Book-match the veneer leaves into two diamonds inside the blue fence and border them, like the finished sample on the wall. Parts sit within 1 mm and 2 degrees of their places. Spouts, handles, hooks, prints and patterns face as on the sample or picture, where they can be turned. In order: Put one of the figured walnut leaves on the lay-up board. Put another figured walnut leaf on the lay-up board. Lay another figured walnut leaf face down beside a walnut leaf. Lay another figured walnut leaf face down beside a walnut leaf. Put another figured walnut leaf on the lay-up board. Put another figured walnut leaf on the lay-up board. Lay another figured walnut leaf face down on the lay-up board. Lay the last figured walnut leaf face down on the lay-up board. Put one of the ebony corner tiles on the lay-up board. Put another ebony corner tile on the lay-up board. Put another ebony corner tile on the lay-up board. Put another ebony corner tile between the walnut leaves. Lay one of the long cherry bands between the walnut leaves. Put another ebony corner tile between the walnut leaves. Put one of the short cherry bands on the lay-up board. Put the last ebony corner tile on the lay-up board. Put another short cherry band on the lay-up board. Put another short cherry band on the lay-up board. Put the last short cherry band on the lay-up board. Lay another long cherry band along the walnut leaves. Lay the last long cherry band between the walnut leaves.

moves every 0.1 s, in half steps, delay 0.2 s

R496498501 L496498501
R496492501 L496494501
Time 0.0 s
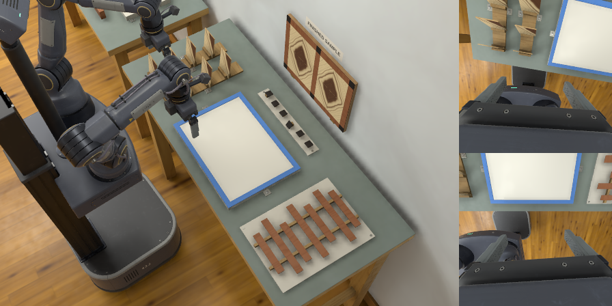C557 R457818485500600500559500419110e398771435 L432821556500600500559500419110e356762573

R498480501e500482500 L497480499e500482500
R497464499e500464500 L497464499e500464500
R496452499e500454500 L497450499e500454500
R496446499e500456500 L496446501e500456500
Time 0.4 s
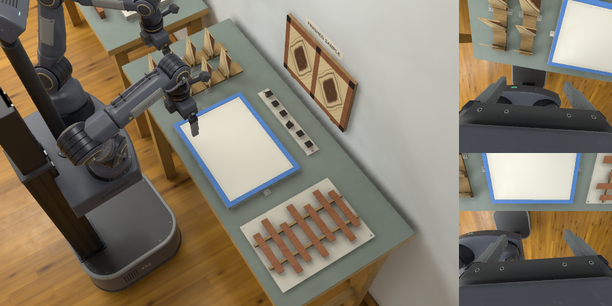C557 R457815485500600500559500419110e398769435 L432818556500600500559500419110e356761573

R496450501e501458502 L496450501e500458500
R496458501e500460500 L496460501e500460500
R498466501e499460498 L496468501e500460500
R498480501e499468498 L497480499e500466500
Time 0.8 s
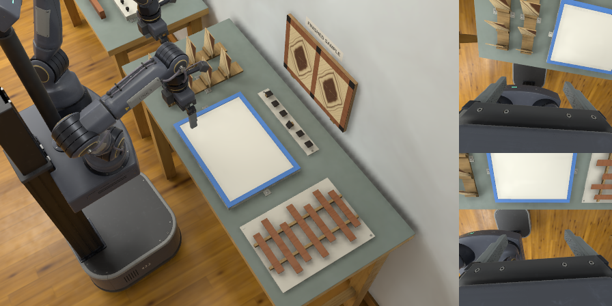C557 R457804485500600500559500419110e398760435 L432807556500600500559500419110e356751573

hold
hold
L496498501
hold
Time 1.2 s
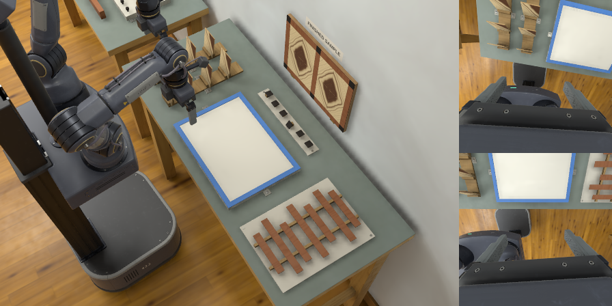C557 R457801485500600500559500419110e398753435 L432804556500600500559500419110e356745573

hold
B501497499
B504488498
B508477496
B512465494
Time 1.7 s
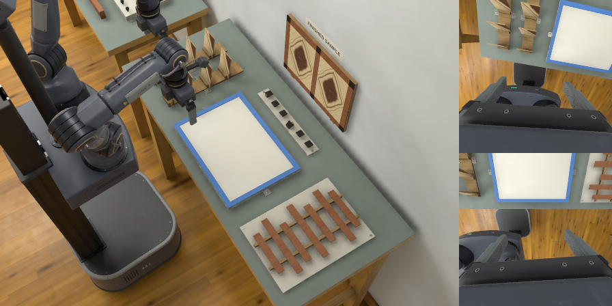C557 R457801485500600500559500419110e398754435 L432804556500600500559500419110e356745573

B514456492
B517447491
B519442490
B520439490
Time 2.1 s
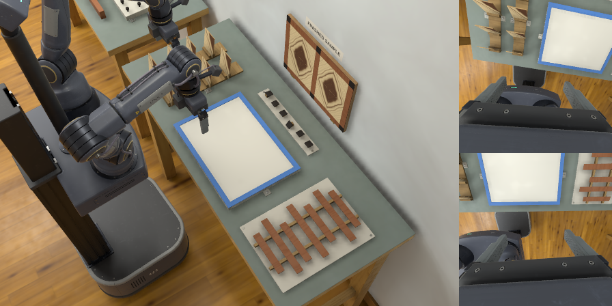C557 R468801475500600500557500418110e409753425 L445804546500600500557500418110e369745564

B520439489
B520439489
B518443490
R494496502 B517449491
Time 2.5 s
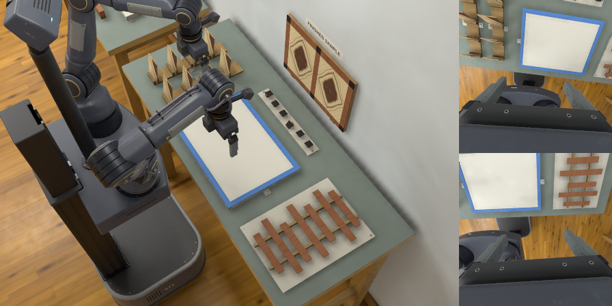C557 R489801455500600500555500416110e428753407 L468804526500600500555500416110e393745548

B514458493
B511468494
B507479496
B503490498
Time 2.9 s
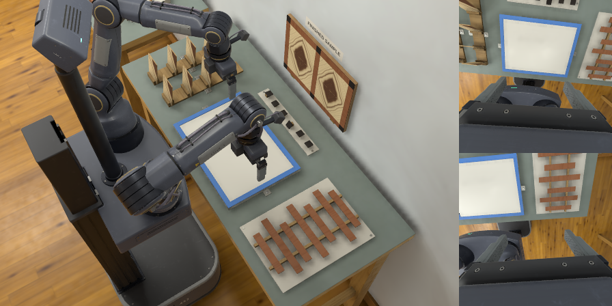C557 R507801436500600500552500415110e444754391 L488804509499600500552501415110e412745533

hold
hold
hold
hold
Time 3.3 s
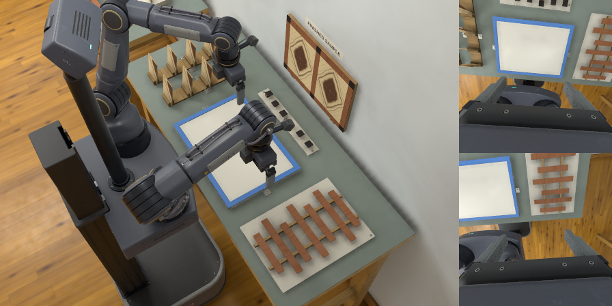C557 R511801432500600500552500414110e448754387 L492804505500600500552500414110e417745529

hold
hold
hold
R498504501 L496502506500500500471
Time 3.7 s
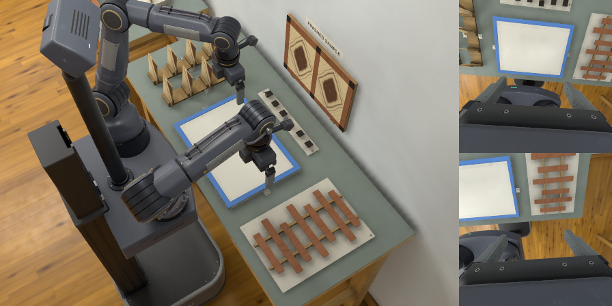C557 R511801432500600500552500414110e448753387 L492804505500600500552500414110e417745529

R501512497 L495508515501500497500
R507534491 L490524538504500494500
R512556485 L486540561505500490500
R518580480 L484554585506500487500
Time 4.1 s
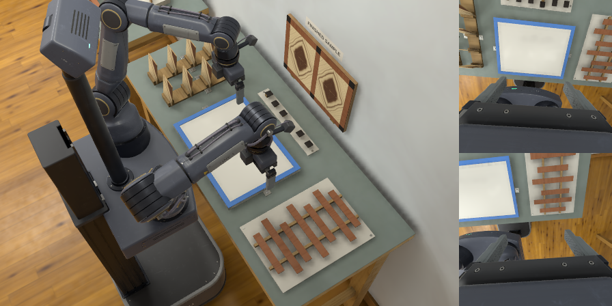C557 R512803432500600500552500414110e448753387 L492805507501600501552500414106e417745529

R523598477 L483564598509500484500
R526606473 L480568603511500483500
R526610473 L479570606509500484500
R525604476 L482568602509500484500
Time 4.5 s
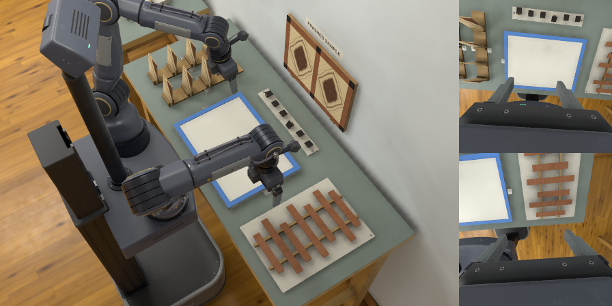C557 R517822427499600500552500414110e448752390 L489818525511599507552500414081e408744535

R525600476 L481568605511500483500
R520586480 L480568603511500483500
R513572484 L480568603509500484500
R507554491 L481568605509500484500
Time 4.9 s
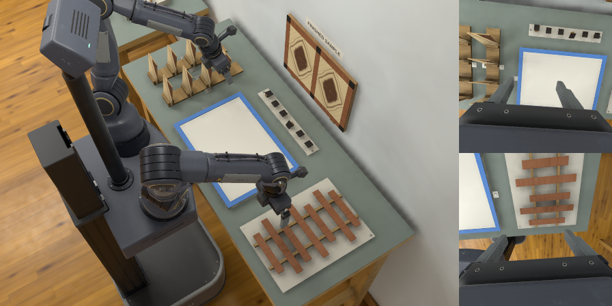C557 R522845421499600500552500414110e456746403 L485833548523596514551500414081e401744541

R502534495 L482566602511500483500
R499518498 L481566601511500483500
R498508501 L481566601509500484500
R498502501 L480568603509500484500
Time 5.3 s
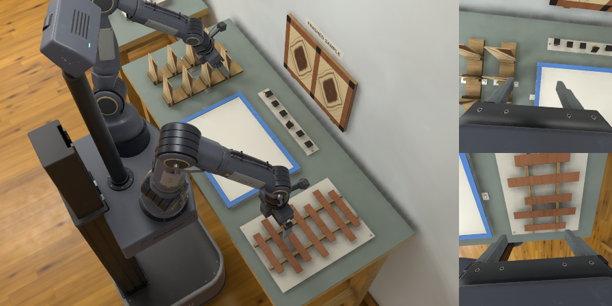C557 R524856420500600500552500414110e465745416 L481849571534592520551500414081e401745546

L483566600511500483500
L490558584511498483500
L498548565510500486500
L507538542507500489500
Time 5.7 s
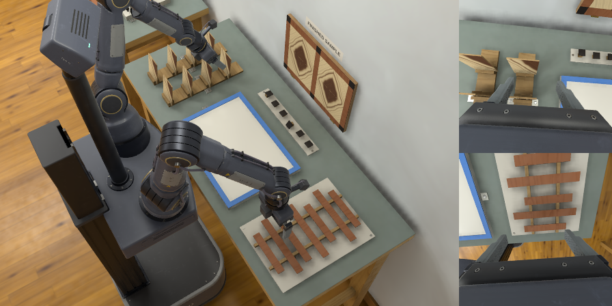C557 R524856420500600500552500414110e466745417 L478864592544586526551500414081e408750554

L511528524504500492500
L510516511503500497500
L504508505
L502502499
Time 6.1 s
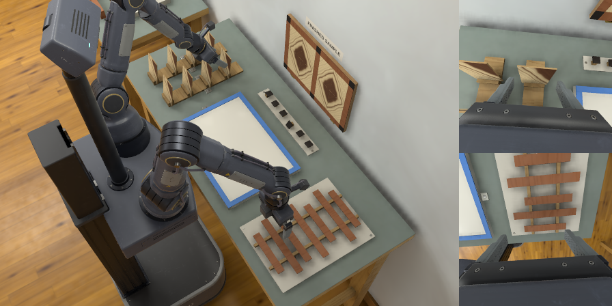C557 R524856420500600500552500414110e466745417 L479871600550581529551499414081e417755560

hold
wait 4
R496498499 L496498499
hold
hold
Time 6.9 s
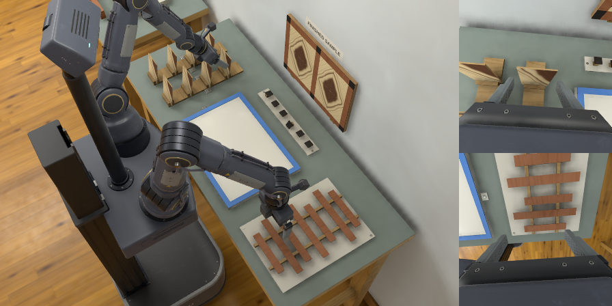C557 R524856420500600500552500414110e466745417 L480872600550581530551500414081e419756560

hold
L500502500
L503506501
L508514504
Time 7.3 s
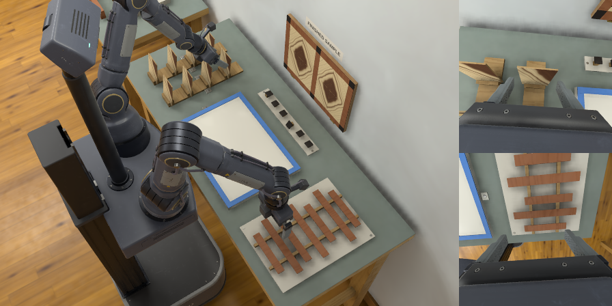C557 R524856420500600500552500414110e466745416 L480872600550581530551500414081e419756560

L513520506
L510516505
L506508504500500500495
hold
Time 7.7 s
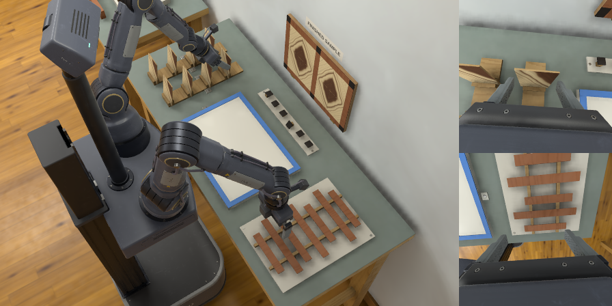C557 R524856420500600500552500414110e466745416 L482876601550581530551500414081e422758561

hold
hold
hold
L497500499500500500495
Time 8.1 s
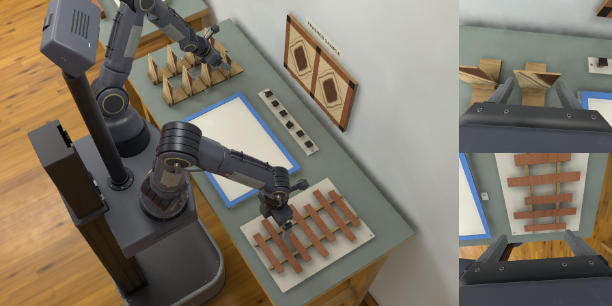C557 R524856420500600500552500414110e466745416 L483876602550581530551500414077e424760562

hold
hold
L499498498
L500494500500500500495
L500486500
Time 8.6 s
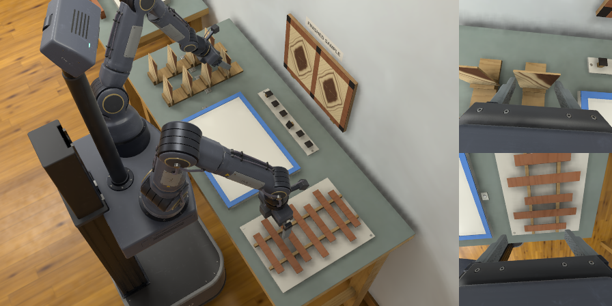C557 R524856420500600500552500414110e466745416 L483876602550581530551500414074e424759562

L503470501
L506462498499500503500
L510468486493500511500
L514480469486500520500
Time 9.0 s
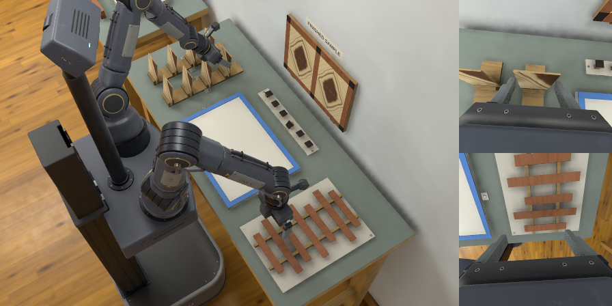C557 R524856420500600500552500414110e466745416 L483872602550581530551500414074e421758562

L523494447478498534500
L528502426472500546500
L523508406469502554500
L510510392466500557500
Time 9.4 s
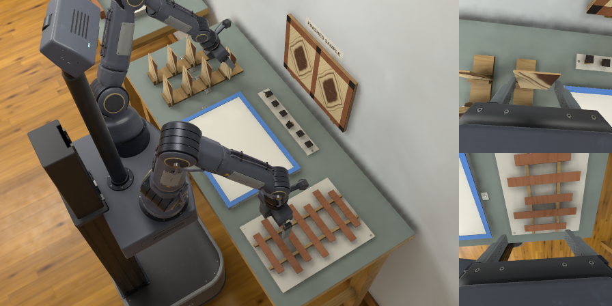C557 R524856420500600500552500414110e466745416 L488869593533592519552500415074e417757563

L482520375464500558500
L451528360464500558500
R497498499 L427536348466500559500
L417540347466500559500
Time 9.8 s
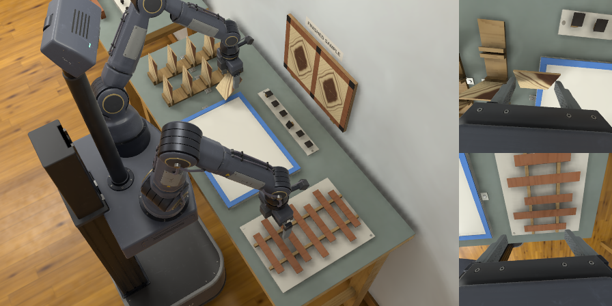C557 R524856420500600500552500414110e466745416 L488873569491599494551499414074e431764563

L422540367465500555500
L438536401469500550500
L462534442476500539500
L480528475486500524500
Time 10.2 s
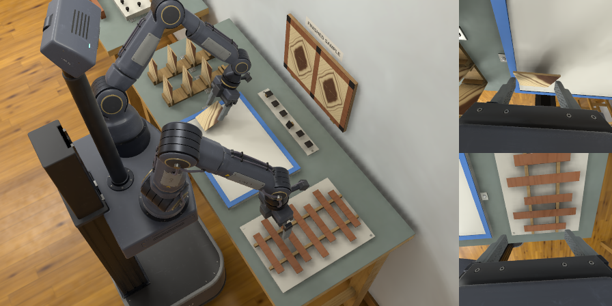C557 R524856420500600500552500414110e466745416 L472881539452583471551500414074e444773560

L489520493492500514500
L496510499
L498504501
hold
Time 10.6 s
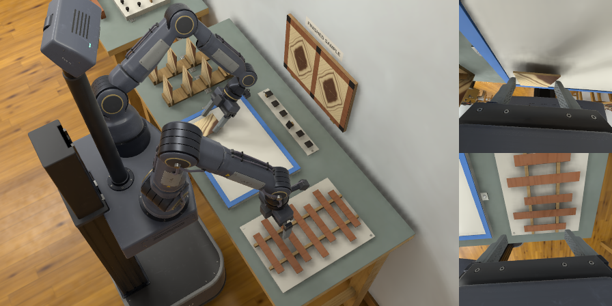C557 R524856420500600500552500414110e466745416 L469886533439571464551500414074e453785561

hold
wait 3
L497500503
hold
hold
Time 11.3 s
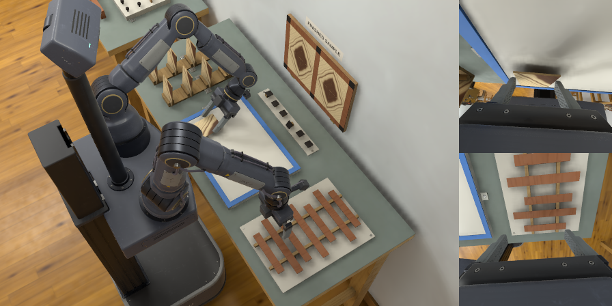C557 R524856420500600500552500414110e466745416 L469887534439571464551500414074e454785561

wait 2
L497500499499500503500
L498504501498500505500
L498506501496500506500
L498506501494500507500
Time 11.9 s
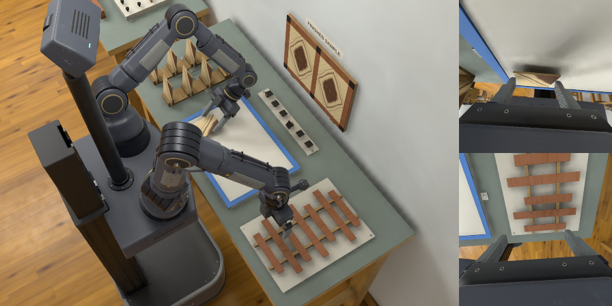C557 R524856420500600500552500414110e466745416 L469887534439570464551500414074e454786561

L500506500494500507500
L498506501496500506500
L497504499
hold
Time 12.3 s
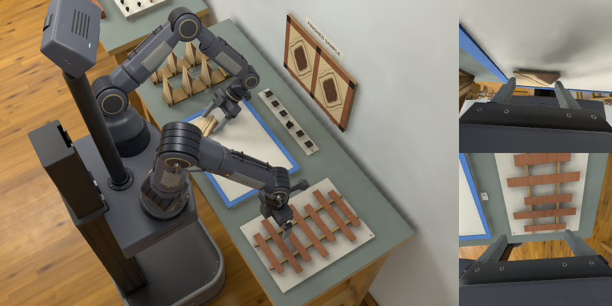C557 R524856420500600500552500414110e466745416 L469888534435566461551499414074e456790562

L498498501500500500510
L498498501500500500507
hold
hold
hold
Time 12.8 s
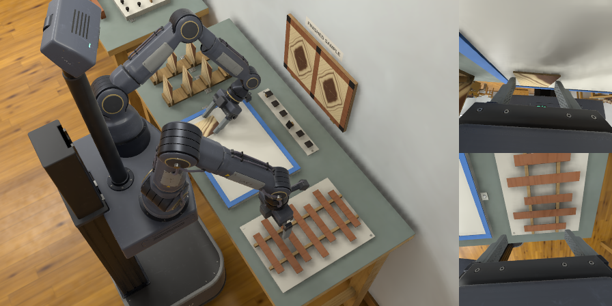C557 R524856420500600500552500414110e466745416 L469889534435564461551499414074e456791562

hold
hold
L498496501
L498490501
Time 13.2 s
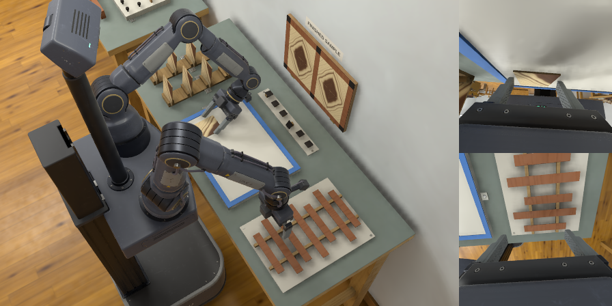C557 R524856420500600500552500414110e466745416 L469889534435565461551499414081e456791562

L498478501
L499468503
L504462516
L508462527e487490511
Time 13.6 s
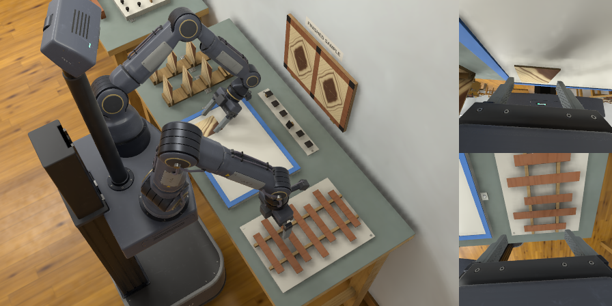C557 R524856420500600500552500414110e466745416 L469886534435565461551499414081e456790562

L510474526
L508486521
L502494510
hold
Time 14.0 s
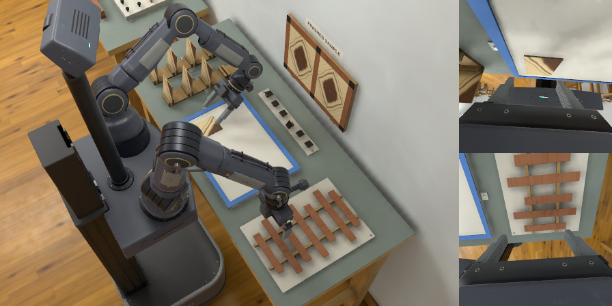C557 R524856420500600500552500414110e466745416 L471879539435565460551499414081e453787563

hold
hold
L497494503501500497500
L495486510504500492500
L489474529512500481500
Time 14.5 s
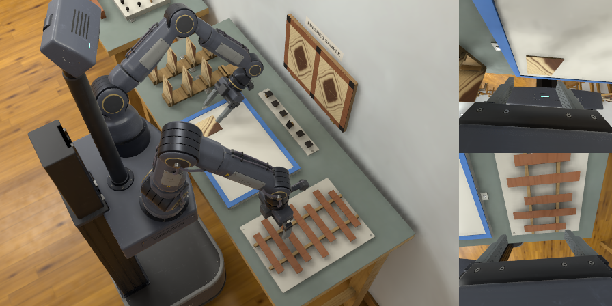C557 R524856420500600500552500414110e466745416 L471879540435565461551499414081e453787564

L486464548520500467500
L481464564527500456500
L479474578530498449500
L478480587534498443500
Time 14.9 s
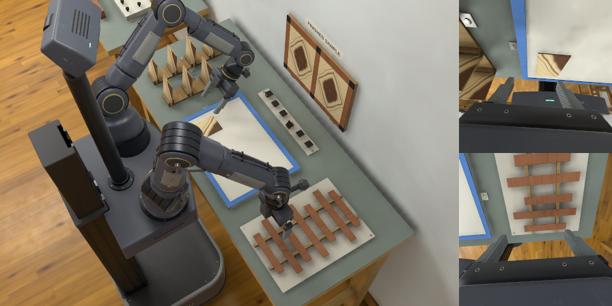C557 R524856420500600500552500414110e466745416 L469873547448579468551499414081e444776564

L478484585534500443500
L475490584536500442500
L474494582534500443500
L474494582536500442500
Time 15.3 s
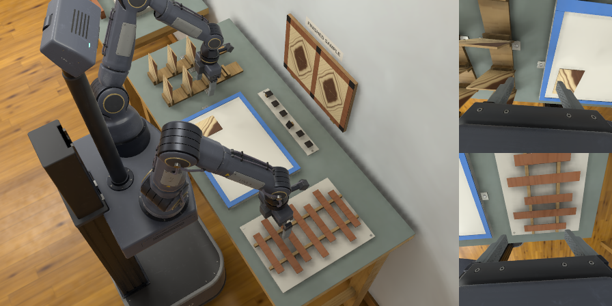C557 R524856420500600500552500414110e466745417 L465869565486599491551499414081e420758563

L477496577535500445500
L485498552527500456500
L495500532519500470500
L502502523513500476500
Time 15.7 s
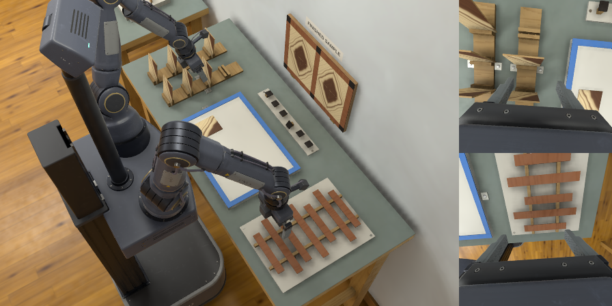C557 R524856420500600500552500414110e466745417 L459869582526595516551500414081e401750558

L501504519511500479500
L502506516511500479500
L510510516513500478500
L511512517513498483500
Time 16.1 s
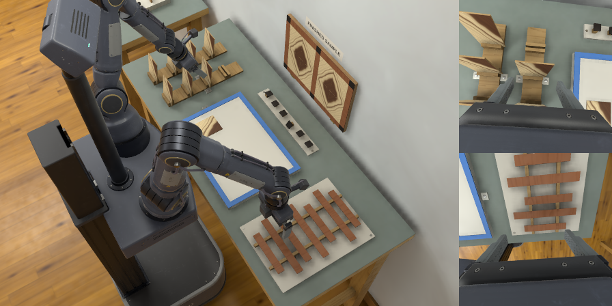C557 R524856420500600500552500414110e466745417 L460870587542587524551499414081e404749554

L505508513
L500504506
hold
hold
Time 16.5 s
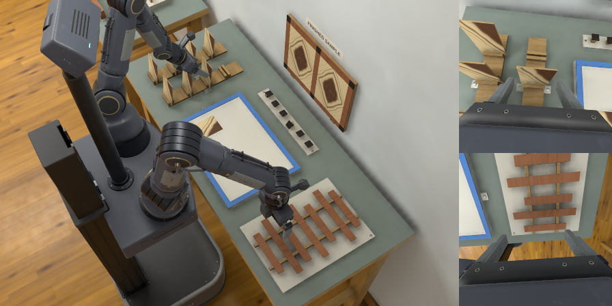C557 R524856420500600500552500414110e466745417 L462872589550581530552500414081e419751549

hold
L500502500
L503506501
L508514504
L511520507
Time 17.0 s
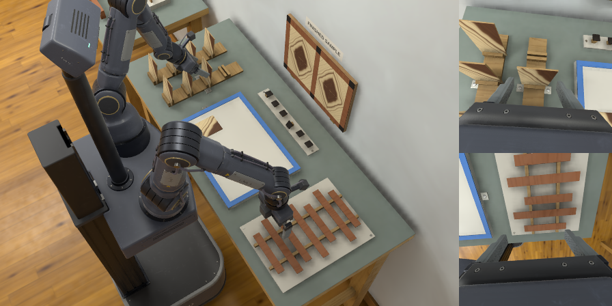C557 R524856420500600500552500414110e466745417 L462873590550581530552500414081e419751550

L510516505
L505510502500502500495
hold
hold
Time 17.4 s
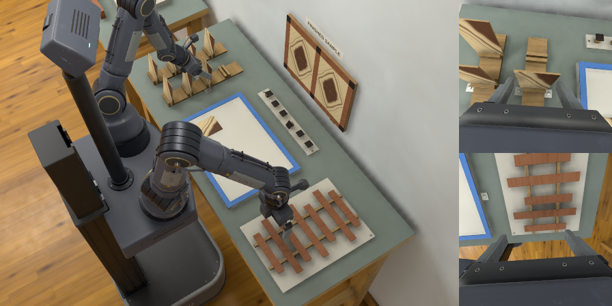C557 R524856420500600500552500414110e466745417 L464876591550581530552500414081e425754551

L498498501500500500495
hold
hold
hold
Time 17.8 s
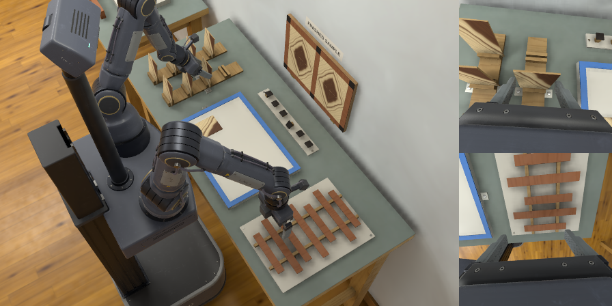C557 R524856420500600500552500414110e466745417 L464877591550581530551500414074e425754552

L500492500500500500495
L501484502
L503466501502500499500
L508450497503502501500
L513448484508510504500
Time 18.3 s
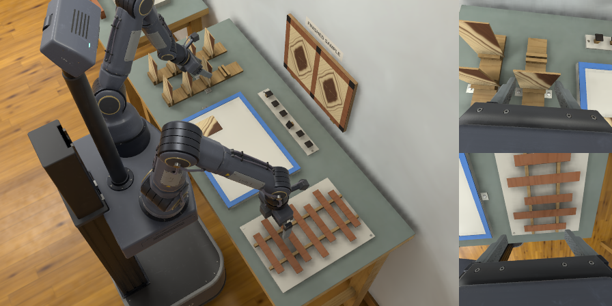C557 R524856420500600500552500414110e466745417 L465875591550581530551500414074e423753551

L519460472515520507500
L527482452524532514500
L534500435530542519500
L536508425535548521500
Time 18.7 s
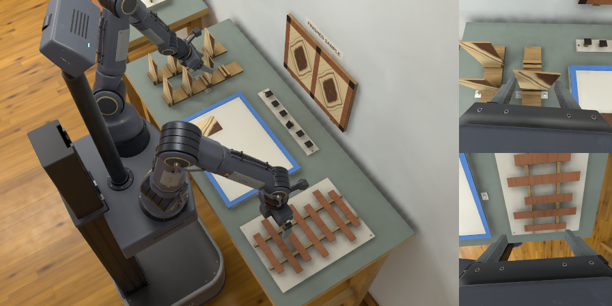C557 R524856420500600500552500414110e466745417 L468865588550581531544507410074e414748545

L535510421537550520500
L535512421537550520500
L537512420537550520500e552544357
Re501500508 L537512420536550523500e533550358
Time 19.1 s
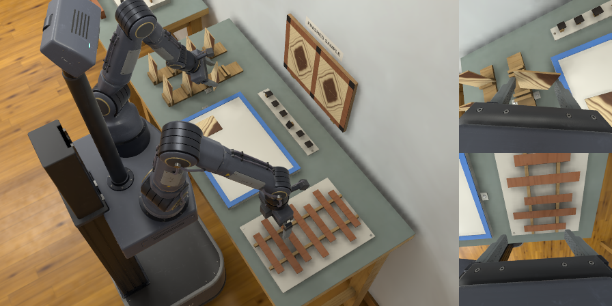C557 R524856420500600500552500414110e466745417 L475867573549580534509534406074e430749522

L536512423535550521500e515550371
L537512420535552521500
L537512420535550521500
L536512423535548521500
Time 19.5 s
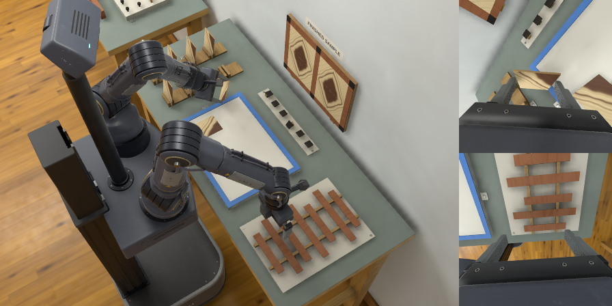C557 R524856420500600500552500415110e466745417 L484869556549578538469556423074e438760492

L535512421537550520500
L537512420535550521500
L537512420535550521500
L538512422535550521500
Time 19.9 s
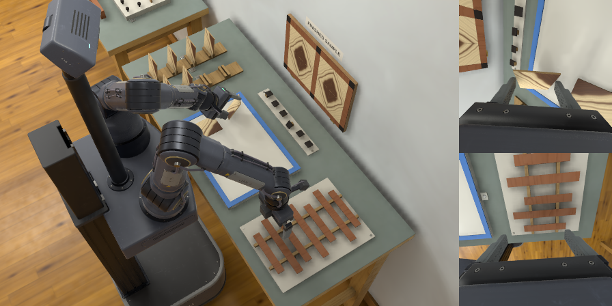C557 R524856420500600500552500414110e466745418 L492872539551576540436565459074e434770470

L537512420537552520500
L537512420537552520500
L537512420535550521500
L537510420535550521500
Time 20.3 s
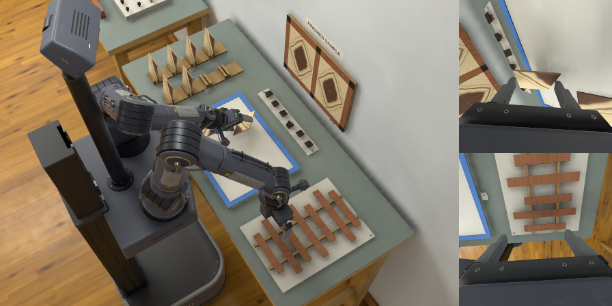C557 R524856420500600500552500414110e466745418 L501875521554573541419558505074e429776460

L536510423535548521500
L537512420537550520500
L535514426535550521500
L527518441533548520500
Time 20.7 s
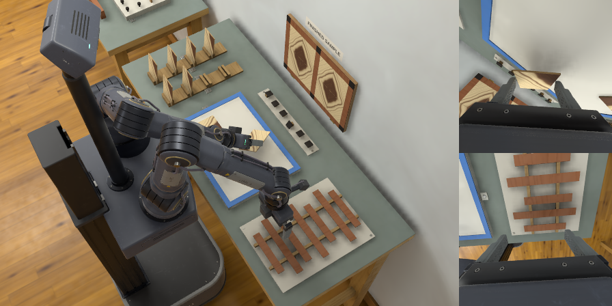C557 R524856420500600500552500414110e466745417 L509878504558572540421537549074e429776460

L520522456530544519500
L510528475524534514500
L503526490515520507500
L499518496508510504500
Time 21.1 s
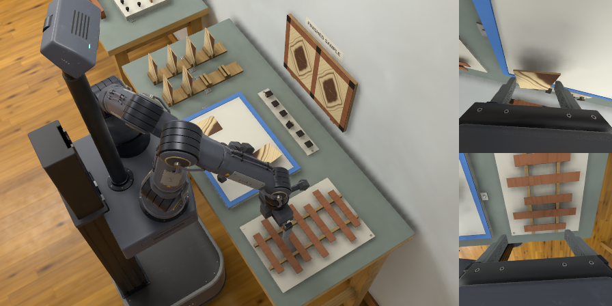C557 R524856420500600500552500414110e466745417 L516882491560571537441509580074e435777464

L497508499
hold
hold
hold
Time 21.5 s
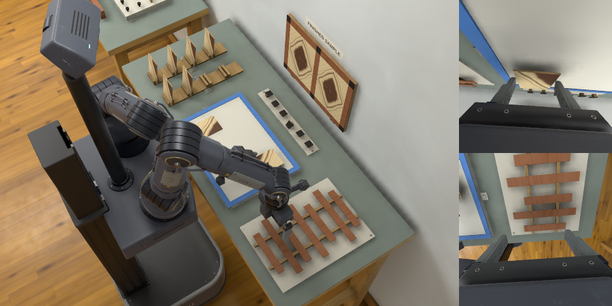C557 R524856420500600500552500414110e466745417 L517886489561570536449500586074e436781462

L498500501
L498502501
L499508503
L497510503498500501500
L496508501
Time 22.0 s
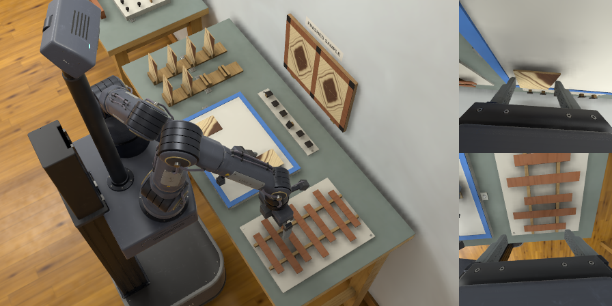C557 R524856420500600500552500414110e466745417 L517887489561571536448500586074e436781462

L496504501
L498502501
L498500501500500500510
L498498501500500500507
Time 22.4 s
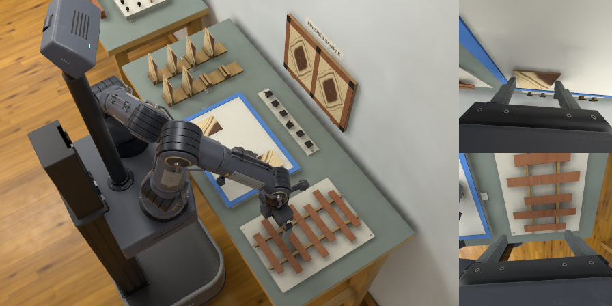C557 R524856420500600500552500414110e466745417 L517889490560571536448501586074e437783461

hold
hold
hold
L496496501
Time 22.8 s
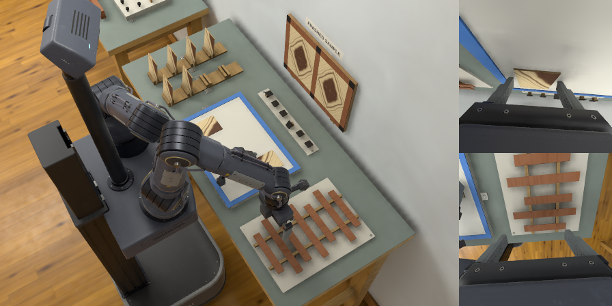C557 R524856420500600500552500414110e466745417 L517889490560571536449501586084e437783461

L496490501
L496478501
L496466501
L489462506
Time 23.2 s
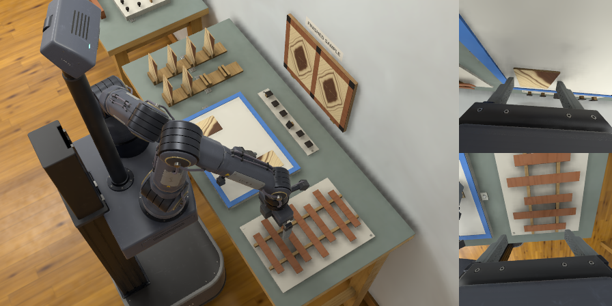C557 R524856420500600500552500414110e466745417 L517888490560571536449501586081e437782461

L483462512
L483472512
L487484511
hold
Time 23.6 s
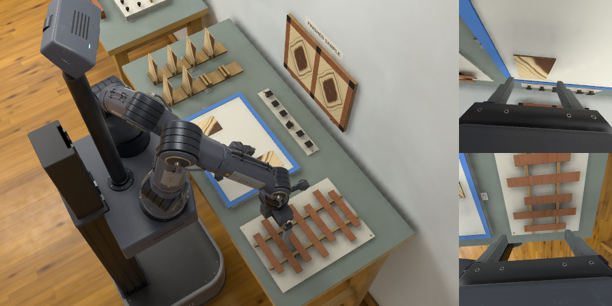C557 R524856420500600500552500414110e466745417 L515881491560571536449501586081e434775465

L496498501
hold
hold
L494494507500498500500
L492486514501492502500
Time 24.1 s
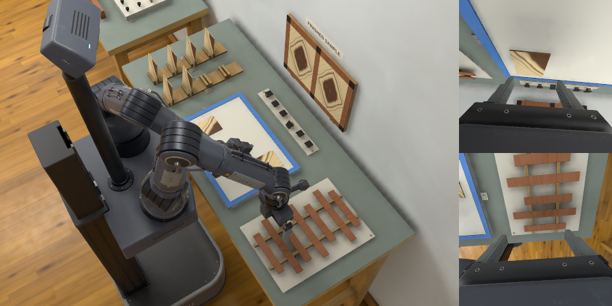C557 R524856420500600500552500414110e466745417 L514879492560571536449501586081e433773466

L483476530503478501500
L475470548503464501500
L465474566503452501500
L456482578505442502500
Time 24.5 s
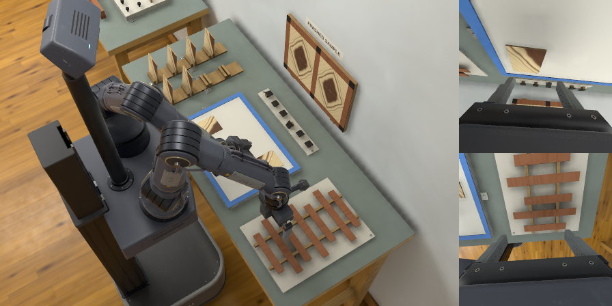C557 R524856420500600500552500414110e466745417 L512876495557571541442499581081e434770470

L452490584505436502500
L451496582505434502500
L451498582505436502500
L449498581503434503500
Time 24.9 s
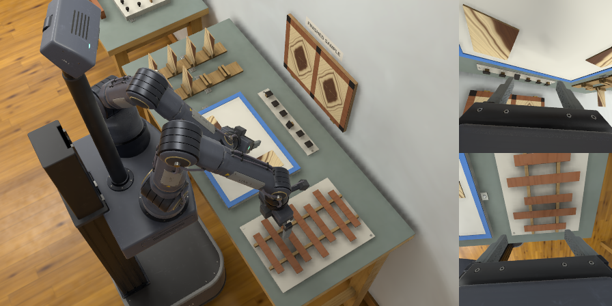C557 R524856420500600500552500414110e466745417 L504872511534570562414497551081e438767478

L450496578503436503500
L451496575506436504500
L450496574505436502500
L450498574505438502500e539520541
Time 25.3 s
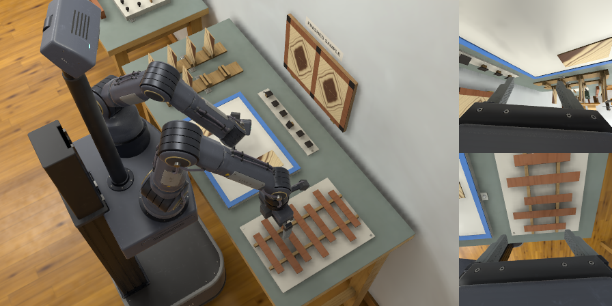C557 R524856420500600500552500414110e466745417 L493872528499569573400493505081e446769486

L452498573505438502500e538522546
L451496571505436502500e538522557
L451496571503434503500e535522566
L451496569503434503500e534524571
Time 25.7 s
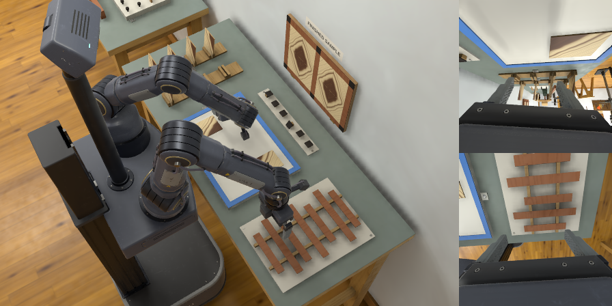C557 R524856420500600500552500414110e466745417 L483872544464566566410492458081e455773496

L453498568505436502500e530524576
L454496568505436502500e526526582
L456498565505436502500
L456496565505436502500
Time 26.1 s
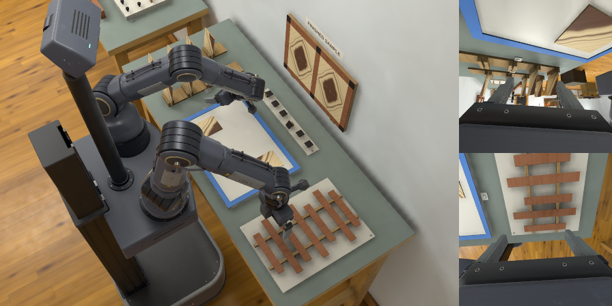C557 R524856420500600500552500414110e466745417 L473871559435563543440492420081e462778511

L458498564503436503500
L461498563503436503500
L461498563505436502500
L463498556505436502500
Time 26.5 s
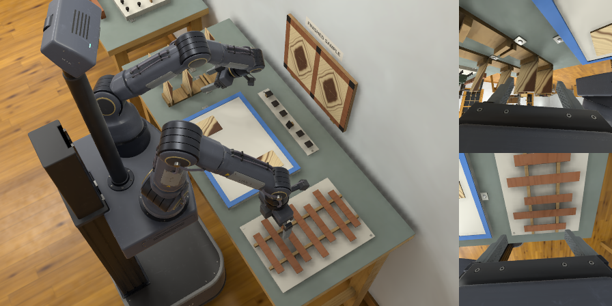C557 R524856420500600500552500414110e466745417 L464870573421561509485495401081e465784530

L466504540503440503500
L470510524503446503500e488528560
L474512505503460501500
L478512493503474501500
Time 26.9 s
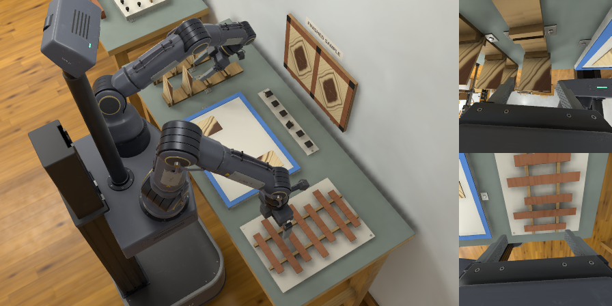C557 R524856420500600500552500414110e466745417 L457871584424559473532498405081e462790550

L486510490
L490506495500496500500
hold
hold
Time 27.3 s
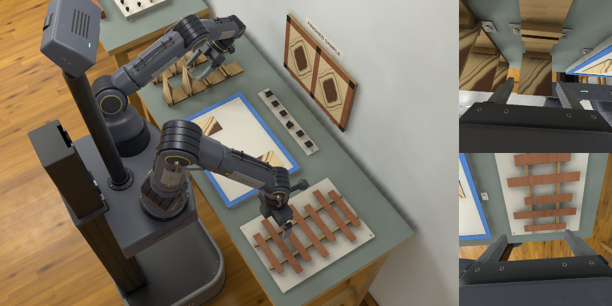C557 R524856420500600500552500414110e466745417 L453873584430559458551500414081e461792555

hold
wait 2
L499500498
hold
hold
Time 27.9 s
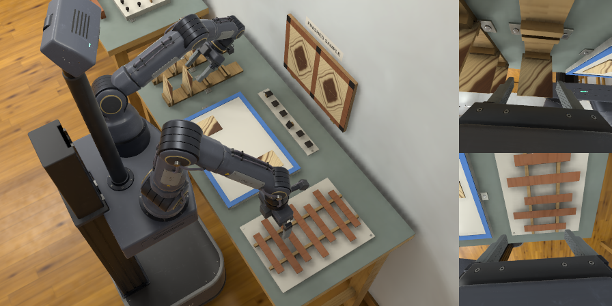C557 R524856420500600500552500414110e466745417 L453874584431559458552500414081e461792555

L497498499
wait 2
L495502498
L492504495
L486510490
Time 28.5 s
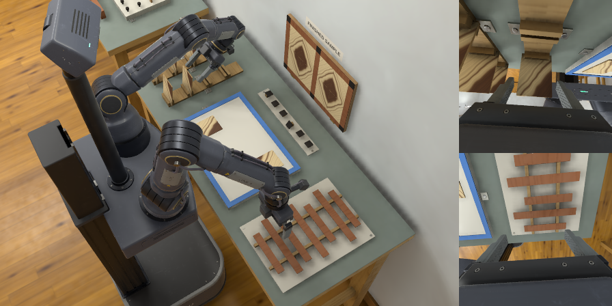C557 R524856420500600500552500414110e466745417 L453874584431559458552500414081e461792555

L481514490
L484510491
L489506493502500499495
hold
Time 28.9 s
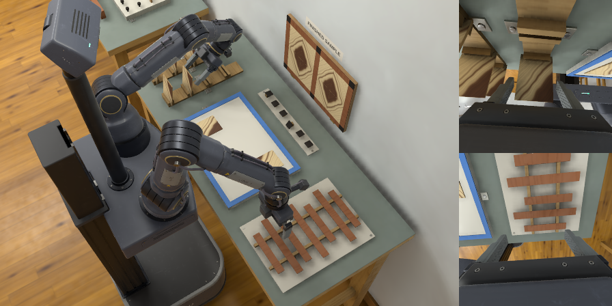C557 R524856420500600500552500414110e466745417 L450876582431558458552500414081e461792554

hold
hold
L498500501500500500495
hold
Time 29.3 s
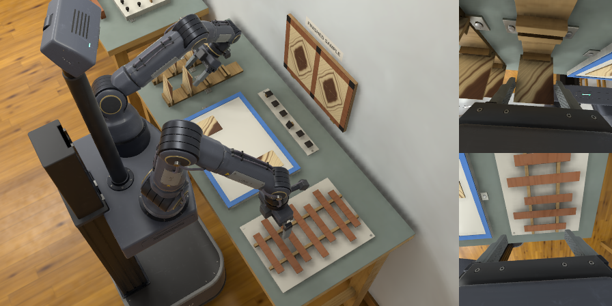C557 R524856420500600500552500414110e466745417 L449877581431559458552500414076e461791554

hold
L498494501
L498488501500500500495
L501474502
L504464501501500497500
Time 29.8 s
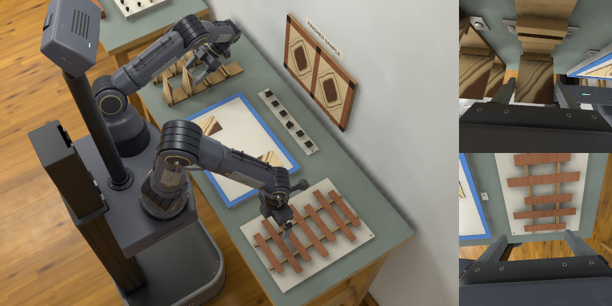C557 R524856420500600500552500414110e466745417 L449877581431559458552500414074e461791554

L511466494505500492500
L515478484509500484500
L524492468517500470500
L535502455525500459500e469422439
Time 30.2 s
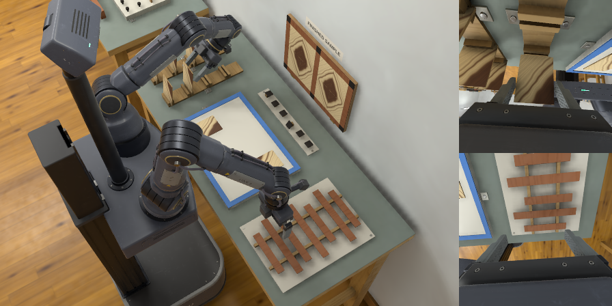C557 R524856420500600500552500414110e466745417 L451871581432561459552500414074e459786552

L543506448531500450500e459416428
L547508447531500446500e449418429
L548510444531500446500
L548510446531500446500
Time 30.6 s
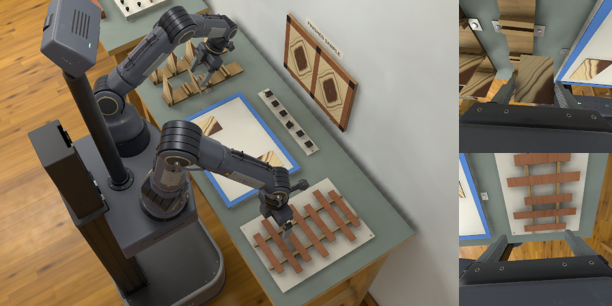C557 R524856420500600500552500414110e466745417 L458871572453584472551500414074e452770540

L550512445533500443500
L548512444533500443500
L546512445533500445500
L548512446533500445500
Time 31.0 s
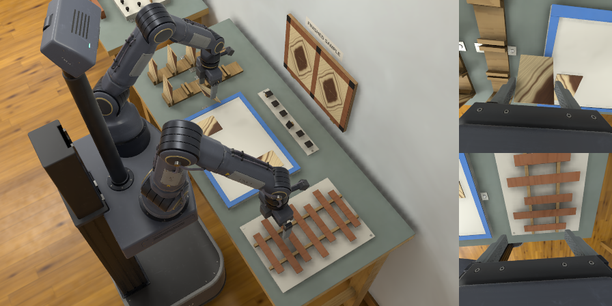C557 R524856420500600500552500414110e466745417 L469873560491599495551500414074e439755527

L546514451533500445500
L539518460532500448500
L530526472531500450500e555534516
L524532483525500457500e583558510
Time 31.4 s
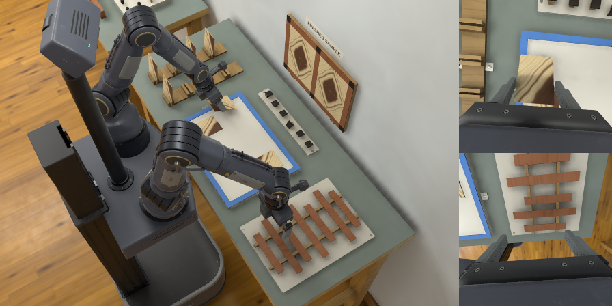C557 R524856420500600500552500414110e466745418 L479876549530593518552500414074e433751520

L515534488517502466500
L507530495511502477500
L500522500506500487500
L499512503
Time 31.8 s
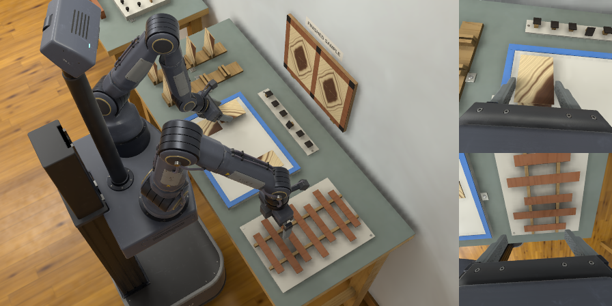C557 R524856420500600500552500414110e466745418 L484883544557575535552500414074e448761521

hold
hold
hold
hold
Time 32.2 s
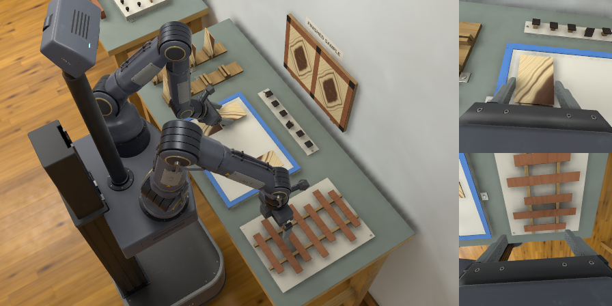C557 R524856420500600500552500414110e466745418 L485887544561571536552500414074e454767521

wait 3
L496502501
L496504501
L498508501
L498512501499502498500
L497512499
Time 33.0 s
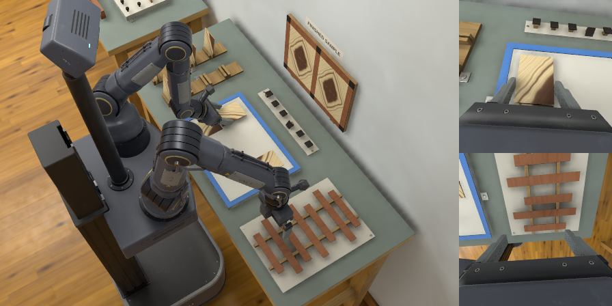C557 R524856420500600500552500414110e466745418 L485887544561571536552500414074e454768521

L497506499
L497502499
L497500497
hold
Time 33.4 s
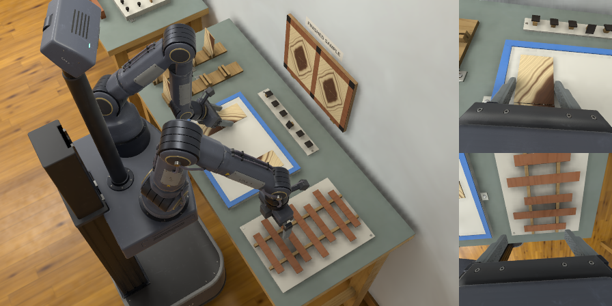C557 R524856420500600500552500414110e466745418 L485889544561570536551499414074e456770521

L497498499500500500510
L498498501500500500507
hold
hold
hold
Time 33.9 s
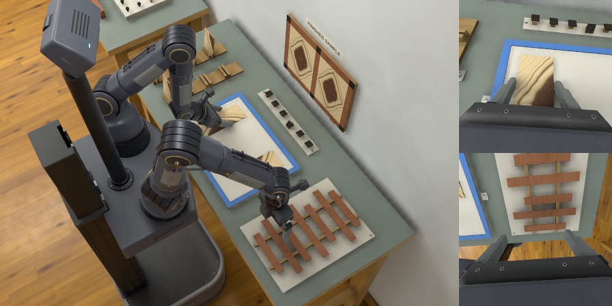C557 R524856420500600500552500414110e466745418 L485889543561570536551499414074e457770521

hold
hold
L496494501
L496486501
L492470501
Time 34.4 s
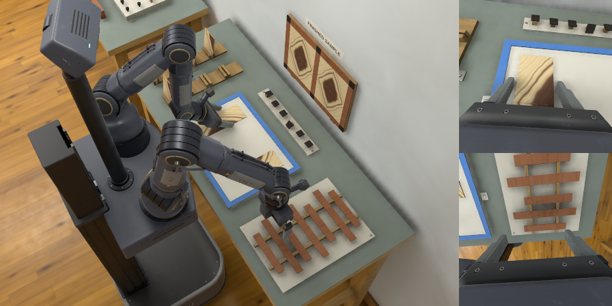C557 R524856420500600500552500414110e466745418 L485889543561570536551499414081e456770521

L483460500498500505500
L466462500491500516500
L454472498484500525500
L463488499481500530500
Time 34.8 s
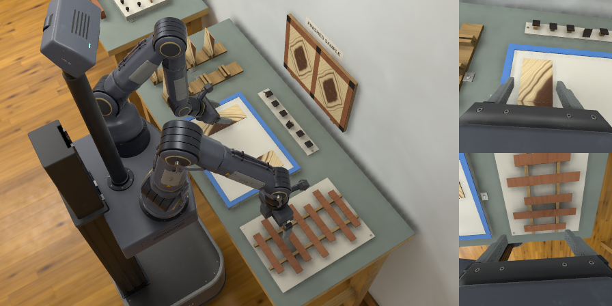C557 R524856420500600500552500414110e466745418 L482883543559573535551500414081e450764521

L478500497482500532500
L488504496482500532500
L490502495482500532500
L492500495486500524500
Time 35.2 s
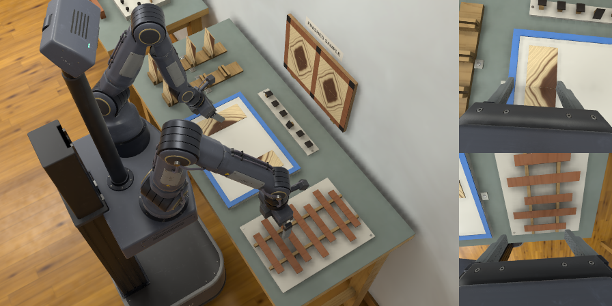C557 R524856420500600500552500414110e466745418 L476881543541588524551500414081e437753524

L494502496491500516500
L496502499495500508500
hold
hold
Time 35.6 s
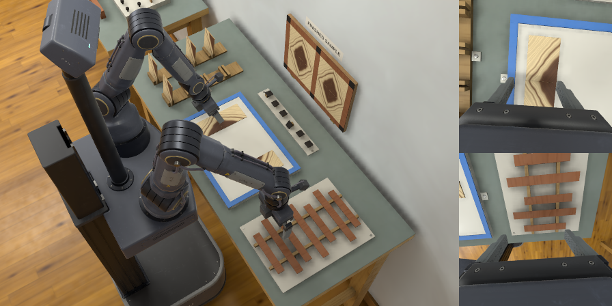C557 R524856420500600500552500414110e466745418 L475881542526595515551500414081e435752518

hold
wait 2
L492494503499500503500
L486486509496500508500
L473476525488500519500
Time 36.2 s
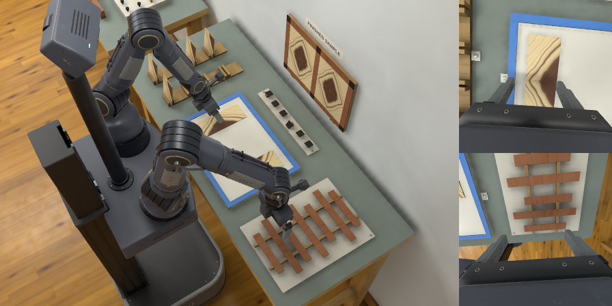C557 R524856420500600500552500414110e466745418 L475881542526596515551500414081e435752519

L456470542479500531500
L437474559473500544500
L425484570471500553500
L420488574468500558500
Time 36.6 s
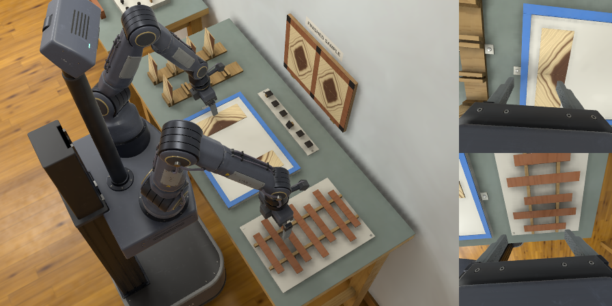C557 R524856420500600500552500414110e466745418 L468876548509600504551499414081e432750520

L420490572466500557500e565554561
L420488572466500557500
L422488567466500557500
L429492549467500557500
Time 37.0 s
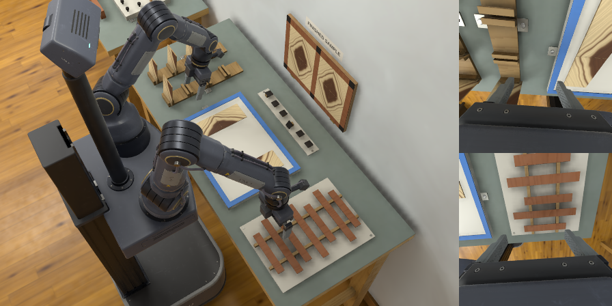C557 R524856420500600500552500414110e466745418 L452874564467592480551499414081e442758532

L439498531472500551500
L455504510478500538500
L467508497486500524500
L480508492494500513500
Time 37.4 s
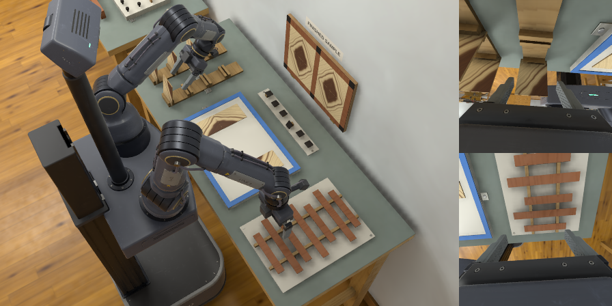C557 R524856420500600500552500414110e466745417 L438872574436566461551500414081e454774546

L490504495498500505500
hold
L497500499
hold
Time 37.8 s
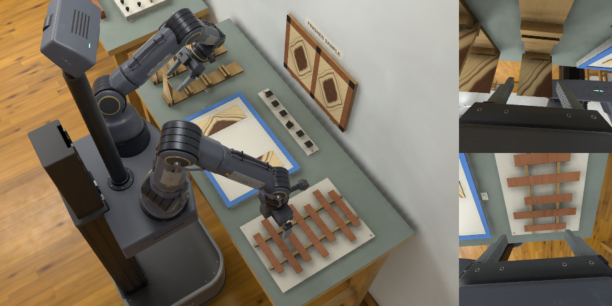C557 R524856420500600500552500414110e466745417 L434874573430558458551500414081e457781549

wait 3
L495502498
L492504496
L485508493
L479514489
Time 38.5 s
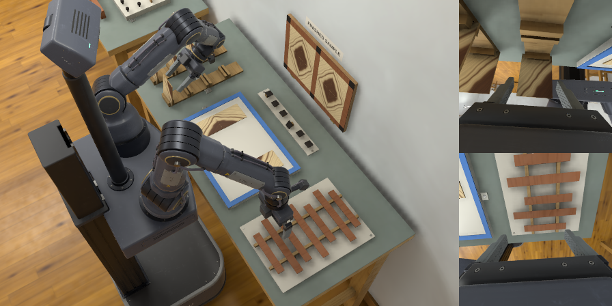C557 R524856420500600500552500414110e466745417 L434874573431559458551500414081e457781549

L483512489
L489506493500500500495
L495502498
hold
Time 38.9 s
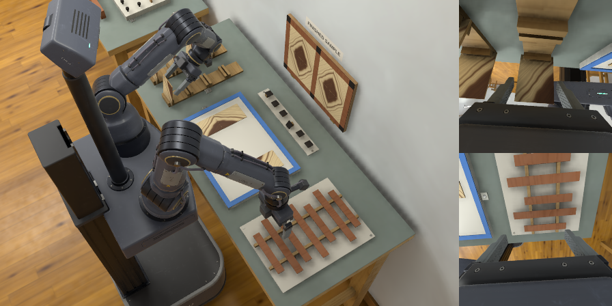C557 R524856420500600500552500414110e466745417 L431877571431558458551500414081e457781549

hold
L498500501500500500495
hold
L498498501
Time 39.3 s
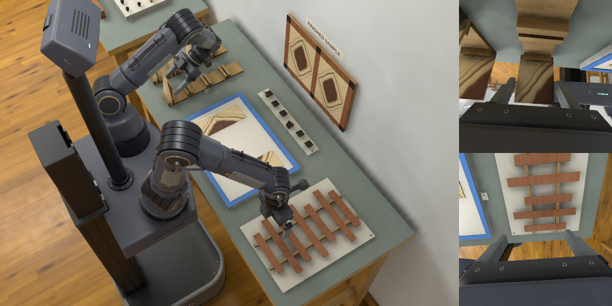C557 R524856420500600500552500414110e466745417 L431877571430558458551500414075e457781549

L498494501
L500484500502500499495e498492490
L504466501499500498500e493480486
L508448499497502499500
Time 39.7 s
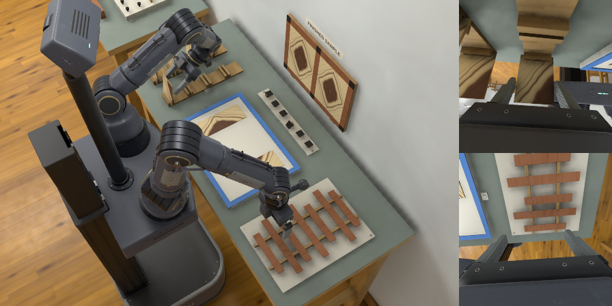C557 R524856420500600500552500414110e466745417 L431876571430558458551500414074e457781549

L513446489492510495500
L520456473483518489500
L530472453471528485500
L537488438463536480500
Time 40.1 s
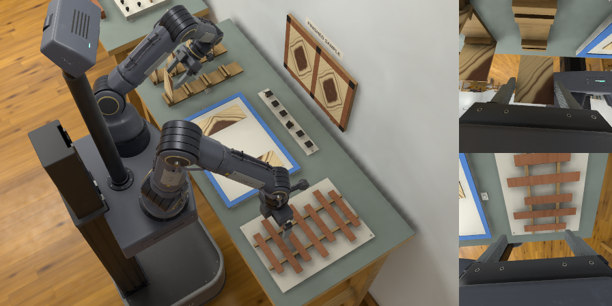C557 R524856420500600500552500414110e466745417 L434866569431559459547494412074e454774546

L543498431459538476500
L544502429459540475500e498488482
L545506426456542473500e502494482
L548510427456542473500e504500488
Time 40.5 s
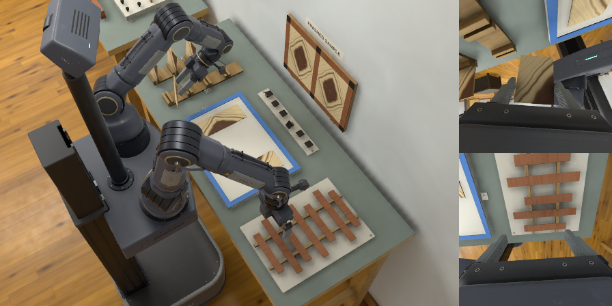C557 R524856420500600500552500414110e466745417 L442864556429559462519464409074e451769542

L551514430457542475500
L552514432459542475500
L551516430456542473500
L553516430456542473500
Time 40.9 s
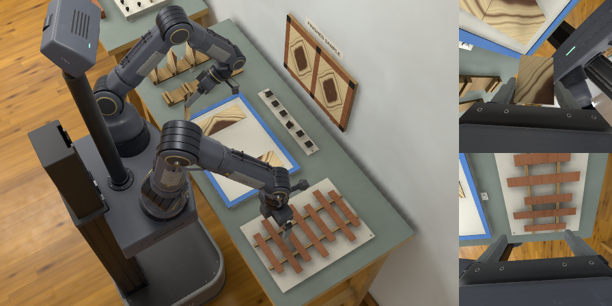C557 R524856420500600500552500414110e466745417 L453866540429561466482436425074e452768539

L551516430456542473500
L552514432456540473500e520522491
L553516430456542473500
L553516430456542473500
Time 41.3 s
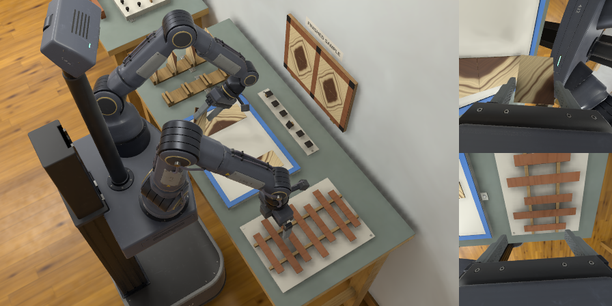C557 R524856420500600500552500414110e466745417 L465870525430564468449424460074e455772538

L551516430458542473500
L552516432458542473500
L552514432457540475500
L551514430457540475500
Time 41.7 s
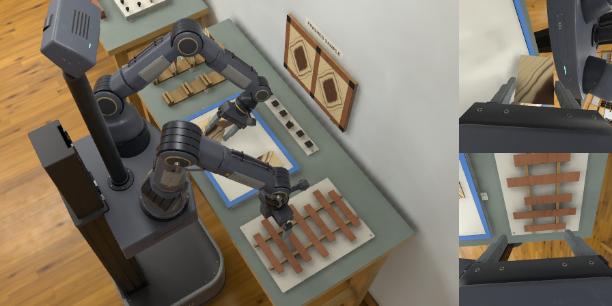C557 R524856420500600500552500414110e466745417 L477874510433567469428431505074e460778536

L551516430456542473500e529544479
L551516430458542473500
L549514431458542473500
L547516436457540475500
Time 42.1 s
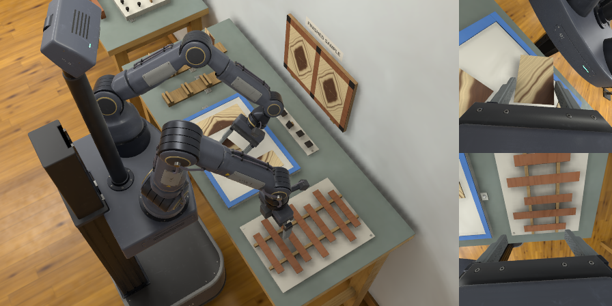C557 R524856420500600500552500414110e466745417 L489877494436569468426453548074e466787532

L540520447459540475500
L527524463464534477500
L513526478472526482500
L505528492481518488500
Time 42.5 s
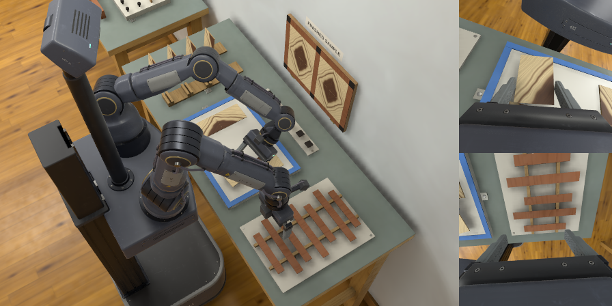C557 R524856420500600500552500414110e466745417 L499881482438571465440486579074e472799528

L499520498
L498510501497502499500
hold
hold
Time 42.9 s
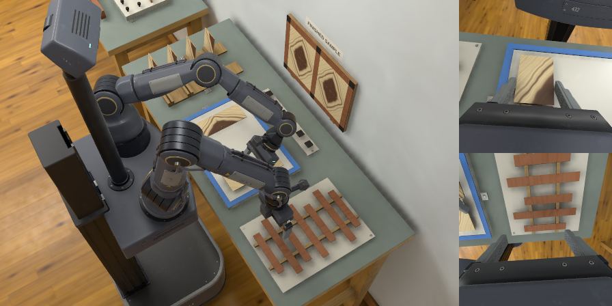C557 R524856420500600500552500414110e466745417 L501886479439571464448500586074e474805527

hold
L496500501
L496504501
L496508501
L498512501
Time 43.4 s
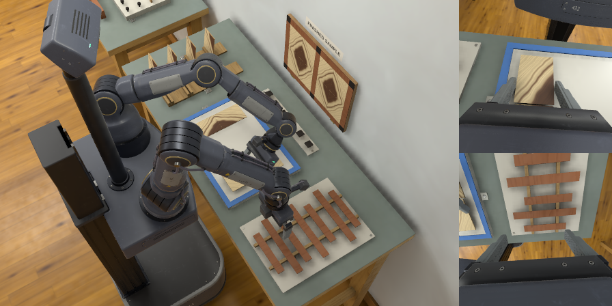C557 R524856420500600500552500414110e466745417 L501887479439571464449500586074e474806527

L498510501
hold
L497500503
L498500505
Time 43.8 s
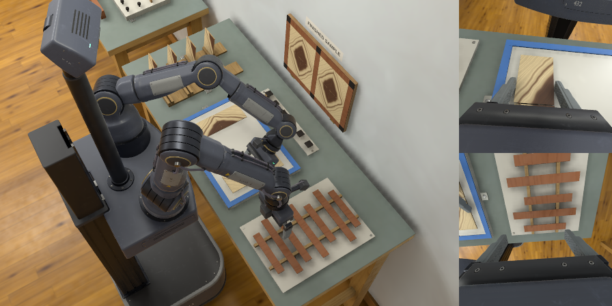C557 R524856420500600500552500414110e466745417 L501889480439571464449500586074e474807527

hold
L498498501498500501510
L498498501498500501507
hold
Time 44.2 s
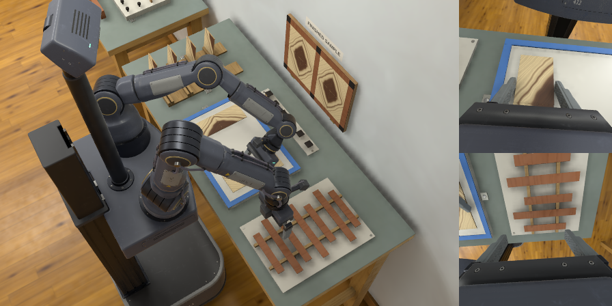C557 R524856420500600500552500414110e466745417 L501889480439571464449500586074e474807527

hold
hold
L496494499
L496486501
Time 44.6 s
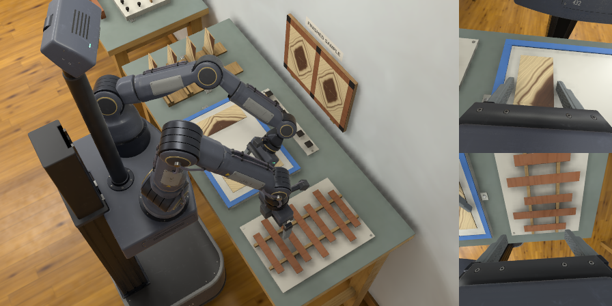C557 R524856420500600500552500414110e466745417 L501889480439570463449500586081e474808527

L498470505501502497500
L500458511504502494500
L504462522511500483500
L509472531516500475500
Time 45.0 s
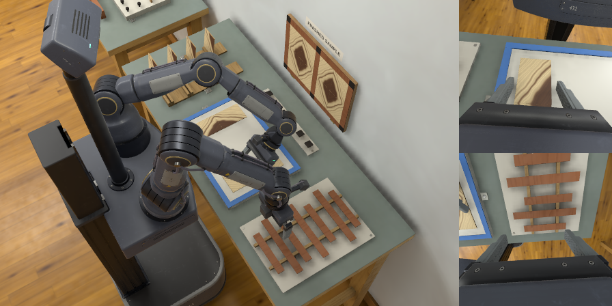C557 R524856420500600500552500414110e466745417 L501885481439571464449500586081e474805528

L508486523517500470500
L506498511518500468500e474436486
L505502507520500467500
L506500504519500470500
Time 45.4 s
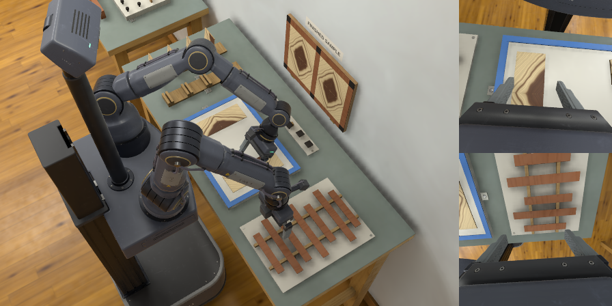C557 R524856420500600500552500414110e466745417 L503881486454585473449500586081e469792530

L504500505513500476500
L501500504509500484500
L499500503505500492500
hold
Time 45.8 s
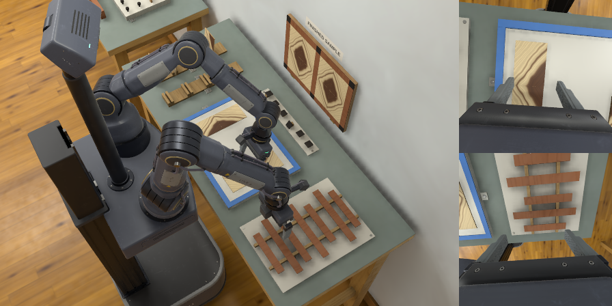C557 R524856420500600500552500414110e466745417 L504881487472595483449500586081e464781526

hold
hold
L495494504498496501500
L492488514498492501500
L486476533497480497500
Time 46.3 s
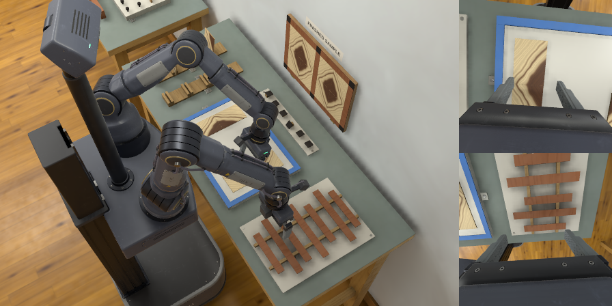C557 R524856420500600500552500414110e466745417 L504881487474595485449500586081e463779525

L481466554496466495500
L472468576494452496500
L467478591492442496500
L466486600490436495500e433458573
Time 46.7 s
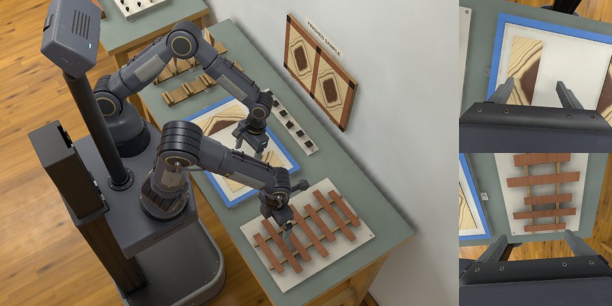C557 R524856420500600500552500414110e466745417 L502877493479595479437502577081e458773532

L467492597490438495500
L467492602492436495500
L467492602492436495500
L467492602492438495500
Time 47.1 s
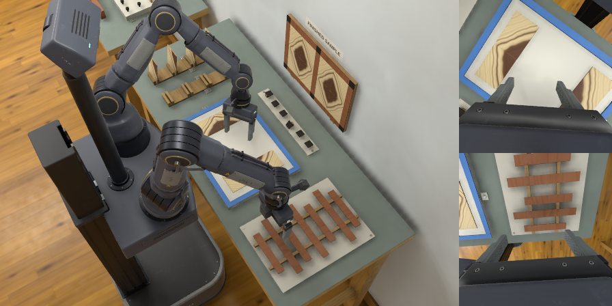C557 R524856420500600500552500414110e466745417 L496873514495594466409509541081e444764547

L468494603492438495500
L468494603490436495500
L468492605490436495500e434490530
L469492603492438495500e440490522
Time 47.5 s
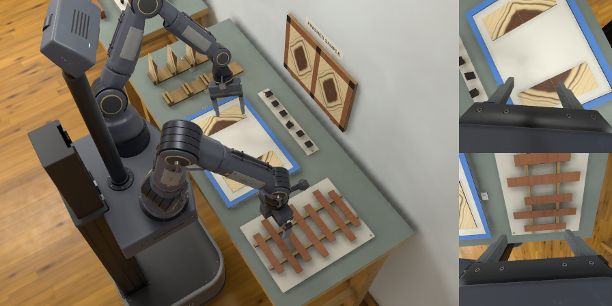C557 R524856420500600500552500414110e466745417 L489872536516592463401515494081e428760559

L468494603492438495500
L465494609492436495500
L467492608492438495500
L467492608492438496500
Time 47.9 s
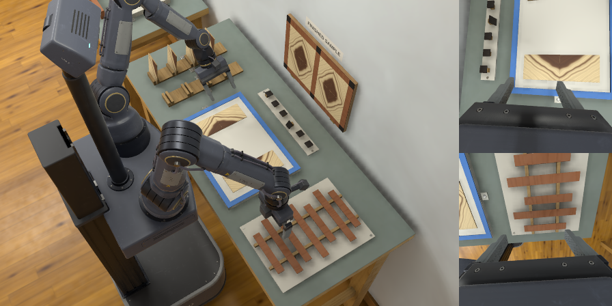C557 R524856420500600500552500414110e466745417 L482871559537588469417516447081e413758566

L465492609492436496500
L463492609492436495500
L465494609492438495500
L465494609492438495500
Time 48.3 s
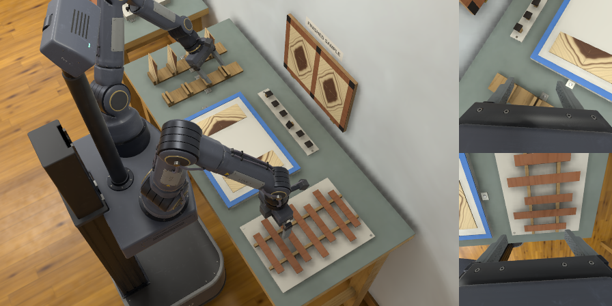C557 R524856420500600500552500414110e466745417 L475869582551585485451514414081e403758569

L462492612492434495500e489502506
L461492608492434495500e497502503
L466496600493438494500e503506508
L475504584493442494500
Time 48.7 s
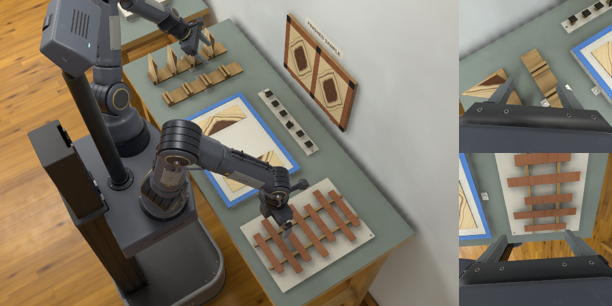C557 R524856420500600500552500414110e466745418 L467868607557582505497508400081e398758571

L484510566492446496500
L498516541495460498500
L508518521497474499500
L507514508499486498500
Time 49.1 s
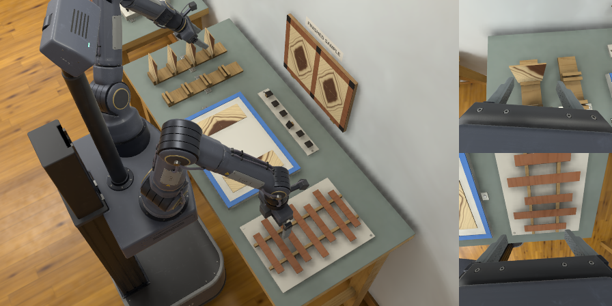C557 R524856420500600500552500414110e466745418 L462869625553581525540501408081e400760573

L503506503
hold
hold
hold
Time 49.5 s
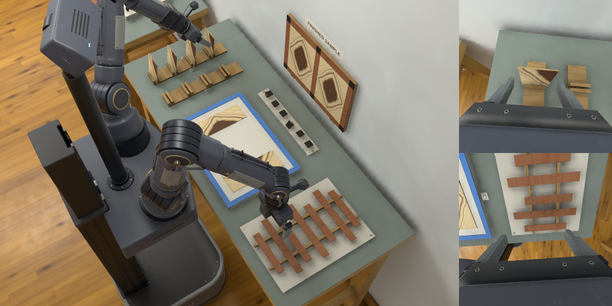C557 R524856420500600500552500414110e466745418 L463872628550581530552500414081e402762575

hold
L499498498
L501498496
hold
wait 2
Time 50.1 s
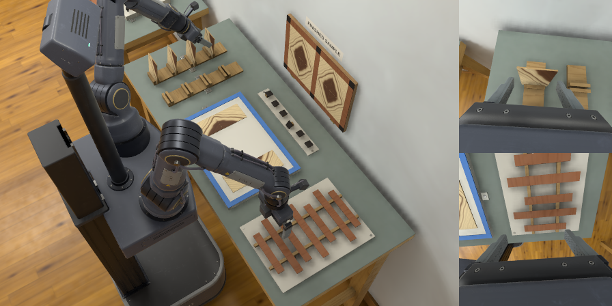C557 R524856420500600500552500414110e466745418 L464872628551581530551500414081e402762575

L500502500
L503506501
L508514504
L510518505
L508516504
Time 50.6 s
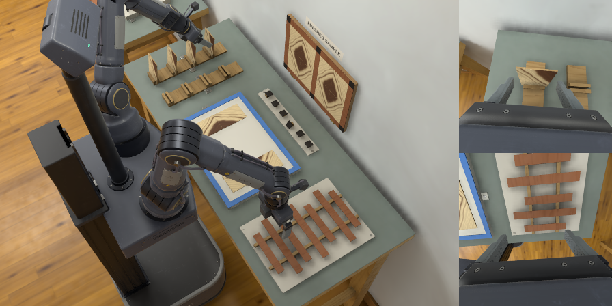C557 R524856420500600500552500414110e466745418 L464873628550581530551500414081e402763576

L505510502500500500495
hold
hold
hold
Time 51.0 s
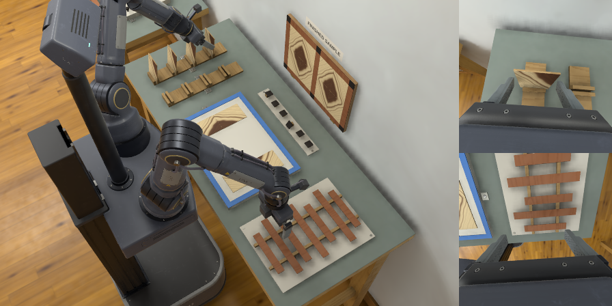C557 R524856420500600500552500414110e466745418 L466876629550581530551500414081e403766579

hold
L497500499500500500495
hold
hold
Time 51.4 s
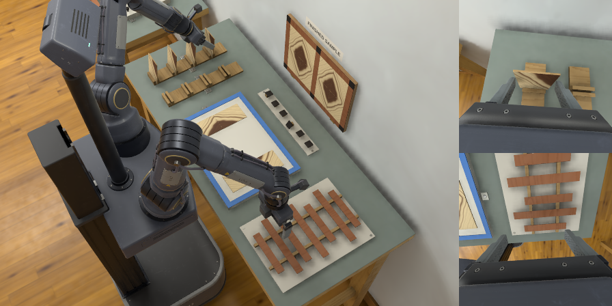C557 R524856420500600500552500414110e466745418 L466876629550581530551500414076e403766579

L499498498
L500494500500500500495
L500484500
L503464501
L508448497503504501500
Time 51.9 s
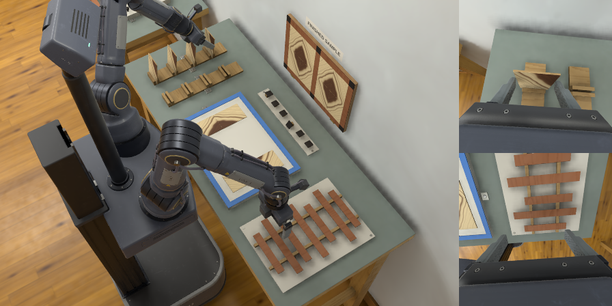C557 R524856420500600500552500414110e466745418 L466876629550581530551500414074e404766578

L512448485508512505500
L512458470516520509500
L514480450524530514500
L515500435530540519500
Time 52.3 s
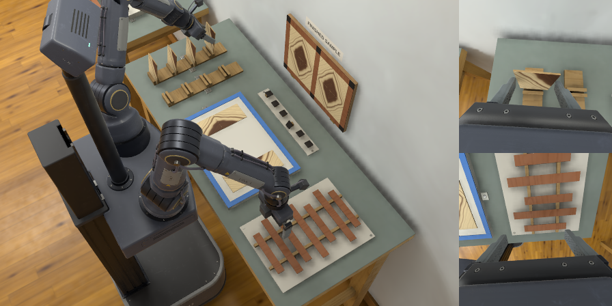C557 R524856420500600500552500414110e466745418 L468867629550581530548503412074e407760571

L519510423535546521500
L518510421538548522500
L518510421538548522500
L519512418538550522500
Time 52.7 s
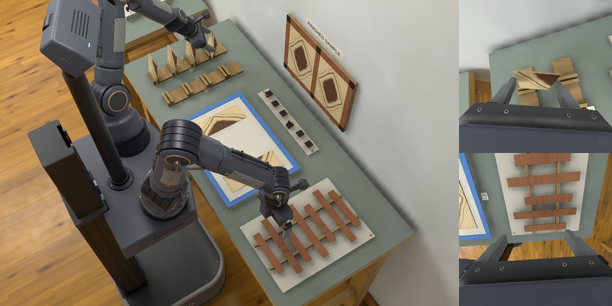C557 R524856420500600500552500414110e466745418 L472866616549580534520528406074e405756567

L519512418536548523500
L518512421538548522500e542496476
L519512423538548522500e544500475
L519512418538550522500e553500470
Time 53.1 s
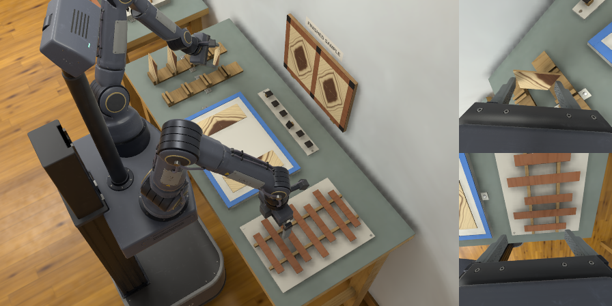C557 R524856420500600500552500414110e466745418 L476869598549578539479554418074e410755562

L518510421538548522500e558500462
L518512421538548522500e562504454
L518512421538548522500e564506447
L519510418538548522500e565506438
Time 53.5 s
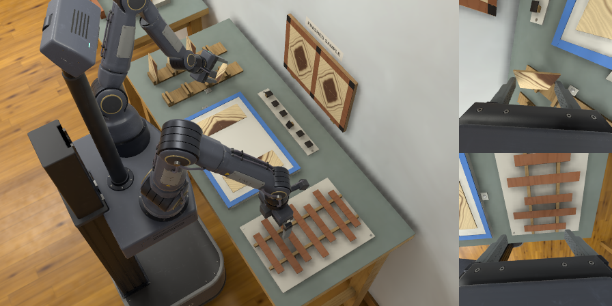C557 R524856420500600500552500414110e466744418 L480871581551575543444567451074e421755556

L520510420536546523500e562508431
L521512418538548522500
L519512417538550522500
L517512419538550522500
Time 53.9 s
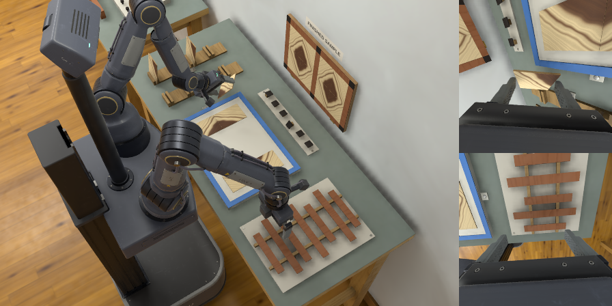C557 R524856420500600500552500414110e466744418 L485874564554571545422563494074e435756543

L519512418536548523500
L519512418538548522500e524518368
L518512421538548522500e506524342
L519514423538548522500e490534327
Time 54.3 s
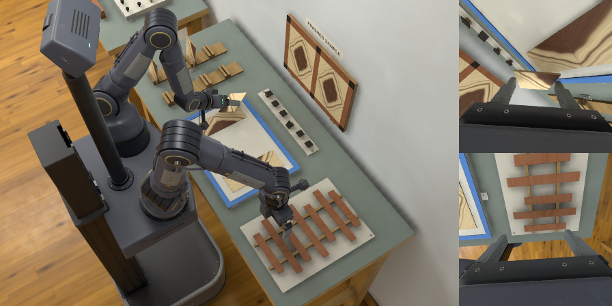C557 R524856420500600500552500414110e466744418 L490877546559568544419543540074e445759522

L514516439535544519500e480544347
L509522454530542519500e481552371
L506526475523532515500e492550414
L500526489516520509500e502544448
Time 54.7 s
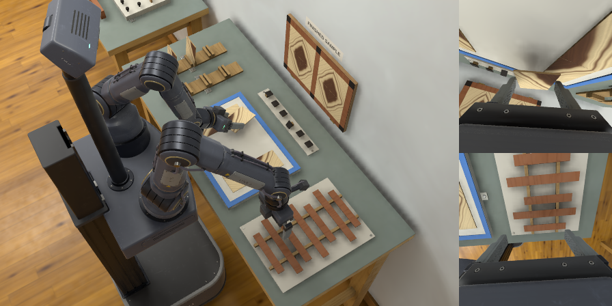C557 R524856419500600500552500414110e466745417 L494880530563566541435514575074e444766487

L497520499508510504500e506532470
L497510499e501518480
L497502499500500500500
hold
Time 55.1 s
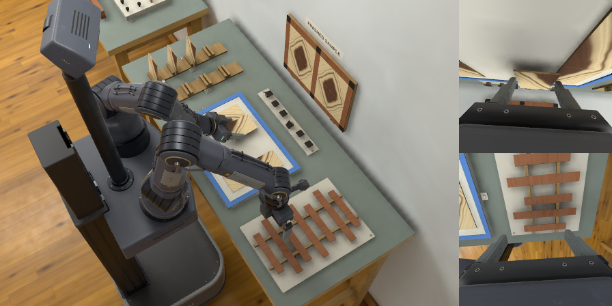C557 R524856420500600500552500414110e466745417 L495885527564566539449499586074e444776474

hold
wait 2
L497500503
hold
hold
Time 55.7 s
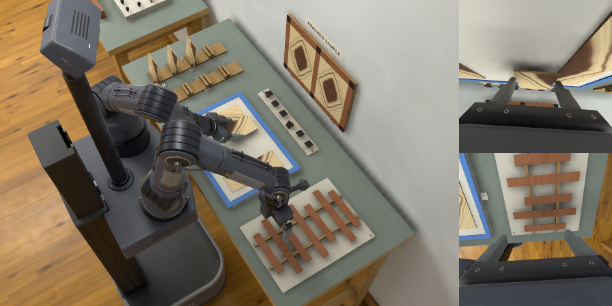C557 R524856420500600500552500414110e466745417 L495886526564566539449499586074e443777472

hold
L498500501
L498502501
L496508501498500501500
L496512501
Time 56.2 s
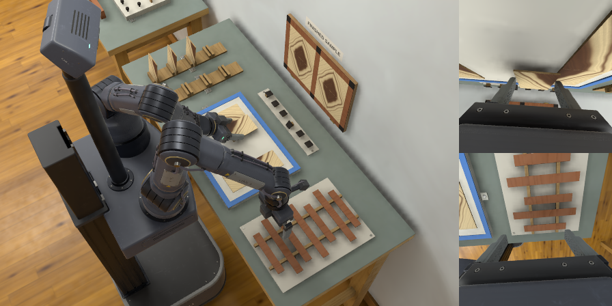C557 R524856420500600500552500414110e466745417 L495886527564566539449499586074e444777473

L498510501498500501500
L498506501
L496502499
L494500500
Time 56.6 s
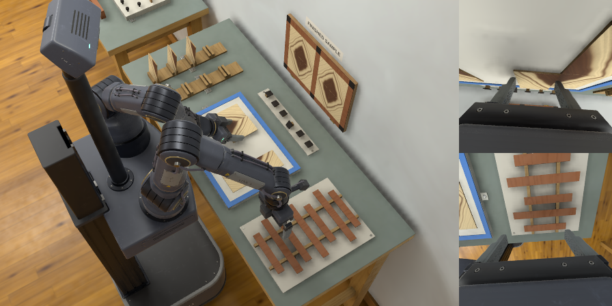C557 R524856420500600500552500414110e466745417 L495888527564567538449500586074e446778473

L494498502
L496498501500500500510
L498498501500500500507
hold
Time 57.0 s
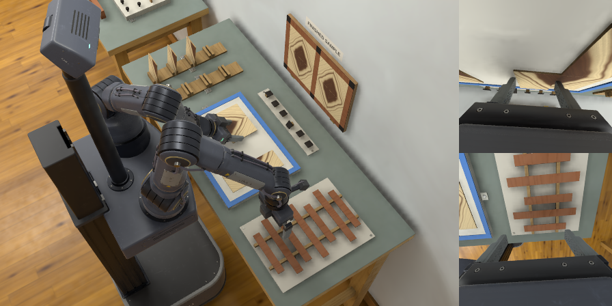C557 R524856420500600500552500414110e466745417 L494889527563567538449500586074e446778474

hold
hold
L496496501
L496490501
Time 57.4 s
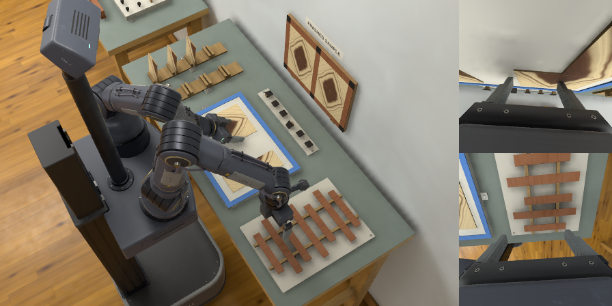C557 R524856420500600500552500414110e466745417 L494889527563567538449500586083e446778474

L496478501e481484494
L497466503e471478489
L493462511e472472500
L491462516e480466514
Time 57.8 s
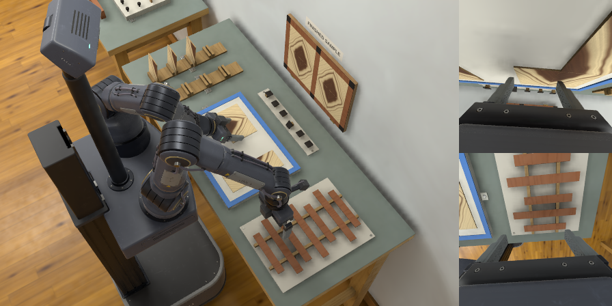C557 R524856420500600500552500414110e466745417 L494886527563567538449500586081e444776473

L491474516
L492484514
hold
hold
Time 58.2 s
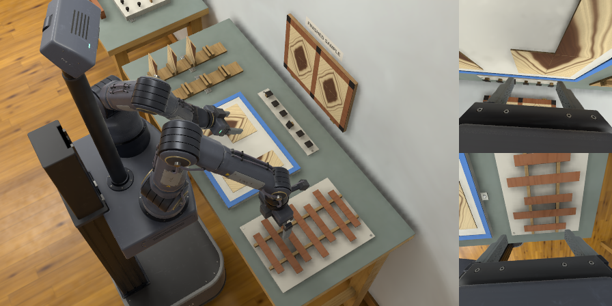C557 R524856420500600500552500414110e466745418 L493879530563567538449500586081e440770475

L498498501500500500500
hold
hold
L497494503497498499500
L493488509495494498500
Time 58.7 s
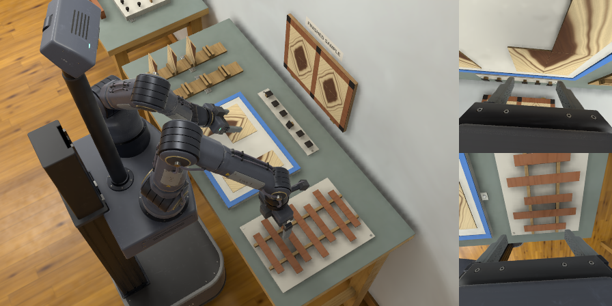C557 R524856420500600500552500414110e466745418 L492879530563567538449500586081e439769476

L485476523488484491500
L476468539481474488500
L468472552473464484500
L461480563465456481500
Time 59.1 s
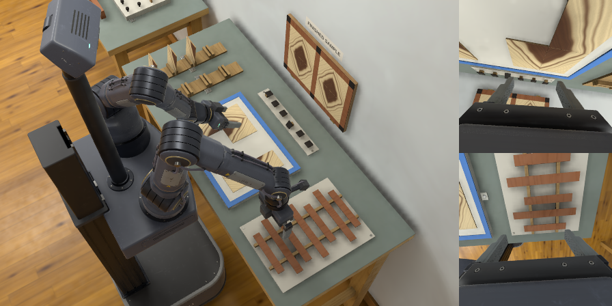C557 R524856420500600500552500414110e466745418 L491875534563567539442507581081e438766479

L460488566464452477500
L458492566464450477500
L458494564464452477500e492474613
L458494566462452478500e483476621
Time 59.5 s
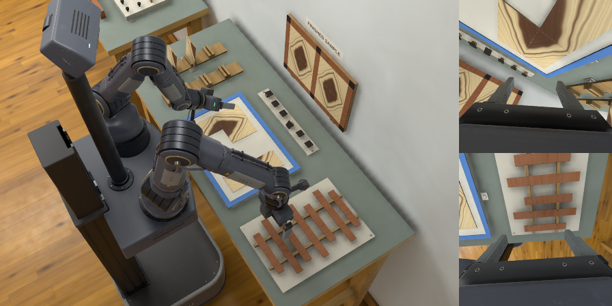C557 R524856420500600500552500414110e466745418 L483871547559568542423535553081e438757498

L458496566465452479500e473480612
L460496566464452477500e463484607
L458496564462452478500e451488599
L458496564463452480500e441488590
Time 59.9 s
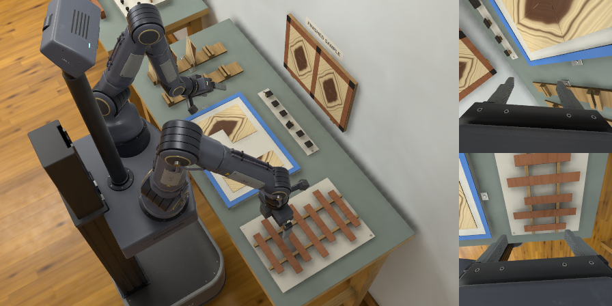C557 R524856420500600500552500414110e466745418 L474870561555571544419557510081e435752523

L458494566464452477500
L460496566464452477500
L459496564462452478500
L461494563463452480500
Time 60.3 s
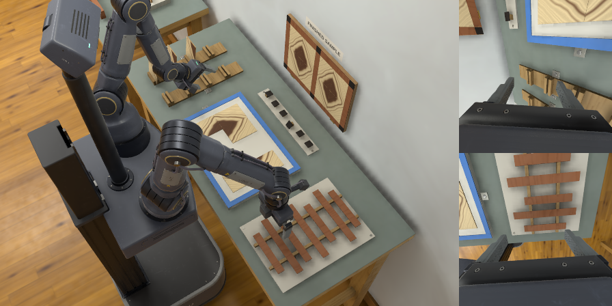C557 R524856420500600500552500414110e466745418 L466870575552574543434567465081e422750543

L459494564465452479500
L459496564464452477500
L459496564462452478500
L459496562463452480500
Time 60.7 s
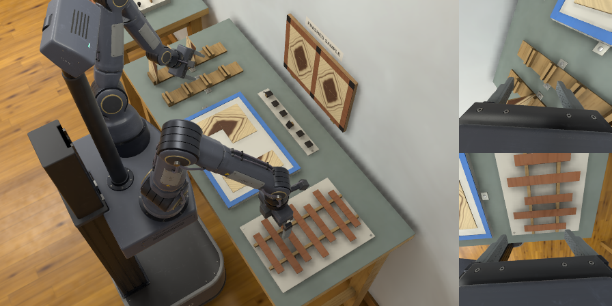C557 R524856420500600500552500414110e466745418 L458869589549577540464560429081e407750555

L464496554468458482500
L468496548472464482500
L470496545472464482500
L471498543475466484500
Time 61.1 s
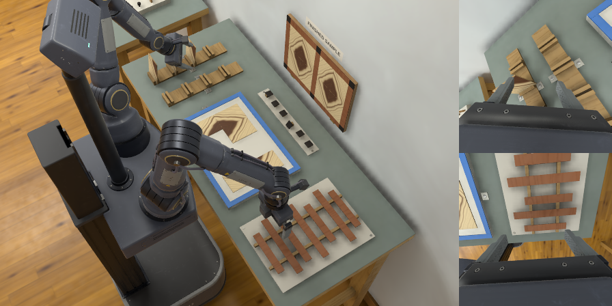C557 R524856420500600500552500414110e466745418 L450868602548580536499541409081e393751561

L475498541476466486500
L478500540473464484500
L483504536472462482500
L492512531474464482500
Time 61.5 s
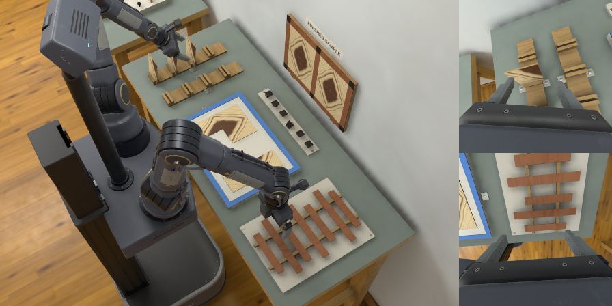C557 R524856420500600500552500414110e466745418 L445868611549581533528522406081e380756566

L503518520480474486500
L508518510486484492500
L506512504
L503504501
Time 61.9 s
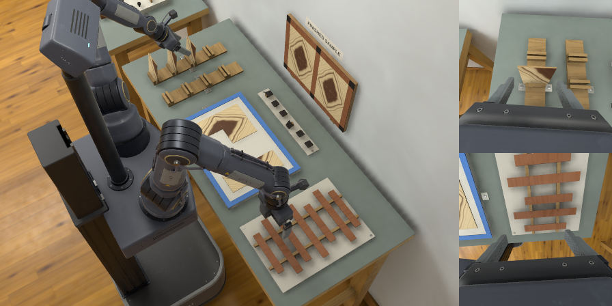C557 R524856420500600500552500414110e466745418 L444871617551581530549501413081e374762572

L500500500
hold
hold
hold
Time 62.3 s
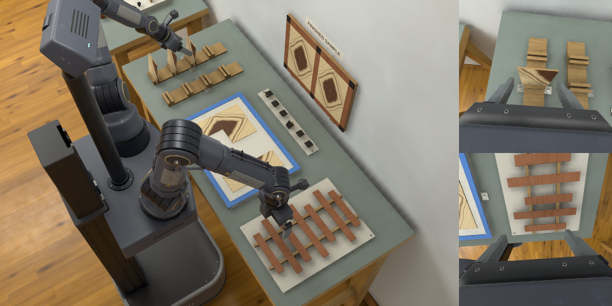C557 R524856420500600500552500414110e466745418 L445872618550581530551500414081e375763574

hold
hold
L501498496
hold
L499498496
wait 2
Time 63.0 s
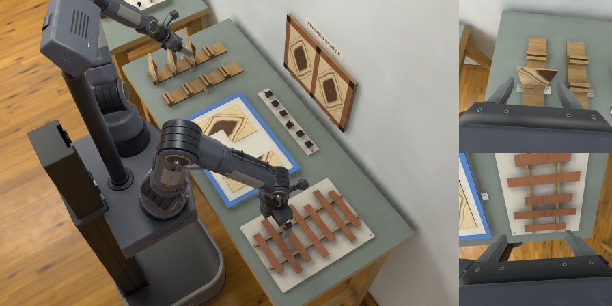C557 R524856420500600500552500414110e466745418 L445872617550581530551500414081e375763574

L500502500
L503506501
L508514504
L512518504
L510516503
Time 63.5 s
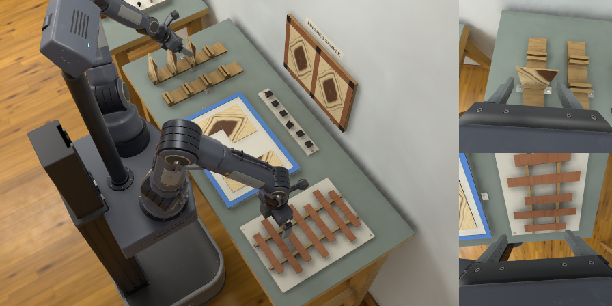C557 R524856420500600500552500414110e466745418 L446873618550581530551500414081e375763575

L505508502500500500495
hold
hold
hold
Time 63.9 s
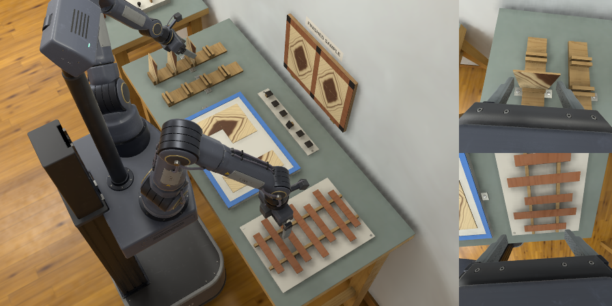C557 R524856420500600500552500414110e466745418 L448877619550581530551500414081e378765578

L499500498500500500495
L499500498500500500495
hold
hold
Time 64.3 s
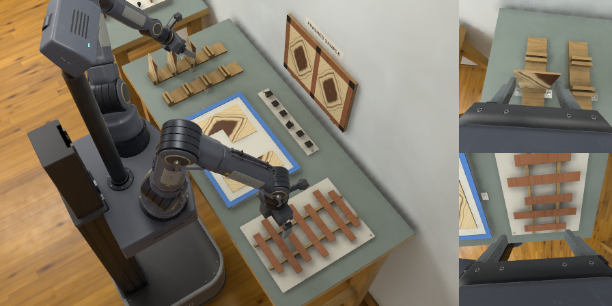C557 R524856420500600500552500414110e466745418 L448877619550581530551500414074e379765578

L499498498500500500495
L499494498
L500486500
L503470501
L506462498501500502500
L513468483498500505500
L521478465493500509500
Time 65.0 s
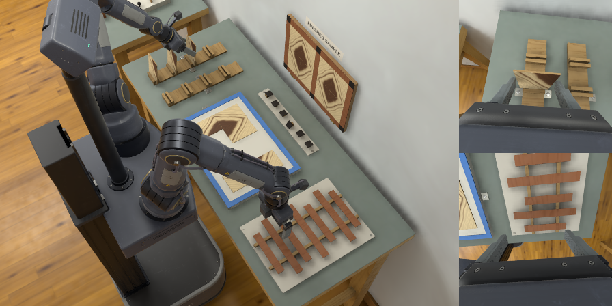C557 R524856420500600500552500414110e466745418 L448873619550581530551500414074e378764576

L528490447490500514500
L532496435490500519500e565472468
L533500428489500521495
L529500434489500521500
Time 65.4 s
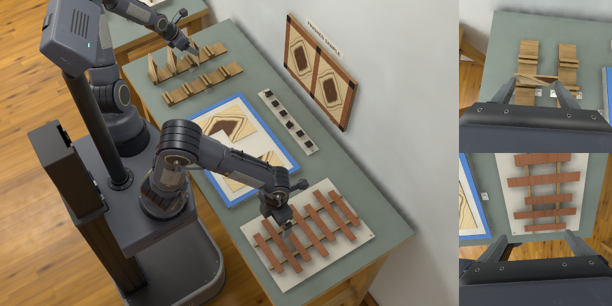C557 R524856420500600500552500414110e466745418 L453869612545586526551499414070e387757569

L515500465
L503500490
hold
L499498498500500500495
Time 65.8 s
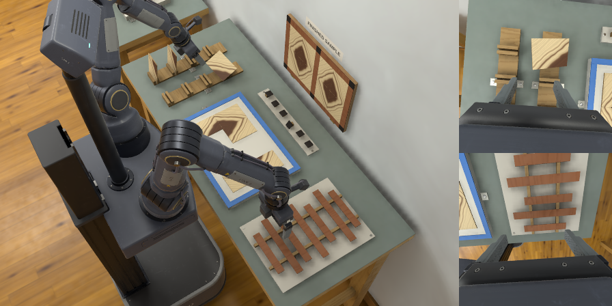C557 R524856420500600500552500414110e466745418 L459869600533592520551500414070e397754564

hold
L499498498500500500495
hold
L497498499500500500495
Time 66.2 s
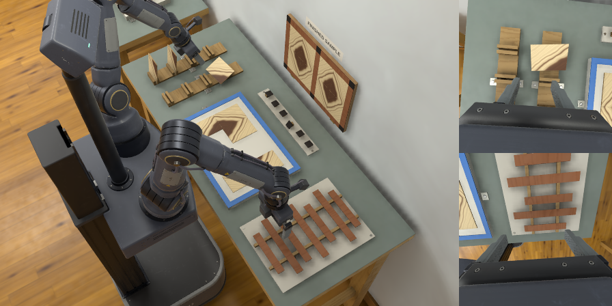C557 R524856420500600500552500414110e466745418 L458869600533592520551500414060e397754564

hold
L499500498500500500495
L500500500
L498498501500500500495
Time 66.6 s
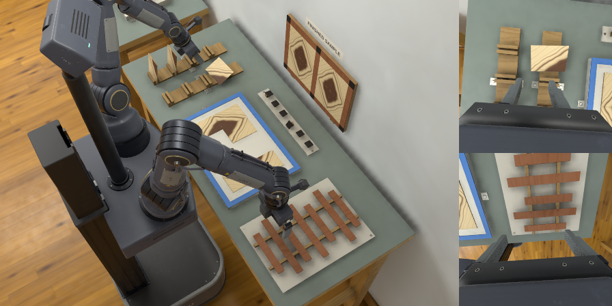C557 R524856420500600500552500414110e466745418 L458869600533592520551500414050e397754564

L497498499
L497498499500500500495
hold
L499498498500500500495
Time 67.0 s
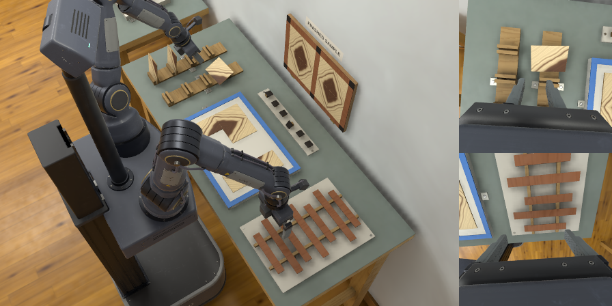C557 R524856420500600500552500414110e466745418 L458869600533592520551500414040e397754564

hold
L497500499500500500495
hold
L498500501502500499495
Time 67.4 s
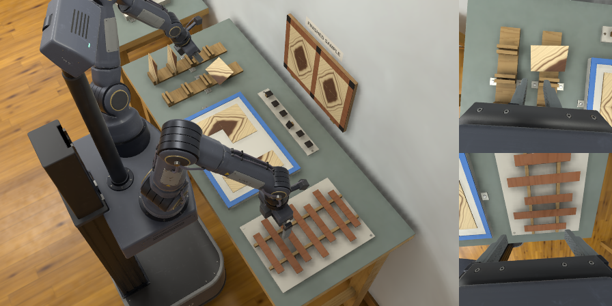C557 R524856420500600500552500414110e466745418 L459869600532593520551500414030e397754564

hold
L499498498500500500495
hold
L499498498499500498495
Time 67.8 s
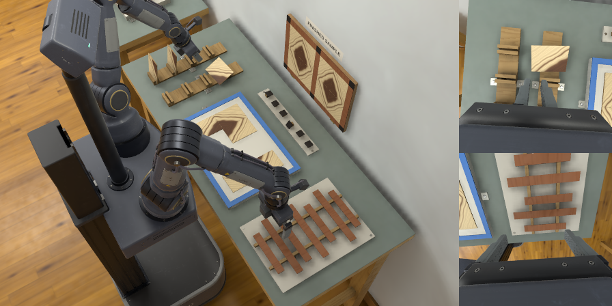C557 R524856420500600500552500414110e466745418 L458869600533592520551501414020e397754564

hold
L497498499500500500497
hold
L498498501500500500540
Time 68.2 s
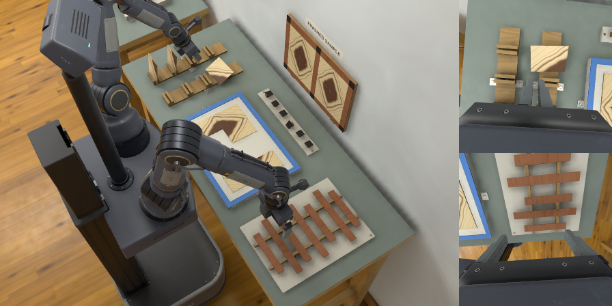C557 R524856420500600500552500414110e466745418 L459869600533592520551500414010e397754564

L498496501500500500540
L497494499500500500540
L499488498500500500540
L499486498500500500540
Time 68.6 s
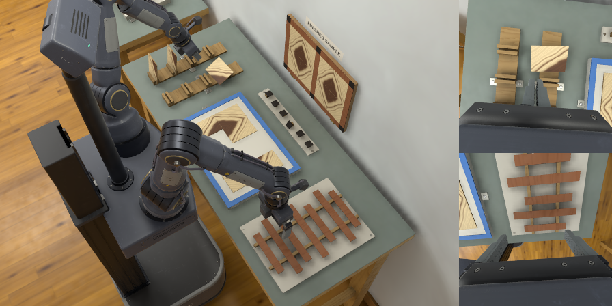C557 R524856420500600500552500414110e466745418 L458869600533592520551500414010e397754564

L498488501500500500540
L497496499500500500528
hold
hold
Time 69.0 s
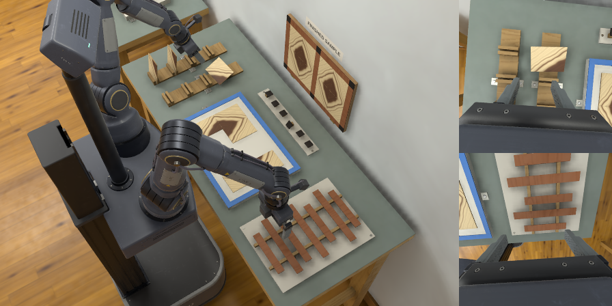C557 R524856420500600500552500414110e466745418 L459867600533592520551500414068e395753563

hold
L502500499500504500500
L506502498501510502500
L514508497502522506500
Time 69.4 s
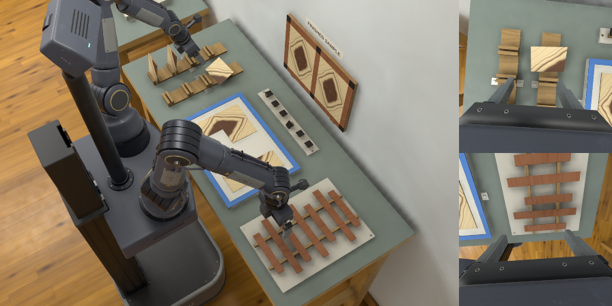C557 R524856420500600500552500414110e466745418 L459867600533592520551500414081e395753563

L525512497502536510500
L535518496503548514500
L539520496504558518500
L543522495505564519500
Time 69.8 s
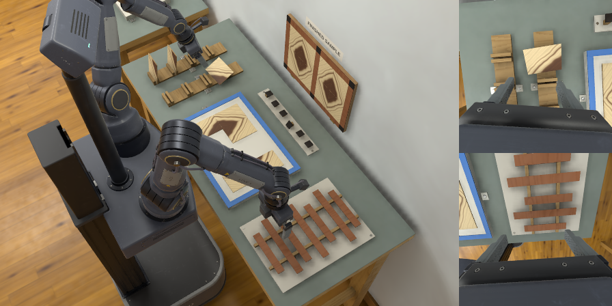C557 R524856420500600500552500414110e466745418 L463869600531594514532503405081e397755567

L543522495504564518500
L541524496504564518500
L542524498504564518500
L544522497504564518500
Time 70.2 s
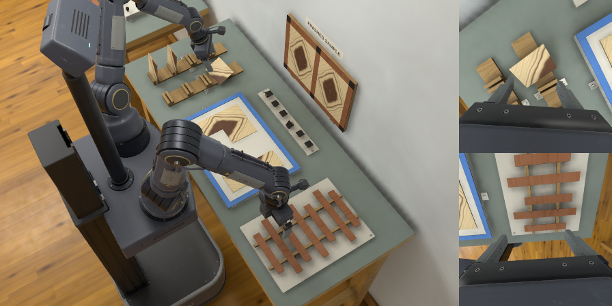C557 R524856420500600500552500414110e466745417 L472874599522598504485508401081e404763575

L539522496504564518500
L533522497504562518500
L523522498504554516500
L513520500502542512500
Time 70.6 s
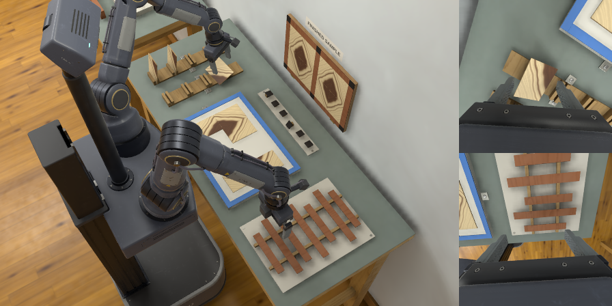C557 R524856420500600500552500414110e466745417 L481880598509600499439505421081e414773582

L504520501503530508500
L500514500501514504500
L497508499
L497502499500500500500
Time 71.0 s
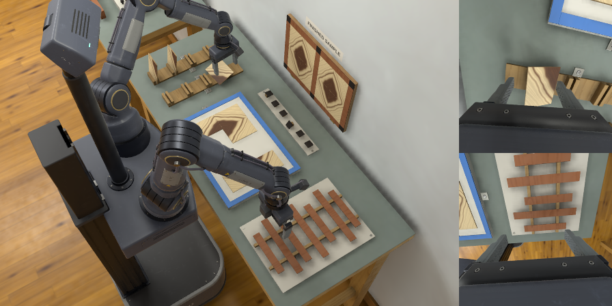C557 R524856420500600500552500414110e466745417 L484884598500600500419500441081e421780584

hold
hold
L498494501
L498490501
L499482498
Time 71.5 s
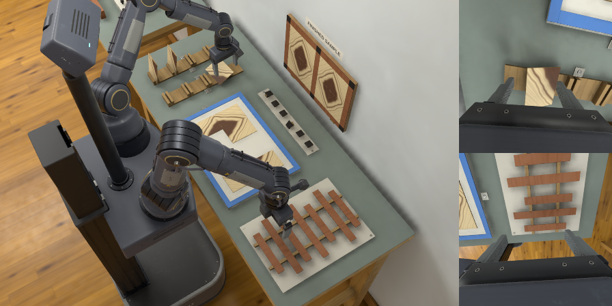C557 R524856420500600500552500414110e466745417 L484885598500600500419500441081e422780584

L499478498
L499482498
L497490499
hold
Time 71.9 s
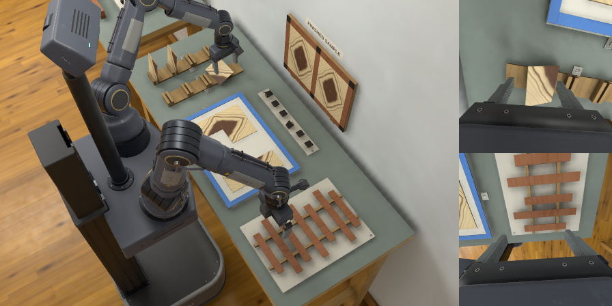C557 R524856420500600500552500414110e466745417 L484882598500600500419500441081e421779583

hold
hold
L499488498
L499472498
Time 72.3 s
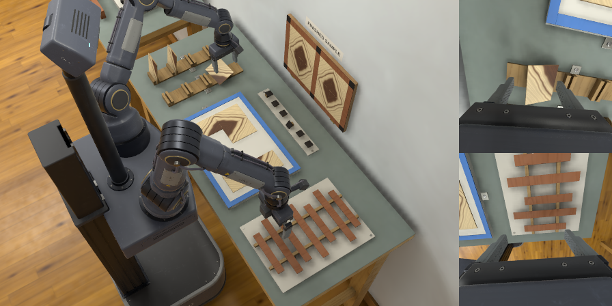C557 R524856420500600500552500414110e466745417 L484881598500600500419500441081e421778583

L500440500
L497414499
L497410499
L497422499
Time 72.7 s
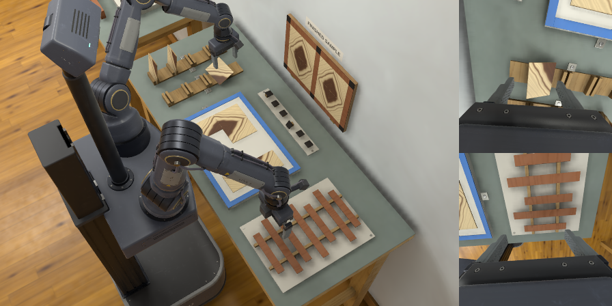C557 R524856420500600500552500414110e466745417 L484872598500600500419500441081e419775582

L498454501
L498484501
L500500500
L499502498
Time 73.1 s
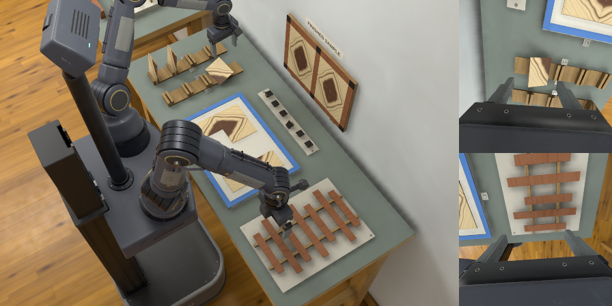C557 R524856420500600500552500414110e466745417 L484859598500600500419500441081e415769578

L497502499
hold
hold
hold
L497498499500498500500
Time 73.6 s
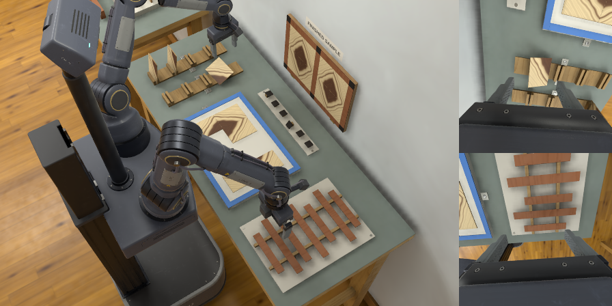C557 R524856420500600500552500414110e466745417 L484859598500600500419500441081e415769578

L498496501501492502500
L499492504502480506500
L501492508503468508500
L502492510502454512500
L502494512501444515500e534518500
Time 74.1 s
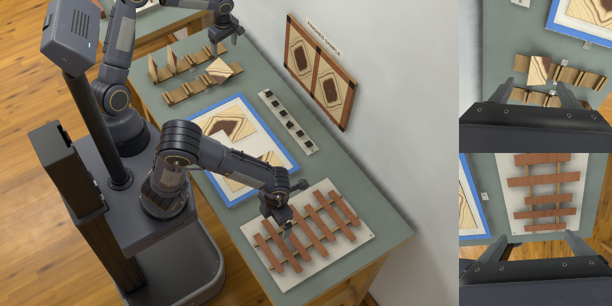C557 R524856420500600500552500414110e466745417 L484858599497600500426498433081e416769578

L504496511502440516500
L502496512502440516500
L502496510504438516500
L502496510504438518500
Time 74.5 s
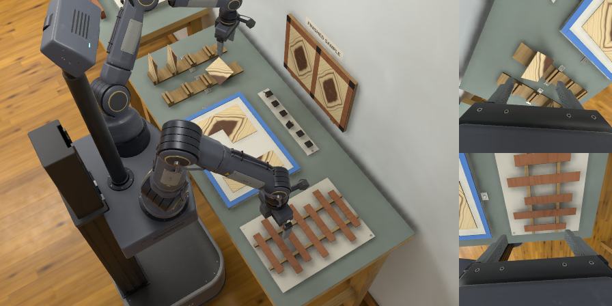C557 R524856420500600500552500414110e466745417 L485857602486599498460493409081e423772577

L503496509502440518500
L503496509502440516500
L501498508503442514500
L500498506503448514500
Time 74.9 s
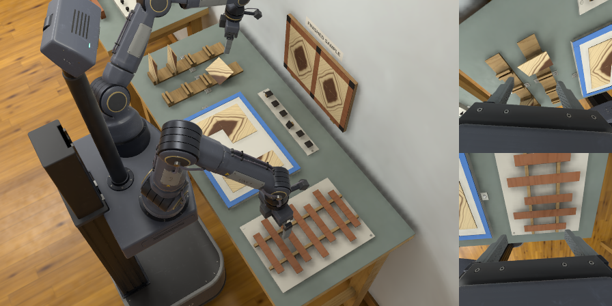C557 R524856420500600500552500414110e466745417 L486857604475597491506493400081e432777576

L499500503502460512500
L500504500500474506500
L497504499501486502500
hold
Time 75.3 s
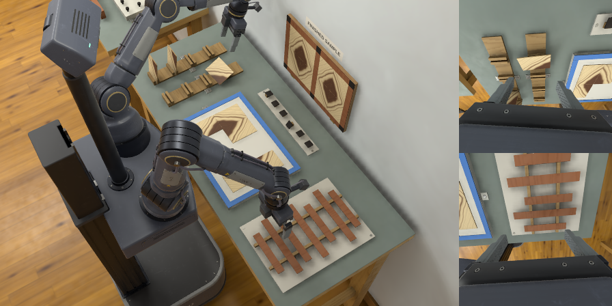C557 R524856420500600500552500414110e466745417 L487857605471594484540496409081e437783576

L497500499500500500500
hold
hold
hold
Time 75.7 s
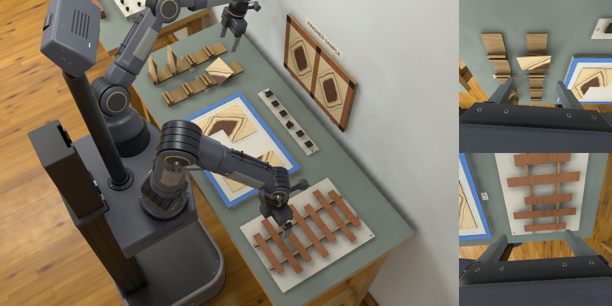C557 R524856420500600500552500414110e466745417 L487857605471594482544497410081e438784577

L496500499502504499500
L494504500503510497500
L485512501505522492500
L478522504508536486500
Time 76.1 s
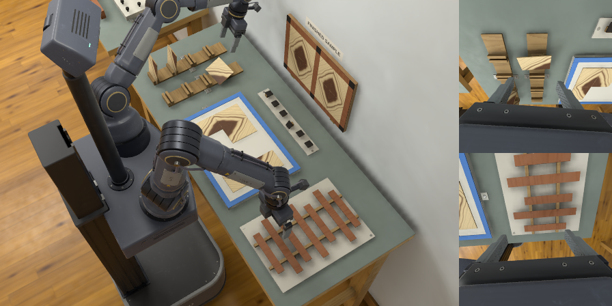C557 R524856420500600500552500414110e466745417 L486858605471594484542497409081e438784576

L470532505511548483500
L466538506512556481500
L467538503513562478500e438462506
L467538503515562477500
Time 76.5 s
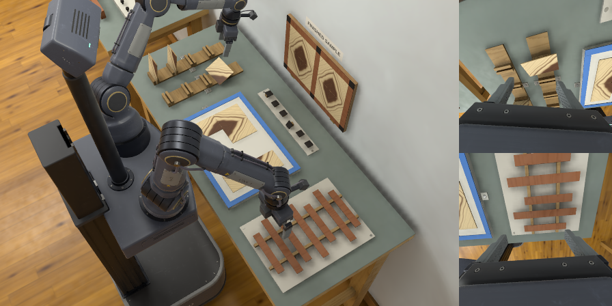C557 R524856420500600500552500414110e466745417 L482864606478598498514501401081e431777576

L467538503515562477500
L467540503515564477500
L470538500513562478500
L472536500513560478500
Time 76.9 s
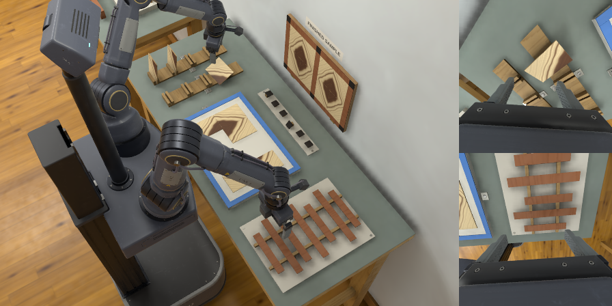C557 R524856420500600500552500414110e466744418 L475872607497599514468513406081e418769577

L477534500513560478500
L485530501511554479500
L496526501509542484500
L503522501507530489500
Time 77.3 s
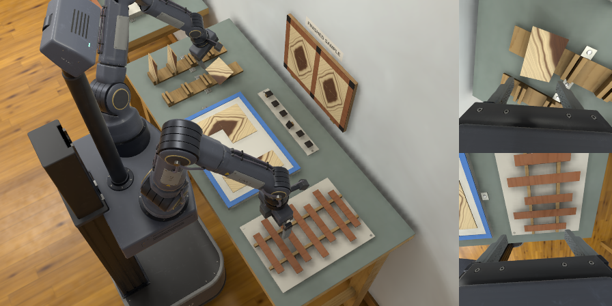C557 R524856420500600500552500414110e466744418 L469880608521596520434529431081e407767578

L504514501504514494500
L503508501501504497500
hold
hold
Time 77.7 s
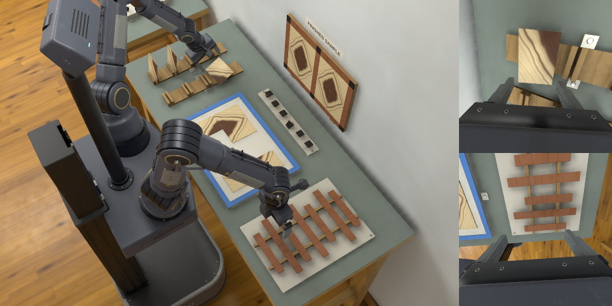C557 R524856420500600500552500414110e466744418 L470885608531593519424537446081e404769582

hold
L500502500
L501506502
L503516503
L505522502
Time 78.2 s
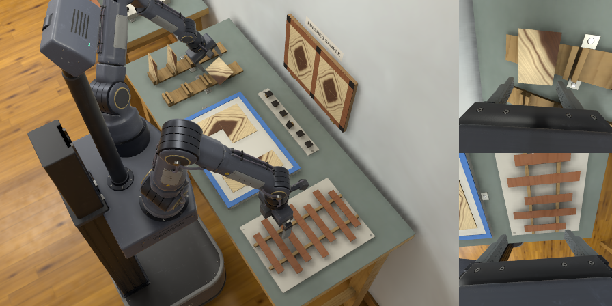C557 R524856420500600500552500414110e466744418 L470885608532593519424537446081e404770582

L505518502
L503510501500500500495
hold
hold
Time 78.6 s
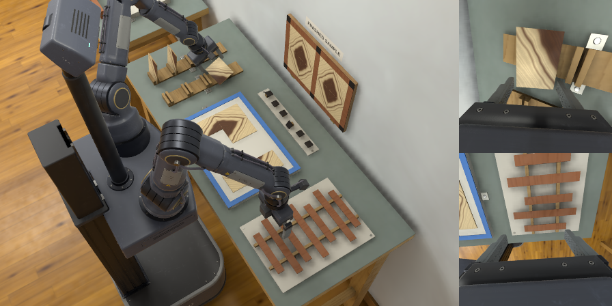C557 R524856420500600500552500414110e466744418 L471889609531593519424536446081e407773584

hold
hold
L500500500500500500495
hold
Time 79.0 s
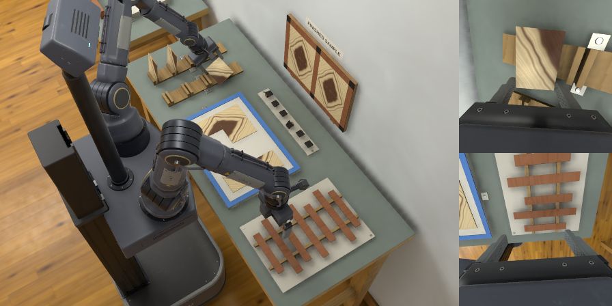C557 R524856420500600500552500414110e466744418 L472890609531593519424536446076e408773584

hold
L499498498
L500494500500500500495
L500486500
L500470500
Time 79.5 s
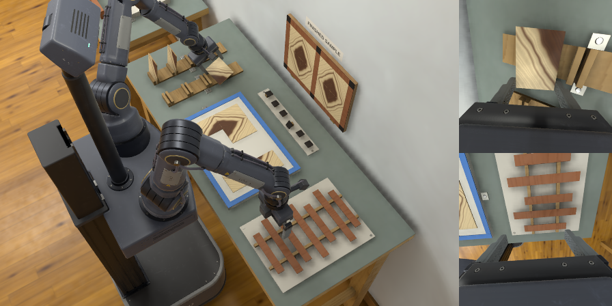C557 R524856420500600500552500414110e466744418 L472890609531593519424536446075e408773584

L502460495500498500500
L503466478498492501500
L505478456496484501500
L504488424492474503500
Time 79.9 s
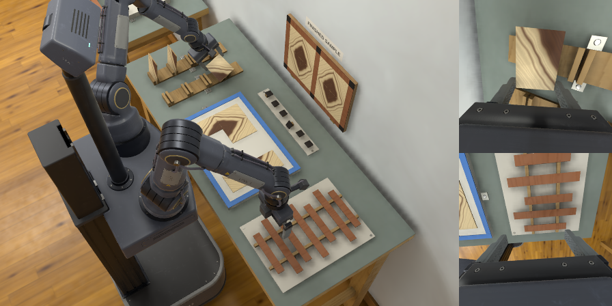C557 R524856420500600500552500414110e466744418 L472885609531593519424536446074e405771582

L505494398491468503500e549466448
L504498382491462503500e555468441
L502500378489460504500
L503500375489458504500
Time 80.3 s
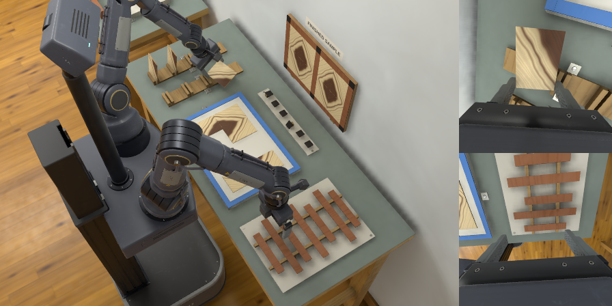C557 R524856420500600500552500414110e466745418 L474882594526595519435532431074e412763573

L505500373489458504500
L505500375489458504500
L503500373487458505500
L503500373487458505500
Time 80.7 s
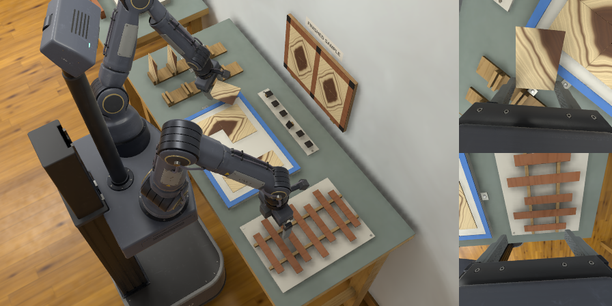C557 R524856420500600500552500414110e466745418 L475882567518597519458525413074e424758560

L504500371488458502500
L505500373488458502500
L504498377489460504500
L505498375487460505500
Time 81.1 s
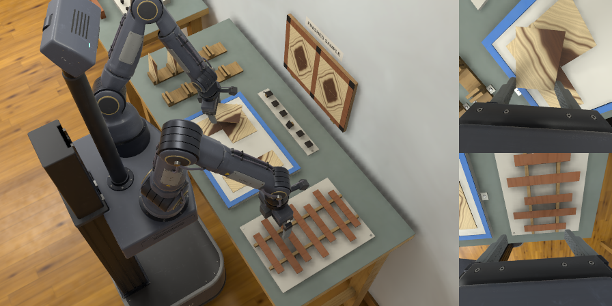C557 R524856420500600500552500414110e466745418 L476882540510598515487516402074e433757547

L505500375486460503500
L504500377488460502500
L504500382489460504500
L503508403489460504500
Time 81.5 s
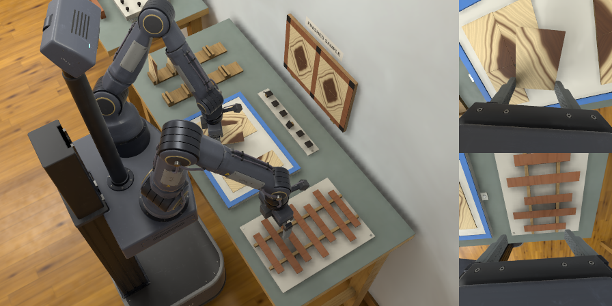C557 R524856420500600500552500414110e466745418 L477882513503600509516508402074e441758534

L503516427488464502500e527520469
L501522461492474501500
L499524485494484502500
L499518496498492501500
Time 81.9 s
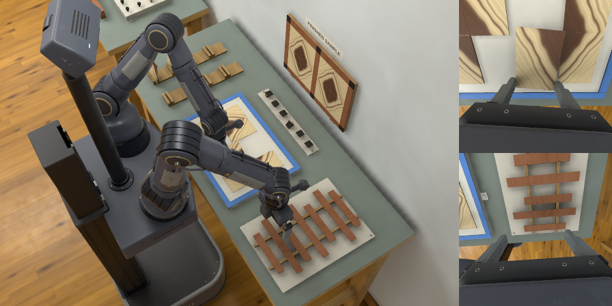C557 R524856419500600500552500414110e466745418 L479884491499600501544502410074e447761523

L498510501
L496504501499500498500
hold
hold
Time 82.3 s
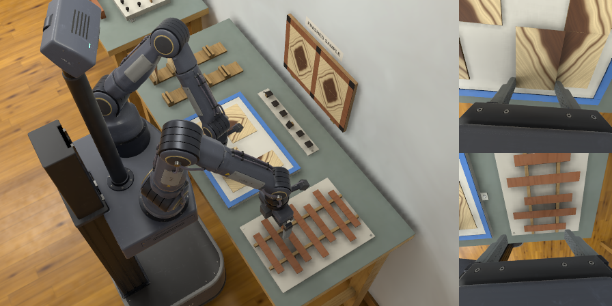C557 R524856420500600500552500414110e466745418 L479888489498600499551500414074e450764521

hold
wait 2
L499498503
hold
hold
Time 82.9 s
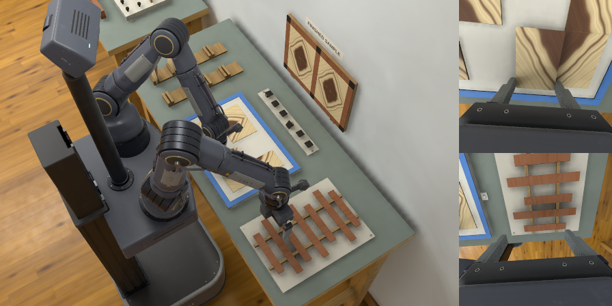C557 R524856420500600500552500414110e466745418 L479888489498600498551500414074e450764521

hold
L496500501
L496504501
L498508501
L497510499501500502500
L497508499
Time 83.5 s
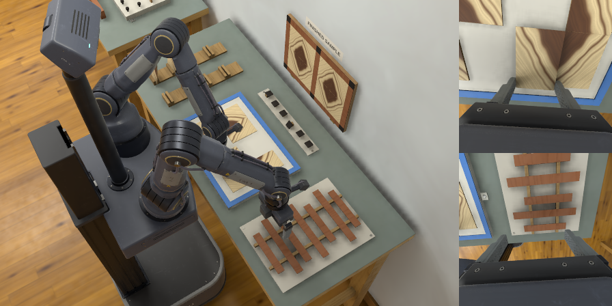C557 R524856420500600500552500414110e466745418 L479888490498600498551500414074e450764521

L496506501
L498502501
L500500500
hold
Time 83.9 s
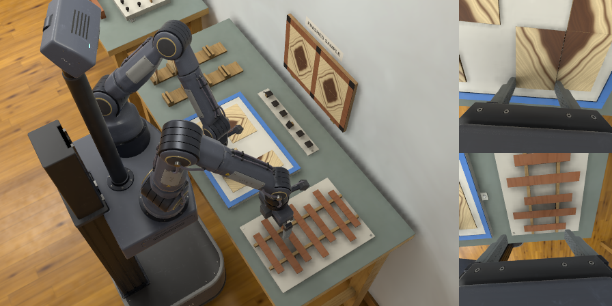C557 R524856420500600500552500414110e466745418 L479890489497600499551500414074e452765521

L498498501500500500510
L498498501500500500507
hold
hold
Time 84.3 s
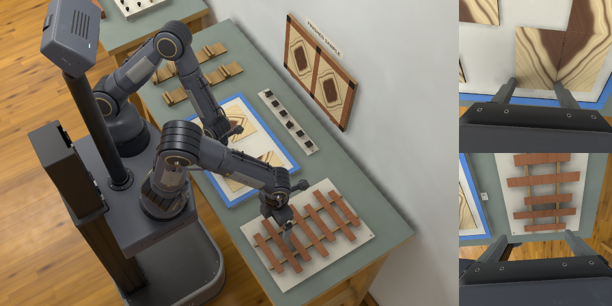C557 R524856420500600500552500414110e466745418 L479891489497600499551500414074e452766520

hold
L498496501
L498490501
L498478501
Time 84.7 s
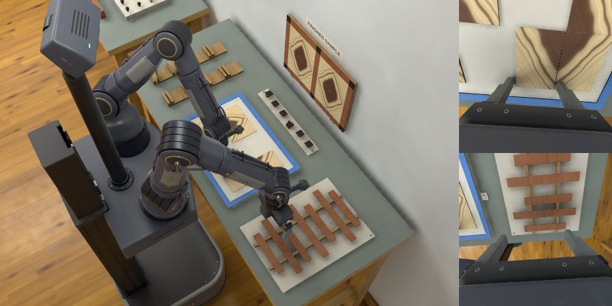C557 R524856420500600500552500414110e466745418 L479890489497600499551500414084e452766521

L499468504
L504462518
L510462528
L510472528
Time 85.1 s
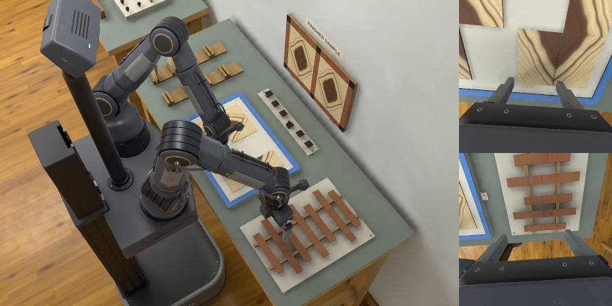C557 R524856420500600500552500414110e466745418 L479885490497600499551500414081e450763522

L506486521
L502494512
hold
hold
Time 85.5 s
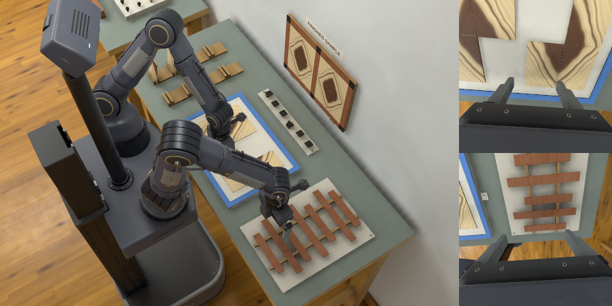C557 R524856420500600500552500414110e466745418 L482881495497600499551500414081e446761528

L498502505
L497504510502500499500
L497508522504500501500
L495514534507500502500
L495518540510500503500
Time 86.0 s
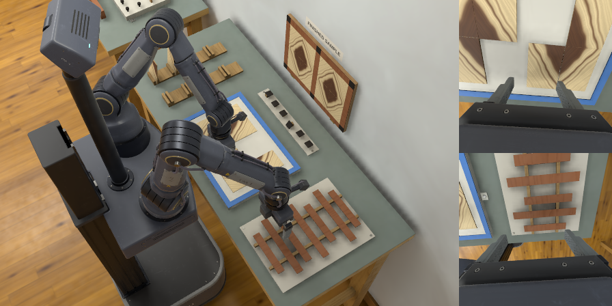C557 R524856420500600500552500414110e466745418 L482881496497600499551501414081e446761528

L497516537511500502500
L496512525509500501500
L496508512507500502500
L498506505
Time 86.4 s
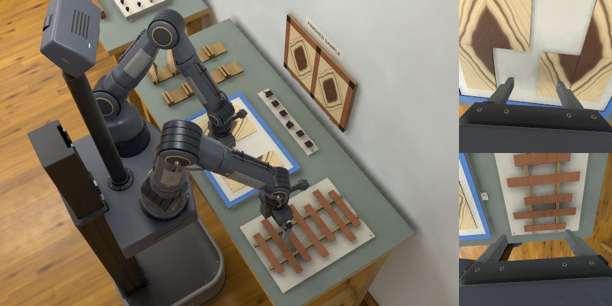C557 R524856420500600500552500414110e466745418 L481885504495600506551507414081e448762528

hold
hold
hold
L497500499
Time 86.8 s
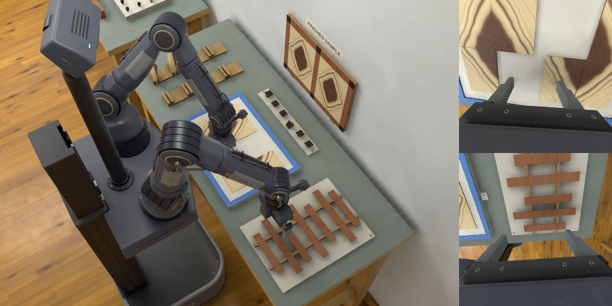C557 R524856420500600500552500414110e466745418 L481886505494599509551511415081e449763526

L498504501
L496508501
L496512501
L497514499
L497512499
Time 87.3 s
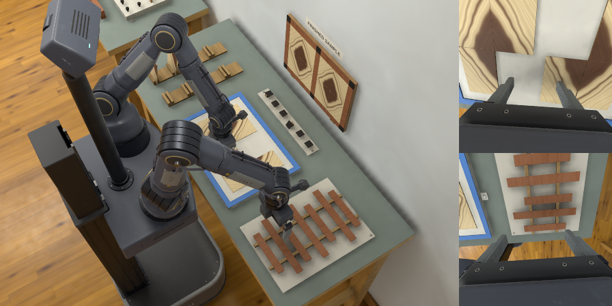C557 R524856420500600500552500414110e466745418 L481887505494599509551511415081e450763526

L498506501
hold
hold
hold
L497500499
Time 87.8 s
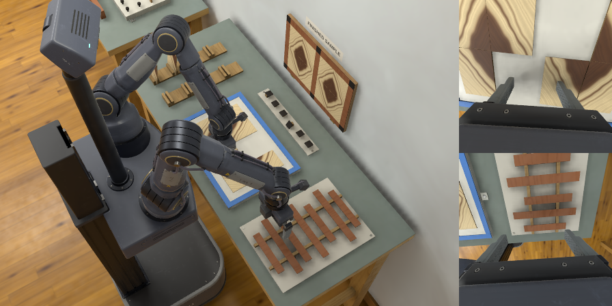C557 R524856420500600500552500414110e466745418 L481889505495599509551510415081e451765525

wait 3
L496500499
hold
L496498499
L498496501
L498494501
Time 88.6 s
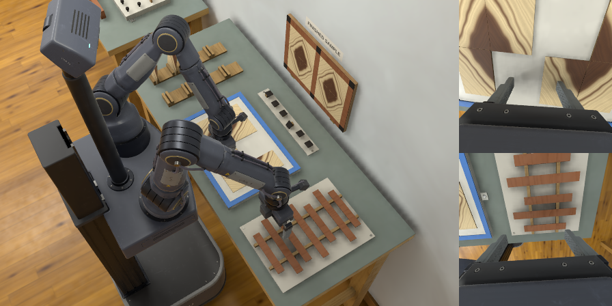C557 R524856420500600500552500414110e466745418 L481889505495599509551510415081e451765525

L498494501
L496488501
L498480501
L499468498e482486515
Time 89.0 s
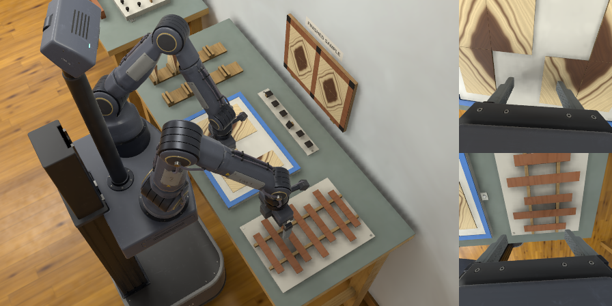C557 R524856420500600500552500414110e466745418 L481889505494599509551511415081e451764525

L501460496499500498500
L507468485497500497500
L517482470492500496500
L522496462490500495500
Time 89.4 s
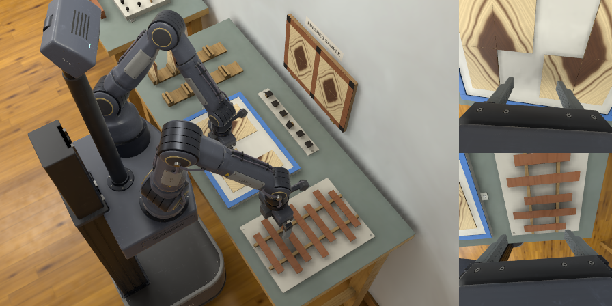C557 R524856420500600500552500414110e466745417 L482883505495599509551510415081e447761527

L524502459489500493500
L516504469492500495500
L508502482
hold
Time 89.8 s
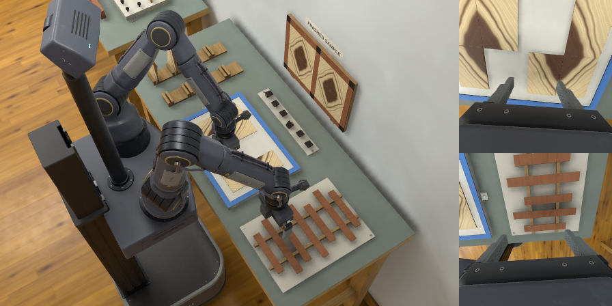C557 R524856420500600500552500414110e466745417 L486881497498600502551503414081e448762527

L499498498499500498500
hold
hold
L494494507498500501500
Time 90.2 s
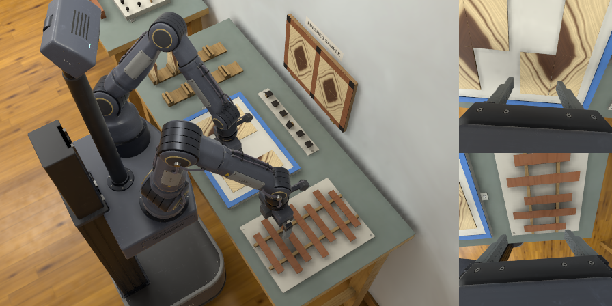C557 R524856420500600500552500414110e466745417 L488881494500600500551501414081e448763526

L491488516499500503500
L483478536496500506500
L474470558493500511500
L465472585490500514500
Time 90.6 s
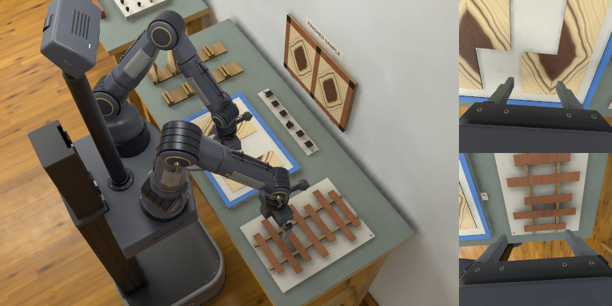C557 R524856420500600500552500414110e466745417 L487880496499600500551500414081e447762528

L458482601490500519500
L454490608490500519500
L453494611489500521500
L454496608489500521500e468516576
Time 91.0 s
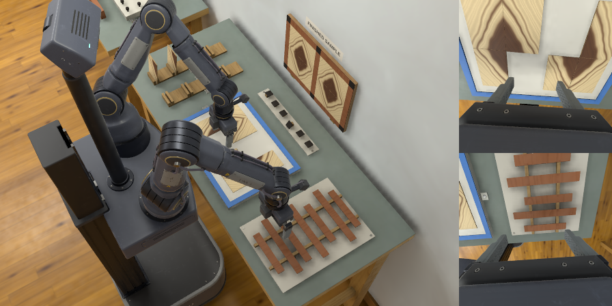C557 R524856420500600500552500414110e466745417 L481875513489599493551500414081e440760544

L455498610488500519500
L456498608488500519500
L454496608490500521500
L454494608490500521500
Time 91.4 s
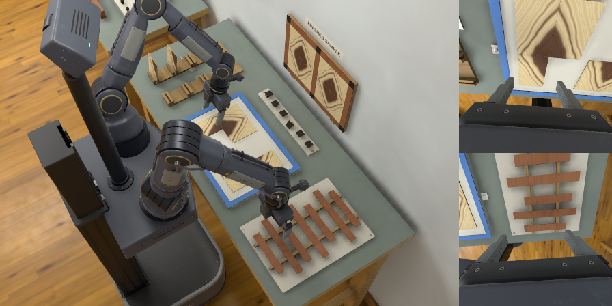C557 R524856420500600500552500414110e466744418 L471874536475595484551499414081e432763560

L454496608490500519500
L455496610488500519500
L456496612489500521500
L456496608490502521500
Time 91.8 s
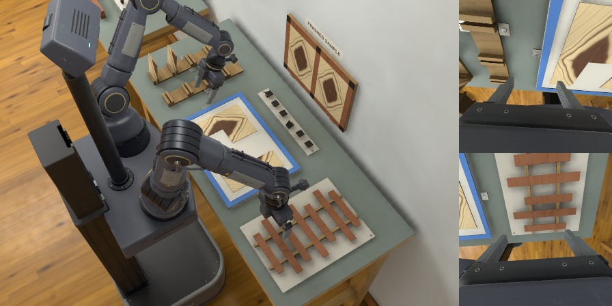C557 R524856420500600500552500414110e466744418 L462873560461589476551500414081e427767570

L454494608490502521500
L456494608489500521500
L456494608488500519500
L457496605490500519500e508568540
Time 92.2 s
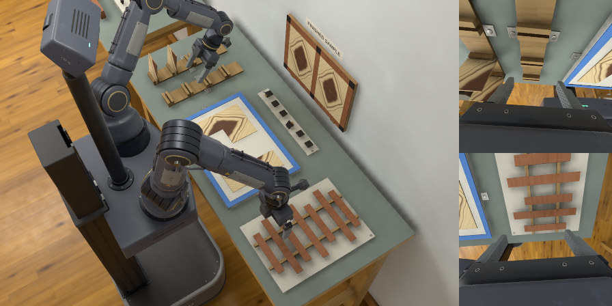C557 R524856420500600500552500414110e466744418 L452872584448579469551500414081e427776578

L458496594490500521500
L460502572490500519500
L465506545491502516500
L470510517494502513500
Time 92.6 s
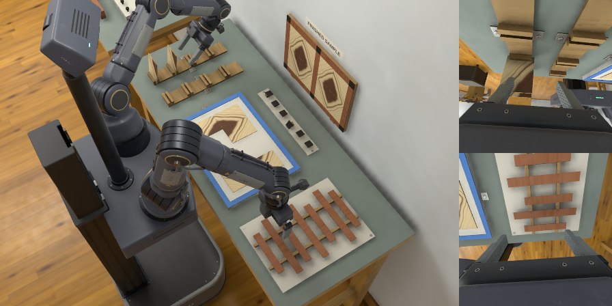C557 R524856420500600500552500414110e466745417 L443871607437568462552500414081e429790586

L477512500496502508500
L483508495
L492504495501500502500
hold
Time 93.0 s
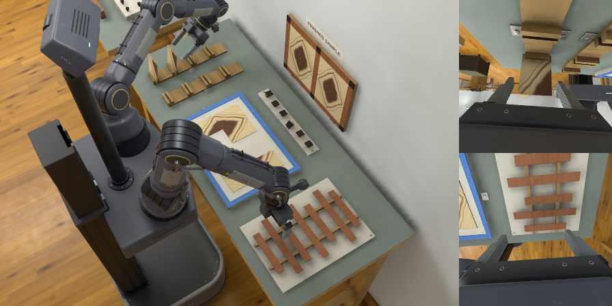C557 R524856420500600500552500414110e466745417 L437873613431559458551499414081e430798589

hold
hold
hold
hold
L499500496
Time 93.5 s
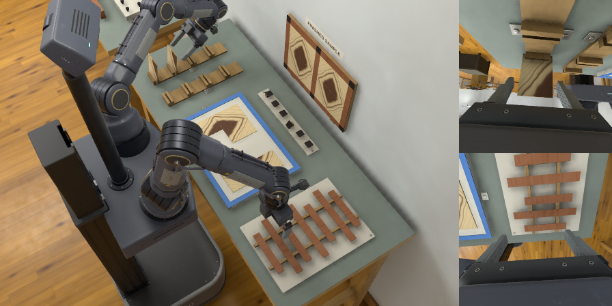C557 R524856420500600500552500414110e466745417 L436874612430559458551500414081e430798589

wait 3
L497500497
L492504495
L484508491
L481512488
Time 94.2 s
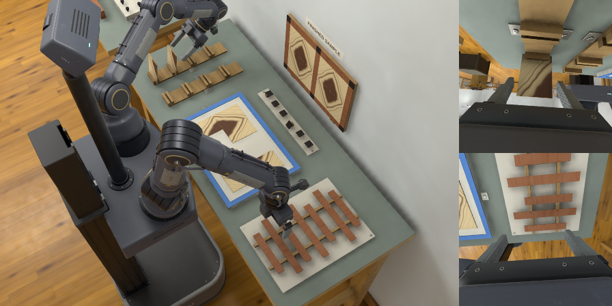C557 R524856420500600500552500414110e466745417 L436874612430559459551500414081e430797589

L483510489
L489506493500500500495
hold
hold
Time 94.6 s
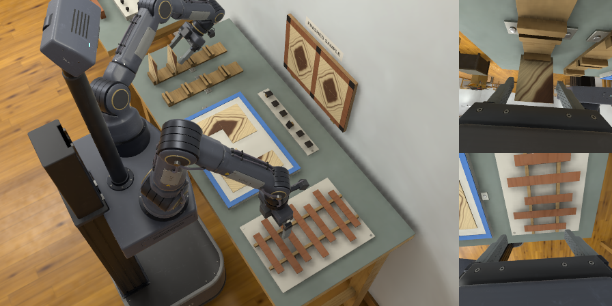C557 R524856420500600500552500414110e466745417 L433877610430558458551500414081e429796589

L499498498500500500495
hold
L497498499500500500495
hold
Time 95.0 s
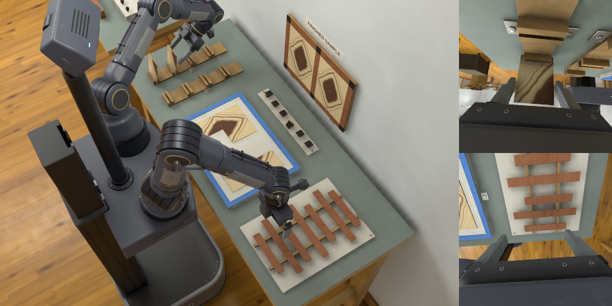C557 R524856420500600500552500414110e466745417 L432877610430558459551500414075e428796589

hold
L499498498
L499494498
L502486499
L504466501
L509452497501500497500
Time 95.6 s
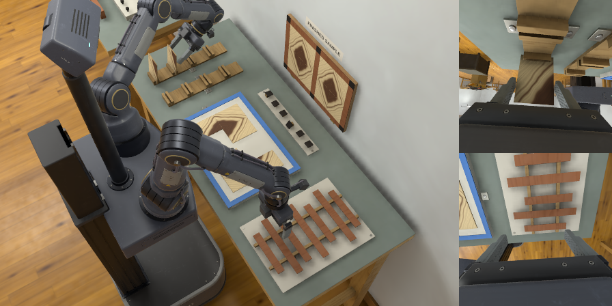C557 R524856420500600500552500414110e466745417 L432876610430558458551500414074e428796589

L517448483505500492500
L530456466509500484500
L544474439513500476500
L556492420519500470500
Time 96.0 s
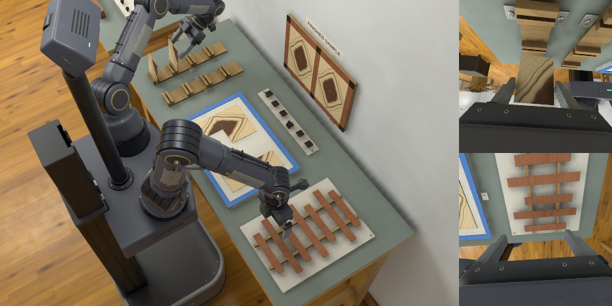C557 R524856420500600500552500414110e466745417 L436867607433563460551500414074e427789587

L566502406521498465500
L566508401522498460500
L568512401524500459500e470444460
L566514401522500460500e477454461
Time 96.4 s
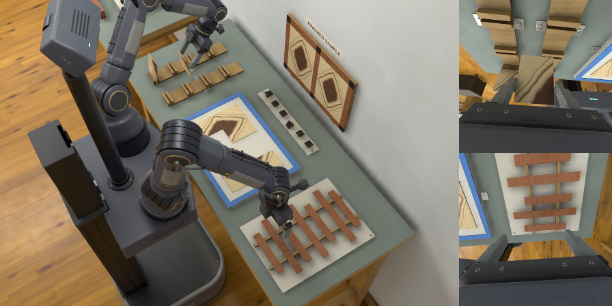C557 R524856420500600500552500414110e466745417 L448866590450581470551501414074e423774579

L568518401522498460500e487460460
L568520401522498460500
L567520403522500460500
L568520401524500459500
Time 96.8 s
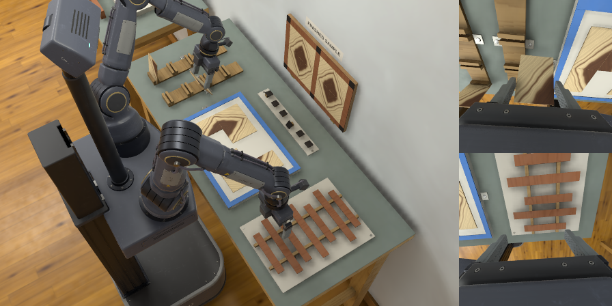C557 R524856420500600500552500414110e466745417 L463869569476596486552500414074e419763569

L566518401524500459500
L566518401522500460500
L563514409520500463500
L558514413519500465500
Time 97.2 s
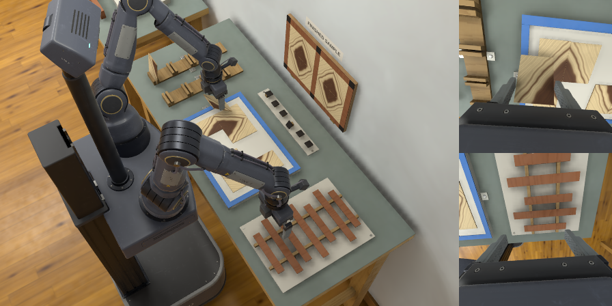C557 R524856420500600500552500414110e466745417 L478874547505600503551500414074e423757558

L553512419517500466500e554492367
L552510421518500468500e545502349
L551510424517498470500e533514317
L550508426517498470500e515528296
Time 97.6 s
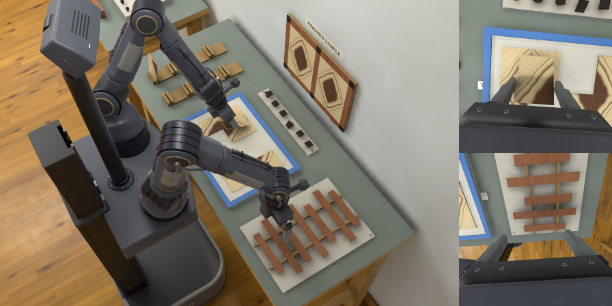C557 R524856420500600500552500414110e466745417 L491877529530594517551500414074e435754533

L547506430518500468500e505538332
L541508436518500468500e511544396
L538514446517500466500
L530520459514500469500
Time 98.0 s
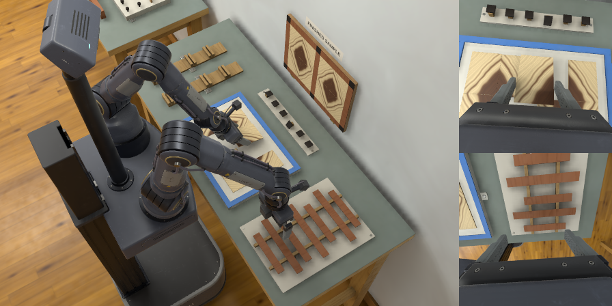C557 R524856419500600500552500414110e466744418 L501880514549582530551501414074e440759496

L516522475511500477500
L505520490506500487500e525532487
L499514498502500493500e522516509
L499506503e514506516
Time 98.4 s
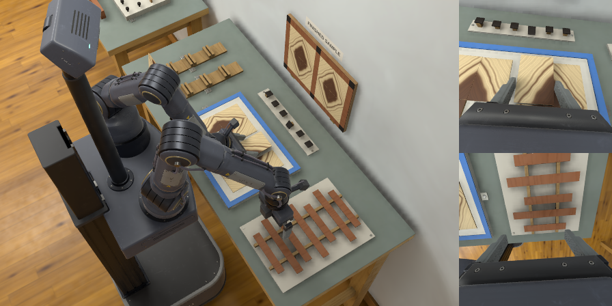C557 R524856420500600500552500414110e466745418 L507884506564568537551500414074e445769483

L496502501500500500500e505502509
Le501500502
hold
hold
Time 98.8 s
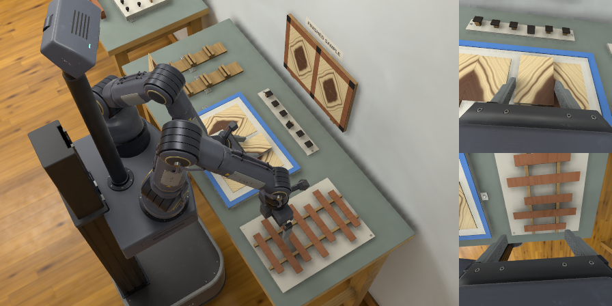C557 R524856420500600500552500414110e466745417 L507886506565566538551499414074e448772485

hold
hold
L497498503
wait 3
L498502501e507502506
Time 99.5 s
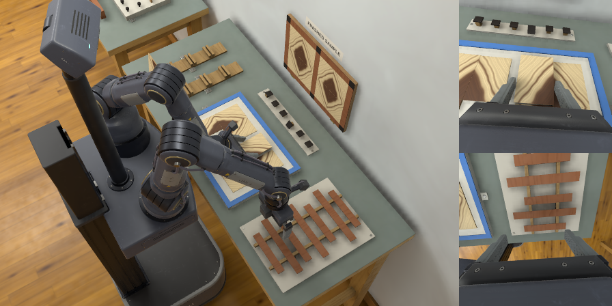C557 R524856420500600500552500414110e466745418 L507886506565567538551499414074e448772485

L498504501e512504515
L498508501e515506518
L498510501499500503500e514508516
L498510501e512506510
L498506501
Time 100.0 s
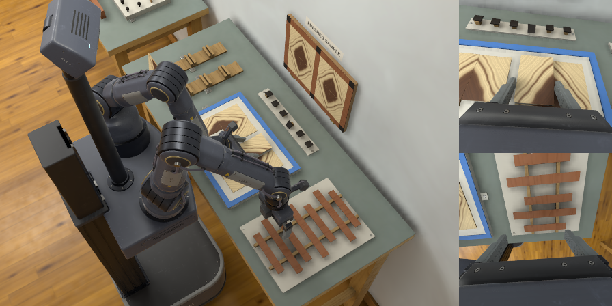C557 R524856420500600500552500414110e466745418 L507887506565566538551499414074e450772488

L497502499
hold
L497498497
L497498499500498500510
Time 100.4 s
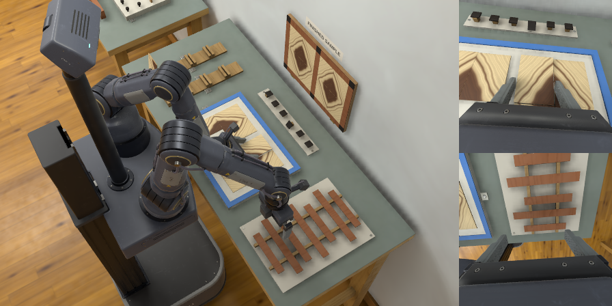C557 R524856420500600500552500414110e466744418 L507889506564568537551499414074e452773489

L498498501500498500507
hold
hold
L496498501
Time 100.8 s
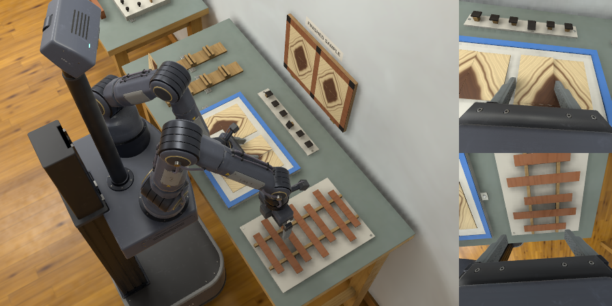C557 R524856420500600500552500414110e466744418 L507889506563568538552499415078e452773488

L496494501
L496486501
L494470500498502501500
L488460502496500506500
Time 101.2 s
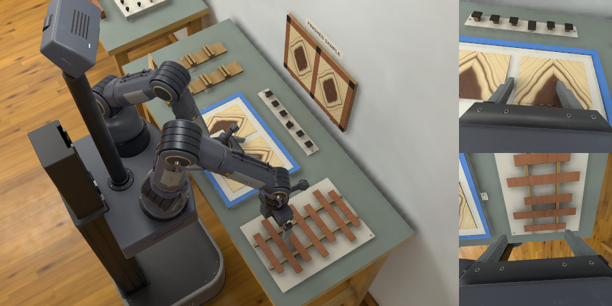C557 R524856420500600500552500414110e466744418 L507888506563568538552499415081e451773489

L477462508491500516500
L469474509486500524500
L474486505483500530500
L483498500482500532500
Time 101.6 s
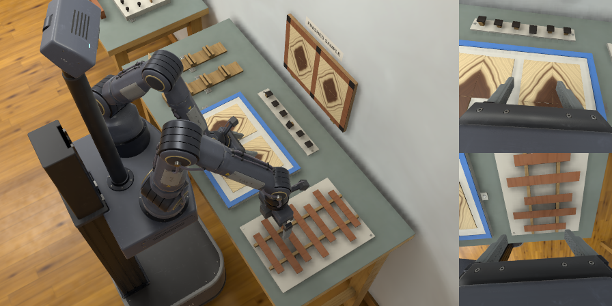C557 R524856420500600500552500414110e466744418 L504881506559572535552499414081e446765494

L490504495479500531500
L492504495481500530500
L493502498486502524500
L493500498491502516500
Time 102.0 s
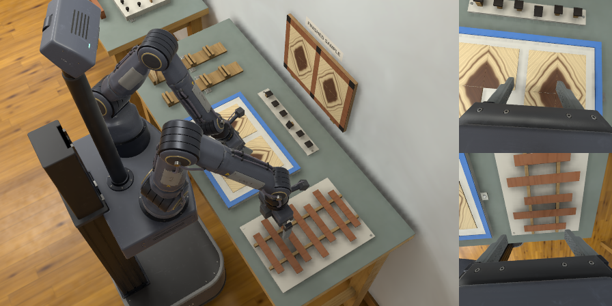C557 R524856420500600500552500414110e466744418 L501880507541588524552499415081e444759508

L495500498495500508500
hold
hold
hold
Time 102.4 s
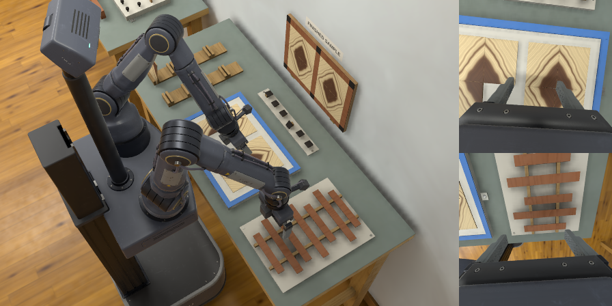C557 R524856420500600500552500414110e466744418 L500881506529594517552499415081e447761521

R498500507500500500460 L492494507
R502502516500500500460 L487486516499500503500
R508506540500500500460 L472476534493500511500
R516512567 L454470555489500517500
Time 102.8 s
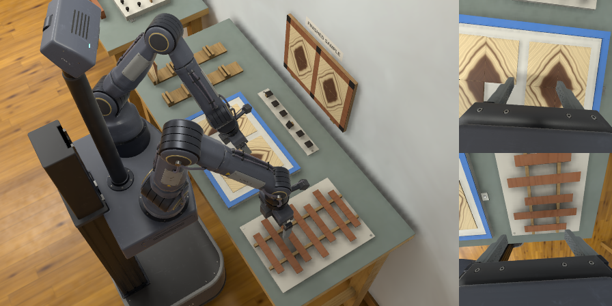C557 R524857420500600500552500414110e466744418 L499880507529594517552499414081e446760522

R523516592499500498460 L437476578487500522500
R526520607499500498460 L427486591484502527500
R530524617500500500460 L421492597483502530500
R529524613 L422496595483500530500
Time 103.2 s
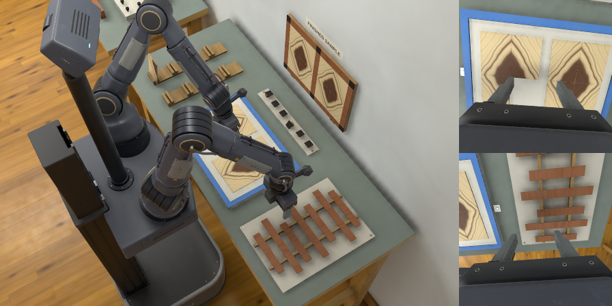C557 R529860436500600500552500414070e472745428 L489875520515598509552499414081e439757538

R530524617 L419498598481500530500
R529522615 L421498597483500530500
R530524617 L417498600484500531500
R530524612 L422496595483502530500e460522553
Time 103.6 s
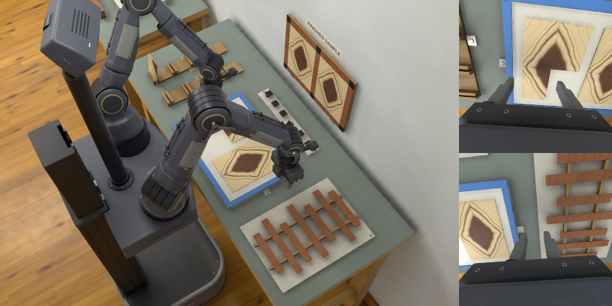C557 R536866461499600499551500414030e481750446 L472874541493600495552499414081e426759559

R530522612 L422496595483502530500
R531522614 L421496597483500530500
R531524614e518558579 L421494597483500530500
R531526614 L421494597484500531500
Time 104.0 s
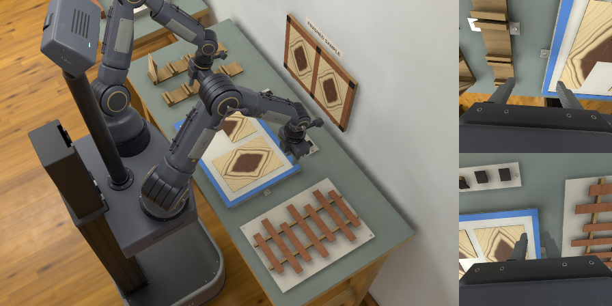C557 R542871486499600499552500414030e487759463 L455874562472594482551499414081e416763571

R530524612 L422494596484500531500
R529524602501502497500 L425494593483502530500
R525528585 L424492594483502530500
R518530560502500499500 L426494589486502531500
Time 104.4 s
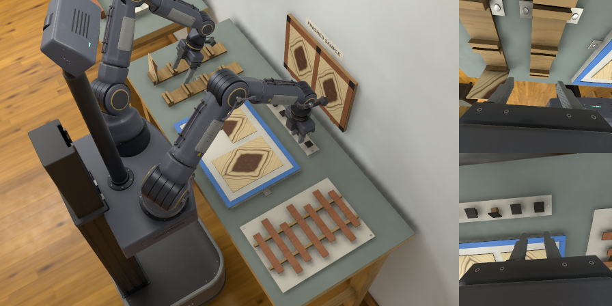C557 R549877512500600499551500414030e492772479 L438872584452582470552499415081e413769578

R510530533 L434496569487502528500
R504526511 L446502543488500526500e509550531
R502516499 L459508515490500521500
R501510496 L470512498492502514500
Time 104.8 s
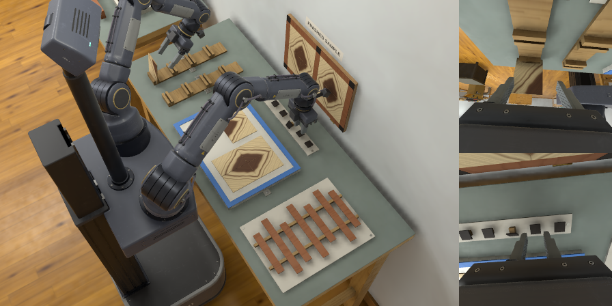C557 R552883523500600499551500414030e495784487 L423872601436566461551499414081e415779586

R499504496 L483508494
L491504493
L496500495
hold
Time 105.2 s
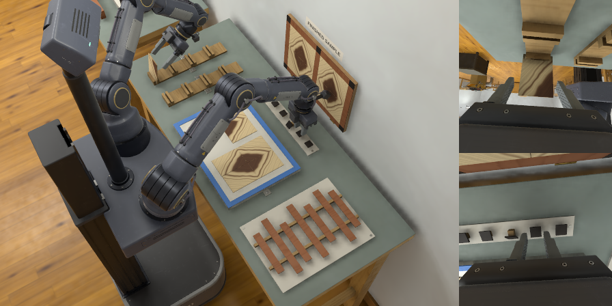C557 R553886523500600500551500414030e496786487 L418874602431559458551499414081e415785589

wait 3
R501498496 L501498496
L502498493
R501498496
hold
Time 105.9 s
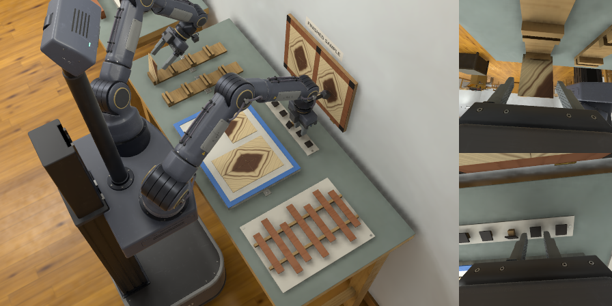C557 R553885523500600500551500414030e496786487 L418874601431559459551500414081e415784589

hold
L497500497
L493502494501500502500
L487508488
L482512485
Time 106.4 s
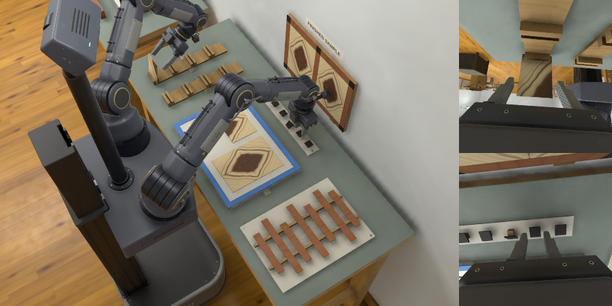C557 R553885523500600500551500414030e496786487 L418874601431559459551500414081e415784589

L483510489
L491506493500498500495
L496502495
hold
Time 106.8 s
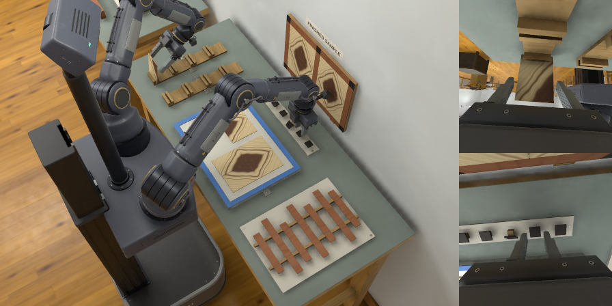C557 R553885523500600500551500414030e496786487 L415876599430558459551500414081e414784589

L499498496
hold
L499498498502500499495
L499498498
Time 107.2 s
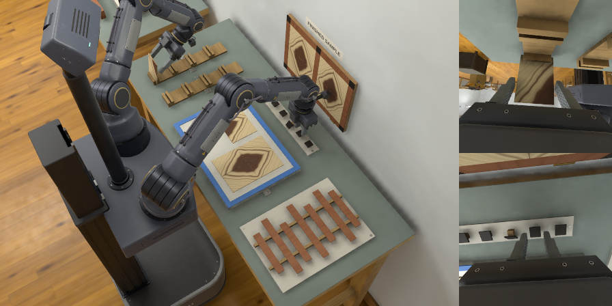C557 R553885523500600500551500414030e496786487 L414877599430558458552500414076e414784590

hold
hold
L499492498500500500495
L502484499
L506464498500502500500
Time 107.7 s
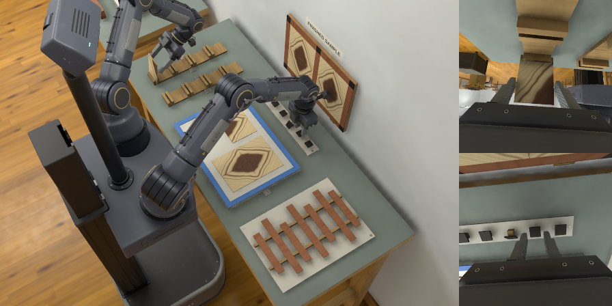C557 R553885523500600500551500414030e496786487 L414877599431559458552500414074e414784589

L509448497497504499500
L514446486490510495500
L520454473481516490500
L528470456472526482500
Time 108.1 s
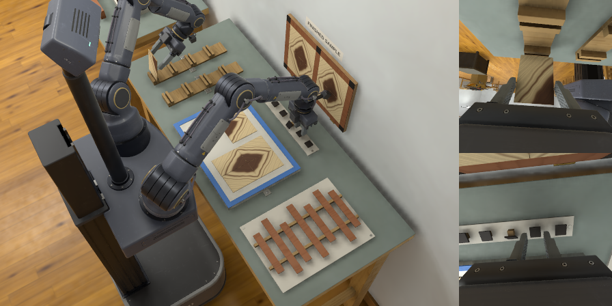C557 R553885523500600500551500414030e496786487 L415870599430559459550499414074e413780587

L536486442462534478500
L540496434458538477500
L541500432457540475500
L541506432456540473500
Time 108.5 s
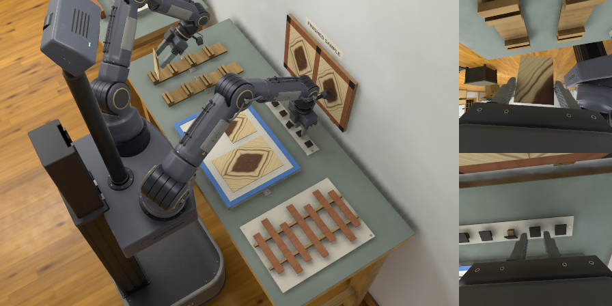C557 R553885523500600500551500414030e496786487 L421864591430559460532476408074e413776584

L546508432456542473500e515518507
L548512433456542473500
L549514435456540473500
L548516433454540474500
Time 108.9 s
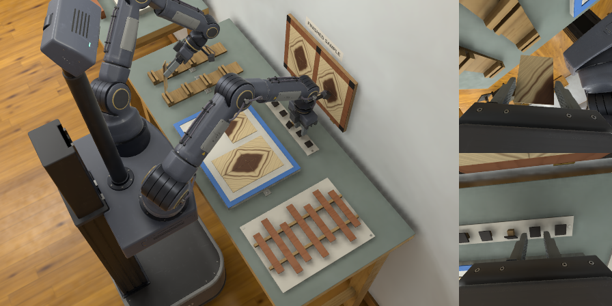C557 R553885523500600500551500414030e496786487 L431865576429560463497444417074e416777585

L551514435454540474500
L549514435456540473500
L549514435456540473500
L547514436456540473500
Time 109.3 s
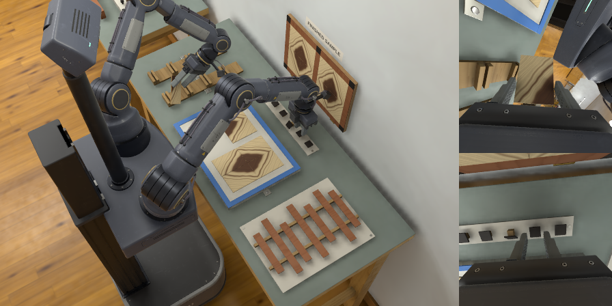C557 R553885523500600500551500414030e496786487 L442868563429561464462424447074e422784586

L548514438456540473500
L549514435456540473500e539552503
L549514435458540473500
L549516435456540473500
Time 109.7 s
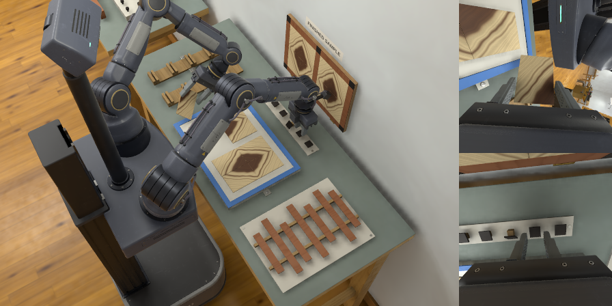C557 R553885523500600500551500414030e496786487 L453872549431563465436424489074e430792587

L549516435456540473500
L550514433456540473500
L549514435456540473500
L547514436456542473500
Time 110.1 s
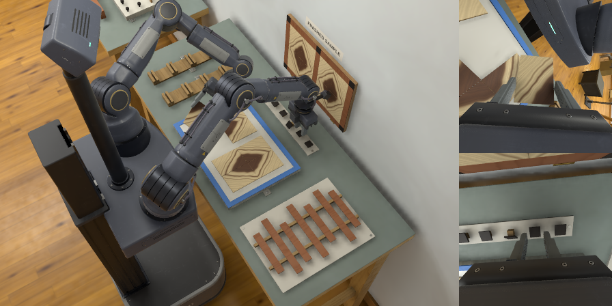C557 R553885523500600500551500414030e496786487 L464875535432565465426441534074e439803585

L543516442457540475500
L535520451459538475500
L526524465464532477500
R497498499 L514528480472524482500
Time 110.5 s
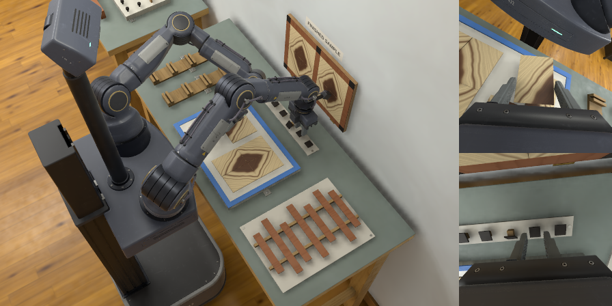C557 R553885523500600500551500414030e496786487 L474879522434566464434473570074e449814580

L505526490481516490500
L501518496490510495500
L499510498
L497504499501500497500e497510503
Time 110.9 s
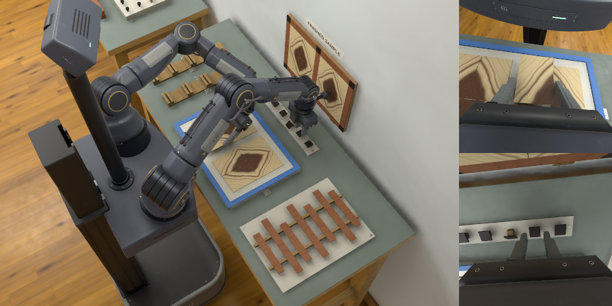C557 R553885523500600500551500414030e496786487 L478884517435566462448497585074e452822578

Le497506503
L498498501
hold
hold
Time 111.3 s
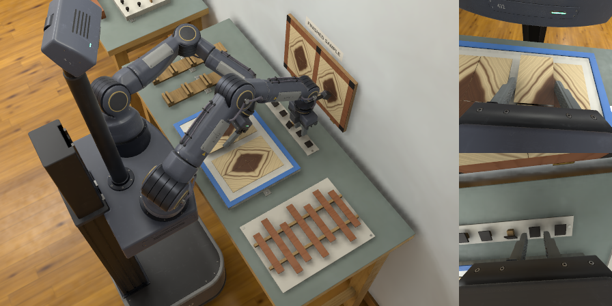C557 R553885523500600500551500414030e496786487 L478886517436567462449499586074e452823578

hold
L497500499
L496500501
hold
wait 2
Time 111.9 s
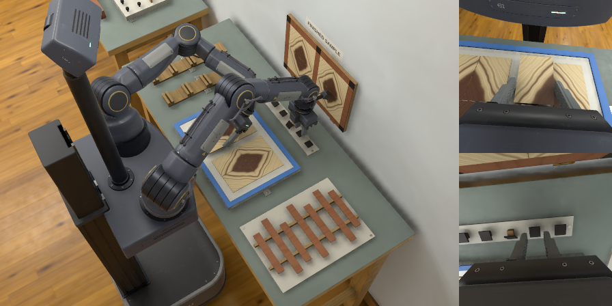C557 R553885523500600500551500414030e496786487 L478886517436567462449499586074e452823578

L497500499
R497502499 L499504498
R497506499 L499508498
R497510499 L499512498502500499500
R499512498 L497510499
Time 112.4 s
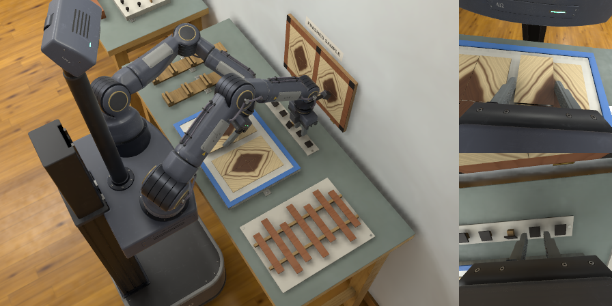C557 R553886523500600500551500414030e496786487 L478887517436567462449499586074e452824578

R499516498 L497506499
R497514499 L498502501
R498510501 L501500502
R497506499 L499498503
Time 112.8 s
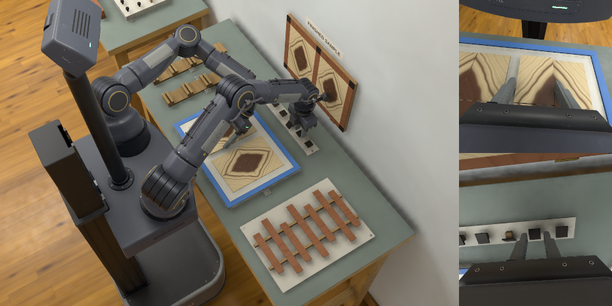C557 R553889523500600500551500414030e496788488 L478889517436567463449499586074e452824578

R497504499500500500495 L498498501500500500510
L497498499500500500507
hold
R499498498
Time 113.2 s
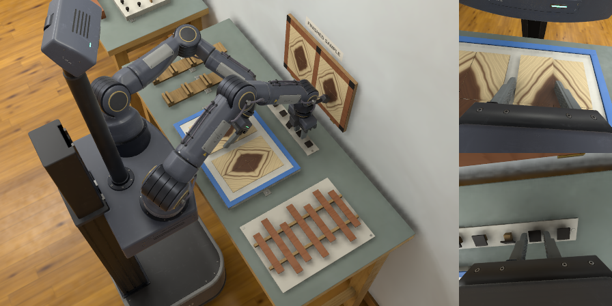C557 R553891523500600500551500414030e497789488 L478889518436567463449499586074e452824578

R499498498500500500495
hold
hold
R497494499 L500494500
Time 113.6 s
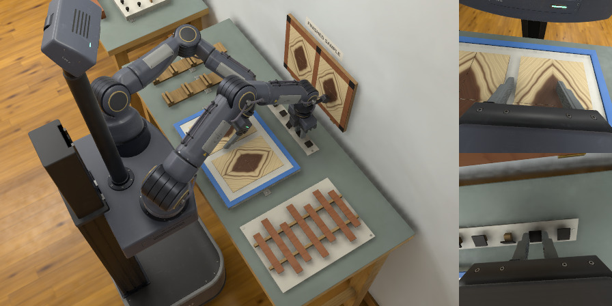C557 R553891523500600500551500414024e497789488 L478889518436567463449499586081e452824578

R497488499500500500495 L500486500
R493476494 L503470503503500497500
R487468488 L509458512504500494500
R473470472 L520462527509500484500
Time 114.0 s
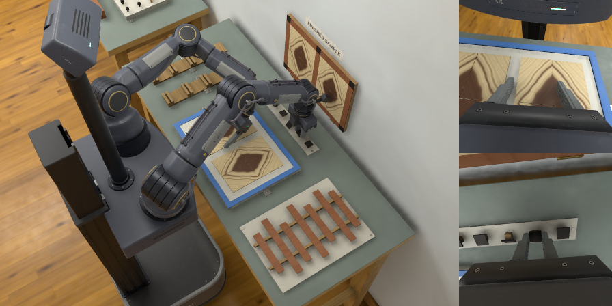C557 R553889523500600500551500414023e497788488 L478887518436567463449499586081e452824578

R455480453 L530472536514500474500
R435488434501500497500 L525486527519500470500
R425492423e461432469 L513498512519500470500e483466511
R419494419501500497500e462438467 L506504504518502468500
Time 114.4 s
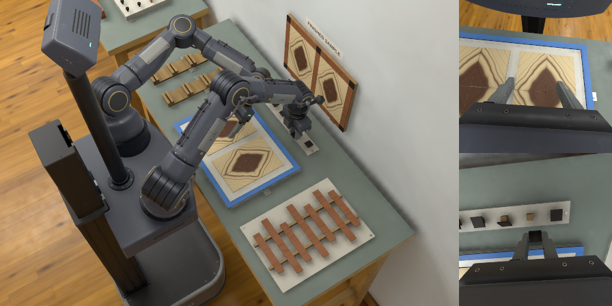C557 R545884516500600500551500414023e493779484 L484880524447579469449499586081e450815580

R415496414e464442460 L506504504518502468500
R415496412 L505502502514500476500
R415496414500500500500 L503500501509500484500
R416496416501500497500 L500500500505500492500
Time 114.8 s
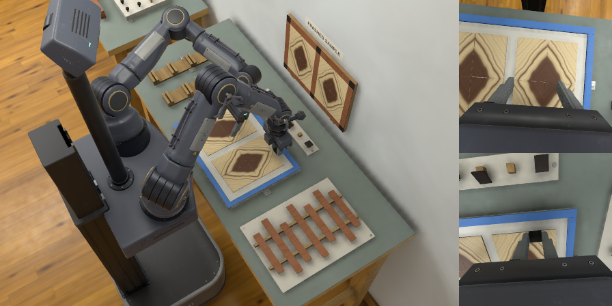C557 R528883498502600501551500414023e484764476 L485881525466592481449499586081e445807582

R416494416
R418494415
R418496415500500500500
R419498419501500497500
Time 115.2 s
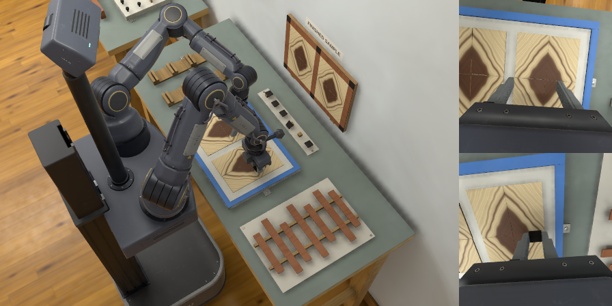C557 R510882480504600503551500414023e478754465 L486881526471594484449499586081e444804582

R426500425
R442506440499500498500
R460516459
R477522477
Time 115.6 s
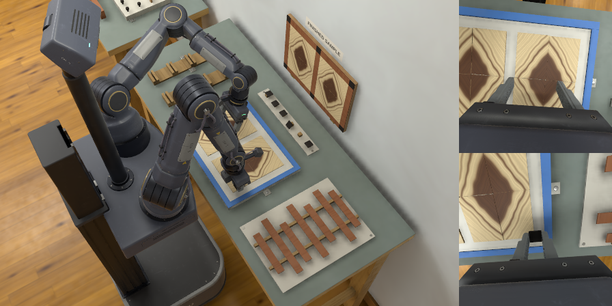C557 R494882463505600504551500414023e473748453 L486881526471594484449499586081e444804582

R490524489500500500500
R497516497
R497508499
hold
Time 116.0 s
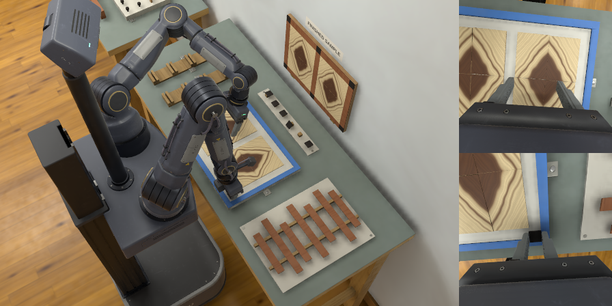C557 R490887459506600503551500414023e478750453 L486881526471594484449499586081e444804582

hold
R498500501
hold
hold
R499500498
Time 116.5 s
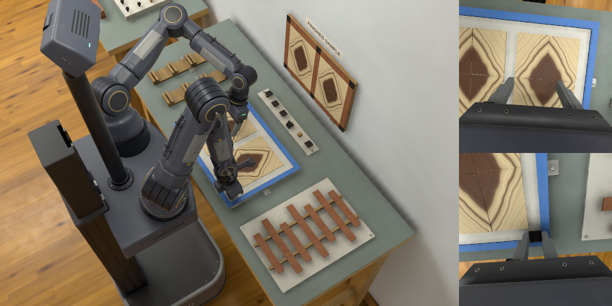C557 R490888459506600503551500414023e480751453 L486881526471594484449499586081e444804582

R499504498
R498510501
R498512501
R497510499
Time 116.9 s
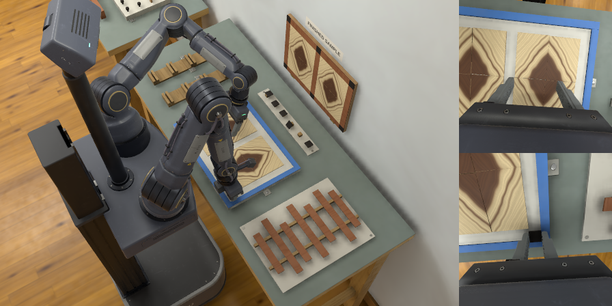C557 R490888459506600503551500414023e481752453 L486881526471594484449499586081e444804582

R497506499
R497502497
hold
R499500496496500501500
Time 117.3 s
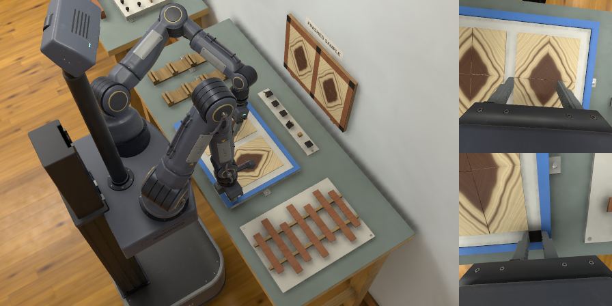C557 R490891459506600503551500414023e484754455 L486881526471594484449499586081e444804582

R499500496491500503500
R499502498488500502500
R499500498488500502500
R499500498
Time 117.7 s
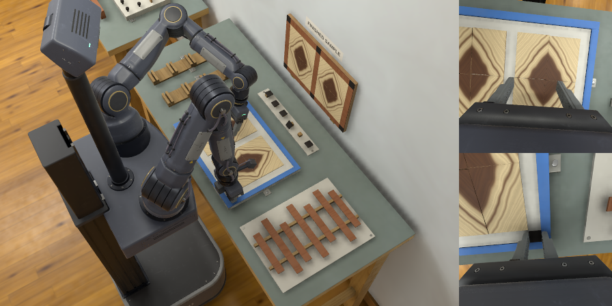C557 R490891459504600499551497414023e483754458 L486881526471594484449499586081e444804582

R499500498498500501510 L499498498
R499500498500500500507
hold
hold
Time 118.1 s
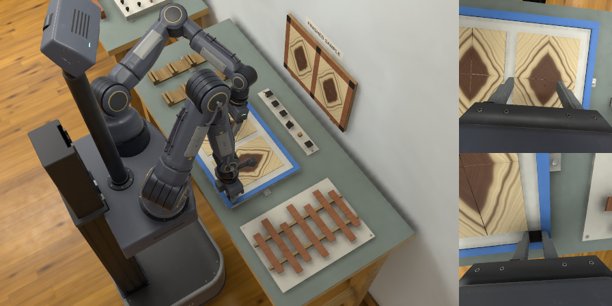C557 R490891459503600495551494414023e480754463 L486881526471594484449499586081e444804582

hold
hold
R497498499
R497492499
R500484500
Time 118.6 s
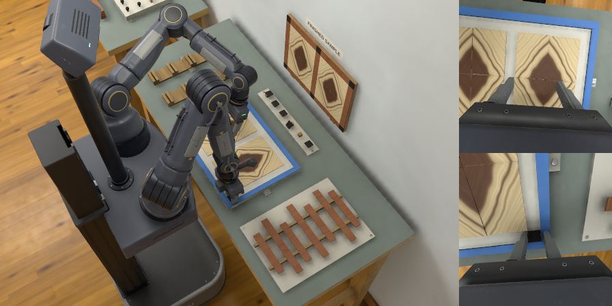C557 R490891458503600495551494414030e480754463 L486881526471594484449499586081e444804582

R510470509
R521458518
R533464526
R538478529
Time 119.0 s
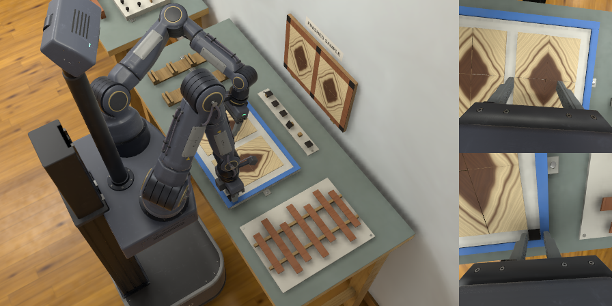C557 R491887459503600495551494414030e475752461 L486881526471594484449499586081e444804582

R526490518
hold
hold
hold
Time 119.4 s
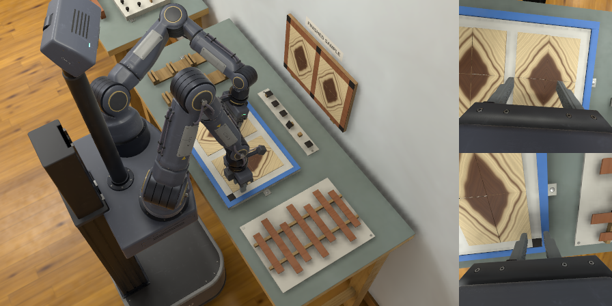C557 R498882464503600495551494414030e471750460 L486881526471594484449499586081e444804582

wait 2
R498500501
hold
R498500501
hold
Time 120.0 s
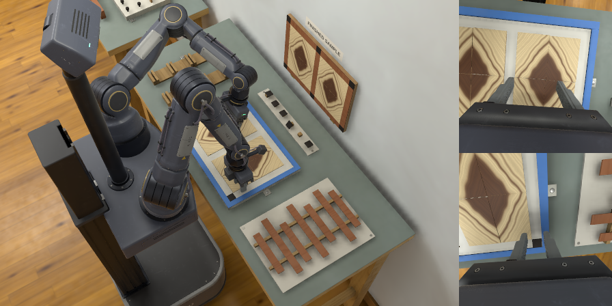C557 R498882465503600495551494414030e471750460 L486881526471594484449499586081e444804582

hold
L492500496501500497500
L483500495502500493500
L467504491503500484500
L450508484506498475500
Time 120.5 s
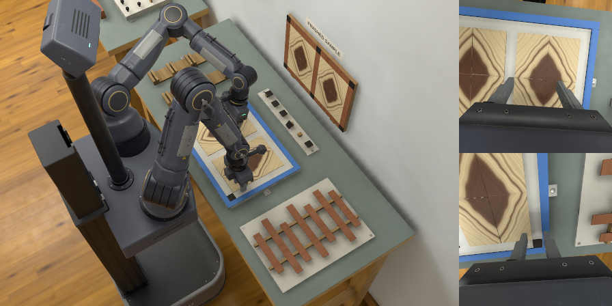C557 R498882465503600495551494414030e471750461 L485881525471594484449499586081e444804582

L445512484507498468500
L450514484508498465500e457468516
L466514489506498470500e470480511
L483512494503500478500e484488504
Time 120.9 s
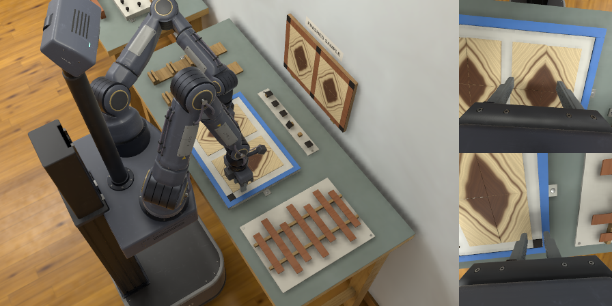C557 R498882465503600495551494414030e471750461 L476883523488599488448504586081e436797586

L495508498500500489500
L497506499
hold
hold
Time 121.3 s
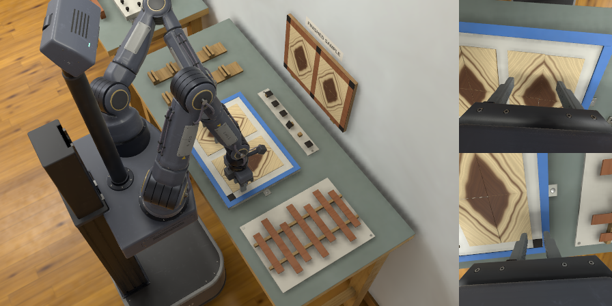C557 R498882465503600495551494414030e471750461 L472886521505599491449511585081e432794587

hold
L499500498
L499504498
L497508499502500499500
L497512499
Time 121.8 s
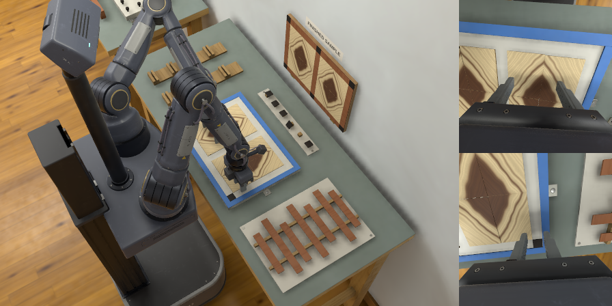C557 R498882465503600495551494414030e471750461 L472886521505599491449511585081e432794587

L499514498
L499512498
L497506499
L497502499
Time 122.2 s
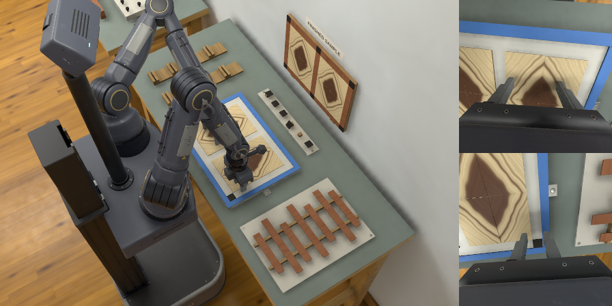C557 R498882465503600495551494414030e471750461 L472889521505599491449510585081e433796587

hold
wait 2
L499500496
hold
hold
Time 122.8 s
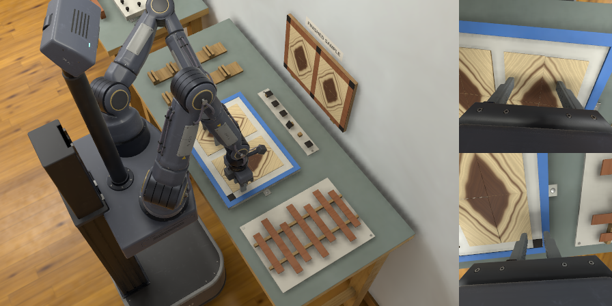C557 R498882465503600495551494414030e471750461 L472889521505600492449510586081e434796587

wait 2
L497498499
L497496499
L499494498
L499494498
L499488498
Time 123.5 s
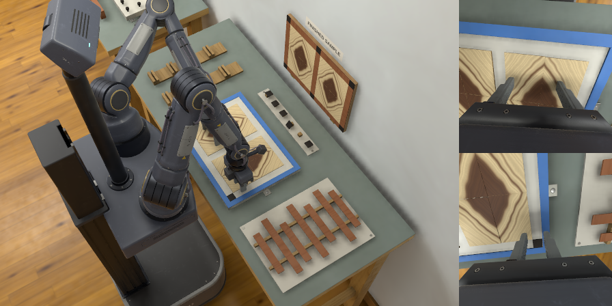C557 R498882465503600495551494414030e471750461 L472889521505599491449510586081e434796586

L497478499
L498466501
L496460506
L487470517505500502500
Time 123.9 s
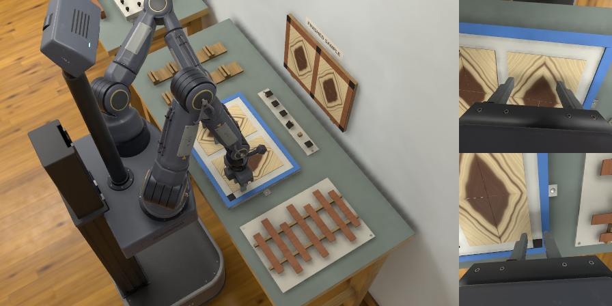C557 R498882465503600495551494414030e471750461 L472886521505599491449510585081e433794586

L479484531508500505500e475486507
L475496541509500507500e474494510
L473502544511500507500e474492510
L479504531508500504500
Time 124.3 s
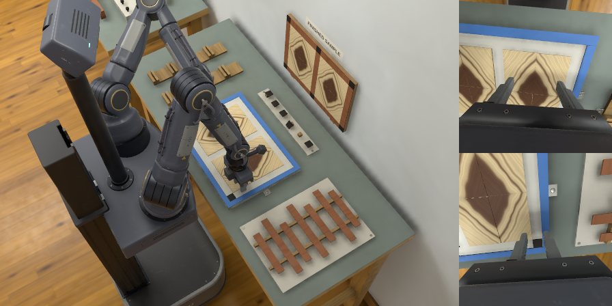C557 R498882465503600495551494414030e471750461 L469880526503600495449506586081e428789587

L489502517505500502500
L496500506
hold
hold
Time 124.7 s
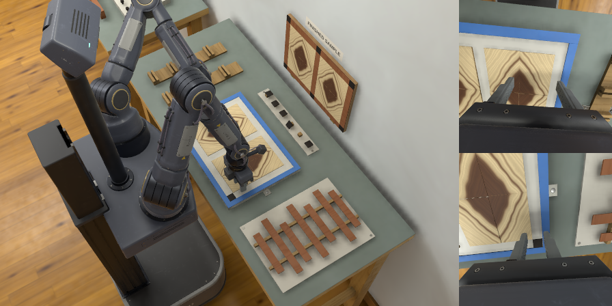C557 R498882465503600495551494414030e471750461 L465881532500600500449500586081e423788588

L502502495
L505506490503500501500
L510512479508500504500
L513516472511500507500
L510516475511500507500
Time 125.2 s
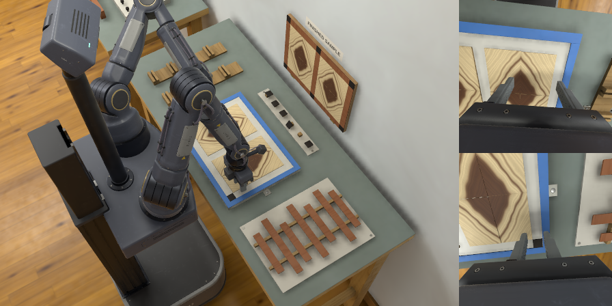C557 R498882465503600495551494414030e471750461 L466882531499600502449498586081e425788587

L505514485508500505500
L500508494
hold
hold
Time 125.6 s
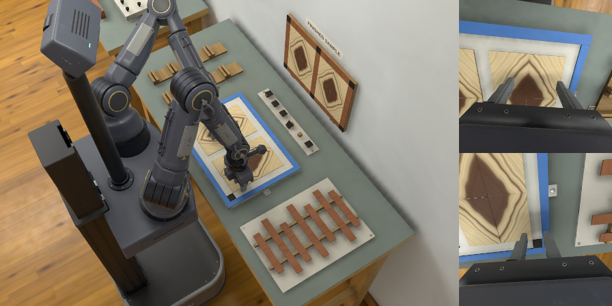C557 R498882465503600495551494414030e471750461 L468886527495599509449490585081e437790582

L499500498
L499504498
L499508498
L497512499
L497514499
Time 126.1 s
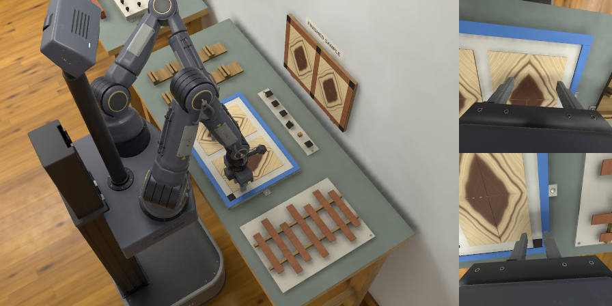C557 R498882465503600495551494414030e471750461 L468886527495599509449490585081e438791581

L497512499
L500506500502500499500
L500502500
hold
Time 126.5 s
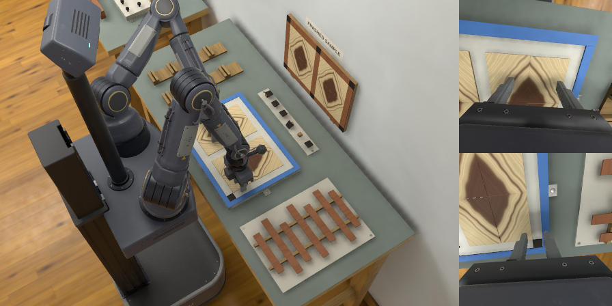C557 R498882465503600495551494414030e471750461 L468889526495599509449490585081e439793581

hold
hold
L501500497
hold
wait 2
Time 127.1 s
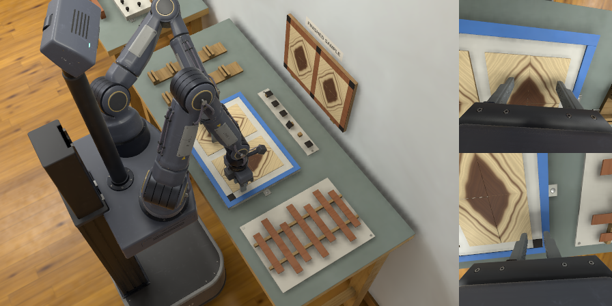C557 R498882465503600495551494414030e471750461 L468889526495599509449490585081e439793581

hold
L498498501
L498496501
L497494499
L499494498
L499488498
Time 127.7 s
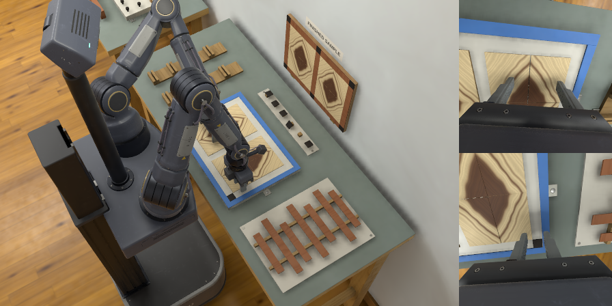C557 R498882465503600495551494414030e471750461 L469889526495599509449489585081e439793581

L499480498
L499468498
L500462494498500501500e486484503
L508468482495500498500e494494500
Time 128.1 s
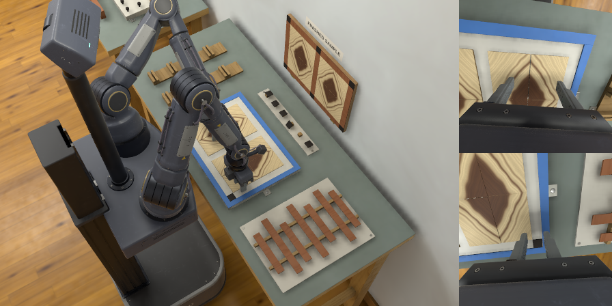C557 R498882465503600495551494414030e471750461 L469886526495599509449489585081e438791581

L516482469492500496500e507502495
L523494458492500495500e519508493
L524502455489500493500
L516504469492500495500
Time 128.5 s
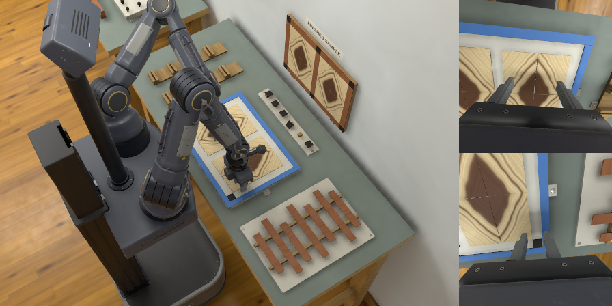C557 R498882465503600495551494414030e471750461 L471880522497600505449494586081e437789580

L508502482
hold
hold
hold
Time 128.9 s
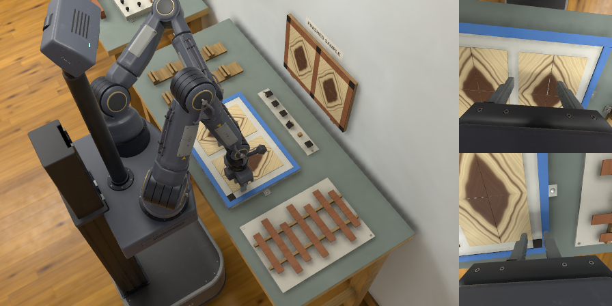C557 R498882465503600495551494414030e471750461 L475881516500600501449499586081e441791579

R503496503 L501496504499496498460
R510490509 L508490510499492498460
R527482522e490500508 L522482526500482500460
R549476535e496504512 L539478543500468500500
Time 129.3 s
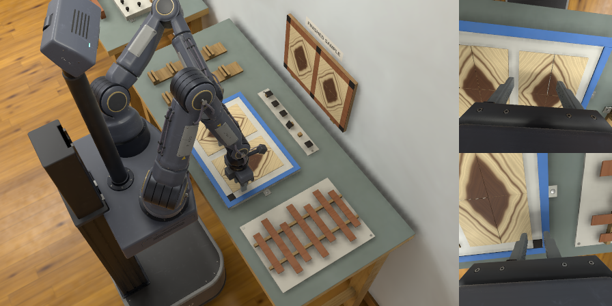C557 R498882465503600495551494414030e471750461 L475881516500600500447500585081e441791579

R570480553503500501500e516514522 L557484562500454500461
R585490563e535526532 L570492575500446500500
R589498568503500501500e543536537 L574500581500442500500
R591502569 L575502583500440500500
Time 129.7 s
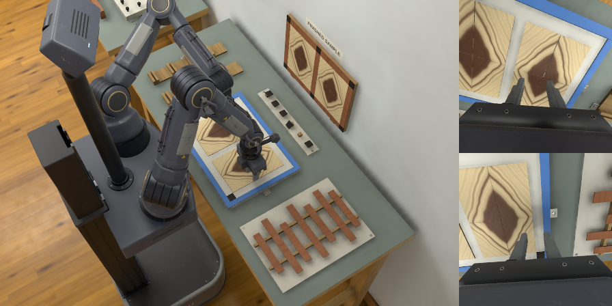C557 R511878475503600496551495414030e471751463 L485877527500600500426500568041e437789581

R593502568503500501500 L578502584500440500500
R591502569 L577504583502440499500e519526499
R594502570504500501500 L577504583502438499500e525532497
R592502571 L575504583501438497500e531532491
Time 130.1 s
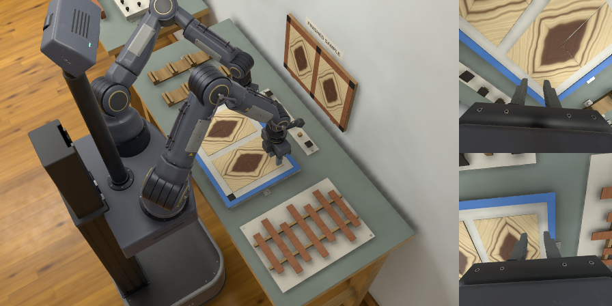C557 R531878490501600497551497414030e481759471 L502878546499600500404500529030e438792582

R588502566 L573502578501440497500e535530485
R582504562502500499500 L567504571502442499500e539532479
R565510549504500501500 L552512555500446500500e536534481
R547518534 L535520538500452500500
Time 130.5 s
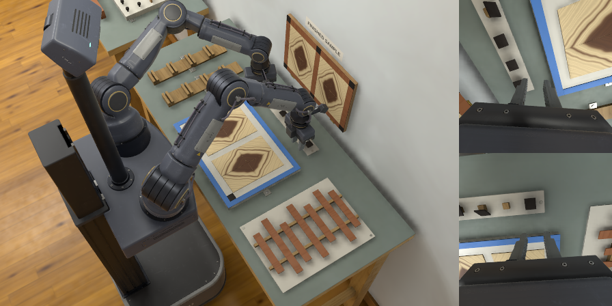C557 R551879505500600498551498414030e491772479 L519879564500600500402500483030e444799580

R523522517 L518522519501466497500
R509524507 L507522508501476497500
R501516502 L501516502502488499500
R500508500 L499508498
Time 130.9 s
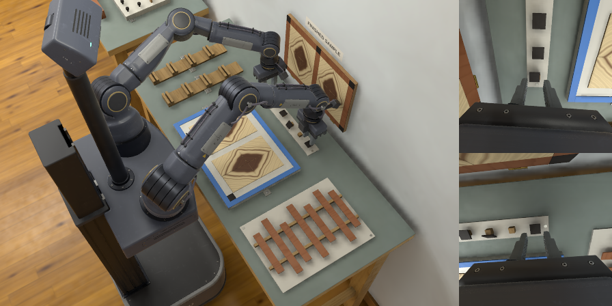C557 R559884511500600499551500414030e498783482 L526884571500600500412500453030e449805577

hold
L497500499
hold
hold
hold
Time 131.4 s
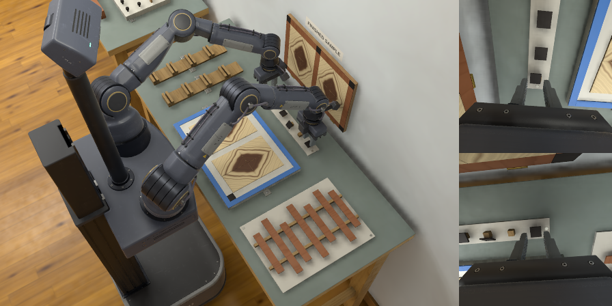C557 R560886512500600500551500414030e499785483 L526885571500600500413500450030e450806577

hold
hold
R499496498
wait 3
R497502499 L499502498
R497508499 L499508498
R499518498 L499516498
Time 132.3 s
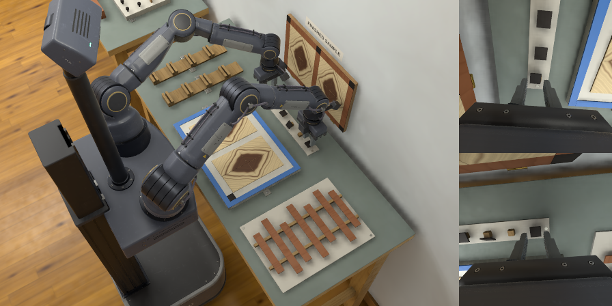C557 R560885511500600500551500414030e499785483 L526885571500600500413500450030e450806577

R499524498 L497522499
R499520498 L497520499500498500500
R497510499500500500495 L497512499500498500495
R497504499
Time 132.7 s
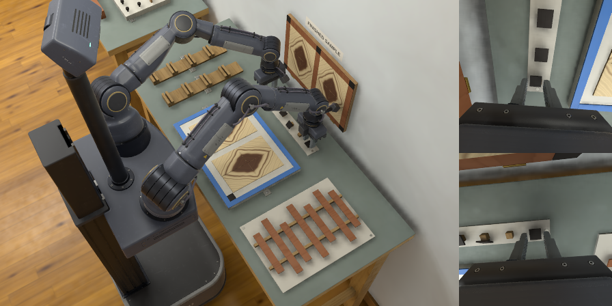C557 R560889511500600500551500414030e500787483 L526889571500600500413500450030e451808577

hold
L499498498
R499498498500500500495
L499498498500500500495
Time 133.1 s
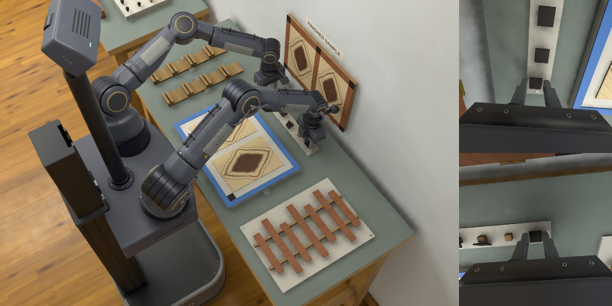C557 R560891512500600500551500414025e501788483 L526891571500600500414500449030e451809577

hold
hold
R497498499500500500495
R497494499 L497494499500500500495
R497490499 L495490498
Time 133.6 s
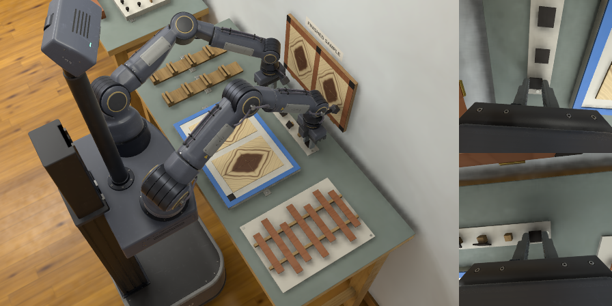C557 R560891511500600500551500414023e501788483 L526891571500600500414500449024e451809577

R495482493 L490482497
R489476487 L483476495
R472478470501500502500 L458476490499500498500
R454484451499500503500 L430484483497500497500e444470540
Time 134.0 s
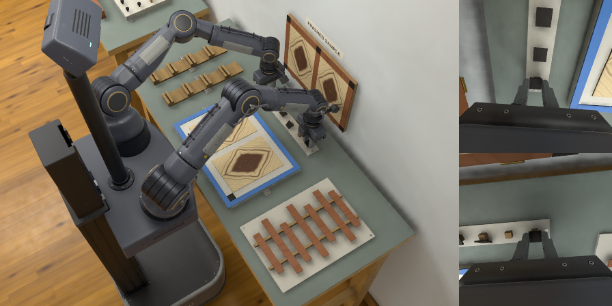C557 R559888511500600500551500414023e500786483 L525888571500600500414500449023e450807577

R439486431498500505500 L405488479495500498500
R432490425496500506500 L396490478493500498500
R438496429496500506500e479460478 L404494477493500498500
R452502443498500505500e486474486 L425502481495498498500
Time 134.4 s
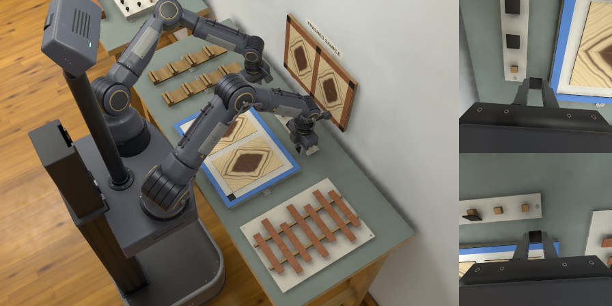C557 R549885499497600499551500414023e496776478 L509885567502600498414501449023e439799584

R471510466 L455510489
R488514483499500503500 L481514494497500499500
R495512493 L492512496
R497506499498500501500 L497508497
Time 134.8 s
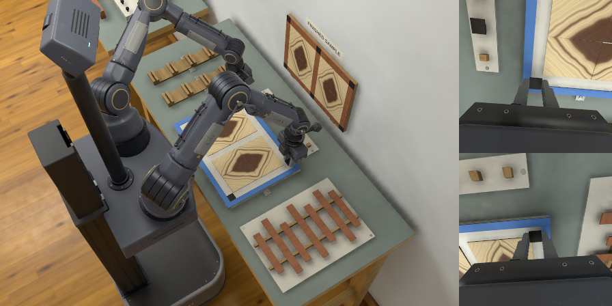C557 R540886489495600497551500414023e493770474 L496886564504600495414501449023e427793589

L499502498
hold
hold
hold
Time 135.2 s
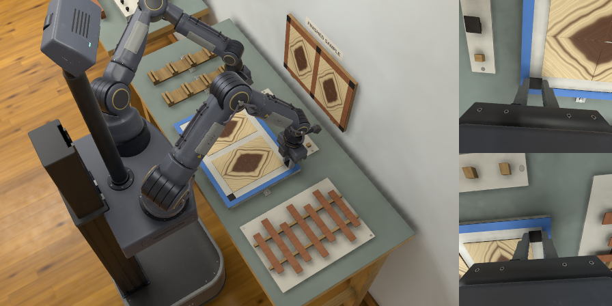C557 R540888489494600496551500414023e494771475 L495888564504600494414500449023e427794589

R499502498 L497500499
R499504498 L497504499
R499508498 L499508498
R499512498 L499510498497500499500
R497510499 L499508498
R497504499 L498506501
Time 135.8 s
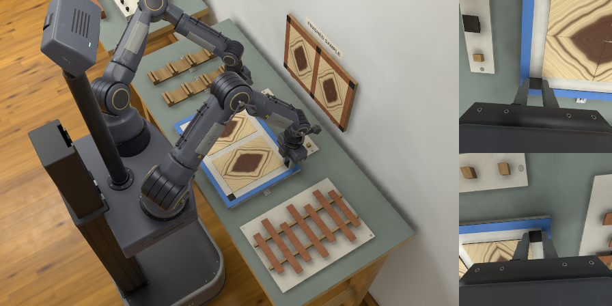C557 R540889489494600496551500414023e494771475 L495889564504600494414500449023e427794590

R499500498
R503500497 L499500503502500499500
R503500497500500494500 L501500502506500500500
R499500498498500490500 L500500500510500498500
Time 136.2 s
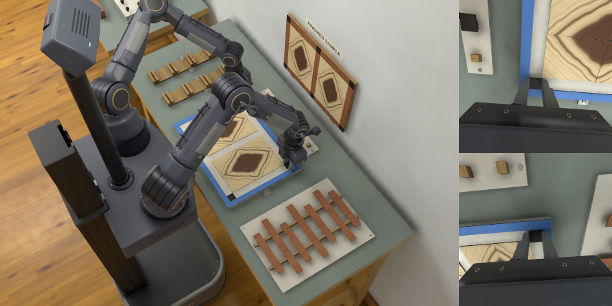C557 R540890489494600496551500414023e495772475 L495891564504600493414500449023e427795590

R499500498498500488500 L497500499514500497500
R499500498498500488500 L497500499515500499500
hold
R499498498499500498510 L500498500502500499510
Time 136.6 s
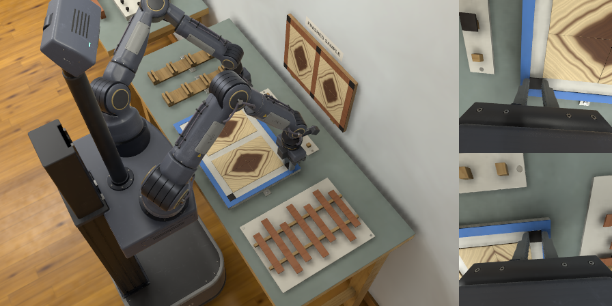C557 R541891489500600495551496414023e493772477 L495891564506600500414505449023e428793588

R499498498500500500507 L500498500500500500507
hold
hold
hold
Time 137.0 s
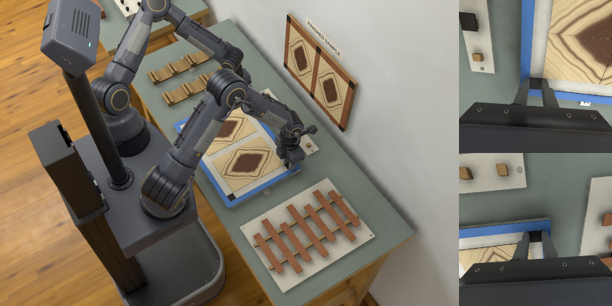C557 R541891489503600494551494414023e491771478 L495891564505600503414506449023e430792587

hold
L497498497
R498492501 L497492497
R497484499 L501484497
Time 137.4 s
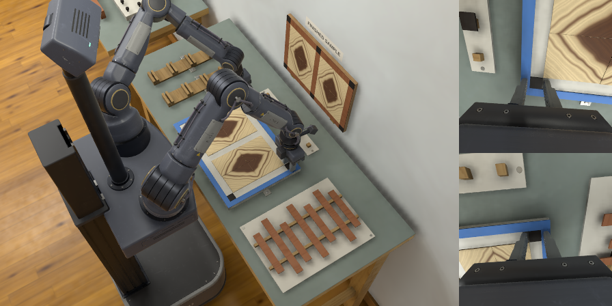C557 R541891489503600494551494414030e491771478 L496891565505600503414506449030e430792587

R493470494 L512470493e503496497
R488460490 L527458486e512496491
R483464487 L540462481
R482478485 L544476480
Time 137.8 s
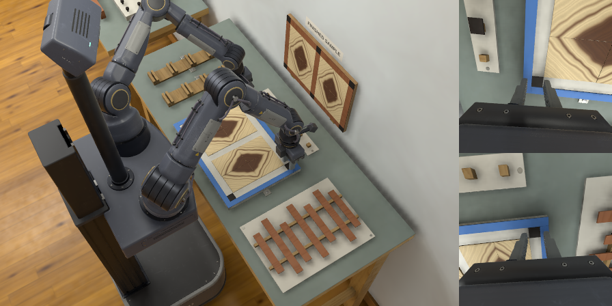C557 R540886488503600494551494414030e490769477 L497886564505600503414506449030e429791587

R488490490 L529490485
R494496496
hold
hold
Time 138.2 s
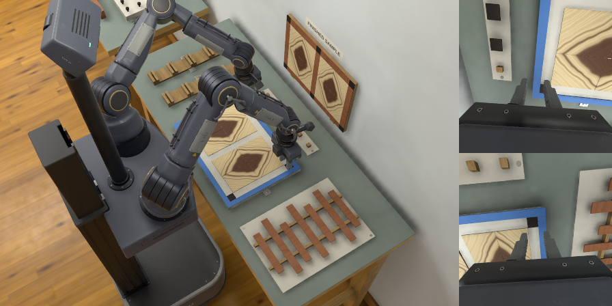C557 R537882486503600495551494414030e486764474 L505882561505600503414506449030e435791584

R498494494500502500500 L501494497500496500500
R497490486500508500500 L507490495500490500500
R493482469502520499500 L520486491500476500500
R490478448502532499500 L533484486498462501500
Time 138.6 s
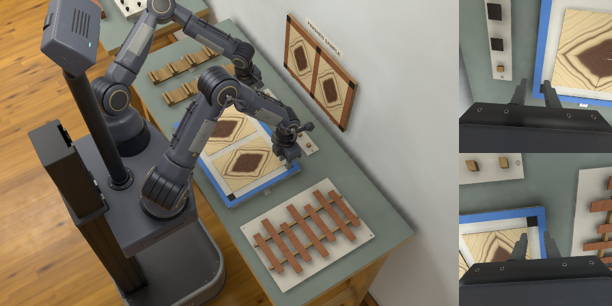C557 R537881485503600494550494414030e486764474 L505882561505600503415506447030e435791583

R487480424502544499500 L544488480498446501500
R483490408502554499500 L551496477497436499500e548518470
R480498399502560499500 L556500473497432499500
R481502401502562499500 L555504476496432501500
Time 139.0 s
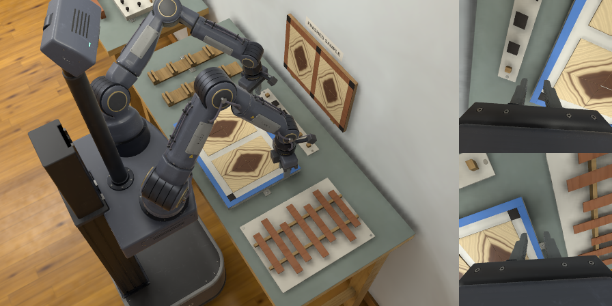C557 R535878473502600495525495403030e484759469 L513879557504600504437505423030e441791579

R481502401502562499500 L555502476498432501500
R482502398502562499500 L555502476497432499500
R481502401502560499500e514496467 L555502476497432499500
R481502402502560499500e516498467 L552504479497432499500
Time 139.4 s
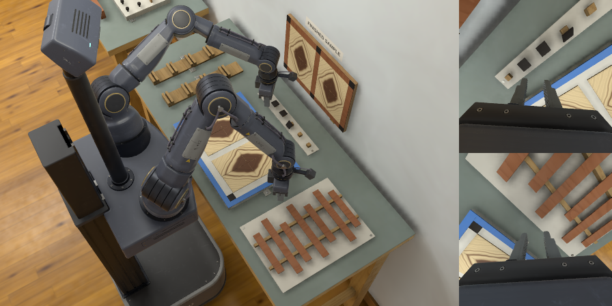C557 R531878451501600497478497402030e485756460 L526880552501600503483503401030e452795570

R482504404502562499500e519502465 L544508480498434501500
R483506413502560499500e523504468 L532510484498440501500
R486512433502556499500e526510478 L520516491497454499500
R489518453502550499500e527516486 L509520497497470499500
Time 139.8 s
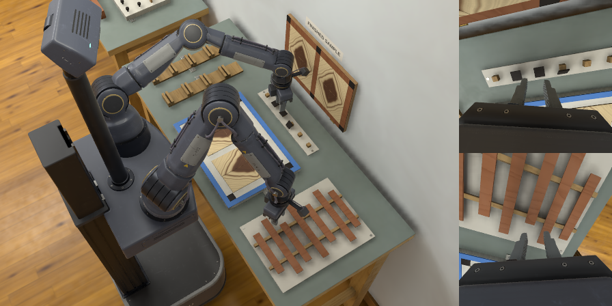C557 R527879430500600499437499422030e488755452 L536882548500600501532501405030e461800561

R493522475502536499500e526518495 L500516500499484498500
R495522491500522500500e523516500 L498508501500494500500
R496516499500510500500e516512503
R498508501
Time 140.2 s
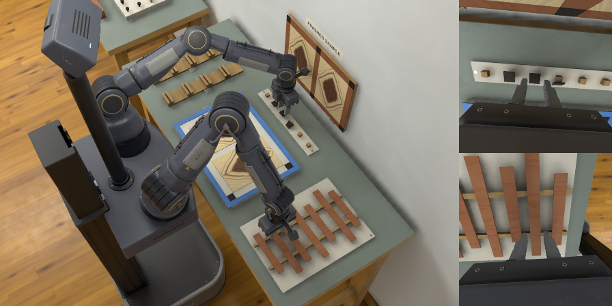C557 R526884421500600500416500446030e493758447 L539885547500600500551500414030e464804558

L496498499
hold
hold
hold
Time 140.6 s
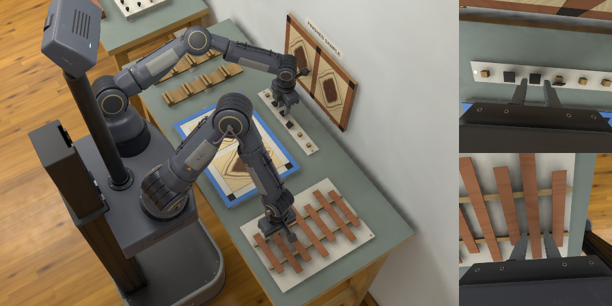C557 R526886421500600500414500449030e495759447 L539885547500600500551500414030e464804557

hold
hold
R497498503 L496498501
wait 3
R498502501 L498502501
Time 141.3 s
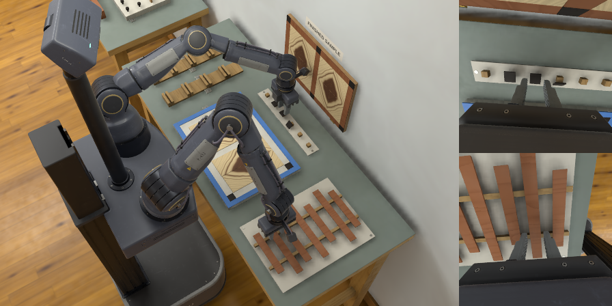C557 R526885422500600500414500449030e495759448 L538885547500600500551500414030e464804558

R498508501 L498508501
R499518498 L498518501
R499522498 L496522501
R498518501 L496520501
R498510501500500500495 L498510501499498498495
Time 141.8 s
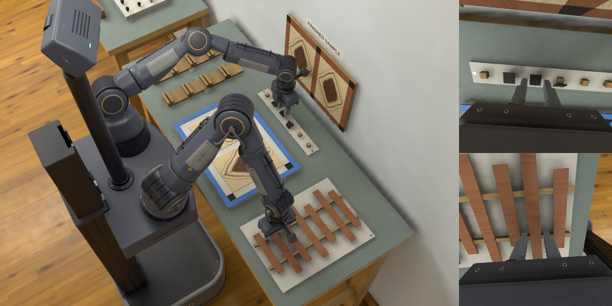C557 R526888422500600500414500449030e497761447 L539888547500600500551500414030e464805558

L497504499
R498500501
hold
L498498501500500500495
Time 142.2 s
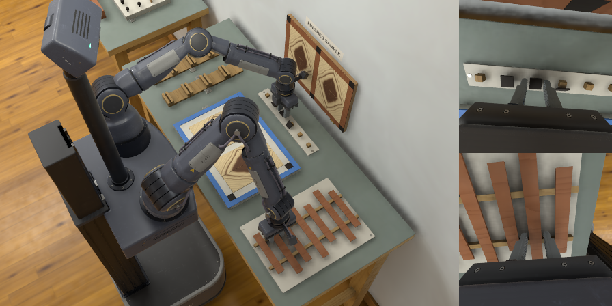C557 R526891421500600500414500449030e499763446 L538891547500600500551500414030e465807558

R497498499499500498495
L497498499500500500495
hold
hold
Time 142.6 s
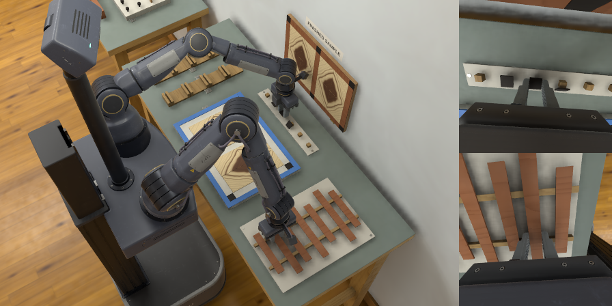C557 R526891421500600500414500449024e499762446 L539891547500600500551500414024e465807558

R496494501500500500495 L498494501
R497486503 L496488501
R496474506500496500500 L492480496
R492466514500488500500 L486476490
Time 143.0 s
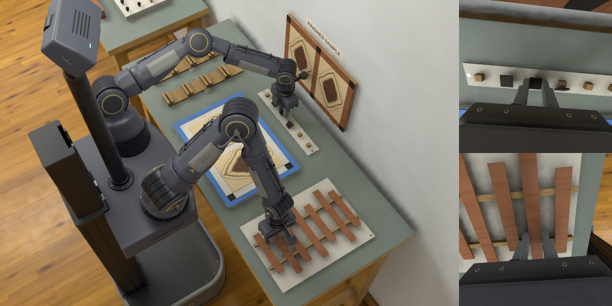C557 R526890421500600500414500449023e499762446 L539891547500600500551500414023e465807558

R484472533498474501500 L471480474499500503500
R479482552497458499500 L452486456496500508500e487478511
R473488567497444499500 L436490440495500510500
R471492577497436499500 L427492433493500511500
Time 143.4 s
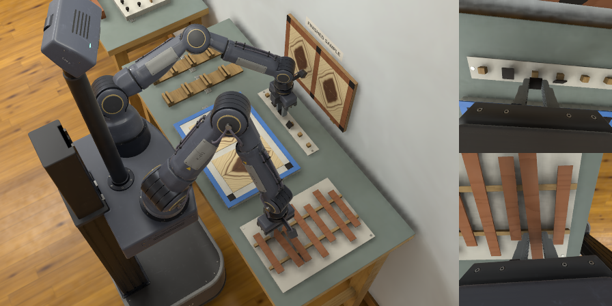C557 R525885425500600500420500440023e493758449 L536886544499600500551500414023e463802558

R468494582496432499500 L432496436493500509500
R468492582496432499500 L448502451493500509500
R468492582497434499500 L468508471495500508500
R468492582497432499500 L484512485496500506500
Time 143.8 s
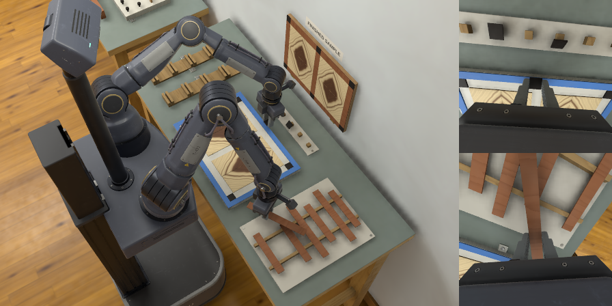C557 R519883441501600497455498411023e485754454 L522885531492600496551500414023e459795560

R470494581496432499500 L493512494
R469496577496434501500
R474502563498438501500 L498502501
R481510547497442499500
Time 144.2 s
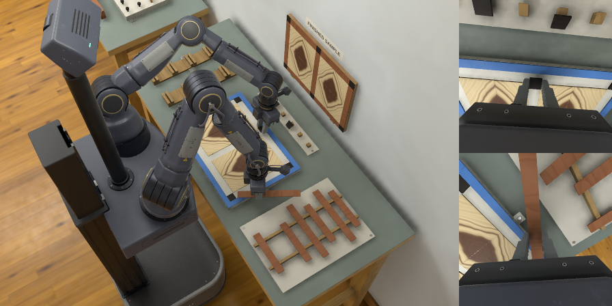C557 R513882459504600495505495400023e477752462 L518888527488599493551500414023e460796560

R491520527497456499500
R494524513500470500500
R497518503500486500500
R497510499500494500500
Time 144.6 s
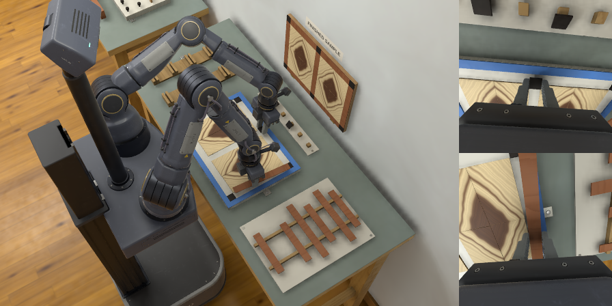C557 R509884469506600495545492411023e475753466 L518888527488599493551500414023e460796560

hold
R499500498
hold
hold
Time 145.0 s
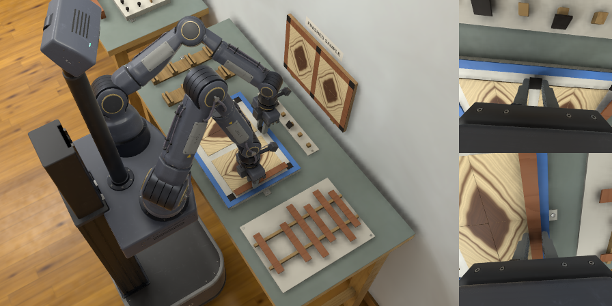C557 R508887470506600495551493414023e478755467 L518888527488599493551500414023e460796560

hold
hold
hold
L499498498
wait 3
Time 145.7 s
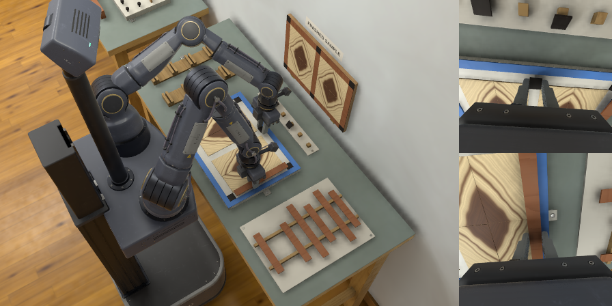C557 R509887470506600495551493414023e478755467 L518888527488599493551500414023e460796560

L498500501
R498500501 L498504501
R497504499499500503500 L497508499
R496508499497500503500 L497510499
R495510498497500503500 L497508499
R495508498497500503500 L498506501
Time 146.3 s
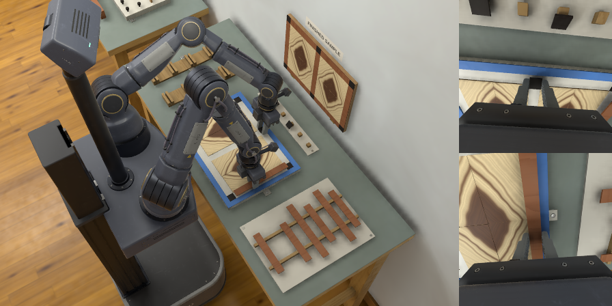C557 R509888470505600495551493414023e479756467 L518889527488599493551500414023e460797560

R497506499499500503500
R497504499499500503500 L500500500
R499500498 L500500500504500494500e497498503
R500498500 L498500501508500486500e492486503
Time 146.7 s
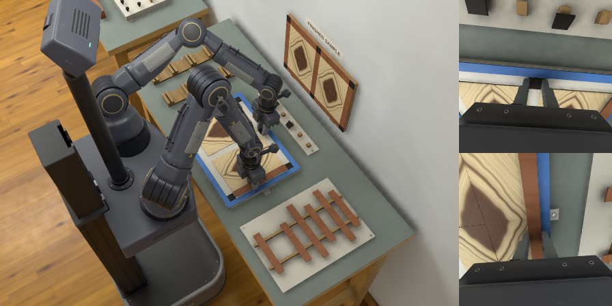C557 R508890470503600493551492414023e480757469 L518891527488599493551500414023e461798560

L498500501509500484500
L497500499510500486500
R500500500 L497500499505500492500
R500500500500500500510 L497498499501500496510
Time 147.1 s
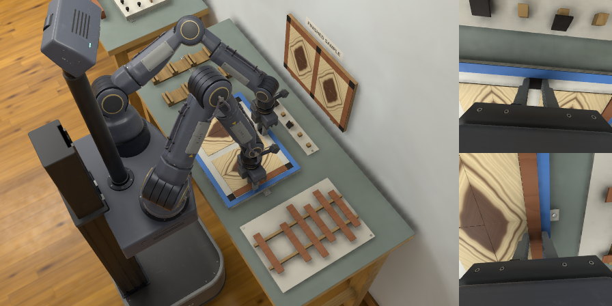C557 R508890470502600493551492414023e480758469 L518891527496600497551500414023e459795560

R498500501500500500507 L498498501499500498507
hold
R497498499
hold
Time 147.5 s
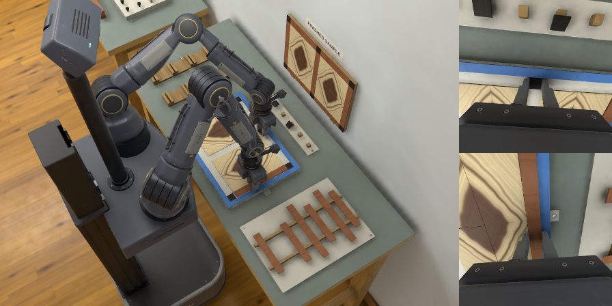C557 R508890470502600493551493414030e481758469 L518891527500600500551500414023e458793560

hold
hold
R498500501504500501500 L497492499
R498500501510500503500 L500484500
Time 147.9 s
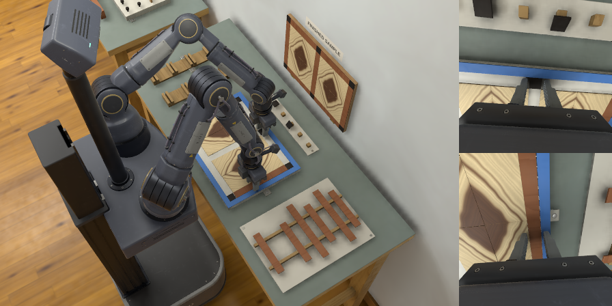C557 R508890470502600493551493414030e481758469 L518891527500600500551500414030e458793560

R496500501510500503500 L513468502
R497500503509502501500 L528458507
L540464511
R496498501503500501500 L545478511
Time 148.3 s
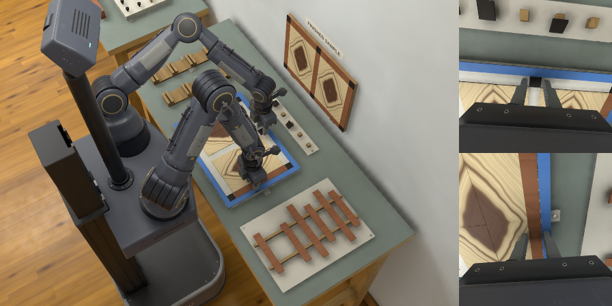C557 R508890470501600498551498414030e484757464 L519888527500600500551500414030e458792560

L529490509
R496496501
R496488501 L498498501
R497476499
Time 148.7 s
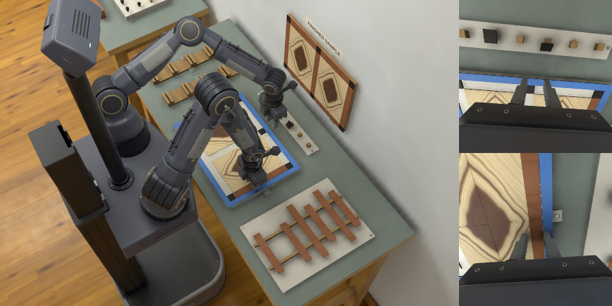C557 R508890471500600500551500414030e485757462 L527882529500600500551500414030e460793557

R500460489e467476486
R503446480e458468473
R506444470
R508452465
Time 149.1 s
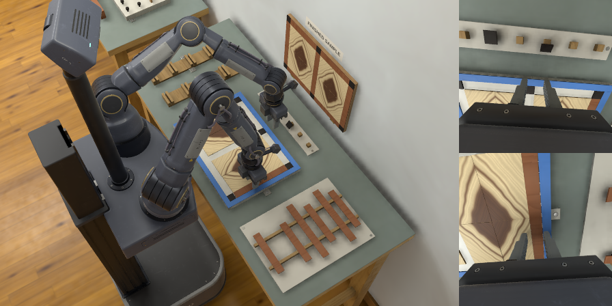C557 R508885470500600500551500414030e480754460 L527882529500600500551500414030e460793557

R506470470
R504484477
R502492487
hold
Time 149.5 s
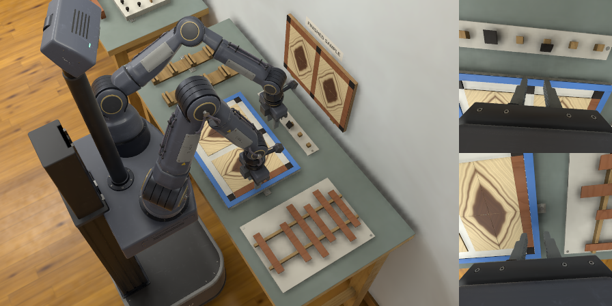C557 R510876463500600501551501414030e474748451 L527882529500600500551500414030e460793557

hold
hold
R494502507
R490508512497500499500
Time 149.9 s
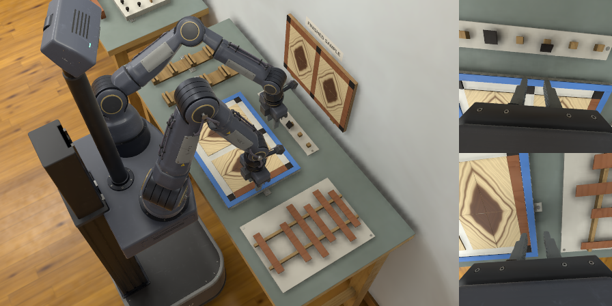C557 R510875462500600500551500414030e474747450 L527882529500600500551500414030e460793557

R477520525495500498500
R466530536494500496500
R462536542492500495500
R465536538492500495500
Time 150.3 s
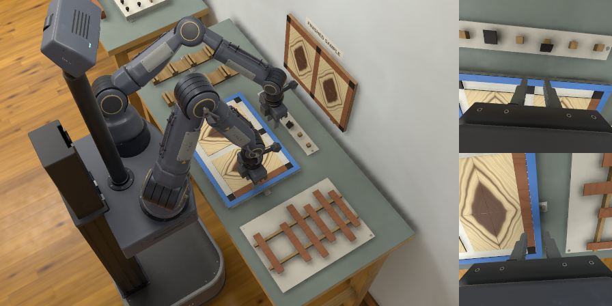C557 R507878466501600498551497414030e473749455 L527882529500600500551500414030e460793557

R475530526492498495500
R487522511
R495510504499500498500
R498504501
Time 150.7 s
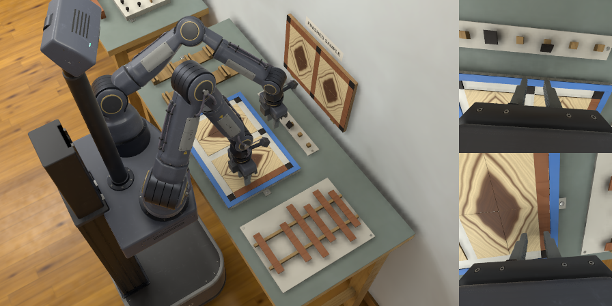C557 R501885473505599491552490415030e470754470 L527882529500600500551500414030e460793557

hold
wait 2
R497500499
R497504499
R499508498
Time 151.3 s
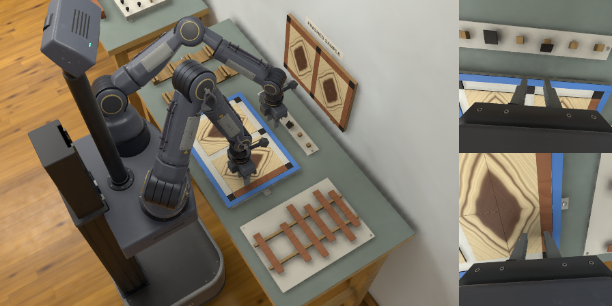C557 R501887473505599491551490415030e471755472 L527882529500600500551500414030e460793557

R499512498
R499514498
R498512501
R498506501
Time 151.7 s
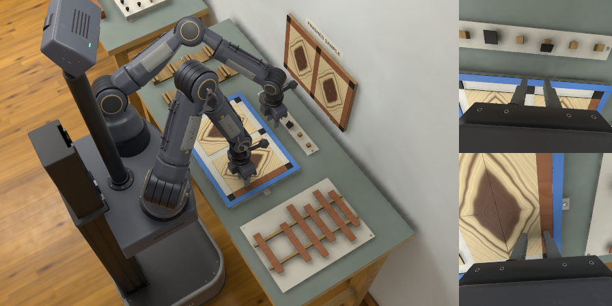C557 R501888473505599491551490415030e472756473 L527882529500600500551500414030e460793557

hold
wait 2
R497500499
R497500497
hold
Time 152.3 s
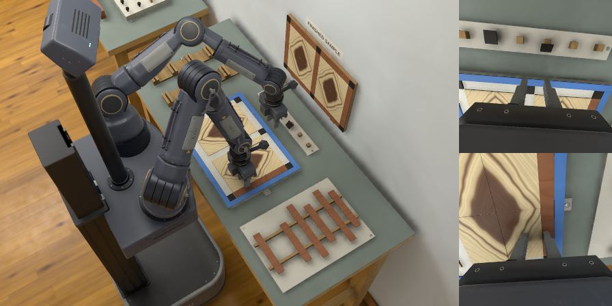C557 R501890473505599492551490415030e474757474 L527882529500600500551500414030e460793557

R497502497
hold
R497500499
R497498499
R497494499
hold
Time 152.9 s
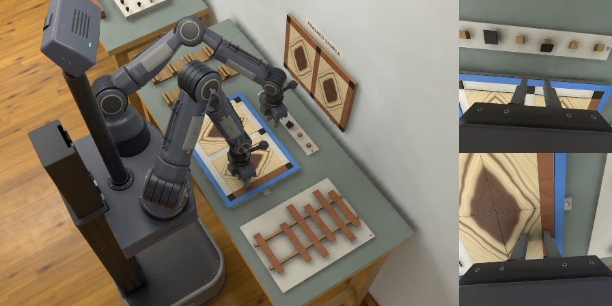C557 R501890473505600492551490415030e474757473 L527882529500600500551500414030e460793557

R497494499
R497486499
R497476499
R496466501
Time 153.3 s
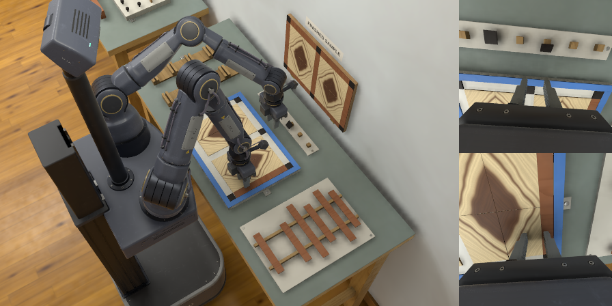C557 R500889473505599491551490415030e473756473 L527882529500600500551500414030e460793557

R496462506503500501500
R490470519508500505500
R486484526512500509500
R487496524511500507500
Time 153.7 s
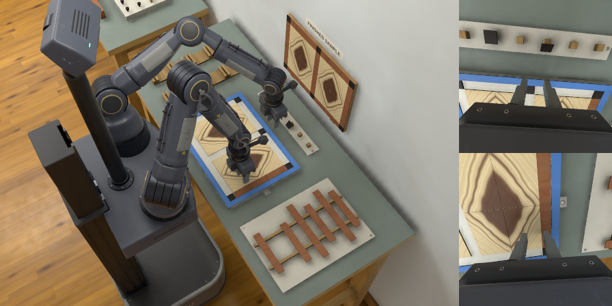C557 R500882474505600493551492415030e468752469 L527882529500600500551500414030e460793557

R490500514508500504500
R494500507
hold
R498498501
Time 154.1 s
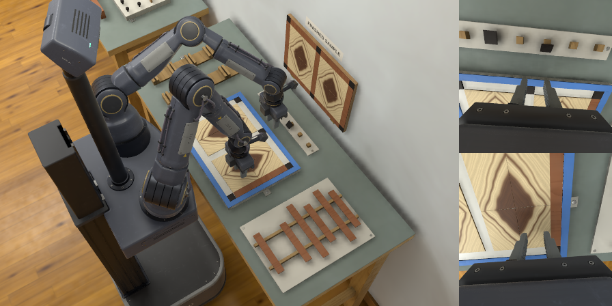C557 R498881478500600500551500414030e470750464 L527882529500600500551500414030e460793557

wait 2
R503496497500502500500 L504498501503500501500
R509490490500508500500 L513500502503498501500
R530482476500520500500 L530502502507496502500
R551478464500532500500 L544506505511494502500e534538460
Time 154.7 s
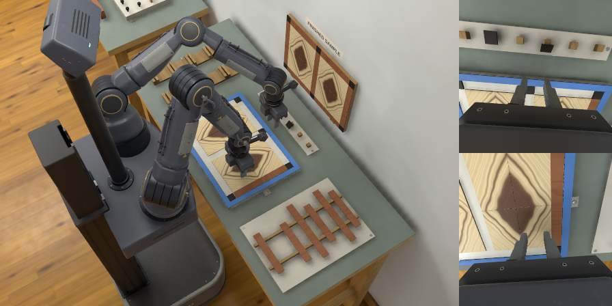C557 R498881478500600500551500414030e470750464 L528882530500600500551501414030e461794556

R573484448500546500500 L553508506513492502500
R586494439500556500500 L550512507516490503500
R591500435500558500500 L529510504513492502500
R595502433500560500500e555528504 L512510504511494500500
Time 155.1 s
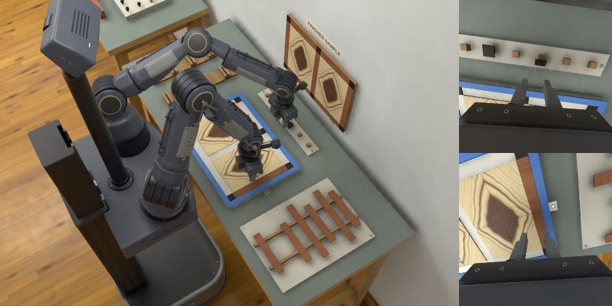C557 R509877471500600500530500405030e473750459 L537884531498600507555507417030e467800549

R597502433499562498500 L503504503
R595502433499560498500 L499502503
R593502434500560500500
R593504434500560500500 L496500501
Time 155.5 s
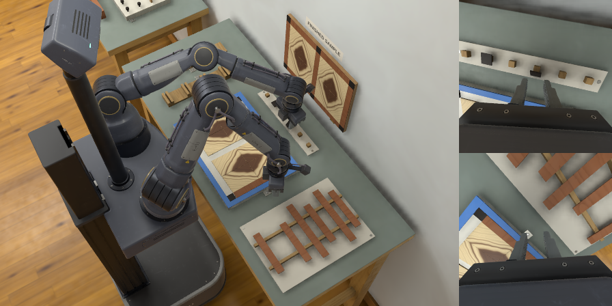C557 R530878456500600500485500401030e484755459 L542886531496599515559514420030e471805542

R592504437499560498500
R587506441499560498500
R565512455499556498500
R545518466499550498500
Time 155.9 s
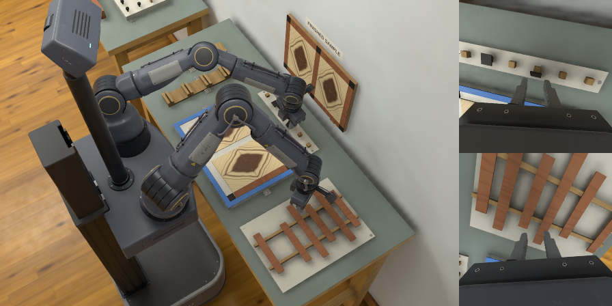C557 R551879442500600500442500418030e498765458 L542886532496599515559514420030e471805542

R524522483499536498500
R509522495500522500500
R500516500500512500500
R498508501
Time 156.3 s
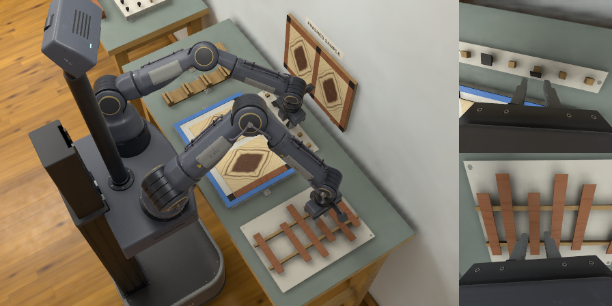C557 R562883434500600500417500444030e506774458 L542886532496599515559514420030e471805542

hold
hold
L498500501499502498500
L496504501496504495500
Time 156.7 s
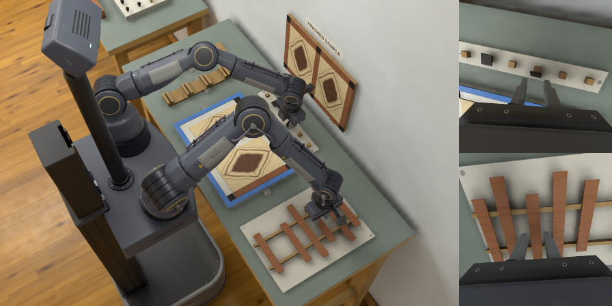C557 R562886434499600500414500449030e508776459 L542886532496599515559514420030e471805542

L495508504490508491500
L496514506488512485500
L498516505488512485500
L496518501490510489500
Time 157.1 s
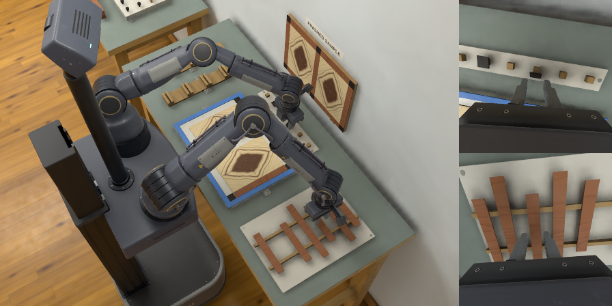C557 R562885434500600500414500448030e508776459 L541888532502599510556508417030e469804545

L498514501
L498508501499502498495
hold
hold
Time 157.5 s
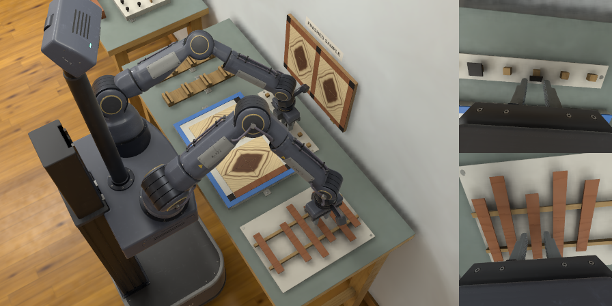C557 R562885434500600500414500448030e508776458 L541892533509600505551499414030e467803552

L498500501500500500495
hold
L498500501500500500495
hold
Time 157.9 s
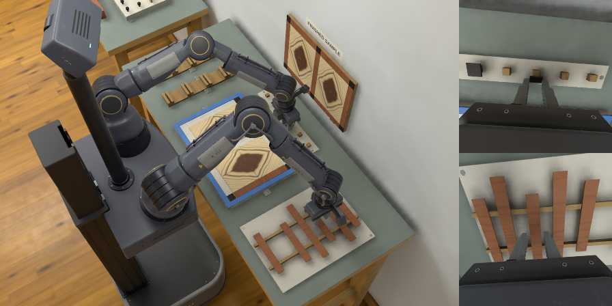C557 R562885434500600500414500448030e508776458 L541892533509599505551500414024e467803552

hold
L496498501
L498492501
L499484503
L501470502
L496458499498500501500
L478462491497500503500
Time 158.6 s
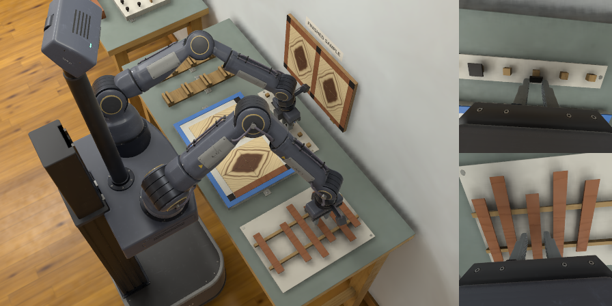C557 R562885434500600500414500448030e508776459 L542890533509599505551500414023e467803552

L457474482495500508500e488482515
L426488467491500516500e483482523
L400494453487500522500e478478527
L384496444486500524500
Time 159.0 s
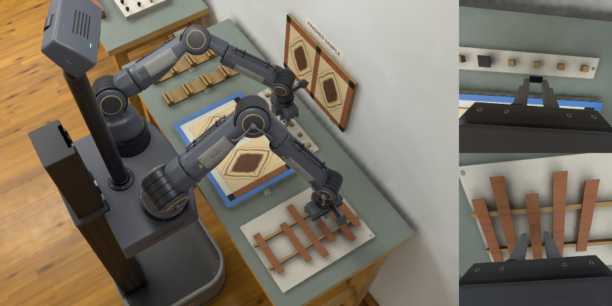C557 R562885434500600500414500448030e508776458 L538883531506600503551499414023e464798553

L379496442484500527500
L376494441485500529500
L376494441484500527500e481492524
L376496439482500528500
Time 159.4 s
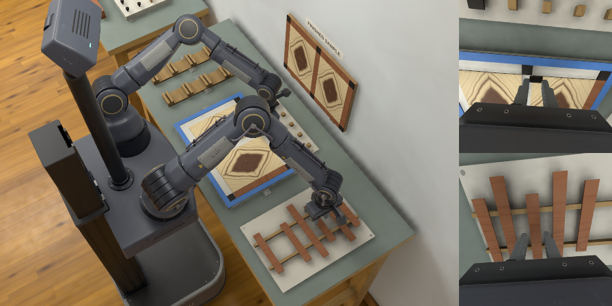C557 R562885434500600500414500448030e508776458 L515883520489599493551499414023e459792559

L377496443482498528500
L378494440485500529500
L386494444484500527500e495510515
L404502454484500525500e501526519
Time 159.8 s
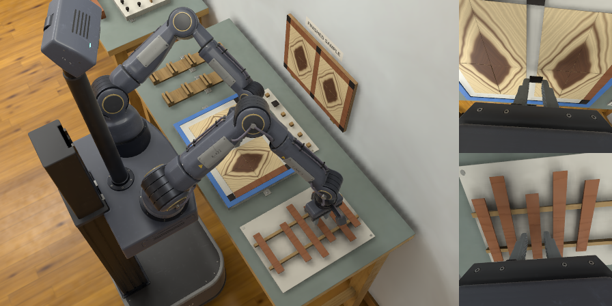C557 R562885434500600500414500448030e508776458 L489882507470594482551500414023e455789563

L426512465486500524500e508536516
L456520478490500519500
L479522490493498511500
L492518496496498506500
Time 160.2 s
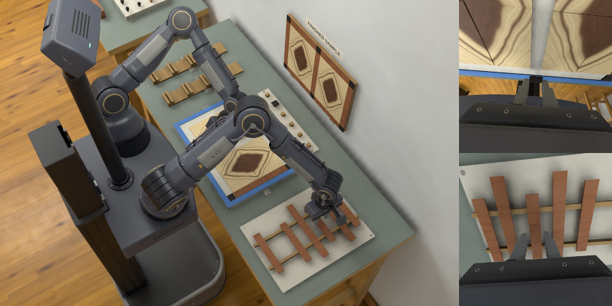C557 R562885434500600500414500448030e508776459 L468882497453584472551500414023e454793566

L497510499
L498504501
hold
hold
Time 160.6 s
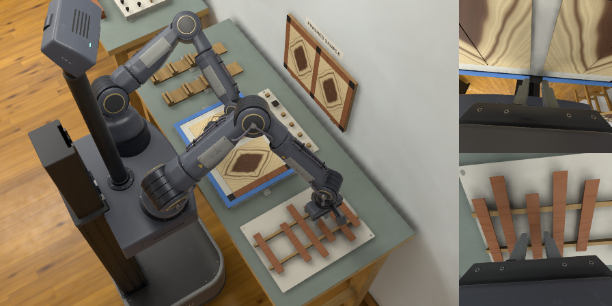C557 R562885434500600500414500448030e508776459 L466886495448580469552500414023e456798567

L498500501
L498504501
L498510501501500497500
L498512501
L498510501501500497500
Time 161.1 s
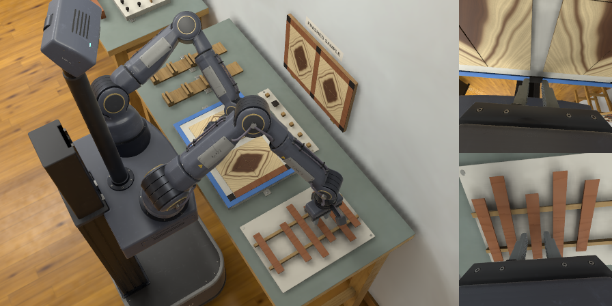C557 R562885434500600500414500448030e508776459 L466887496448580469551500414023e456798566

L500506500501500497500
L497502499
L496500499500500500500
L496498501496500506500
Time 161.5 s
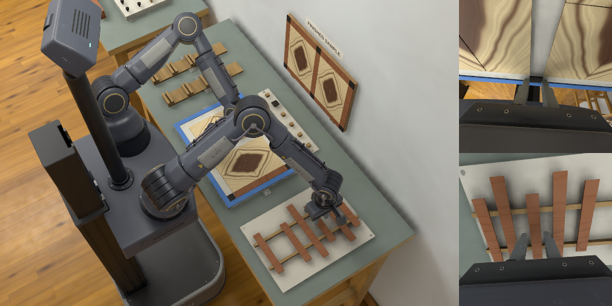C557 R562885434500600500414500448030e508776459 L466889496450581470551500414023e457798566

L498498501492500514500
L498500501491500516500
L498500501490500514500
L498500501495500508500
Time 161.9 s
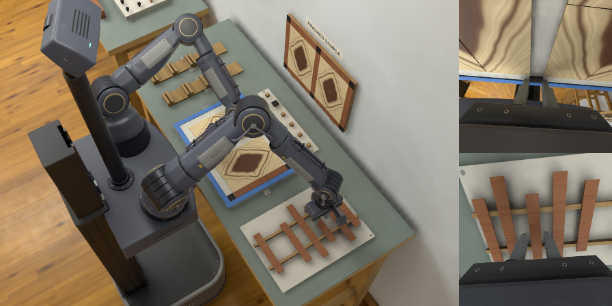C557 R562885434500600500414500448030e508776459 L466889496446578468551500414023e457801567

L498500501499500503510
L497498499500500500507
hold
hold
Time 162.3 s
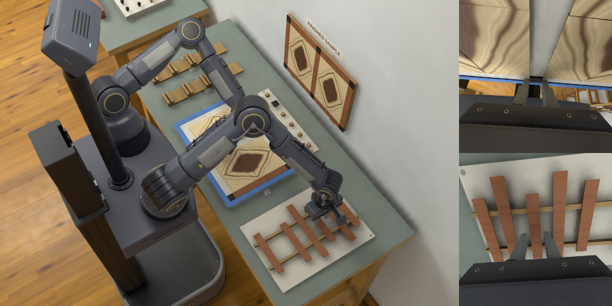C557 R562885434500600500414500448030e508776459 L466889496441572464551500414023e458805567

hold
L498500501
L498498501
L498494501
L499484503
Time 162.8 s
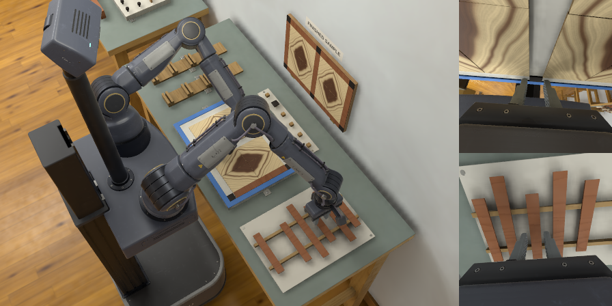C557 R562885434500600500414500448030e508776459 L466889496441572464551500414030e458805567

L509470512
L519458523e488484509
L529464532e490492508
L533478533e494498507
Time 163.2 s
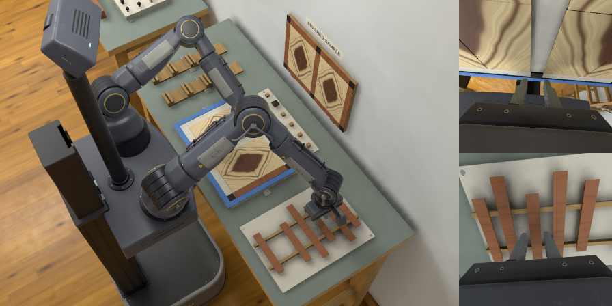C557 R562885434500600500414500448030e508776459 L467886497441572464551500414030e457803567

L520490520e499502503
L505496507
hold
hold
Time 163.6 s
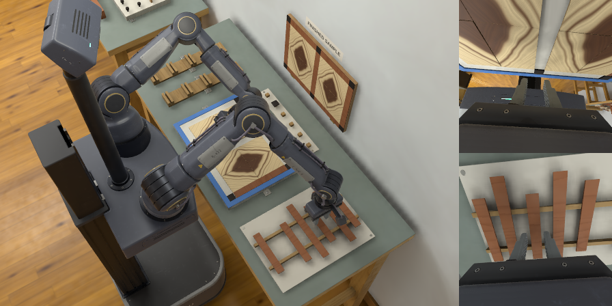C557 R562885434500600500414500448030e508776459 L473881503441572464552500414030e456801569

L501496504502500499500
L509490512503500497500
L525482527505500492500
L544478544508500486500
L563484562512500481500
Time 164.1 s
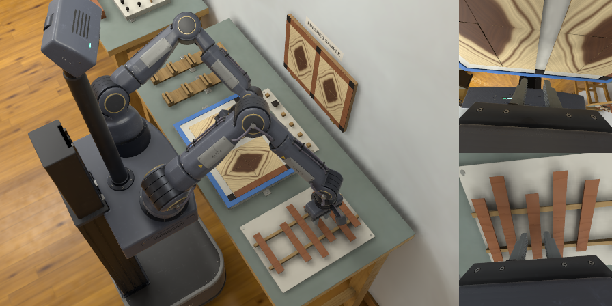C557 R562885434500600500414500448030e508776459 L474880504441573465551500414030e455800569

L574494575513500476500e494490502
L583500582514500474500e497500503
L587504587516500473500e502502499
L584504584516500475500e506502493
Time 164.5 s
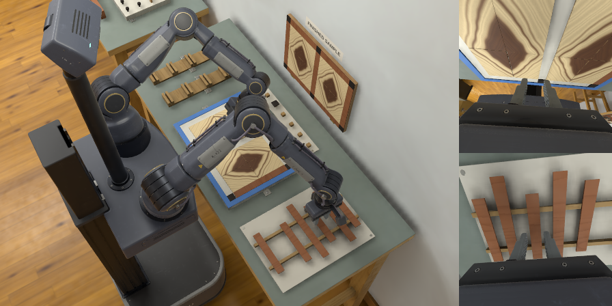C557 R562885434500600500414500448030e508776459 L487877516452583471552500414030e454796569

L587504585516500473500e510506492
L587506585518500472500e512510491
L583506582516500473500e512516493
L583506582516500473500e516518490
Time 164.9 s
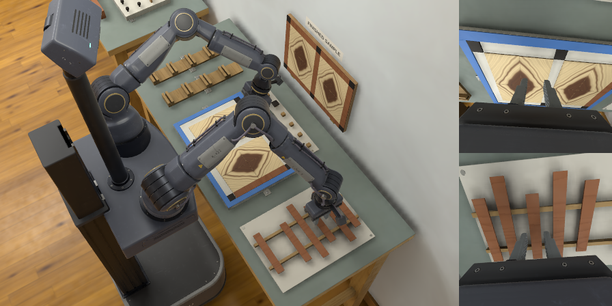C557 R562885434500600500414500448030e508776458 L507878535469593481552500414030e454796568

L577508576516500475500e516522490
L562514558516500475500
L542520540513500478500
L523524521509500484500
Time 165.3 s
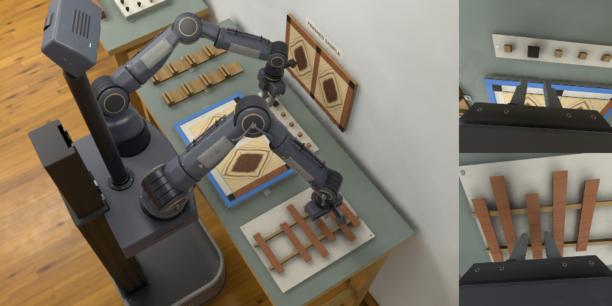C557 R562885434500600500414500448030e508776458 L525879553487599492552500414030e457800567

L509524507507500489500
L501518502
L498508501501500497500
hold
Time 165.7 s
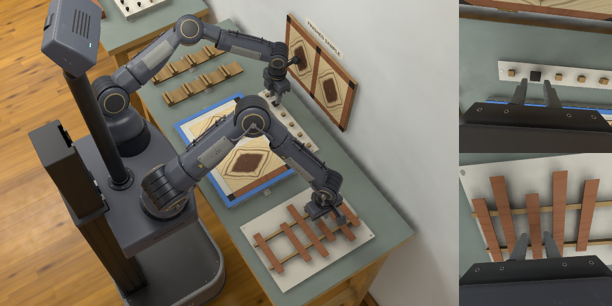C557 R562885434500600500414500448030e508776458 L531884558499600500552500414030e457801567

hold
hold
R497502499 L498504501
R497508499 L498508501
R498516501e507516508 L498518501
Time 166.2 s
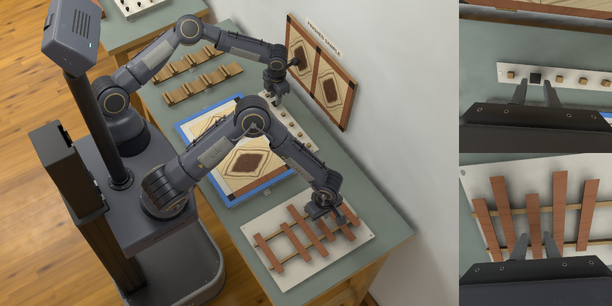C557 R562885434500600500414500448030e508776458 L531885559500600500552500414030e457801567

R498522501e510518509 L498522501
R496520501 L498520501
R496512501502502499495 L498512501500502500495
hold
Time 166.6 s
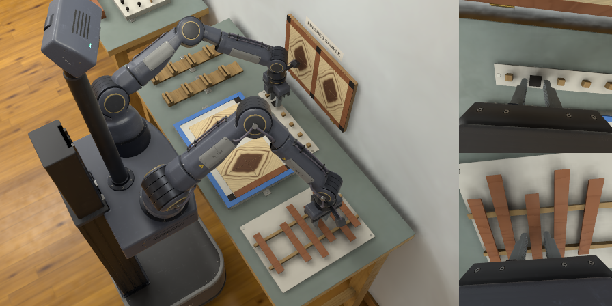C557 R562889434500600500414500448030e509778459 L531889559500600500552500414030e458804567

hold
R498498501
R498498501499500498495
L498498501499500498495
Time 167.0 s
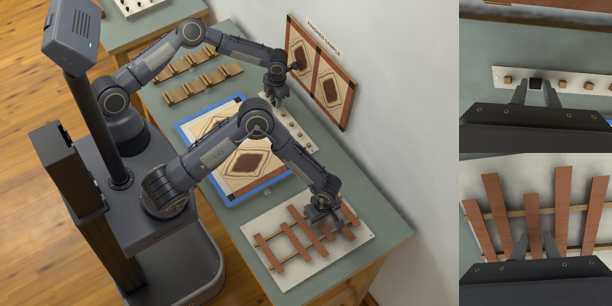C557 R562891434500600501414500449026e510779459 L531891559500600500551500414030e458805567

R498498501500500500495
hold
hold
R497494499 L497494499500500500495
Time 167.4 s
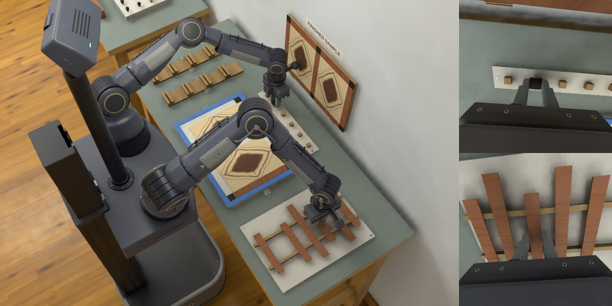C557 R562891434500600501414500449023e510779459 L531891559500600500551500414024e458804567

R498486501 L497488499
R496476506 L492478496
R491468516 L481470494
R480470539 L458470490
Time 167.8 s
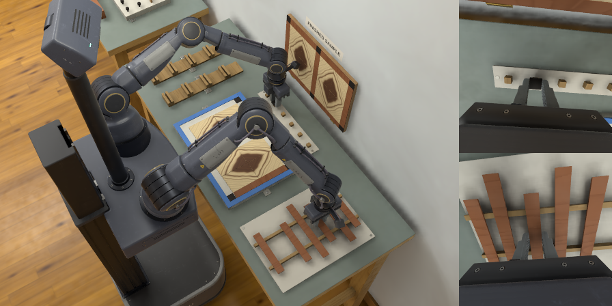C557 R562890434500600501414500449023e509778459 L532890559500600500551500414023e458804567

R468480563499500498500 L434480484502500499500
R459488585 L413488477e447448530
R453492600499500498500 L398494471499500498500e441448530
R449492610501500496500 L386494469499500498500e436444523
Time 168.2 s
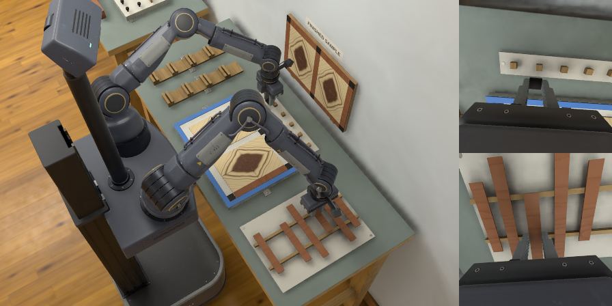C557 R559884443501600500414501449023e503773463 L523885556501600501551500414023e452795570

R448492608 L386494469e441444513
R450494608501500497500 L386496467502500499500e443448508
R452496607501500497500 L388496467
R451494610501500497500 L386496467500500500500
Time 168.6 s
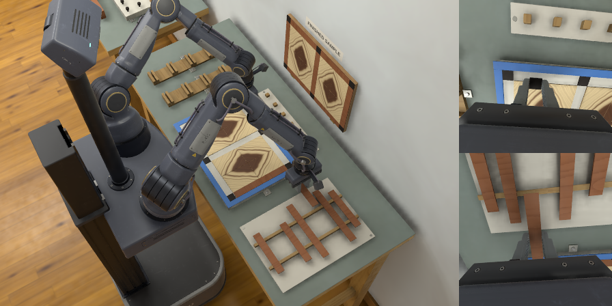C557 R548883465503600500414503449023e491769476 L500883550502600501551500414023e438782575

R449492610501500497500e433510556 L383494466499500498500
R449494606501498497500 L383496466501500497500
R455498599501498496500 L386496467e454458485
R465506579 L392496467e458464485
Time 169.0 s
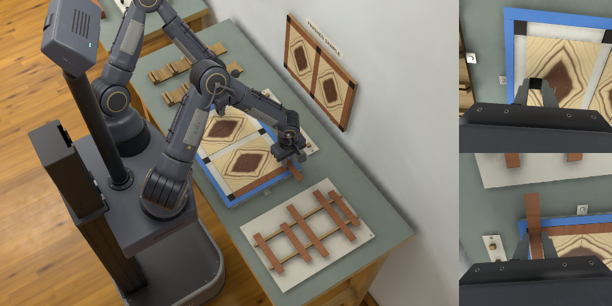C557 R538882489505600501414505449023e477770488 L476883543504600502551500414023e426771574

R474514556501500497500 L399500469500500500500e464470483
R486520531 L420508474502500499500e482482485
R493524511 L444516482502500499500e504496494
R498518501 L471522489
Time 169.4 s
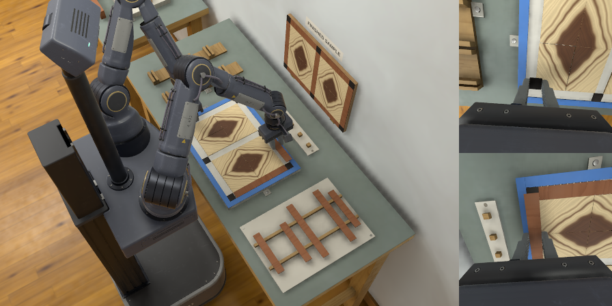C557 R530883507507600500414507449023e467773496 L453882537505600503551500414023e417762570

R499510498 L490524495
R499502498 L495518498
L497508499
hold
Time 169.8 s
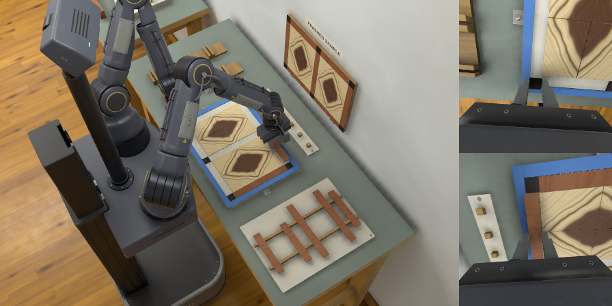C557 R529887509508600501414507449023e468776497 L445887534505600503551500414023e420763570

R499498498 L499500498
hold
hold
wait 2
R499500496
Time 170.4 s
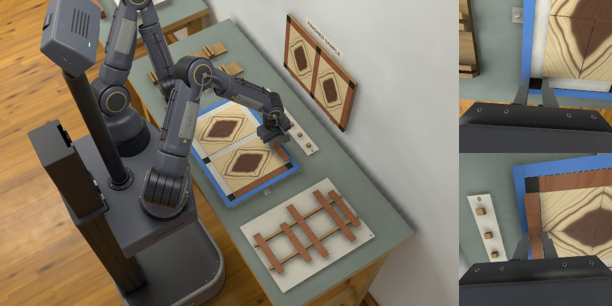C557 R529887509508600501414507449023e468776497 L445888534506600504551500414023e421764570

R501500496
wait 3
L499500498
R499500498 L499504498
R499504498 L499508496501500497500
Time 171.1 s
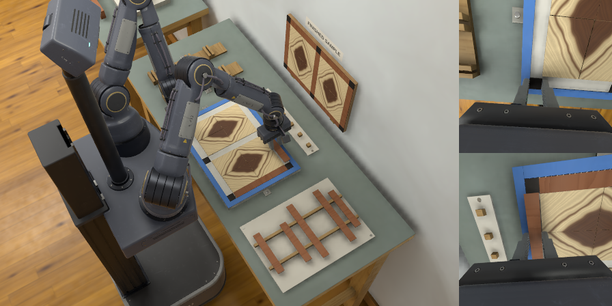C557 R529887508508600501414507449023e468776497 L445888534506600504551500414023e421764570

R497508499 L499512496
R497508499 L499510496
R499508498 L497506499
R499506498
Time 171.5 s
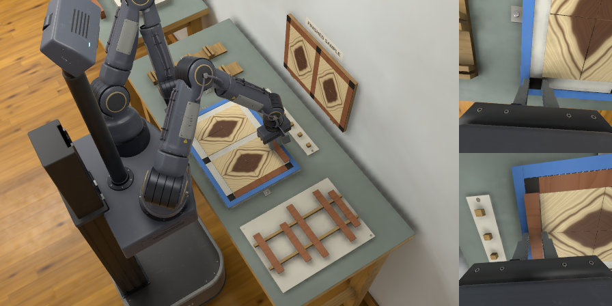C557 R529888508508600501414507449023e468776497 L445890534507600504551500414023e423766571

R499504498 L496500499
L496500499502500506500
R497500499 L497502499502500512500
L498502501503500514500
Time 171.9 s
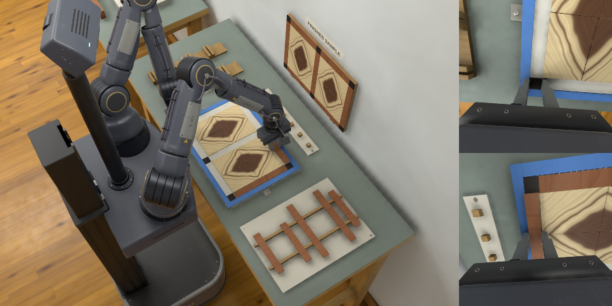C557 R529890508508600501414507449023e469777498 L445890534507600504551500414023e424767571

R498498501 L497500499502500512500
R498498501 L497500499
R497498499499500498510 L497500499501500502510
R497498499501500497507 L497500499501500502507
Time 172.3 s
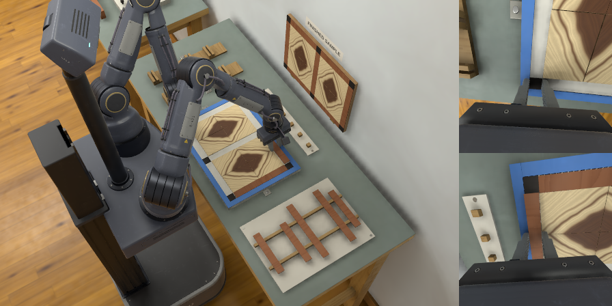C557 R529890508508600501414507449023e469777498 L445891534498600505551506414023e427767570

hold
R499500498
hold
hold
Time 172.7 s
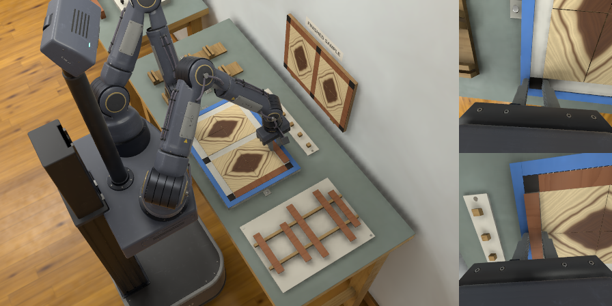C557 R529890509509600501415508449025e468777498 L445891534496600506551507414033e427768570

R499498498499500503500 L499498498
R499498498498500507500 L499492498
R499500496499500509500 L500484500
R496502495499500509500 L498470513
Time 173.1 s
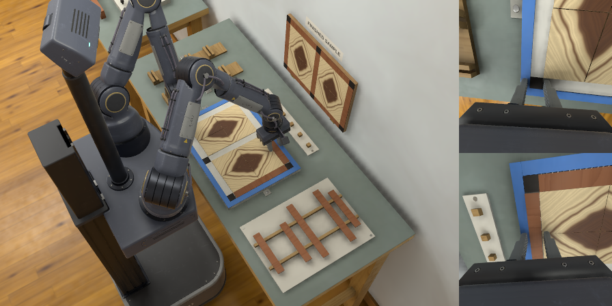C557 R529890509508600501414507449030e469777498 L444891534496600506551507414030e427768570

R494500496499500509500 L496458529
R492498496 L494464543
L496478546
L498490530
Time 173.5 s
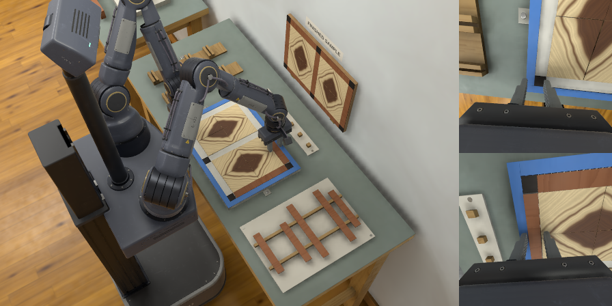C557 R529890508501600500414501449030e471778498 L444885538496600506551507414030e418763570

R499496498
R499484496
R499472496
R500460494
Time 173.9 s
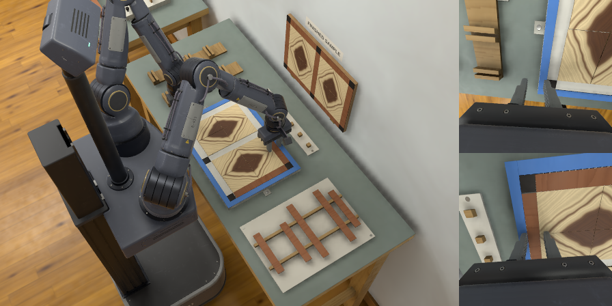C557 R528890508500600500414500449030e471778497 L444882544496600505551507414030e410760570

R500458489
R500468487
R501482491
R500492494
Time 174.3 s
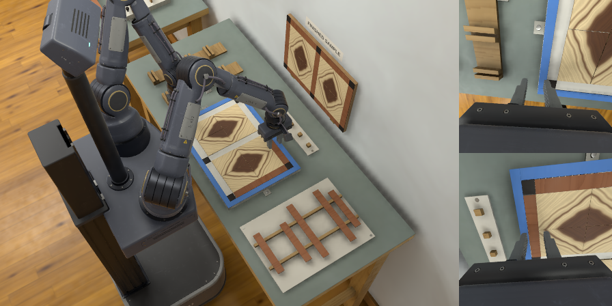C557 R528883507501600500414500449030e469773495 L444882544496600506551507414030e411760570

hold
R499498498
hold
hold
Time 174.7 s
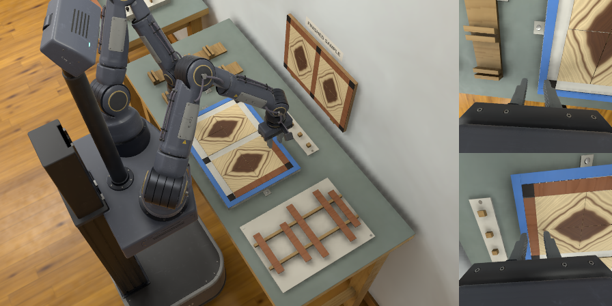C557 R528880506501600500414500449030e469772494 L444882544496600506551507414030e411760570

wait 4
R499496492 L498492501500500500530
R500490483 L495482508
R505482460 L486460526
R507480438e510478475 L478440544
R511484413e520476467 L470430564
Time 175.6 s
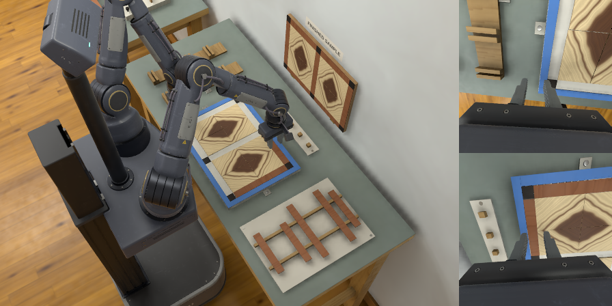C557 R529880504500600500414500449030e469771493 L444881545496600505551507414030e408759570

R515492395e532476459 L463430580
R518500385e542478451 L459434587
R516504381e547482447 L459438587
R516504381e546484445 L461444585
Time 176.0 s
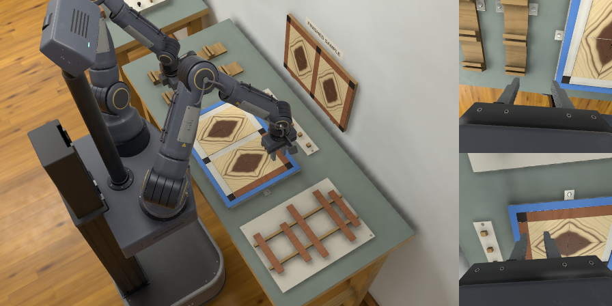C557 R531877487501600500414501449030e473765486 L438867559496600505551506414060e387750559

R516502386e546488445 L464452577
R516502386e545492443 L471470560
R515504384 L478492540
R516504381 L489508523
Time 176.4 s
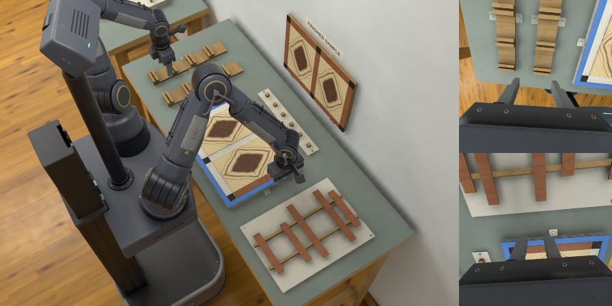C557 R535877462500600500414501449030e483761473 L429855577496600505551506414060e378746546

R515504384 L495516508
R515504390 L498514501502500499500
R514506397 L497508499
R510512417 L499504498
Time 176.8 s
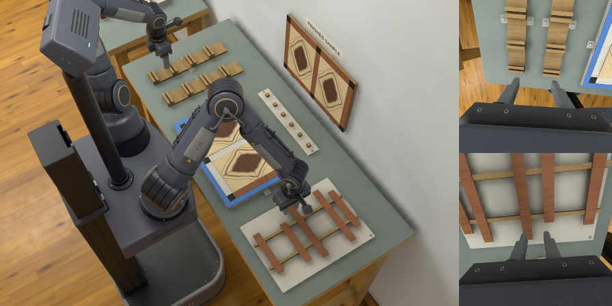C557 R538879437500600500414500449030e492760459 L427855583496600505551506414060e378746548

R507520442
R504524469
R500524487
R499516498500500500500
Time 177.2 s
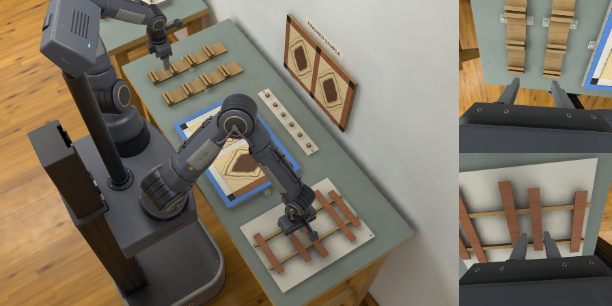C557 R541881419500600500414500449030e500763448 L427857583496600506551507414060e378747549

R497508499
R498502501
hold
hold
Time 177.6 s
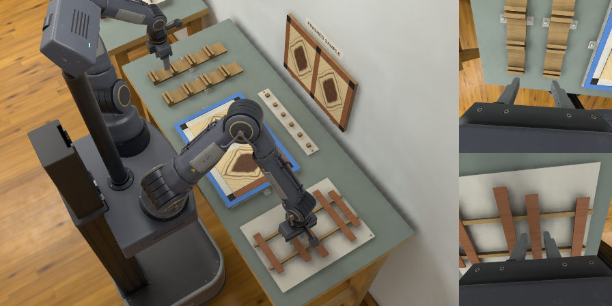C557 R541885417500600500414500449030e502765447 L427857583496600506551507414060e378747549

hold
hold
R498498501 L496498501
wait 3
R500504500
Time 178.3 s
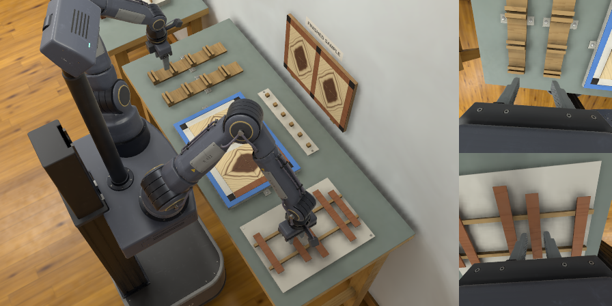C557 R541885418500600500414500449030e502765447 L427857584496600506551507414060e378747549

R500508500
R497516499
R497522499
R497520499e515516505
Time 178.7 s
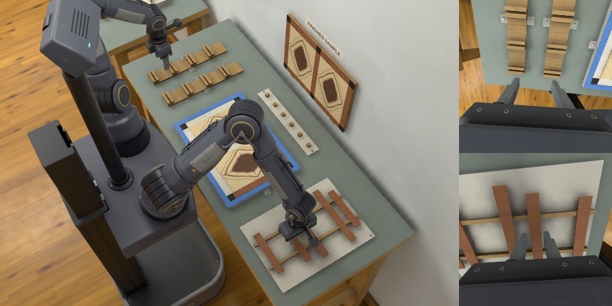C557 R542887418500600500414500449030e503766447 L426857584496600506551507414060e378747549

R500512500500500500495e509512507
R500504500
hold
hold
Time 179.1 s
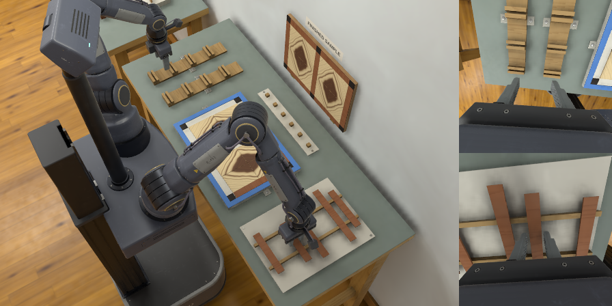C557 R542891418500600500414500449030e506769447 L427857584496600506551507414060e378747549

hold
hold
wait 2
R497498499500500500495
hold
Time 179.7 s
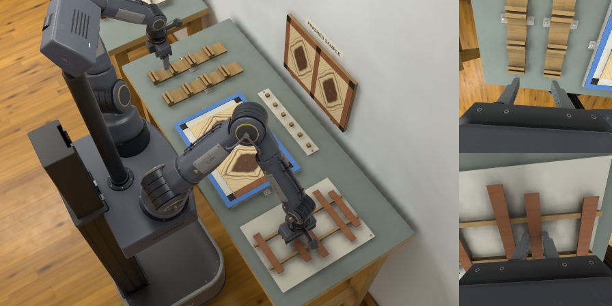C557 R541891418500600500414500449025e506769447 L427857584496600506551507414060e378747549

hold
R499494498
R498488501500500500495
R491476505
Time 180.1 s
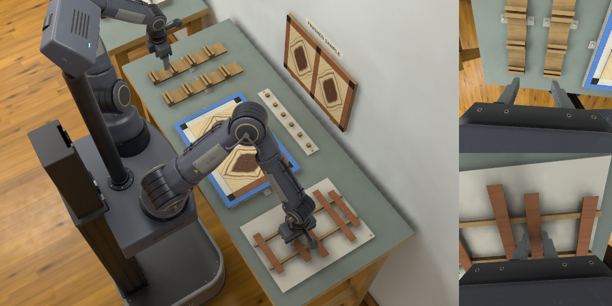C557 R541891418500600500414500449024e506769447 L427857584496600506551507414060e378747549

R482468515
R463472533 L497500499
R443482553498500501500
R424488571496500501500
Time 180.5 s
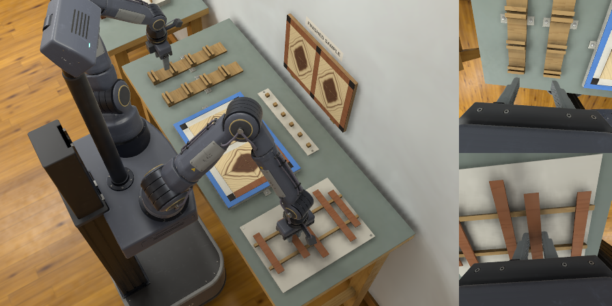C557 R539885420500600500414500449023e502765448 L427857583496600506551507414060e378747549

R413492583497500503500
R408494585
R409496584499500503500
R409494584499500503500e426484559
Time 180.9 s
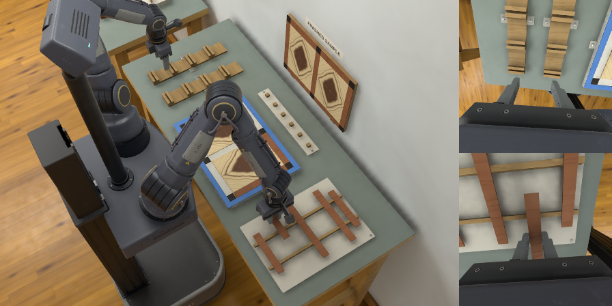C557 R522883436499600498414498449023e490758457 L426857584496600506551507414060e378747549

R408494585499500503500e416488562
R408494585499500503500e409492554
R409496584499500503500e405496548
R409496584499500503500
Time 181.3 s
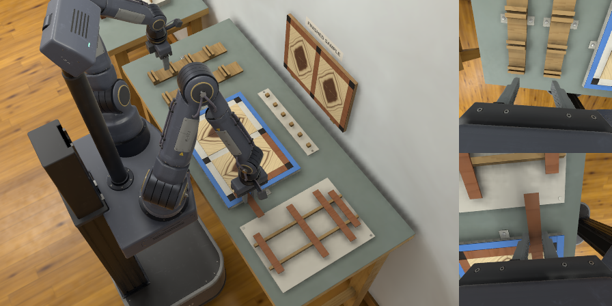C557 R503882455498600496414496449023e473754469 L426857584496600506551507414060e378747549

R414496578499500503500
R428504565499500503500
R448514549499500503500
R470522528
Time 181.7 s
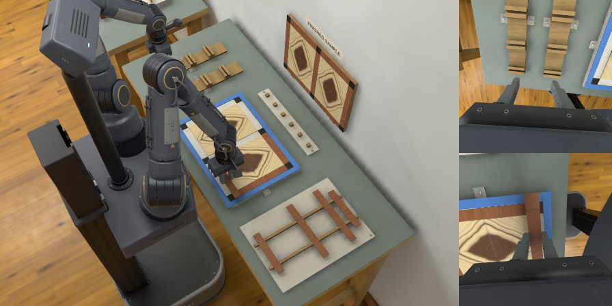C557 R484882472497600494414494449023e451754478 L426857584496600506551507414060e378747549

R487524511501500502500
R497518503
R500510500
hold
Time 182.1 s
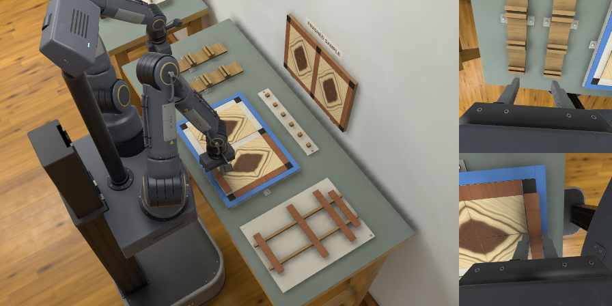C557 R478886478496600493414493449023e446757483 L426857584496600506551507414060e378747549

hold
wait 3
R501500496
hold
hold
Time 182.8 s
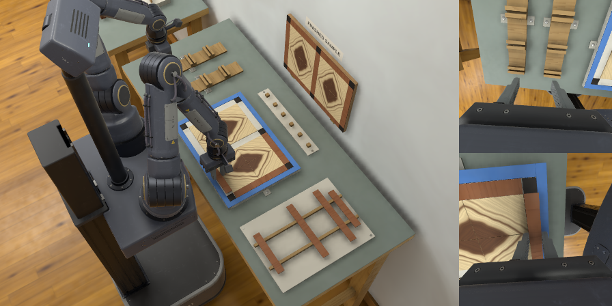C557 R478887478495600494414493449023e448758484 L426857584496600506551507414060e378747549

hold
R499500498
R499504498
R499510498
R499512496
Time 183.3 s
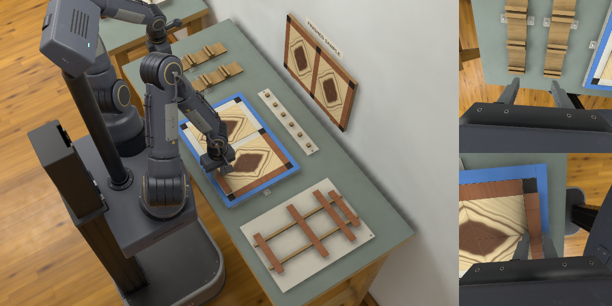C557 R478887478495600494414493449023e448758484 L426857584496600506551507414060e378747549

R499510498
hold
hold
R497500499
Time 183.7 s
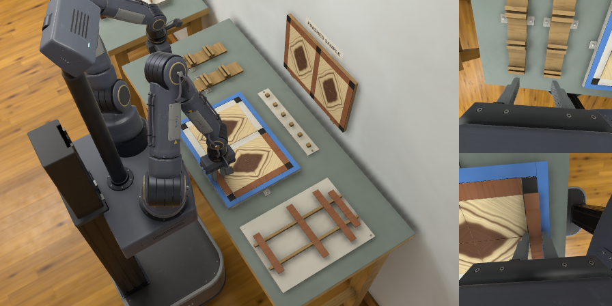C557 R478890478495600494414493449023e451759485 L426857584496600506551507414060e378747549

hold
R497500499500500500510
R499498498500500500507
hold
hold
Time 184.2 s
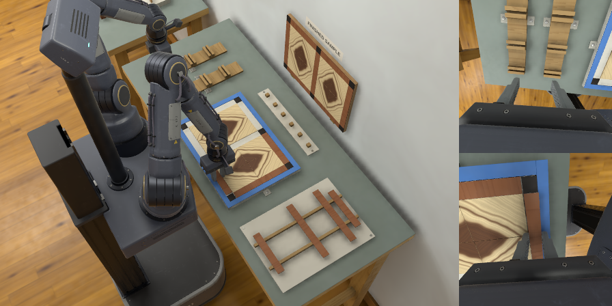C557 R478890478495600494414493449023e451759486 L426857584496600506551507414060e378747549

R499500498
R499502498505500496500
R499502498509500495500
R502500499509500495500
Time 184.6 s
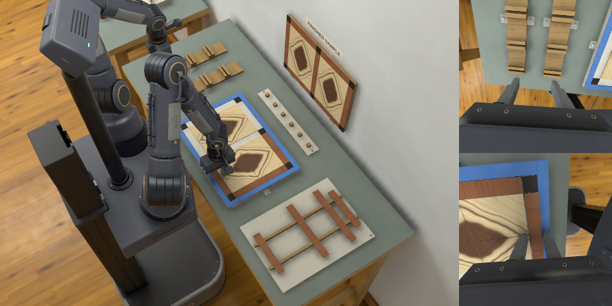C557 R478890478496600494414493449030e451759486 L426857584496600506551507414060e378747549

R504500499507500495500
R504500499505500496500
R502498499
R500498500
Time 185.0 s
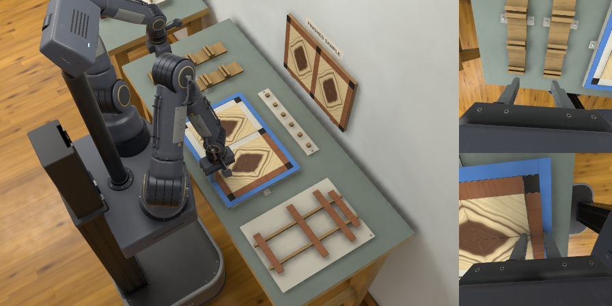C557 R479890478500600500414499449030e457757481 L426857584496600506551507414060e378747549

R500496500
R499484498
R499472496
R502462493
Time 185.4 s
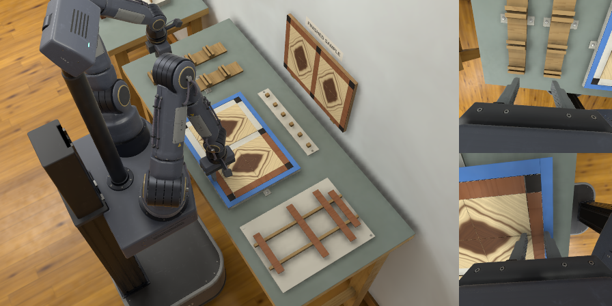C557 R479890479500600500414500449030e457756480 L426857584496600506551507414060e378747549

R505458492
R507468491
R506484493
R505494496
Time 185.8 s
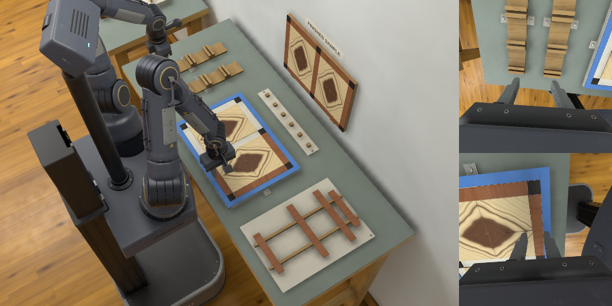C557 R480882478500600500414500449030e447753477 L426857584496600506551507414060e378747549

R501498497
hold
hold
R505494496
R514490493
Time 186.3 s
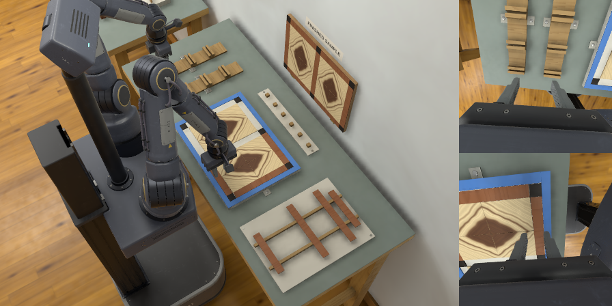C557 R481880477500600500414500449030e446752476 L426857584496600506551507414060e378747549

R538484486
R563480479
R588486472
R605494466e575514507
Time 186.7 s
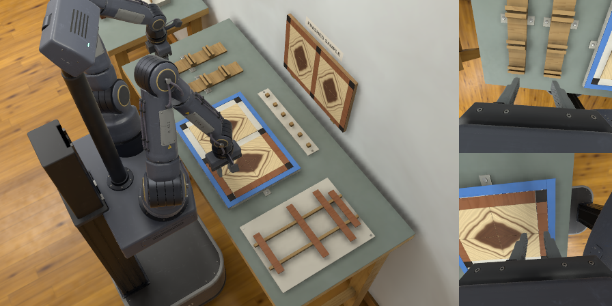C557 R487878476500600500414500449030e447751475 L426857584496600506551507414060e378747549

R614500463
R614502463
R617502464
R617502464
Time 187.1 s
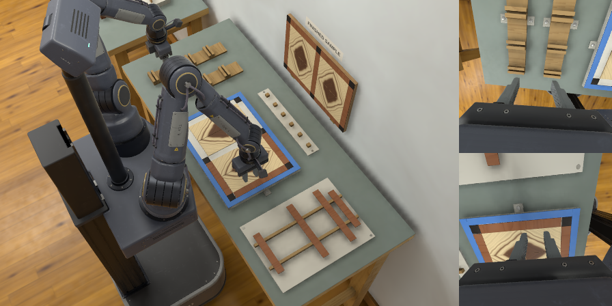C557 R510877469500600500414500449030e462754475 L426857584496600506551507414060e378747549

R617504464
R614504463
R610502464
R613502465
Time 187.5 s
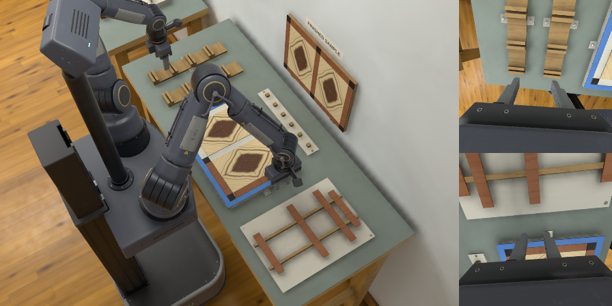C557 R535878461500600500414500449030e481761474 L426857584497600506551507414060e378747549

R613502465e572556488
R615502464
R611504466
R604506469
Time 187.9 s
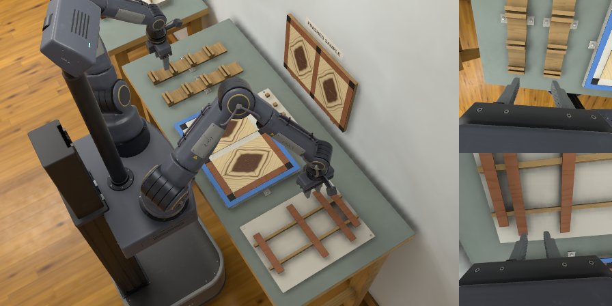C557 R560878454499600500414500449030e497771471 L426857584497600506551507414060e378747548

R586510473
R561518480
R533522490
R514522497
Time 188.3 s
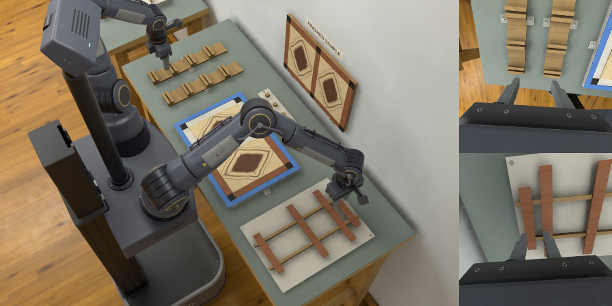C557 R581881447499600500414499449030e512785464 L427857583496600506551507414060e378747548

R503516501
R500510500
hold
hold
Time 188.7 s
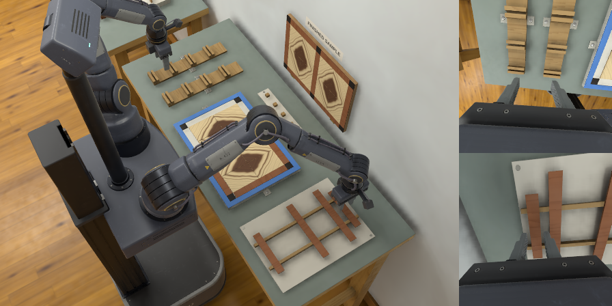C557 R584885447500600500414500449030e516791462 L426857583496600506551507414060e378747548

hold
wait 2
R496496501
hold
R497498499
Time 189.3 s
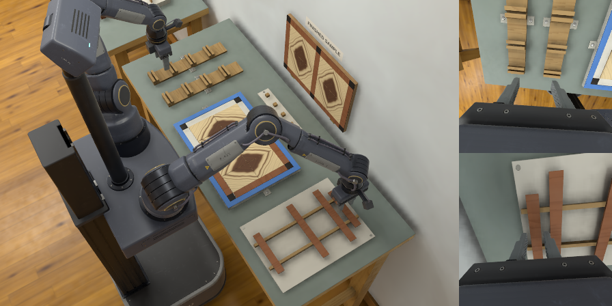C557 R584885447500600500414500449030e516791462 L426857583496600506551507414060e378747548

hold
hold
R497502499
R497508499
R497518499
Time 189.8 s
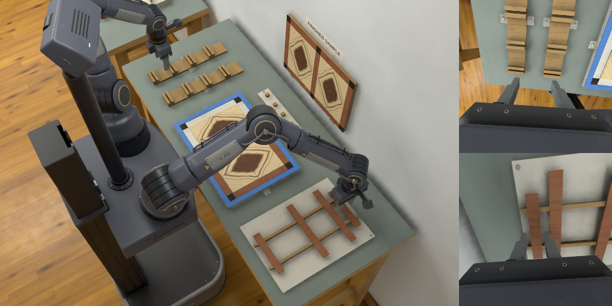C557 R584885447500600500414500449030e516791462 L426857583496600506551507414060e378747548

R498524501
R500520500
R500512500500500500495
hold
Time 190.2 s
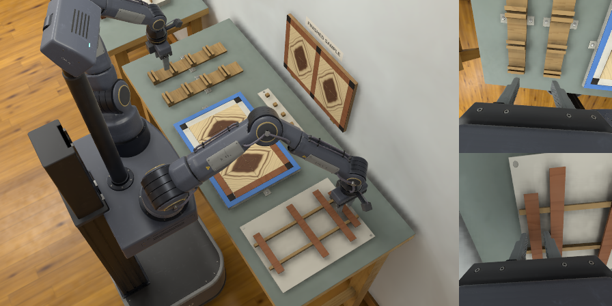C557 R584890447500600500414500449030e516793462 L426857583496600506551507414060e378747548

hold
R497498499
R497498499500500500495
hold
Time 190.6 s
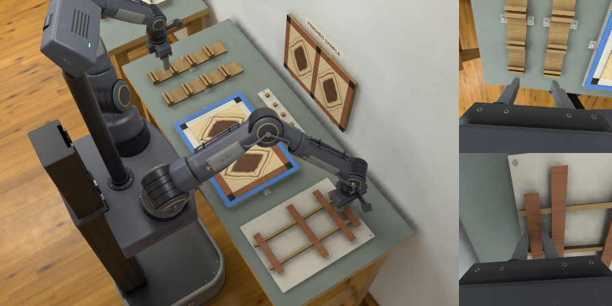C557 R584891447500600500414500449025e517794462 L426857583496600506551507414060e378747548

hold
R497494499
R498486501500500500495
R494474507
R487468516
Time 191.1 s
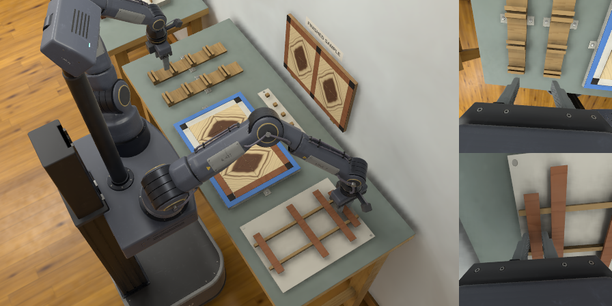C557 R584890447500600500414500449024e517794462 L427857583496600506551507414060e378747548

R469472537e471472532
R453482558e461468544
R437490578501500497500e451464552
R429494590e441464555
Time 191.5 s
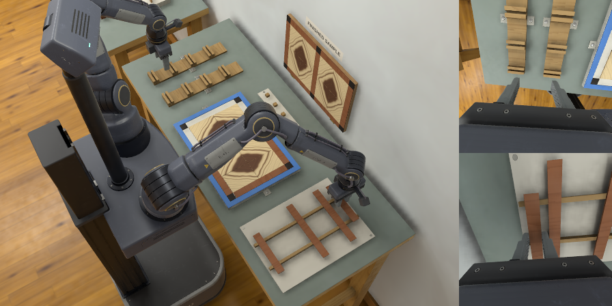C557 R580885451500600500414500449023e513789466 L427857583496600506551507414060e378747548

R422494596502500499500e438468557
R422494596e436472553
R422496596502500499500e436478551
R422496596e434482547
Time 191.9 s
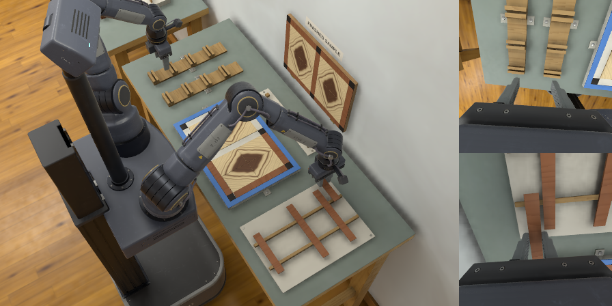C557 R566883470501600501414502449023e501781477 L426857584496600506551507414060e378747548

R421496597502500499500e432486546
R421496597e431492544
R424496596502500499500e432496542
R426496595504500499500e433498537
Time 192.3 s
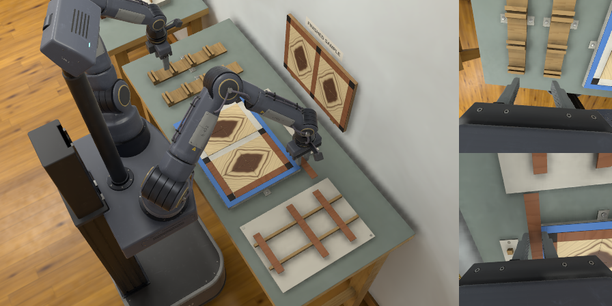C557 R549883491502600502414503449023e486776488 L426857584496600506551507414060e378747549

R424496596e430502536
R422496596e429508534
R424494594502498499500e433512531
R425494593504498499500
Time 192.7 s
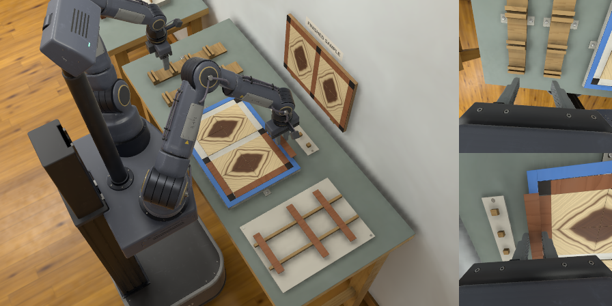C557 R533882513503600503414504449023e470776496 L426857584496600506551507414060e378747549

R425496593
R430500587502500499500
R441506573
R459514551502500499500
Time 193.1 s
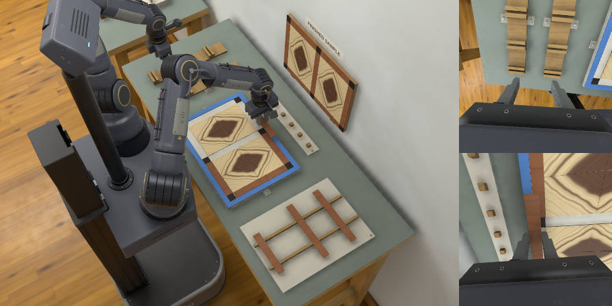C557 R516881534504600504414505449023e456778502 L426857584496600506551507414060e378747549

R477520530
R491522512
R498518501502500499500
R499510498
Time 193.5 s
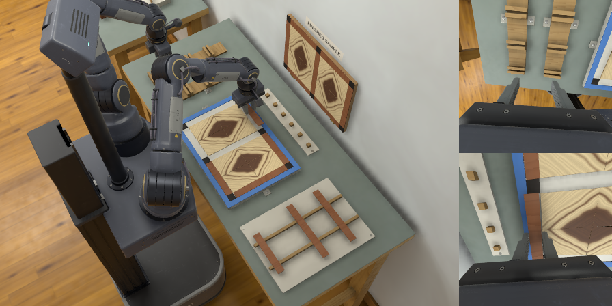C557 R507884546504600505414506449023e450783506 L426857584496600506551507414060e378747549

R499504496
hold
hold
hold
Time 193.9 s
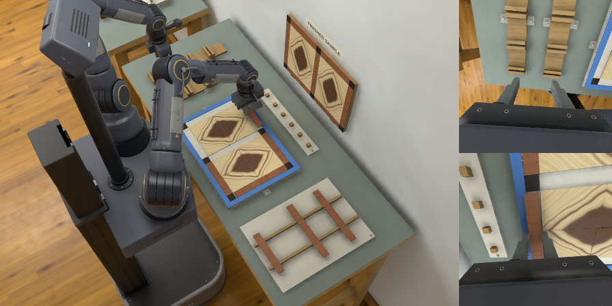C557 R507887547505600506414507449023e450785507 L426857584496600506551507414060e378747549

hold
hold
R501498496
hold
R501498496
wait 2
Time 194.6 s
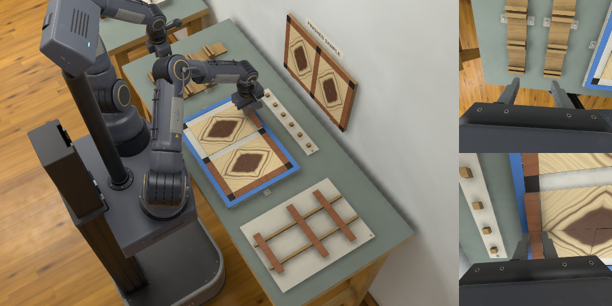C557 R507887546505600506414507449023e450784507 L426857584496600506551507414060e378747549

R499500498
R499504498
R499508496502500499500
R499512496
R499508498503502501500
R499504498
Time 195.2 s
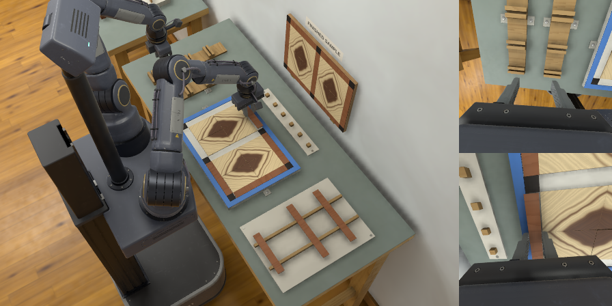C557 R507888546505600506414507449023e450785507 L426857584496600506551507414060e378747549

R501500497502500499500
R501500496
hold
R499498498500500500510
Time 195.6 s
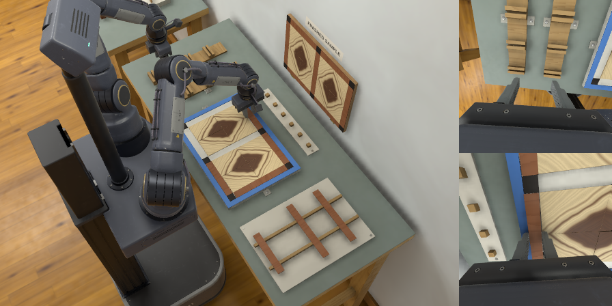C557 R507890546505600507414507450023e451785507 L426857584496600506551507414060e378747549

R499498498500500500507
hold
hold
hold
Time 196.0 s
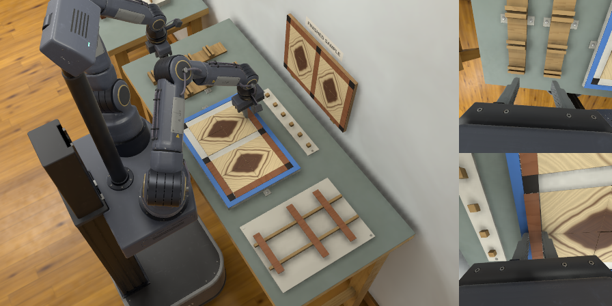C557 R507890546505600507414508449029e451785507 L426857584496600506551507414060e378747549

R499500498497500503500
R499500496491500505500
R496500495489500506500
R495500493491500505500e499518509
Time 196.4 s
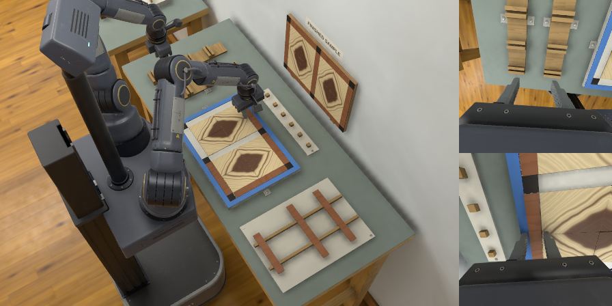C557 R507890546504600506414507449030e451786507 L426857584496600506551507414060e378747549

R495500493
hold
R497498497
R499494496
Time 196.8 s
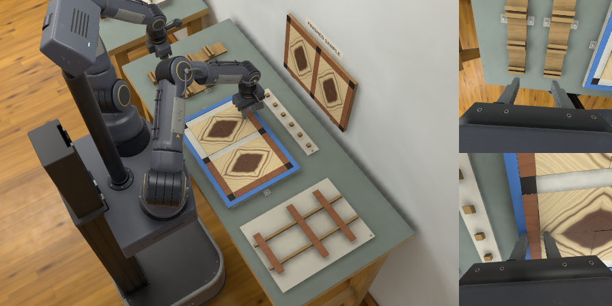C557 R506890545500600500414500449030e451789509 L426857584496600506551507414060e378747549

R499484498
R495472498
R478460493
R461458487
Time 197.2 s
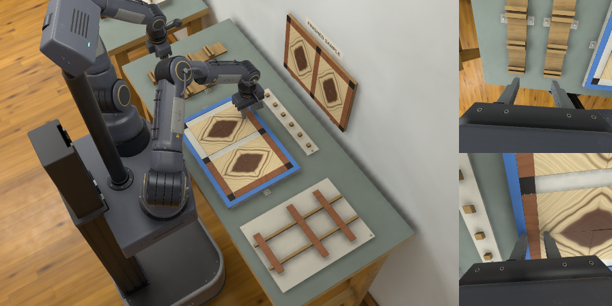C557 R506889545500600500414500449030e451788508 L426857584496600506551507414060e378747548

R458466485
R466480489
R482492492
hold
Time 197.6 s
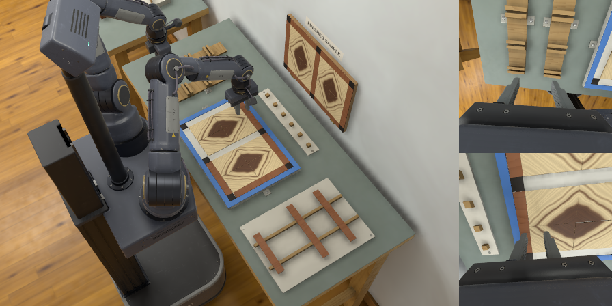C557 R499881544501600500414501449030e445781505 L426857584496600506551507414060e378747549

R499500496
hold
hold
hold
R501494491
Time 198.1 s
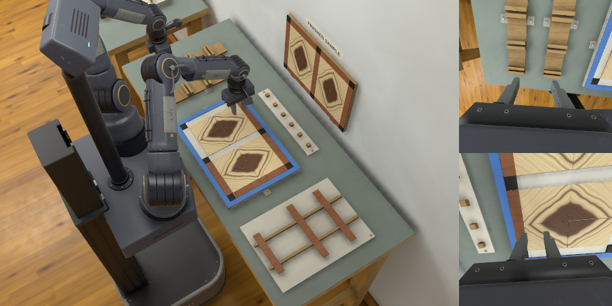C557 R497880543500600500414500449030e443780504 L426857584496600506551507414060e378747549

R502488482
R506482457
R511478430
R514484405
R518492387e513458465
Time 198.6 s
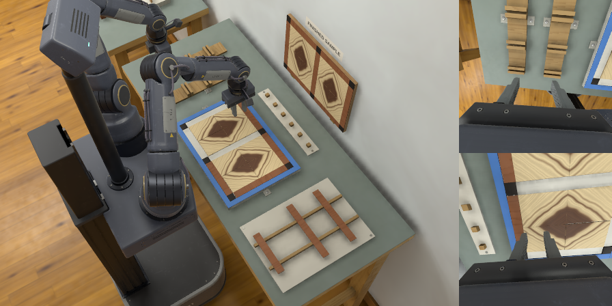C557 R498878538500600500414500449030e443776502 L426857584496600506551507414060e378747549

R519498378
R519502376
R520502375
R520502375
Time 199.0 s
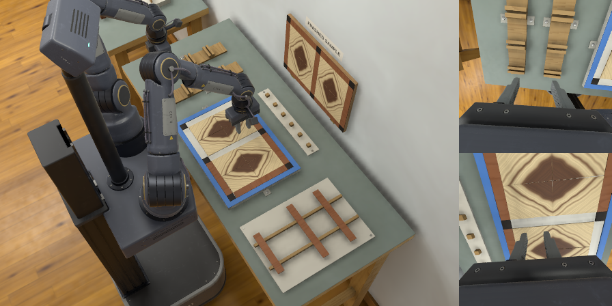C557 R501876516500600501414501449030e446767494 L426857584496600506551507414060e378747549

R519502376
R520502375e551474454
R519502378
R519502376
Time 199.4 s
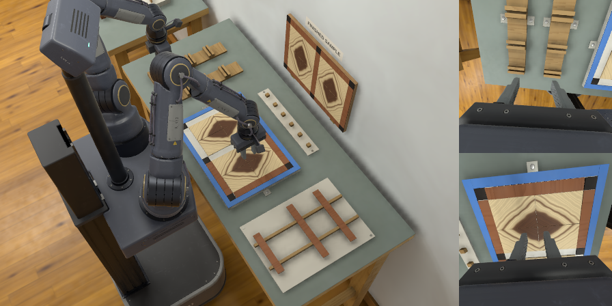C557 R506877489500600501414501449030e456758483 L426857584496600506551507414060e378747549

R519502378
R520502375
R520502375
R519502376498500501500
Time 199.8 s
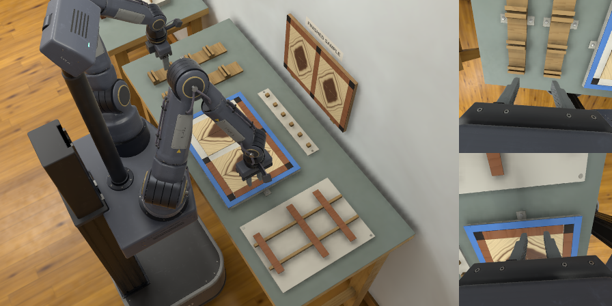C557 R510878463500600501414501449030e469753470 L426857584496600506551507414060e378747549

R518502381
R521502377
R519504384
R518506387
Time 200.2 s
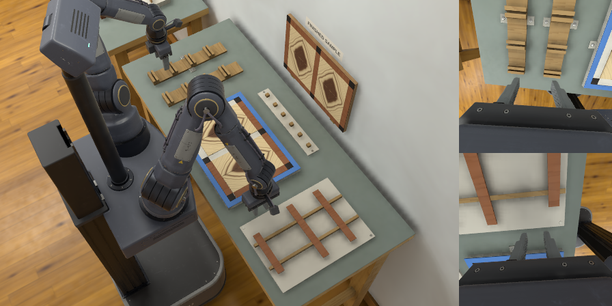C557 R515878437500600500414500449030e481751453 L426857584496600506551507414060e378747549

R515510407e537516450
R511516430e534520464
R504524464e530520478
R501524485e525516487
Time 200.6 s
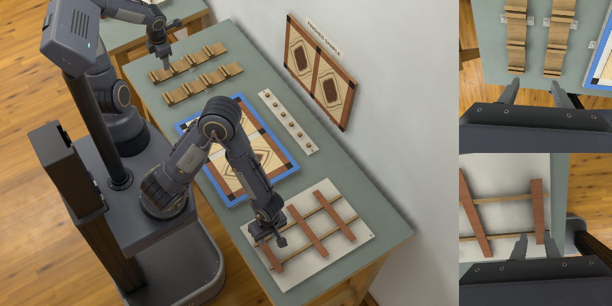C557 R519880413500600500414500449030e489754439 L426857583496600506551507414060e378747549

R499516496e517510494
R497510499e508506497
Re504504499
hold
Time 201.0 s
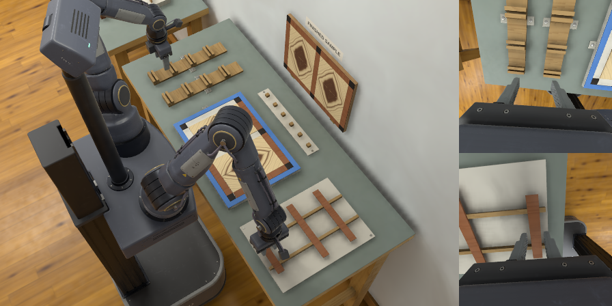C557 R520885408500600500414500449030e495757435 L427857583496600506551507414060e378747549

hold
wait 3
R499500503
hold
hold
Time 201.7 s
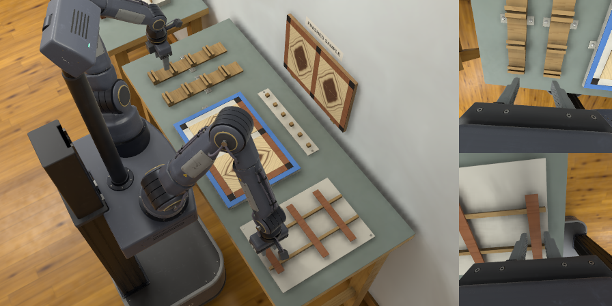C557 R519885408500600500414500449030e495757435 L426857583496600506551507414060e378747549

R497498499
hold
hold
R497504499
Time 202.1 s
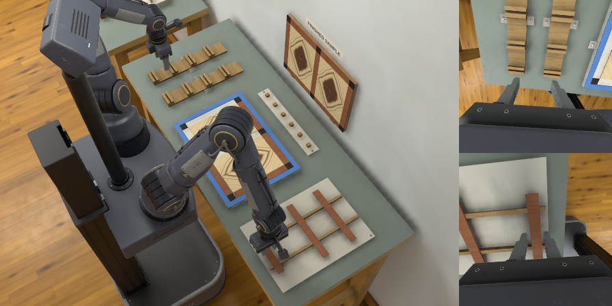C557 R519885409500600500414500449030e495757435 L426857583496600506551507414060e378747549

R497508499
R498516501
R498522501
R499520498
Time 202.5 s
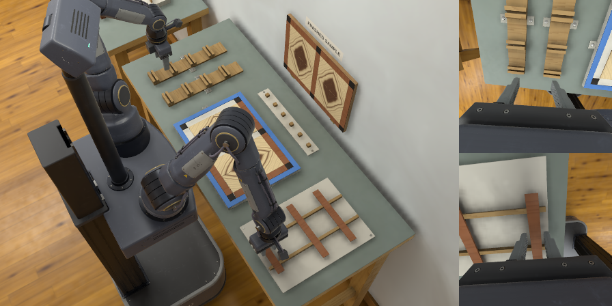C557 R519887409500600500414500449030e496758435 L427857583496600506551507414060e378747549

R499512498500500500495
R497504499
hold
hold
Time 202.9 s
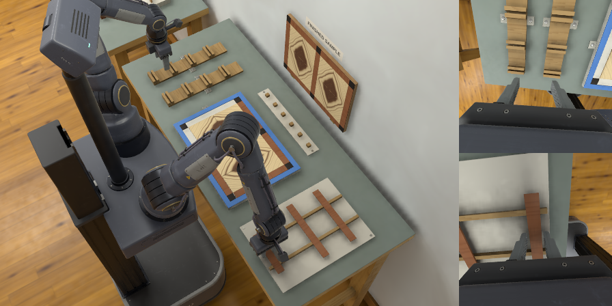C557 R519891409500600500414500449030e499760433 L427857583496600506551507414060e378747549

R500498500500500500495
R500498500500500500495
hold
R497500499
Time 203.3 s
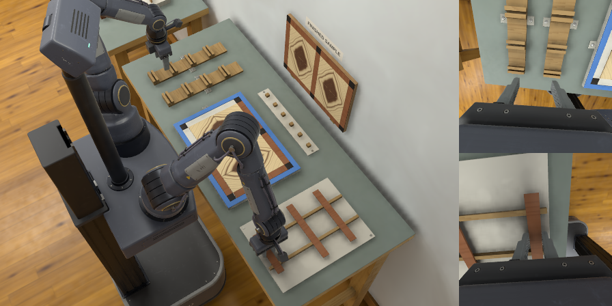C557 R519891409500600500414500449024e499761433 L426857583496600506551507414060e378747549

R497498499500500500495
R497494499
R498488501
R494478507
R487470517
R474472539
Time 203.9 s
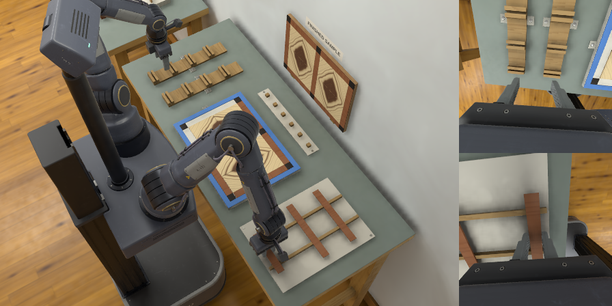C557 R519889409500600500414500449023e498760434 L427857583496600506551507414060e378747549

R461482563
R448490585501500502500
R439494597
R434496605501500502500
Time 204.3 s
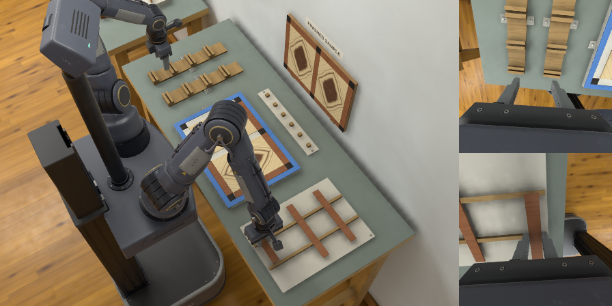C557 R514884417500600500414500449023e490754439 L426857583496600506551507414060e378747549

R436496604499500503500
R437496606
R437496606501500502500e430496577
R435496607e420500574
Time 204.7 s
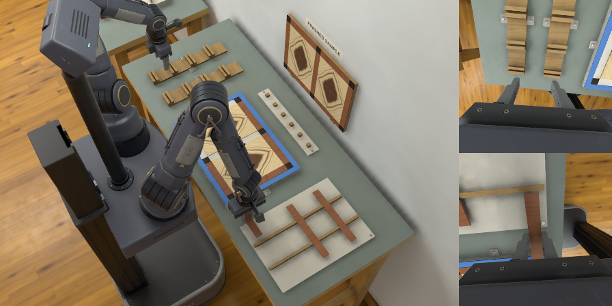C557 R501883439498600499414498449023e480751453 L426857583496600506551507414060e378747549

R436496604501500504500e412504568
R437496606e406508562
R437496606e400512553
R436494604503498503500e401516543
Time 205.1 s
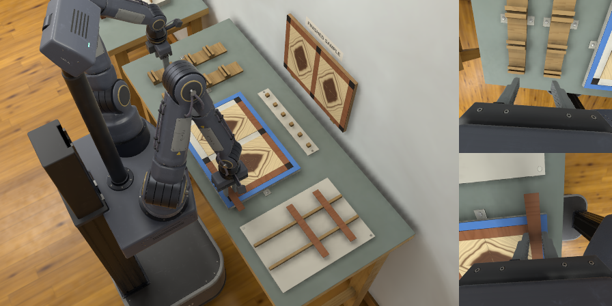C557 R488883462497600498414497449023e462751469 L426857584496600506551507414060e378747549

R435494609e398522535
R437496608501500504500e406526528
R437496606
R438496606501500504500
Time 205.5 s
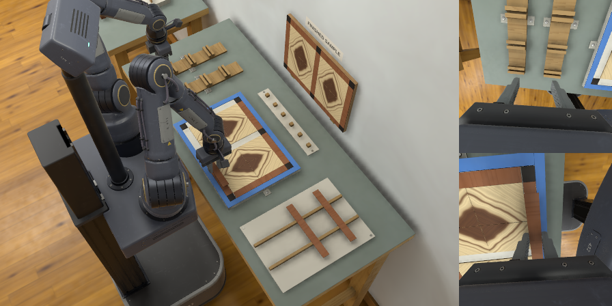C557 R474882485496600499414496449023e440755480 L426857584496600506551507414060e378747549

R441498600
R454506578
R466514557501500504500
R480520533
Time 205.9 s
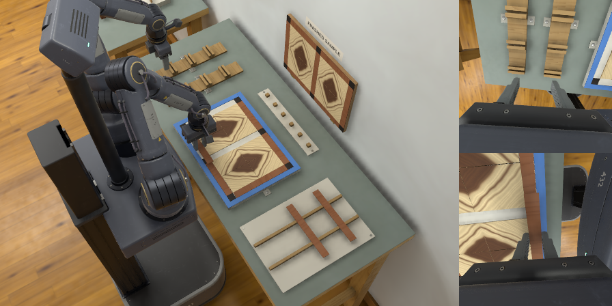C557 R461882507494600498414494449023e423761484 L426857584496600506551507414060e378747549

R492522514
R499516503
R499510498
hold
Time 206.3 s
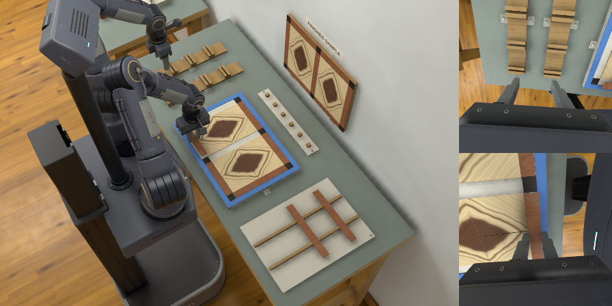C557 R456886516493600498414493449023e421766489 L426857584496600506551507414060e378747549

hold
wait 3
R501500496
hold
hold
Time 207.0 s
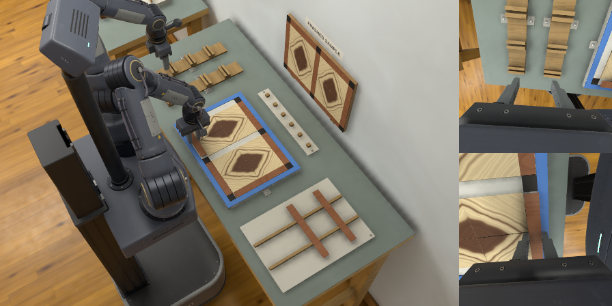C557 R456887516493600499414493449023e421766489 L426857584496600506551507414060e378747549

R499498498
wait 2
R499502498
R499504498
R499508498
R499510498
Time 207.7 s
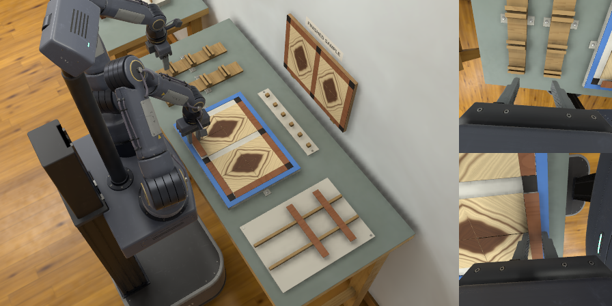C557 R456887516493600499414493449023e422766490 L426857584496600506551507414060e378747549

R501510497e500506506
R501506497502500499500e499504504
R501502496e501502502
Re501500502
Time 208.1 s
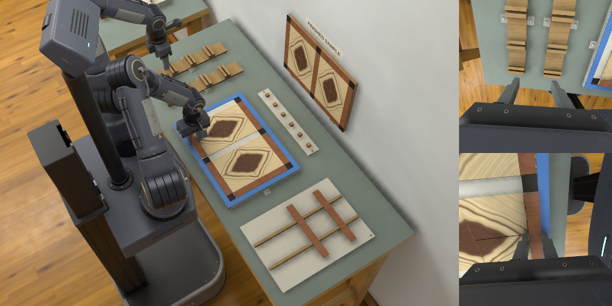C557 R456890516492600499414493449023e422768491 L426857584496600506551507414060e378747549

hold
R501498496500500500510
R501498496500500500507
hold
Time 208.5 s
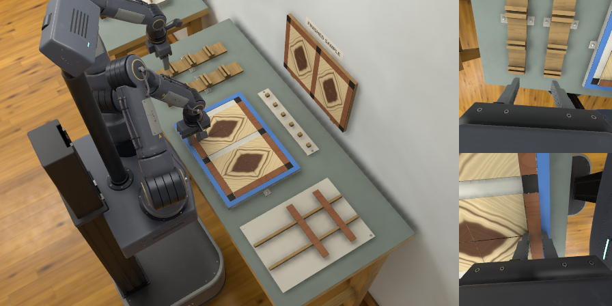C557 R456890516493600499414493449023e422768491 L426857584496600506551507414060e378747549

hold
hold
R499500498
hold
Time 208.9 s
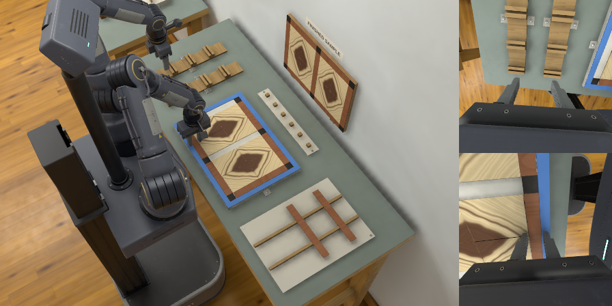C557 R456890516493600499414493449033e422768491 L426857584496600506551507414060e378747549

R499500498501500496500
R499500498501500491500
R502500499503500490500
R504500501503500490500
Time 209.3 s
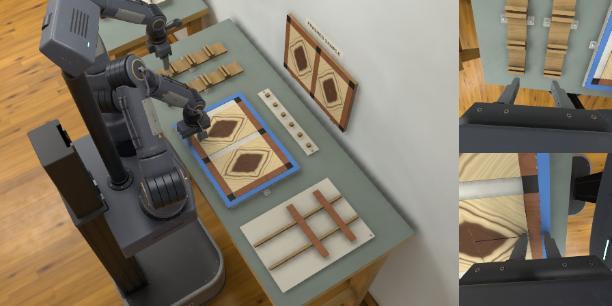C557 R456890516494600499414494449030e421768491 L426857584496600506551507414060e378747549

hold
R502500499499500498500
R502498499
R500496500
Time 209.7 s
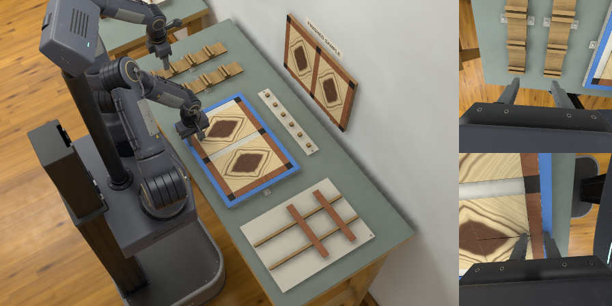C557 R457890516500600500414500449030e418769490 L426857584496600506551507414060e378747549

R499484498
R502472499
R513460512
R527458526
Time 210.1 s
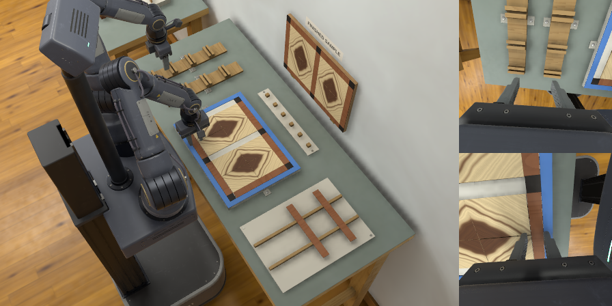C557 R457889516500600500414500449030e417768490 L426857584496600506551507414060e378747549

R530468530
R523482523
R513492512
hold
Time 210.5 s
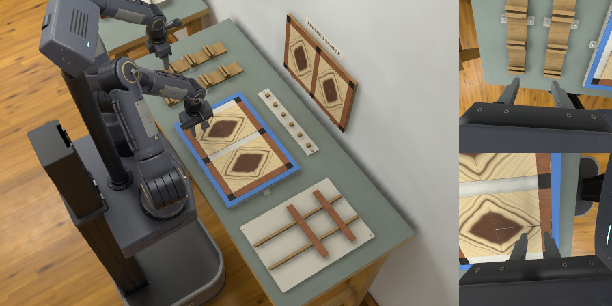C557 R461881521500600500414500449030e418766488 L426857584496600506551507414060e378747549

hold
hold
R504494492
R510490486
R528482466e513486489
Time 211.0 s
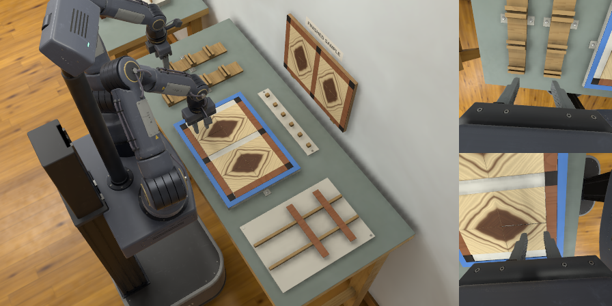C557 R463880523500600500414500449030e419767489 L426857584496600506551507414060e378747549

R547478447
R564484430
R578494416
R583500412
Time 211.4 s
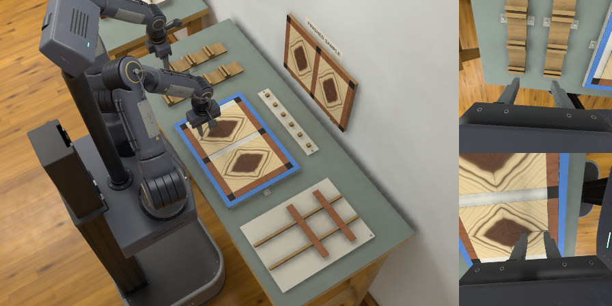C557 R469877517500600500414500449030e422763486 L426857584496600506551507414060e378747549

R584502410
R585502407e585484488
R582502410e584490484
R583502408e590492478
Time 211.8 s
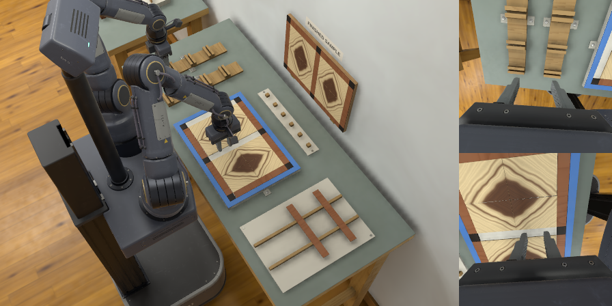C557 R487877498500600500414500449030e440757483 L426857584496600506551507414060e378747549

R582502408e590496472
R582502410e588500468
R584502410e586504467
R584502410e585510465
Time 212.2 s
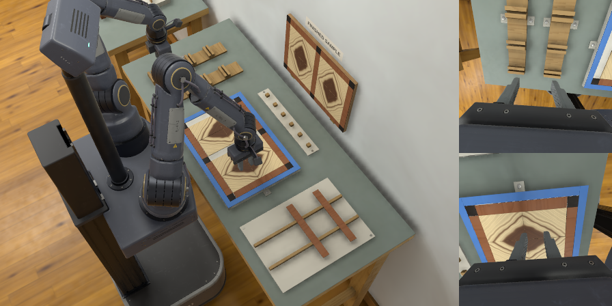C557 R505877479500600500414500449030e459755478 L426857584497600506551507414060e378747549

R582504410e580514462
R586504409e579518459
R582502410e573522461
R580502411e571524461
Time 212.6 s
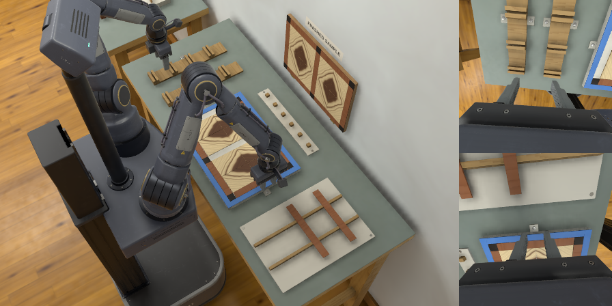C557 R523878460500600500414500449030e478757470 L426857584497600506551507414060e378747549

R575504419e565528461
R563512432e555530469
R544518452
R525522474
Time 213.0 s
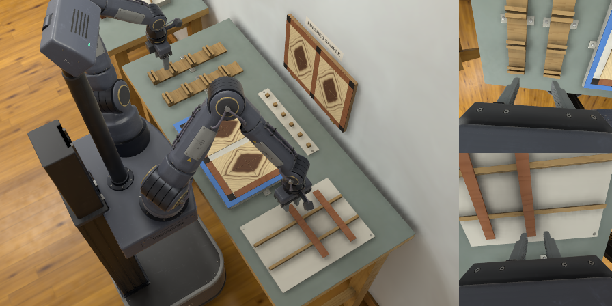C557 R541879441500600500414500449030e493762461 L426857584497600506551507414060e378747549

R510524488
R501518497
R497510499
hold
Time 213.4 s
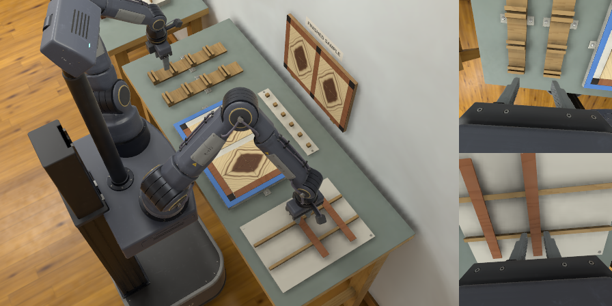C557 R548884434500600500414500449030e501767458 L426857583496600506551507414060e378747548

hold
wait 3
R498498501
hold
hold
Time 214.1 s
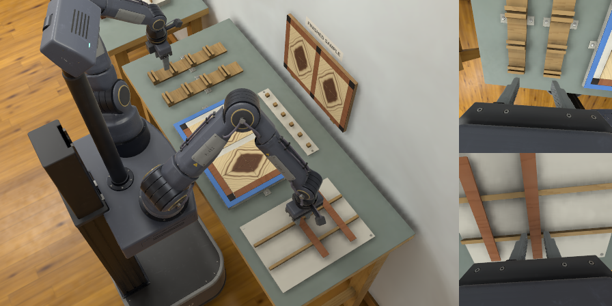C557 R548885434500600500414500449030e501768458 L426857583496600506551507414060e378747548

hold
R497504499
R497508499
R497516499
R499524498
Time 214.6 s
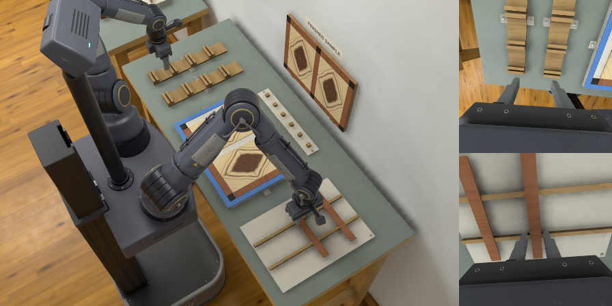C557 R548886434500600500414500449030e501768458 L426857583496600506551507414060e378747548

R499520498
R499512498500500500495
hold
hold
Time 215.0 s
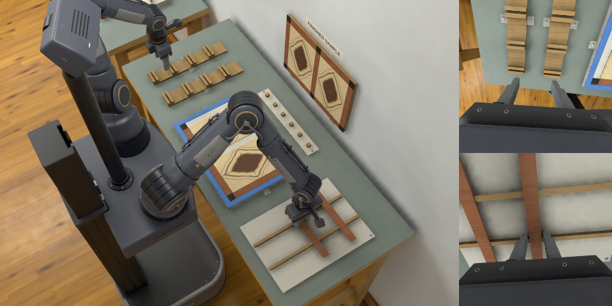C557 R548890434500600500414500449030e504771458 L427857583496600506551507414060e378747548

R497500499500500500495
hold
R497500499500500500495
R499498498
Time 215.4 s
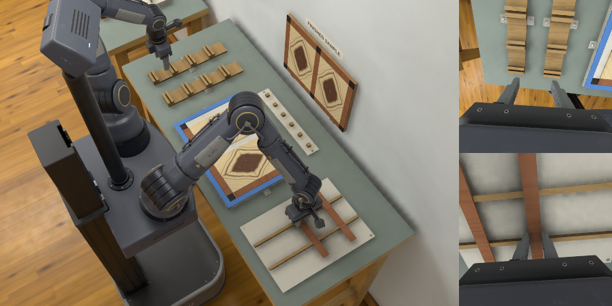C557 R548891434500600500414500449024e504771458 L426857583496600506551507414060e378747548

R500494500
R498488501
R494476507502498499500
R487468516502494499500
R469474537500484500500
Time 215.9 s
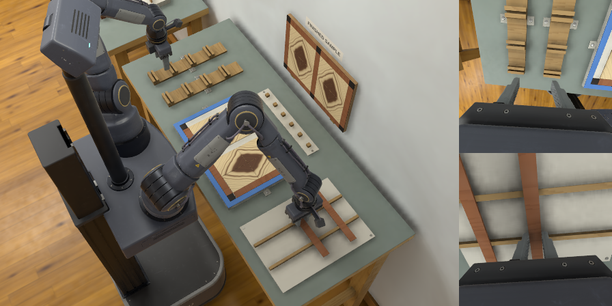C557 R547889435500600500414500449023e504770458 L427857583496600506551507414060e378747548

R454484560499476498500
R438490580501470497500
R430494589502466499500
R425496598502462499500e443476538
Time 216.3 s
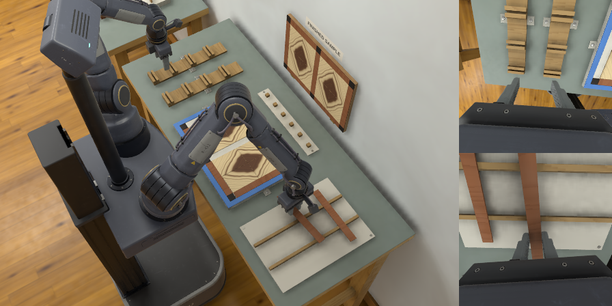C557 R540884444501600500422501438023e496764460 L426857583496600506551507414060e378747548

R425496598502462499500
R423496598502462499500
R424496596502464499500
R423496598502464499500
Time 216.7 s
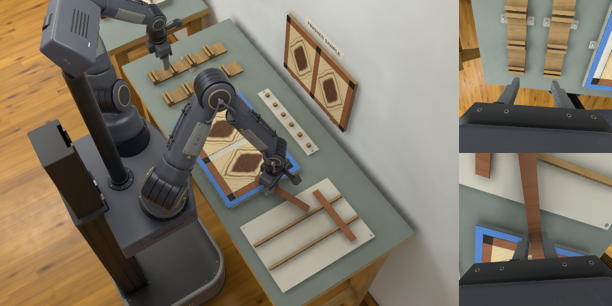C557 R524883466501600502442502418023e484758467 L426857584496600506551507414060e378747549

R425496598502462499500
R426496595504462501500
R426496595504462501500
R425496598502464499500
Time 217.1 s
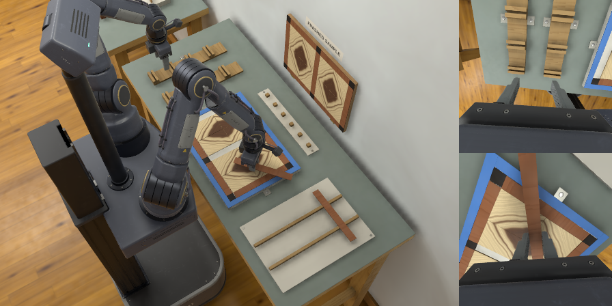C557 R508883487501600503467503406023e471756475 L426857584496600506551507414060e378747549

R422496596502464499500e433510537
R423496598504462499500
R425496598504462499500
R426494595502462499500
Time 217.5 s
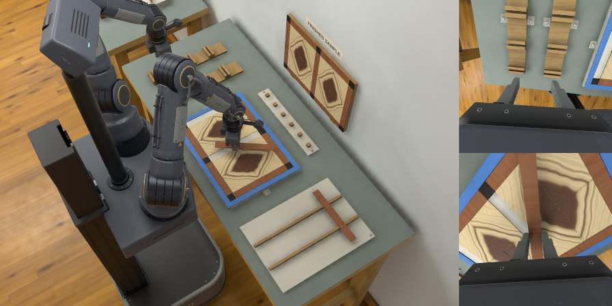C557 R491882509501600505495505400023e458757482 L426857584496600506551507414060e378747549

R425494598502462499500
R426496595504462499500
R430500589504462499500
R443506570502466499500
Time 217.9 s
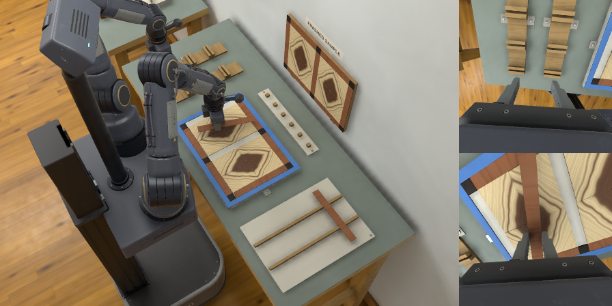C557 R475881530500600506523506403023e446761488 L426857584496600506551507414060e378747549

R457514552502468499500
R477520530503476501500
R491522512503484501500
R498516501
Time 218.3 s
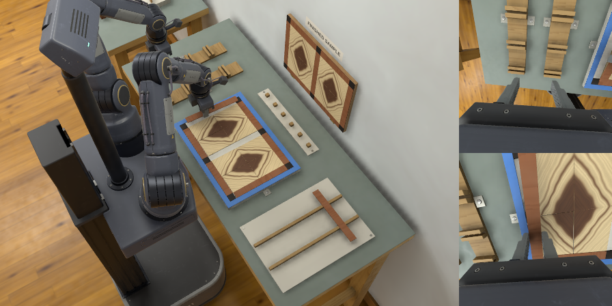C557 R464884545499600507547507412023e440766493 L426857584496600506551507414060e378747549

R501510497
R499504496
hold
R499498498
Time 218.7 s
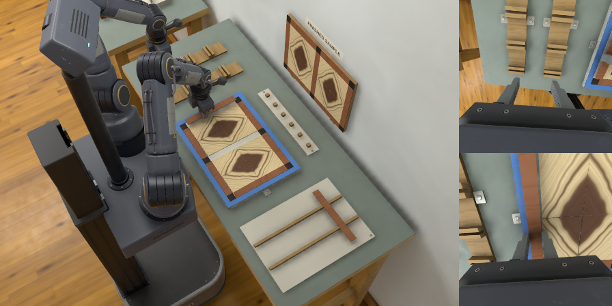C557 R464887546498600508551508414023e442769496 L426857584496600506551507414060e378747549

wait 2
R499500496
R499504496
R499508498
R499510498499500503500
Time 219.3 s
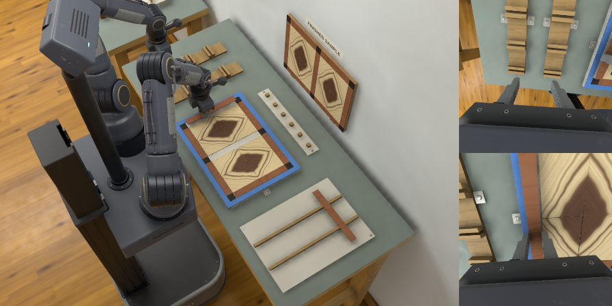C557 R463887546499600508551508414023e442769496 L426857584496600506551507414060e378747549

R499510498
R501506496
R499502496
hold
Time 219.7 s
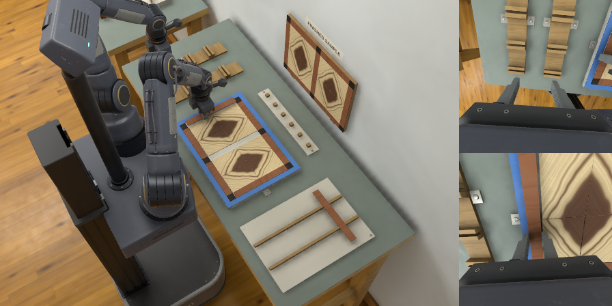C557 R463890546497600507551508414023e443770497 L426857584496600506551507414060e378747549

R497498497
R499498496500500500510
R501498496500500500507
hold
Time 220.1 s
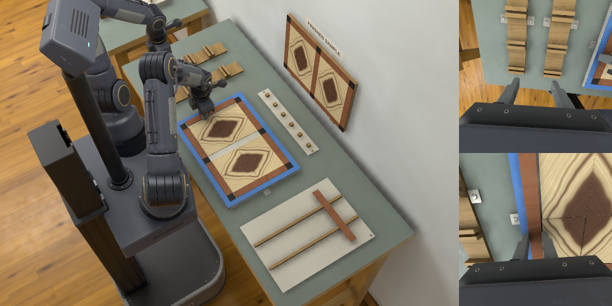C557 R463890546497600507551508414023e443770497 L426857584496600506551507414060e378747549

R499498498
hold
R499500498495500498500
R501500496492500496500
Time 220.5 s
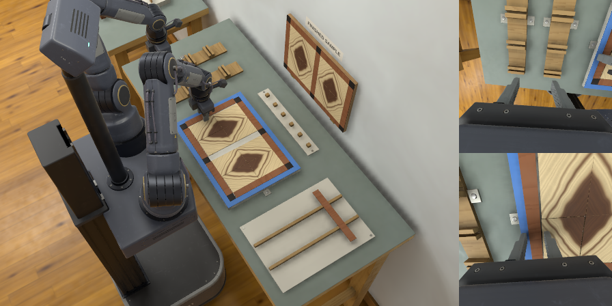C557 R463890545497600507551508414030e443770497 L426857584496600506551507414060e378747549

R501500496492500496500
R502500493492500496500
Re485508505
R502500493
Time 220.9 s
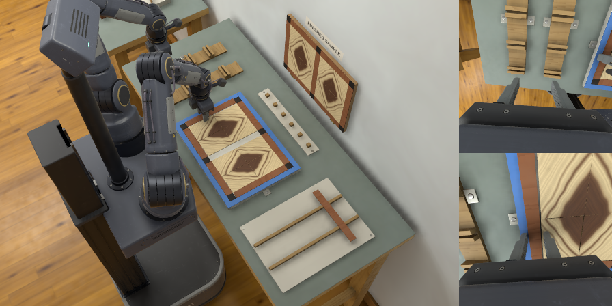C557 R463890545499600503551503414030e441772498 L426857584496600506551507414060e378747549

hold
R501496497
R499486498
R501474497
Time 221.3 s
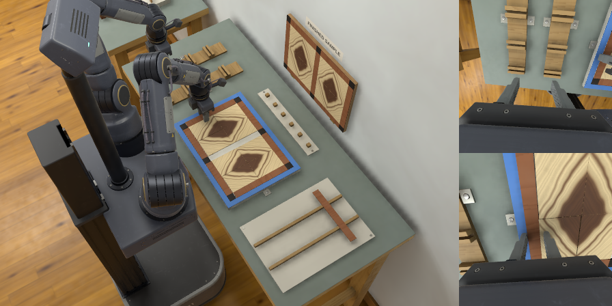C557 R464890544500600500551500414030e439772499 L426857584496600506551507414060e378747549

R508460497
R516448498
R528444500
R534452500
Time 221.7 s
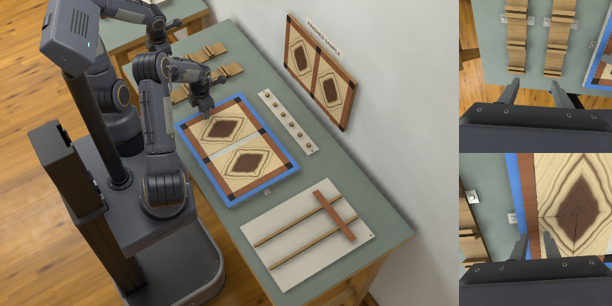C557 R464885544500600500551500414030e439770497 L426857584496600506551507414060e378747549

R530466500
R519482499
R510494498
hold
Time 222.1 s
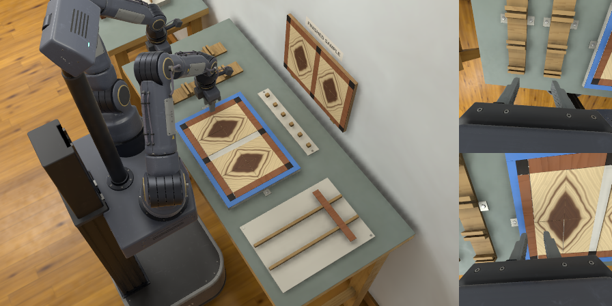C557 R471875545500600501551500414030e442765493 L426857584496600506551507414060e378747549

hold
hold
R496502501
R493506509501500502500
R484518525503500503500
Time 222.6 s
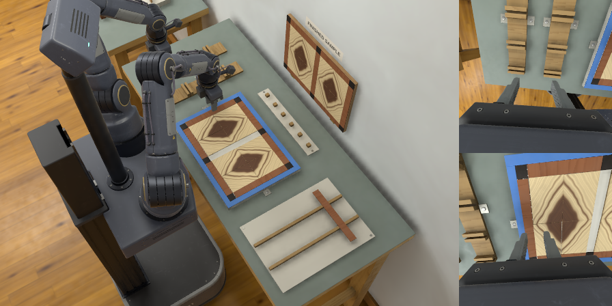C557 R472875545500600500551500414030e443765493 L426857584496600506551507414060e378747549

R476530541508500504500
R472534546510498505500
R473534544508498505500
R483528530508500504500
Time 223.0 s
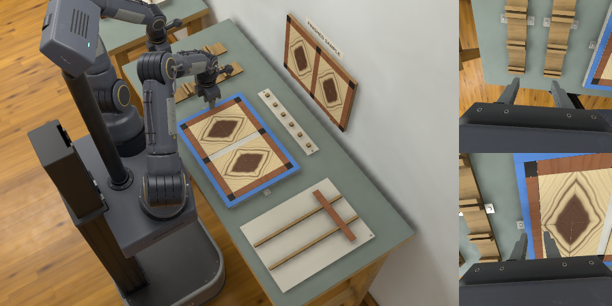C557 R469879551498600503551503414030e443769496 L426857584496600506551507414060e378747549

R490520514508500504500
R497510503
R499504498
hold
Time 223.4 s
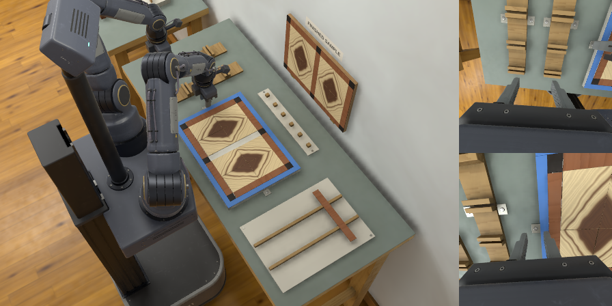C557 R465885558495600508551510415030e444774500 L426857584496600506551507414060e378747549

hold
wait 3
R501498496
hold
hold
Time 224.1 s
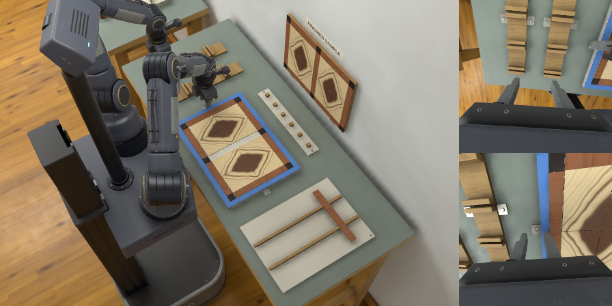C557 R465886558495599509551510415030e445774500 L426857584496600506551507414060e378747549

hold
R499500496
R499502496
R499508498
R499514498
R499514498
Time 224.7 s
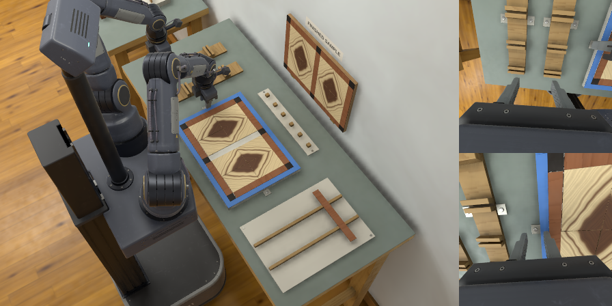C557 R465886558495599509551510415030e445774500 L426857584496600506551507414060e378747549

R499510498
R499506498
hold
hold
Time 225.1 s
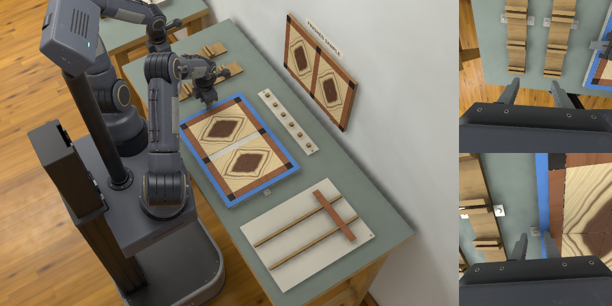C557 R465889558495599509551510415030e445776501 L426857584496600506551507414060e378747549

R501498496
hold
R501498496
R502498495
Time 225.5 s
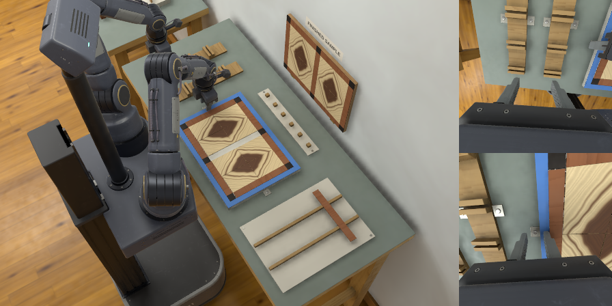C557 R465890558495599509551510415030e446776502 L426857584496600506551507414060e378747549

R502498493
R502498493
hold
hold
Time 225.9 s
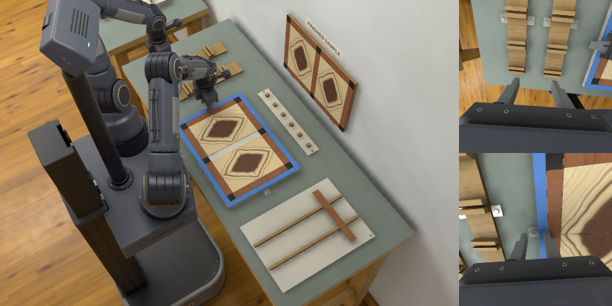C557 R466890557495599509551510415030e446775501 L426857584496600506551507414060e378747549

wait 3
R501494497
R501492496
R499492496
R499492498
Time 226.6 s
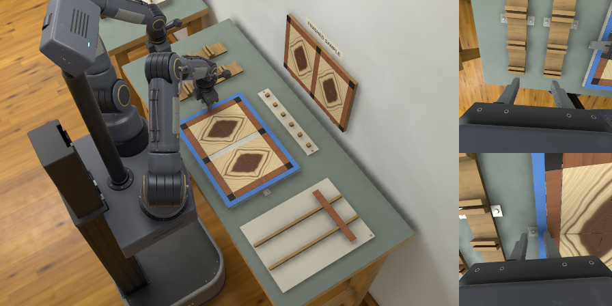C557 R466889557495599509551511415030e446775501 L426857584496600506551507414060e378747549

R499480498e490494495
R499464498
R499450496
R501444496
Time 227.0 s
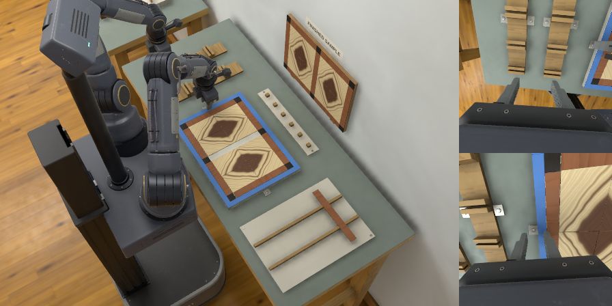C557 R466886557495599509551510415030e445774500 L426857584496600506551507414060e378747549

R499454485497500499500
R499468475492500496500
R500484460489500493500
R500496453489500493500
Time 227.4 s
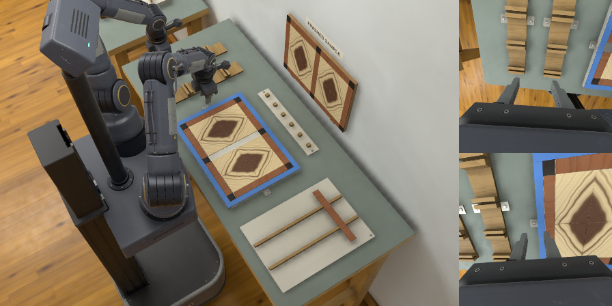C557 R466876555495600508551509415030e443768495 L426857584496600506551507414060e378747548

R500500464492500495500
R501502478
R500502489497500499500
hold
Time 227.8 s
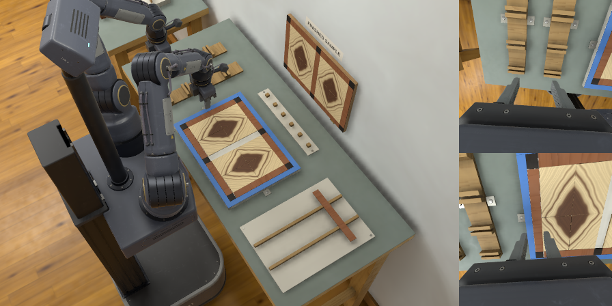C557 R466875547500600501552501414030e440766493 L426857584496600506551507414060e378747549

hold
R504496492500502500500
R510492486500506500500
R528488471500512500500
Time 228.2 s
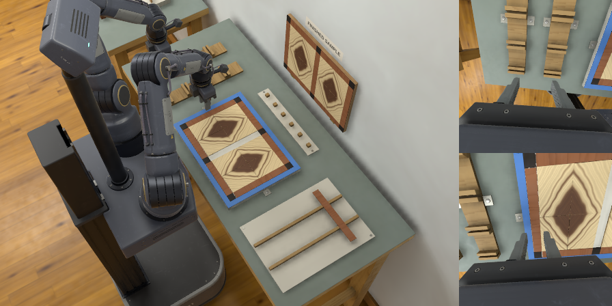C557 R466875547500600500552500414030e439766493 L426857584496600506551507414060e378747549

R547488453500518500500
R566492435500526500500
R576498423500532500500e531482480
R586502415500534500500
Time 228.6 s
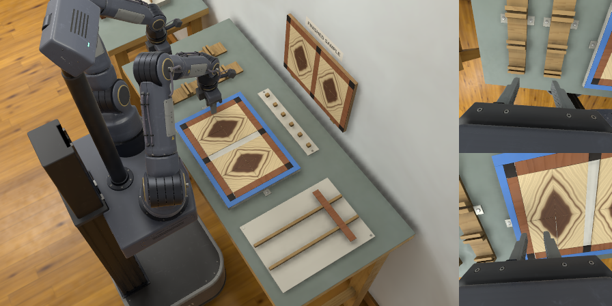C557 R474873539500600500542500409030e442763490 L426857584496600506551507414060e378747549

R584504416500534500500
R588504415499536498500
R583504419499534498500
R584504416500534500500
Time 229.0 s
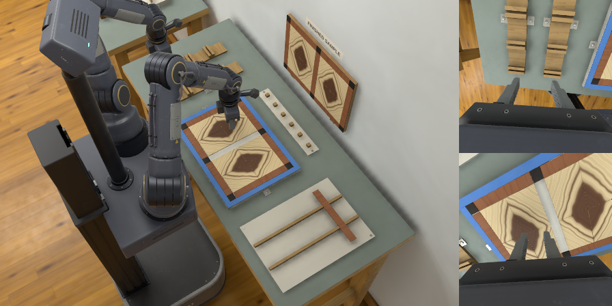C557 R492874522500600500517500401030e451759485 L426857584496600506551507414060e378747549

R584504416500536500500
R586506415500536500500e553506487
R585506418500534500500
R585504418499534498500
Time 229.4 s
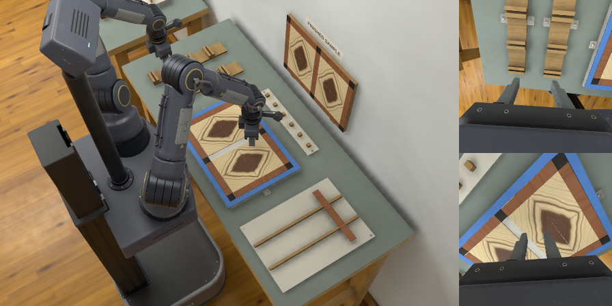C557 R511875504500600500490500400030e463758481 L426857584496600506551507414060e378747549

R585504418499534498500
R584504416500534500500
R586504415500536500500
R585504418499534498500
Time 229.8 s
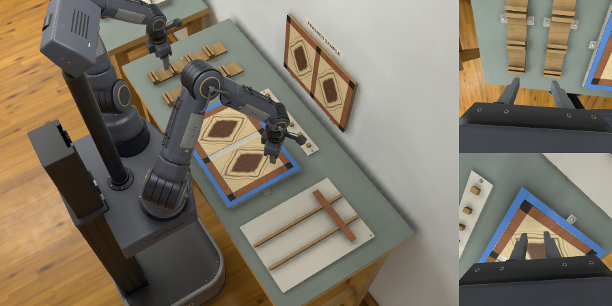C557 R530877486500600500465500406030e475760477 L426857584496600506551507414060e378747548

R584504416499534498500
R586506415500536500500e563534481
R583506419500534500500e563540481
R582506421500534500500e561542475
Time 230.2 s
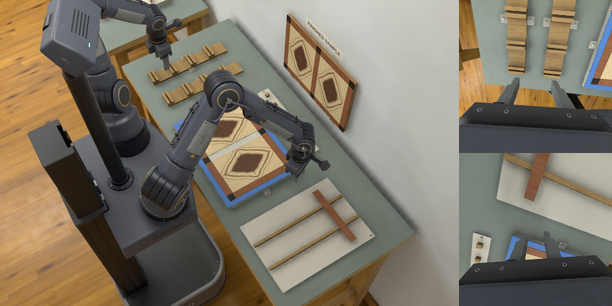C557 R549878468500600500442500419030e489765472 L426857584497600506551507414060e378747548

R575506426500534500500e556544473
R562512437499534498500
R542520457501528497500
R521524477501520497500
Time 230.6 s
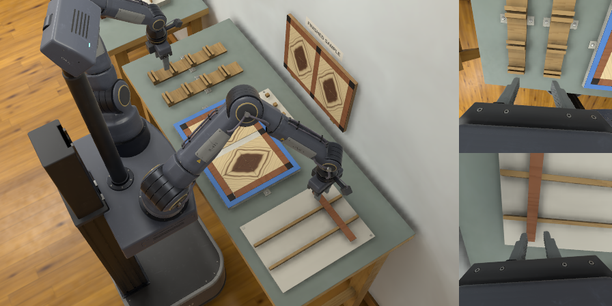C557 R566879452499600500423499437030e503774466 L426857583496600506551507414060e378747549

R509524490500514500500
R501516497
R497510499
R498502501
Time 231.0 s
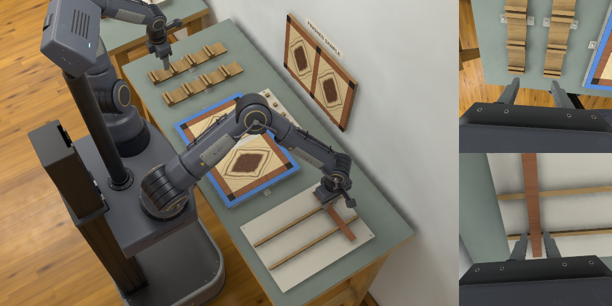C557 R571885447499600500414499448030e509781464 L426857583496600506551507414060e378747548

hold
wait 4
R498498501
hold
hold
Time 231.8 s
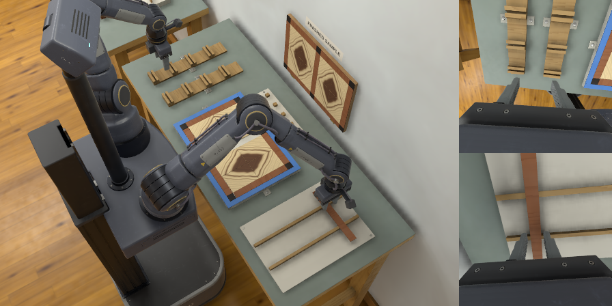C557 R571885447500600500414500448030e509782464 L426857583496600506551507414060e378747548

R497498499
hold
R497500499
R497504499
R497508499
R499516498
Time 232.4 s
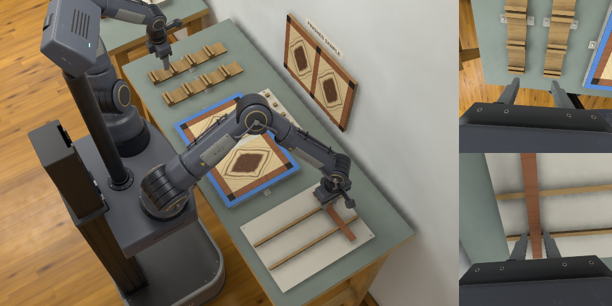C557 R571886448500600500414500448030e509781464 L426857583496600506551507414060e378747548

R499522498
R497520499500502500500
R497512499500502500495
hold
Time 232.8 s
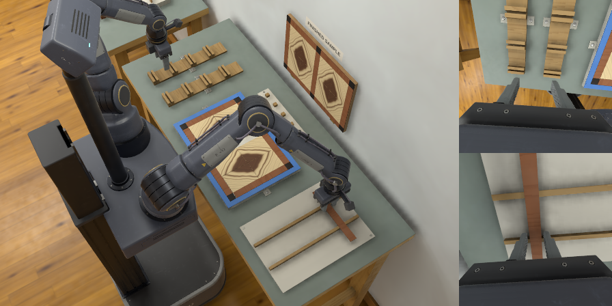C557 R571889448500600500414500448030e510783465 L426857583496600506551507414060e378747548

hold
hold
hold
R499498498499500498495
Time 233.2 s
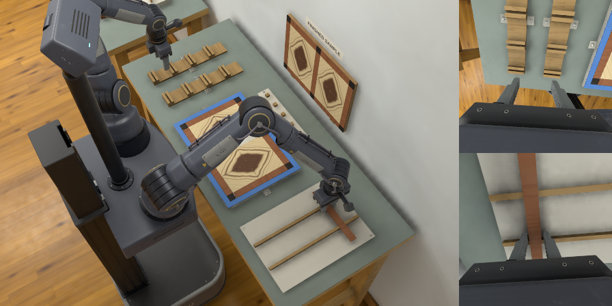C557 R571891448499600500414500449026e511784465 L426857583496600506551507414060e378747548

hold
hold
hold
R497494499500500500495
R498488501
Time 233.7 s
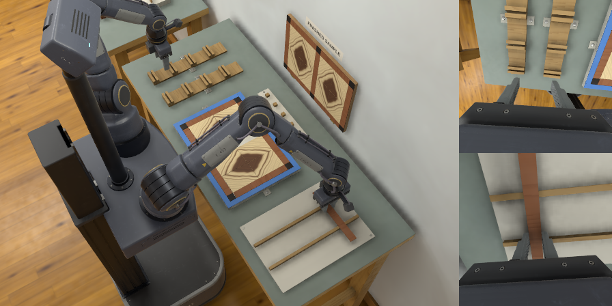C557 R571891447500600500414500449024e511784465 L426857583496600506551507414060e378747548

R492478503500498500500
R486470507500492500500
R465472521503484501500
R445480537503474501500
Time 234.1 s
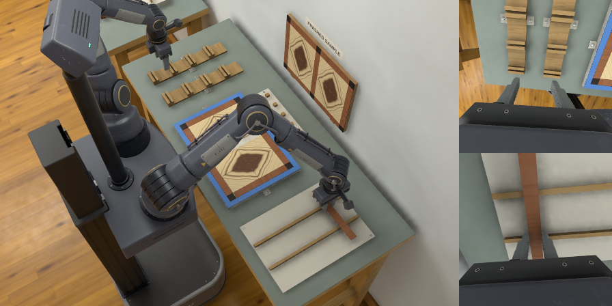C557 R570887448500600500415500448023e510782465 L427857583496600506551507414060e378747548

R424488553502464499500e451456522
R412494562502458499500
R403494567503454501500
R401494568503452501500
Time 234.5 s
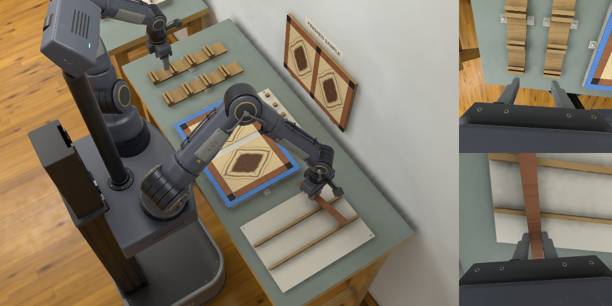C557 R557884457500600501428501431023e502773467 L426857583496600506551507414060e378747548

R403496565503454501500
R403496565503454501500
R403494567503454501500
R401494568503452501500
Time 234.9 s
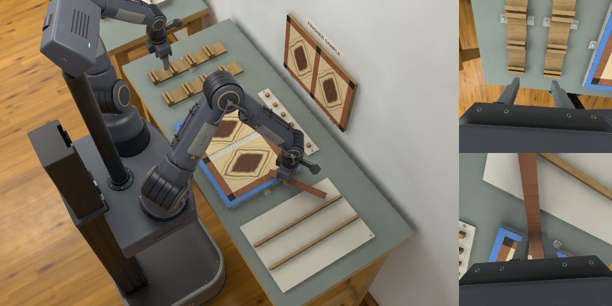C557 R536883472499600503456502410023e489764470 L426857584496600506551507414060e378747548

R404496565502454499500e448478515
R403496565504454501500e447482517
R401494566503454501500e448484515
R403494565503454501500e449488512
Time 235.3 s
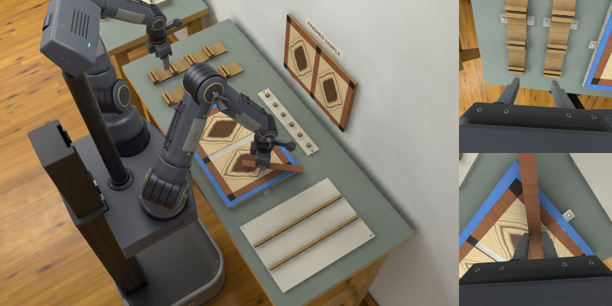C557 R515882487498600504491504401023e478758472 L426857584496600506551507414060e378747549

R410496563504454501500
R414500557504454501500
R432506546503458501500
R452516532503462501500
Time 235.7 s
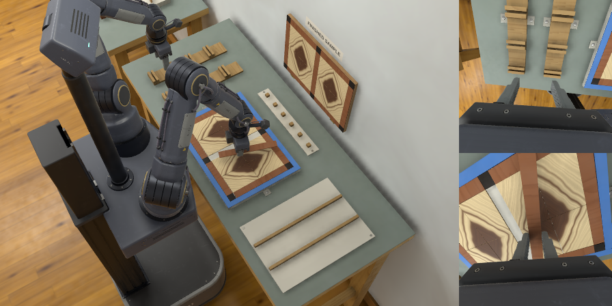C557 R494881501496600505526506404023e466755475 L426857584496600506551507414060e378747549

R473522518503472501500
R489522504502482499500
R497516499
R501508496
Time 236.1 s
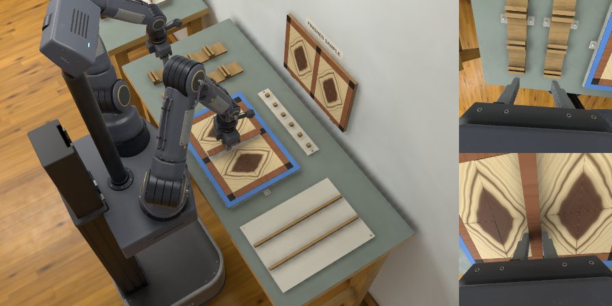C557 R485885508495600505549507413023e464757478 L426857584496600506551507414060e378747549

hold
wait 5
R501500497
hold
hold
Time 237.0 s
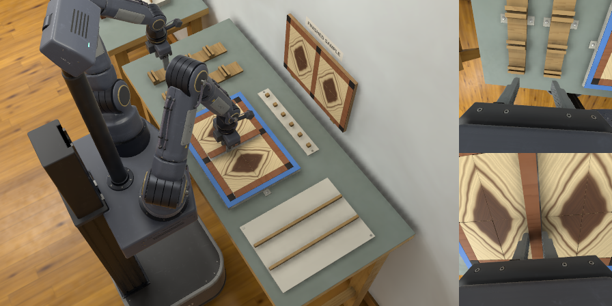C557 R485887508495600505551507414023e466758479 L426857584496600506551507414060e378747549

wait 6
R499500496
R499504496
R499510496
R499512498
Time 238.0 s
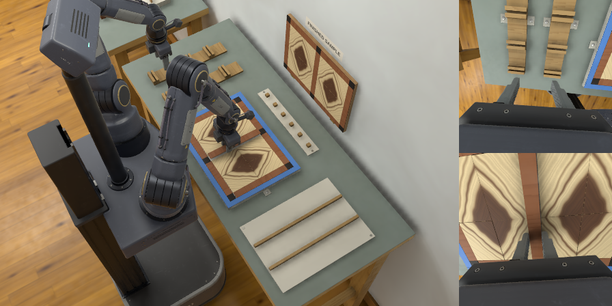C557 R486887507495600505551507414023e466758479 L426857584496600506551507414060e378747549

R499508498
R499504498
R499502498
R502500499
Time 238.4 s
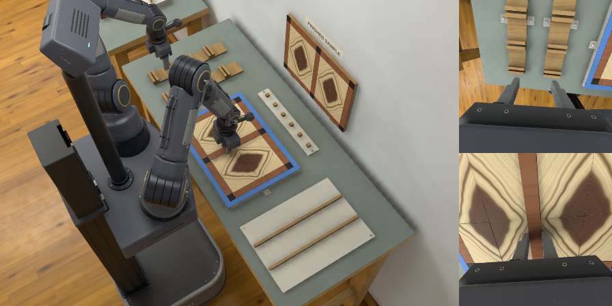C557 R486890507495600505551507414023e467759481 L426857584496600506551507414060e378747549

hold
R499500498500500500510
R499500496500500500507
hold
hold
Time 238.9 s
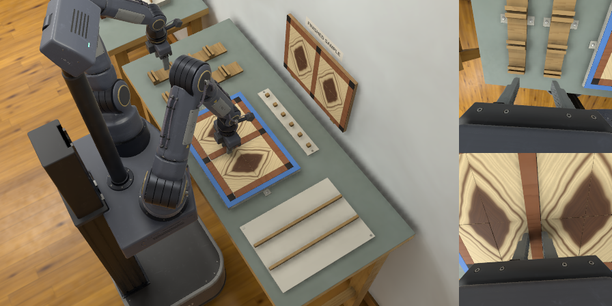C557 R486890508495600505551507414023e467760481 L426857584496600506551507414060e378747549

hold
hold
R499498498499500498500
R499500498497500497500
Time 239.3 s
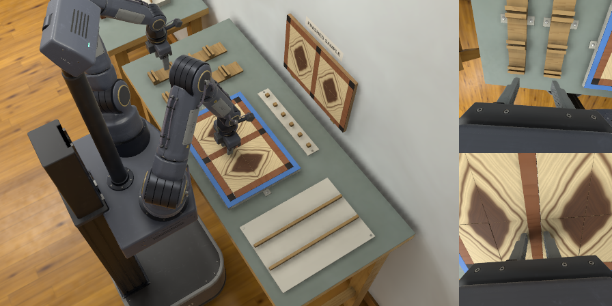C557 R486890507495600505551507414030e468760481 L426857584496600506551507414060e378747549

R501500497493500494500
R502500495493500494500
R502500493495500493500
R502500493
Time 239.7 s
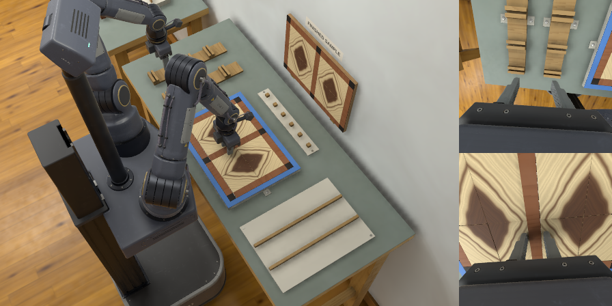C557 R486890507498600502551503414030e464760483 L426857584496600506551507414060e378747549

R500500494497498499500
hold
R501496496500500500500
R499488498
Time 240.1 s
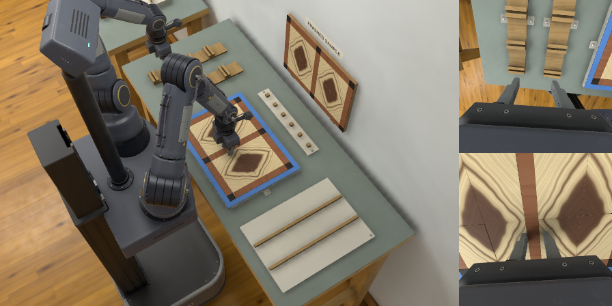C557 R486890506500600500552500414030e461761485 L426857584496600506551507414060e378747549

R499476496
R502460489
R505446479
R507446468
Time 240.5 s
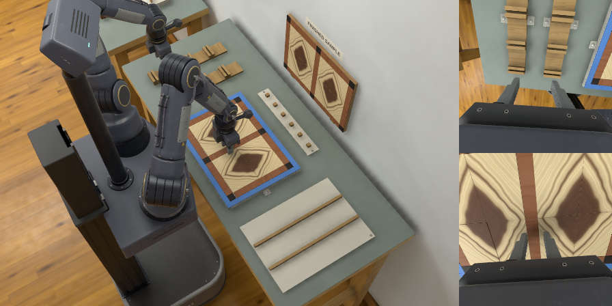C557 R486887506500600500551500414030e460759483 L426857584496600506551507414060e378747549

R507452461
R507468466
R506484476
R503492486
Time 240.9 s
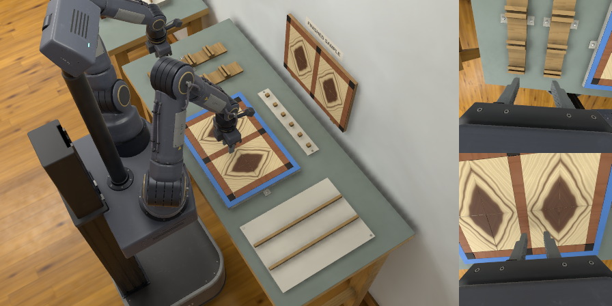C557 R488876500500600500551500414030e457752473 L426857584496600506551507414060e378747549

hold
hold
hold
R500492500500500500510
R504478505499500503500
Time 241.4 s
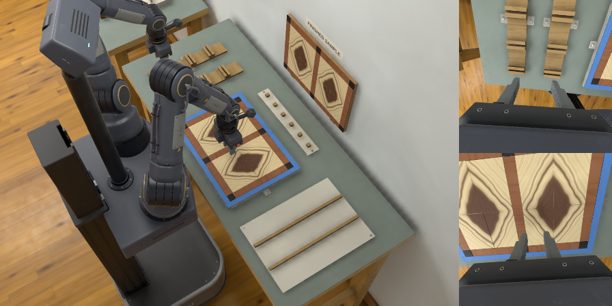C557 R489875497500600500551500414030e457750470 L426857584496600506551507414060e378747549

R509450514496498508500e488490483
R513424525495496510500
R519406536493496515500
R524398542490494519500
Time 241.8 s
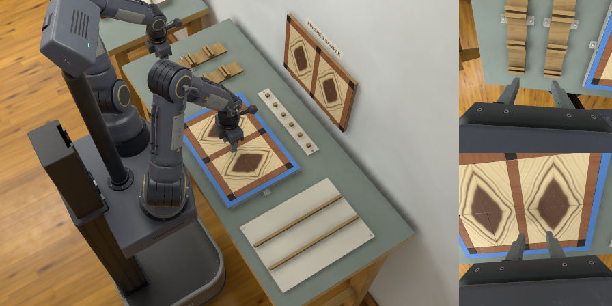C557 R490869499497600498552500414040e456749468 L426857584496600506551507414060e378747549

R527398544489494521500
R524408542489494521500
R518434532490494519500
R510462522491494516500
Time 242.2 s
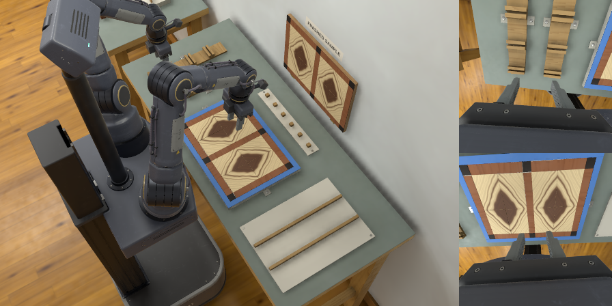C557 R495848508485598492555501416040e458748465 L426857584496600506551507414060e378747549

R504488511494496513500
R501508504497498510500
R499512498498498505500
R499506498
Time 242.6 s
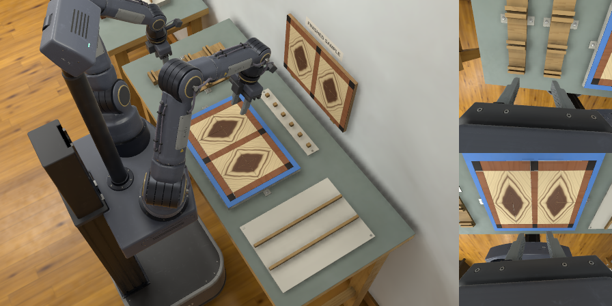C557 R498839514474595484558502419040e463752471 L426857584496600506551507414060e378747548

R499502498
hold
hold
hold
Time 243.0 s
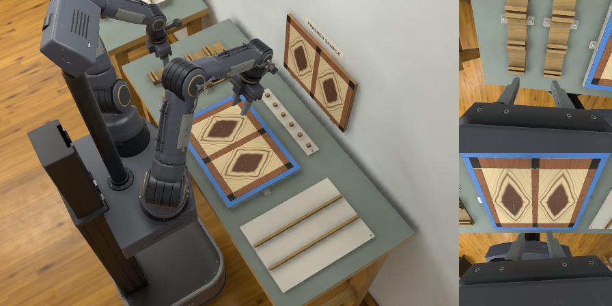C557 R498841514472594483559503419040e464753472 L426857584496600506551507414060e378747548

hold
hold
hold
hold
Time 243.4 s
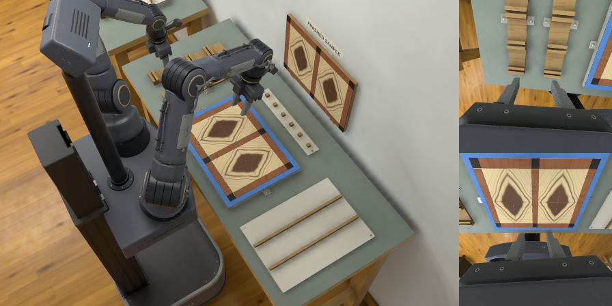C557 R498841514472594483559503419040e464753472 L426857584496600506551507414060e378747548

hold
hold
hold
hold
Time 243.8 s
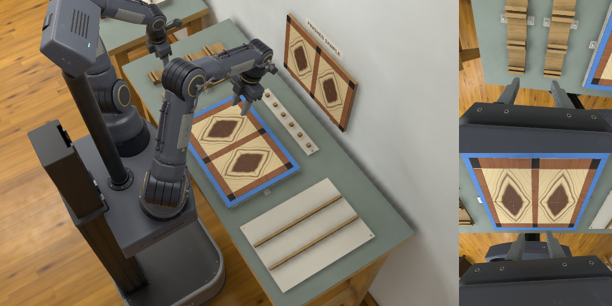C557 R498841514472594483559503419040e464753472 L426857584496600506551507414060e378747548

done
